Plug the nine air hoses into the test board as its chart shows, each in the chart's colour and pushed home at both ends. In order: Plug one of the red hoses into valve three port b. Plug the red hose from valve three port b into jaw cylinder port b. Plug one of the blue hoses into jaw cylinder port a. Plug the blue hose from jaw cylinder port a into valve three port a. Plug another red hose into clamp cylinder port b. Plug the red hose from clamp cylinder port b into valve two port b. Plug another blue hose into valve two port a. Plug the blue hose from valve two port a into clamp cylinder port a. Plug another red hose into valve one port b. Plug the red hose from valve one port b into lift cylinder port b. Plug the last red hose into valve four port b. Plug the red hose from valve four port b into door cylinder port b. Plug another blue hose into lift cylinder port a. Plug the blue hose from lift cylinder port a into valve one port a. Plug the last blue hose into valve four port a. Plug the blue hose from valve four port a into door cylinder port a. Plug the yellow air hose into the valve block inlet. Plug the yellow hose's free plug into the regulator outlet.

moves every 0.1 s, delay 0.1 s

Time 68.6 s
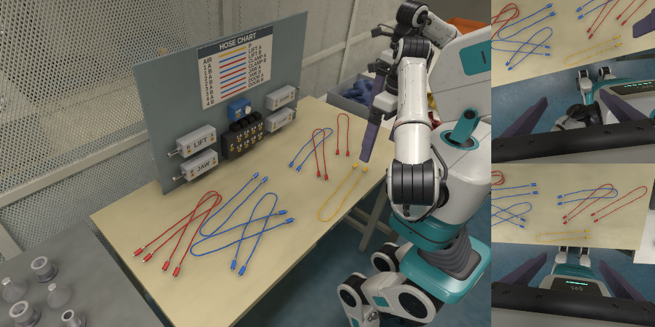C540 R607628477500600500578500563128e668596505 L586633421500600500578500563128e573602356

hold
B500500502
B500500507
B500500514
B500500522
B500500529
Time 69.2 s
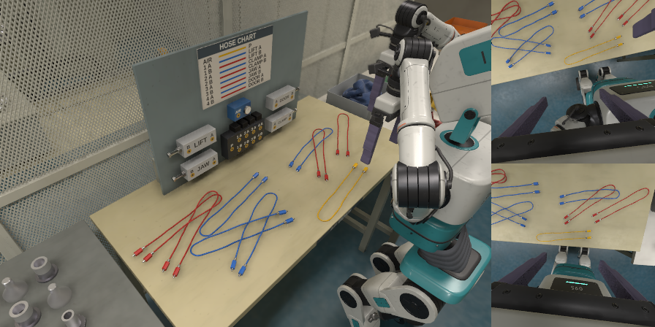C540 R605628475500600500575500566128e665596505 L586633418500600500575500566128e575602353

B500500535
L500500499 B500500541
B500500548
R500500499 B500500554
B500500559
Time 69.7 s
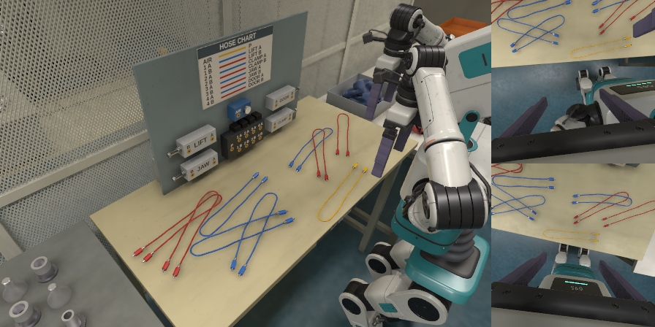C540 R598628465500600500563500578128e651596504 L588633405500600500563500578128e589602339

B500500563
B500500568
B500500572
B500500575
B500500578
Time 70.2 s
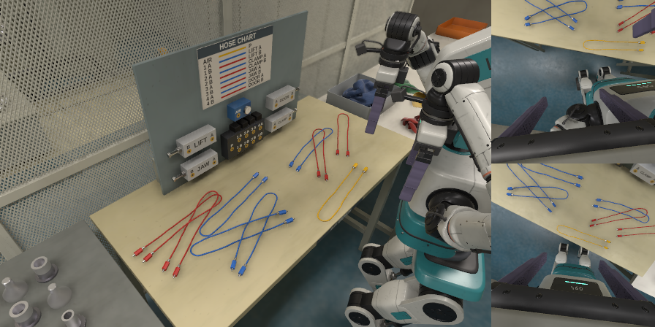C540 R589628447500600500541500591128e631596499 L596633387500600500541500591128e613602323

B500500581
R500500499 B500500582
B500500583
B500500583
B500500583
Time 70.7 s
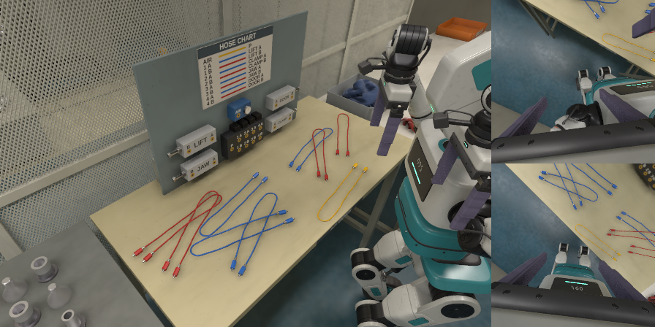C540 R586629423500600500510500599128e609596485 L611633368500600500510500599128e647602313

B500500583
B500500581
B500500579
B500500576
B500500573
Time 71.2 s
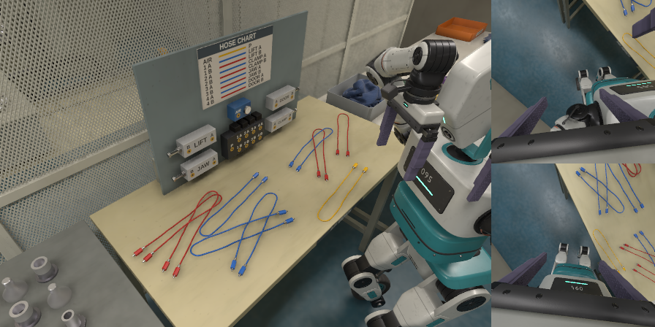C540 R590628400500600500480500598128e594596466 L631633355500600500480500598128e682602314

B500500569
B500500564
R499500500 B500500559
B500500554
B500500549
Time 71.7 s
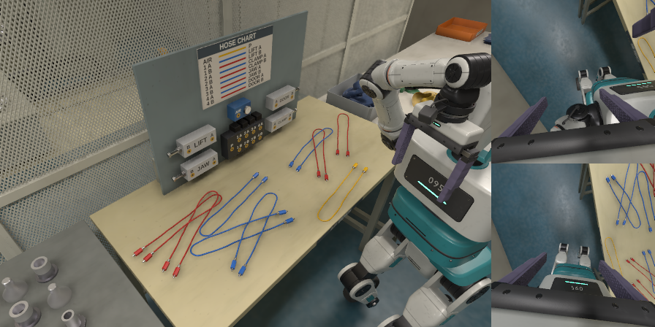C540 R598628384500600500457500590128e586596449 L648633350500600500457500590128e708602321

R500500501 B500500543
B500500537
B500500530
B500500523
B500500515
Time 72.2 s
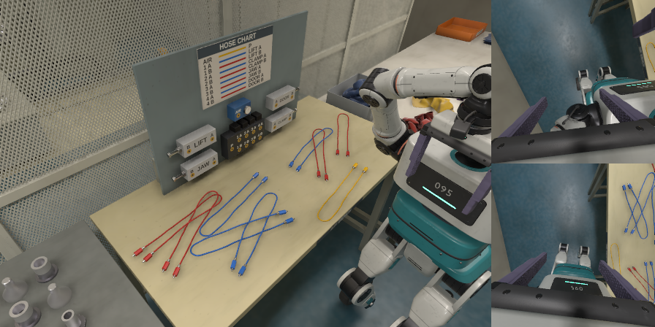C540 R604628376500600500445500584128e583596439 L658633348500600500446500584128e721602328

L499500500 B500500508
B503500503
B512500500
B526500500
B540500500
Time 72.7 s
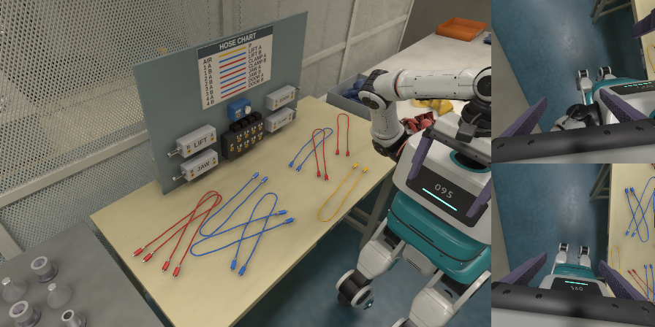C540 R601628372500600500444500583128e578596435 L655633346500600500444500583128e718602326

B551500500
B557500500
R499500500 B559500500
B557500500
B552500500
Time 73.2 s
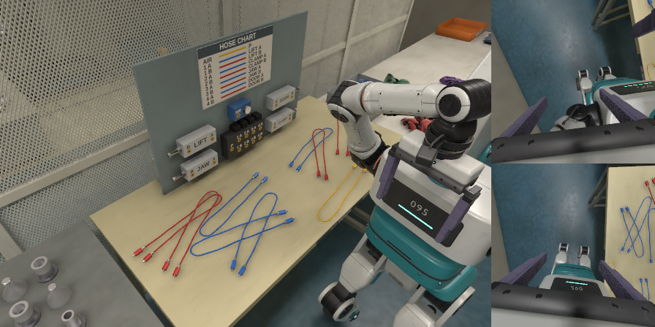C540 R575628355500600500444500583128e553596418 L629633329500600500444500583128e692602309

B542500500
B529500500
B514500500
B503500498
B499500492
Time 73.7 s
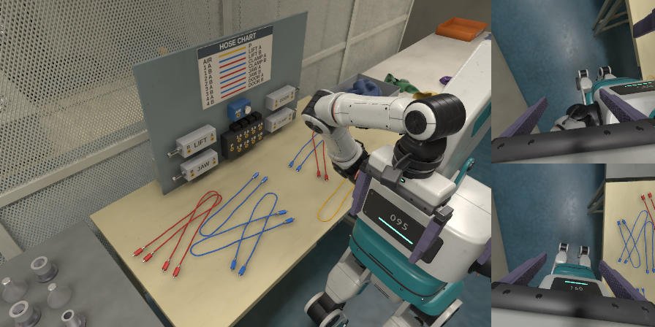C540 R563628348500600500444500583128e542596410 L618633321500600500445500583128e681602302

B499500484
B500500477
B500500470
B501500462
B501500455
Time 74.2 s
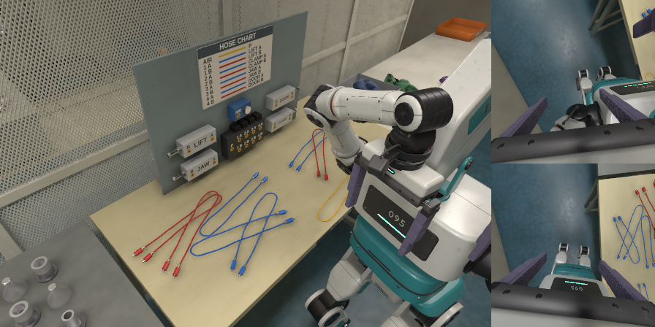C540 R560628354500600500453500588128e544596418 L611633322500600500453500588128e672602297

L499500500 B501500449
R499500501 B500500444
B500500438
B500500433
L499500501 B500500429
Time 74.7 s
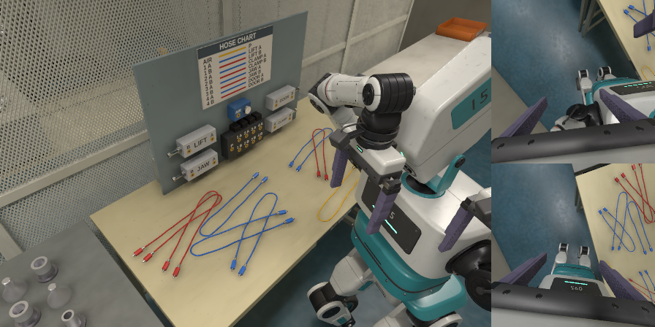C540 R551628369500600500474500596128e550596435 L594633326500600500474500596128e648602288

B500500425
B500500422
B500500420
B500500418
B500500417
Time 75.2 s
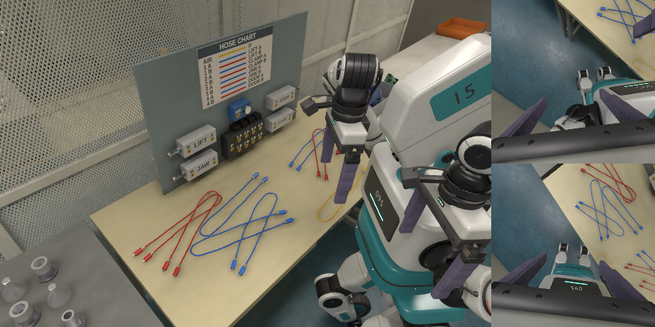C540 R546628391500600500503500600128e564596455 L574633338500600500503500600128e614601285

B500500417
B500500418
B500500419
B500500421
B500500424
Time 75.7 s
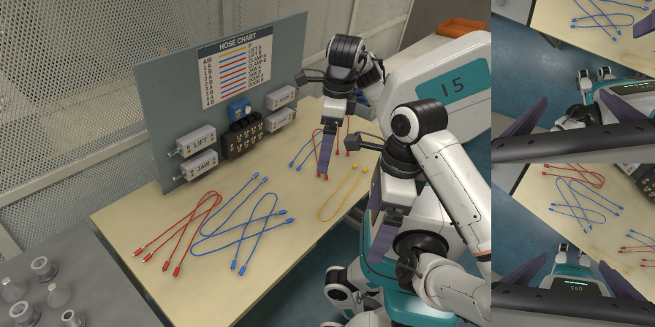C540 R547628414500600500534500594128e585596469 L558633355500600500534500594128e580601293

B500500427
B500500431
B500500436
B500500442
L500500499 B500500447
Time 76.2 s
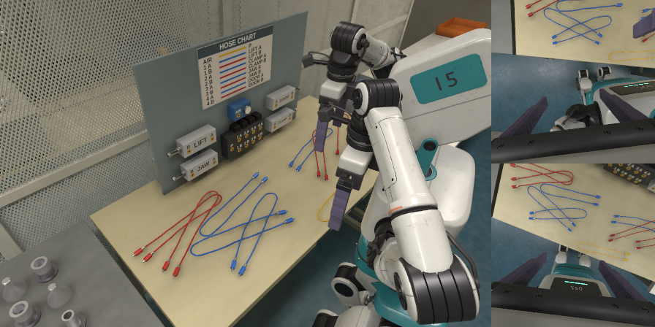C540 R554628433500600500557500582128e604596476 L549633373500600500557500582128e555601307

B500500453
B500500460
B500500467
B500500474
B500500481
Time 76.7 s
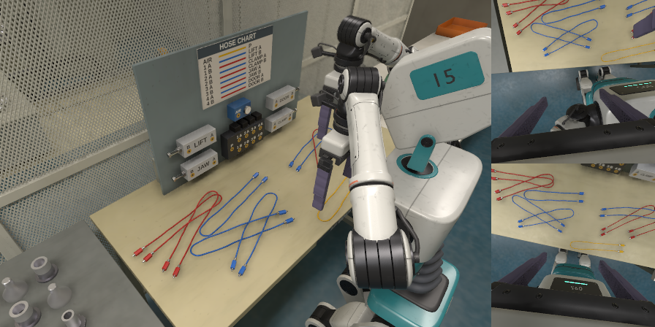C540 R560628442500600500568500573128e616596478 L546633383500600500568500573128e542602317

R499500499 B500500489
L500500499
hold
hold
hold
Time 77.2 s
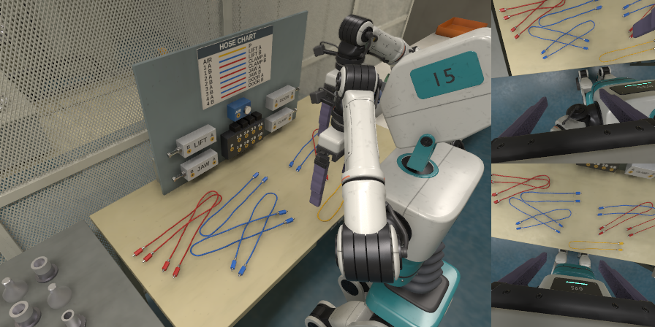C540 R560628443500600500569500572128e617596478 L546633384500600500569500572128e541602319

hold
R500497500e500497500 L500497500e500497500
R500490500e500490500 L500490500e500490500
R500482500e500483500 L500482500e500482500
R500476500e500479498 L500476500e501478501
R500474500e500478496 L500475500e501477502
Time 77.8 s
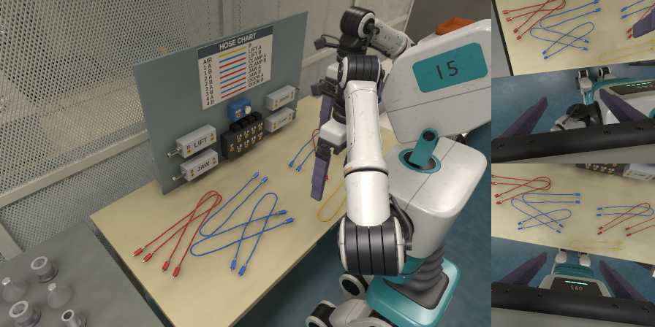C540 R560621443500600500569500572128e617590477 L546626384500600500569500572128e541595319

R500477500e500479498 L500477500e500479501
R500480500e500480500 L500479500e500480500
R500481500e500480501 L500481500e500480500
R500483500e500481503 L500484500e499481499
R500490500e500485505 L500490500e498486498
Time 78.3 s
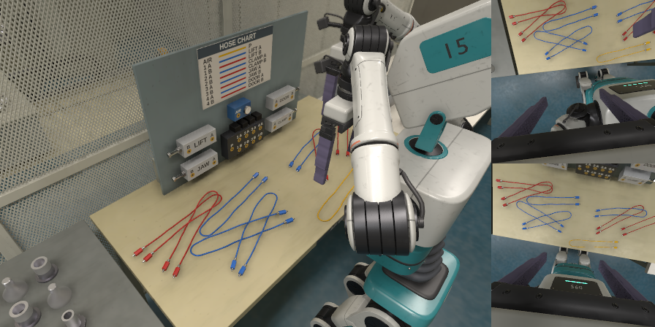C540 R560610443500600500569500572128e617579477 L546614384500600500569500572128e541584319

hold
hold
hold
hold
hold
R499498500493502502460e508499508 L502499505506495495460
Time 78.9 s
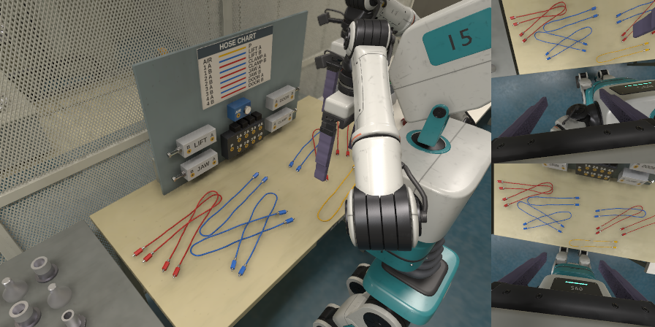C540 R560609443500600500569500572128e617577478 L546613384500600500569500572128e541582319

R498496500486505504460e516500518 L504498510512490490460
R497494501483506505460e516503524 L504495513515487487460
R497492500482506505460 L504493513516487486500
R497490500481507505460 L502490514517487486460
R497488500480508505460 L501487515518487484460
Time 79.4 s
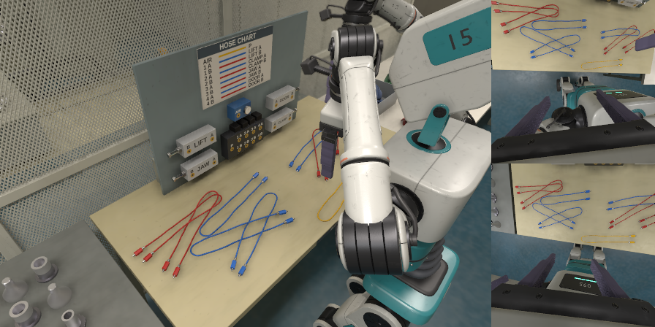C540 R559606443491596474575524562069e625580490 L548611390518595526551469580091e536592311

R498484501478509505466 L500482516519487482460
R498481502477510505500 L498477517520486480460
R497477504474511505500 L494471517521486477460
R497472506472512505500 L490465515522486475460
R497466511469514504500 L485458513523486472472
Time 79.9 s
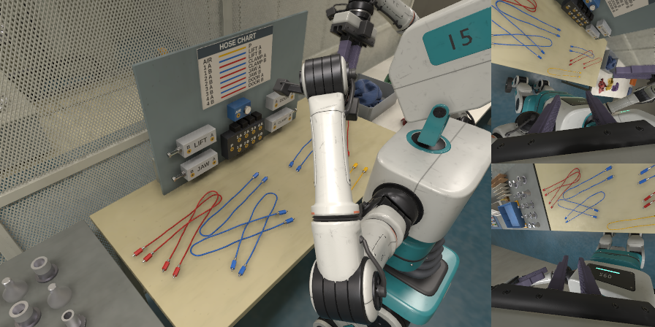C540 R558596444474574438580553529024e635590507 L546599399538566564510428569048e527611305

R498461516467515503500 L480453510524486468500
R499457524464516503500 L472449505524487464500
R499453533462517502500 L463446501524488462500
R500450544459517501500 L453446497523490459500
R502450555456518500500e539532515 L444448492523492455500
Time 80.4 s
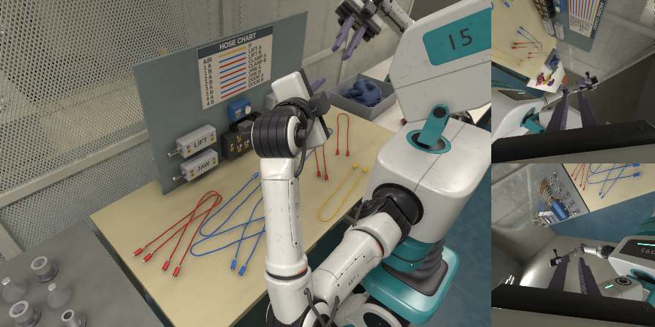C540 R557573457448522418576555467024e652607520 L531571402541503591444422528023e512640311

R504453568454519499500e543531510 L433455489522494452500
R507458580452519499500e543532506 L425464487520496450500
R511467592450518498500e542532502 L417477489518498448500
R515478600450517497500e540528498 L412490492517499447500
R518493602450517497500e539525494 L413505496515501447500
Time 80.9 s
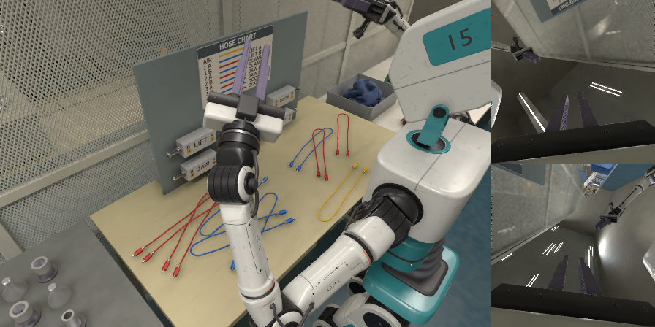C540 R561551500422461451555495417024e675623523 L491552396506444583400496504023e511658317

R521505599452516497500e536520491 L418517500512502450500
R519513580461512498500e527512491 L436523504508501460500
R515516555472508499500 L456523506505501471500e510487485
R512518542478507499500 L467522507504501477500e507487489
R511518540479506499500 L469522507503501478500e506485490
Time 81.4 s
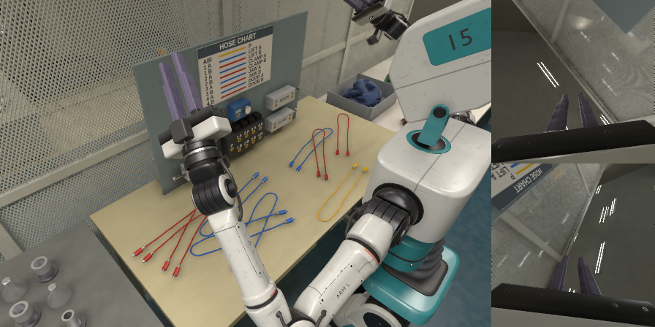C540 R571555543415447505536436433024e690631518 L456562397463442573424564513023e517654309

R512519539479506498500 L471522508503502478500e504481490
R513520535481506498500 L474523507503502480500
R513522530482505499500 L478525506502501481500
R510525527482504499500 L481525506501501482500
R511525526483504499500 L481525506502501482500
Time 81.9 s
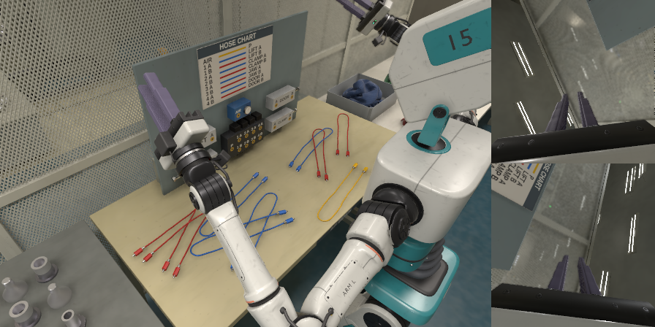C540 R578567562416456532529414458024e697631514 L443574400446456572453586518023e519648306

R511524526483504499500 L481525505502500482500e496503504
R513529527481505498500 L481528506502500480500e495502505
R520550534470507497500 L479547510502501470500e496499504
R529573539459509497500 L478569514502501459500e496493503
R531583531456510496500 L486577514501499456500e498490500
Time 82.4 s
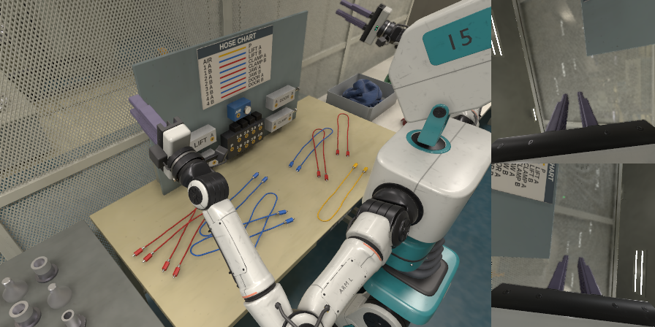C540 R587587578420479556524403498024e703634510 L432595405432481571496598522023e517647307

R529584519457509495500 L495577511500498457500
R527579505460508495500 L505571508499498460500
R525574494463508495500 L513567505497498462500
R522567485465507495500 L520561501496498465500
R520561479468505494500 L523554498496497468500
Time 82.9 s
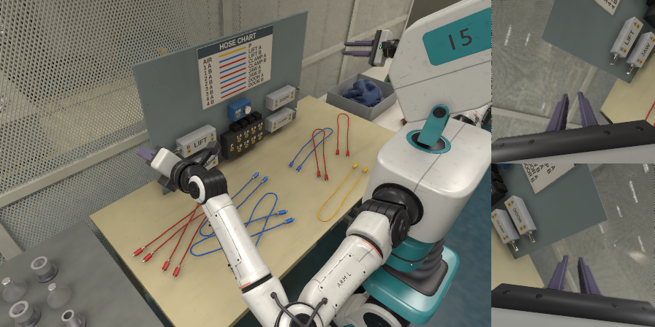C540 R602631583430533564522425563024e708640505 L433634410436535568564574522023e515643308

R518552474471504494500 L526547496495497471500
R517545472473504494500 L528541495494498474500
R515539470475503493500 L529535493495498476500
R514533470478502493500 L529530492495497478500
R513527470480501494500 L528525491494498480500
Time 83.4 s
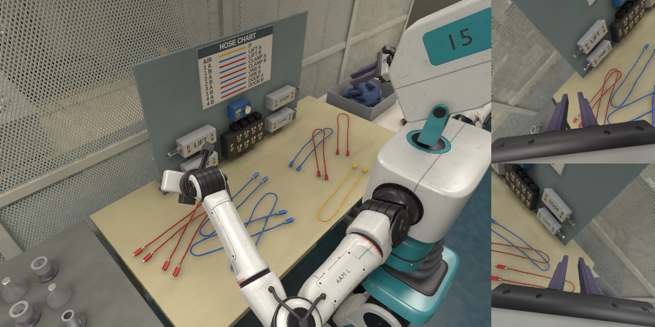C540 R611656568440568542522463591024e710642503 L448657406459568561591536522023e515642309

R513523471482501494500 L527521491494498482500
R512519472484501494500 L526518491494498484500
R511516472485500495500 L526516490495499485500
R510513473485500495500 L525513489495499486500
R510511475487500494500 L522511490495499488500
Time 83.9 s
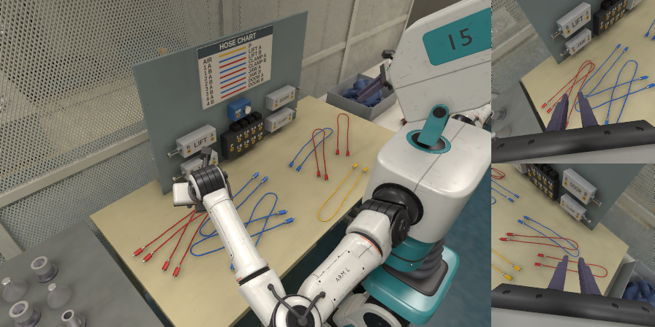C540 R618668552447583519521491597024e711642502 L463668401481583552597508523023e515641309

R506506485492499496500 L513506495496499492500
L505502498
R500500500
hold
hold
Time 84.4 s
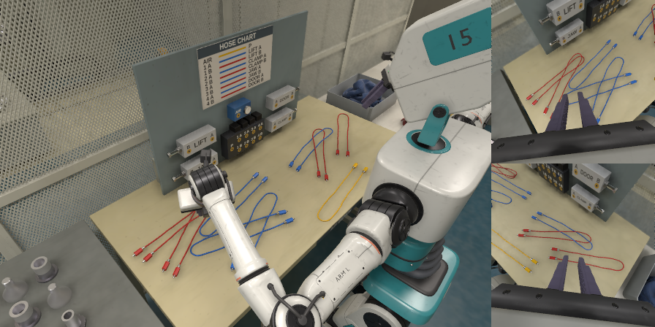C540 R620670547451587510520500598024e711642503 L468670399488587548597500524023e514640309

L500500501
L501500502501501500500
L502500504502503500500
L503500506503504499500
L505501507503504499500
L506501509504505499500
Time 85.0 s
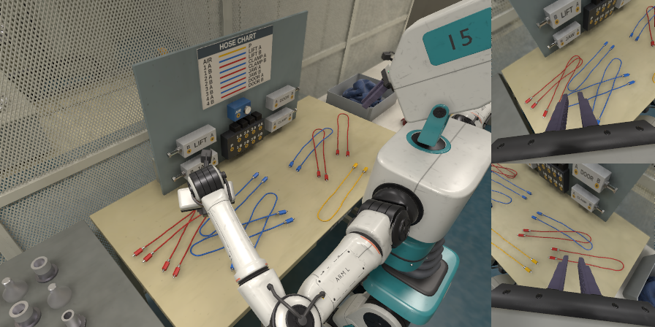C540 R620670547451587510520500598024e711642503 L469670401491585551598498520023e514641309

L507499511506507499500
L508499512507507499500
L509498514508508499500
L510497516508509499500
L510495517510509499500e500506502
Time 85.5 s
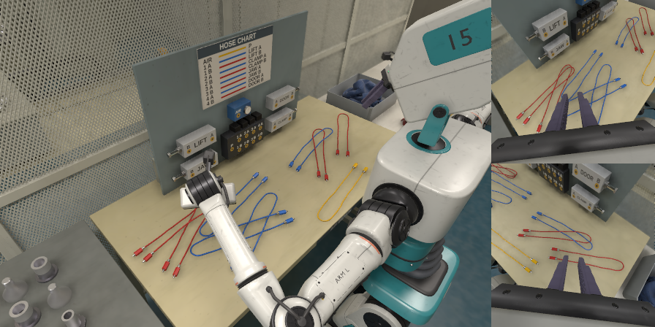C540 R620670547451587510520500598024e711642503 L473669408500579562600495506023e515641309

L510494518511509499500e499509502
L510492519513509500500
L509490520514509500500
L509488521515508500500
L507486522516508501500e498507503
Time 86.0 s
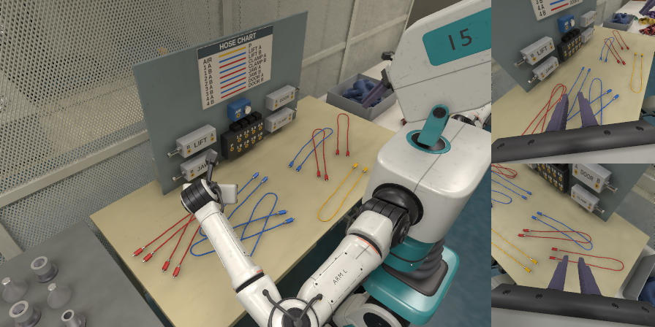C540 R620670547451587510520500598024e711642503 L478665418513563577599495488023e514644310

L506485522517507501500
L504482522518506501500
L501481521519504501500
L497480521519502502500e497511505
L494480520519500503500e497509505
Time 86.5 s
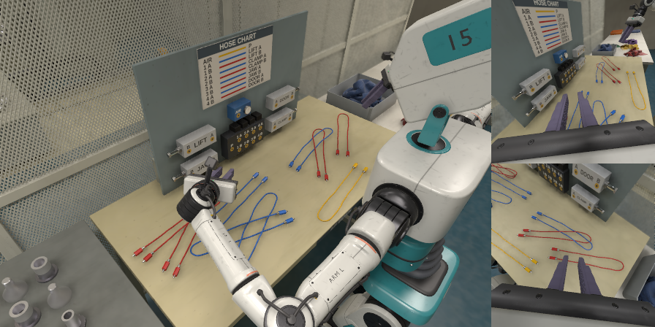C540 R620670547451587510520500598024e711642503 L481656430521535591597503477023e513649312

L491480519519499503500e497507505
L487481519518497503500e496509507
L483482518517494503500e495507508
L481485517516492503500e495504507
L480488517514491505500e495503507
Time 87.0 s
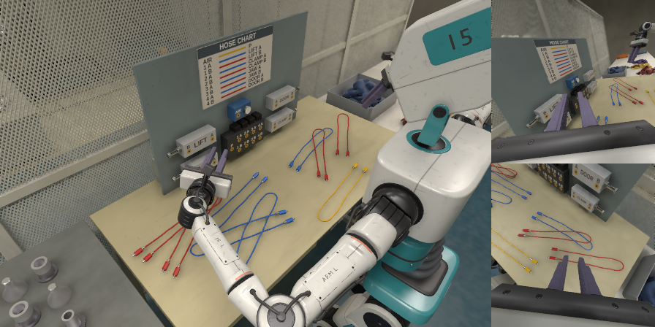C540 R620670547451587510520500598024e711642503 L474646440515504599598516485023e510652315

L479492516512489506500e495501507
L481497515509488507500e496499505
L485503513505488508500e496498505
L487508511502487509500e498497502
L489513509498487510500e499496500
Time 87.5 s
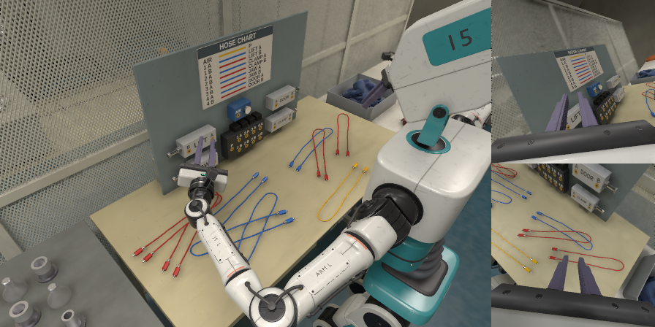C540 R620670547451587510520500598024e711641503 L464644449495487599595529509023e508652318

L492519507494488511500e499495500
L494523506491488512500e500494498
L496528504487489513500e500495499
L498532502482490515500e500494498
L500534499477491518500e500494499
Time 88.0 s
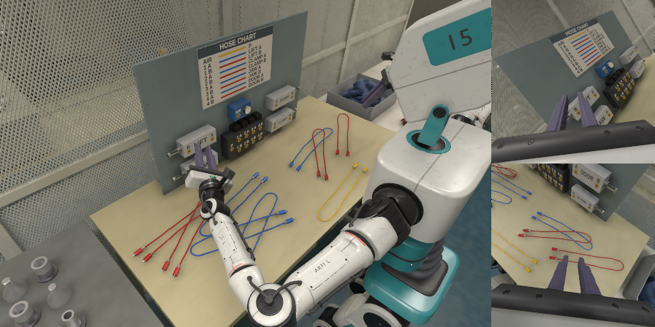C540 R620670547451587510520500598024e711642503 L461656452475500597583552522023e508649318

L501533495473492522500e500494499
L499529491470493526500e499494500
L495520485469494528500e499495500
L492513480469495528500e499496501
L489504476470495528500e498494503
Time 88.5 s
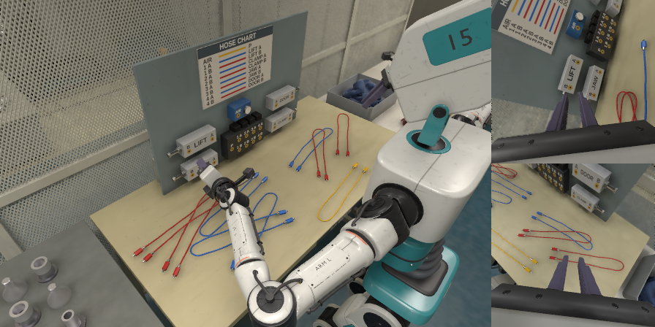C540 R620670547451587510520500598024e711642503 L459671447454532583547588493023e508647318

L487496472470494527500
L486490468470493527500
L486485465470492526500
L487480462471491524500
L490476459472491522500
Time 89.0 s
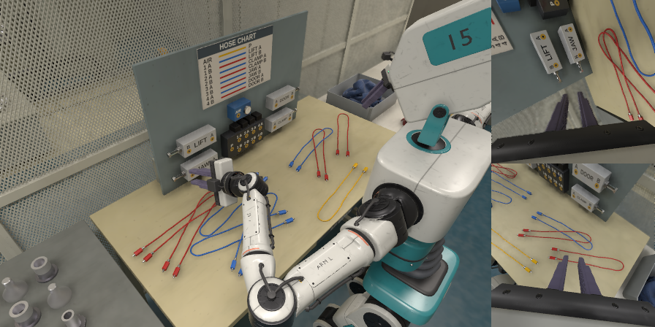C540 R620670547451587510520500598024e711642503 L452666430426541554506583445023e507644319

L493473455472489520500
L496471452473487517500
L499472450475486513500e497493503
L501477445478484508500e499490501
L502490442484481499500e500492498
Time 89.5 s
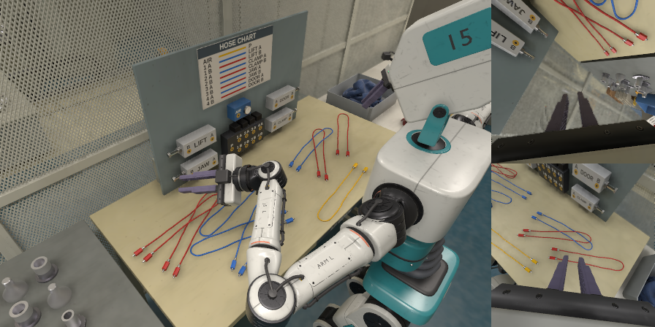C540 R620670547451587510520500598024e711642503 L450652404407532517500547412023e507641319

L502509449494481488500e501493497
Re500499501 L500525465506483480500e503492495
L501532480515485478500e504495494
L504533491520486479500e504497494
L506531497522486479500e505497494
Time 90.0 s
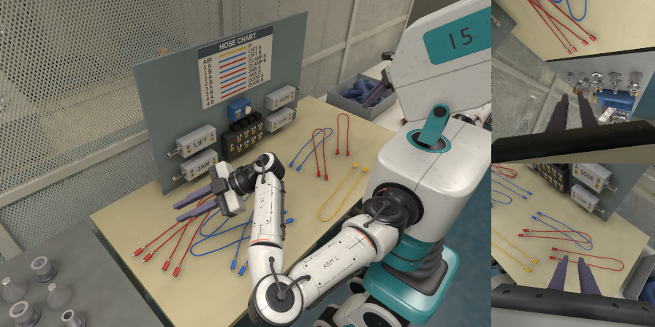C540 R620670547451587510520500598024e711641503 L451661384419558493539544419023e509638316

Re498503501 L508527501522486480500
Re499504502 L511523504522486480500e505498494
L512518506522485481500
L512513508522485482500
L513511510521485483500
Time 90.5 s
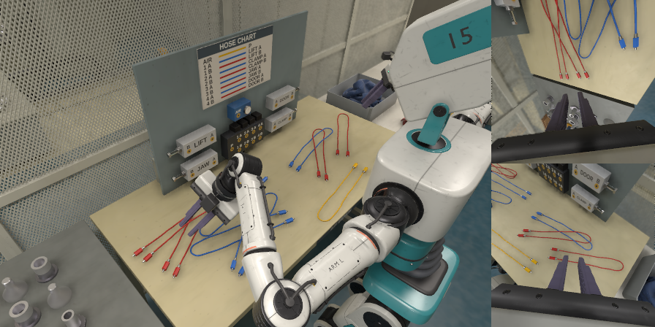C540 R620670547451587510520500598024e710642503 L457674386447585504575549455023e511637313

L512506511520486483500
L511502511518486484500
L510499511517487485500
L510498511516488486500
L508496511515488487500e503503497
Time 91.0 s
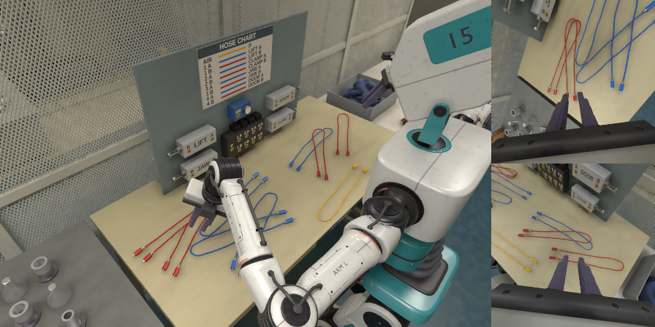C540 R620670547451587510520500598024e710642503 L463676392470592525594532493023e514636310

L507495511513489488500e502503498
L506493509512491489500e502502498
Re501497499 L504492508510492491500e502500498
L503493507509493492500e502501497
L503495506508494493500e502501497
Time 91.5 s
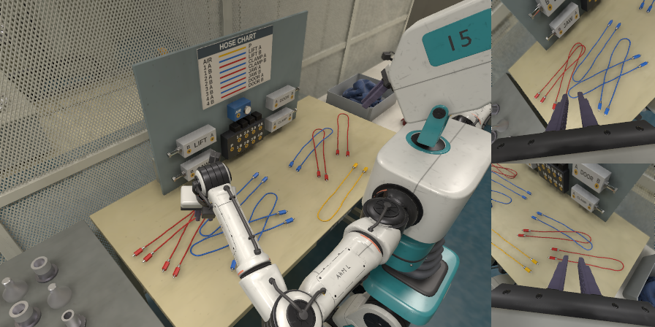C540 R620670547451587510520500598024e710642503 L466672397483589541598511516023e515637309

L502496505506495494500e501501498
L502496503504497495500e500500499
L501497502503498497500e501499499
L500499501
L501500501
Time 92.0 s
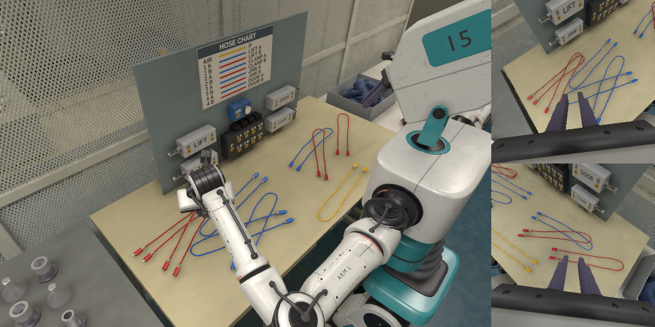C540 R620670547451587510520500598024e710642503 L467670399488587548597500524023e515637308

L501500501500500500500
hold
hold
L493503500500497500506
L485508500501492500500
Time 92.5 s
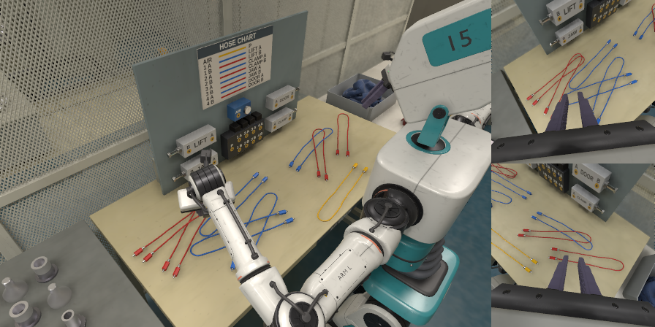C540 R620670547451587510520500598024e710642503 L466670399487587548597500526023e515638308

L475515500502484500500
L466519500502476501500
L461522501502470502500
L460522501503465502500
L461521501503462503500
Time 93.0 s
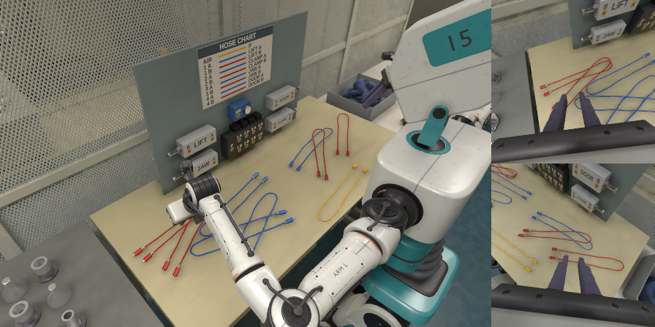C540 R620670547451587510520500598024e710642503 L448681400465585540574499567029e513638311

L463520501502462504500
L463520501502462504500
L463520500501461504500
L464520500500461505500e475508543
L463519501500461505500
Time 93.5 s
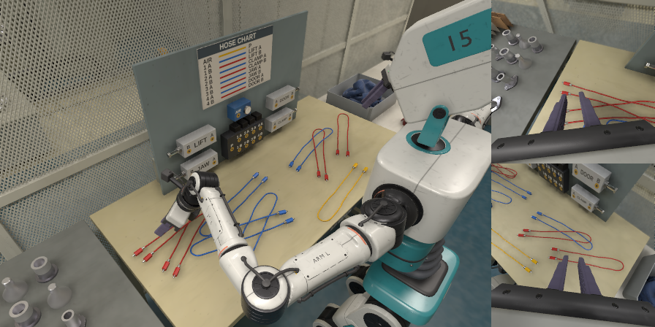C540 R620670547451587510520500598024e710642503 L429692400442581507512500599029e501643328

L461519501500462505500
L462523501499464504500
L468527500498468504500
L477530500498473503500
L487526500499481503500
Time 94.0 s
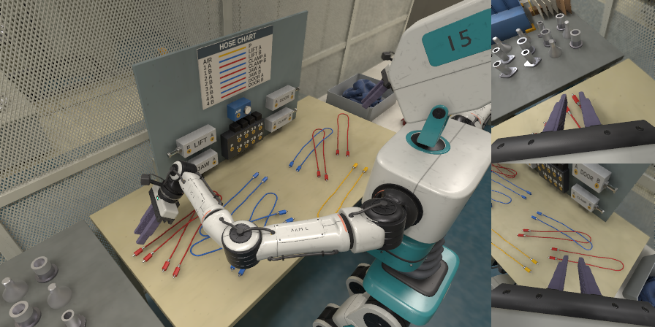C540 R620670547451587510520500598024e710642503 L410706400445577469451501587029e494650362

L496519500499489502500
L500510499500495501500
L500503500500499501500
hold
hold
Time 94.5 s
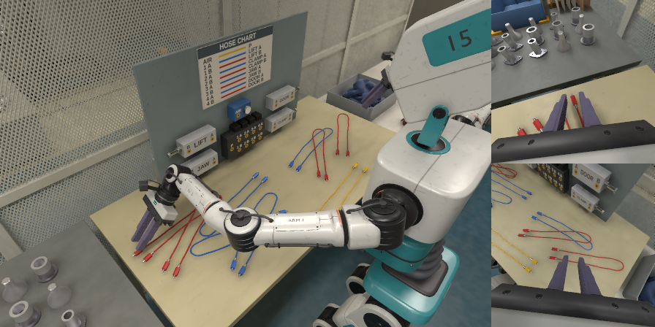C540 R620670547451587510520500598024e710642503 L409711400447576462443500582029e494653369

L500503500
L500507500
L500513500
L500517500
L501515500
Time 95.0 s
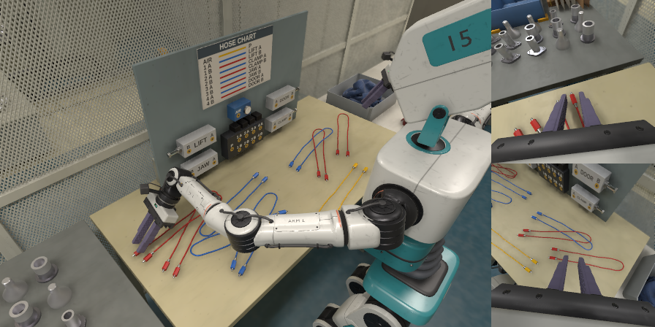C540 R620670547451587510520500598024e710642503 L409716400447576462443500582029e495655370

L500510500
L500505500
hold
hold
L500500499500500500470
hold
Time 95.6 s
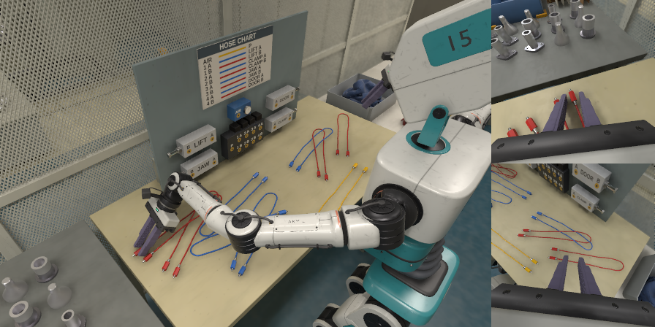C540 R620670547451587510520500598024e710642503 L409719400446576462443500582029e495656370

L500500500
hold
hold
hold
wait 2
L500493500
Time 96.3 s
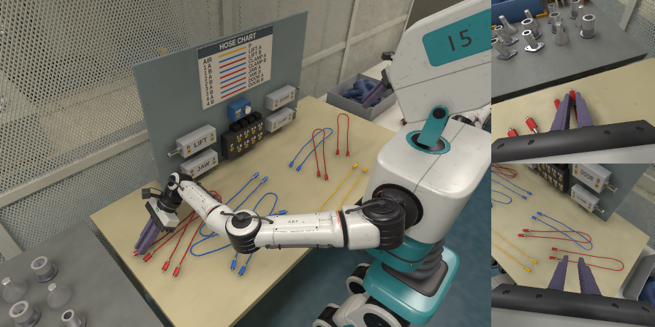C540 R620670547451587510520500598024e710642503 L409719400446576462443500582013e495656370

L501483501500501500500
L504468504500503500500e497484487
L511460511500506500500e496481485
L523466525500509500500e498486487
L534480538500511499500e499494497
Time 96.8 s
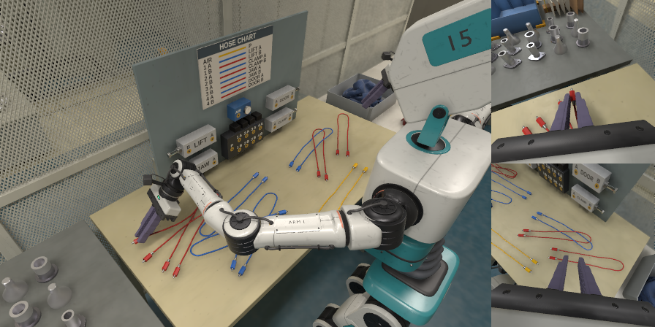C540 R620670547451587510520500598024e710642503 L415704406443575468451499587013e494649364

L540491545500512499500e500499503
L542497546500513499500e500500507
L543500546500515500500
L542500547500516500500
L542501546500517499500
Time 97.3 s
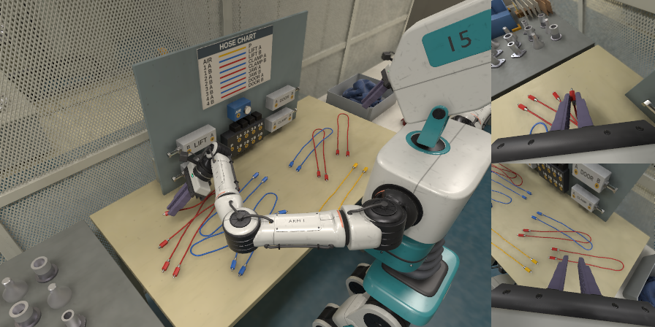C540 R620670547451587510520500598024e710643503 L437701431436575484475499597013e494650367

L542501546500517499500e502502516
L541500546500517499500e502499518
L541500546500518499500e502499519
L541500546500519499500e503501518
L542500546500519499500e505503522
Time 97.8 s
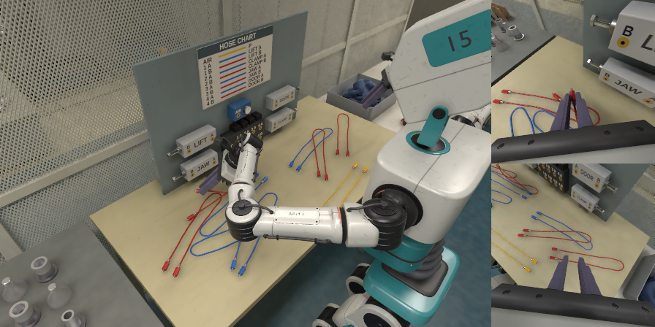C540 R620670547451587510520500598024e710643503 L460701456435576506509500600013e495650377

L542500545500518499500e506502524
L542501545500518500500e507502525
L541500546500518500500e508501525
L541500546500518499500e509500525
L541500546501517499500e511500527
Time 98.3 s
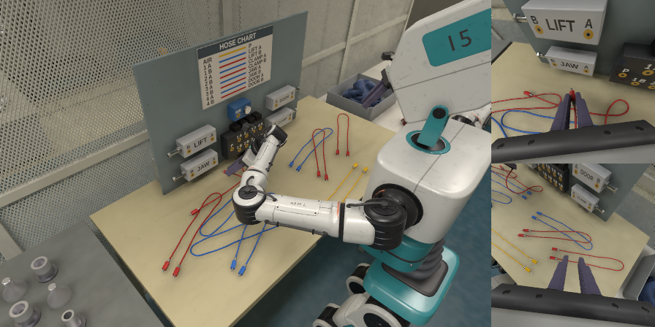C540 R620670547451587510520500598024e710642503 L483701481442577526542501591013e499651391

L542500546501517500500e513500528
L541500546500516500500e515499529
L541500546500515500500e518499531
L541501547500514499500e521501531
L538502547501512499500e524502531
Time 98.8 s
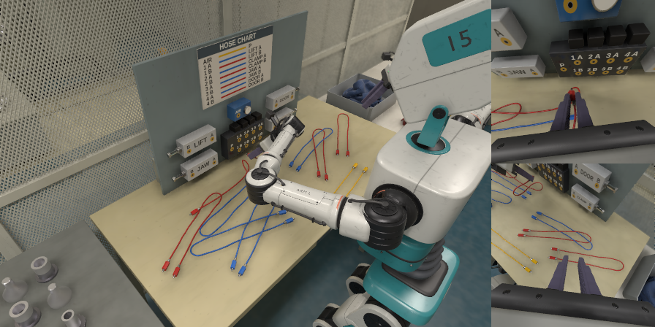C540 R620670547451587510520500598024e710642503 L506701506452577542566501575013e509651409

L526507547501510500500e525502528
L513511543501509500500
L500511530501506500500
L493509517501503500500
L493506507
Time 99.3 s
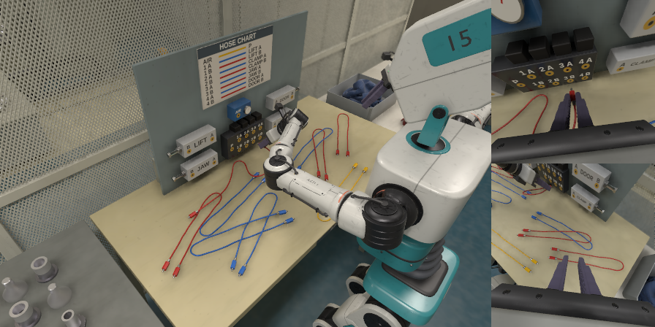C540 R620670547451587510520500598024e710642503 L512706525458577548576500566013e520652420

hold
L499500499
hold
hold
hold
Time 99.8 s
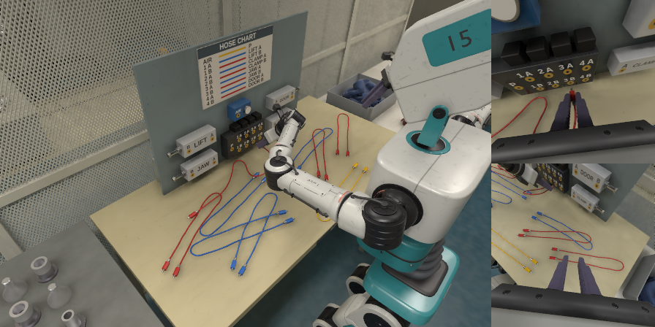C540 R620670547451587510520500598024e710642503 L511707525458577548576500565013e520653420

hold
hold
L498501503
L496501506501500501500
L496501506
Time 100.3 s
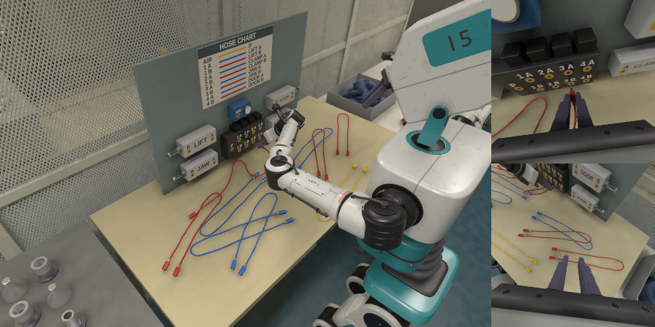C540 R620670547451587510520500598024e710642503 L510707527458577549576500566013e521653421

L495500506
L494499506
L494499506
L494500507501500501500
L492500508
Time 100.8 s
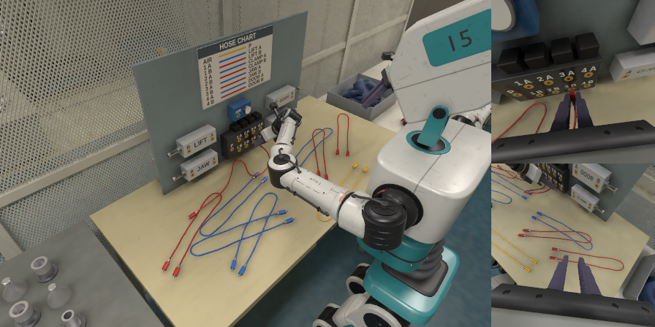C540 R620670547451587510520500598024e710642503 L508707529458576549575500566013e523653423

L491500509502500502500
L491500510
L492499508
hold
hold
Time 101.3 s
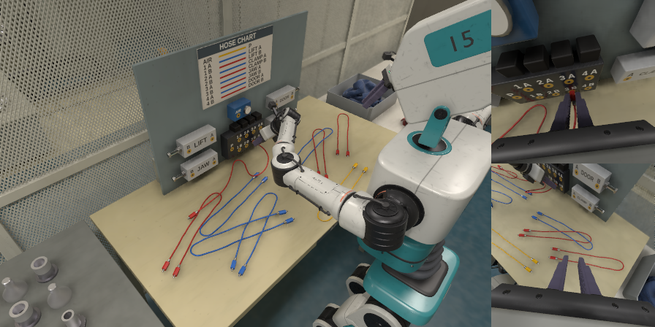C540 R620669547451587510520500598024e710642503 L507707530457577548575501566013e525653424

L497500503503501501500
L501500500502501500500
L502500499
L502500499500500500500
hold
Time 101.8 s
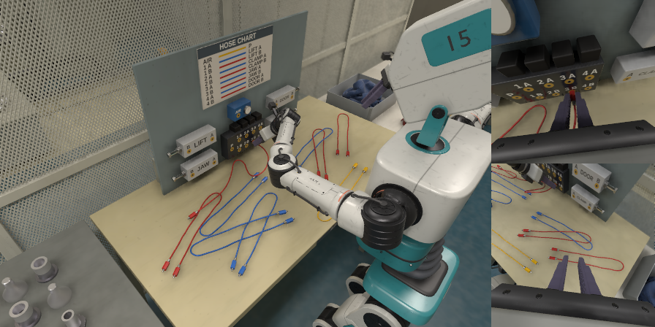C540 R620670547451587510520500598024e710642503 L507707530458576549576500566013e523653423

hold
L501500500500500500514
L500500500500500500511
hold
hold
hold
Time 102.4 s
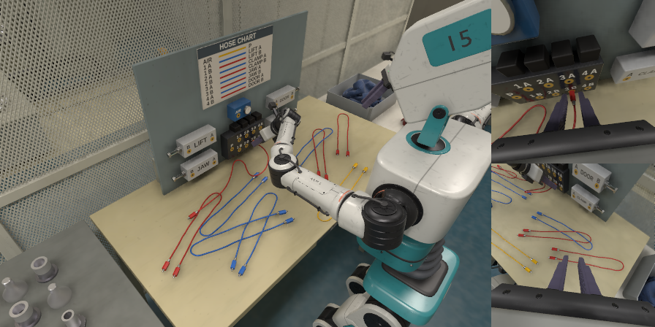C540 R620670547451587510520500598024e710642503 L507707530458576549575500566027e523653423

hold
hold
hold
L502493497
L504486491500499500500e491492494
L499481478500495499500e483488488
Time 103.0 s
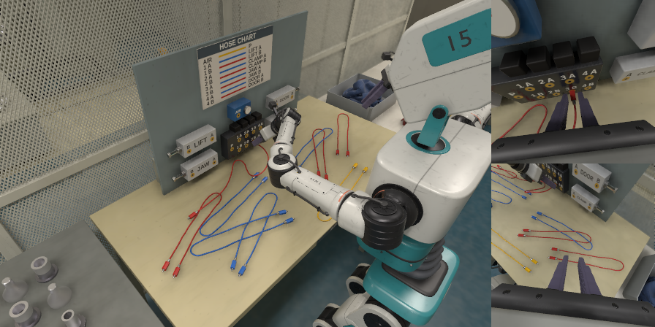C540 R620670547451587510520500598024e710642503 L508704528457576549575500566024e521652422

L490481465499491499500
L478488456498485499500
L469496451498479498500
L465501450498475497500
L464502450498473497500e488498486
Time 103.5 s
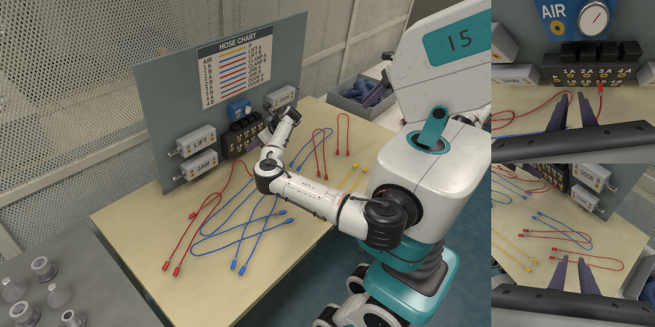C540 R620670547451587510520500598024e710642503 L496698505447578533552499586024e511650411

L465502451498471497500e491497489
L466502452498470497500e493498490
L466502452499469497500
L465502452499469497500
L466502453499469497500
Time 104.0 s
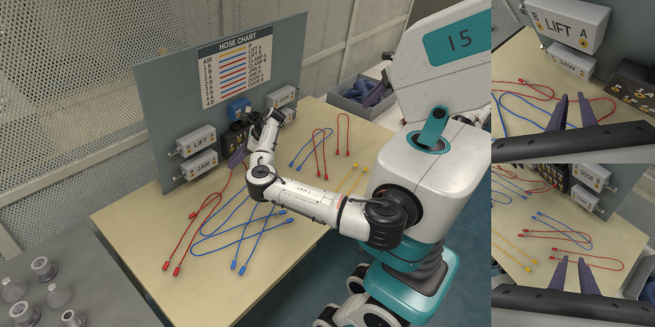C540 R620670547451587510520500598024e710642503 L477699479443582500498499600024e506649405

L466502453500469497500
L466502453500471497500e493497488
L465502452501472497500
L465502451501473498500
L466505452501475498500
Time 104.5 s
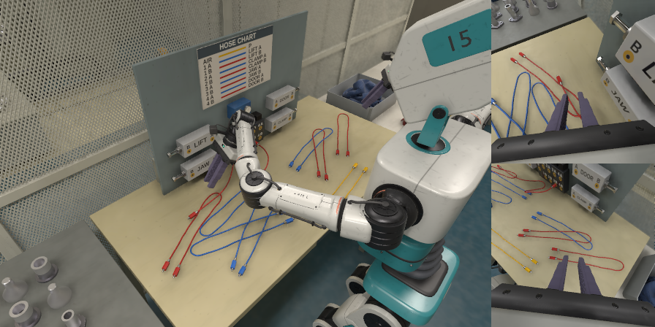C540 R620670547451587510520500598024e710642503 L458701453456585472446500584024e502649398

L471514459501479498500
L478523469501483499500
L487524483500489500500
L496519495500494500500
L500510501
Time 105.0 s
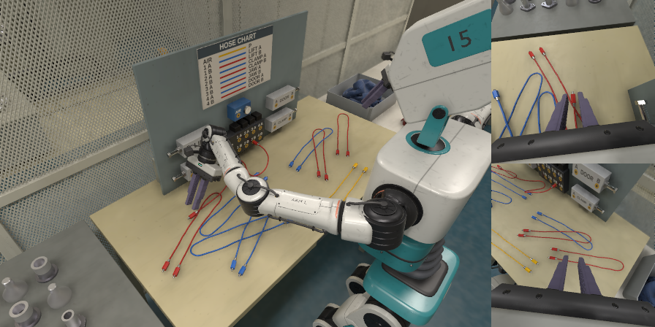C540 R620670547451587510520500598024e710642503 L448711439468587462424501565024e502653397

hold
L500500500
hold
hold
L499502498
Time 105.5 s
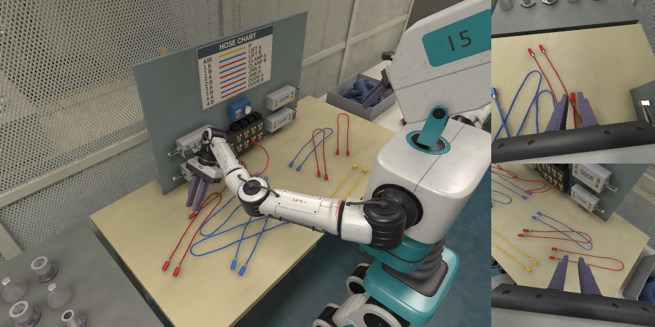C540 R620670547451587510520500598024e710642503 L448711439468587462424500565024e502653397

L499505497500501500500
L499511498500502501500
L499514499500502501500
L500512499500501500500
L500508500
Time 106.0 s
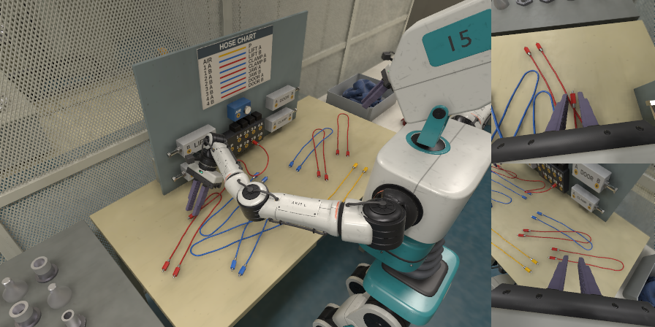C540 R620670547451587510520500598024e710642503 L447717438466586463426500567024e502656395

L498504502
L495501505
L493500508
L493501509
L496503508
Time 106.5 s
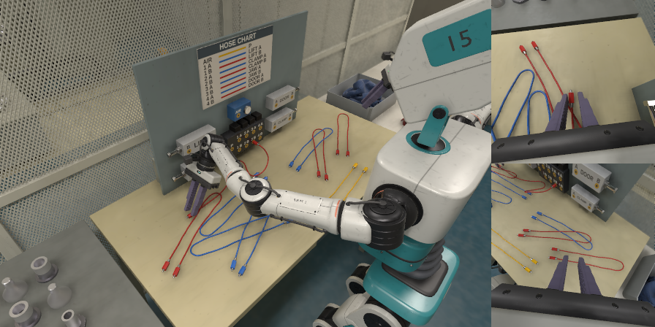C540 R620670547451587510520500598024e710642503 L445718441467587463426500567024e505655401

L499505505
L501504502
L500502500
hold
L500502500500500500476
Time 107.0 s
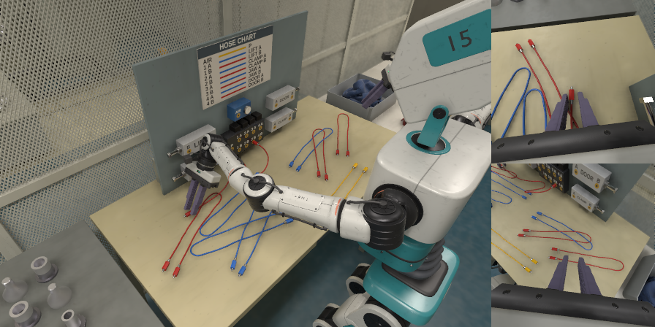C540 R620670547451587510520500598024e710642503 L445719442466586463426500567024e506655403

L500501500
hold
hold
hold
hold
L501493499500501500500
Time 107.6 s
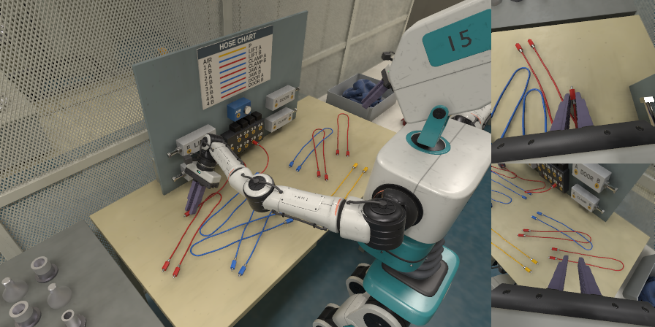C540 R620670547451587510520500598024e710642503 L445719442466586463426500567013e506655403

L502484498500504500500e490492484
L503477498501514500500
L505474499500523499500
L509476505500531498500
L512482516500538499500
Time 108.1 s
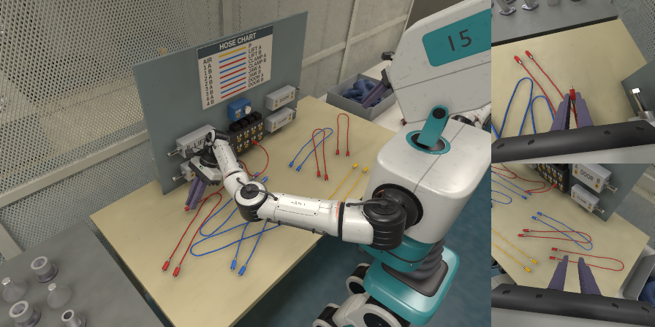C540 R620670547451587510520500598024e710642503 L447709442458587473446499584013e498652386

L514488523500542499500
L515492525499544499500e493494472
L515493526500544499500
L515493527500544499500
L509496528500542498500
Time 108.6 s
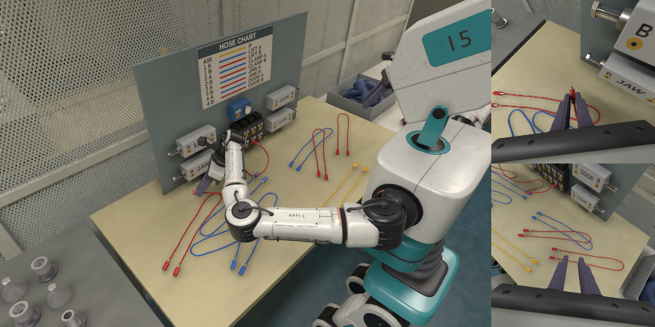C540 R620670547451587510520500598024e710642503 L455703454452587511523500597013e494650371

L499500529500539499500
L492504525500531500500
L490505518500519500500
L492504511500509500500
L496502504
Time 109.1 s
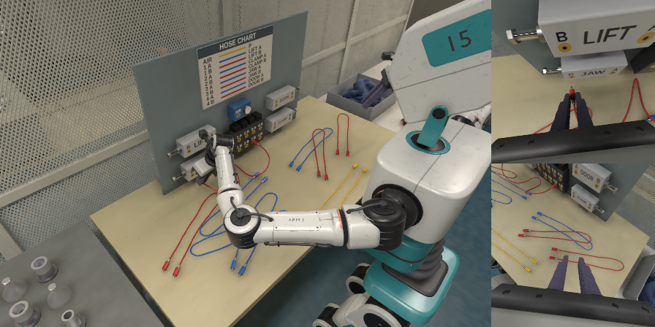C540 R620670547451587510520500598024e710642503 L453704467467588534571500570013e494651372

hold
hold
hold
L497501502500501500500
L495501505500502500500
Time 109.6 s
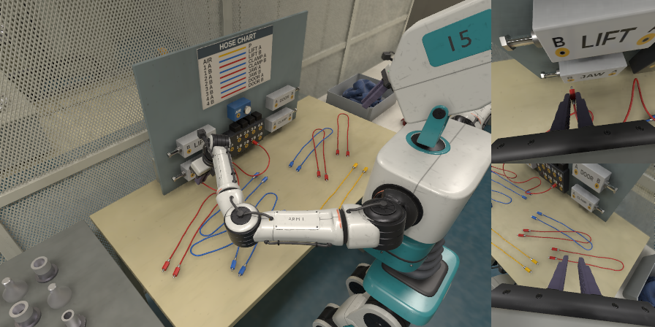C540 R620670547451587510520500598024e710642503 L452704467467588535572500569013e494651372

L495500506
L495499506
L494499506
L494500507
L494500507501500501500
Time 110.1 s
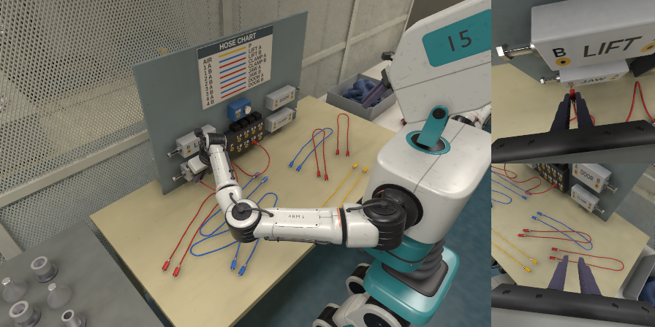C540 R620670547451587510520500598024e710642503 L449705470468588535573500568013e495651376

L493499508502500502500
L493500507
L495500505
hold
L498500501
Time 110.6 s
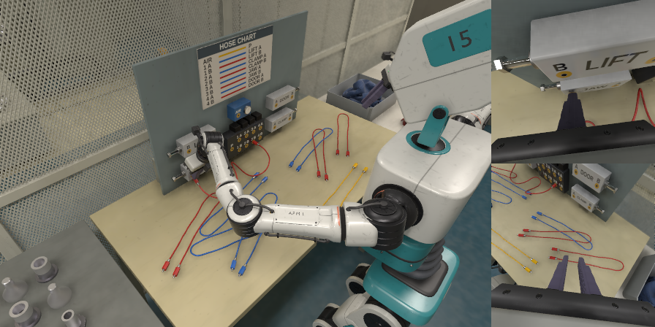C540 R620670547451587510520500598024e710642503 L447704474466587536573500568000e496651379

hold
L500500500500500500500
hold
hold
hold
hold
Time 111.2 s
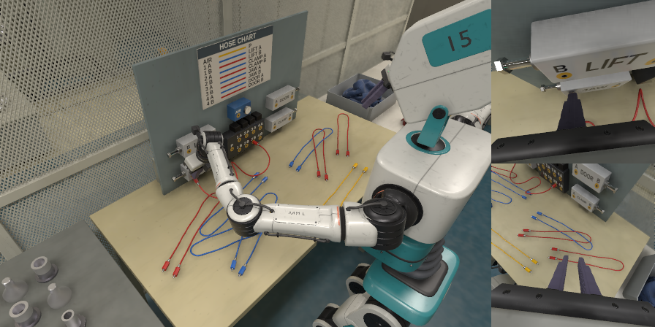C540 R620670547451587510520500598024e710642503 L447704474467587536573500568000e496651379

L497501502
L495501504501500501500
L494501505
L493501506
hold
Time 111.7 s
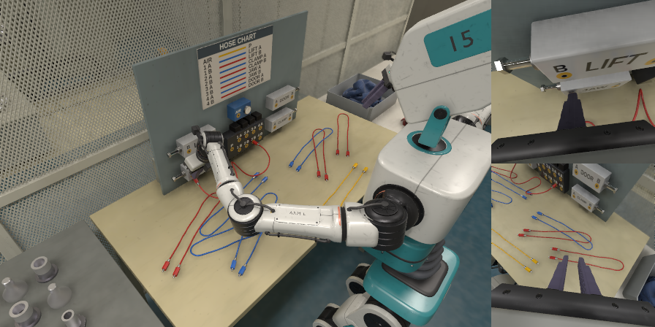C540 R620669547451587510520500598024e710642503 L447704474467587536573500568000e496651380

L493501506
hold
hold
L497501502500500501500
L500501499500500500500
L500501499
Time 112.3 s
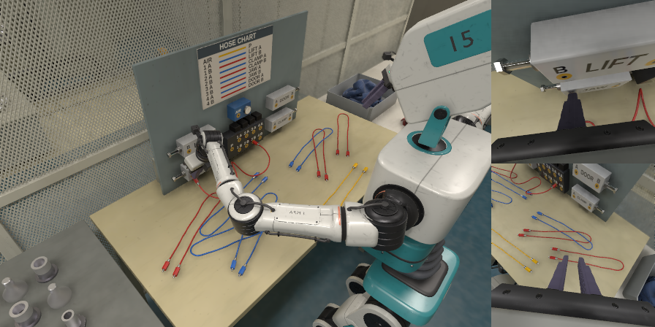C540 R620670547451587510520500598024e710642503 L447704474467588535573500568000e496651380

L500501499500500500500
hold
hold
hold
hold
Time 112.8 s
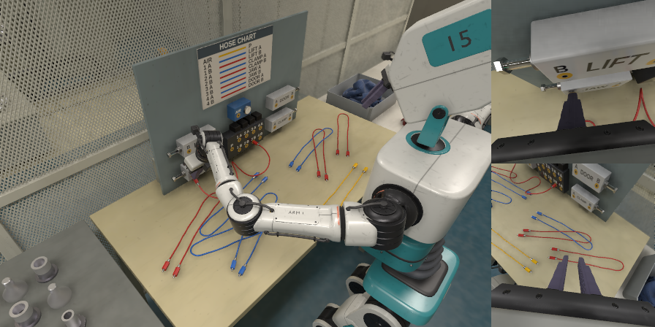C540 R620670547451587510520500598024e710642503 L447704473467588535573500568000e496651380

L500500500500500500524
hold
hold
hold
hold
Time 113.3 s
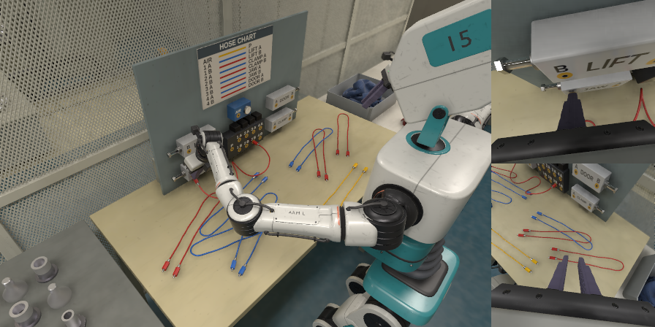C540 R620670547451587510520500598024e710642503 L447704473467588535573500568001e496651380

hold
hold
hold
hold
L503501497
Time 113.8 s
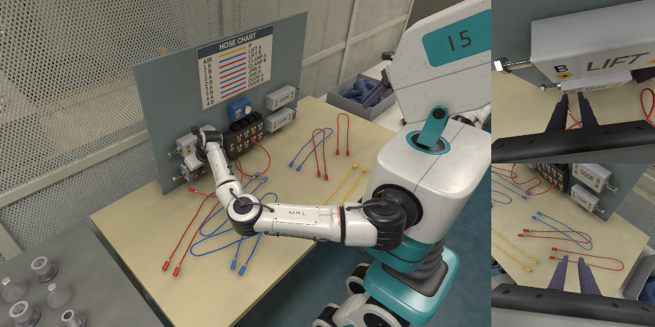C540 R620670547451587510520500598024e710642503 L447704473467588535573500568024e496651380

L507502494500499500500
L509503490
L510504489500499500500
L509504491
L506502494500499499500
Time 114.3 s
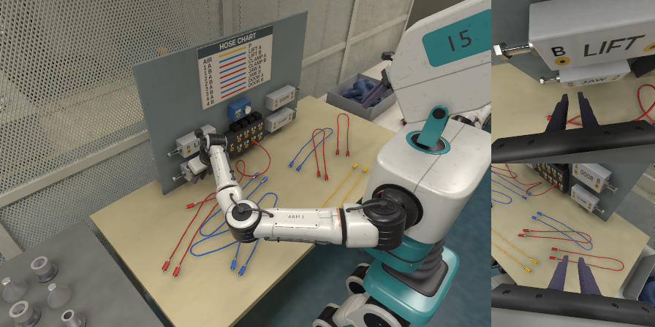C540 R620670547451587510520500598024e710642503 L451706469466588535572500569024e495653373

L503501497
hold
hold
L500500500500500500476
hold
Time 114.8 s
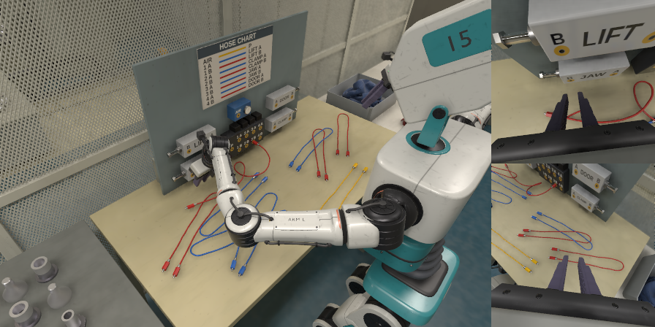C540 R620670547451587510520500598024e710642503 L452706468467588535572500570024e495653372

hold
hold
hold
L498499502501500501500
L496498505501500502500
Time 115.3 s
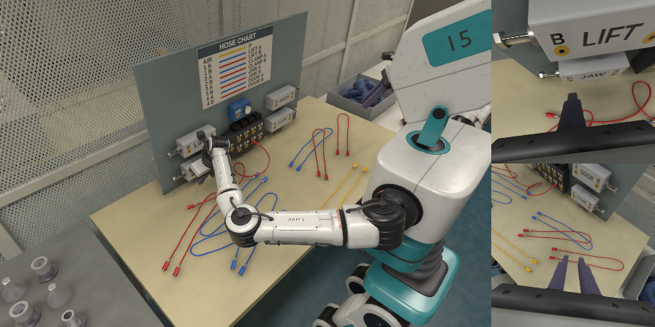C540 R620670547451587510520500598024e710642503 L452706468467588535572500570000e495653372

L495499506
L495500505
L496500504
L497499504
hold
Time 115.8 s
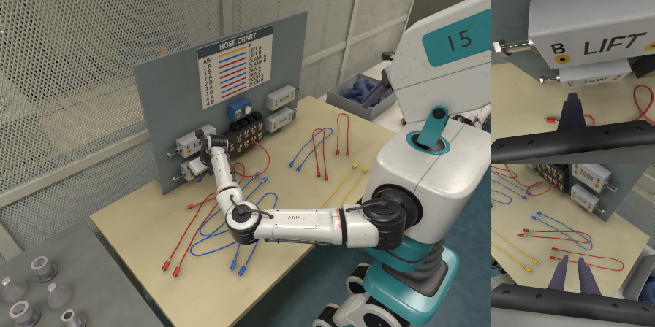C540 R620670547451587510520500598024e710642503 L449706471465587535572500570000e495653375

L499500501
hold
hold
L500501500500500499500
L499501500499500499524
L499501500499500499500
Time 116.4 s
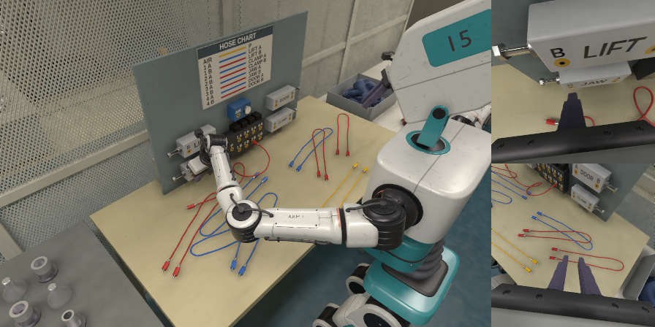C540 R620670547451587510520500598024e710642503 L449706471466587535572500570000e495653376

hold
hold
hold
hold
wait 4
L504498496500497500506
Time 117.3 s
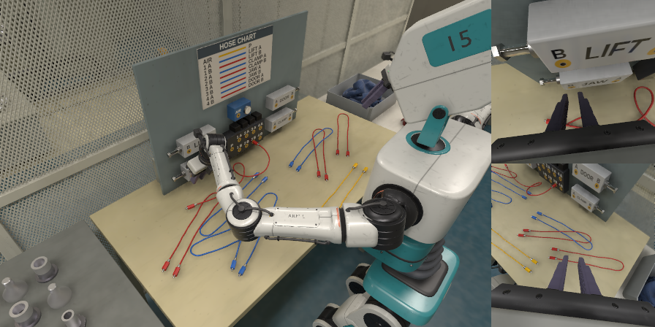C540 R620670547451587510520500598024e710642503 L449706471467588535572500570024e495653377

L508496491500494500500
L511495484500485500500
L512495478500476500500e498495493
L504499475500470501500
L494503473500466501500
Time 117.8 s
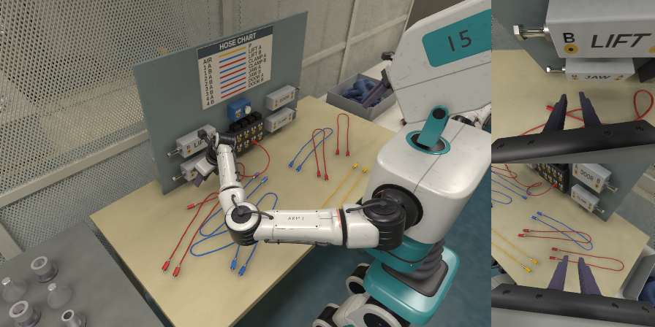C540 R620670547451587510520500598024e710643503 L453704463458587525550500587030e495652373

L490507473500465500500
L489508474500466500500
L489510478500468500500
L488511482500472501500
L490512491499480501500
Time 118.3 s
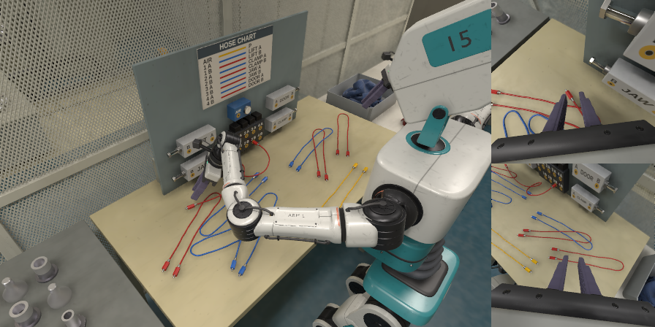C540 R620670547451587510520500598024e710642503 L448708450451587495489499599030e496654380

L493510500499488500500
L497506503
hold
hold
hold
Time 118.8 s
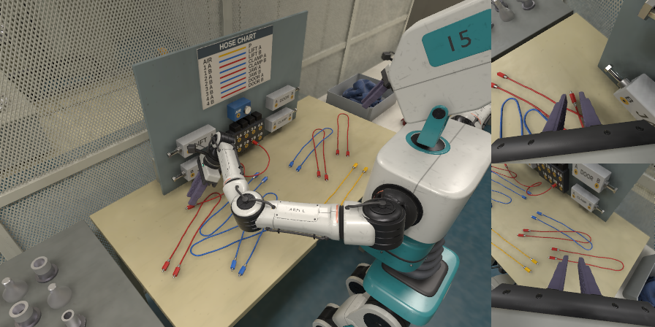C540 R620670547451587510520500598024e710642503 L445712449452587487474500597030e498655386

L500503500
L500508499500501500500
L500514499500502500500e500504495
L500517500500502501500e500503496
L500514500e501504496
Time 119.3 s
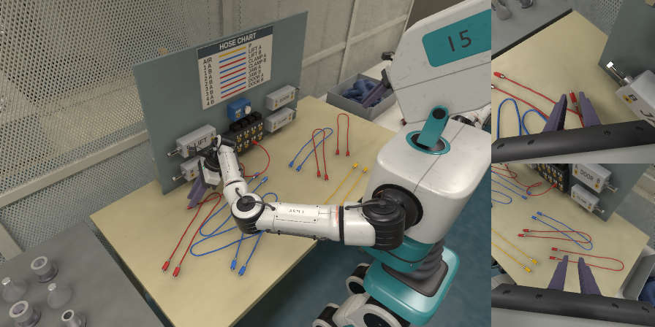C540 R620670547451587510520500598024e710642503 L445716449451587488476500597030e498657384

L500509500500501500500
L500505500
hold
L500500500
L500499500500500500470
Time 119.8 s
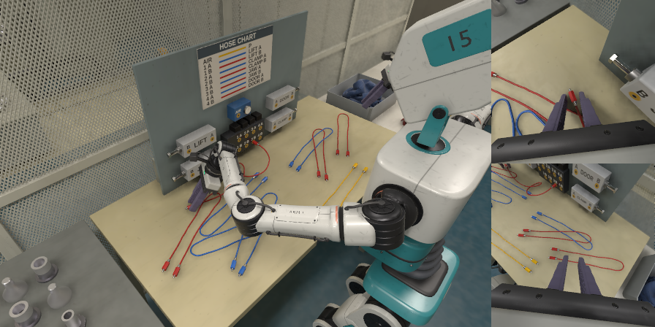C540 R620670547451587510520500598024e710642503 L445720449451586488477500597030e498658384

hold
hold
hold
hold
hold
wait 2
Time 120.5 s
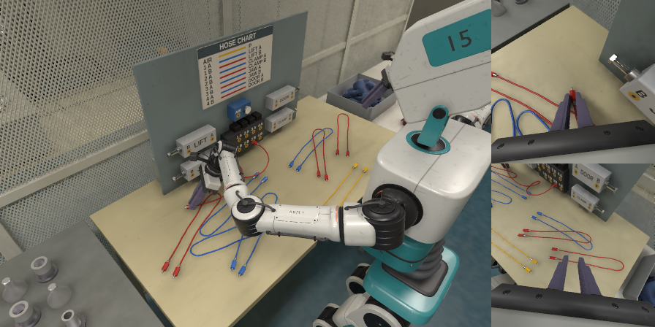C540 R620670547451587510520500598024e710642503 L445719449451586488477500597013e498658384

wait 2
L502495498
L504487495500503500500
L508476494501512500500
L512470495500522499500
L515473507500530500500
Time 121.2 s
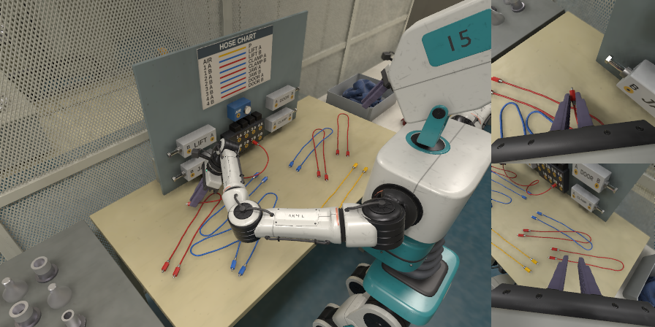C540 R620670547451587510520500598024e710642503 L449710447450586498495500600013e495655374

L516481521500535500500
L516486529499537500500e497490487
L514488531499536500500e498491492
L505494530500533500500
L496500529501529499500
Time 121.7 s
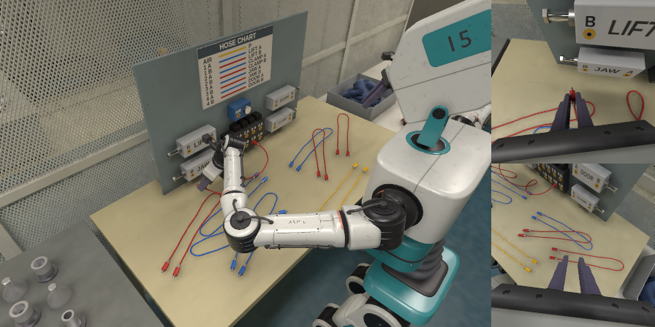C540 R620670547451587510520500598024e710642503 L456703461458586528557501582013e494651368

L490504523501520499500
L490504514500510501500
L494503506500504501500
hold
hold
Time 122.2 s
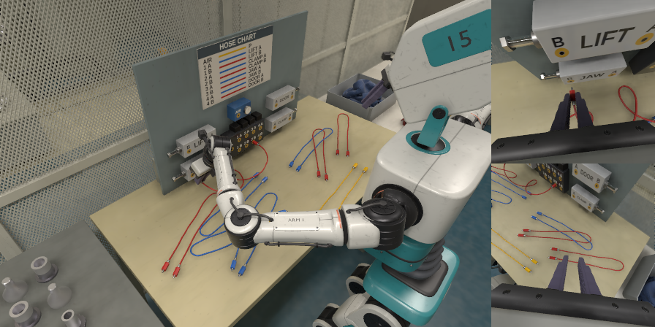C540 R620670547451587510520500598024e710642503 L452704468465586537572500569013e494652371

L500500500
hold
L498500502
L496500504
L495499506
L495500506
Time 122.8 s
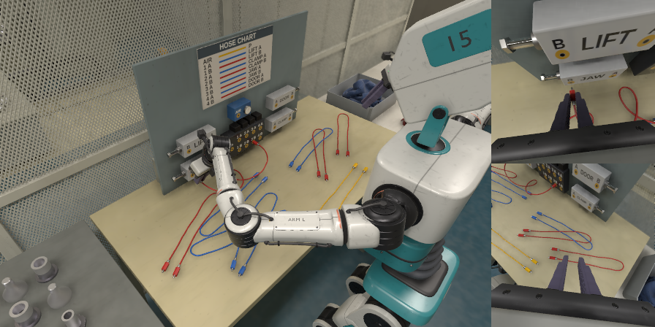C540 R620670547451587510520500598024e710642503 L451704469465586536572500569013e495652373

L494500506
L493500506501499501500
L494499507
L492499508501500502500
L491499509502500502500
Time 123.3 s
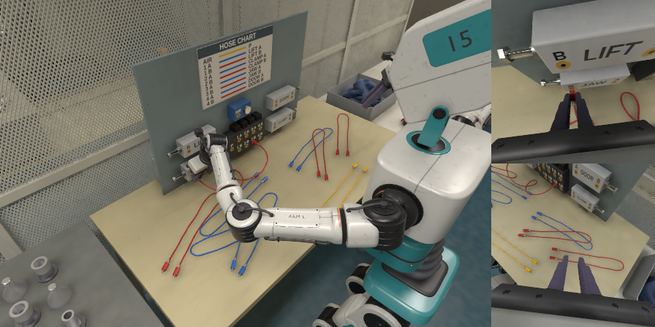C540 R620670547451587510520500598024e710642503 L448704472465587536572500570013e495652377

L491499509
L492499508
hold
hold
L497499503502500502500
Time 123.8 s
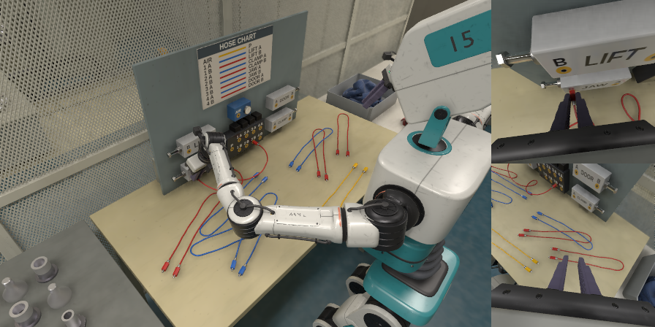C540 R620669547451587510520500598024e710642503 L448704472465587535572500570013e496652378

L500500499502500501500
L501500499
hold
L501499499500500500500
hold
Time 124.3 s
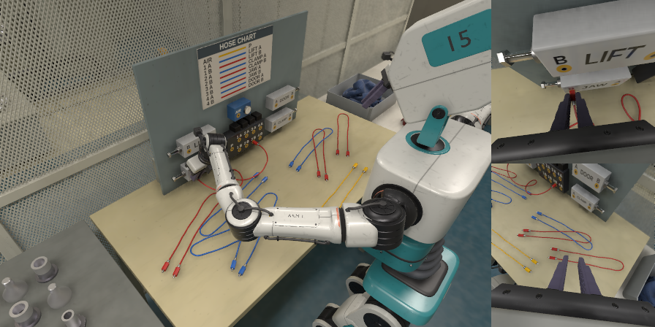C540 R620670547451587510520500598024e710642503 L448705472465586537572500569013e495652376

L501499499499500500514
L501500500500500500511
L500500500
L500500500
hold
hold
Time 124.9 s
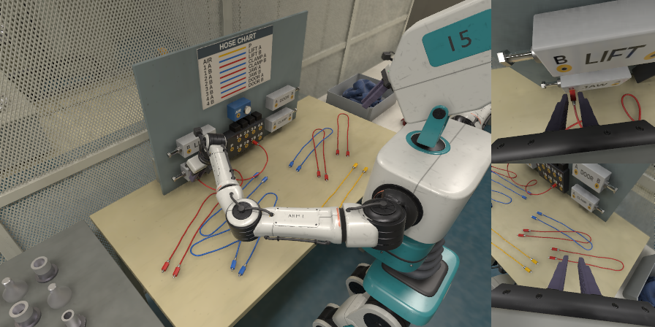C540 R620670547451587510520500598024e710642503 L448705472465586537572500569024e495652376

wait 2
L503494498
L507487495500501500500
L519481495500506500500
L531480499500514500500e497492484
L540488508500522500500e498495489
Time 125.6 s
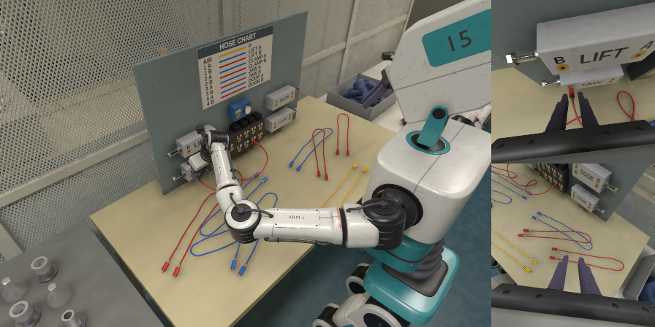C540 R620670547451587510520500598024e710642503 L454698471467586539576500564024e494650371

L545497516499529500500e500500496
L545503519499533499500e501504502
L543502519500535499500e501504508
L542502518500535499500e502504512
L542502518499535500500e503503518
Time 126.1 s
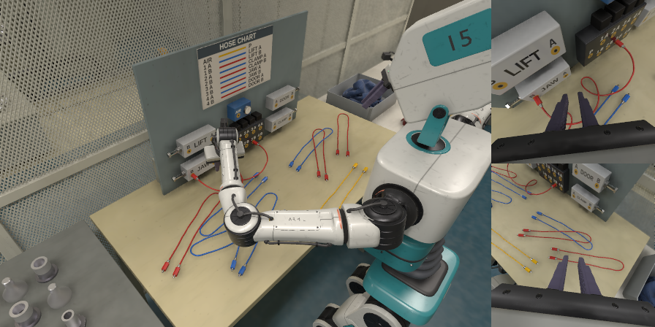C540 R620670547451587510520500598024e710642503 L477697479494586550599500512024e494651373

L543502519499535500500e505503523
L543502519500534500500e506502529
L542503518500530500500
L539506516500525500500
L526509511500517500500
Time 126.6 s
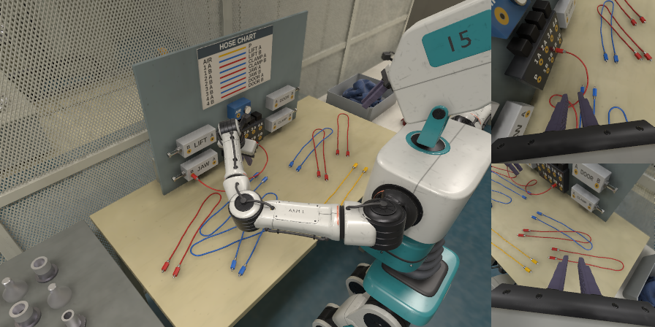C540 R620670547451587510520500598024e710643503 L500698489524587544588500453024e498652388

L511511505500509500500
L503508501
hold
hold
hold
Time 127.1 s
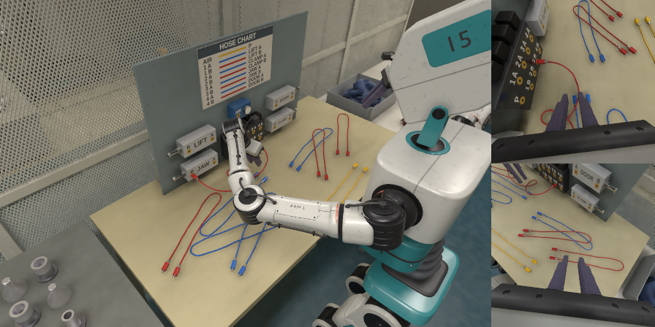C540 R620670547451587510520500598024e710643503 L505702491529587541582500442024e499654390

L497500496
L494502491
L492510487
L491519486
L494528490500501500500
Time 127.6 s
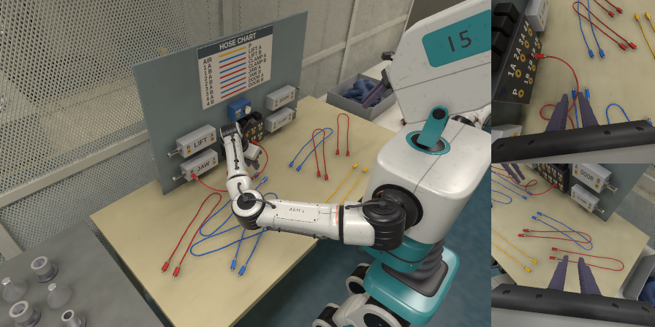C540 R620670547451587510520500598024e710643503 L502706486529587541582500443024e498656386

L498531497
L500526500
L500516501
L502507503
L505503507
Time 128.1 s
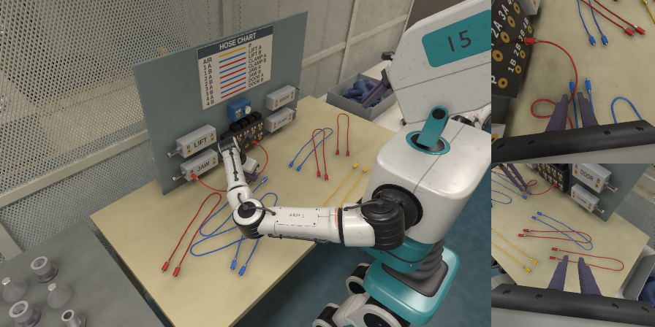C540 R620670547451587510520500598024e710643503 L502717486529587541581500442024e500662385

L508501511e503498508
L508502512e503497510
L507504509
L504506506
L502505503
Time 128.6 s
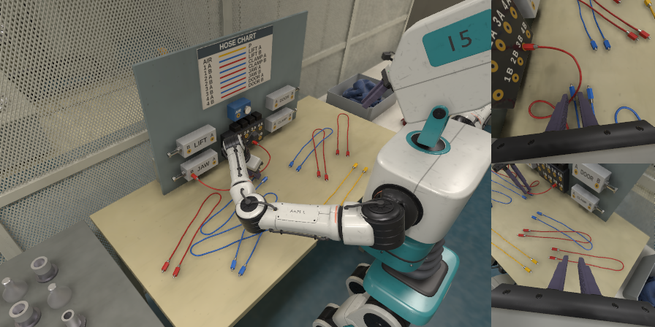C540 R620670547451587510520500598024e710642503 L505719491529587541581500442024e501661390

hold
L501504500500500500476
hold
hold
hold
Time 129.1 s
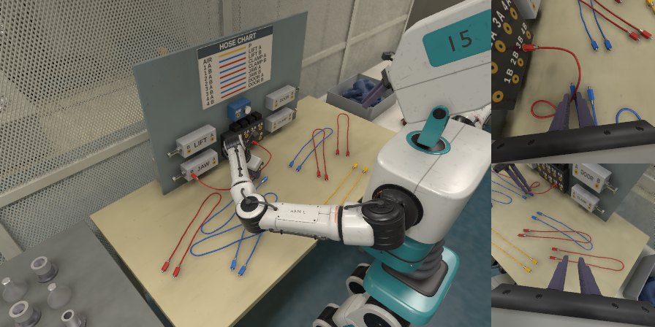C540 R620670547451587510520500598024e710642503 L505719491529586542581501442004e501661390

hold
hold
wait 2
L500502500499500500520
L500501500500500500500
hold
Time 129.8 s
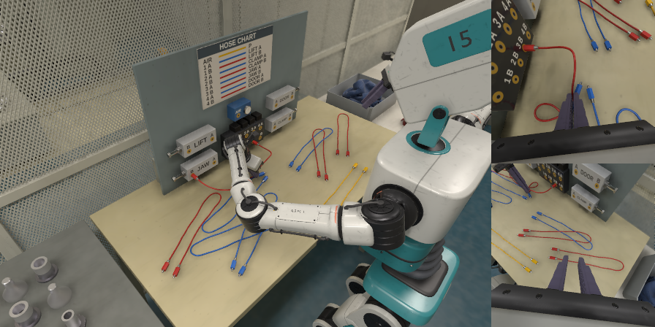C540 R620670547451587510520500598024e710642503 L506718491529586542581501442004e501661390

L499501500
L500500500
hold
hold
hold
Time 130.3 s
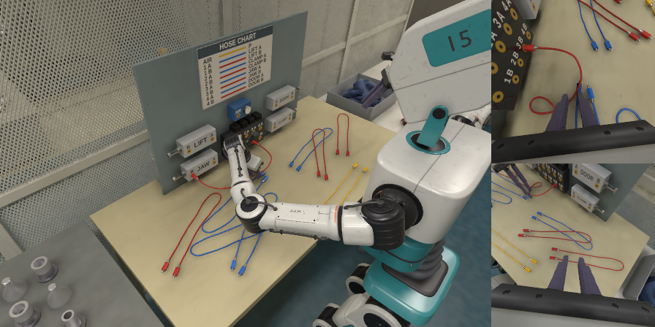C540 R620670547451587510520500598024e710642503 L505719491529586542581501442024e501661390

hold
L500495500
L500488500
L502476499500498500500
L506469496500496500500
L514471490499496500500
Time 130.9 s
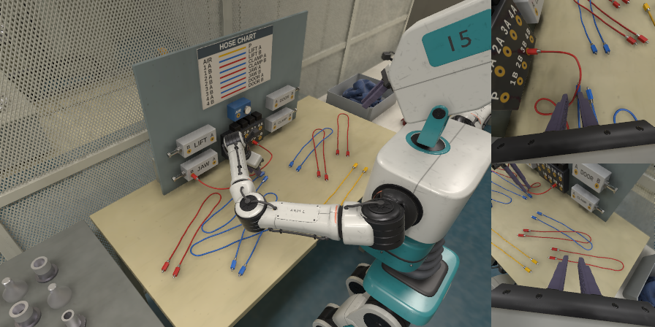C540 R620670547451587510520500598024e710642503 L506711491528586542583501444024e499658388

L521478486499496500500
L518486487499497500500
L512492492
L505497497500500499500
L501499499
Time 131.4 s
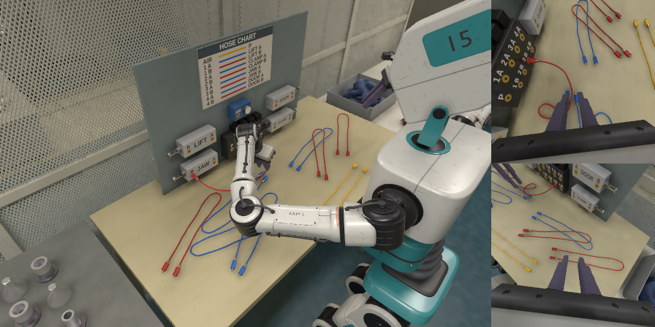C540 R620670547451587510520500598024e710642503 L514702485525587543586501448024e497656382

hold
L500500500500500500500
hold
L500501499
L499500495
L497502491e497497491
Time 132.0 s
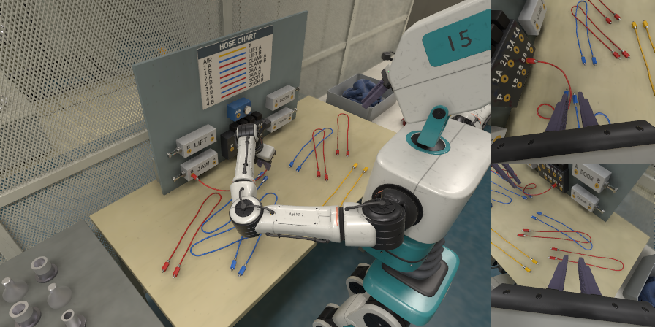C540 R620670547451587510520500598024e710642503 L514702484525587543586501448024e497656381

L496511489
L496522489
L498529493
L498530498
L499524500
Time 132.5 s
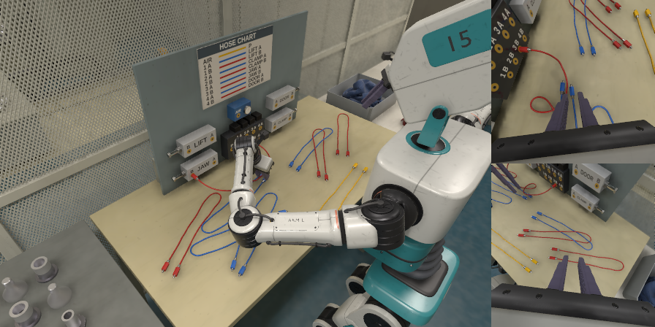C540 R620670547451587510520500598024e710642503 L512713480525587543586500448024e497660376

L501515501
L503507505
L505504509
L506505510
L505506508
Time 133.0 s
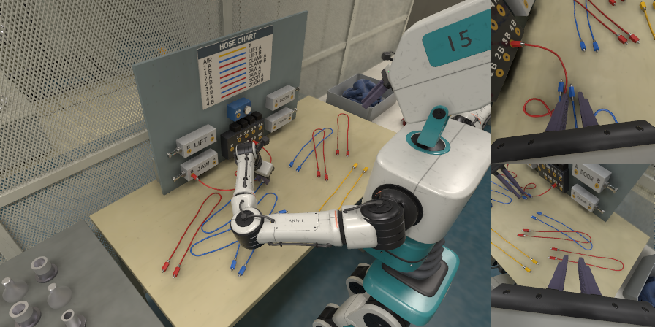C540 R620670547451587510520500598024e710642503 L514719483525587543586500448024e498663379

L503504504
L501501502
hold
L500500500500500500476
hold
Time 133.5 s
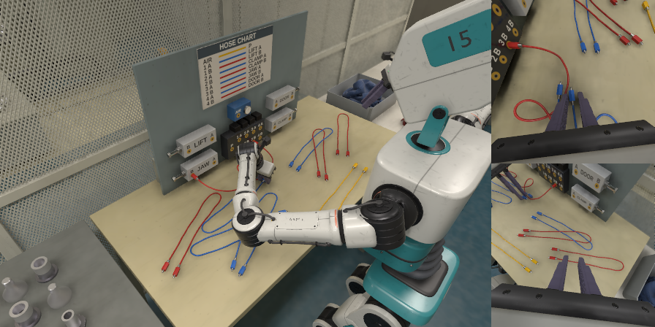C540 R620670547451587510520500598024e710642503 L515720485525587543586500448024e499663380

hold
hold
hold
hold
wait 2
L496498495
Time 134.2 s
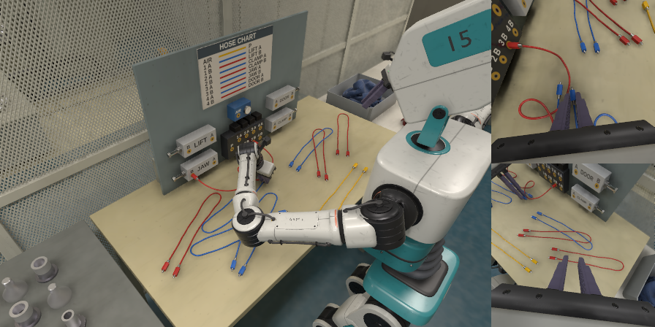C540 R620670547451587510520500598024e710642503 L515720485526587543586500448013e499663380

L493494489
L491481485500498500500
L491467485500494500500
L491458491499484500500e492478486
L489458498499474500500
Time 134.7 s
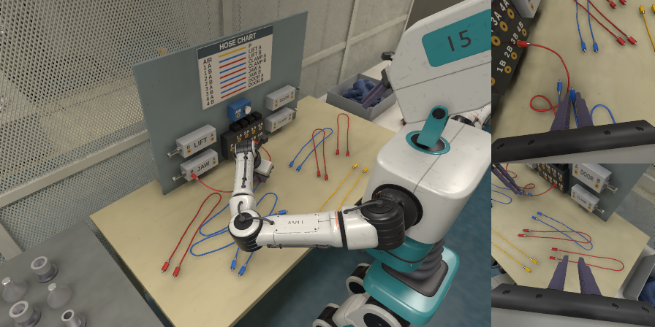C540 R620670547451587510520500598024e710643503 L511709478522587545589501455013e496657373

L478473501499468500500
L464490502500465499500
L458499502500464499500
L458500502499464500500
L458500503499465500500
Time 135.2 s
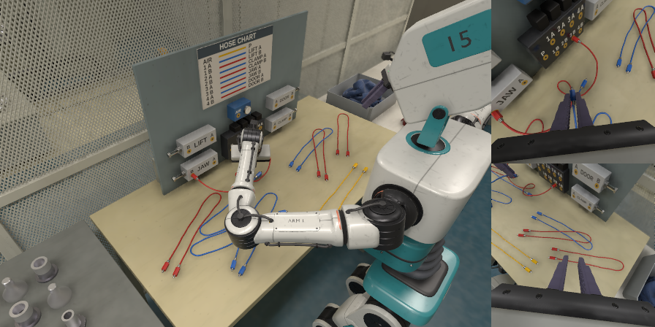C540 R620670547451587510520500598024e710643503 L494700479492587548599500516013e495653373

L458501504500466500500
L461506510500469501500e505497526
L466511515500474501500e507498531
L476511515500483500500
L486509512500491500500
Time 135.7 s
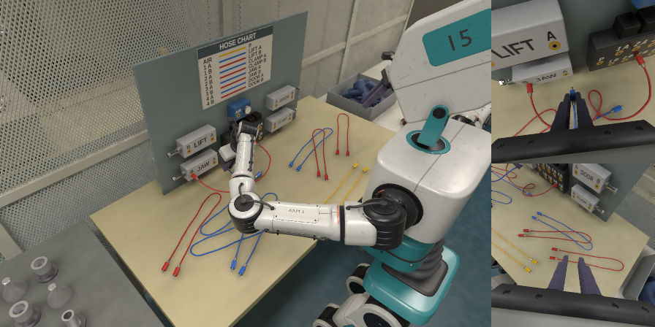C540 R620670547451587510520500598024e710642503 L474703484468588536575500566013e498652386

L494504506
hold
hold
hold
L498501503500499500500
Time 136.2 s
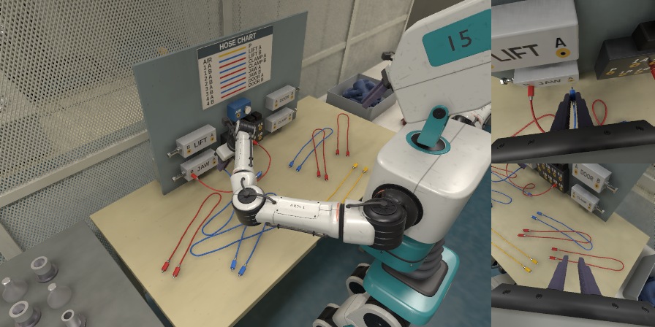C540 R620670547451587510520500598024e710642503 L471704486466588534572500570013e498652388

L496501506
L495500507
L494499506
L494499506
L494499506501500501500
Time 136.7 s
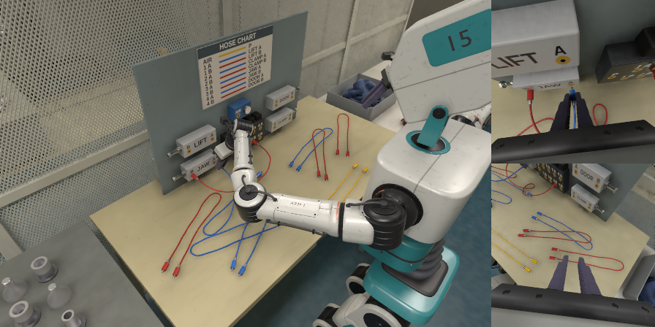C540 R620670547451587510520500598024e710642503 L469705489466588534571500570013e500652392

L494500507
L492500508502500502500
L491500509
L491499510
L493499508
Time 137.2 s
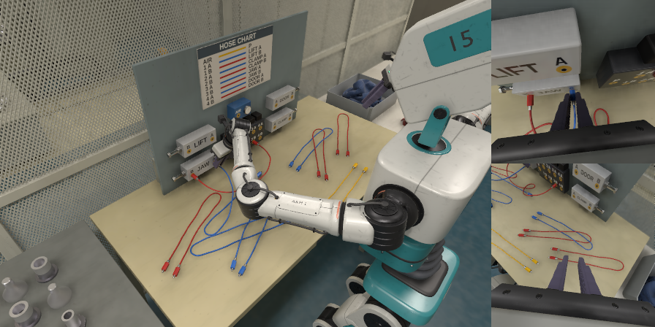C540 R620670547451587510520500598024e710642503 L467705491466588534571500571013e501652395

hold
hold
L497500503502500502500
L500500500502500501500
L501500499501500500500
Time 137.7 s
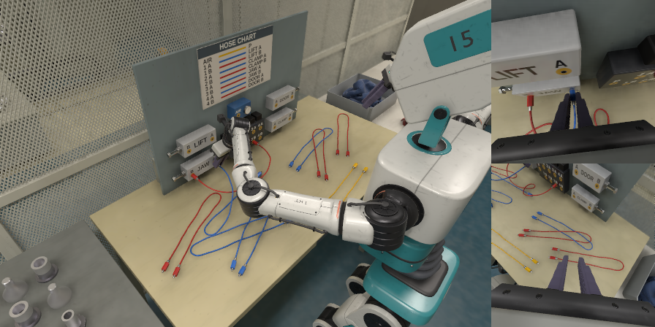C540 R620670547451587510520500598024e710642503 L467705491465588534571501571013e501652394

hold
hold
L501500500500500500515
L500500501500500500511
hold
hold
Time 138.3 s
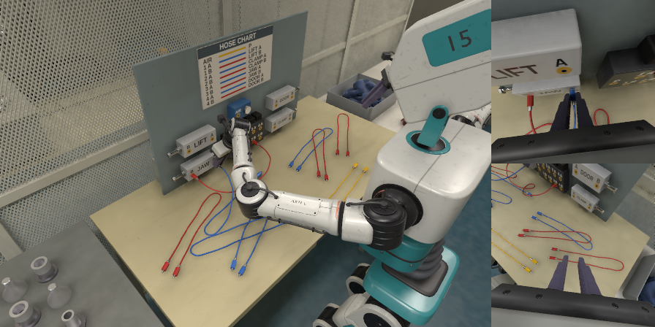C540 R620670547451587510520500598024e710642503 L467705491466587534571500571015e501652394

hold
hold
hold
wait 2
L503494496
L507487493500502500500
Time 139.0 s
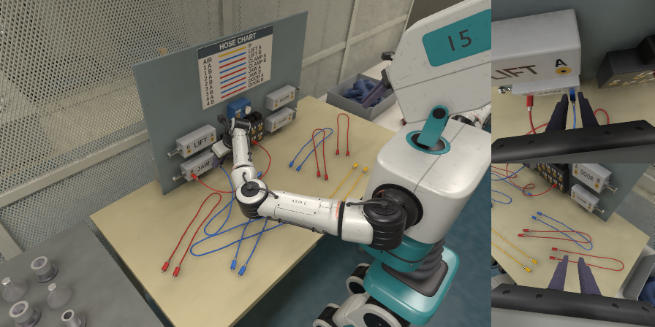C540 R620670547451587510520500598024e710642503 L468704491466587534571500571024e500652393

L517481492500510500500
L528480493500520500500e491492479
L535488498500530500500
L537498503500537500500
L537503505500540499500
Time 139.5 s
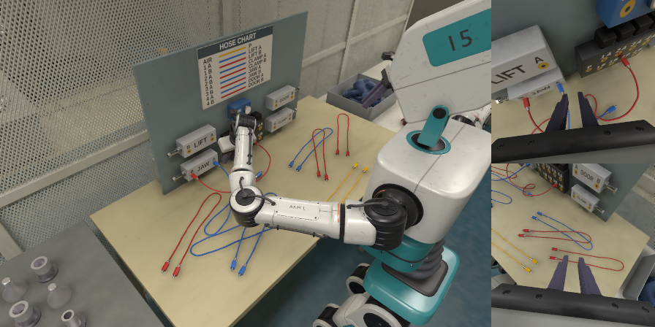C540 R620670547451587510520500598024e710642503 L482697489482587546594501535024e497651384

L536503505500541499500
L534502505500541500500
L535503506501540500500
L536504505501537499500
L534506504500533499500
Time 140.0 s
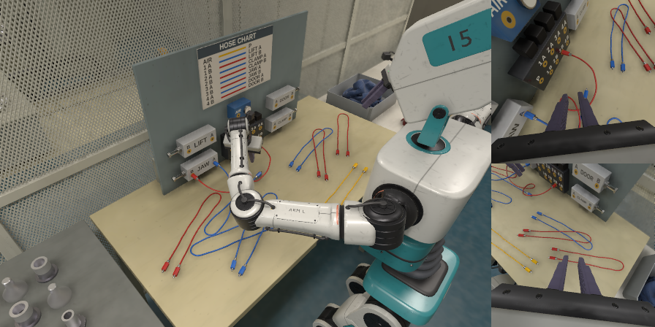C540 R620670547451587510520500598024e710642503 L502698491519587546592500462024e498654387

L523509503500524500500
L510512502500514500500
L503508500500506500500
hold
hold
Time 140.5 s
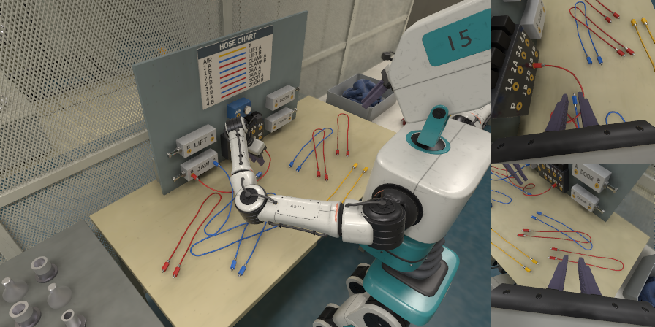C540 R620670547451587510520500598024e710642503 L508702492530587540580500440024e501655392

hold
L499505500e499499499
L499511501e500501499
L499519501
L499526500500499500500
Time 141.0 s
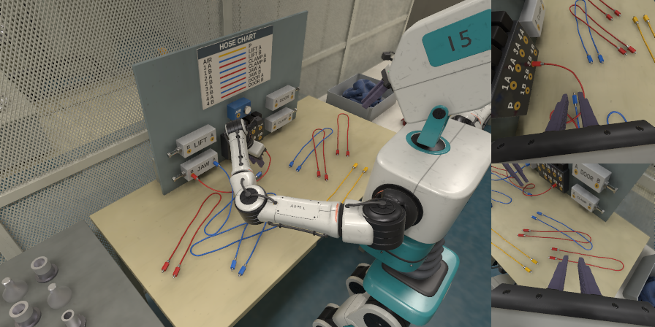C540 R620670547451587510520500598024e710642503 L508707492530587540580500440024e501657392

L499529500
L500528500
L500521500
L500513500
L500506500
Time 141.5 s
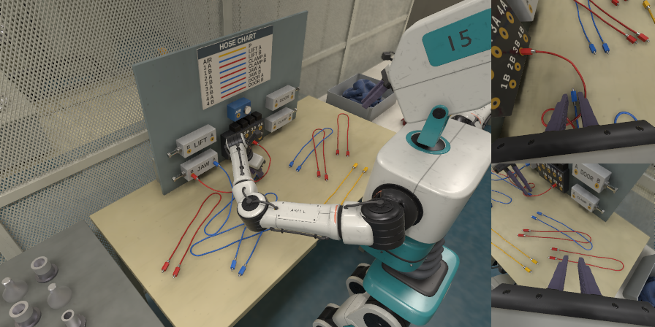C540 R620670547451587510520500598024e710642503 L508719492530587540581500441024e502663391

hold
hold
L500500500500500500476
hold
hold
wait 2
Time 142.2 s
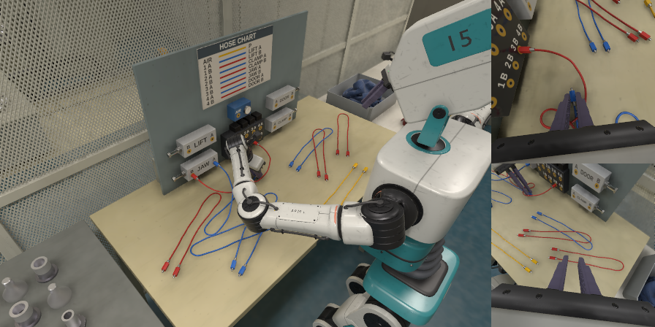C540 R620670547451587510520500598024e710642503 L508720492530587540581500441013e502663391

hold
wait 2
L500492500500499500500
L500483500500497500500
L500470501499487499500
L501461503498477497500e491480493
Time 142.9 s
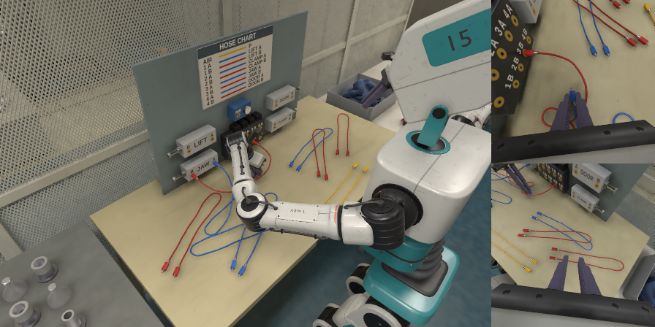C540 R620670547451587510520500598024e710642503 L508713492526587542586499449013e501660390

L504460511497469496500e495480501
L507466520497464495500e501483513
L510476530498462494500e507485524
L512484535499461493500e512485532
L513487538500461493500e518487538
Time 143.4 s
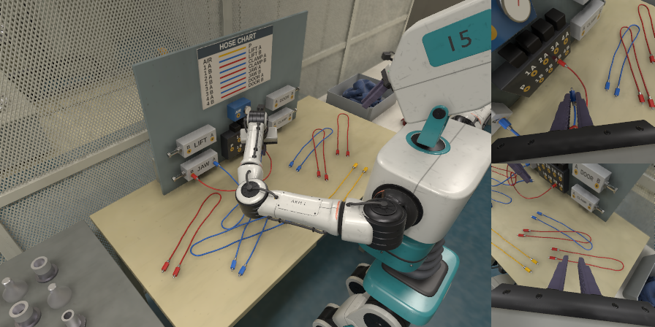C540 R620670547451587510520500598024e710642503 L512696505504587548599489512013e502651398

L511488539501462494500
L504492539501465495500
L496497537502470496500
L491502527502480498500
L489504516502490499500
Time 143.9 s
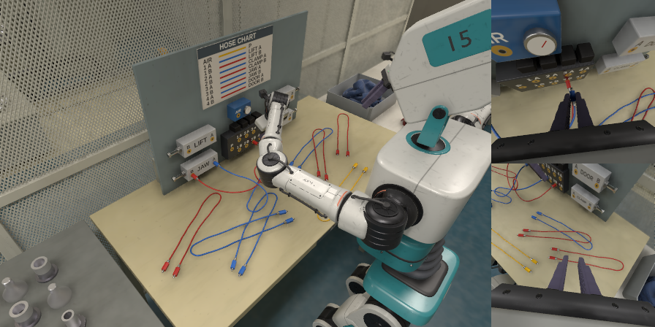C540 R620670547451587510520500598024e710642503 L513693524484587546575481564013e517646419

L492503507501496499500
hold
hold
hold
hold
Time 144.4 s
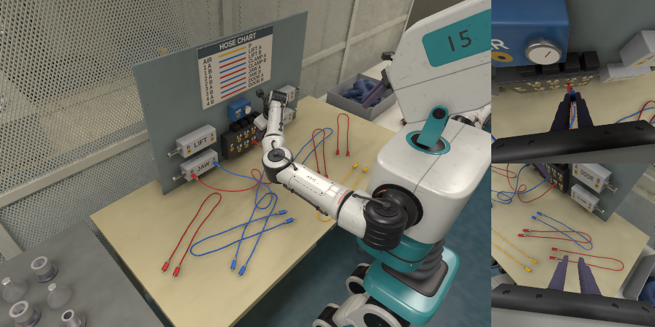C540 R620670547451587510520500598024e710642503 L511694526483587546572479566013e519646420

hold
hold
hold
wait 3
L498500503501499501500
L496501505501498501500
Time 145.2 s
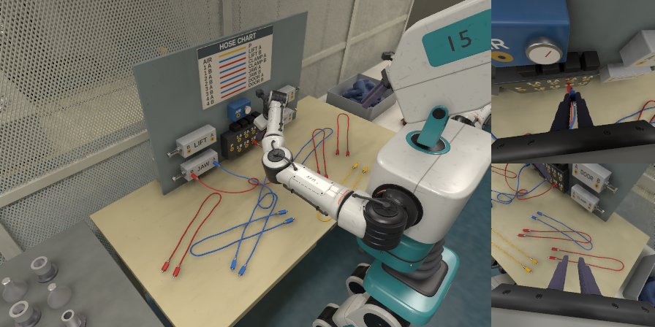C540 R620670547451587510520500598024e710642503 L511694526483587546572479566013e519646420

L495501506
L494500506
L494499506
L494499506
L494499507501500501500
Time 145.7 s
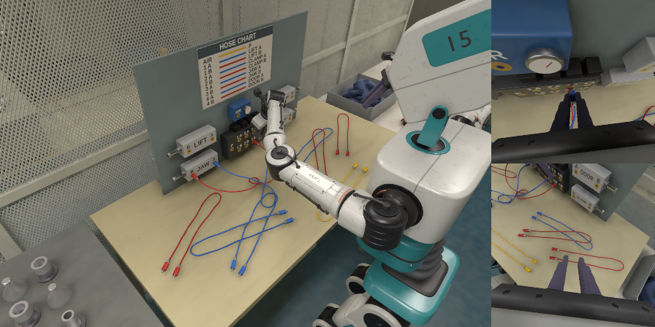C540 R620670547451587510520500598024e710642503 L508694529482587546571479567013e522645423

L492499508
L491499510502499502500
L491499511
L493499508
hold
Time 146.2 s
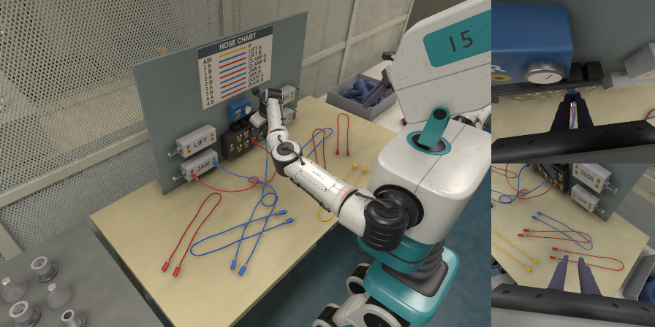C540 R620669547451587510520500598024e710642503 L507694530481587545571480568013e526644426

L492499508504500502500
hold
hold
L497500504502500502500
L500500500502500501500
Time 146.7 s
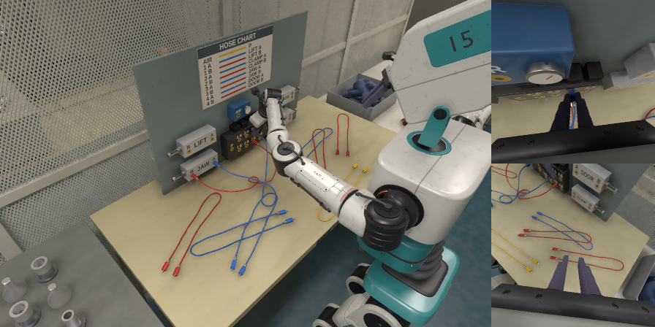C540 R620669547451587510520500598024e710642503 L507694530482587545571480567013e525644425

L501500499
hold
L501500500500500500500
hold
hold
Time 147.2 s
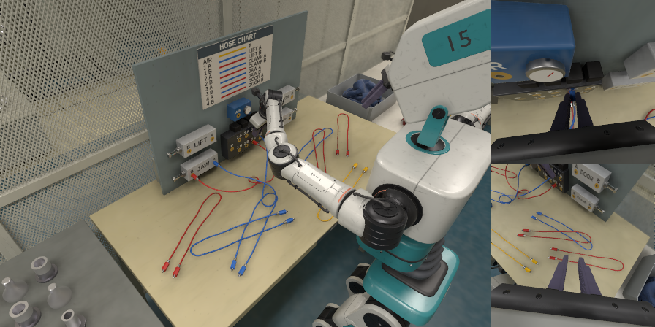C540 R620670547451587510520500598024e710642503 L507694530481586547571479567013e523645424

L500500500500500500514
L500500500500500500511
hold
hold
hold
L499500500
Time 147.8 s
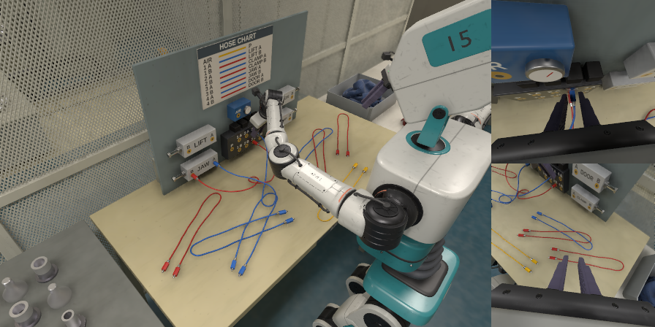C540 R620670547451587510520500598024e710642503 L507694530481586547571479567024e523645424

hold
hold
hold
R497506497500496500500 L503494496
R492513494500491500500 L505486491
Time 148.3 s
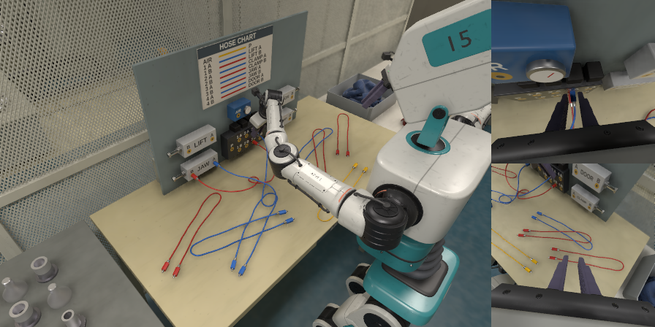C540 R619671547451587509518500598024e710642503 L507694530481586547571479567024e523645423

R487521490500482500500 L503480476500501501500e475494479
R483528487500473500500 L500478460499502501500e464493464
R480531485500465500500 L492483447499504501500
R480532485500461500500 L486489440498505501500
R481532485500460500500 L482495436497506501500
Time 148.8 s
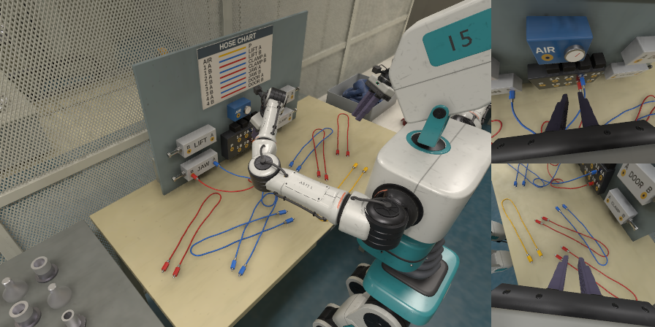C540 R610686540454587482465500594024e703638510 L505684507481586547575482564024e505644403

R482530486500460501500 L481495436498507502500
R482530486500460501500 L482495436498508502500
R482531486501461500500e451492524 L482495437497508502500e483499439
R482532487501464500500e451497520 L481496437497508502500e489498440
R485531488501469501500e454501515 L481495437497509502500e495498436
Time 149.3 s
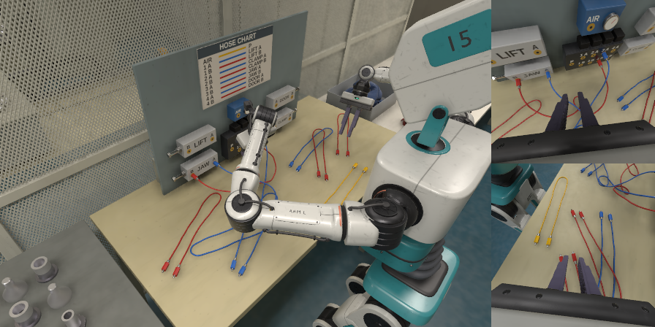C540 R600703532478587455411501546024e678633523 L495681473483586548584487553024e493645370

R491527492500478501500 L482495436497509503500e500497437
R496519497501487500500 L482495436498508503500e506496437
R500510500501495500500 L482494437498508503500e512495437
L482494437498509503500e518494439
L482494437499509503500e524491440
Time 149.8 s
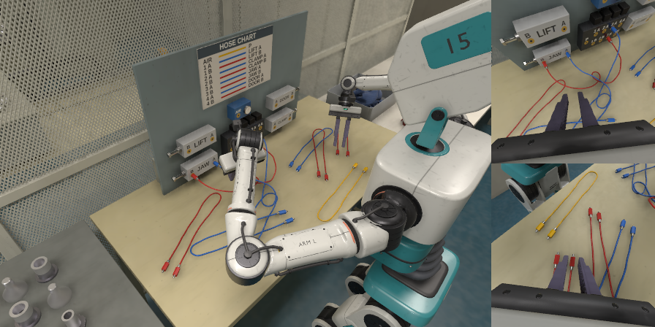C540 R598711530488587451403500524024e668635526 L485678439485587548592494539024e498643335

L482495437499508502500
R500500500 L482495437499506502500
L482495438499506502500
L483495442499505502500
L484495449499504502500
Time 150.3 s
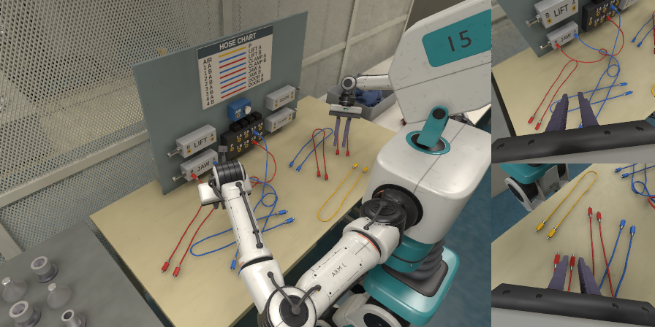C540 R598711530488587452403500524024e669635526 L475675405487586549596499527024e516637307

L489497463499503501500
L493498477
L497499489
L499500497
hold
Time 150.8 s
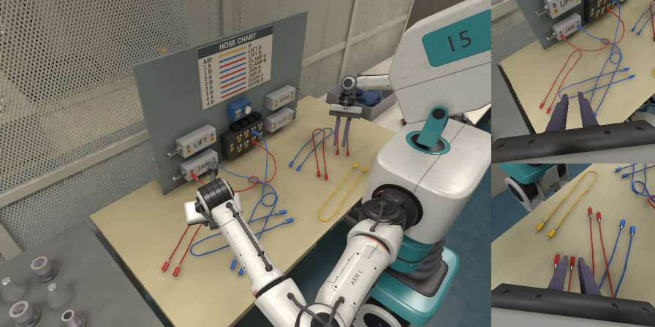C540 R598711530488587452403500524024e669635526 L472674393488586549597500525024e523635302

hold
R500503500
R500508499 L500500500
R500514499
R500517500
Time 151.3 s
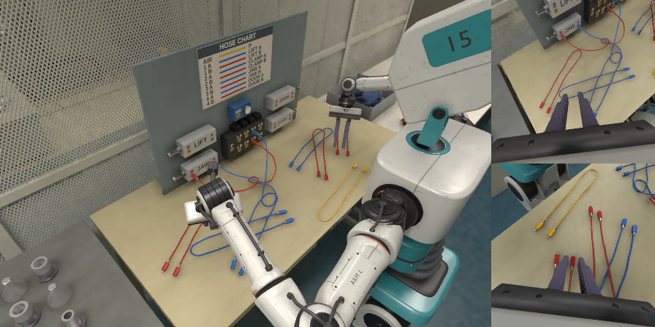C540 R598715530488587452403500524024e668636526 L472674393488586549597500525024e523635302

R500515500
R500510500
R500505500
hold
hold
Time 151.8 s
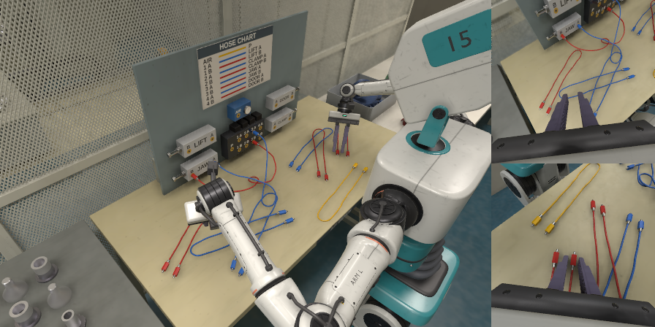C540 R598719530488587452403500524024e667638526 L472674393488586549597500525024e523635302

R500500500500500500476
hold
hold
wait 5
R500492500
R499483500500504500500
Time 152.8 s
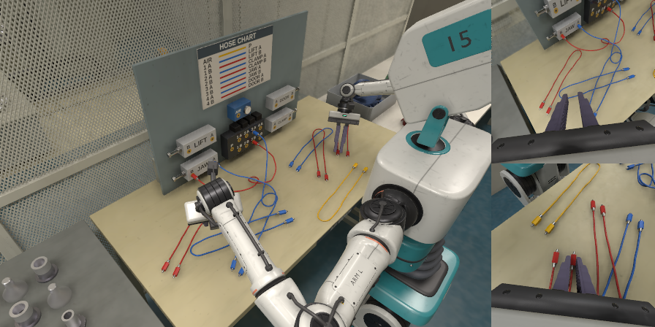C540 R598719530488587452403500524013e668638526 L472674394488586549597500525024e523635302

R498470502500515500500
R495462504500526500500
R486468513500534500500e523488493
R476480521500539500500
R471490525500541499500
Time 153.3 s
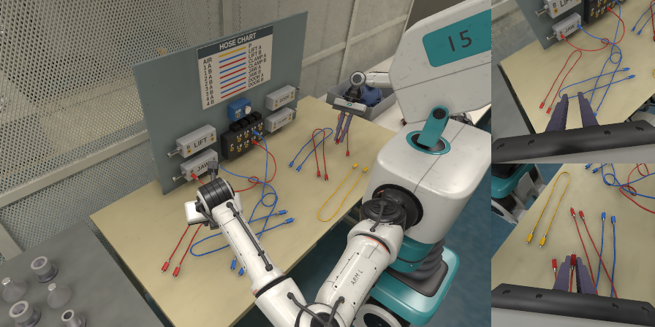C540 R593704534469587462422500563013e679633523 L472674393488586549597500525024e523635302

R471497526500542499500
R471499526501542500500
R472499526501543500500e497492500
R472499526500543500500e489487502
R471499526500543500500
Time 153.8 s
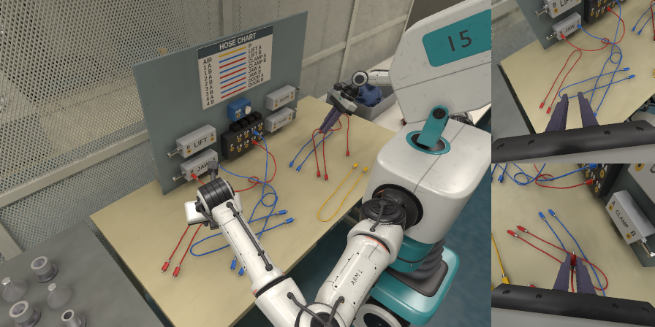C540 R578702548452588495490500600013e677629523 L472674394488586549597500525024e523635302

R470499527500542499500
R469499528500541499500
R468502530501539499500e450493505
R470506529501533500500e448499503
R477507522500522500500
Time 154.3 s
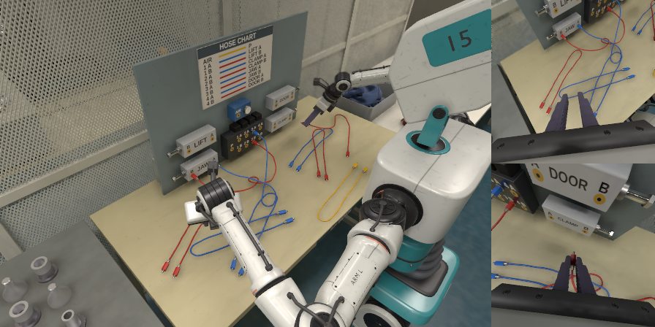C540 R561702563463588528560500580013e654624526 L472674393488586549597500525024e523635302

R486506515500512500500
R494504508500506500500
hold
hold
hold
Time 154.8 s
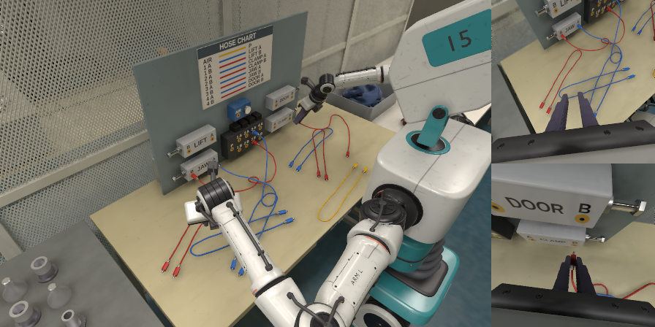C540 R555704569468588534573500568013e647625525 L472674394488586549597500525024e523635302

hold
R498500502
R495500504
R493500505
R494500506
R494499506
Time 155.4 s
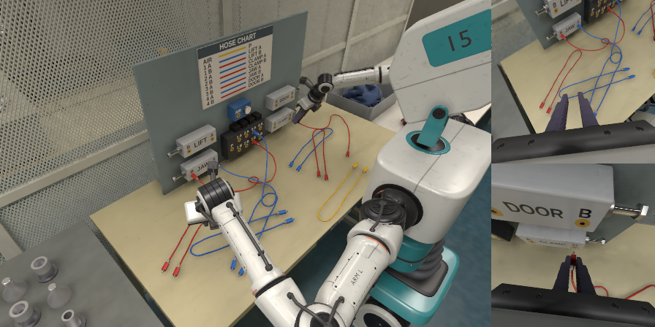C540 R553704571468588534573500568013e644626525 L472674394488586549597500525024e523635302

R494500506501500501500
R494500507
R493500508501500501500
R492500509502500501500
R491500510
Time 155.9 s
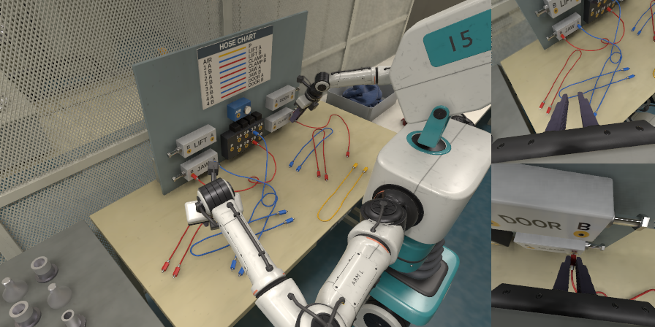C540 R551704573468588534573500568013e641627525 L472674393487586549597500525024e523635302

R493500508502501502500
hold
hold
R498500503501500501500
R501500500500500500500
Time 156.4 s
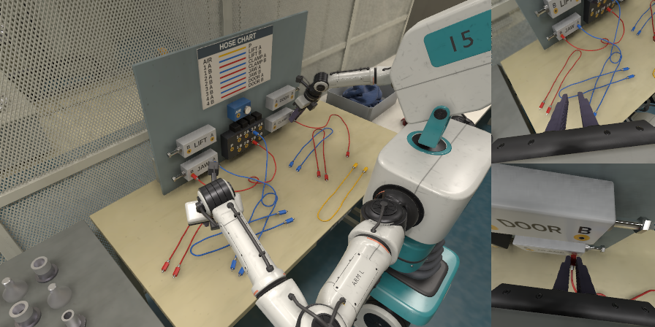C540 R550704573468588535573500568013e640627525 L472674393487586549597500525024e523635302

R502500499
hold
hold
R500500499500500500514
R500500500500500500511
hold
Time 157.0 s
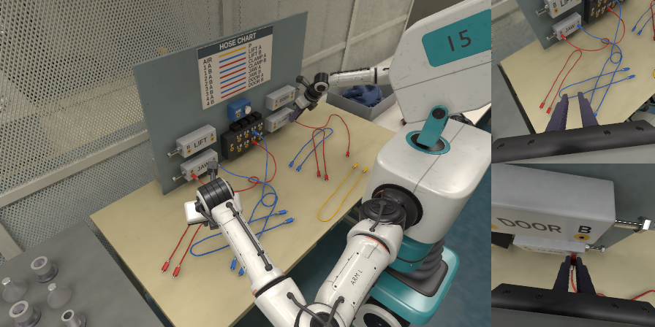C540 R550704573467588535573500568013e641627525 L472674394488586549597500525024e523635302

hold
hold
hold
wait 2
R503494497e504492499
R507487493500499500500
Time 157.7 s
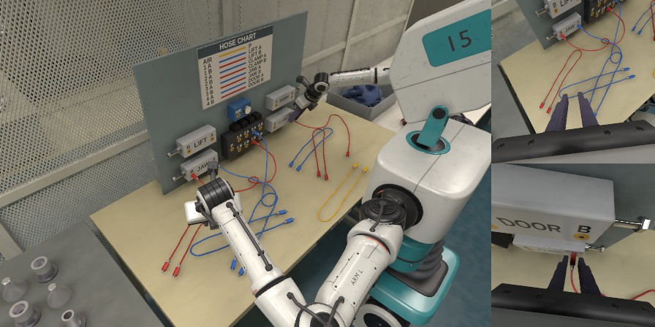C540 R551703573467588535573500568024e642626525 L472674394488586549597500525024e523635302

R517481484500492500500
R527480476500484500500
R535487472500476500500
R538497469499469500500
R538502470499465500500e554513494
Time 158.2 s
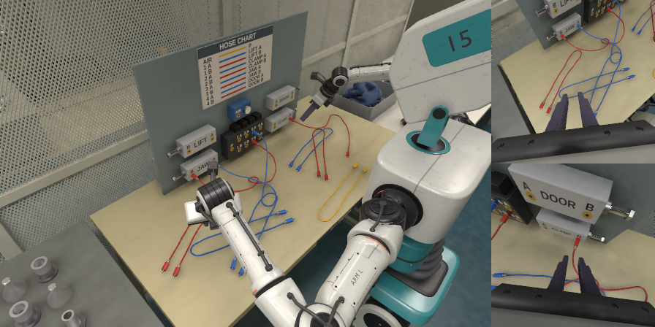C540 R566696560457588523546499589024e666625525 L472674393488586549597500525024e523635302

R536502471499463500500e545514492
R535502472499461500500e537514491
R534503473499461500500e528514492
R533502473499461501500e521511493
R534502473499461500500e513505495
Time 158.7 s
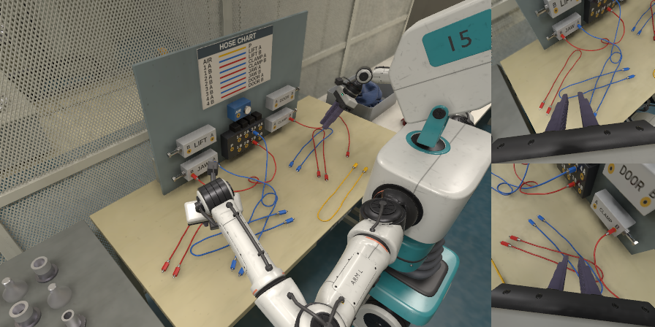C540 R585697545452587489477500597024e685632521 L472674394488586549597500525024e523635302

R534502473499461500500
R534502473499462500500
R536504472499463500500
R536509473499464500500
R527521479499468500500
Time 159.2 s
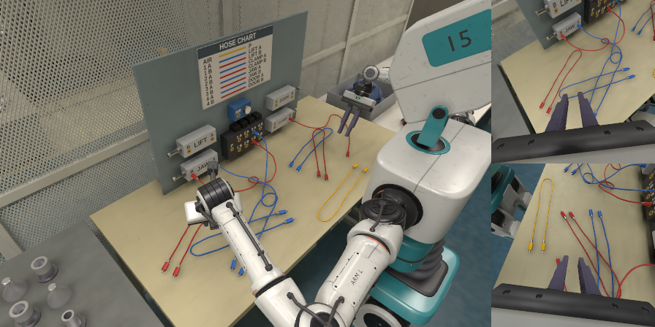C540 R604699530470587460420499559024e688635519 L472674393488586549597500525024e523635302

R517532487499473500500
R508530494500481499500
R502521498500489499500
R500510500e492499503
Re499497500
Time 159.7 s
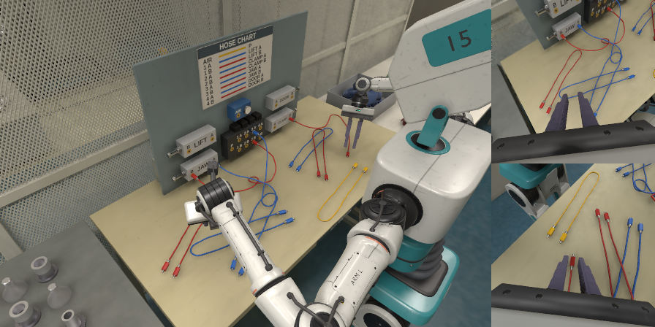C540 R608712527484586452405501532024e682636522 L472674394488586549597500525024e523635302

hold
hold
R500503499
R500508499
R500514499
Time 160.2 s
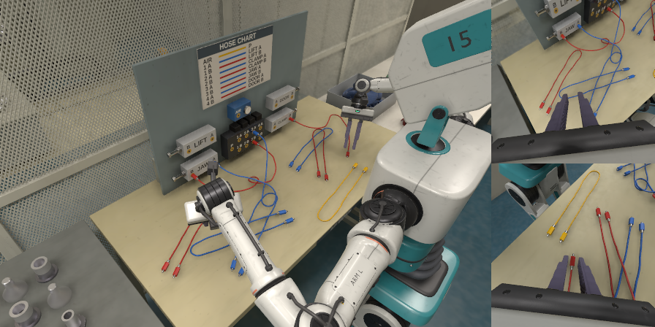C540 R608713527484587453405500532024e682636522 L472674393488586549597500525024e523635302

R500517500
R500515500
R500510500
R500505500
hold
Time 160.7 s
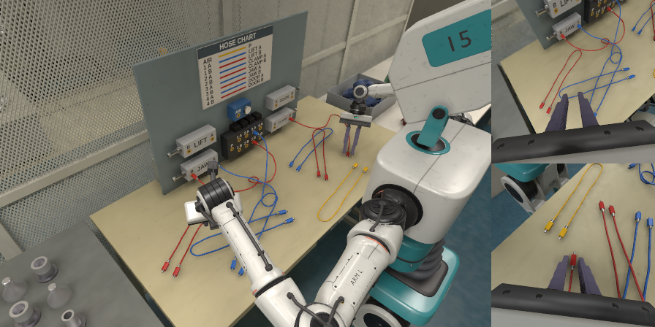C540 R608719526484587452405500532024e681638522 L472674394488586549597500525024e523635302

R500500500500500501476
hold
hold
hold
hold
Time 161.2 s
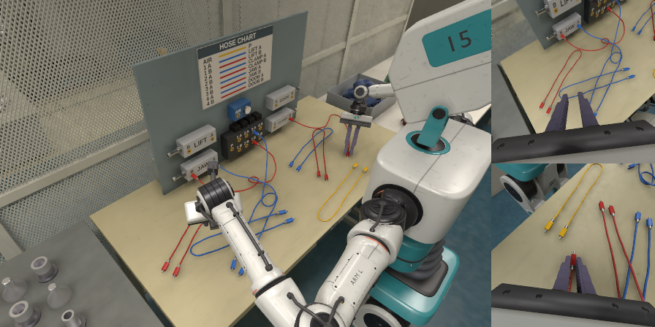C540 R608719526483586452405500532013e681638522 L472674394488586549597500525024e523635302

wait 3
R500493500
R500483500500501500500
R499468500501506500500
R498455500500512500500
R494447499500517499500e518489491
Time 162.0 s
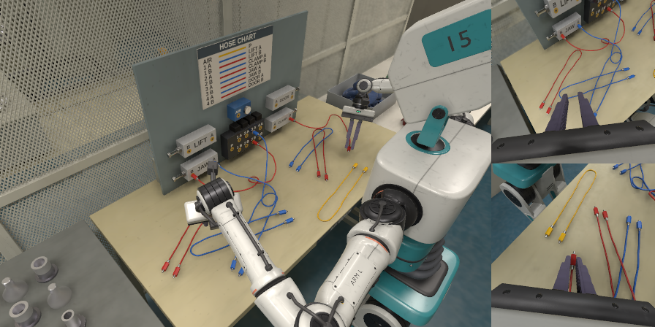C540 R608706527479587455409499541013e687636520 L472674394488586549597500525024e523635302

R486447497499520499500e513489493
R469459493499522500500e502490498
R455475490500524500500
R446488489500527500500
R444496490500528500500
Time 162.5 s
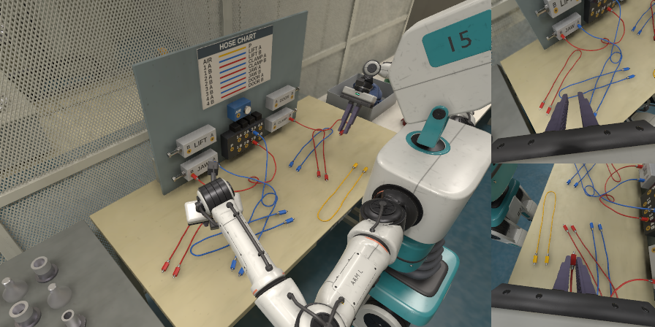C540 R589688523463587468435500576013e686631520 L472674393488586549597500525024e523635302

R444500490500529501500
R444501489500530501500e470485508
R444500489500530501500e462480507
R444500490500530500500
R445500490500530500500
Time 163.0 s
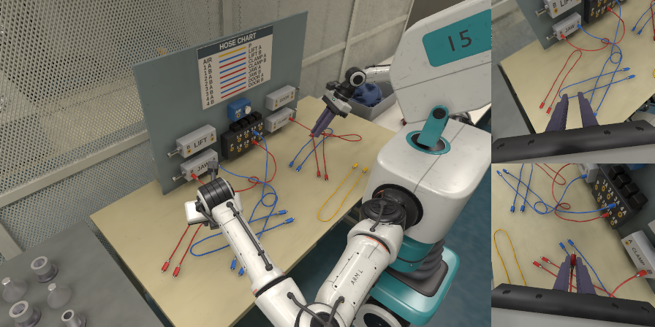C540 R559688517452587492485500599013e666622524 L472674393488587549597500525024e523635302

R445500490501529501500
R445500490501529501500e434476490
R444500490500528500500e429479483
R444501491500527500500e428487477
R444505493501526501500e430496472
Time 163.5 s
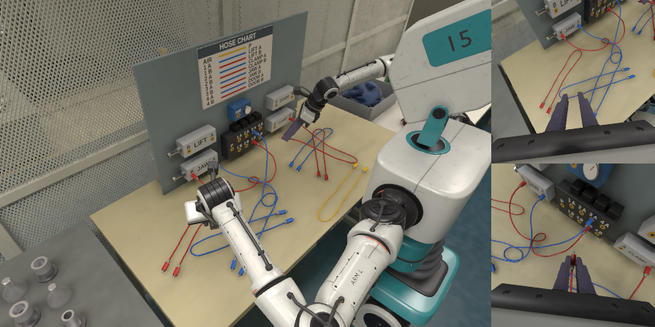C540 R529688511456588517537500593013e630611517 L472674394488587549597500525024e523635302

R447515500501524501500e434508470
R452526508501522500500e441519470
R462535515500519501500e453527475
R473538518500515501500
R483530516501510501500
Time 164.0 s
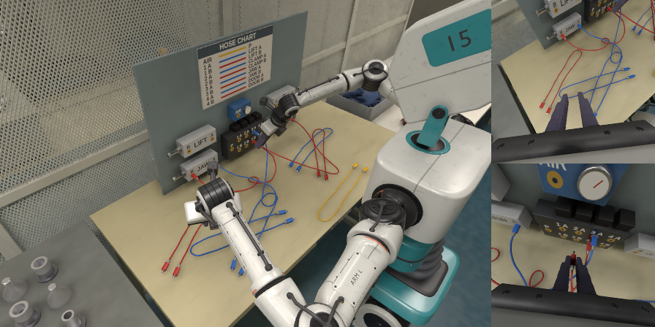C540 R506702515465588533569500572013e601621503 L472674393488587549597500525024e523635302

R490519511501505501500
R496509506
hold
hold
hold
R498501503500501499500
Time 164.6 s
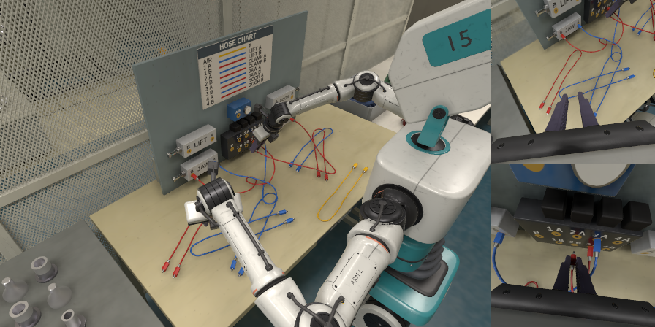C540 R504707518466587535572500569013e598626501 L472674394488586549597500525024e523635302

R495501504500502499500
R494501504
R494500506
R494500506
R493500506
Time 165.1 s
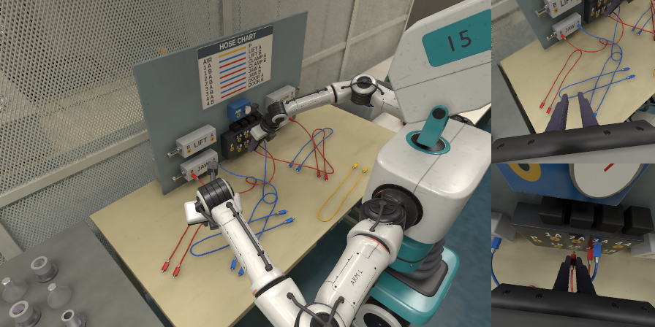C540 R501707521468588535573500568013e595629499 L472674393488586549597500525024e523635302

R493500507501500501500
R493500508
R492500509502500502500
R491500510
R493500509
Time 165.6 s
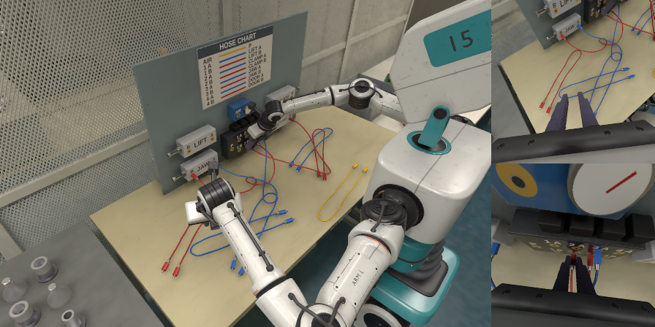C540 R499707523467588536574500568013e593631497 L472674393487586549597500525024e523635302

hold
hold
R498500504501500501500
R501500500500500500500
R502500499
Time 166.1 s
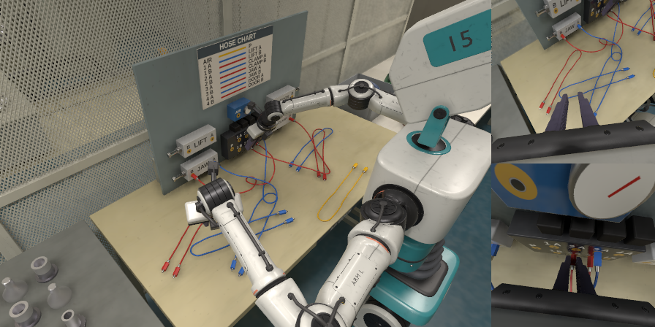C540 R499707523468588536573499568013e594631498 L472674394488586549597500525024e523635302

hold
hold
R501500500500500500514
R500500500500500500511
hold
hold
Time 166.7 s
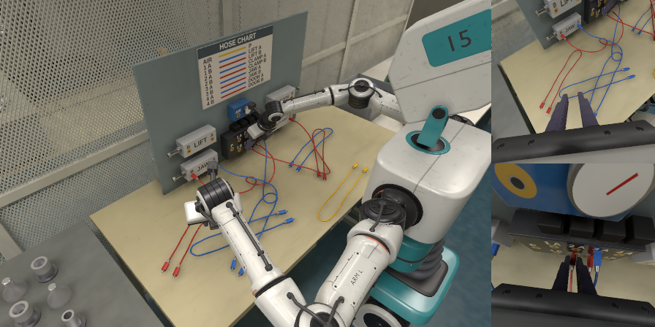C540 R499707523467587536573500568027e594631498 L472674394488586549597500525024e523635302

hold
hold
hold
R502493498
R505484495500499500500e507484504
R510472491500491500500e517474513
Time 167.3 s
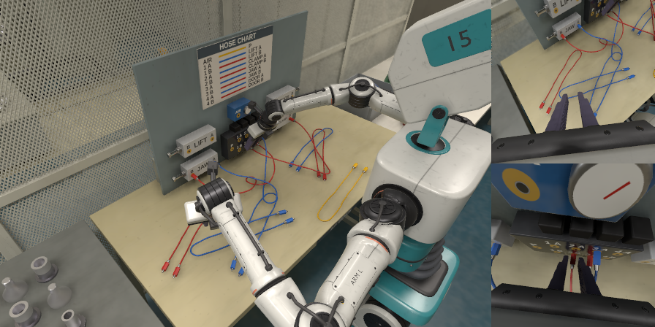C540 R500704522467587535573500569024e595628499 L472674394488586549597500525024e523635302

R515464488500482500500e528470522
R521464486500472500500e540475530
R527471486499465500500e548485534
R533484490499462499500e552498534
R536494492499460500500e551511532
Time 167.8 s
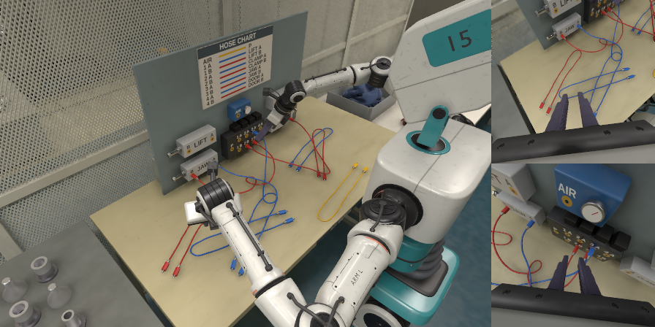C540 R512688515453587514528499596024e617617514 L472674394488586549597500525024e523635302

R537500493499459500500e547519527
R537501494499459500500e539521520
R537501494499460500500e530520514
R537501494499460500500
R538504494499460500500
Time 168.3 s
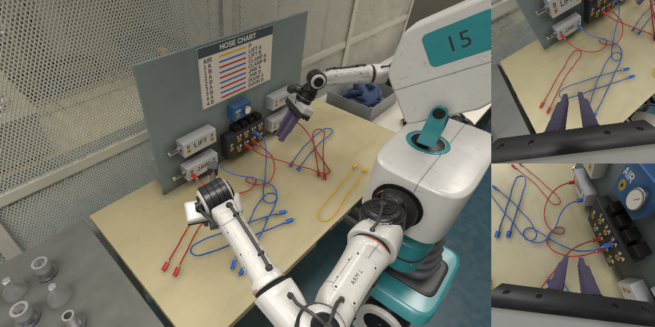C540 R532688512456587478455499589024e637627524 L472674393488586549597500525024e523635302

R537510494499460500500
R525522495499464500500
R513533498500469500500e481518497
R505531499500478499500
R501520500500488499500
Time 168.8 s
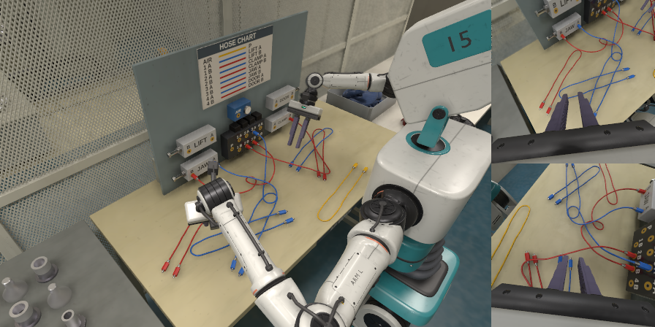C540 R544700510476587456412500547024e634637524 L472674394488586549597500525024e522636302

R500509500500495500500
hold
hold
hold
R500505500
R500511499
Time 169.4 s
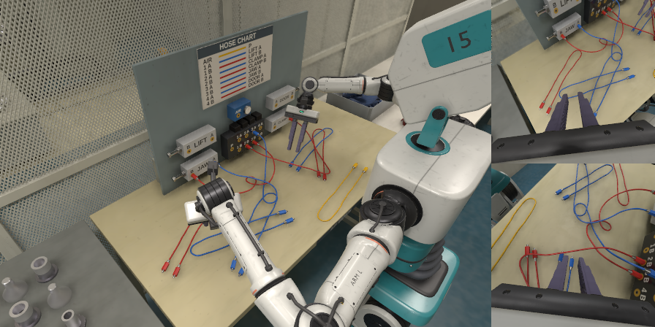C540 R544703510478587455410500543024e632639524 L472674393488586549597500525024e522636302

R499519499500501500500
R499526500
R500529500
R500528500500501500500
R500522500e498507499
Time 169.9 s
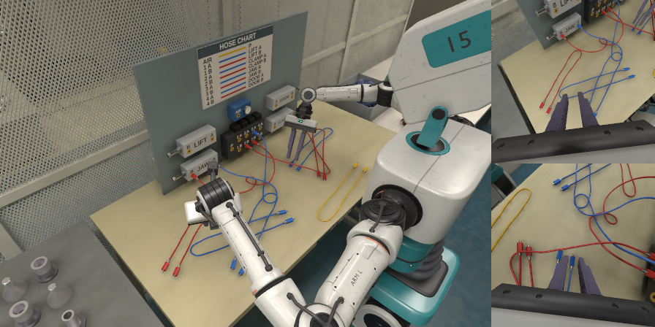C540 R544716509478587455411500545024e631646523 L472674394488586549597500525024e522636302

R500514500
R500506500
hold
R500500500501500500476
hold
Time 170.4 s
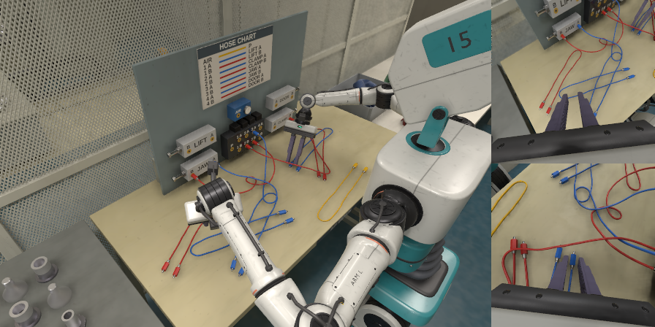C540 R544719509478587456411500545024e631647523 L472674394488586549597500525024e522636302

hold
hold
hold
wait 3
R500493500500501500500
R500484500500503500500
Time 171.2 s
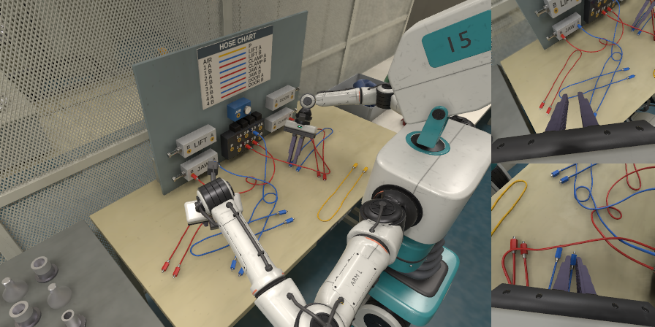C540 R544718509478587456411500545013e631646523 L472674394488586549597500525024e522636302

R500470500500512500500
R499459500500522500500
R499454500500529500500e531469506
R498455500500534500500
R492459500500537499500
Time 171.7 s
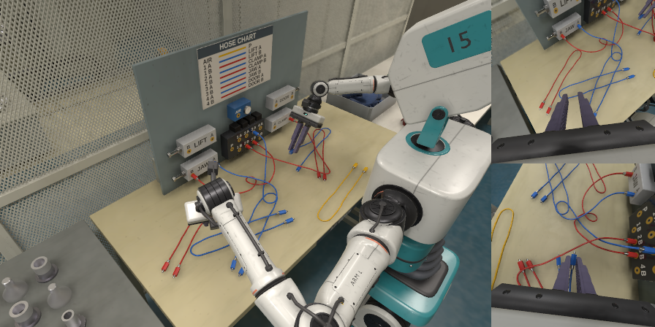C540 R543698510461587471438499579013e644633526 L472674394488586549597500525024e522636302

R485465500500537499500
R474480501499538499500
R465493502499539499500
R461499503500538499500e456476485
R460500503501538500500e450477479
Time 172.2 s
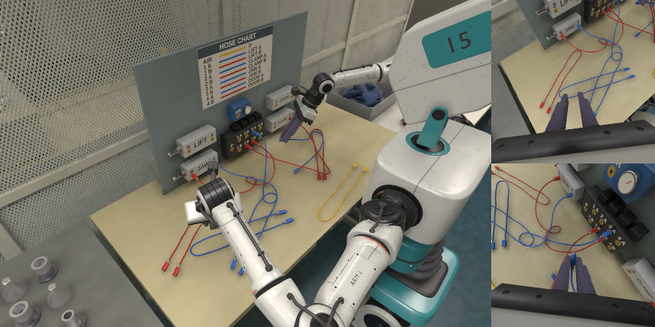C540 R528688510453588502504500600013e634620522 L472674394488587549597500525024e522635302

R458500503500538500500e444484473
R457502505500537500500
R461508512500533500500
R467515517500528500500
R477514517500519500500
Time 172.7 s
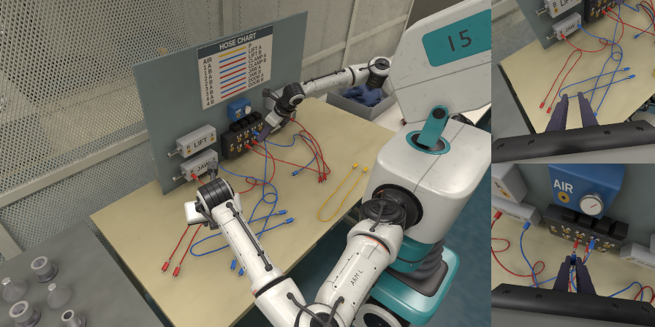C540 R507691515464589529563500578013e605619506 L472674393488587549597500525024e523635302

R487511513500510500500
R495506507500504501500
hold
hold
hold
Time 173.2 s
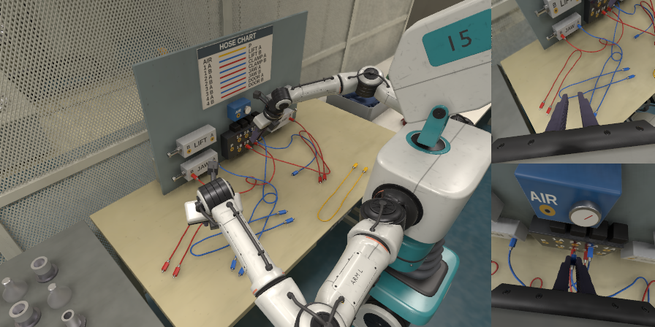C540 R504694518466588532570500572013e600622503 L472674394488586549597500525024e523635302

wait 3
R498500502500501500500
R495500504500502499500
R494500504
R494500505
R494500506501500501500
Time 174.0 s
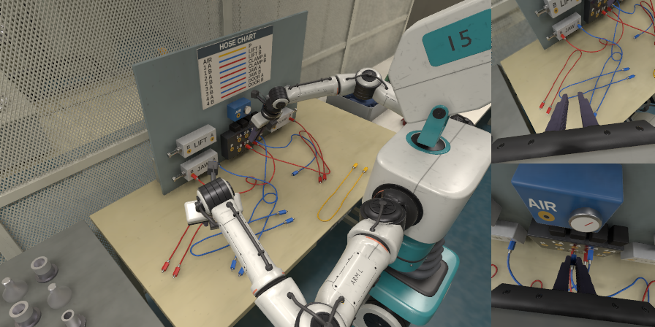C540 R502694520468589533571500570013e597624500 L472674393488586549597500525024e523635302

R494500507
R494500507501500501500
R493500508501500501500
R492500510502500502500
R491500510
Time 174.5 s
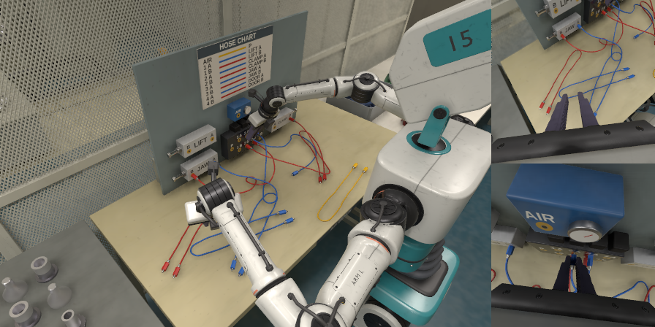C540 R499694522468589533571500571013e596626498 L472674393487586549597500525024e523635302

R493500509
hold
hold
R498500504501500501500
R501500500500500500500e504495502
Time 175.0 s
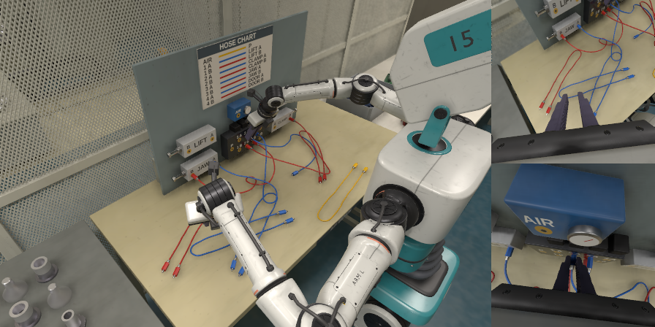C540 R499694523467588534571499571013e595626498 L472674393488586549597500525024e523635302

R502500500e502494501
hold
hold
hold
R501500500500500500514
R500500500500500500511
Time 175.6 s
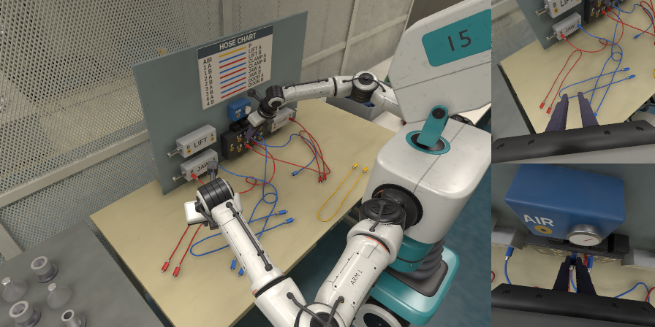C540 R499694523467588534570500571013e596625499 L472674394488586549597500525024e523635302

hold
hold
hold
hold
hold
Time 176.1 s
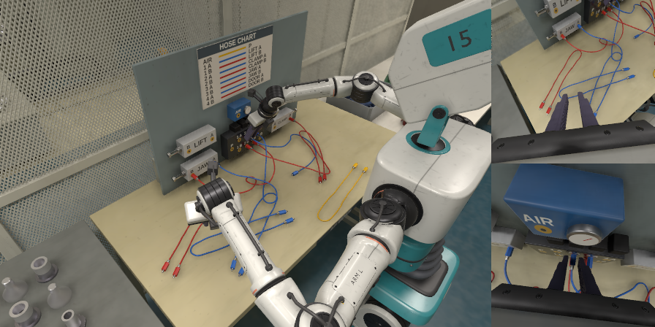C540 R499694523467588533571499571024e596625498 L472674394488586549597500525024e523635302

hold
R503493497
R508486493500499500500
R520481486500493500500
R533481479500485500500
R543488475500476500500e552478534
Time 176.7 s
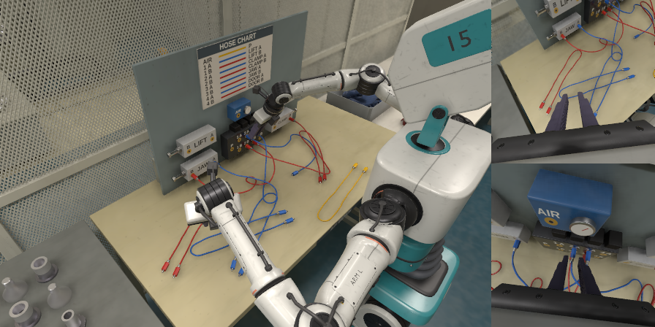C540 R507687517463588530562499578024e606617506 L472674393488586549597500525024e523635302

R549498473500469500500e558489535
R550504473499465500500e560501533
R548504473499463500500e557508527
R548504474499461500500e553513521
R546506475499461499500
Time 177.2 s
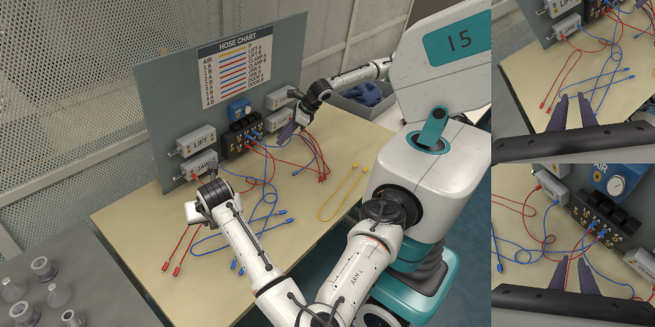C540 R533687503451587502502499600024e638617522 L472674394488586549597500525024e523635302

R539519478499462500500
R530535483499463500500
R517546491499467500500
R506548497499473500500
R502538499499482500500e491520501
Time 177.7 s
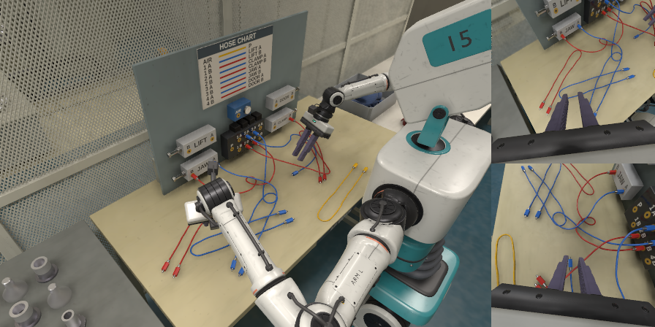C540 R546705495459587472443500582024e647634527 L472674394488586549597500525024e523635302

R501524500500490500500e494510500
R500511500
hold
hold
hold
R499502499
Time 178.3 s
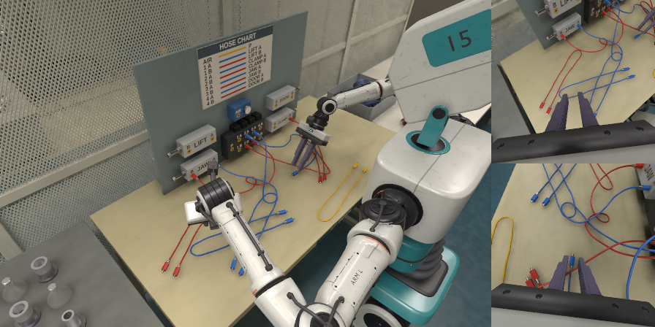C540 R546712495462587468436500577024e645637527 L472674394488586549597500525024e523635302

R498505498
R499510498
R499514499499501500500
R500512500
R500508500500500500500
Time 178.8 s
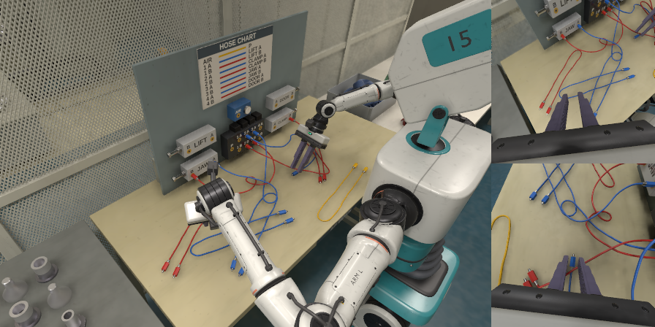C540 R546716495462587468436500577024e644639526 L472674394488586549597500525024e523635302

R498504502
R496502505
R495501508
R494501510
R497504508
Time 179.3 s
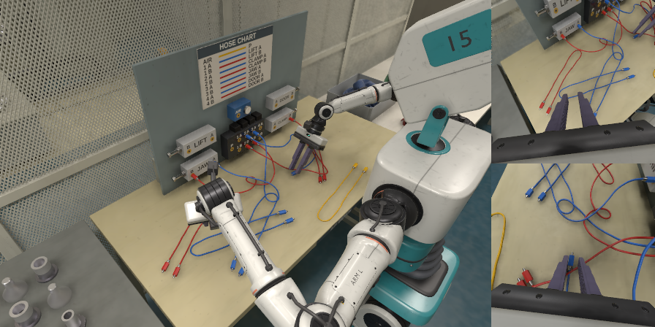C540 R544718497462587468436500577024e642641526 L472674393488586549597500525024e523635302

R500506504
R501505502
hold
hold
R501504502500500499476
hold
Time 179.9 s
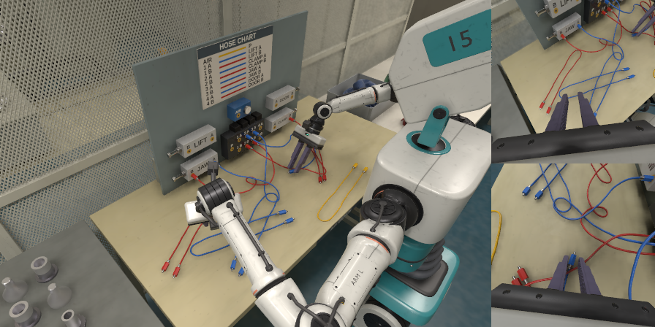C540 R544718498461586468436500577024e642641526 L472674393488586549597500525024e523635302

hold
hold
hold
hold
hold
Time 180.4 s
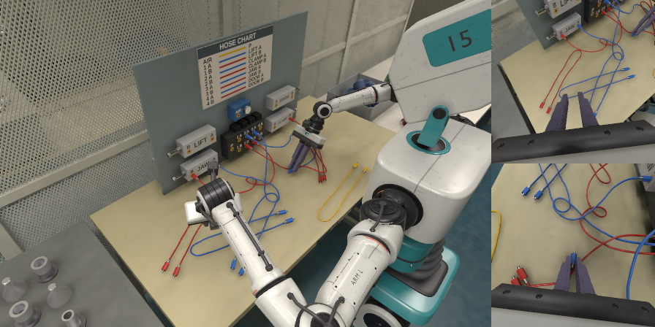C540 R543718499461586468436500577011e642641526 L472674393488586549597500525024e523635302

hold
R502498500500501499500
R502488500501503499500
R500469501501510499500e508479501
R500456502500518499500e511469500 Le500501500
R500454512500526499500e514468499
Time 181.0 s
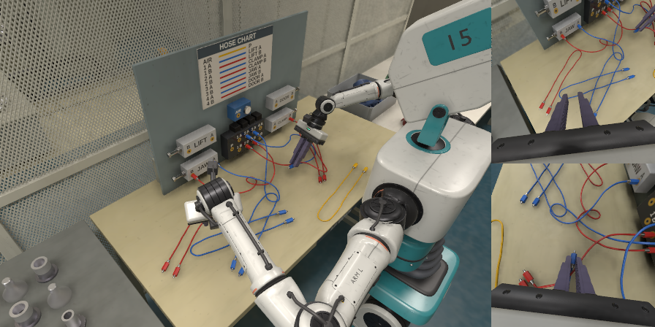C540 R544706499458587475449500586011e646633526 L472674394488586549597500525024e523635302

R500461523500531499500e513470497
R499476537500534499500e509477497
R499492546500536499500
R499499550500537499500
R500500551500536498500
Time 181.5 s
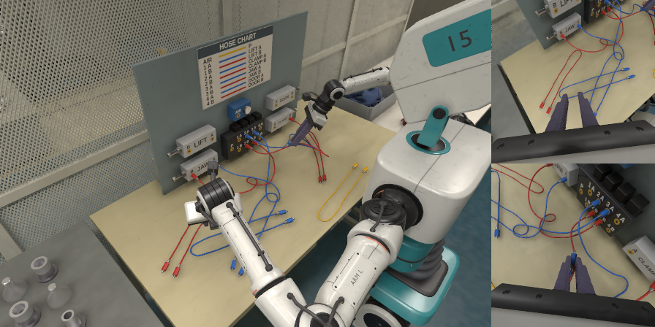C540 R544695520452588504510501599011e649623525 L472674394488586549597500525024e523635302

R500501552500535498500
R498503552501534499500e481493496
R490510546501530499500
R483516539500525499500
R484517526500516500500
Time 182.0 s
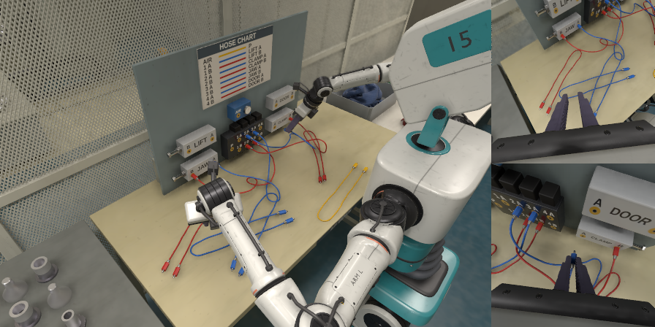C540 R540699545465589529564500577011e637622523 L472674393487586549597500525024e522636302

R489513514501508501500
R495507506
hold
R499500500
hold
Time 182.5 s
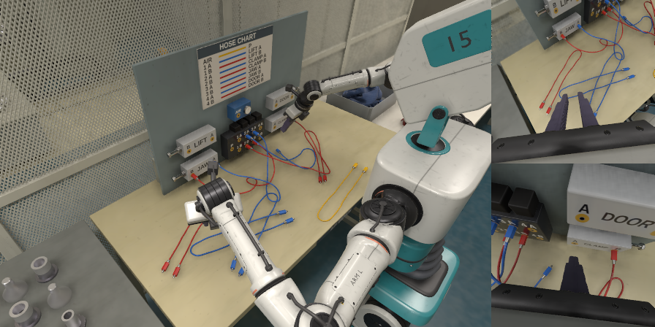C540 R537703549467589532569500572000e632625522 L472674394488586549597500525024e522635302

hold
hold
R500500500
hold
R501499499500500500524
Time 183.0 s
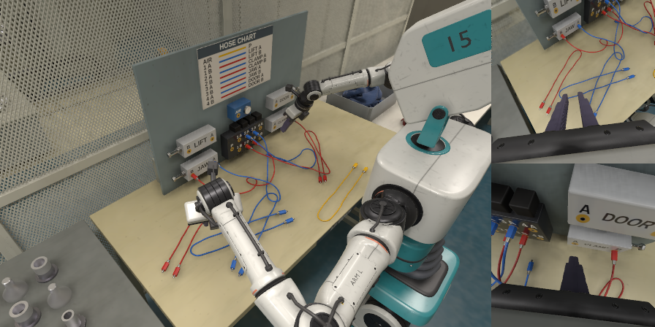C540 R537703549467589532569500572000e632625522 L472674394488586549597500525024e522635302

R504493497500499500500
R507485492500496500500
R513472484500491500500
R513465476501486501500
R497472465501480501500e515489500
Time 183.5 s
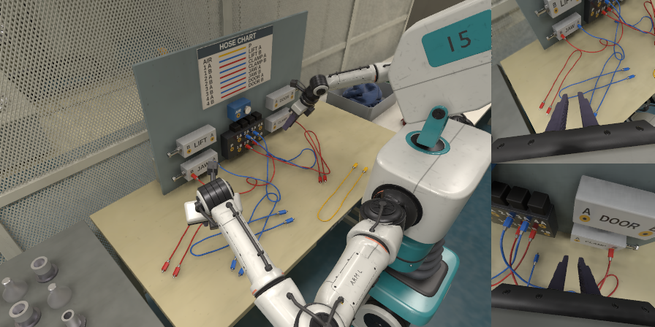C540 R541692543462588528559500581024e641620524 L472674394488586549597500525024e522635302

R479485456500477501500e494494497
R466496452500476501500e480500496
R463506458500477501500e475507496
R469523480500480501500e478519499
R477536501500484502500e483525501
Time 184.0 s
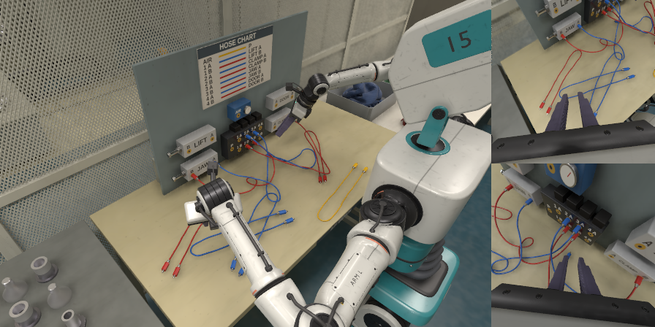C540 R526692522452587511521500598024e632622522 L472674393488586549597500525024e522636302

R485532509500490502500e489522501
R493520508500495501500
R497508504
hold
hold
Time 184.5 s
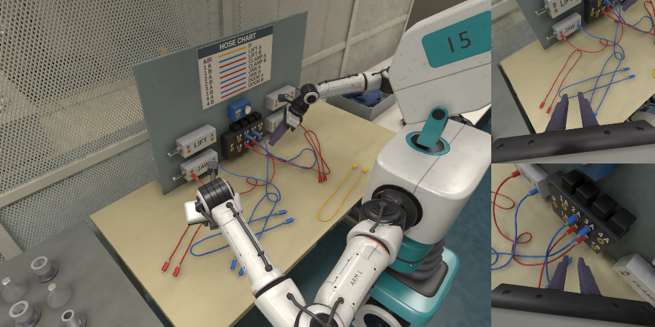C540 R522702525450587505511500599024e629629522 L472674394488586549597500525024e522636302

R500501500
R500502498500502499500
R500504496500506498500
R500506494500510497500
R500510493499514496500
R500514494498517495500
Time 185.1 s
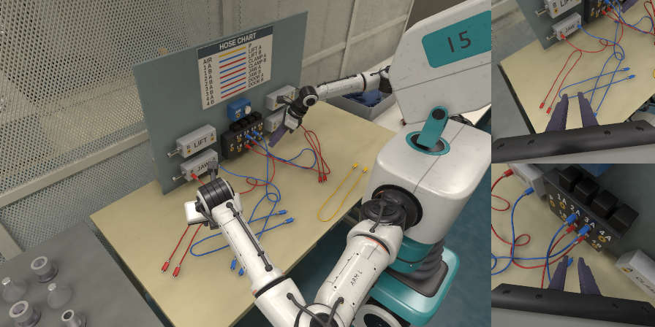C540 R522704523454588510522500598024e625628520 L472674394488586549597500525024e522636302

R499515497498518494500
R500517499498518494500
R500517500498517495500
R500517500498516496500e482503490
R501516499498514496500
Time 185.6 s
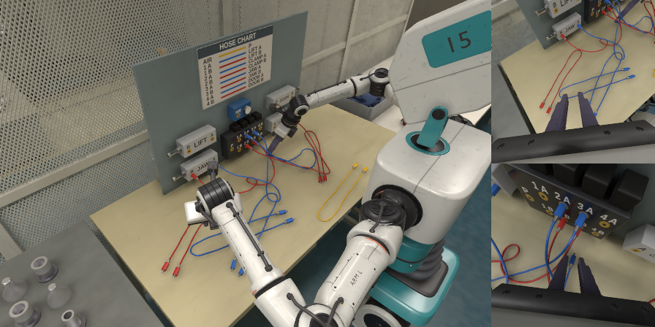C540 R521713522468593519552500585024e614629515 L472674394488586549597500525024e522636302

R501515499498508497500
R500514500499503499500
R500508501
hold
hold
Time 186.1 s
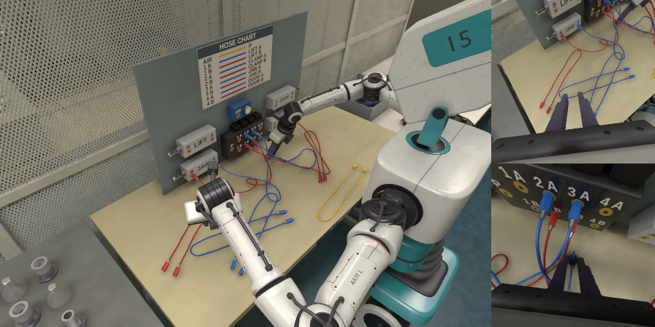C540 R522719522473594521561500579024e611632514 L472674394488586549597500525024e522635302

R500501500500500500476
hold
hold
hold
hold
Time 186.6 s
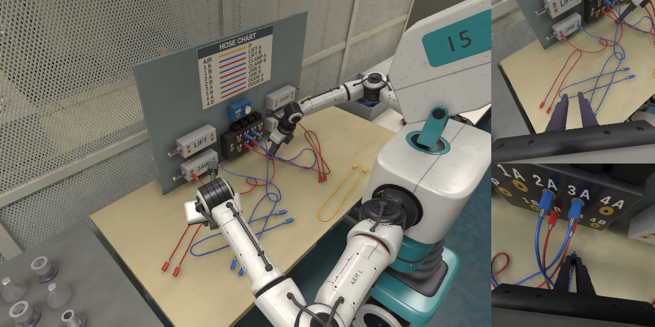C540 R522719522473594521561500579012e611632514 L472674393488586549597500525024e522635302

hold
hold
R502493498
R504484496
R507470493501500501500
R510458490502501502500e514471503
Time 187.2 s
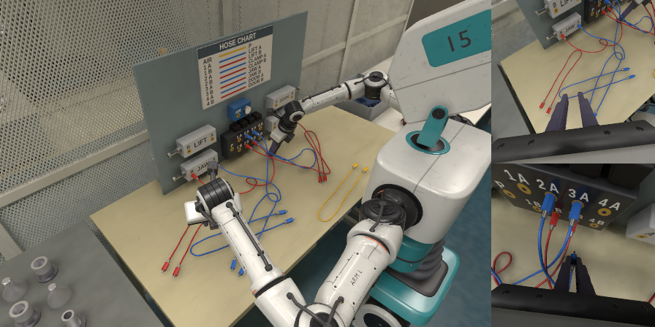C540 R523714521473594521561500579012e614628515 L472674394488586549597500525024e522635302

R513450489503503503500e519465502
R517449492503503503500e522468502
R522458507503503504500e529476506
R527472525504504504500e536486511
R530487540504504504500e540497514
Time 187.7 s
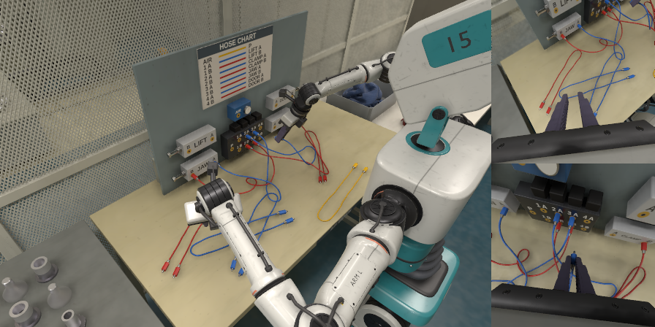C540 R532690520467590528565500576012e628613518 L472674393488586549597500525024e522635302

R529498547504503505500e539503513
R518512547504503505500
R506524543504504504500
R492533534504503503500
R484535526504502503500
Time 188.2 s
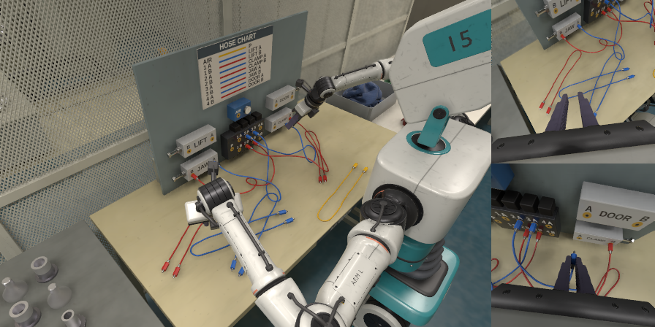C540 R542695544462585537570500571012e639620523 L472674394488586549597500525024e523635302

R485528516
R490517509
R495507503
R498502501
hold
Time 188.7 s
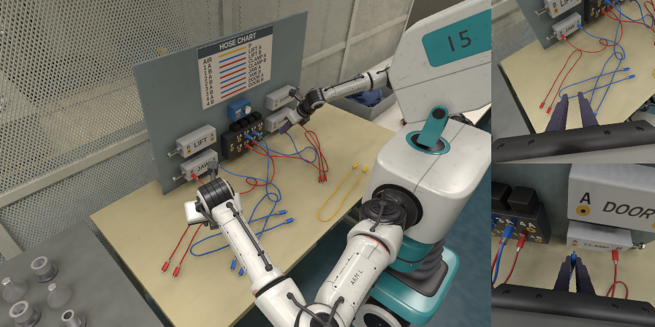C540 R536705550461583540571500570012e634626523 L472674394488586549597500525024e523635302

R500500500
hold
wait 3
R497500502e496497498
R494500504
R493499505
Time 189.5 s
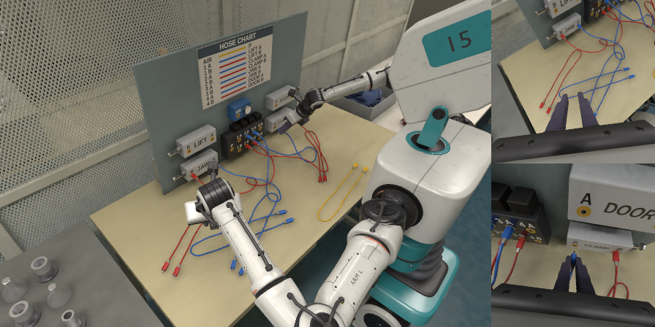C540 R535706551461583540571500570012e632625523 L472674393488586549597500525024e522636302

R494500505
R495500506
R494500506500500501500
R493499507501500501500
R493500508
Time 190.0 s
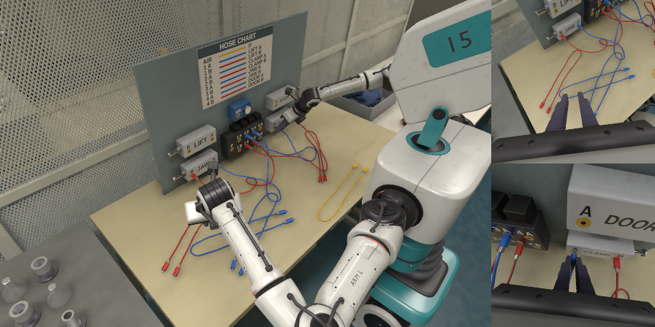C540 R532705553460583540571500570012e630626522 L472674393488586549597500525024e522636302

R492500509502500502500
R491500511
hold
hold
hold
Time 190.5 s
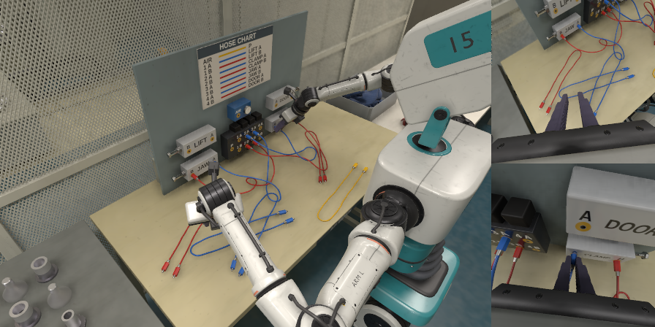C540 R531705554460583540571500570012e629627522 L472674393487586549597500525024e522636302

R498500504501500501500
R501500500500500500500
R502500499
hold
R501500499
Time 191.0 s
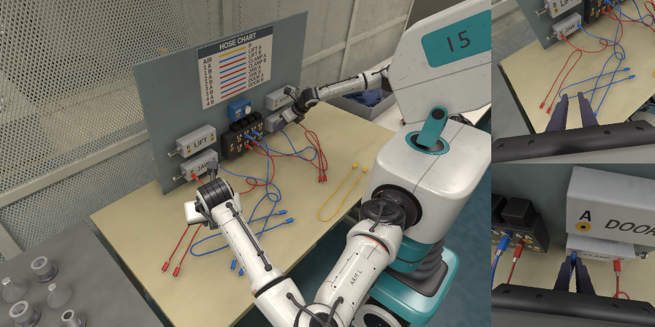C540 R531705554460582540571500571012e630627522 L472674393488586549597500525024e522636302

hold
R501500499499500499514
R501500499500500500512
R500500500
hold
hold
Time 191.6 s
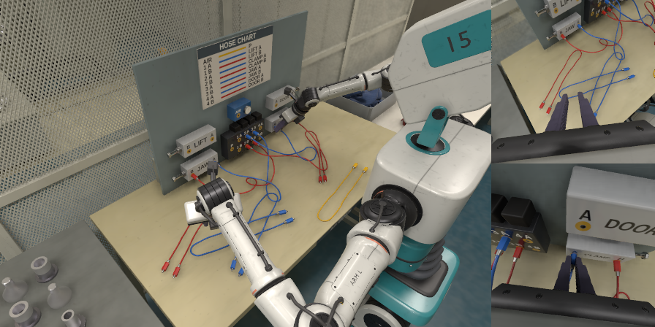C540 R531705554460582540571500570020e630627522 L472674394488586549597500525024e522636302

hold
hold
hold
R503494497 L497504499500495500500
R508487494 L492509497500489500500
R519478491500498500500e523483503 L487514495500479500500
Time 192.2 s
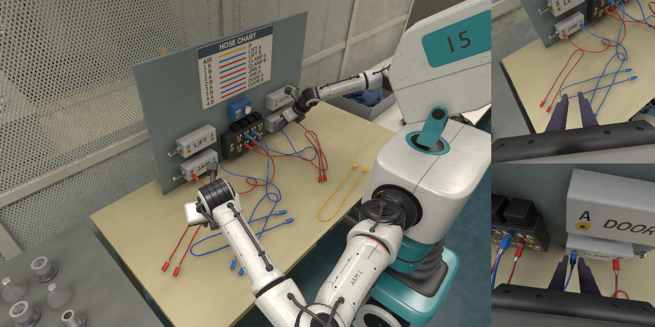C540 R533703553460582540571500570024e632625522 L470676393484586548595500532024e523635301

R532473490499496500500e538480505 L484518494500469500500
R546475492499493499500 L483520494500462500500
R555481496499491498500 L483519494500459500500
R558485498499489498500 L484517494500458500500
R558485498498487498500 L484516494500457500500
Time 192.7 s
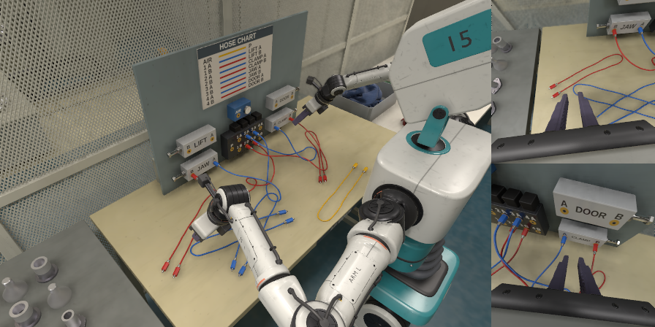C540 R557690550456583534561500580024e661620524 L461686390458587526552500585024e520635304

R558485497498486498500 L484516494500457501500
R558485497498486498500 L485517495500457501500
R558485498499486497500 L485516495500457500500
R558485498499486497500 L486516494500457500500
R559485498499487498500 L486517494499457500500e475517545
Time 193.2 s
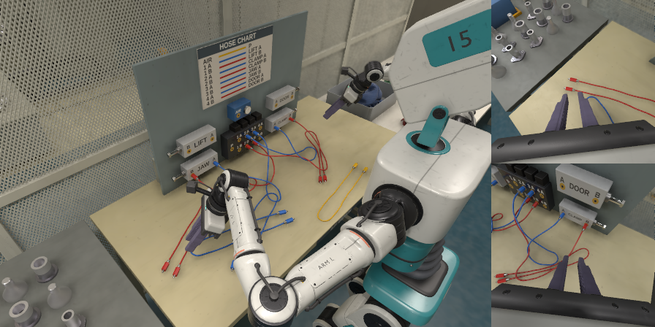C540 R589682548451585520538500592024e694631516 L453695387452587488474499597024e504646323

R559485498499488498500 L485517494499457500500e479514545
R555486498499490498500 L484517494500457500500
R549488498499492498500 L484520494500458500500
R536491498499494498500 L485522495500461501500
R523494499 L488522496500466501500
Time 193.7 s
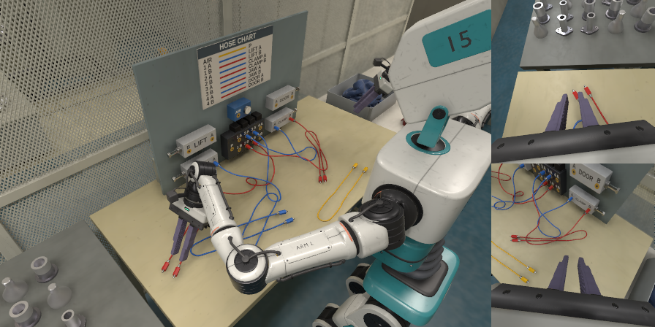C540 R616674547450586511522500598024e710644504 L445705384476587456413500549024e496653347

R511497500 L492519497500476501500
R504500501500499499500 L497515499500486501500
L499508500501493501500
R500500500
hold
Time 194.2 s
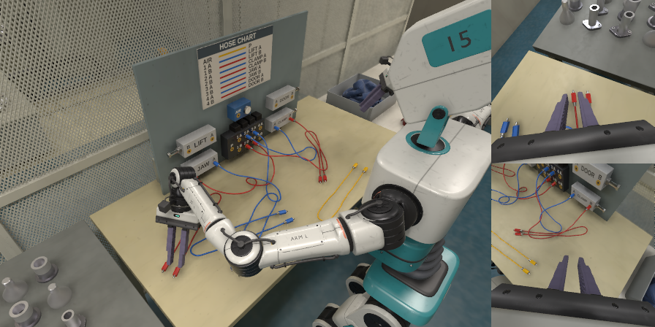C540 R619674547451586510520500598024e710644503 L443712383488587452403500524024e495656355

L500500500500501500500
L500501500
L500503499
L499507499
L499513499
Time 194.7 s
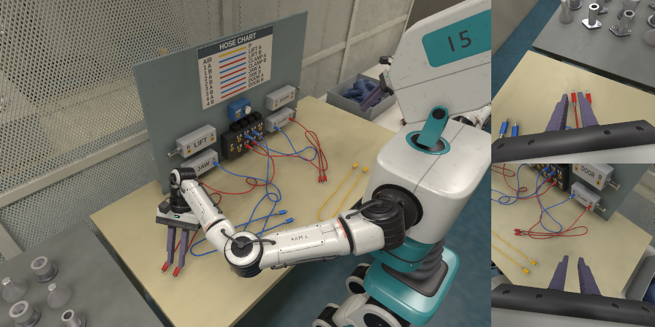C540 R619674547451587510521500598024e710644503 L443713383487587452403500525024e495657355

L500517499500501500500
L500515500
L500510500
hold
hold
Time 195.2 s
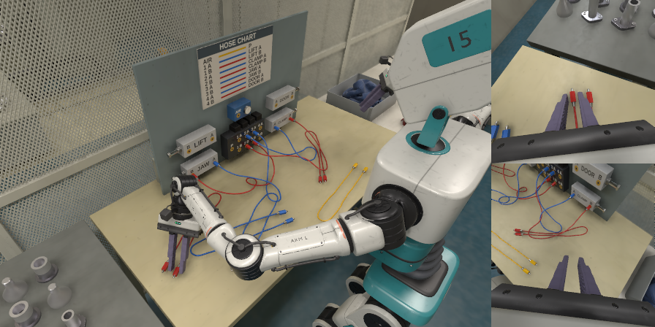C540 R619674547451587510521500598024e710644503 L442720383487587452403500526024e496659355

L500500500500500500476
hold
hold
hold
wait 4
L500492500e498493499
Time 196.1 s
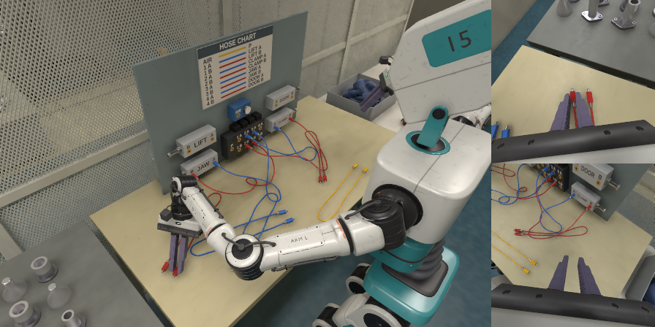C540 R619674547451587510521500598024e710644503 L442720383487587452403500526013e496659355

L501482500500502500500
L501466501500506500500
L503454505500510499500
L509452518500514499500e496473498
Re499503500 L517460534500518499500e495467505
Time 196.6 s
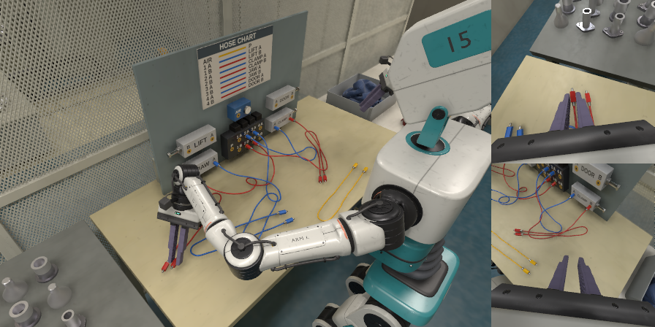C540 R619674547451587510521500598024e710644503 L444703384482587454407500537015e494650352

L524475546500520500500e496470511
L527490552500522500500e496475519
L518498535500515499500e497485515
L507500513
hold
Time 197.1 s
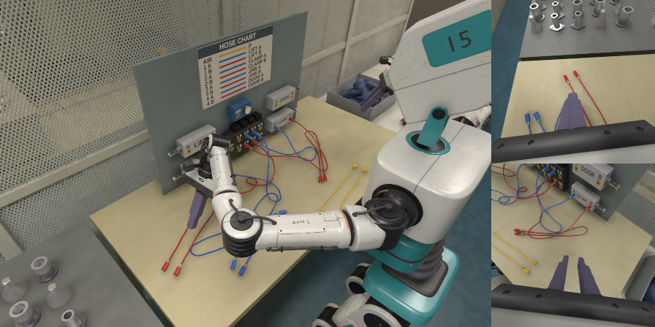C540 R619674547451587510521500598024e710645503 L454694405468587462424500565000e493640358

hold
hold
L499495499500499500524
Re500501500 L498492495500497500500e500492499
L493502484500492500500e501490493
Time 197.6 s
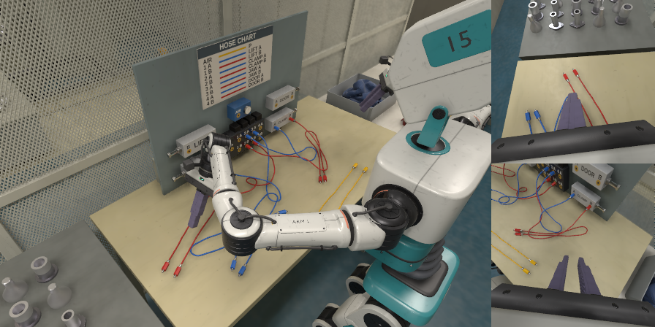C540 R619674547451587510521500598024e710645503 L454693405469587462423500564000e493638358

L487516473500487500500e501494490
L483524467500483500500e501501490
L482527466500482500500
L484528467500483500500
L486526472500486501500
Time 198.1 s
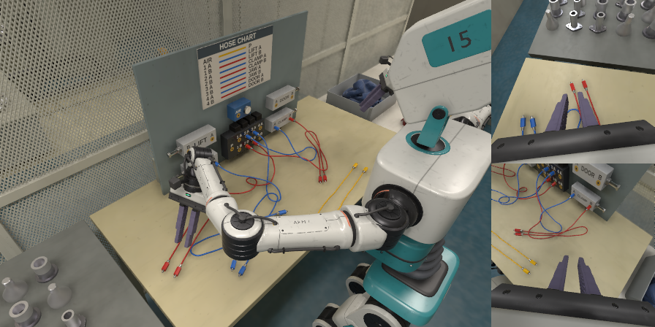C540 R619674547451587510521500598024e710645503 L446703389481587454408501540024e493640353

L492521484500491501500
L497515494500495501500
L499508500
hold
hold
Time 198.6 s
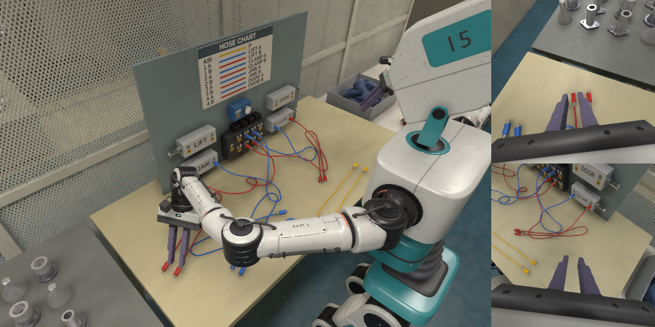C540 R619674547451587510521500598024e710645503 L443711383486587452404500528024e494643353

hold
L501503499500501500500
L501508499500502500500
L500514499500502499500
L500517500500502499500
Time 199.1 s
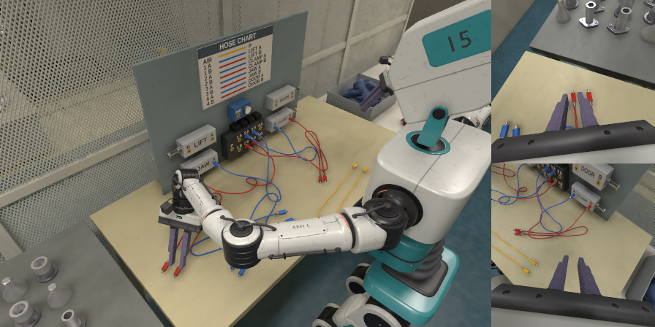C540 R619674547451587510521500598024e710645503 L443715383485587452405500530024e494644353

L500515500
L500510500
L500504500
hold
L500500500500501500476
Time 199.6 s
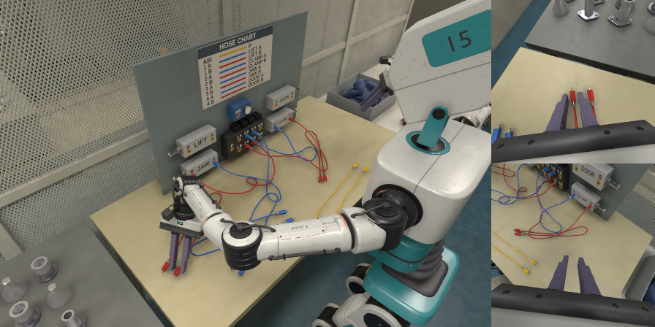C540 R619674547451587510521500598024e710645503 L443719383485587453405500531024e494646353

hold
hold
hold
hold
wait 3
L500493500
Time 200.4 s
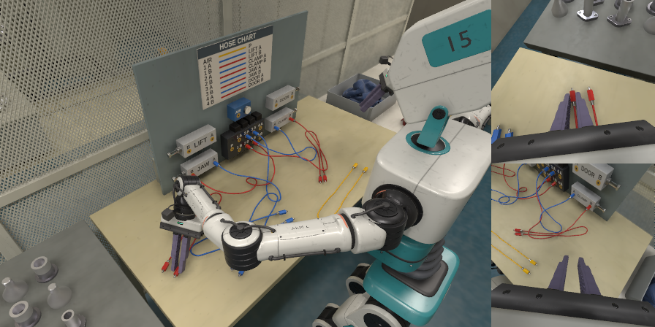C540 R619674547451587510521500598024e710645503 L443719383485587453405500532013e494646353

L500482501500501500500
L501466502500505500500e500484493
L503454505499510500500e500480490
L510453518499515500500e501481496
L517460533499517500500
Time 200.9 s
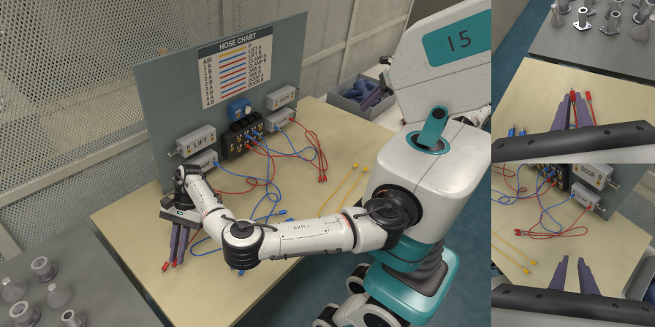C540 R619674547451587510521500598024e710645503 L444703385479587455409500542013e494638350

L523475545499520500500
L526489552500522500500
L528497555500523499500
L529500556500524499500e499495527
L528501555500525500500
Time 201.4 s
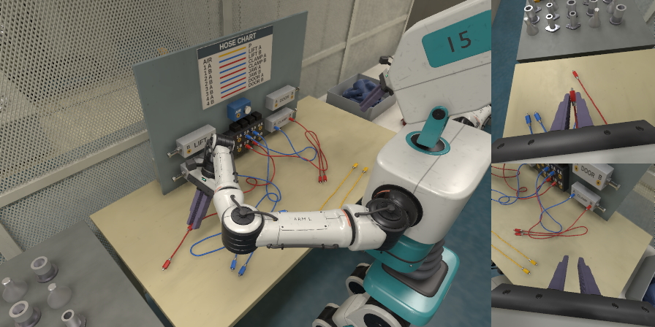C540 R619674547451587510521500598024e710646503 L458694411462586466433500575013e493635361

L528500555500526500500
L527500555500527499500
L527500554501527500500
L527500554501527500500e504495526
L528501554500528500500
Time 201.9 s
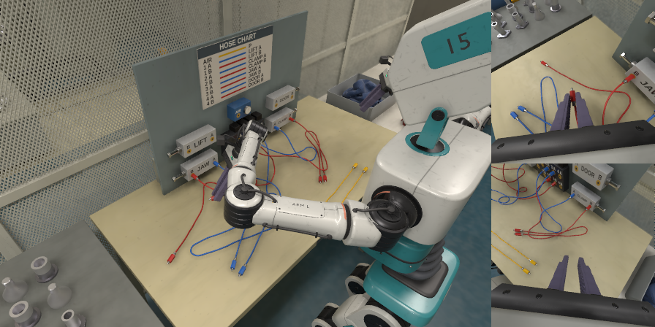C540 R619674547451587510521500598024e710646503 L473694441450586488478500597013e494634377

L528500555500527500500
L528501555501527500500
L528500555501526499500e508499525
L528500554501525500500e510497527
L528499555501524500500
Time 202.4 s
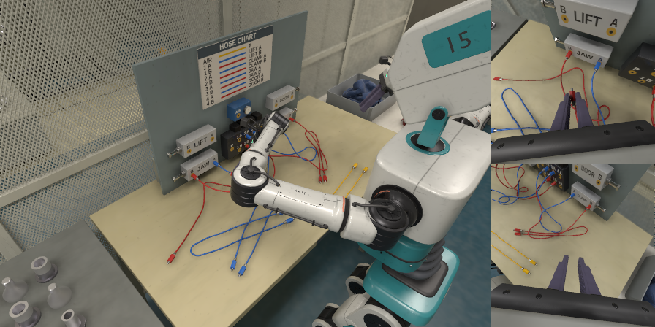C540 R619674547451587510521500598024e710645503 L489694471451586513528501596013e499633392

L527501556501524500500
L524505557501522500500
L518511556501520500500
L504521549501517500500e515512523
L490528538501513500500
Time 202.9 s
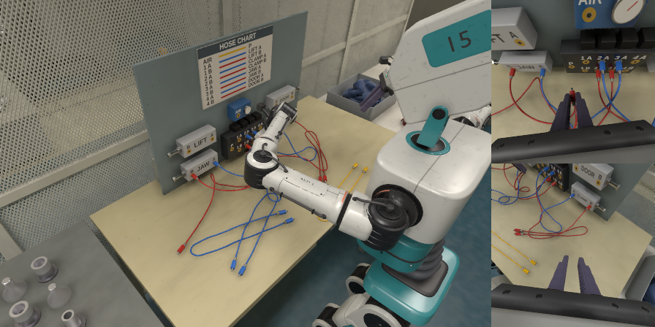C540 R619674547451587510521500598024e710645503 L501698502461586532564501577013e508637409

L486526524501508500500
L488517513502504500500
L493508505
L497503500500500500500
hold
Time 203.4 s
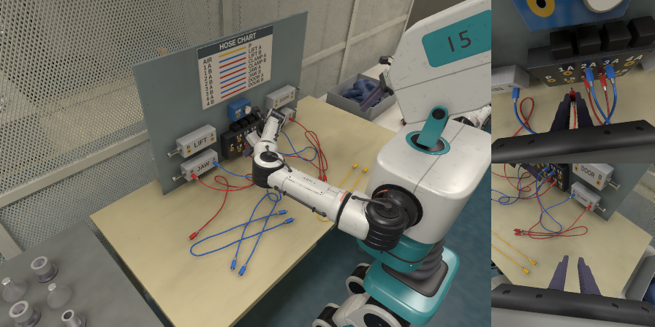C540 R619674547451587510521500598024e710646503 L496707511465586537572500569013e510643412

hold
hold
hold
hold
L497500502500501500500
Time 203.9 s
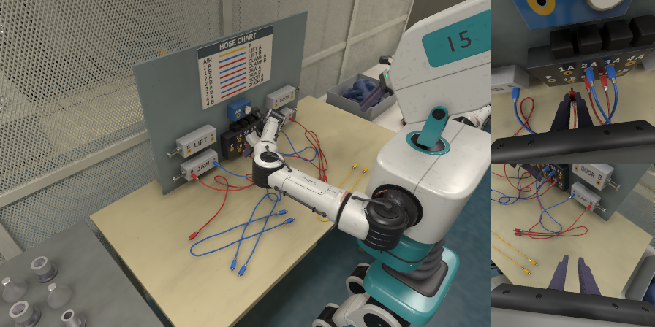C540 R619674547451587510521500598024e710646503 L496707511465586537572500569013e511643412

L495500505
L495500506
L495499506
L494499506
L494500506
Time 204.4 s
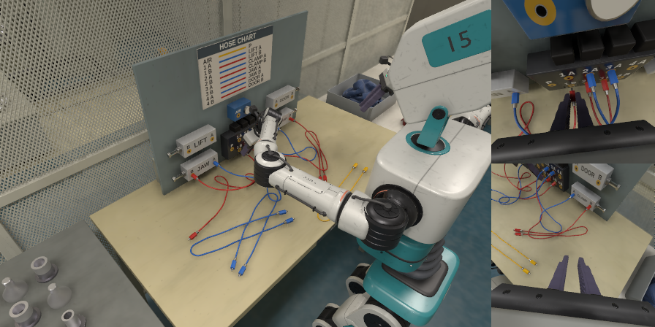C540 R619674547451587510521500598024e710646503 L494707514465586537573500568013e513643414

L494500507501500501500
L493500508
L492500509502500502500
L491500510
hold
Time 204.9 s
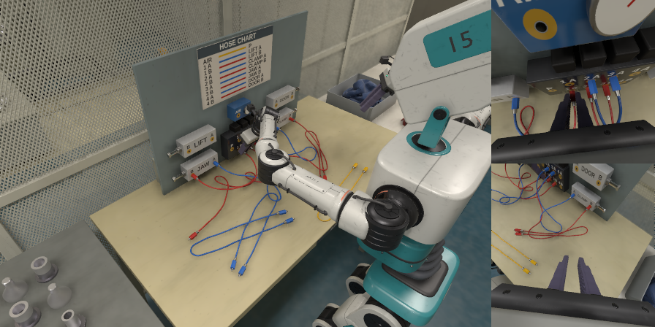C540 R619674547451586510521500598024e710646503 L492707516464586537572501569013e515644416

L493499508503501501500
hold
hold
L494499508503500502500
hold
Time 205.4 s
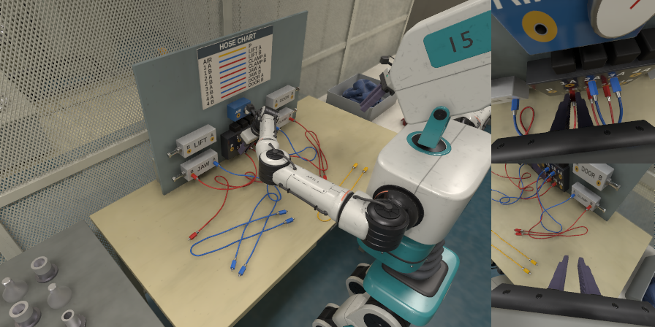C540 R619673547451586511521500598024e710646503 L492707516465586537573501569013e515644416

L494499507
L497499503502501501500
L501500499501501500500
L502500499
L502500499
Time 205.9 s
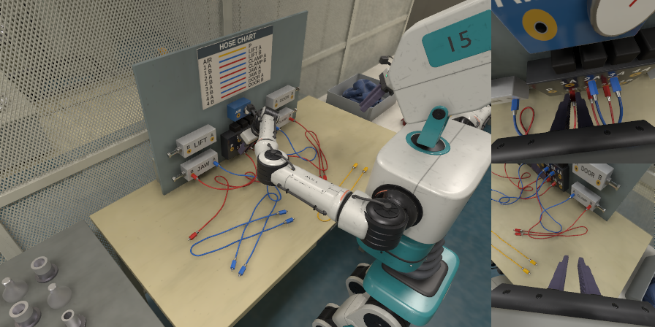C540 R618674547451587510521500598024e710646503 L492707516465586537573500568013e513644415

hold
hold
L501500499500500500515
L501500500500500500511
hold
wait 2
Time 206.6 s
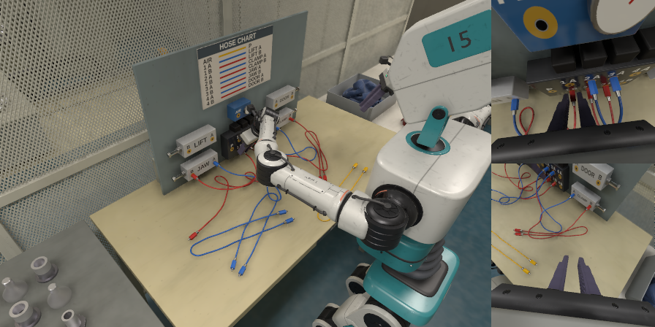C540 R619674547451587510521500598024e710646503 L492707516464585538573500568024e513644415

hold
hold
L499499500
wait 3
L503493497
L505485492500499500500e493487493
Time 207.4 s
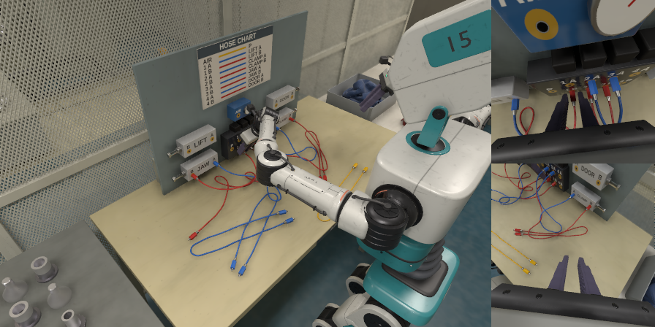C540 R619674547451587510521500598024e710646503 L492707515464585538573500568024e513643415

L505475481500495500500
L502470468499490500500
L491477455500484499500
L480489444500479499500
L474497441499476499500e482494469
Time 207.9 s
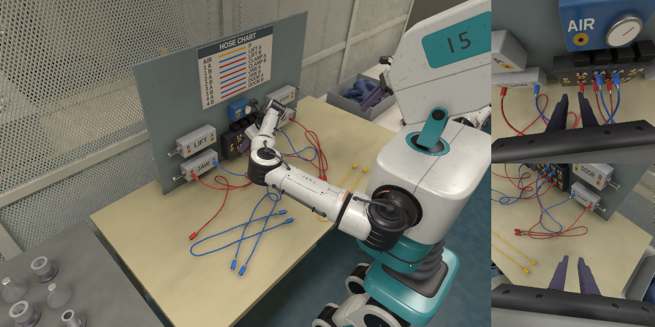C540 R619674547451586510520500598024e710646503 L491695499458585531559499581024e504635402

L473500442499473499500e486494472
L473501442499471499500
L472501442499470499500
L472501443499469499500
L473501444499468500500e494498482
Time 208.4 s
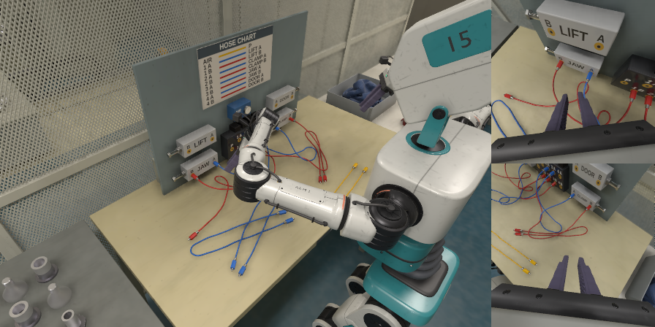C540 R619674547451587510521500598024e710646503 L476694468449586507512499599024e497634388

L474501444499468500500
L473500443499469499500
L473501443499470499500
L473501443500471500500
L474504443500473500500e496501474
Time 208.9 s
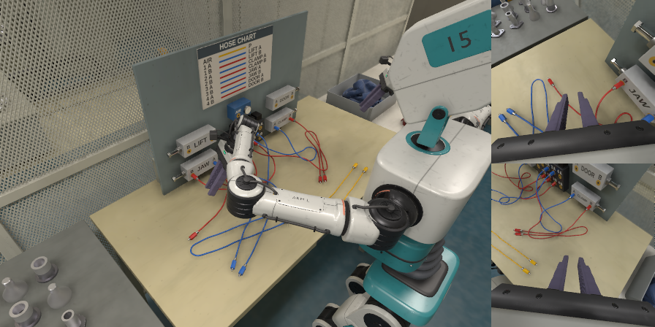C540 R619674547451587510521500598024e710646503 L461694437455586478455500589024e494635375

Re500499500 L475511446499475500500
L481526461499478500500
L490539478500483500500
L496537491500489500500
L498523499500494500500
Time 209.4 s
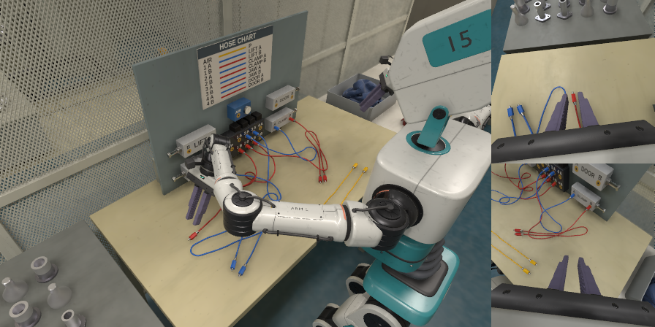C540 R618674547451587510521500598024e710645503 L452707416468587462423500564024e493641370

L500510500
hold
L500501500
hold
L500500501
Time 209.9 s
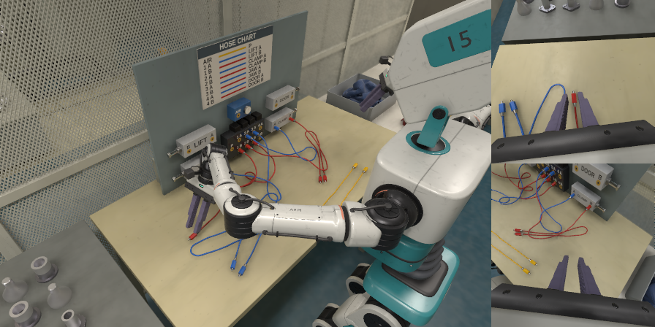C540 R619674547451587510521500598024e710645503 L451712416469587461421500562024e493642371

hold
L500499501
L500499501
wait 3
L500503500
L500508500500501500500
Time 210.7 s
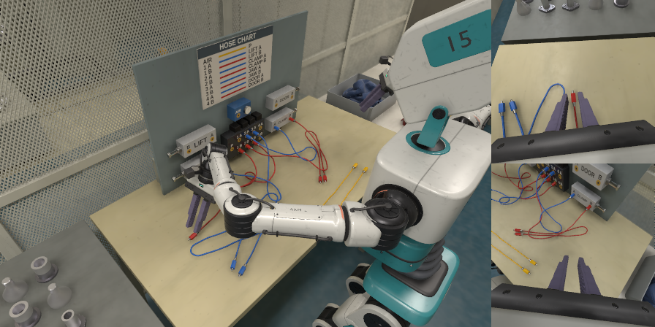C540 R619674547451587510521500598024e710645503 L451712416469587461421500562024e493643371

L500514499500502500500
L500518499
L500516499500501500500
L500510501
L500504500
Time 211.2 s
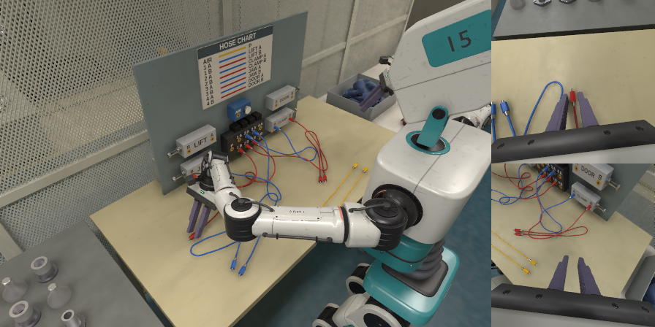C540 R619674547451587510521500598024e710645503 L451719416468587461423500564024e494646371

hold
L500500500500500500476
hold
hold
hold
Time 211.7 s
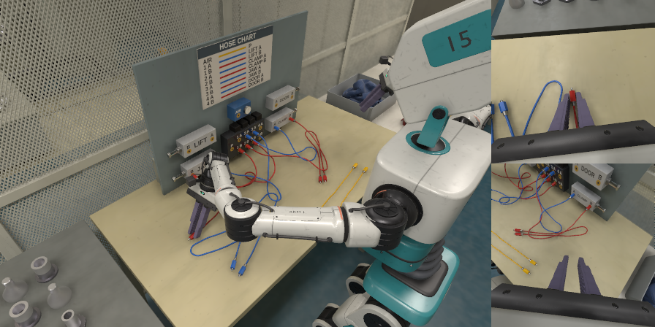C540 R619674547451587510521500598024e710645503 L451719416468587461423500564013e494646372

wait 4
L500501499
hold
hold
L500494499
L500484499500502500500
L500469500500510500500
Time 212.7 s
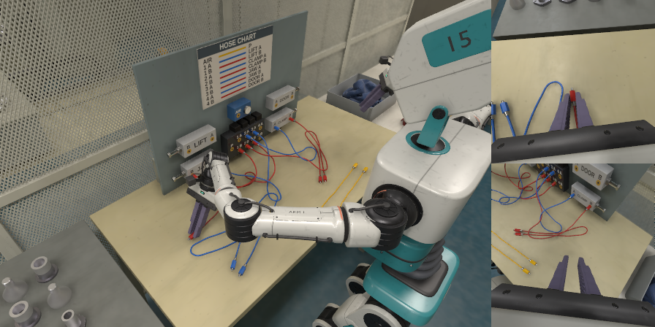C540 R618674547451587510521500598024e710645503 L451716416468587462424500565013e493645370

L500458503500518500500
Re500501500 L501454510500525499500e499477480
L503457518500530499500e500479484
L504465528500533499500e501483489
L505473535500534499500
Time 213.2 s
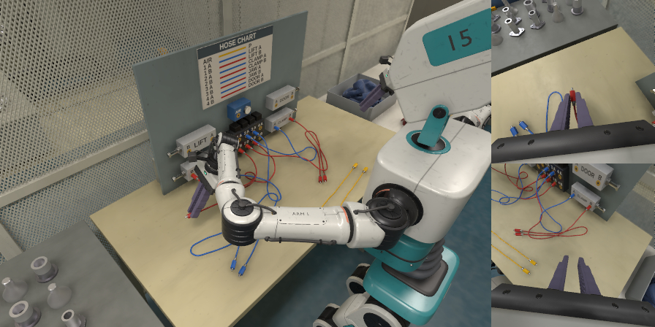C540 R619674547451587510521500598024e710645503 L452694424454587482463500593013e493634361

L505477539500535500500
L505477540500536500500
L505478539500536499500
L506478540500535499500
L506477542500534499500e501492506
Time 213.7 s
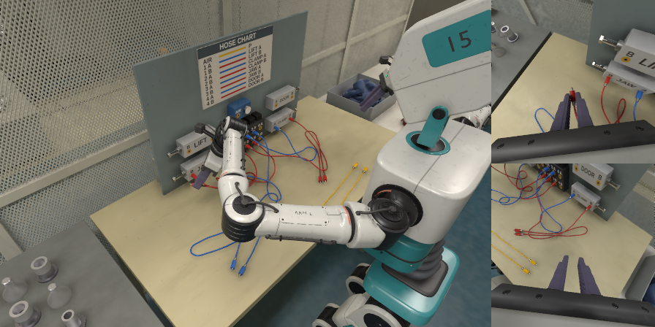C540 R619674547451587510521500598024e710646503 L455682445454588514529500596013e493631361

L504478543500533500500e501492512
L497484542500529500500e501496519
L491491539501524500500e501499523
L489499529501516500500e501501520
L489503516500508500500
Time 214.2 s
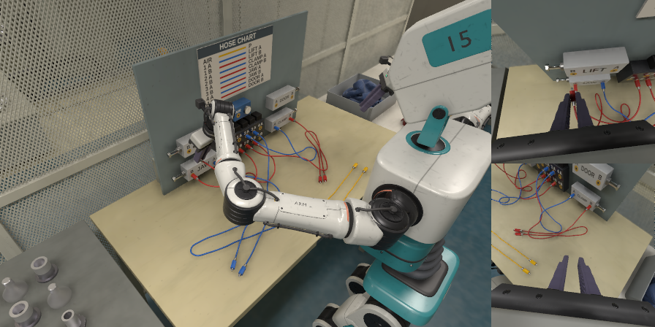C540 R619674547451587510521500598024e710646503 L454675466467588533570500571013e494629372

L493503506
hold
hold
L500500500
hold
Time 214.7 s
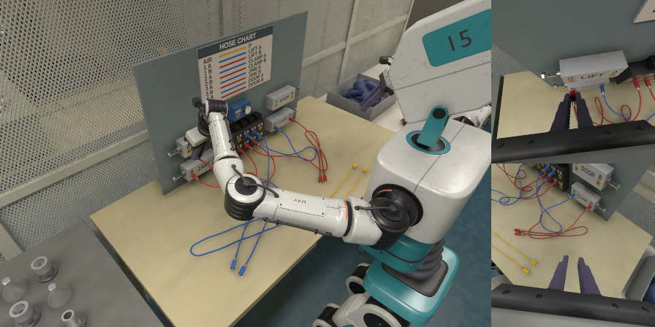C540 R619674547451587510521500598024e710645503 L452675467467588534572500569013e494629373

hold
L498500502499500499500
L496500505497501497500
L495501507
L495500507
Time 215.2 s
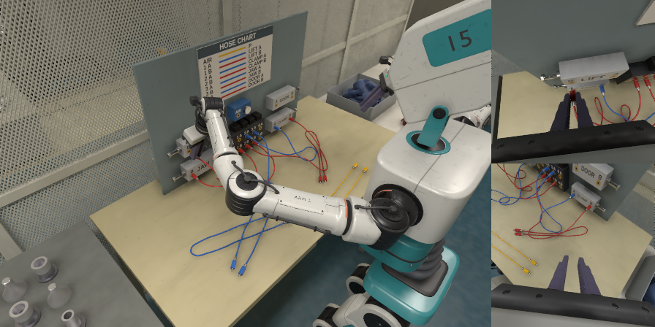C540 R619674547451587510521500598024e710645503 L450676469470590532573500569013e495629378

L494500506
L493499506
L494500507501500501500
L493500508
L492500509502500502500
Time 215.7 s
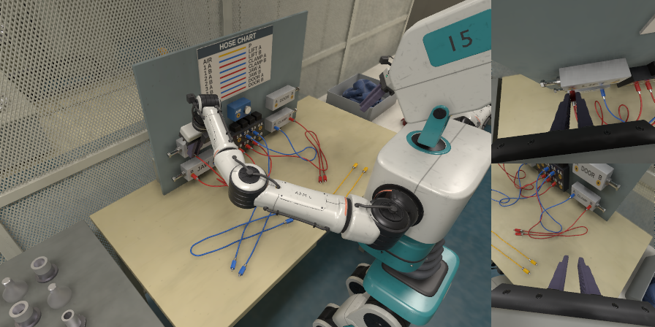C540 R619673547451586510521500598024e710645503 L448675472470590531572500569013e496629383

L491499510
L493499508
hold
hold
L497500503502500502500
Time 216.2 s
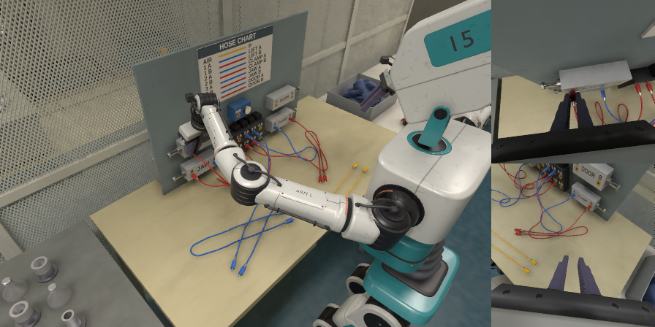C540 R619673547451586511521500598024e710645503 L447676472470590531572500569013e497629385

L501500499501500501500
L501500498
hold
L501500499
hold
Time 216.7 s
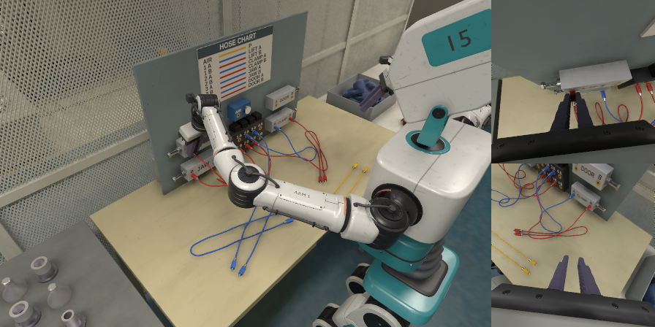C540 R619674547451587510521500598024e710645503 L447676472470590532572500569013e496629382

L501500499499500500515
L501500499500500500511
L500500500
hold
hold
hold
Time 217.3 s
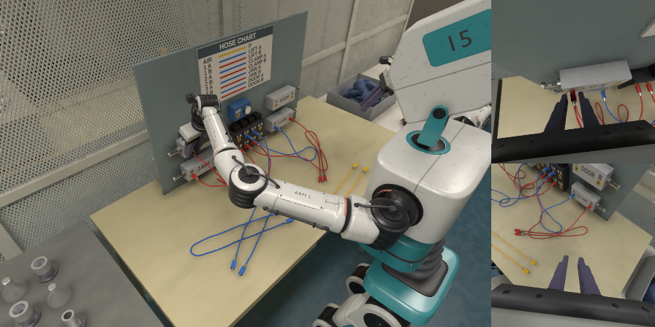C540 R619674547451587510521500598024e710645503 L447676472470590532572500569024e496629382

hold
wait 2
R496502495500498500500 L503493497
R490505488500494500500 L507486491
R482509477500488500500 L512481477500502500500e496492472
R475512468500482500500 L516481462500505500500e495493453
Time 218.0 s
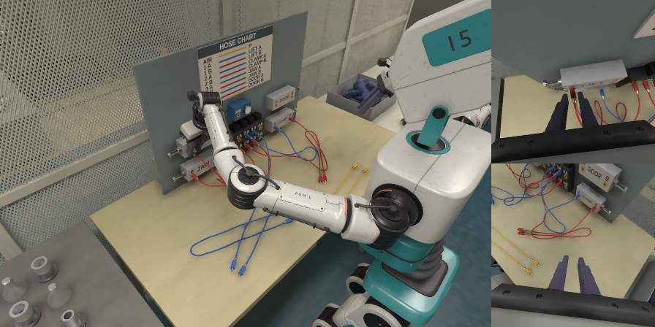C540 R614676542450587506511500599024e709645504 L450671468470590532573500568024e495627377

R471514462500476500500 L518488448501508501500e495500439
R469515460500471500500 L518498440501511500500e499508432
R469515461500468500500 L517503437501513500500e506512429
R471515462500467500500 L517504437501514500500
R471515463499467501500 L518503437501514500500
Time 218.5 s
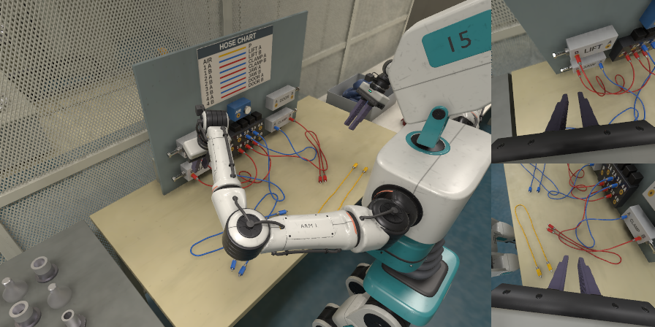C540 R598684521455587479458500591024e699634512 L460668437475588541585501552024e497631340

R471515463499467501500 L518503437501514500500
R471514464500467501500 L517503437500514500500
R471514463500467501500 L517504437500514499500
R470515462500468500500e441485516 L516505440501512499500
R469516462500470500500e439490512 L514507448501509499500
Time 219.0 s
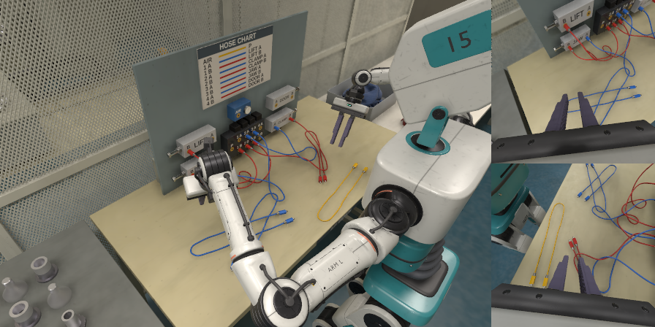C540 R582693500476587456412501548024e672623523 L469669403484586548595501530024e514638310

R471517464500475501500e442496507 L509510466500506500500
R474517468500480501500 L505513484
R483516480500487501500 L502509495499501499500
R493514490500493501500
R498508498500497501500
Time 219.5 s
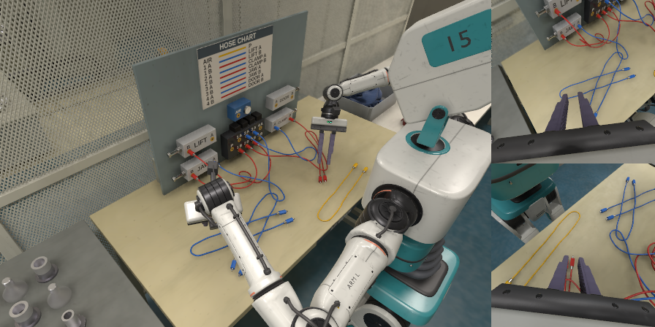C540 R570701486492587451401500517024e648624525 L471674394488587549597500525024e521640303

L500500500
hold
hold
R499502505
R498506510
R497514515
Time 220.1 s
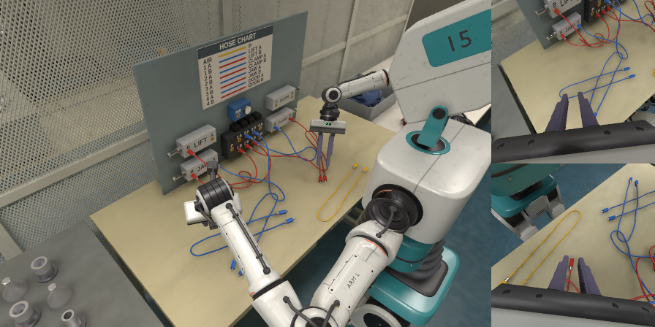C540 R570703487492587451401500516024e648625526 L471674393488587548597500525024e521640303

R497523517
R498530512500501500500e493511501
R499532504
R500525500
R501516500
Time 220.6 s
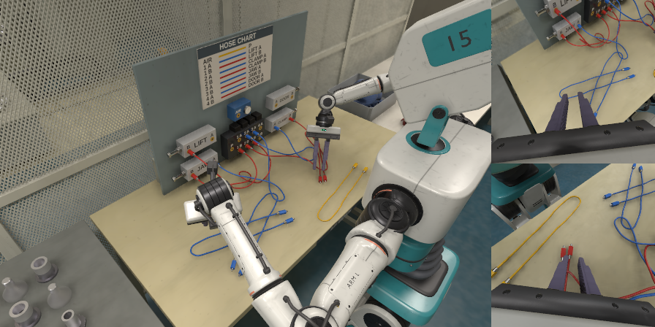C540 R569717493492586450401500517024e645632526 L471674393488587548597500525024e521640303

R503507500
R506502498
R505500494
R502500490
R499500488
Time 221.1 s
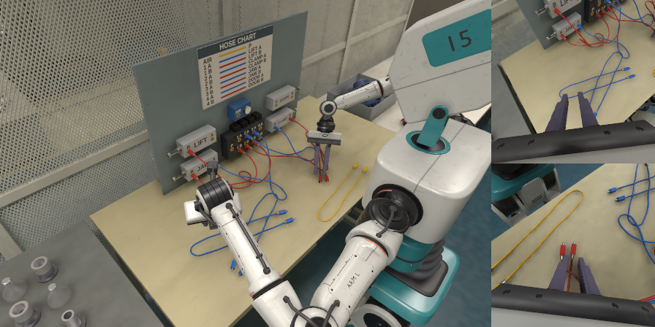C540 R571719491491586450401500517024e646633526 L471674394488587548597500525024e521640303

R498500488
R498500490
R498500492
hold
R499500499
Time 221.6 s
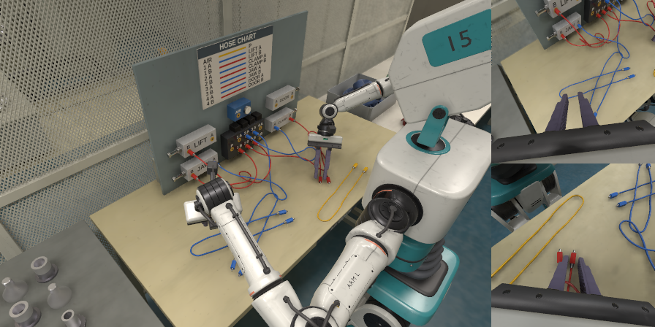C540 R570719486492587451401500517023e645633526 L471674393488587548597500525024e521640303

hold
R500500500500500500476
hold
hold
hold
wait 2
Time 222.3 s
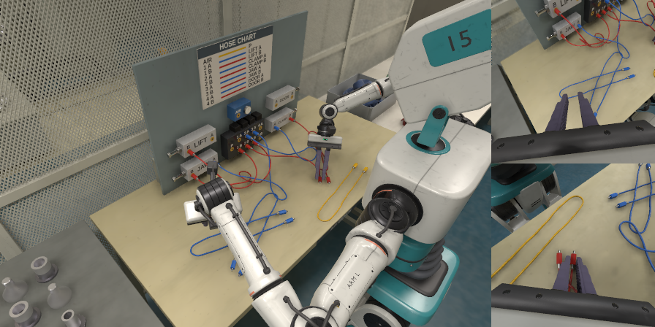C540 R570719486491587451401500517013e645633526 L471674393488587548597500525024e521640303

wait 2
R500493500e499493499
R500484500500503500500
R500469500501510500500
R500457500500517500500
R497451502500524500500e530474496 L501500500
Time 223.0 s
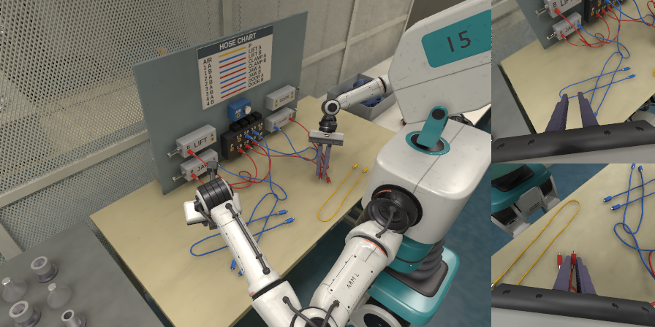C540 R570710486486587453404499527013e652626526 L471674394488587548597500525024e521640303

R493452506500530499500e528471493
R484463514500533499500e518477493
R474477523499534500500e506483494
R468489528499535500500e495485495
R466496530500535500500e488490497
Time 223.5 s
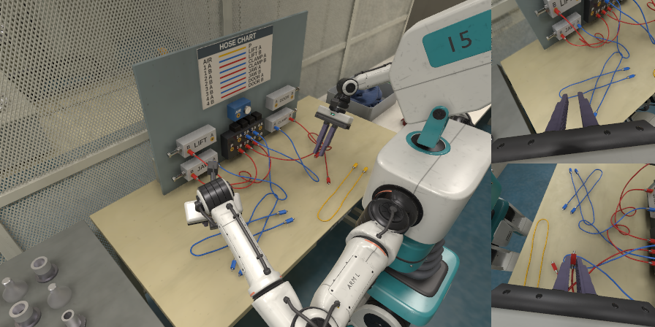C540 R561690494462587468435500576013e659614522 L472674393488587548597500525024e521640303

R466499531501536500500e483490497
R467500531501537500500e478489496
R467500531501537500500e472490495
R467501530500536500500e466492494
R465501531500536500500e461495492
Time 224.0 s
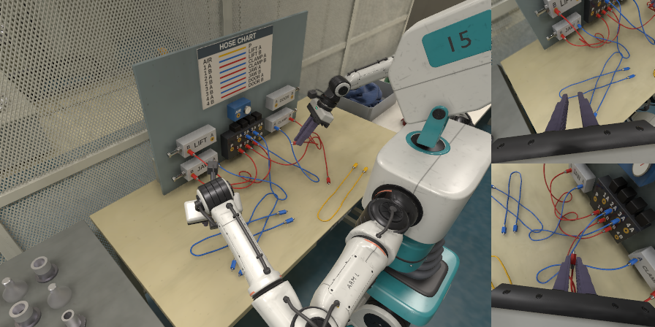C540 R543690510451587499498500600013e645609520 L472674394487587548597500525024e521640303

R465503532501536500500e456500491
R467512531501535500500e452504488
R469522530501533501500
R473531527501528500500e455523489
R478534523500523500500
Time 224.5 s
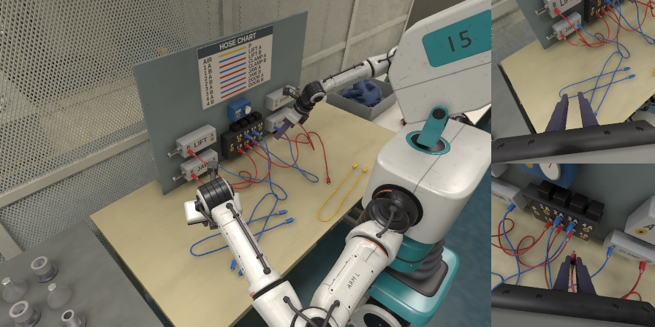C540 R525696527460587528557500582013e620614514 L471674393487587548597500525024e521640303

R485528516500516501500
R491518510501508501500
R497508504
R500503502
hold
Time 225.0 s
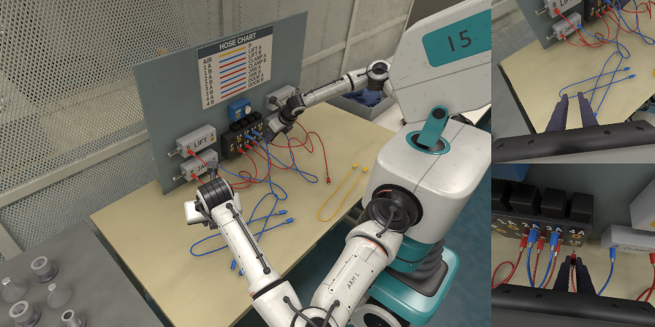C540 R519707533466587535572500569013e612621512 L472674394488587548597500525024e521640303

hold
hold
R497500501499501499500
R494501503499502499500
R492501504
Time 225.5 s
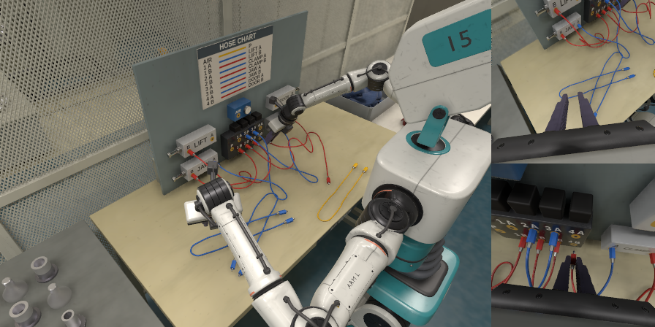C540 R518707534467588535573500568013e610622511 L472674394488587548597500525024e521640303

R493500505
R494500506
R494500506
R494499507501500501500
R493500508502500502500
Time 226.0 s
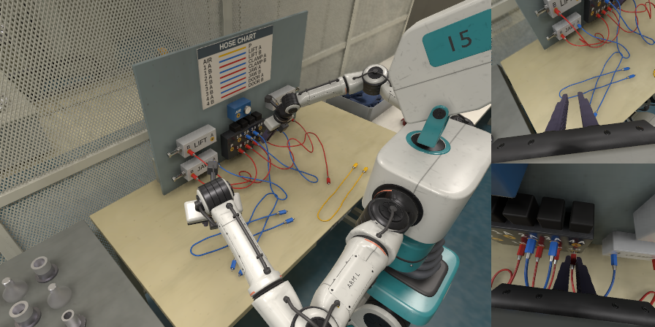C540 R515707536468588535574500568013e608625510 L472674393488587548597500525024e521640303

R492499510
R491499511502500502500
hold
hold
hold
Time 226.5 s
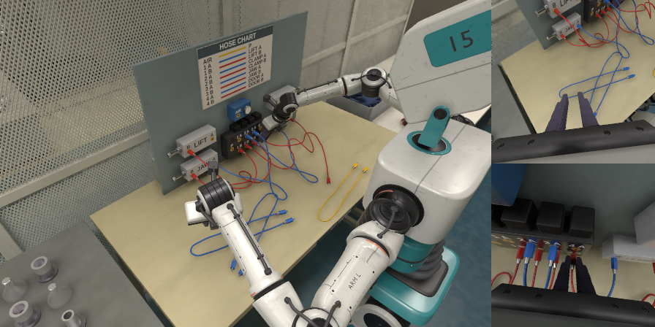C540 R514707537468588535574500568013e607626510 L472674393487587549597500525024e521640303

R498499504501500501500
R501500500
R502500499500500501500
R502499499500500500500
hold
hold
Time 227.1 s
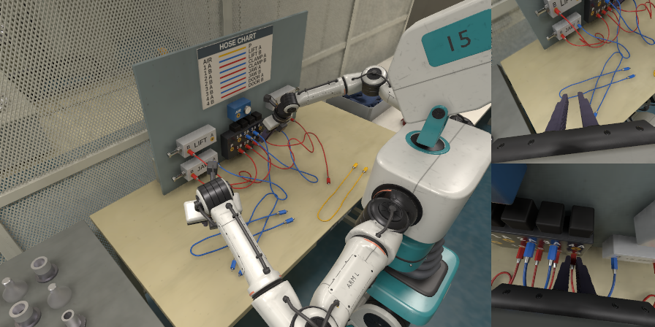C540 R514707537467588535573500568013e608625510 L471674394488587548597500525024e521640303

R501500500500500500514
R500500500500500500511
hold
hold
hold
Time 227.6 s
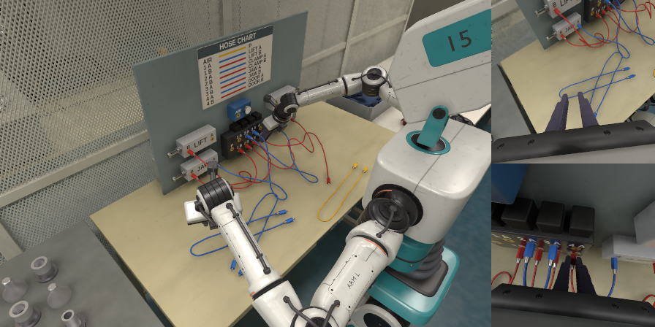C540 R514707537467588535573500568024e608625510 L472674394488587548597500525024e521640303

hold
hold
hold
R502493498
R506484494500499500500e507485501
R511470489500493500500e518476506
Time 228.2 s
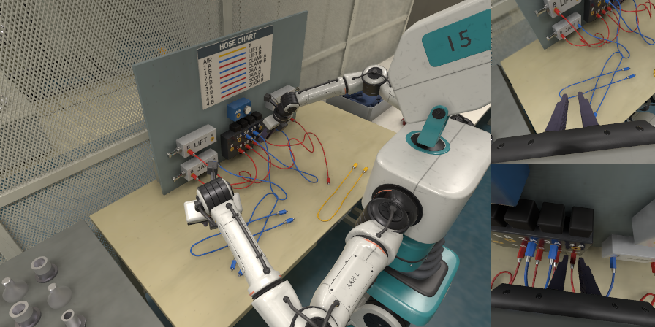C540 R515704536467587535573500568024e609622510 L471674394488587548597500525024e521640303

R517461483500486500500e531474512
R527463476499478500500e545475517
R535472470499471499500e554483519
R539484466499467500500e557493519
R542496465499465500500
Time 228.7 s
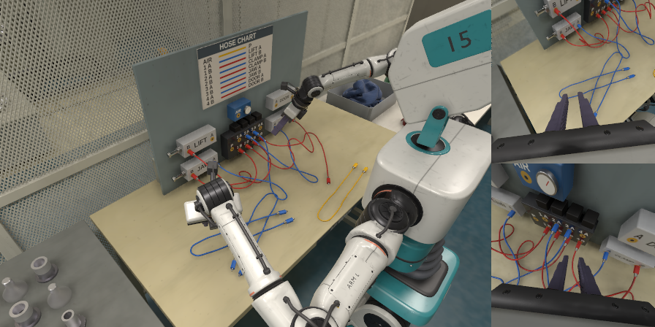C540 R531688522455587518537500593024e634612519 L472674393488587549597500525024e521640303

R542500466500463500500
R540500467500462500500
R539501467499461499500
R539501467499461499500
R539501467499461500500e528516503
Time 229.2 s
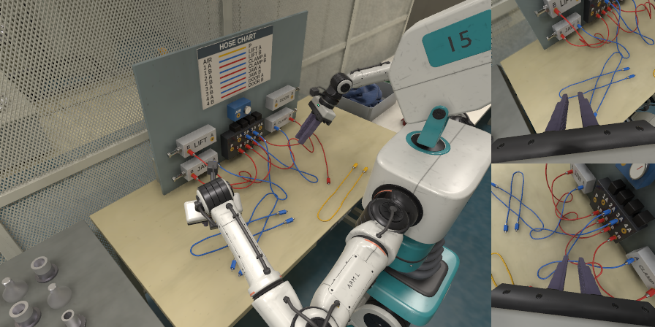C540 R552688505453587485468499595024e658621525 L472674394488587549597500525024e521640303

R540501467499461500500e521512501
R541501467499462499500e516512501
R540504467499463499500e509510501
R536517470499463500500e502512502
R529531477499465500500e491514503
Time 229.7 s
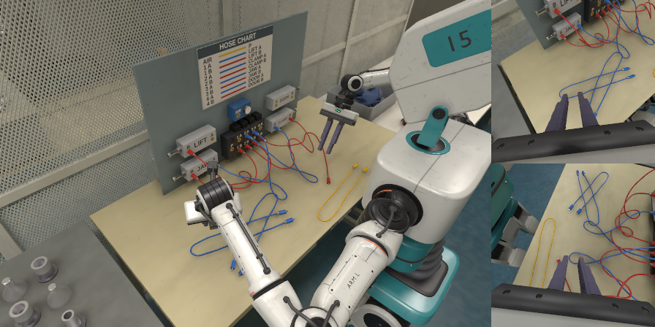C540 R573691487474587458414499552024e665627525 L472674393488587548597500525024e521640303

R518543486499470499500
R507547494499476499500
R502537499499484500500
R501523500500491500500
R500511500501496500500
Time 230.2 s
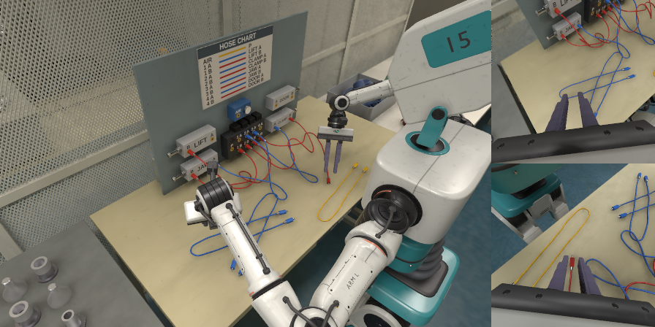C540 R578710484493586450401500515024e656636527 L471674394488587548597500525024e521640303

hold
R500500500
hold
R500500500
R500503500
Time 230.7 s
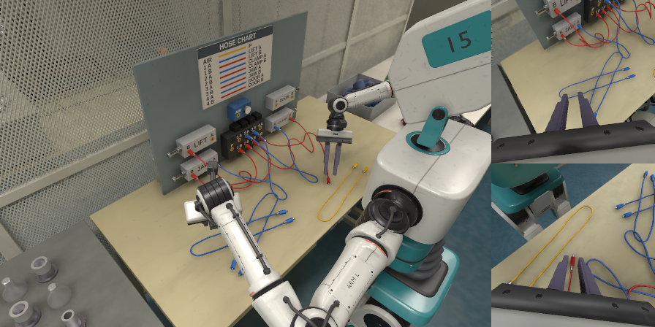C540 R578711484493587451401500514024e655636527 L472674394488587548597500525024e521640303

R500508500
R500514499e497503500
R500517499e496502500
R500514500500501500500e498503500
R499510501e501505501
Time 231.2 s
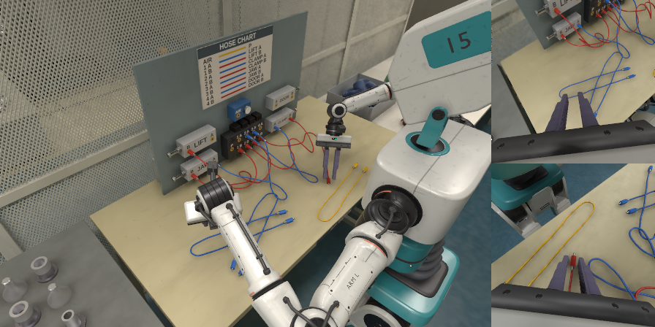C540 R578718483493587450401501514024e654638527 L471674393488587548597500525024e521640303

R500505501e501503500 Le502498499
hold
hold
R500500499500500500476
hold
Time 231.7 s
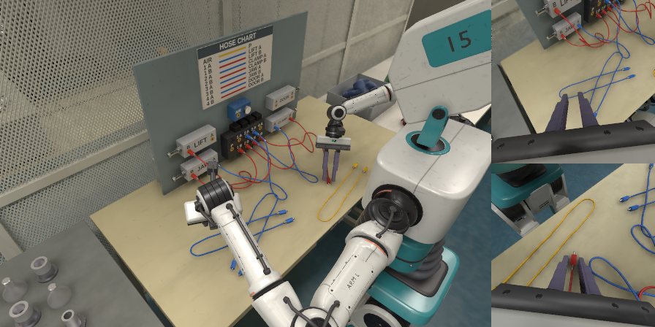C540 R578719483493587450401500515024e654639527 L472674393488587548597500525024e521640303

hold
hold
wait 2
R500492501
R499482501500502500500
R499468502500510500500
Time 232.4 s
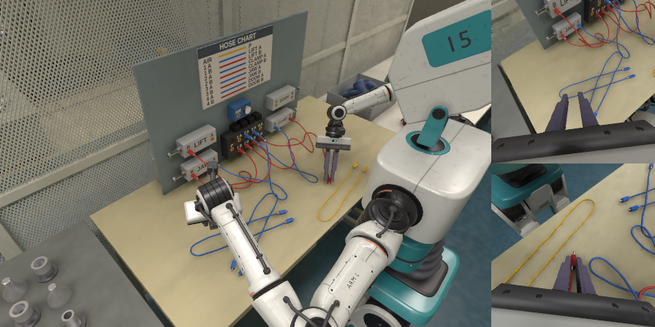C540 R578717484492587451401500515013e655637527 L471674394488587548597500525024e521640303

R499457505500518500500
R496455518500524500500e530481496
R494460532500529500500e529483494
R491470542500532500500
R490479546500534499500
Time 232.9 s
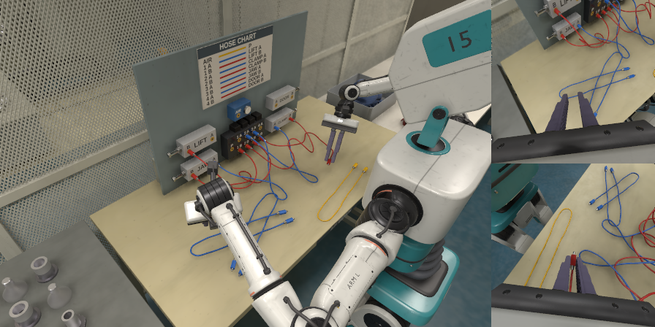C540 R576696494473587459416500555013e671630525 L471674393488587548597500525024e521640303

R490484548500536499500
R489485548501537500500
R490485547501537500500e510492496
R490485546500537500500e504489497
R490485547500537500500
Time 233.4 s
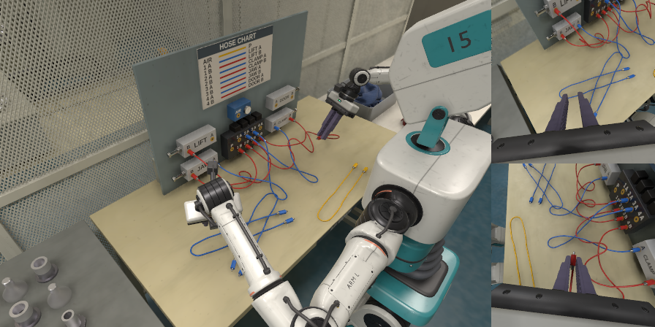C540 R571687520453587485470500595013e677626522 L472674394488587548597500525024e521640303

R490485547501536499500
R490484547501536499500
R489484549501536500500
R489484551500535500500e475482501
R488485551500533500500e469481500
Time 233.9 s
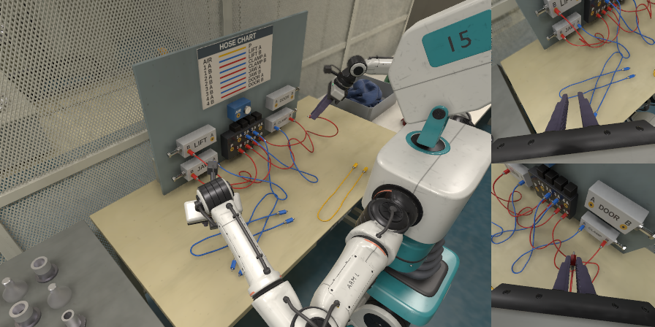C540 R565678546455587517536500593013e668619523 L472674393488587548597500525024e521640303

R484489549501528500500e463485500
R481495544501523500500
R483501531501515500500
R488505517501507500500
R494504507
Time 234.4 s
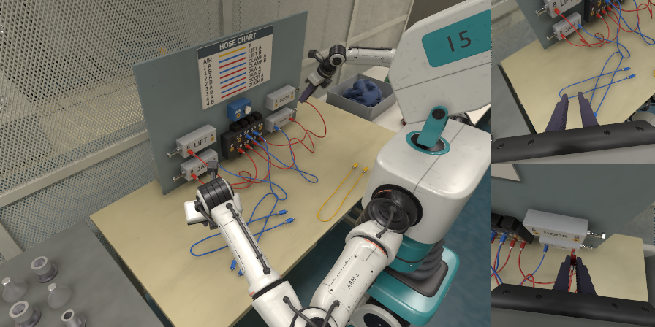C540 R556675568466588534571500570013e651615523 L471674394488587548597500525024e521640303

R498501502500501500500
hold
hold
R497501502
R494501504
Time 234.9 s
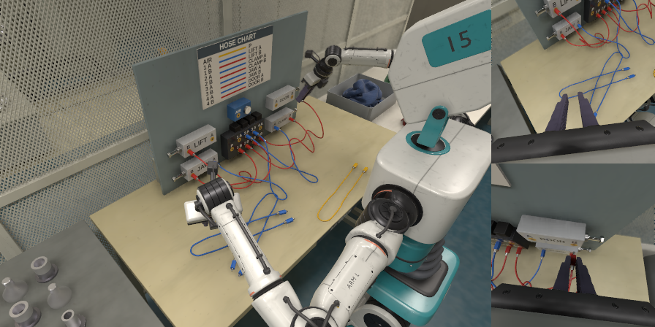C540 R555675569467587535572500569013e649616523 L472674394488587548597500525024e521640303

R492501504
R493500505
R494500506
R494500507
R494500507501500501500
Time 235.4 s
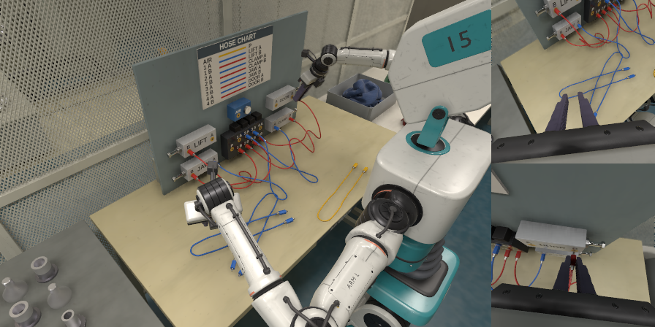C540 R552675572467588535572500569013e644616523 L472674394488587548597500525024e521640303

R493500508
R492500509502500502500
R491500510
R493500508
R494500508
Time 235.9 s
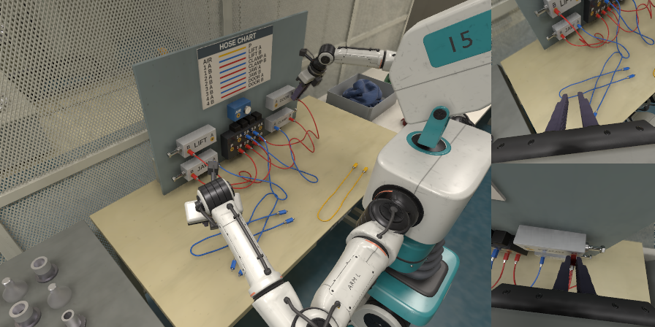C540 R550675573467588535572500569013e642617523 L472674393487587549597500525024e521640303

hold
hold
R498500503501500501500
R501500500
R502501499500500500500
hold
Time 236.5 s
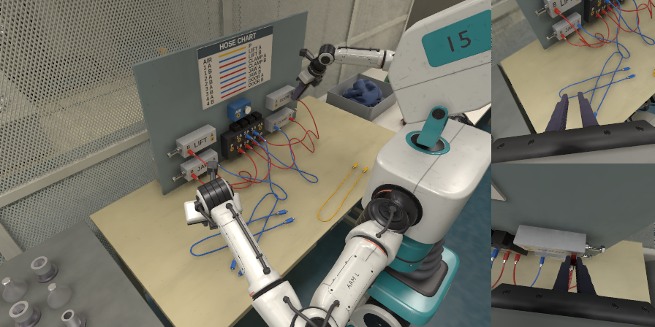C540 R550675573466587535572500569013e644617523 L471674394488587548597500525024e521640303

hold
R500500499500500500515
R500500500500500500511
hold
hold
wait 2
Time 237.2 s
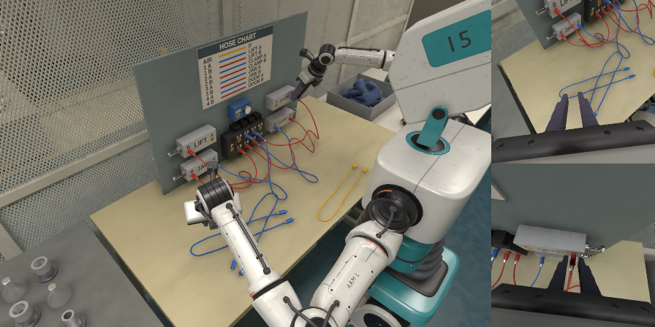C540 R551676573466587535572500569024e644617523 L472674394488587548597500525024e521640303

hold
R503494497e502494499 L498504503500496500505
R507487493500499500500e509490498 L495508508500490500500
R519481488500497500500 L492514513500481500500
R532481484500495500500 L490518516500472500500
R543487482500491500500 L492521515500466500500
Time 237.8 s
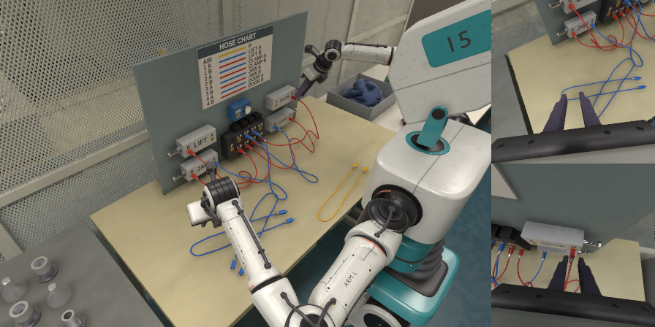C540 R558668568465587534569500572024e654614523 L468680399475587543587500550029e519639305

R551497481500488500500 L495523512500462501500
R555502481499486500500e562517494 L500524507501461501500
R555503481499484500500e560520489 L505523502501460500500
R555502480499483500500 L508522497500460500500
R555503481499483500500e530517490 L510520495500460500500e475499534
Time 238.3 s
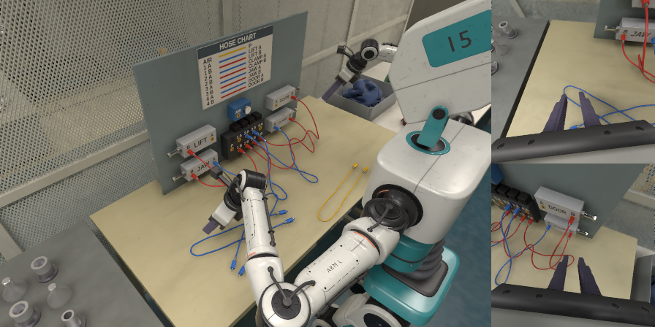C540 R587668558456587524548500588024e687624518 L469692401452587515531500595029e508639316

R555503481500484500500e547533479 L513519493501460500500e478499536
R555504480500484501500 L513516491501460500500
R554506482500487500500 L515515489500460500500
R545506485499490499500 L516514488500461500500
R529511490499493499500 L517515486500461499500
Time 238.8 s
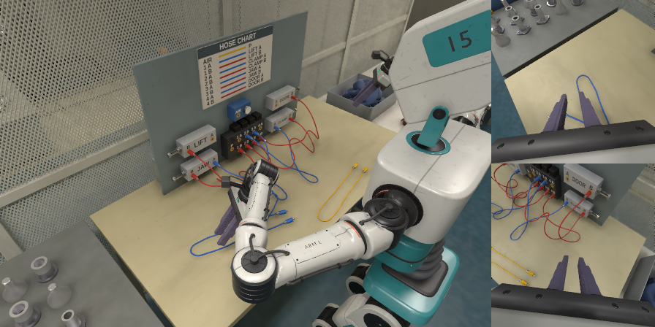C540 R615670548451586512524500597024e708642505 L477701396454586479458499591029e498641336

R513513496500496499500 L518514485500461499500
R504509499 L519515485500463500500e495505516
L517517486500468500500
L511516491500477500500
L505513496500486500500
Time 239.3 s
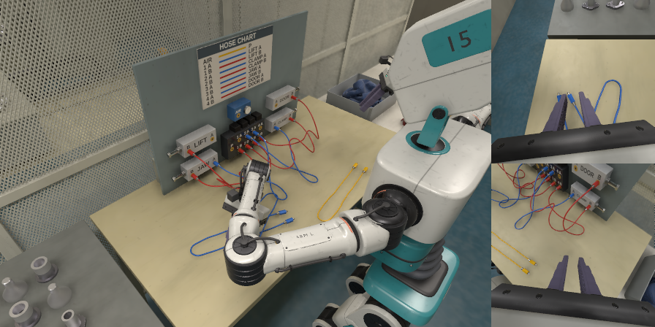C540 R619674547451587511521500598024e710644503 L486710389475587457413500550029e495645344

L502507499500494500500
hold
hold
hold
L499503500
L499507499
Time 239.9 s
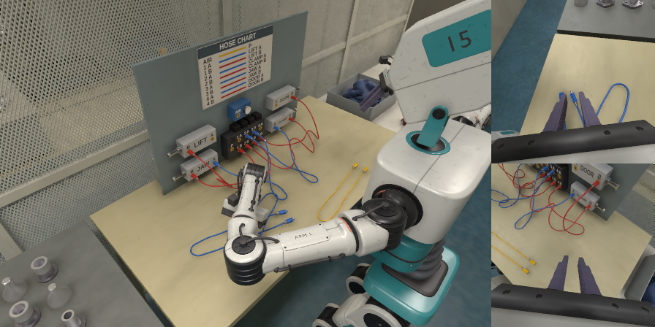C540 R619674547451587511521500598024e710644503 L486712389477587455411500545029e495646344

L499513499
L499517499
L500515500501500500500
L500510500
L501505500
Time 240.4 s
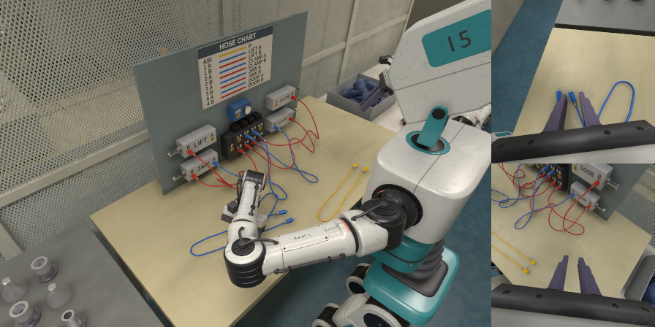C540 R619674547451587511521500598024e710644503 L486719388477587456411500545029e496648344

hold
L500500500
L500500500500500500471
hold
hold
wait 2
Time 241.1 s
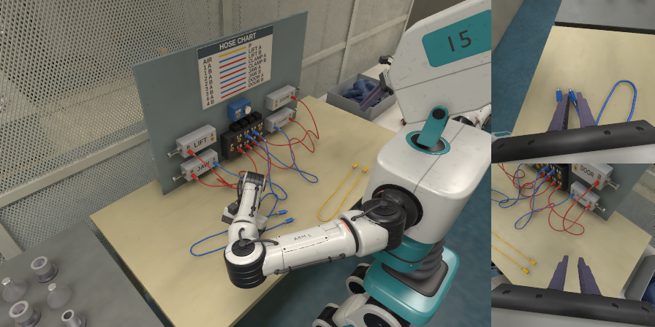C540 R619674547451587511521500598024e710644503 L486720388477587456411499545013e496648344

hold
hold
hold
L499492500500501500500
L499481500500502500500
L500466500500506500500e500484494
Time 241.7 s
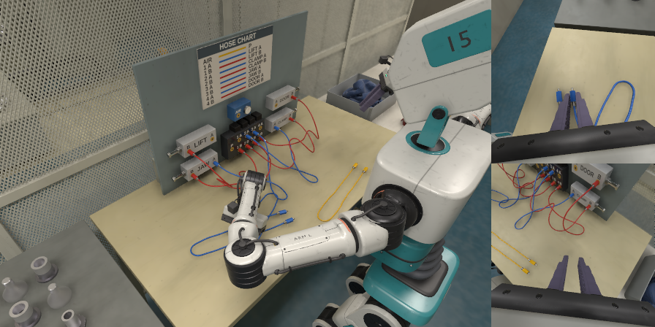C540 R619674547451587511521500598024e710644503 L485716389476587457411499546013e496647344

L501452500500512500500e500473493
Re501500500 L500442500500517499500e503463490
L500438502500520499500e506458489
L499438508500523499500e508457492
R500500500 L499442517499525500500e507460498
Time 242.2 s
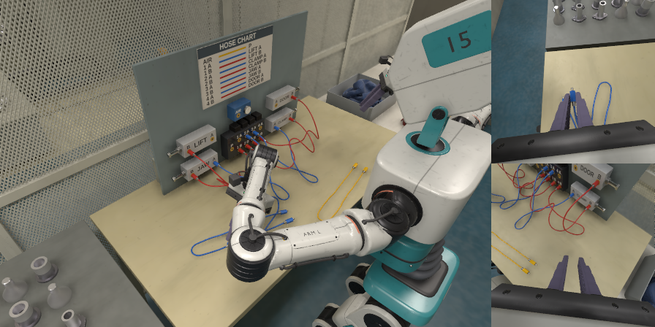C540 R619674547451587511521500598024e710644503 L485685390464588468432499573013e498628338

L497457533499526500500e505460512
L495473549500528499500e504462522
L494487558500529499500e501474527
L494496560501530500500e499487528
L494500561501530499500
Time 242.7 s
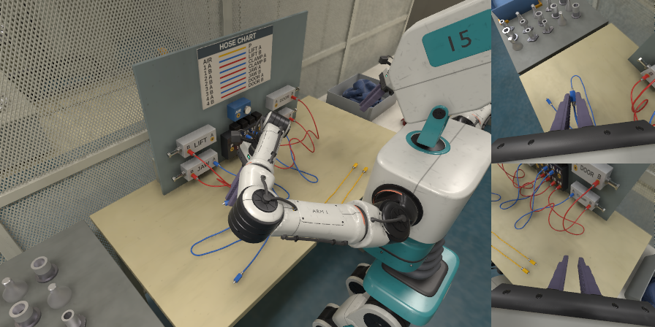C540 R619674547451587511521500598024e710644503 L483672416453588489478501598013e500611349

L494500562502530499500
L494500563502530499500
L494500563501530500500
L494501564501528499500
L494501564501527499500
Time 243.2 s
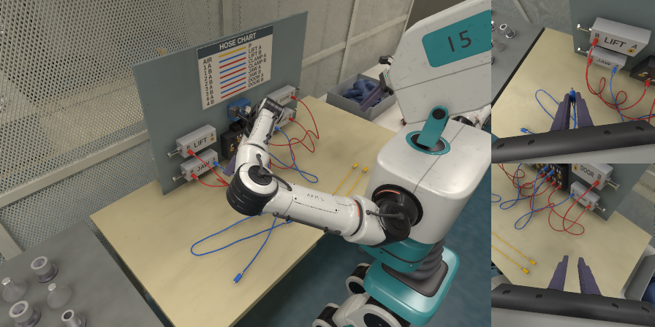C540 R619674547451587511521500598024e710644503 L480671449456589514533501595013e498612365

L494501564501526500500
L493501564501523500500
L488505559501519500500
L484509551501516500500e506511534
L483510535502510500500
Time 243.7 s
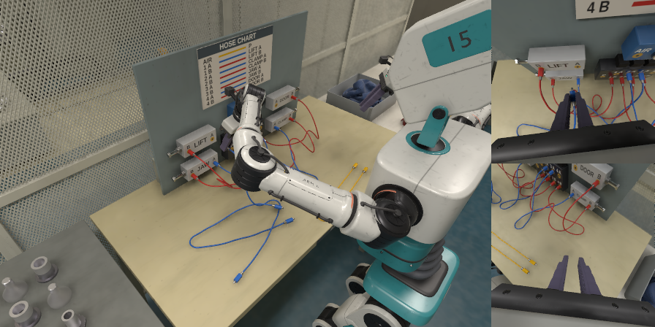C540 R619674547451587511521500598024e710644503 L475673481467589530567501574013e500616386

L487508519502505500500
L492505507
hold
hold
hold
L498501503
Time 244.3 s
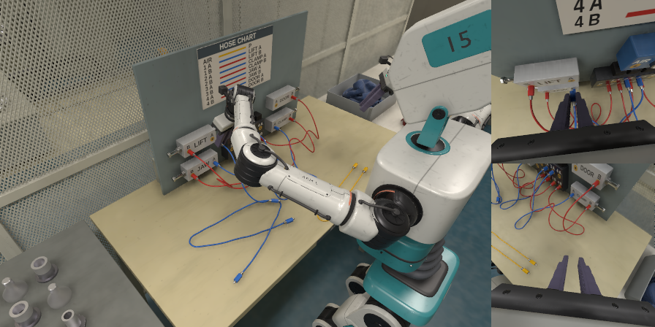C540 R619674547451587511521500598024e710644503 L471675486468589533571500571013e501619390

L495501506499501500500
L495501507
L494501505
L494500505501500500500
L494500506
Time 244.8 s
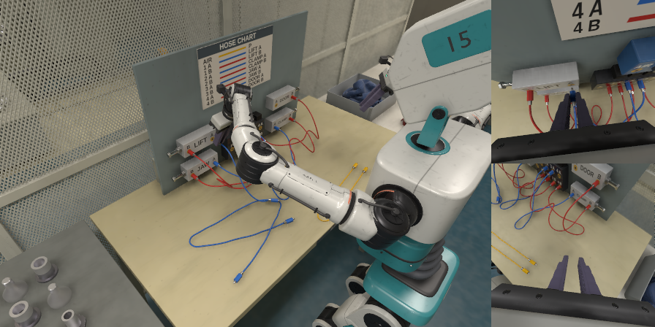C540 R619674547451587511521500598024e710644503 L469676489468589532571500570013e502620393

L494500507501500501500
L493499508501500502500
L492499509502500502500
L492499510
L493498508
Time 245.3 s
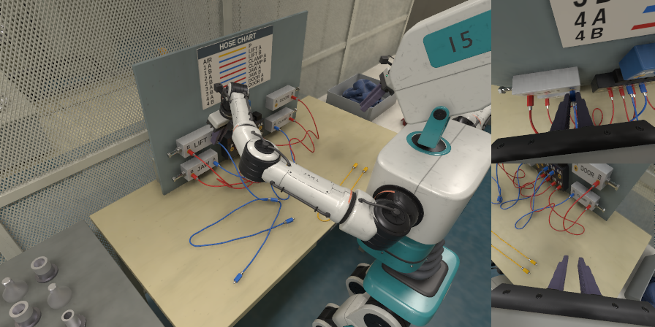C540 R619673547451587511521500598024e710644503 L467676491468589532571500570013e503621397

L494498507
hold
hold
L498499503502500501500
L501499499501500501500
hold
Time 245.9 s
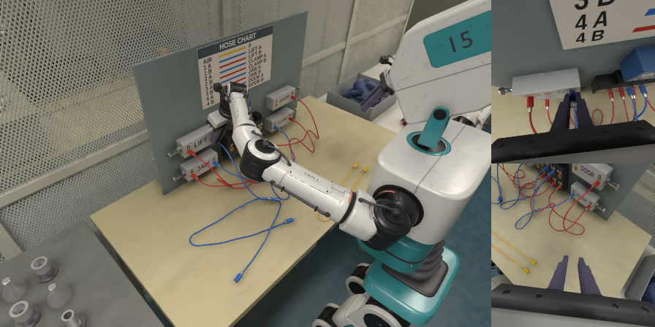C540 R619674547451587511521500598024e710644503 L467676491468589532571500570013e503621396

L501499499
hold
hold
L501499500500500499515
L500499500500500500511
hold
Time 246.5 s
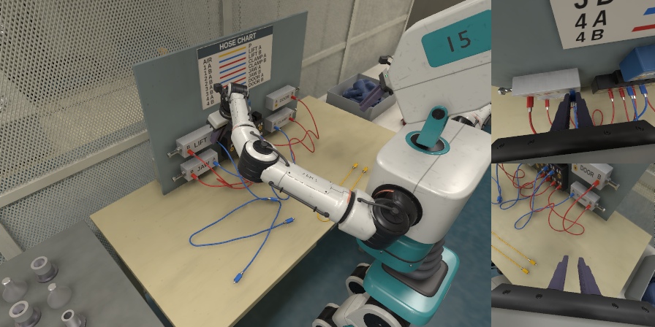C540 R619674547451587511521500598024e710644503 L467676491468589533571500570013e503621396

hold
hold
hold
hold
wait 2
L503494497
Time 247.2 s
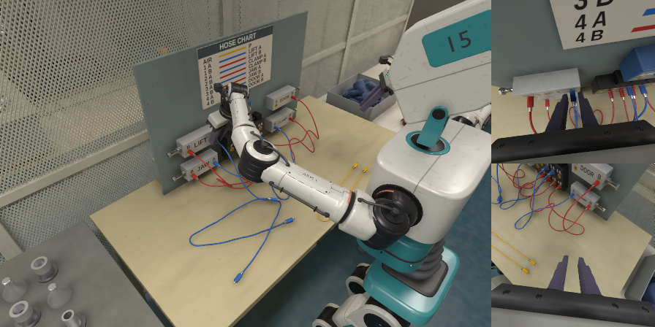C540 R619674547451587511521500598024e710644503 L467676491467589533571500570024e503621396

L506487491500499500500
L505480476500494500500e496484479
L503480460500488500500e494480468
L499488447500481500500
L496498440500475500500
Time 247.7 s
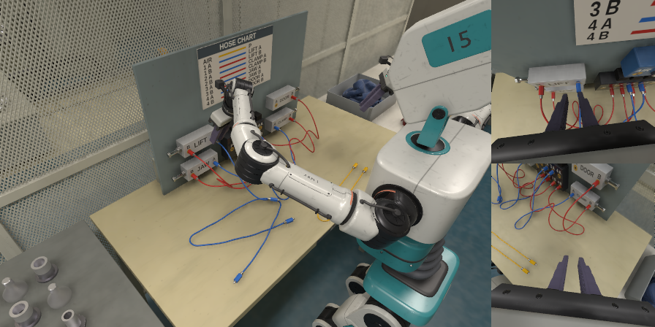C540 R619674547451587511521500598024e710644503 L469667479463588529562500579024e500614382

L498502438500470500500
L502502438500467500500
L506502439499466500500e500493477
L508502441499465500500e502491482
L510502442499464500500
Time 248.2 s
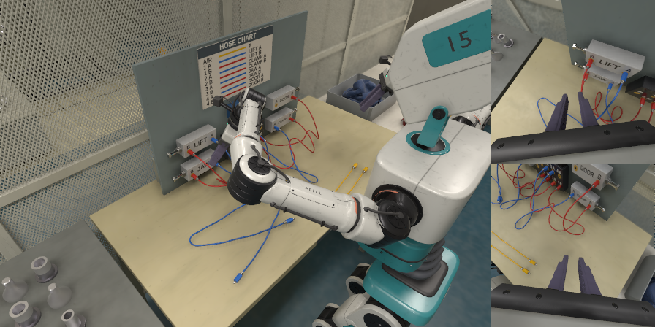C540 R619674547451587511521500598024e710644503 L469668446452588505509499600024e499611366

L513502442499464500500
L514501441499465500500
L516501441498466500500e504492480
L518501441498467500500e509484477
L520502440499469500500e509489472
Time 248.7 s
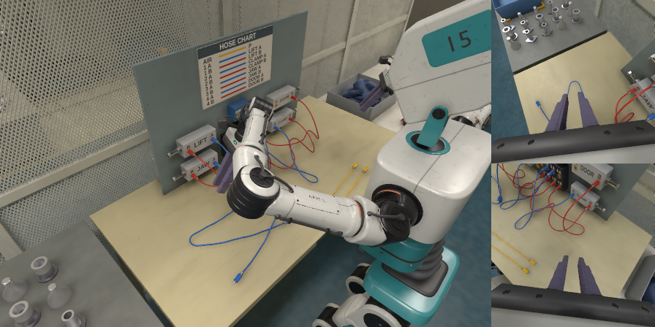C540 R619674547451587511521500598024e710644503 L477669414458587475447499585024e500607355

L521505439499472500500e505502465
L522510440499477500500e503513462
L520524446498486499500e503521461
L517540455498494499500
R500500500 L511554472
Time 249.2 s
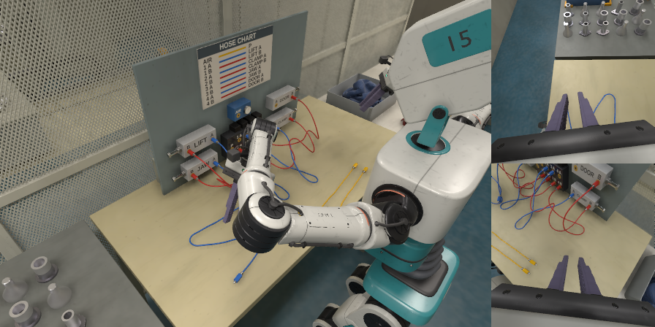C540 R619674547451587511521500598024e710644503 L487676384471587460419499558024e503616334

L506561486
L502561495
L501555498
L501540500501500500500e494520504
Re499503501 L500524500e497515501
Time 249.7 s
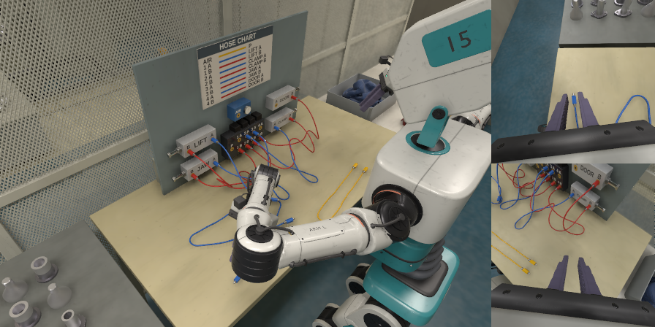C540 R619674547451587511521500598024e710644503 L490707377471586458418501558024e499627335

L500511500
hold
hold
hold
L500504500
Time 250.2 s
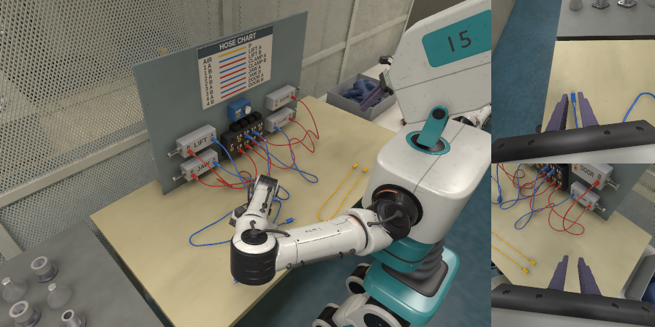C540 R619674547451587511521500598024e710645503 L490711378471587459418500558024e499629335

L500508499500501500500e499507499
L500513499e499510500
L500517499500501500500e499511500
L500515500
L500509500
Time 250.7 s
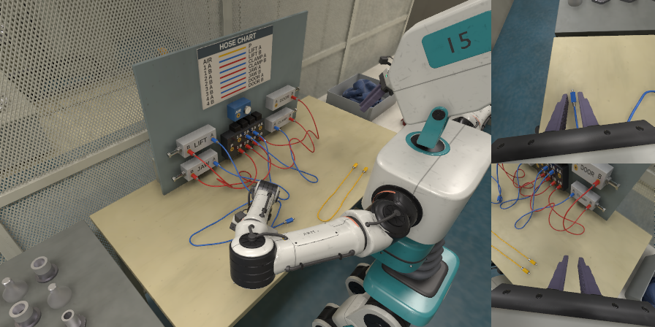C540 R619674547451587511521500598024e710646504 L490718377471587459419500559024e498633335

L500505500
hold
hold
L500500500500500500476
hold
hold
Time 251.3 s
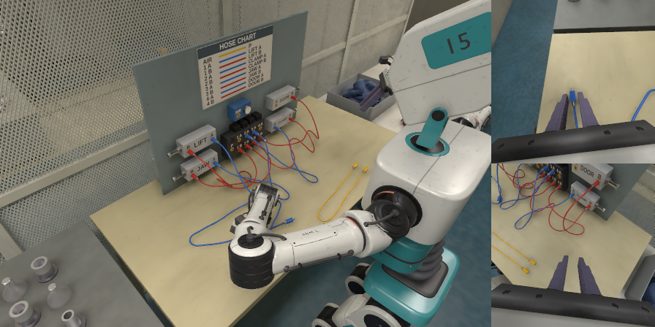C540 R619674547451587511521500598024e710645504 L490720377471587459419500559024e498634336

hold
hold
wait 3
L500492500
L500481500
L500465500
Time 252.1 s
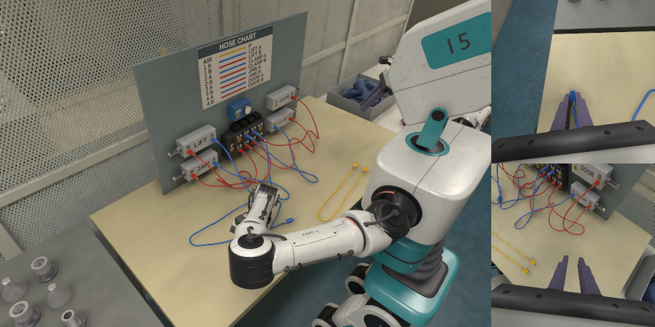C540 R619674547451587511521500598024e710645504 L490717377470587460419500559013e499633334

L501452500
L501442502
L500438504
L501439514e500468513
L503445526499500500500e500452528
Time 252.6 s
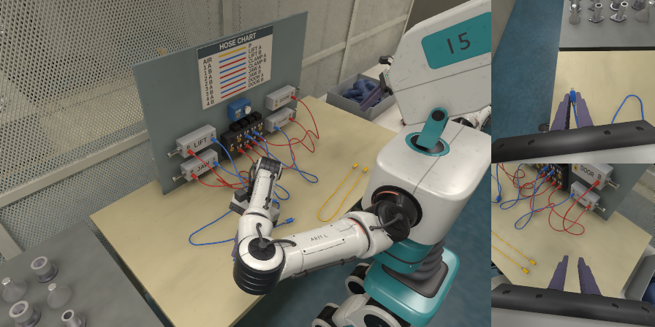C540 R619674547451587511521500598024e710645503 L490689379471587461419499559013e501624333

L506460542499501500500e502445544
L508477555500502500500e501458555
L508490562500508500500e504467560
L508498564501515500500e507475556
L508500564501520500500e508484550
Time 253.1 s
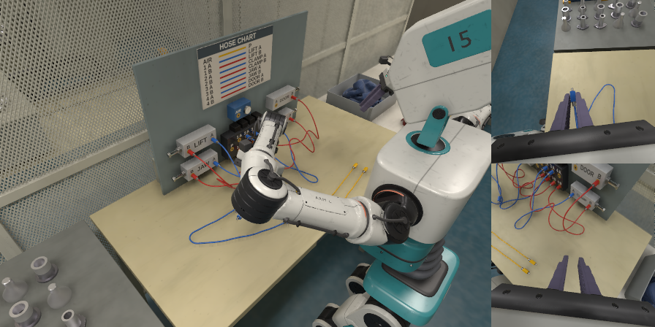C540 R619674547452587511521500598024e710645503 L493673406467586461424501566013e503601362

L508501563501524499500e507493545
L508501563502526499500e507498540
L508501563502528499500e508500535
L508501562501529499500e508502532
L507501561501530500500e507504529
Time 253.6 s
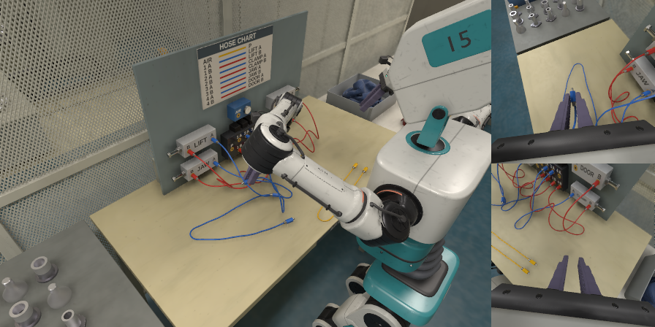C540 R619674547451587511521500598024e710645503 L498673440455587480462501592013e508599384

L507500561501531500500e507505526
L507500561501531499500e504511524
L507500562501530499500
L507501562501530499500
L506502562501530500500
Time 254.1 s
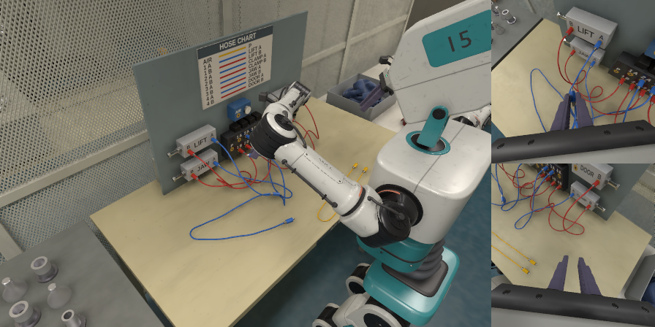C540 R619674547451587511521500598024e710645503 L503673473453588507516501599013e512605399

L504506561502529500500
L497516558502526500500
L490527553501524500500e504526521
L483537542501521500500e500529516
L480540530501517500500e496532510
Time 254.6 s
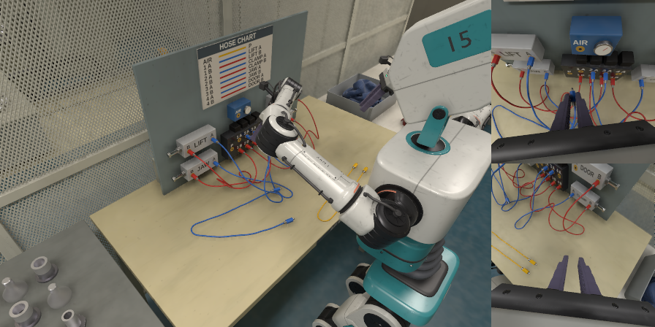C540 R619674547451587511521500598024e710645503 L502682504462588528560501580013e515617412

L483532518501511500500e496525505
L488520509501505501500
L494509504501502501500
L497504501
hold
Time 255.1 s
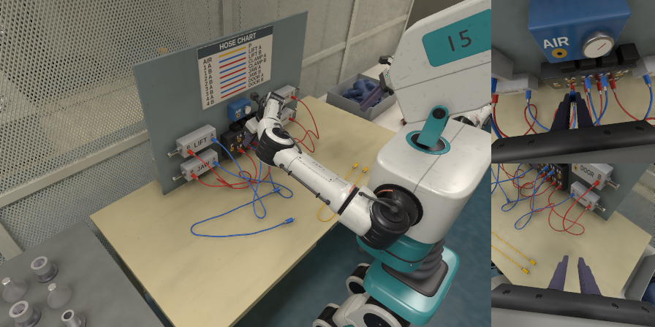C540 R619674547451587511521500598024e710645503 L497694511467588534571500570013e514625414

L499500499
hold
L498500502
L495500504
L494501506
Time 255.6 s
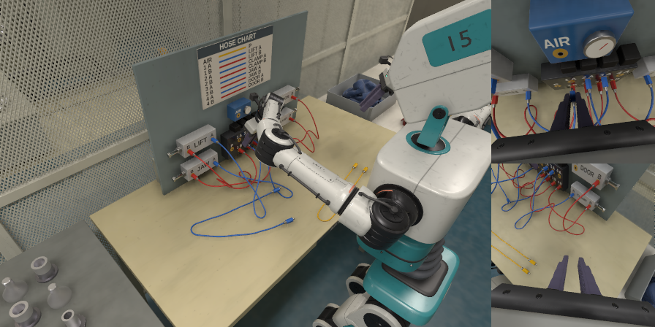C540 R619674547451587511521500598024e710645503 L495694512467588534571500570013e514625414

L494500506
L495500506
L494500506
L494500507
L493499508501500501500
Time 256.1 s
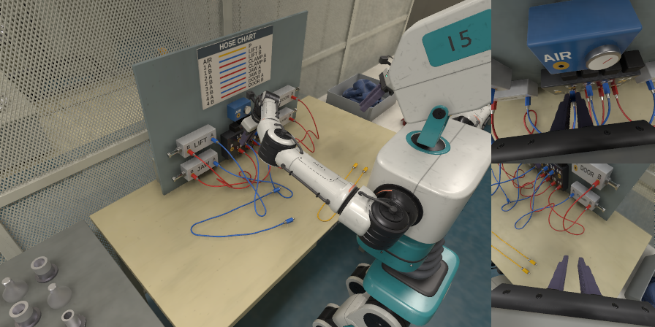C540 R619674547451587511521500598024e710645503 L493694515467588534571500570013e517628418

L492499509502500502500
L491499510
hold
L493499507
hold
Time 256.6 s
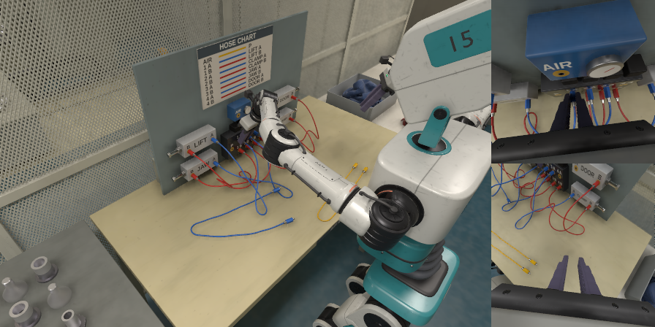C540 R619673547451587511521500598024e710645503 L492694516467588533571500571013e519629419

hold
L497499503502501501500
L500500499501501500500
L501500498
hold
hold
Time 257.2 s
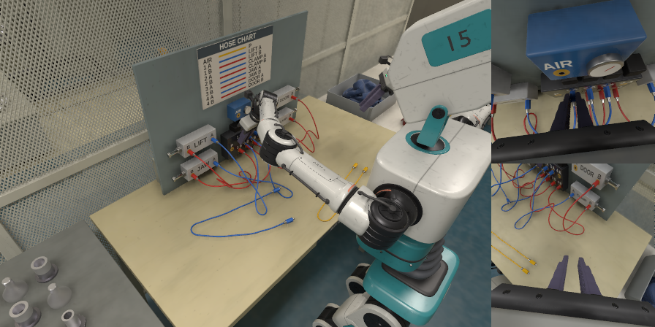C540 R619674547451587511521500598024e710645503 L491694516467588534572500570013e517628418

L501500499500500500515
L500500500500500500511
hold
hold
hold
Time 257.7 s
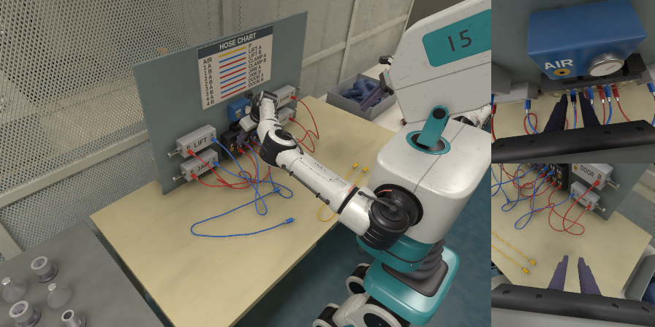C540 R619674547451587511521500598024e710645503 L491694516467588534572500570028e517628418

hold
hold
hold
L503493497
L507487493500501500500
L513481484500507500500e486480478
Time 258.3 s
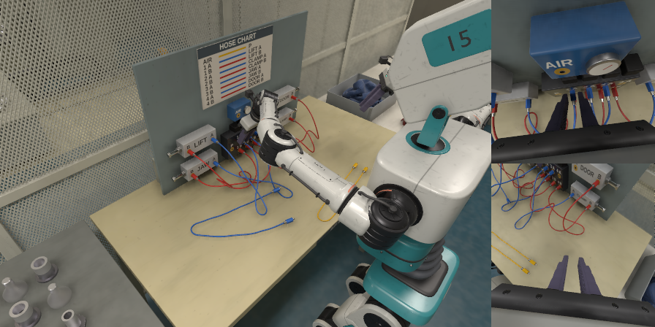C540 R619674547451587511521500598024e710645503 L493691514467588535572500569024e516626416

L519479474501515501500
L523486467502524502500
L526496463503531501500
L526500464504535501500e471504442
L524501465504537501500e477510446
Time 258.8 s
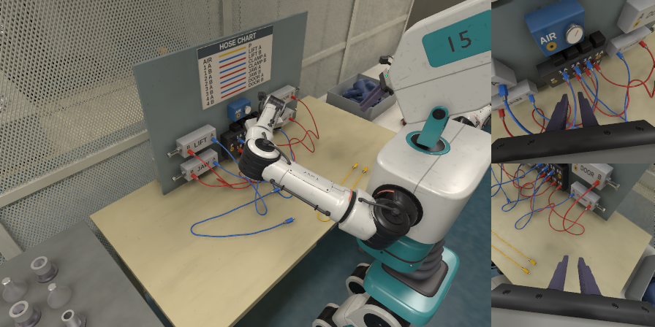C540 R619674547451587511521500598024e710645503 L505685497484585551595500530024e500621390

L524502467504537500500e482516450
L523502467504537499500
L522502467504538499500
L523502468504538498500
L523506468504537497500
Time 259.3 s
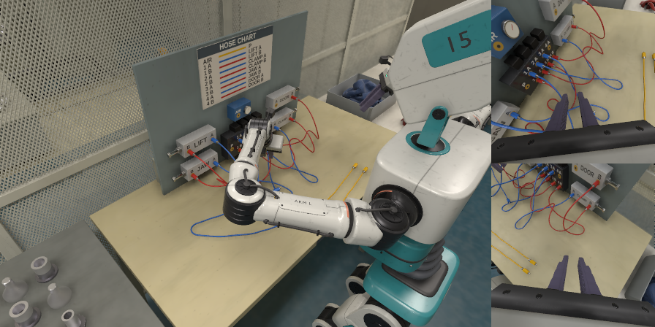C540 R619674547451587511521500598024e710645503 L518686479523580555592500462024e493632367

L521513469504536497500
L515525479503533497500e499523502
L508534490502527497500
L503531497501519498500
L501521499501511499500
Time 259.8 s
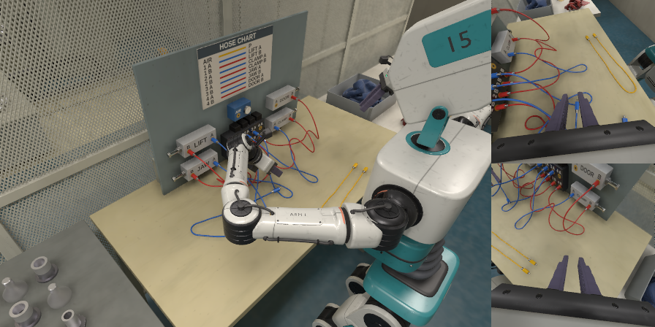C540 R619674547451587511521500598024e710645503 L524699470553576538559499420024e493644369

L500509500
L500503500
hold
hold
L499504498500501500500
L498509496500502500500
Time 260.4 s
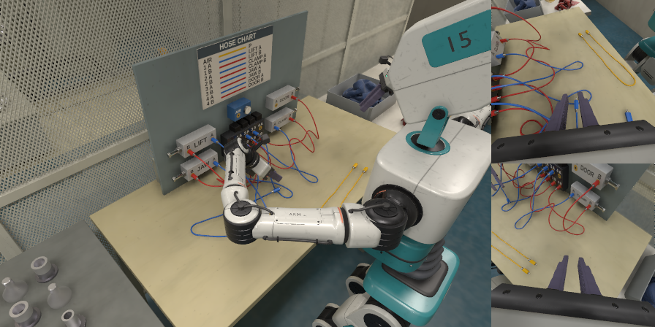C540 R619674547451587511521500598024e710645503 L524702470554575537556500417024e493646370

L498518496500504500500
L499526497500505500500
L500530499500506500500e503512509
L500528500500505500500e503511509
L500521500e502508506
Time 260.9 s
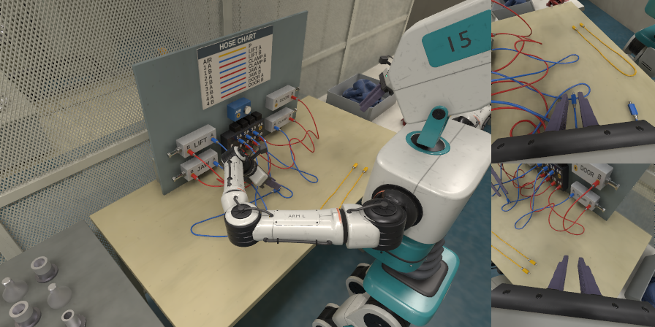C540 R619674547451587511521500598024e710645503 L524714468558575532549500413024e495652373

L500514500500501501500
L500507500
hold
hold
L500499500500500500476
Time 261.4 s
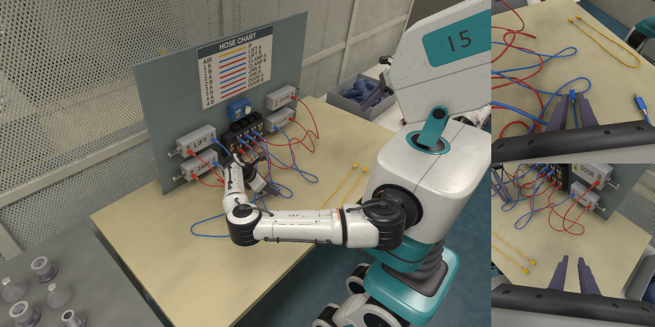C540 R619674547451587511521500598024e710645503 L524719468558576531547500412024e495654374

hold
hold
hold
hold
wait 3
L493498496
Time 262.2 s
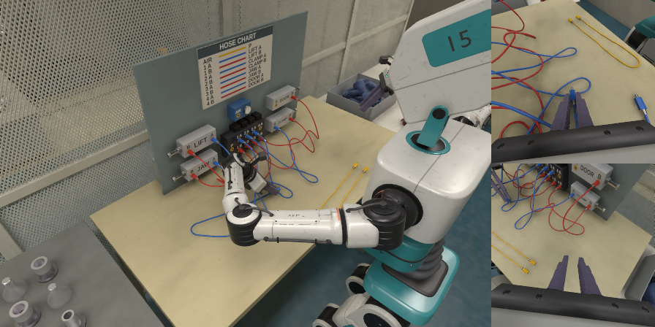C540 R619674547451587511521500598024e710645503 L524719468558576531547500412013e495654374

L486493493500499500500
L484476492499496500500
L487459492499492500500
L492446495498484500500e495471475
L498443501496476499500e497467473
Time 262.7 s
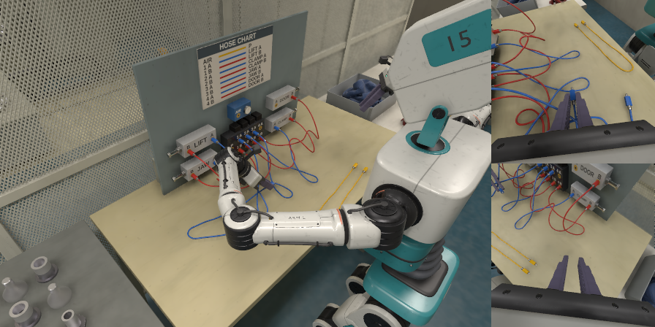C540 R619674547451587511521500598024e710645503 L517703465552576538559499420013e493646365

Re500498500 L503454517495470499500e499471488
L505469534495466499500e500476506
L507485546495464498500e502476525
L507495552496463497500e505474538
L507500553496462496500
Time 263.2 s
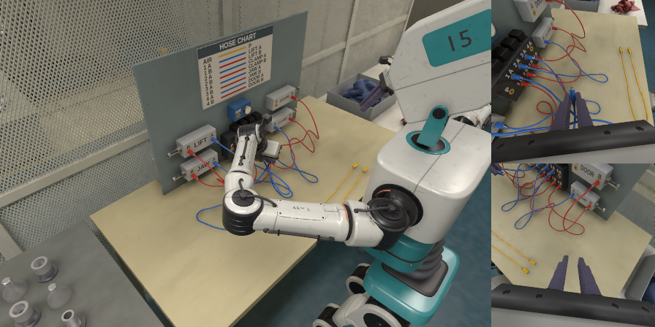C540 R619674547451587511521500598024e710645503 L520688483524580555595491471013e494631371

L506499553497462496500
L506500553498462496500
L506500554498462496500
L506500556499464496500
L504503556499466496500e544497564
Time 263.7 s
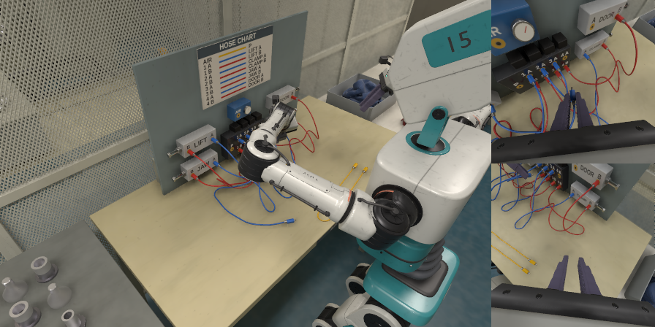C540 R619674547452587511521500598024e710645503 L524688513491582556591483538013e507621404

L496510551500470496500e545507557
L488516544501476497500
L486517529501484498500
L488513516501491499500
L492507506
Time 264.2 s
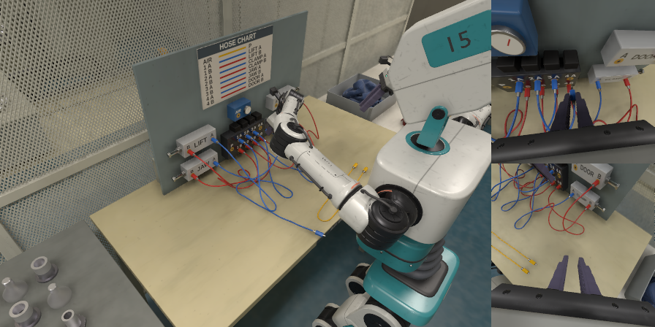C540 R619674547451587511521500598024e710645503 L520694532475583550569479569013e526628425

L497503501
hold
L500501500
hold
hold
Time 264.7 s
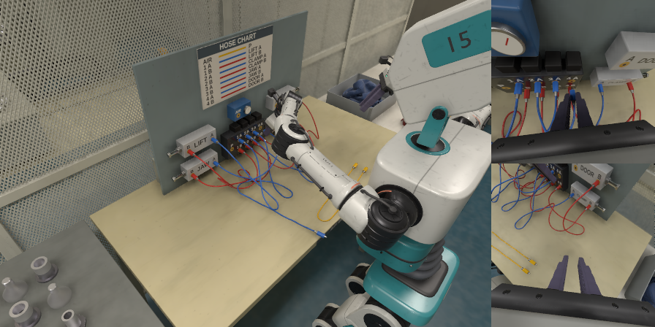C540 R619674547451587511521500598024e710645503 L519695533475583550569479569013e526629425

L498500503502500502500
L496499505504500504500
L495500506
L494500506
L495500506
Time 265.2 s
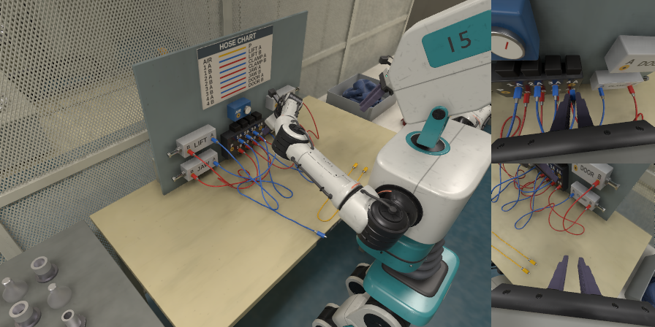C540 R619674547451587511521500598024e710645503 L517695535472580553569479569013e526630426

L494499506501500501500
L493499507
L491500509501500502500
L491499510502500502500
L491499510
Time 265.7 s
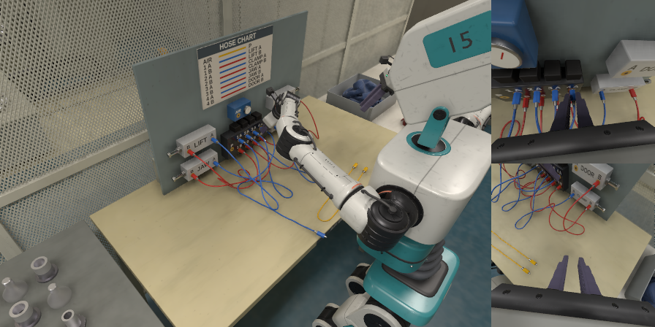C540 R619673547451587511521500598024e710645503 L515695537471580552570480569013e529632428

L492499509
hold
hold
L496500504502500501500
L500500499
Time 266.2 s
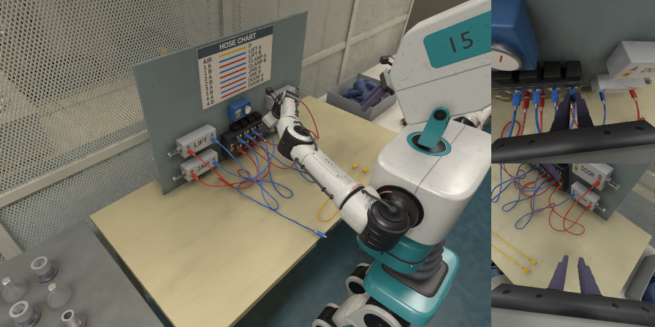C540 R619673547451587511521500598024e710645503 L515695537472581552570480569013e529632428

L501500499501500500500
L501500499
hold
hold
L500500500500500500515
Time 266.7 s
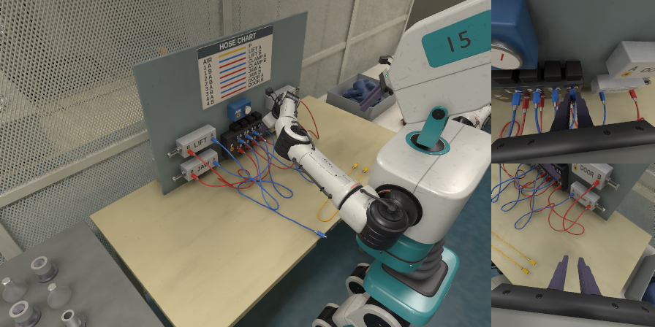C540 R619674547451587511521500598024e710645503 L515695537472580553570479569013e528632427

L500500500500500500511
hold
hold
hold
hold
hold
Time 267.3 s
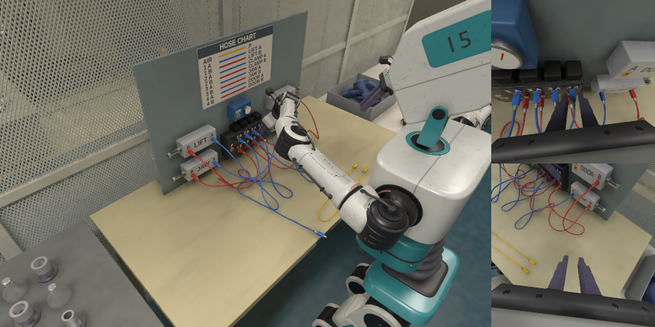C540 R619674547451587511521500598024e710645503 L515695537472580553570479569024e528632427

hold
R497501493500497500500 L502493498e500490499
R493503484500494500500 L505484493e496483496
R487506471500489500500 L507471484499501500500
R481509459499484500500 L508464473498503500500
R477510450499479501500 L499469457498504500500
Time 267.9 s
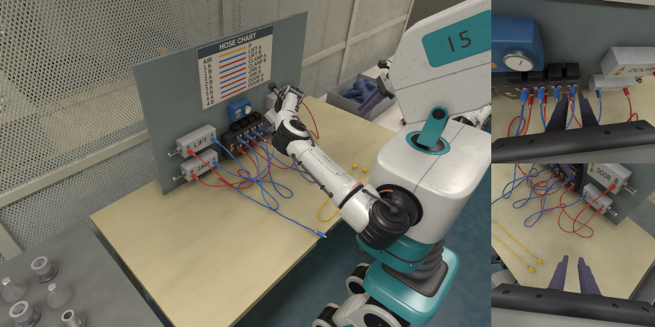C540 R613676536450587503505500600024e710644503 L518684531472580553571480567024e523622421

R475511446500474501500 L489480444498505501500e462473451
R475510446500471500500 L482489439498506501500e462480444
R476510448500470500500 L479495438497506500500e466488443
R477511449499468500500 L478498438496507500500e471494441
R477510449499467500500 L478499438496507501500e476498439
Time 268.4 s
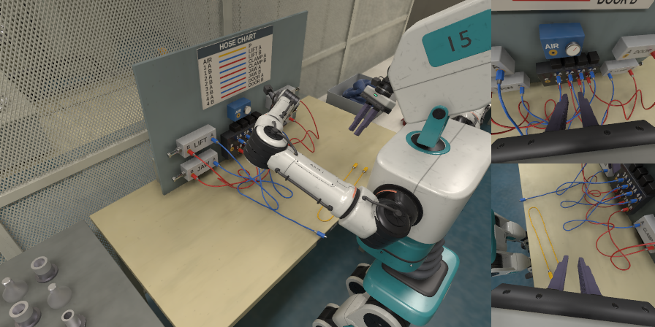C540 R600682507456587477452500588024e702637510 L509677499477582553579484560024e504612391

R477510451499467501500 L478499438496508501500e481501438
R477510451500466501500 L478499437496508501500
R478510452500465501500e445472521 L478498437496508502500
R478509452499466500500 L478499438496508502500
R478509453499466500500 L477499438496508502500
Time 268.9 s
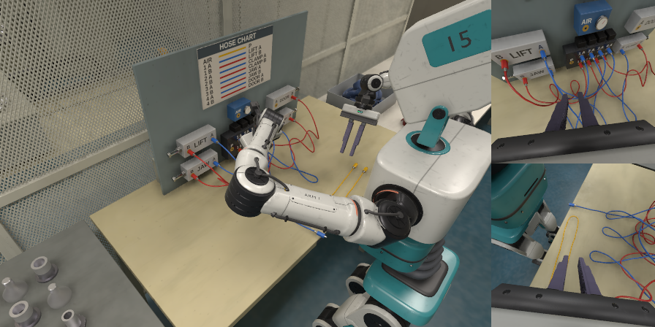C540 R588688480480587454409501541024e675622522 L497676465481583552587490548024e497616356

R477510453500466501500 L477498438496508502500e507517438
R477510453500467501500 L478498438496508502500e512520440
R477509453500467501500 L478499437497508502500e517523443
R477509452500468501500 L478499437497508502500
R477510451500469501500e424505477 L478498438497507502500
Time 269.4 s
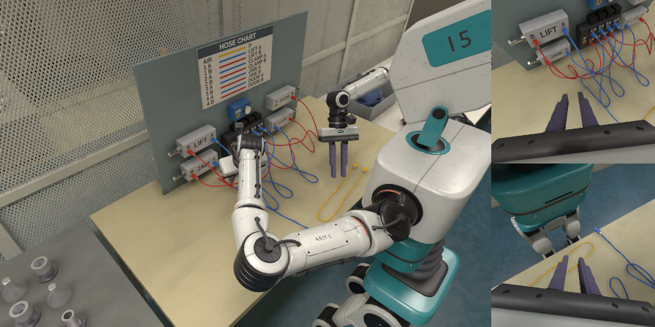C540 R575693453511587451402500478024e632619521 L485674432485585550594496535024e504628324

R477511451500470501500e427506468 L478498438497506502500
R477511451500471501500e431509460 L478498438497506502500
R477512450499473501500e436512453 L479499441498505501500
R477515451499475500500 L481499447498504501500
R480522457500478501500 L486499461
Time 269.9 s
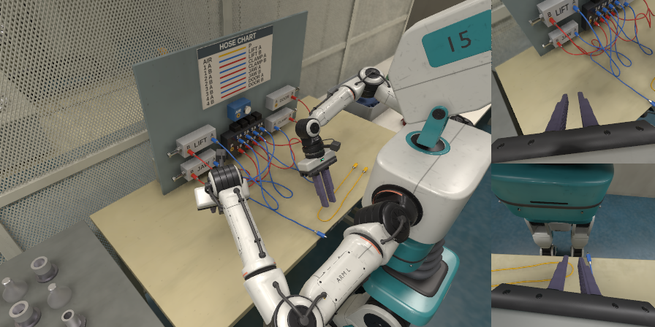C540 R563700426535586463428500431024e595626498 L474673400488586549597499525024e517642306

R485528467500482501500 L491500476
R491526483500489501500 L495500489499501500500
R496520496500494501500e493508488
R499511501e498500496 L500500500499500500500
hold
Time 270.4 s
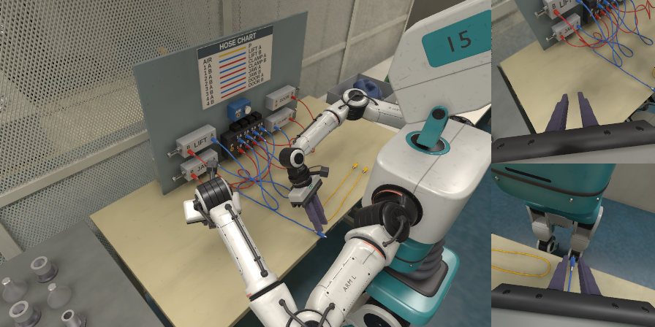C540 R558711417542586471444500417024e585634484 L471673394488587548597500524024e519644305

hold
hold
R499504500
R499508499501501501500
R500514499
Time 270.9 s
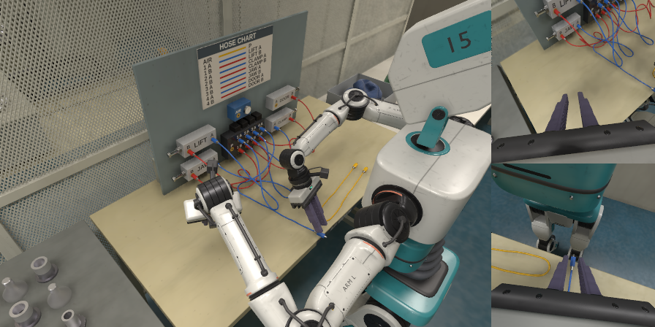C540 R558713417541587471443500418024e585634484 L471673394488587548597500524024e519644305

R500518499500501500500
R499515500500501500500
R500510500
R500505500
hold
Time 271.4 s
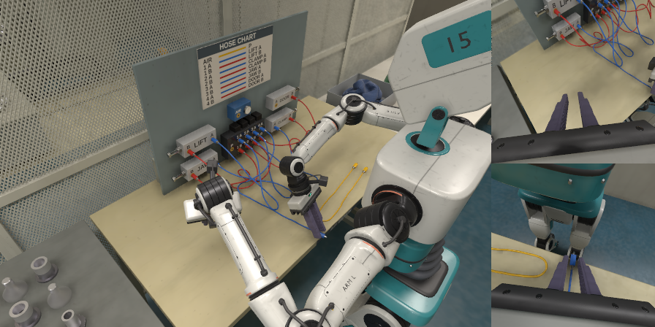C540 R558719417540587471442500419024e585638484 L471673394488587548597500524024e519644305

hold
R500500500500500500476
hold
hold
hold
hold
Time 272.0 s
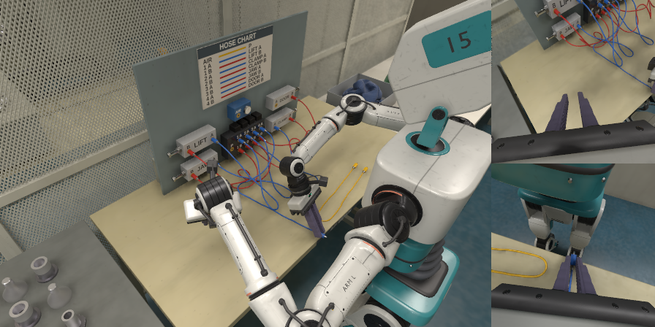C540 R558719417540587471442500419013e585638484 L471673394488587548597500524024e519644305

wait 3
R500492500500501500500
R500482500500503500500
R500467501500509500500e508477512
R500454503500517500500e515469521
R499448512500523500500e524467530
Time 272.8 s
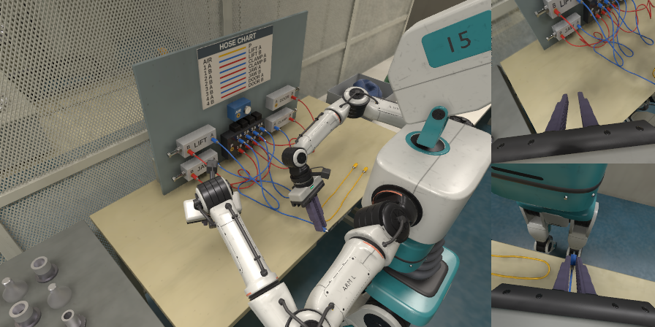C540 R558706417535587466431500428013e588629490 L471673394488587548597500524024e519644304

R498451523499528500500e533469536
R496463536499531499500e541476540
R494475546500532499500e546482539
R494485551500534499500e548486535
R493490552500535500500e550488530
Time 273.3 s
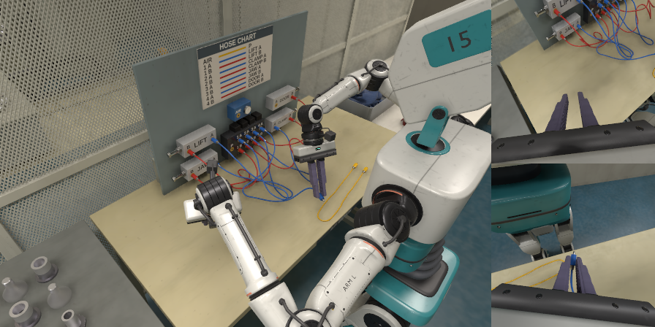C540 R556688438510587452402499479013e612616510 L471673394488587548597500524024e519644304

R493493552500536500500e550488524
R494493551501537499500
R494493550501537499500
R493493550501537500500e541486507
R493493549501537500500e537483502
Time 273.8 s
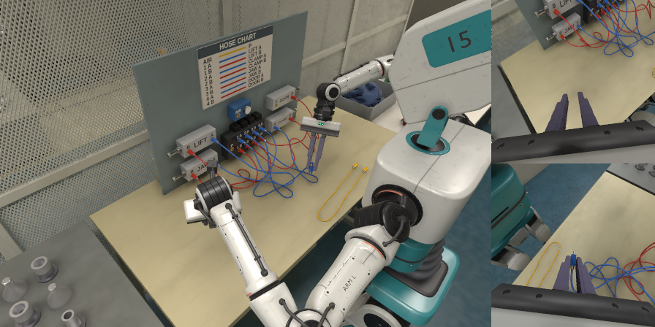C540 R552684466476587457412500547013e637610519 L471673394488587548597500524024e519644304

R494493549501538499500e532482498
R494493549501538499500e526482495
R493492549501538499500e520482493
R494493549500538499500e515490496
R494493551500538500500e511497499
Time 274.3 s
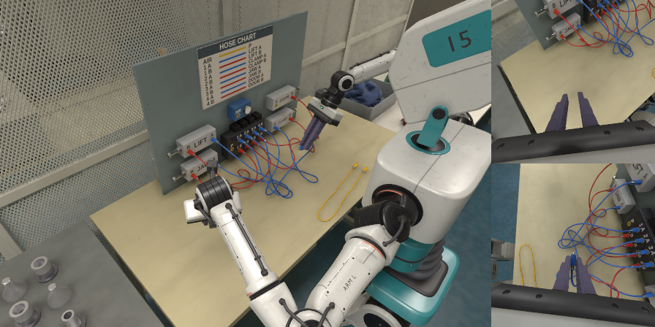C540 R549680492455588483465500594013e651602518 L471673394488587548597500524024e519644304

R493493552501537500500e505500500 L500500500
R493492552501537499500e498500500
R493492553500536499500e492497498
R492492555500535500500e487498498
R492492557501533500500e483501499
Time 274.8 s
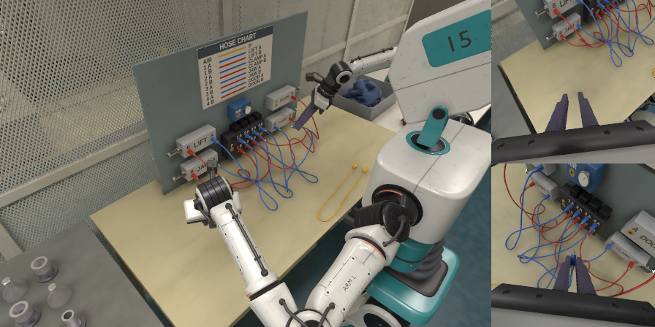C540 R545675522455588515532501595013e649602517 L471673394488587548597500524024e519644304

R491493557500531500500
R487496553500527500500
R484500547501522500500
R484504533501514500500
R487505518501507500500
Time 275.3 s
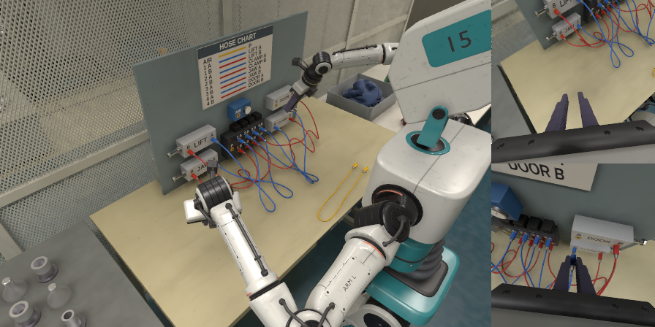C540 R538674548466588533570500571013e635605516 L471673394488587548597500524024e519644304

R493503507501503500500
hold
R500500500
hold
R499500500
R496501502500501501500e497498498
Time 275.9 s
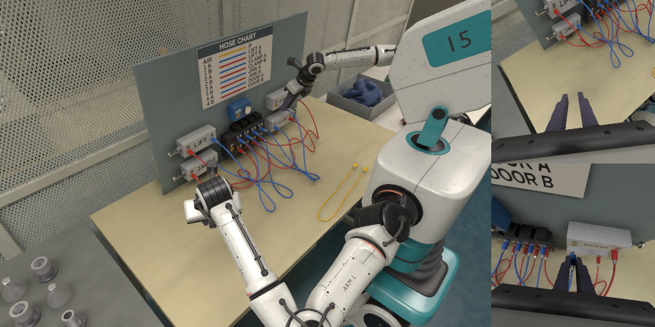C540 R536675550467588534572500569013e632606516 L471673394488587548597500524024e519644304

R494501504
R493500506501501501500
R494500506
R494500506
R494500506
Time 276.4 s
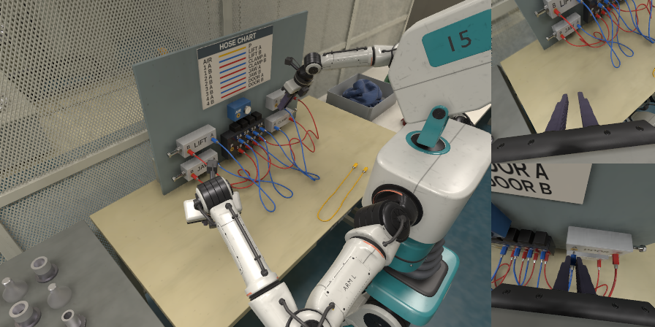C540 R533675553467587535573500568013e628606515 L471673394488587548597500524024e519644304

R494500507501500501500
R493500508
R492499510502500502500
R491499511
R493499509
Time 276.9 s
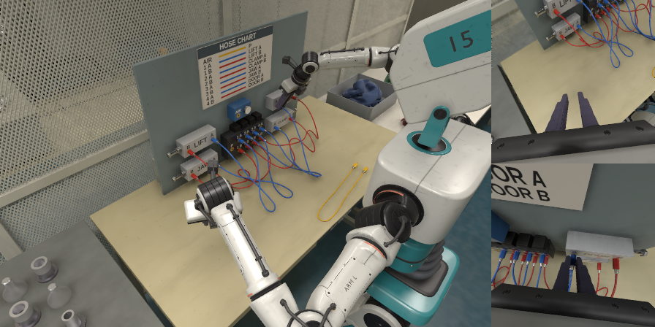C540 R531675554467587535573500568013e626608515 L472673393488587548597500524024e519644304

hold
hold
R497499504501500501500
R501500500
R502500499
R501500499500500500500
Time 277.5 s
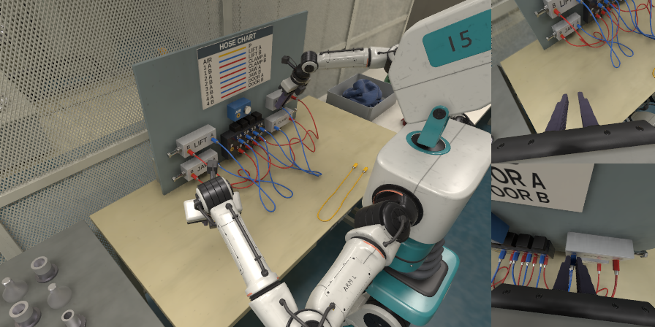C540 R531675554466587536573500568013e627608515 L471673394488587548597500524024e519644304

hold
hold
R501500499500500500515
R500499500500500500511
hold
hold
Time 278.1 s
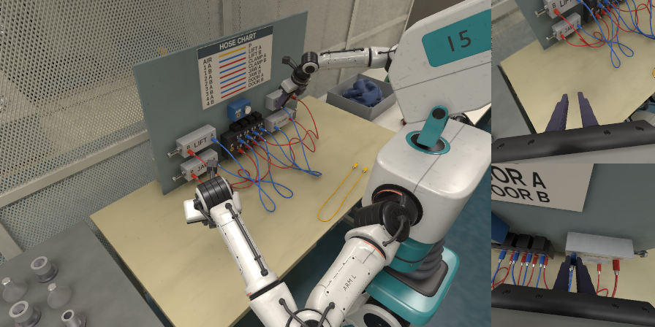C540 R531675554466587536573500568015e627608515 L471673394488587548597500524024e519644304

hold
hold
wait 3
R503494497 L506501505500501500500
R508488494e510489498 L514503511500502500500
R521482491500498500500e525485501 L526505521500504500500
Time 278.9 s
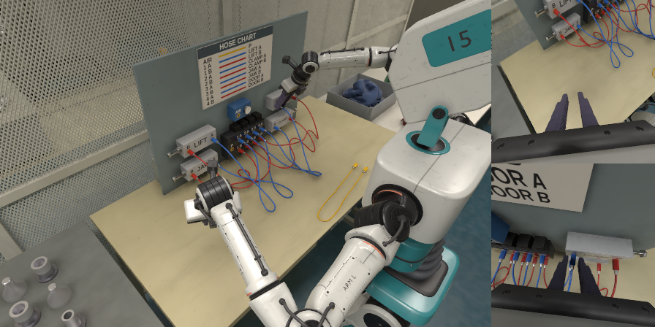C540 R532673554466587536573500568024e629606515 L473674395489587548597500523024e519644305

R535480490500495500500e541486505 L537507530500507500500
R548487493499492500500e557496510 L545509537500509500500
R557497496499490500500e566511514 L549509540500511500500
R560502497500488500500 L550509541500513500500
R560503498500487500500 L550510540501514500500
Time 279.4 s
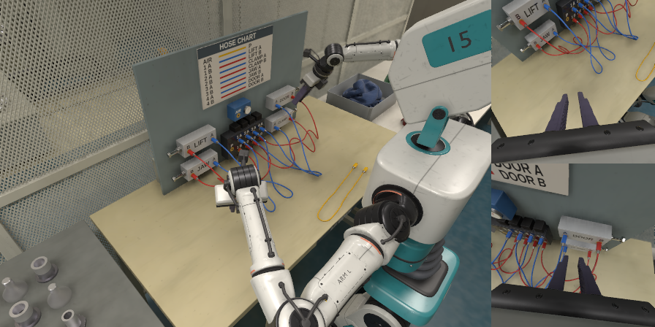C540 R555667550461587531564501577024e660606519 L495678413496587549600501508024e513638311

R560503498500486499500 L549510540501514499500
R560503498500486499500 L549509540501515499500e478475535
R560503498499486499500 L549509541501516500500
R560504497499485499500 L549509541501516500500
R560503498500486499500 L550510541500516499500
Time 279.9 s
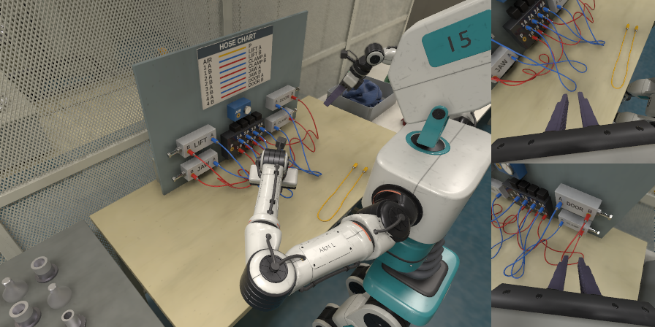C540 R588668549454586521542500591024e693625515 L522684435509587548598501480024e501625331

R560503498500487499500 L549509541500515499500e485478562
R557505498499489499500 L549509541501515500500e490481565
R550508498499491499500 L549509541501514500500e496486568
R532511499500494499500 L549510542501513500500e501491569
R515513500 L549509542501512500500e507495568
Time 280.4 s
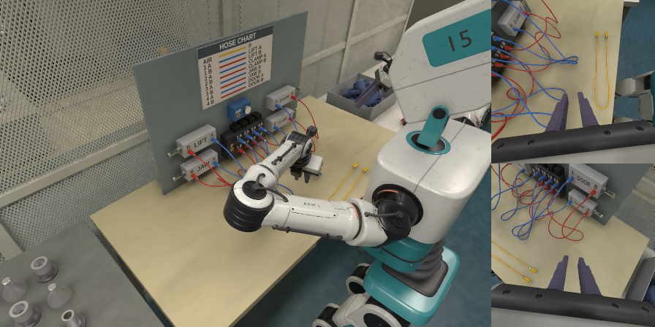C540 R616671547450586511522500598024e709645504 L550689457523587543589500454024e497616368

R505509500 L549509542501511499500e513498567
L549509543501509499500e519501565
L549509543502506500500e525502562
L549509542e531502559
L550508542e536505556
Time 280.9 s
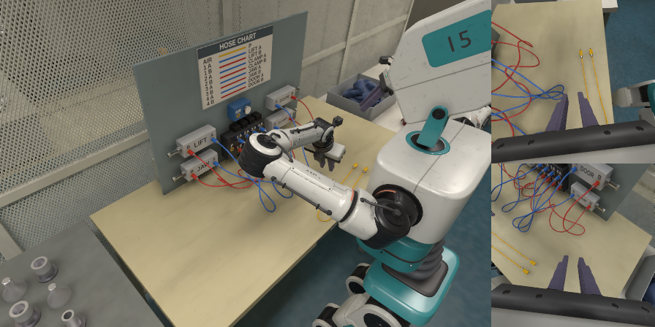C540 R618674547451587511521500598024e710646504 L577695479530587539580500440024e509616403

L550509543e540508552
L549511543e543510547
L547513542e545513542
R500500500 L541520536e541517534
L532526529e534522526
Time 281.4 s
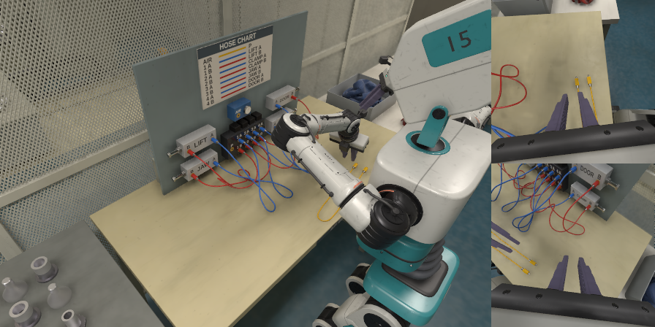C540 R619674547451587511521500598024e710646504 L604702500530587539580500440024e532623428

L517524517e520518515
L505519507e508510506
L499510503
hold
L499500501
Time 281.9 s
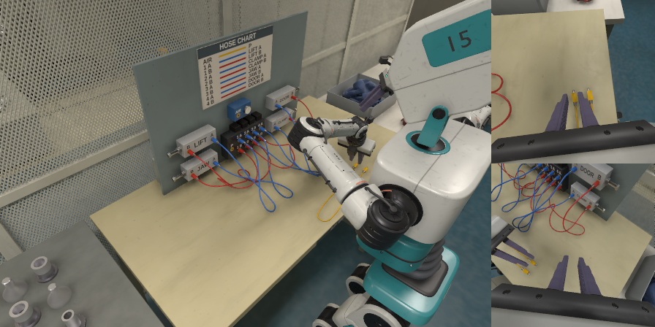C540 R618674547451587511521500598024e710646504 L610712506530587540580500440024e537628432

hold
hold
L500503500
L502507500500501500500
L502513500
L501517500500501500500
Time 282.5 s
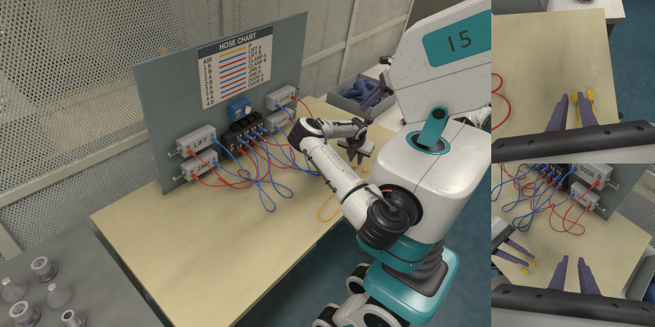C540 R619674547451587511521500598024e710646504 L611714506530587540580500439024e538630432

L501515499
L500510500
L500505500e497508499
Le499505500
hold
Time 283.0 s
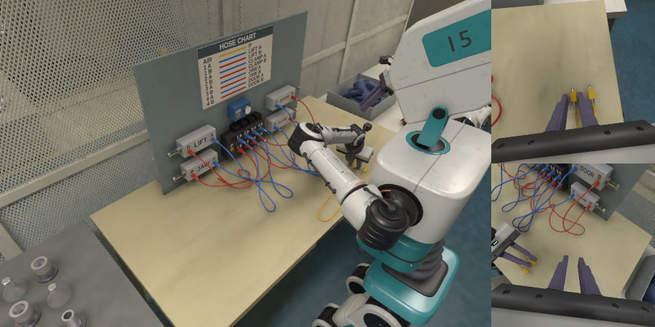C540 R619674547451587511521500598024e710646504 L611720506530587540579500439024e538634433

L501500500500500500476
hold
L500500500
hold
hold
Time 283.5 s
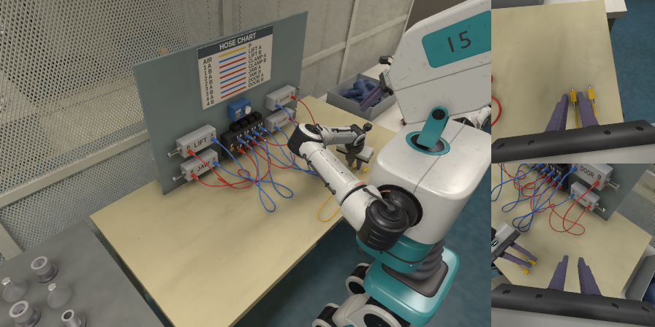C540 R619674547451587511521500598024e710647504 L611720506530587540579500439014e538634433

hold
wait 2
L500492500
L500482500500499500500
L499466500500496500500
L498453500500492500500e498470494
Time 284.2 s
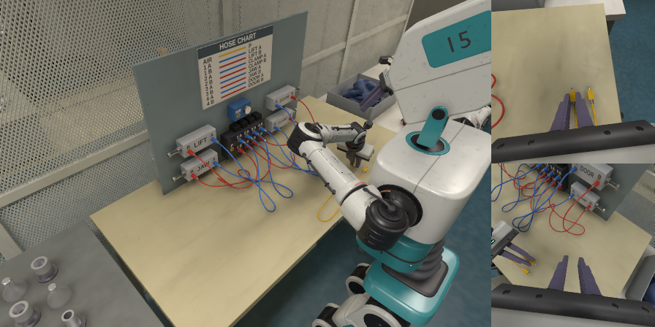C540 R619674547451587511521500598024e710647504 L611714506530587540580500440013e537630432

L491445499499489500500e497464491
L482445498499487500500e493463486
L464459496500485500500
L448476495500483500500
L439489495499482500500
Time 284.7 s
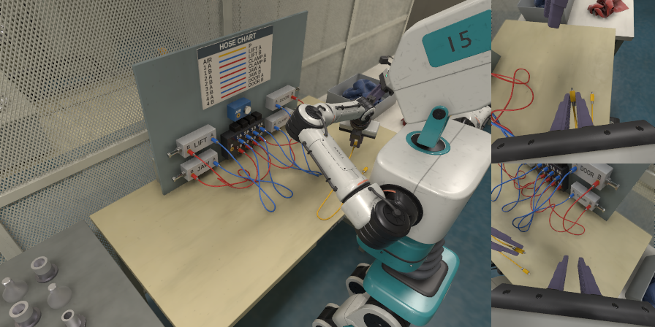C540 R619674547451586510521500598024e710646504 L599689505519587546592500461013e530613423

L437497494499481500500e476489476
L438501493499480500500e479490477
L438501494499479500500e481492478
L437501494499479501500
L437500494499479501500
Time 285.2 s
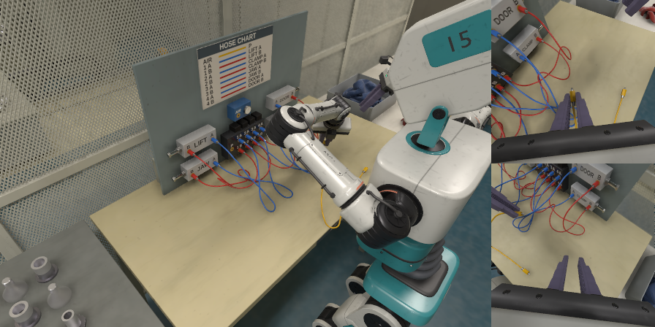C540 R619674547451586511521500598024e710646504 L565687502502587549600499498013e518609410

L437500493499479501500
L437500494500479500500e488497482
L437500494500480500500
L438499494499480500500
L438500494499481500500
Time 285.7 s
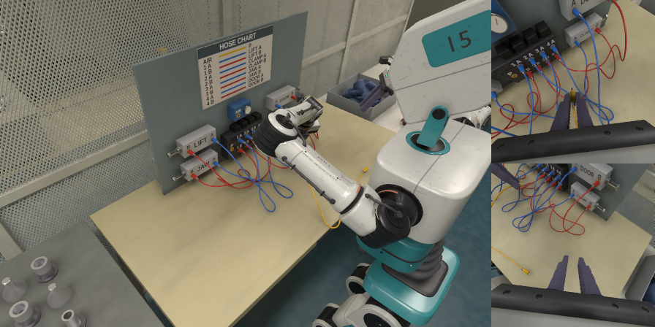C540 R619674547451586511521500598024e710646504 L530687498483588545593499536013e511609401

L437502494500482501500e493503491
L438506498500484501500e495506496
L440511503500485500500e496513503
L451522511500487500500
L464530517500490501500
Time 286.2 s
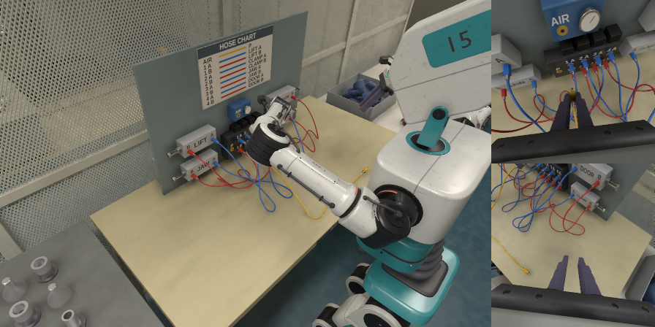C540 R619674547451587511521500598024e710646504 L497691498471588537577499563013e508615401

L478526516500494501500
L488516512501497501500
L496507506501499501500
L500503502
hold
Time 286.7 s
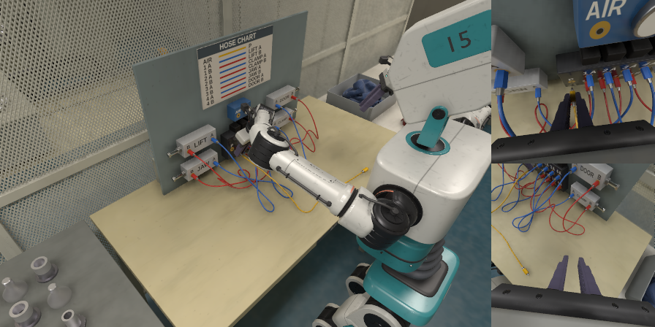C540 R619674547451587511521500598024e710646504 L488700504467588535572500569013e510622408

hold
hold
L498500503
L496500505500499500500
L495500506
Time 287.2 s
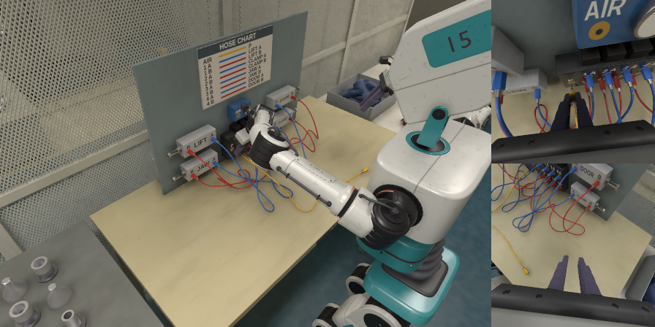C540 R619674547451587511521500598024e710646504 L487701505467588534572500570013e510623409

L495499506
L495499506
L494500507
L493500507501500501500
L493500508
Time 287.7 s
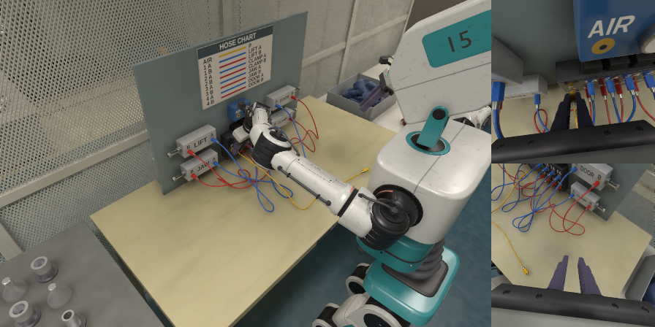C540 R619674547451586511521500598024e710646504 L485701507467588534571500570013e512626411

L491499510502500502500
L491499511
L493499508
hold
hold
L497499504502500501500e500496500
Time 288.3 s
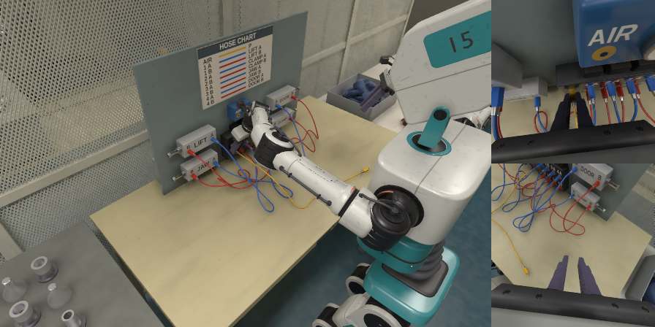C540 R619673547451586511521500598024e710646504 L484701508466588533571501570013e513627413

L500500500501500500500e498495496
L501500499e498495496
Le499498498
hold
hold
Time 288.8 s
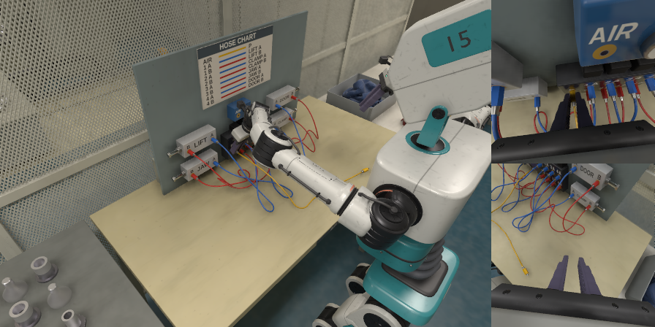C540 R618674547451587511521500598024e710646504 L484701508466588534571500570013e512625412

L500500500500500500514
L500500501500500500511
hold
hold
hold
hold
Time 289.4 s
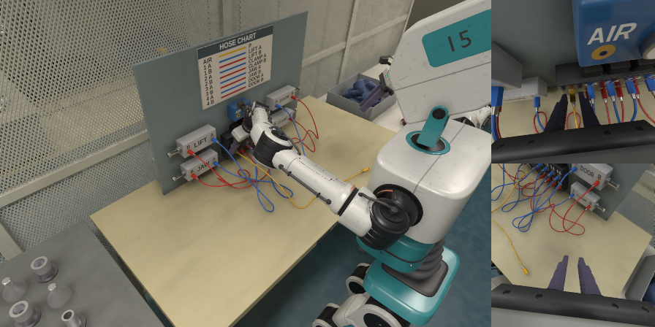C540 R619674547451587511521500598024e710646504 L484701509466588534571500570024e513626412

hold
hold
L502493497
L507484494500501500500
L519473490500504500500
L532468487500508500500
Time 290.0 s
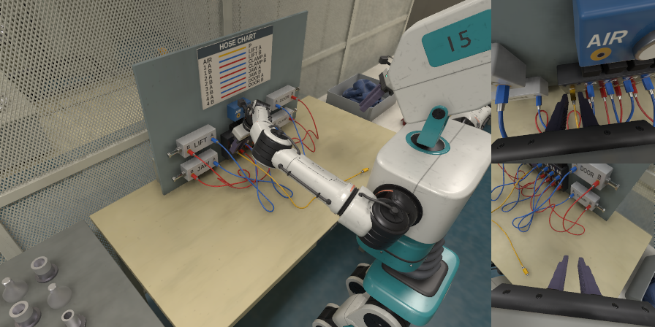C540 R619674547451587511521500598024e710646504 L486696507467588535572500569024e511620409

L547475489500512500500e497474482
L560487493499516499500e501480489
L566496496499519499500e503487496
L566499498500521500500e503492499
L566501498500522500500e503495501
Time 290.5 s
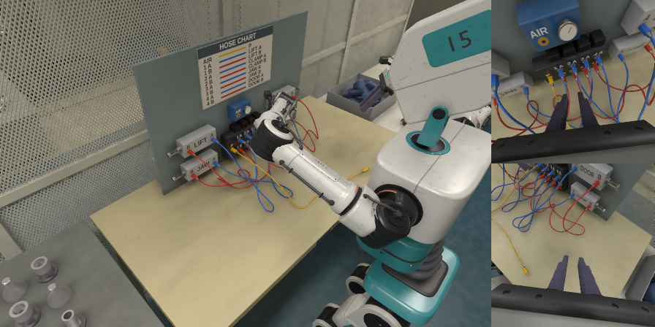C540 R619674547451587510521500598024e710646504 L515687502477587543588500547024e511611403

L566501498500523499500e504498504
L565501499500525499500e505500507
L565500499500526499500e505502509
L565500498500526500500e506504511
L564501498500526500500e508505513
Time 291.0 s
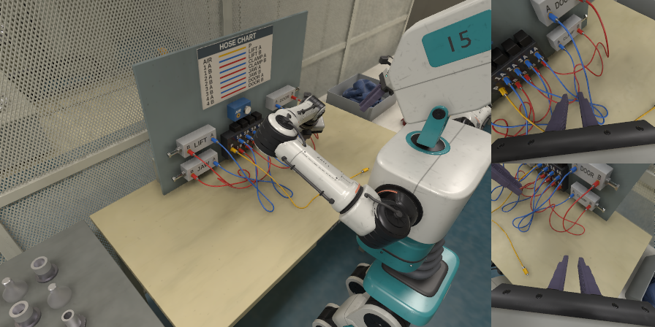C540 R619674547451587511521500598024e710646504 L551687502498587549600500503024e514610407

L564501498500526499500e510507516
L564500499500526499500e512508518
L564500498500526499500e515510521
L565500498500525499500
L565501498500524499500
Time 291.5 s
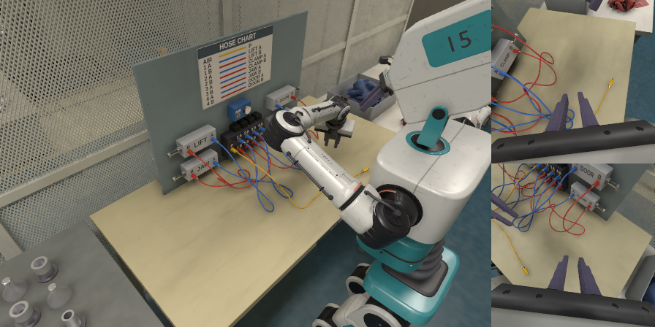C540 R619674547451587511521500598024e710646504 L586687500522587544589500455024e522615418

L564504498501523499500
L559516499501521499500e527519525
L550530499500519500500e527523523
L531543499500516500500e517532517
L513549500501513499500e505537509
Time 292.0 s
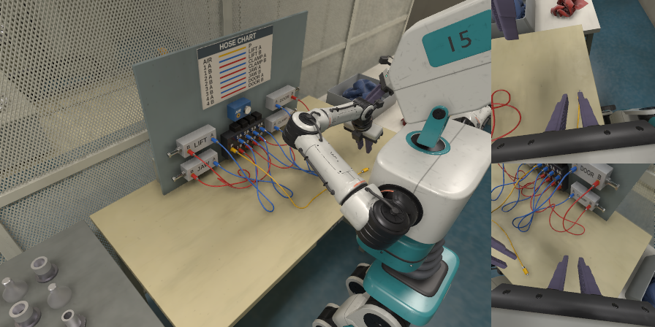C540 R619674547451587511521500598024e710646504 L618696499538587531564500423024e536627431

L502539500501508499500e501527504
L499525500501504500500
L500511500500502500500
L500503500
hold
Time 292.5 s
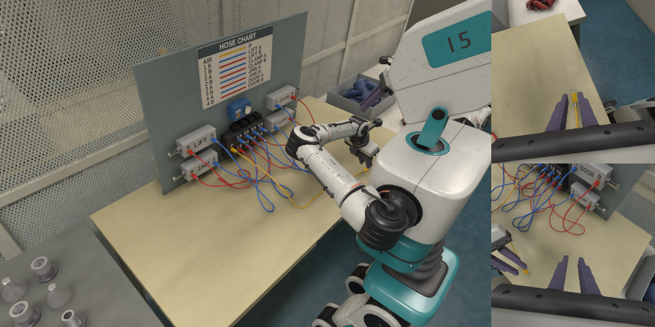C540 R619674547451587511521500598024e710647504 L619711499542587527555500417024e536636432

hold
L500504499
L501508499
L501514499501501500500
L501517500
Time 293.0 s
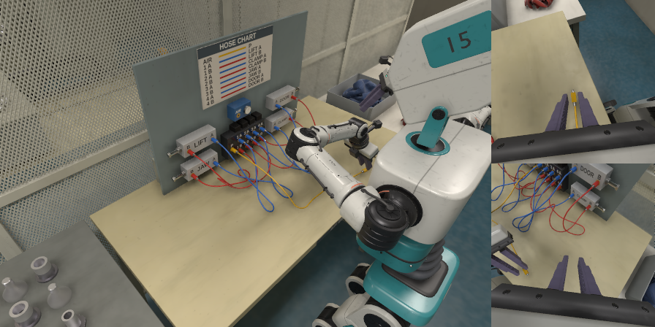C540 R619674547451587511521500598024e710647504 L619715499542587528555500416024e536638432

L501515500500501500500
L500510500
hold
L499501500
L500500500
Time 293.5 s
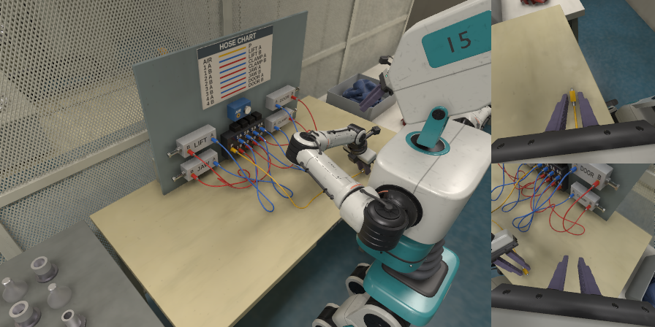C540 R619674547451587511521500598024e710647504 L619719499542587527554500416024e537641433

L500500500500500500476
hold
hold
hold
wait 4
L500492500500499500500
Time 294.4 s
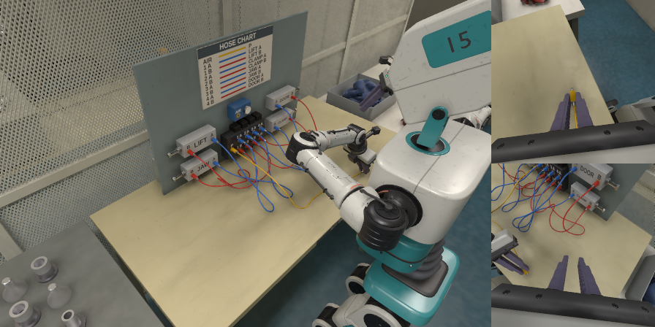C540 R619674547451587511521500598024e710647504 L619719499542587527554500416013e537641433

L500482500500498500500
L500466500499495500500e498476498
L498453500498491499500e497466496
L491445500498486499500
L482444500498483498500
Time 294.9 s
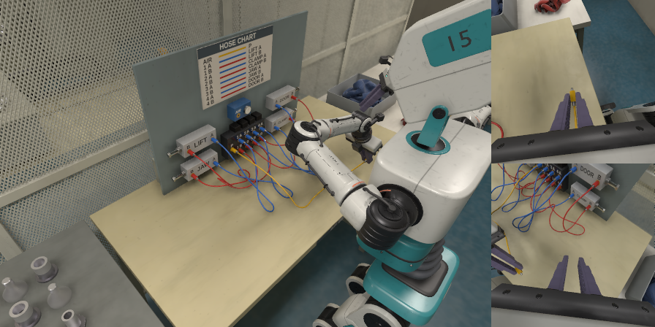C540 R619674547451587511521500598024e710646503 L618699499539587532566498425013e535627430

L466453502498481498500
L452466502497480497500e476474476
L444477502497478497500e473480473
L440484503498476497500e474486473
L439487503498476497500e477487473
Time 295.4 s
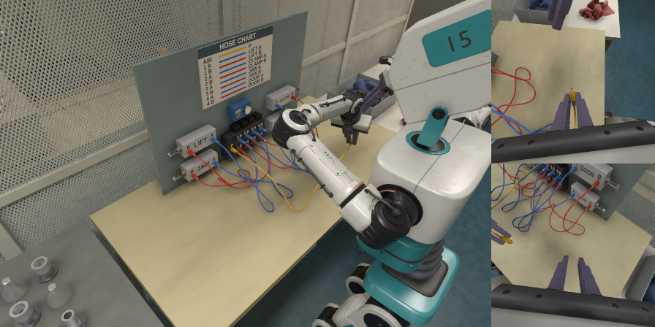C540 R619674547451586511521500598024e710646504 L592682500528586542590492457013e522614417

L439487502498475497500e480488474
L440487502498474497500e483490475
L440487503499474497500e486490477
L439487503499475497500e488491478
L439486503500475497500e490492480
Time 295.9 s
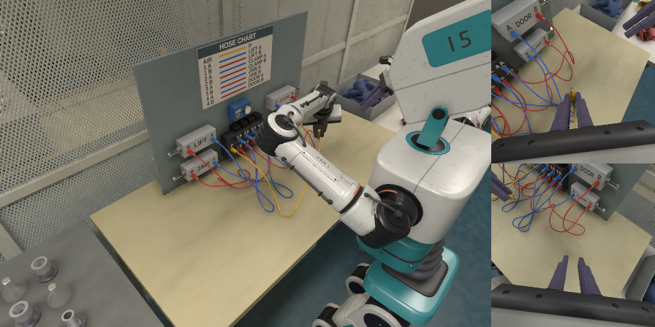C540 R619674547451586511521500598024e710646504 L559674502512586550599484503013e512609404

L440486502500475497500e492494482
L439486502500476497500e493495484
L439487503501477497500e495496487
L438487503501478497500e496497490
L439486503501479498500
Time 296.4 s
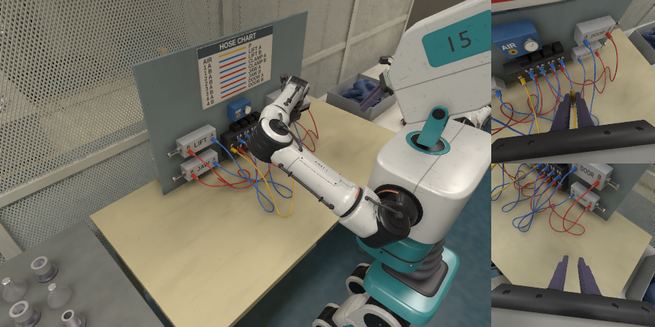C540 R619674547451587511521500598024e710646504 L525667503495585552586478545013e509607396

L439487504501481498500
L443492509502484499500
L450498514502487499500
L466502515501492500500e505506515
L482504513500496501500
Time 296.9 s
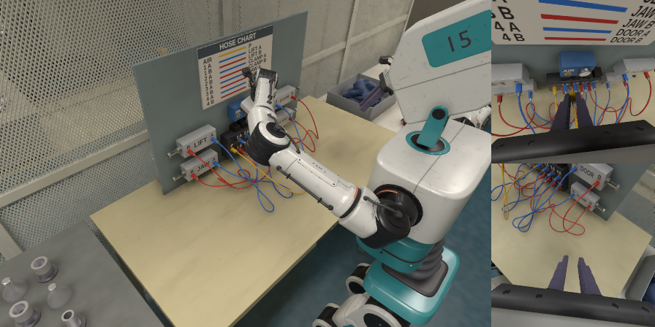C540 R618674547451587511521500598024e710646504 L497664508484585550570474566013e509610399

L494503508
hold
L500500500501500500500
hold
hold
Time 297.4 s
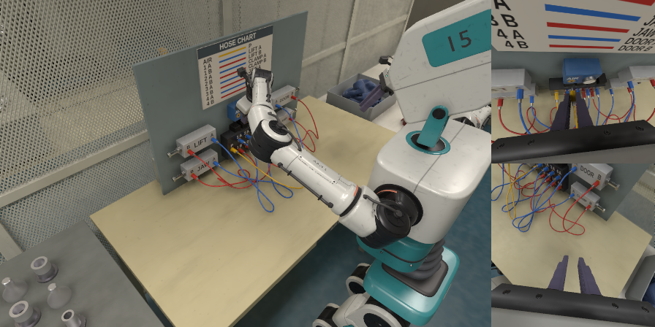C540 R619674547451587511521500598024e710646504 L495664510483584551569474567013e509611401

L499500503
L496500506500499500500
L495500507
L495499506
L495499506
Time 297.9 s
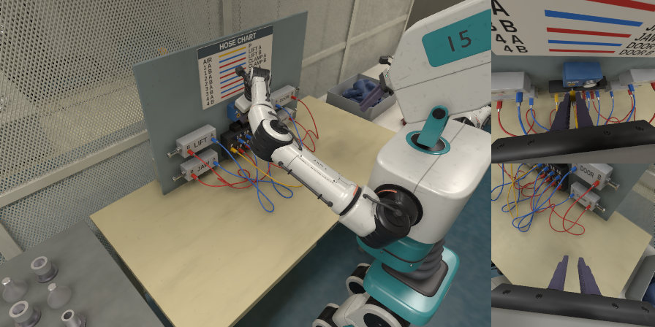C540 R619674547451587511521500598024e710646504 L493664513482585550569474568013e511612404

L494500506
L493500507
L493500508501500501500
L492500509502499502500
L491499510
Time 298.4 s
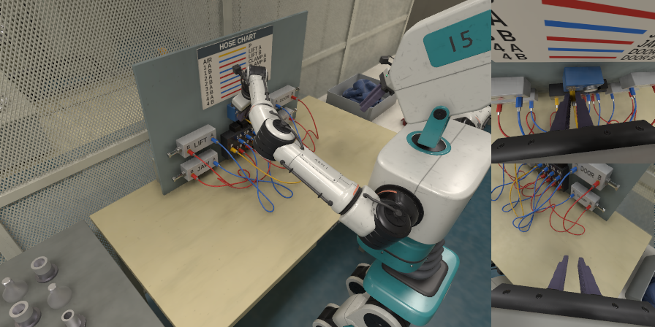C540 R619673547451586511521500598024e710646504 L491664515482585550568475568013e513614407

L492499509
L493499508503500502500
hold
hold
L497500503502500501500
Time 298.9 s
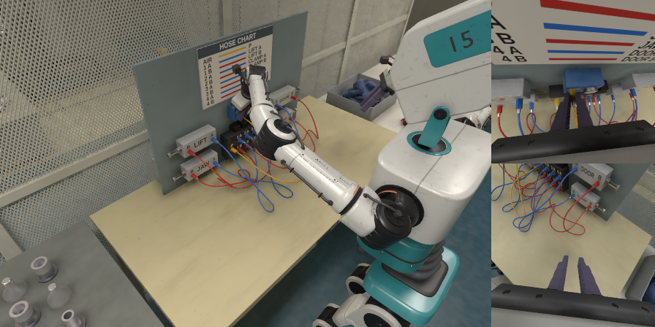C540 R619673547451586511521500598024e710646504 L491664515482585549569475568013e513614408

L500500499501500500500
L501500498
hold
hold
L501500500500500500515
L500500500500500500511
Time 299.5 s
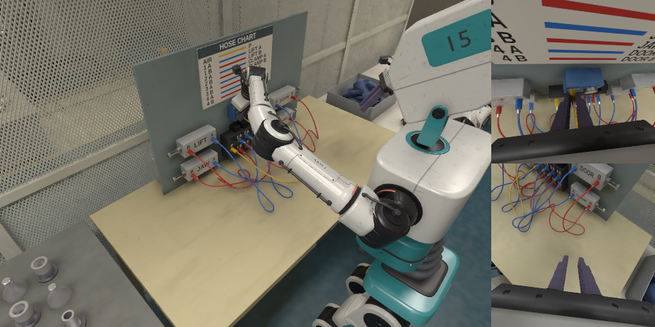C540 R619674547451587511521500598024e710646504 L491664515482584551569474568013e512614406

hold
hold
hold
hold
hold
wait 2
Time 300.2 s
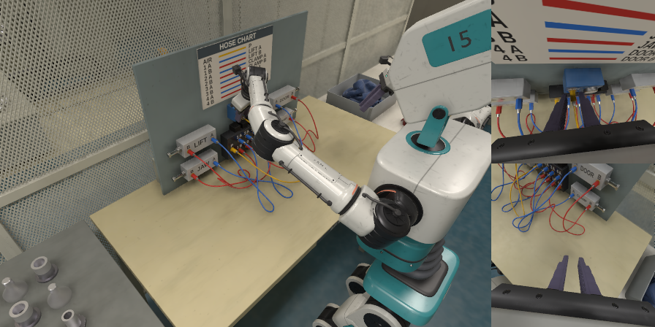C540 R619674547451587511521500598024e710646504 L491664515482584551569474568025e512614406

hold
hold
L503493497
L506486491
L505482476499502500500e492484475
L502484459499503501500e485482460
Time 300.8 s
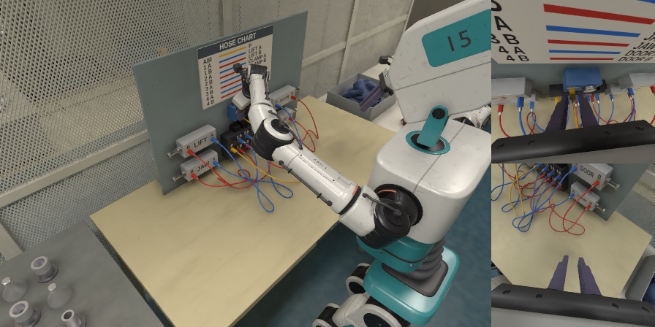C540 R619674547451587510521500598024e710646504 L493661512482584551569474567024e510610401

L496492446498505502500e479489447
L491501439498506502500e478496441
L489506436497507502500e481502439
L488508436497508502500e486508439
L488509436496509503500e490512440
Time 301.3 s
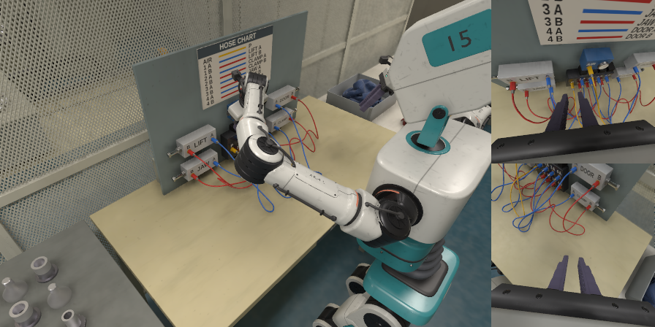C540 R619674547451586510521500598024e710646504 L489659482483585550577480561024e500608369

L487508436496510503500e495514441
L487508436497510503500e499518442
L488509436497510504500e504521443
L488508436497510504500e508524445
L488508436497510504500e512526448
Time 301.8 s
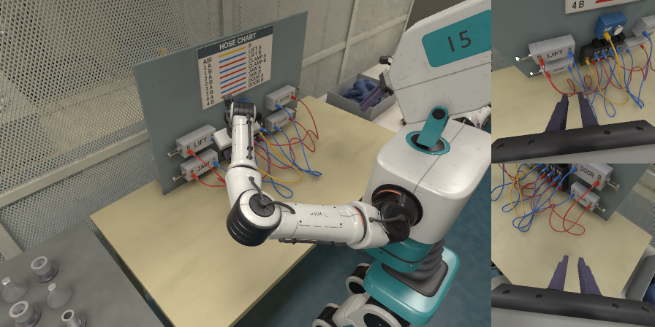C540 R619674547451586510521500598024e710646504 L482663447486586549588488546024e500619337

L487508436497510504500e517527449
L487508436497509504500
L487508437497508504500
L487509437498508503500
L489510441498507502500
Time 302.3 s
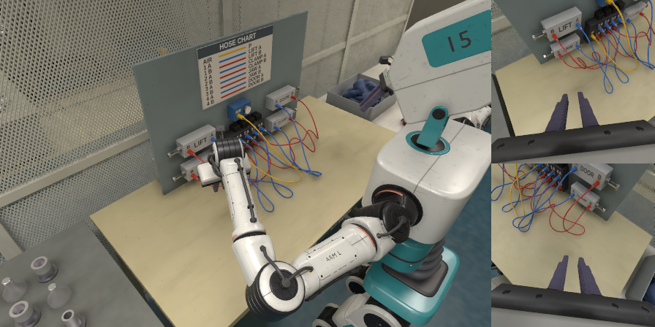C540 R619674547451586510521500598024e710646504 L475667413487586549595497531024e512636312

L490511448498505502500
L493514466498503502500
L496515483499502501500
L498509494
hold
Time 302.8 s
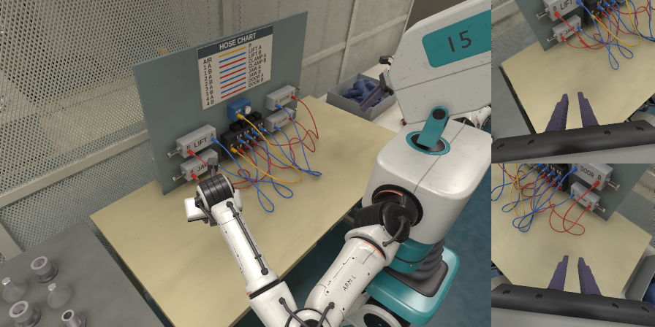C540 R619674547451586511521500598024e710646504 L471673394488586549597500524024e520644304

hold
hold
hold
hold
hold
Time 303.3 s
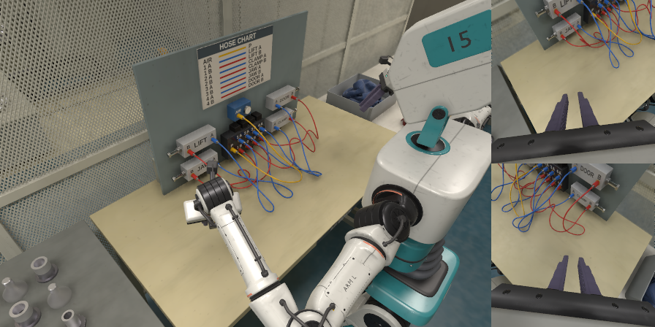C540 R619674547451587511521500598024e710646504 L471673394488587549597500524024e520644304

hold
hold
hold
hold
hold
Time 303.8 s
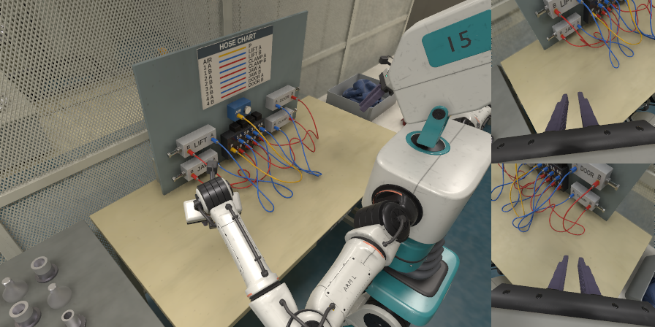C540 R619674547451587511521500598024e710646504 L471673394488587548597500524024e520644304

done
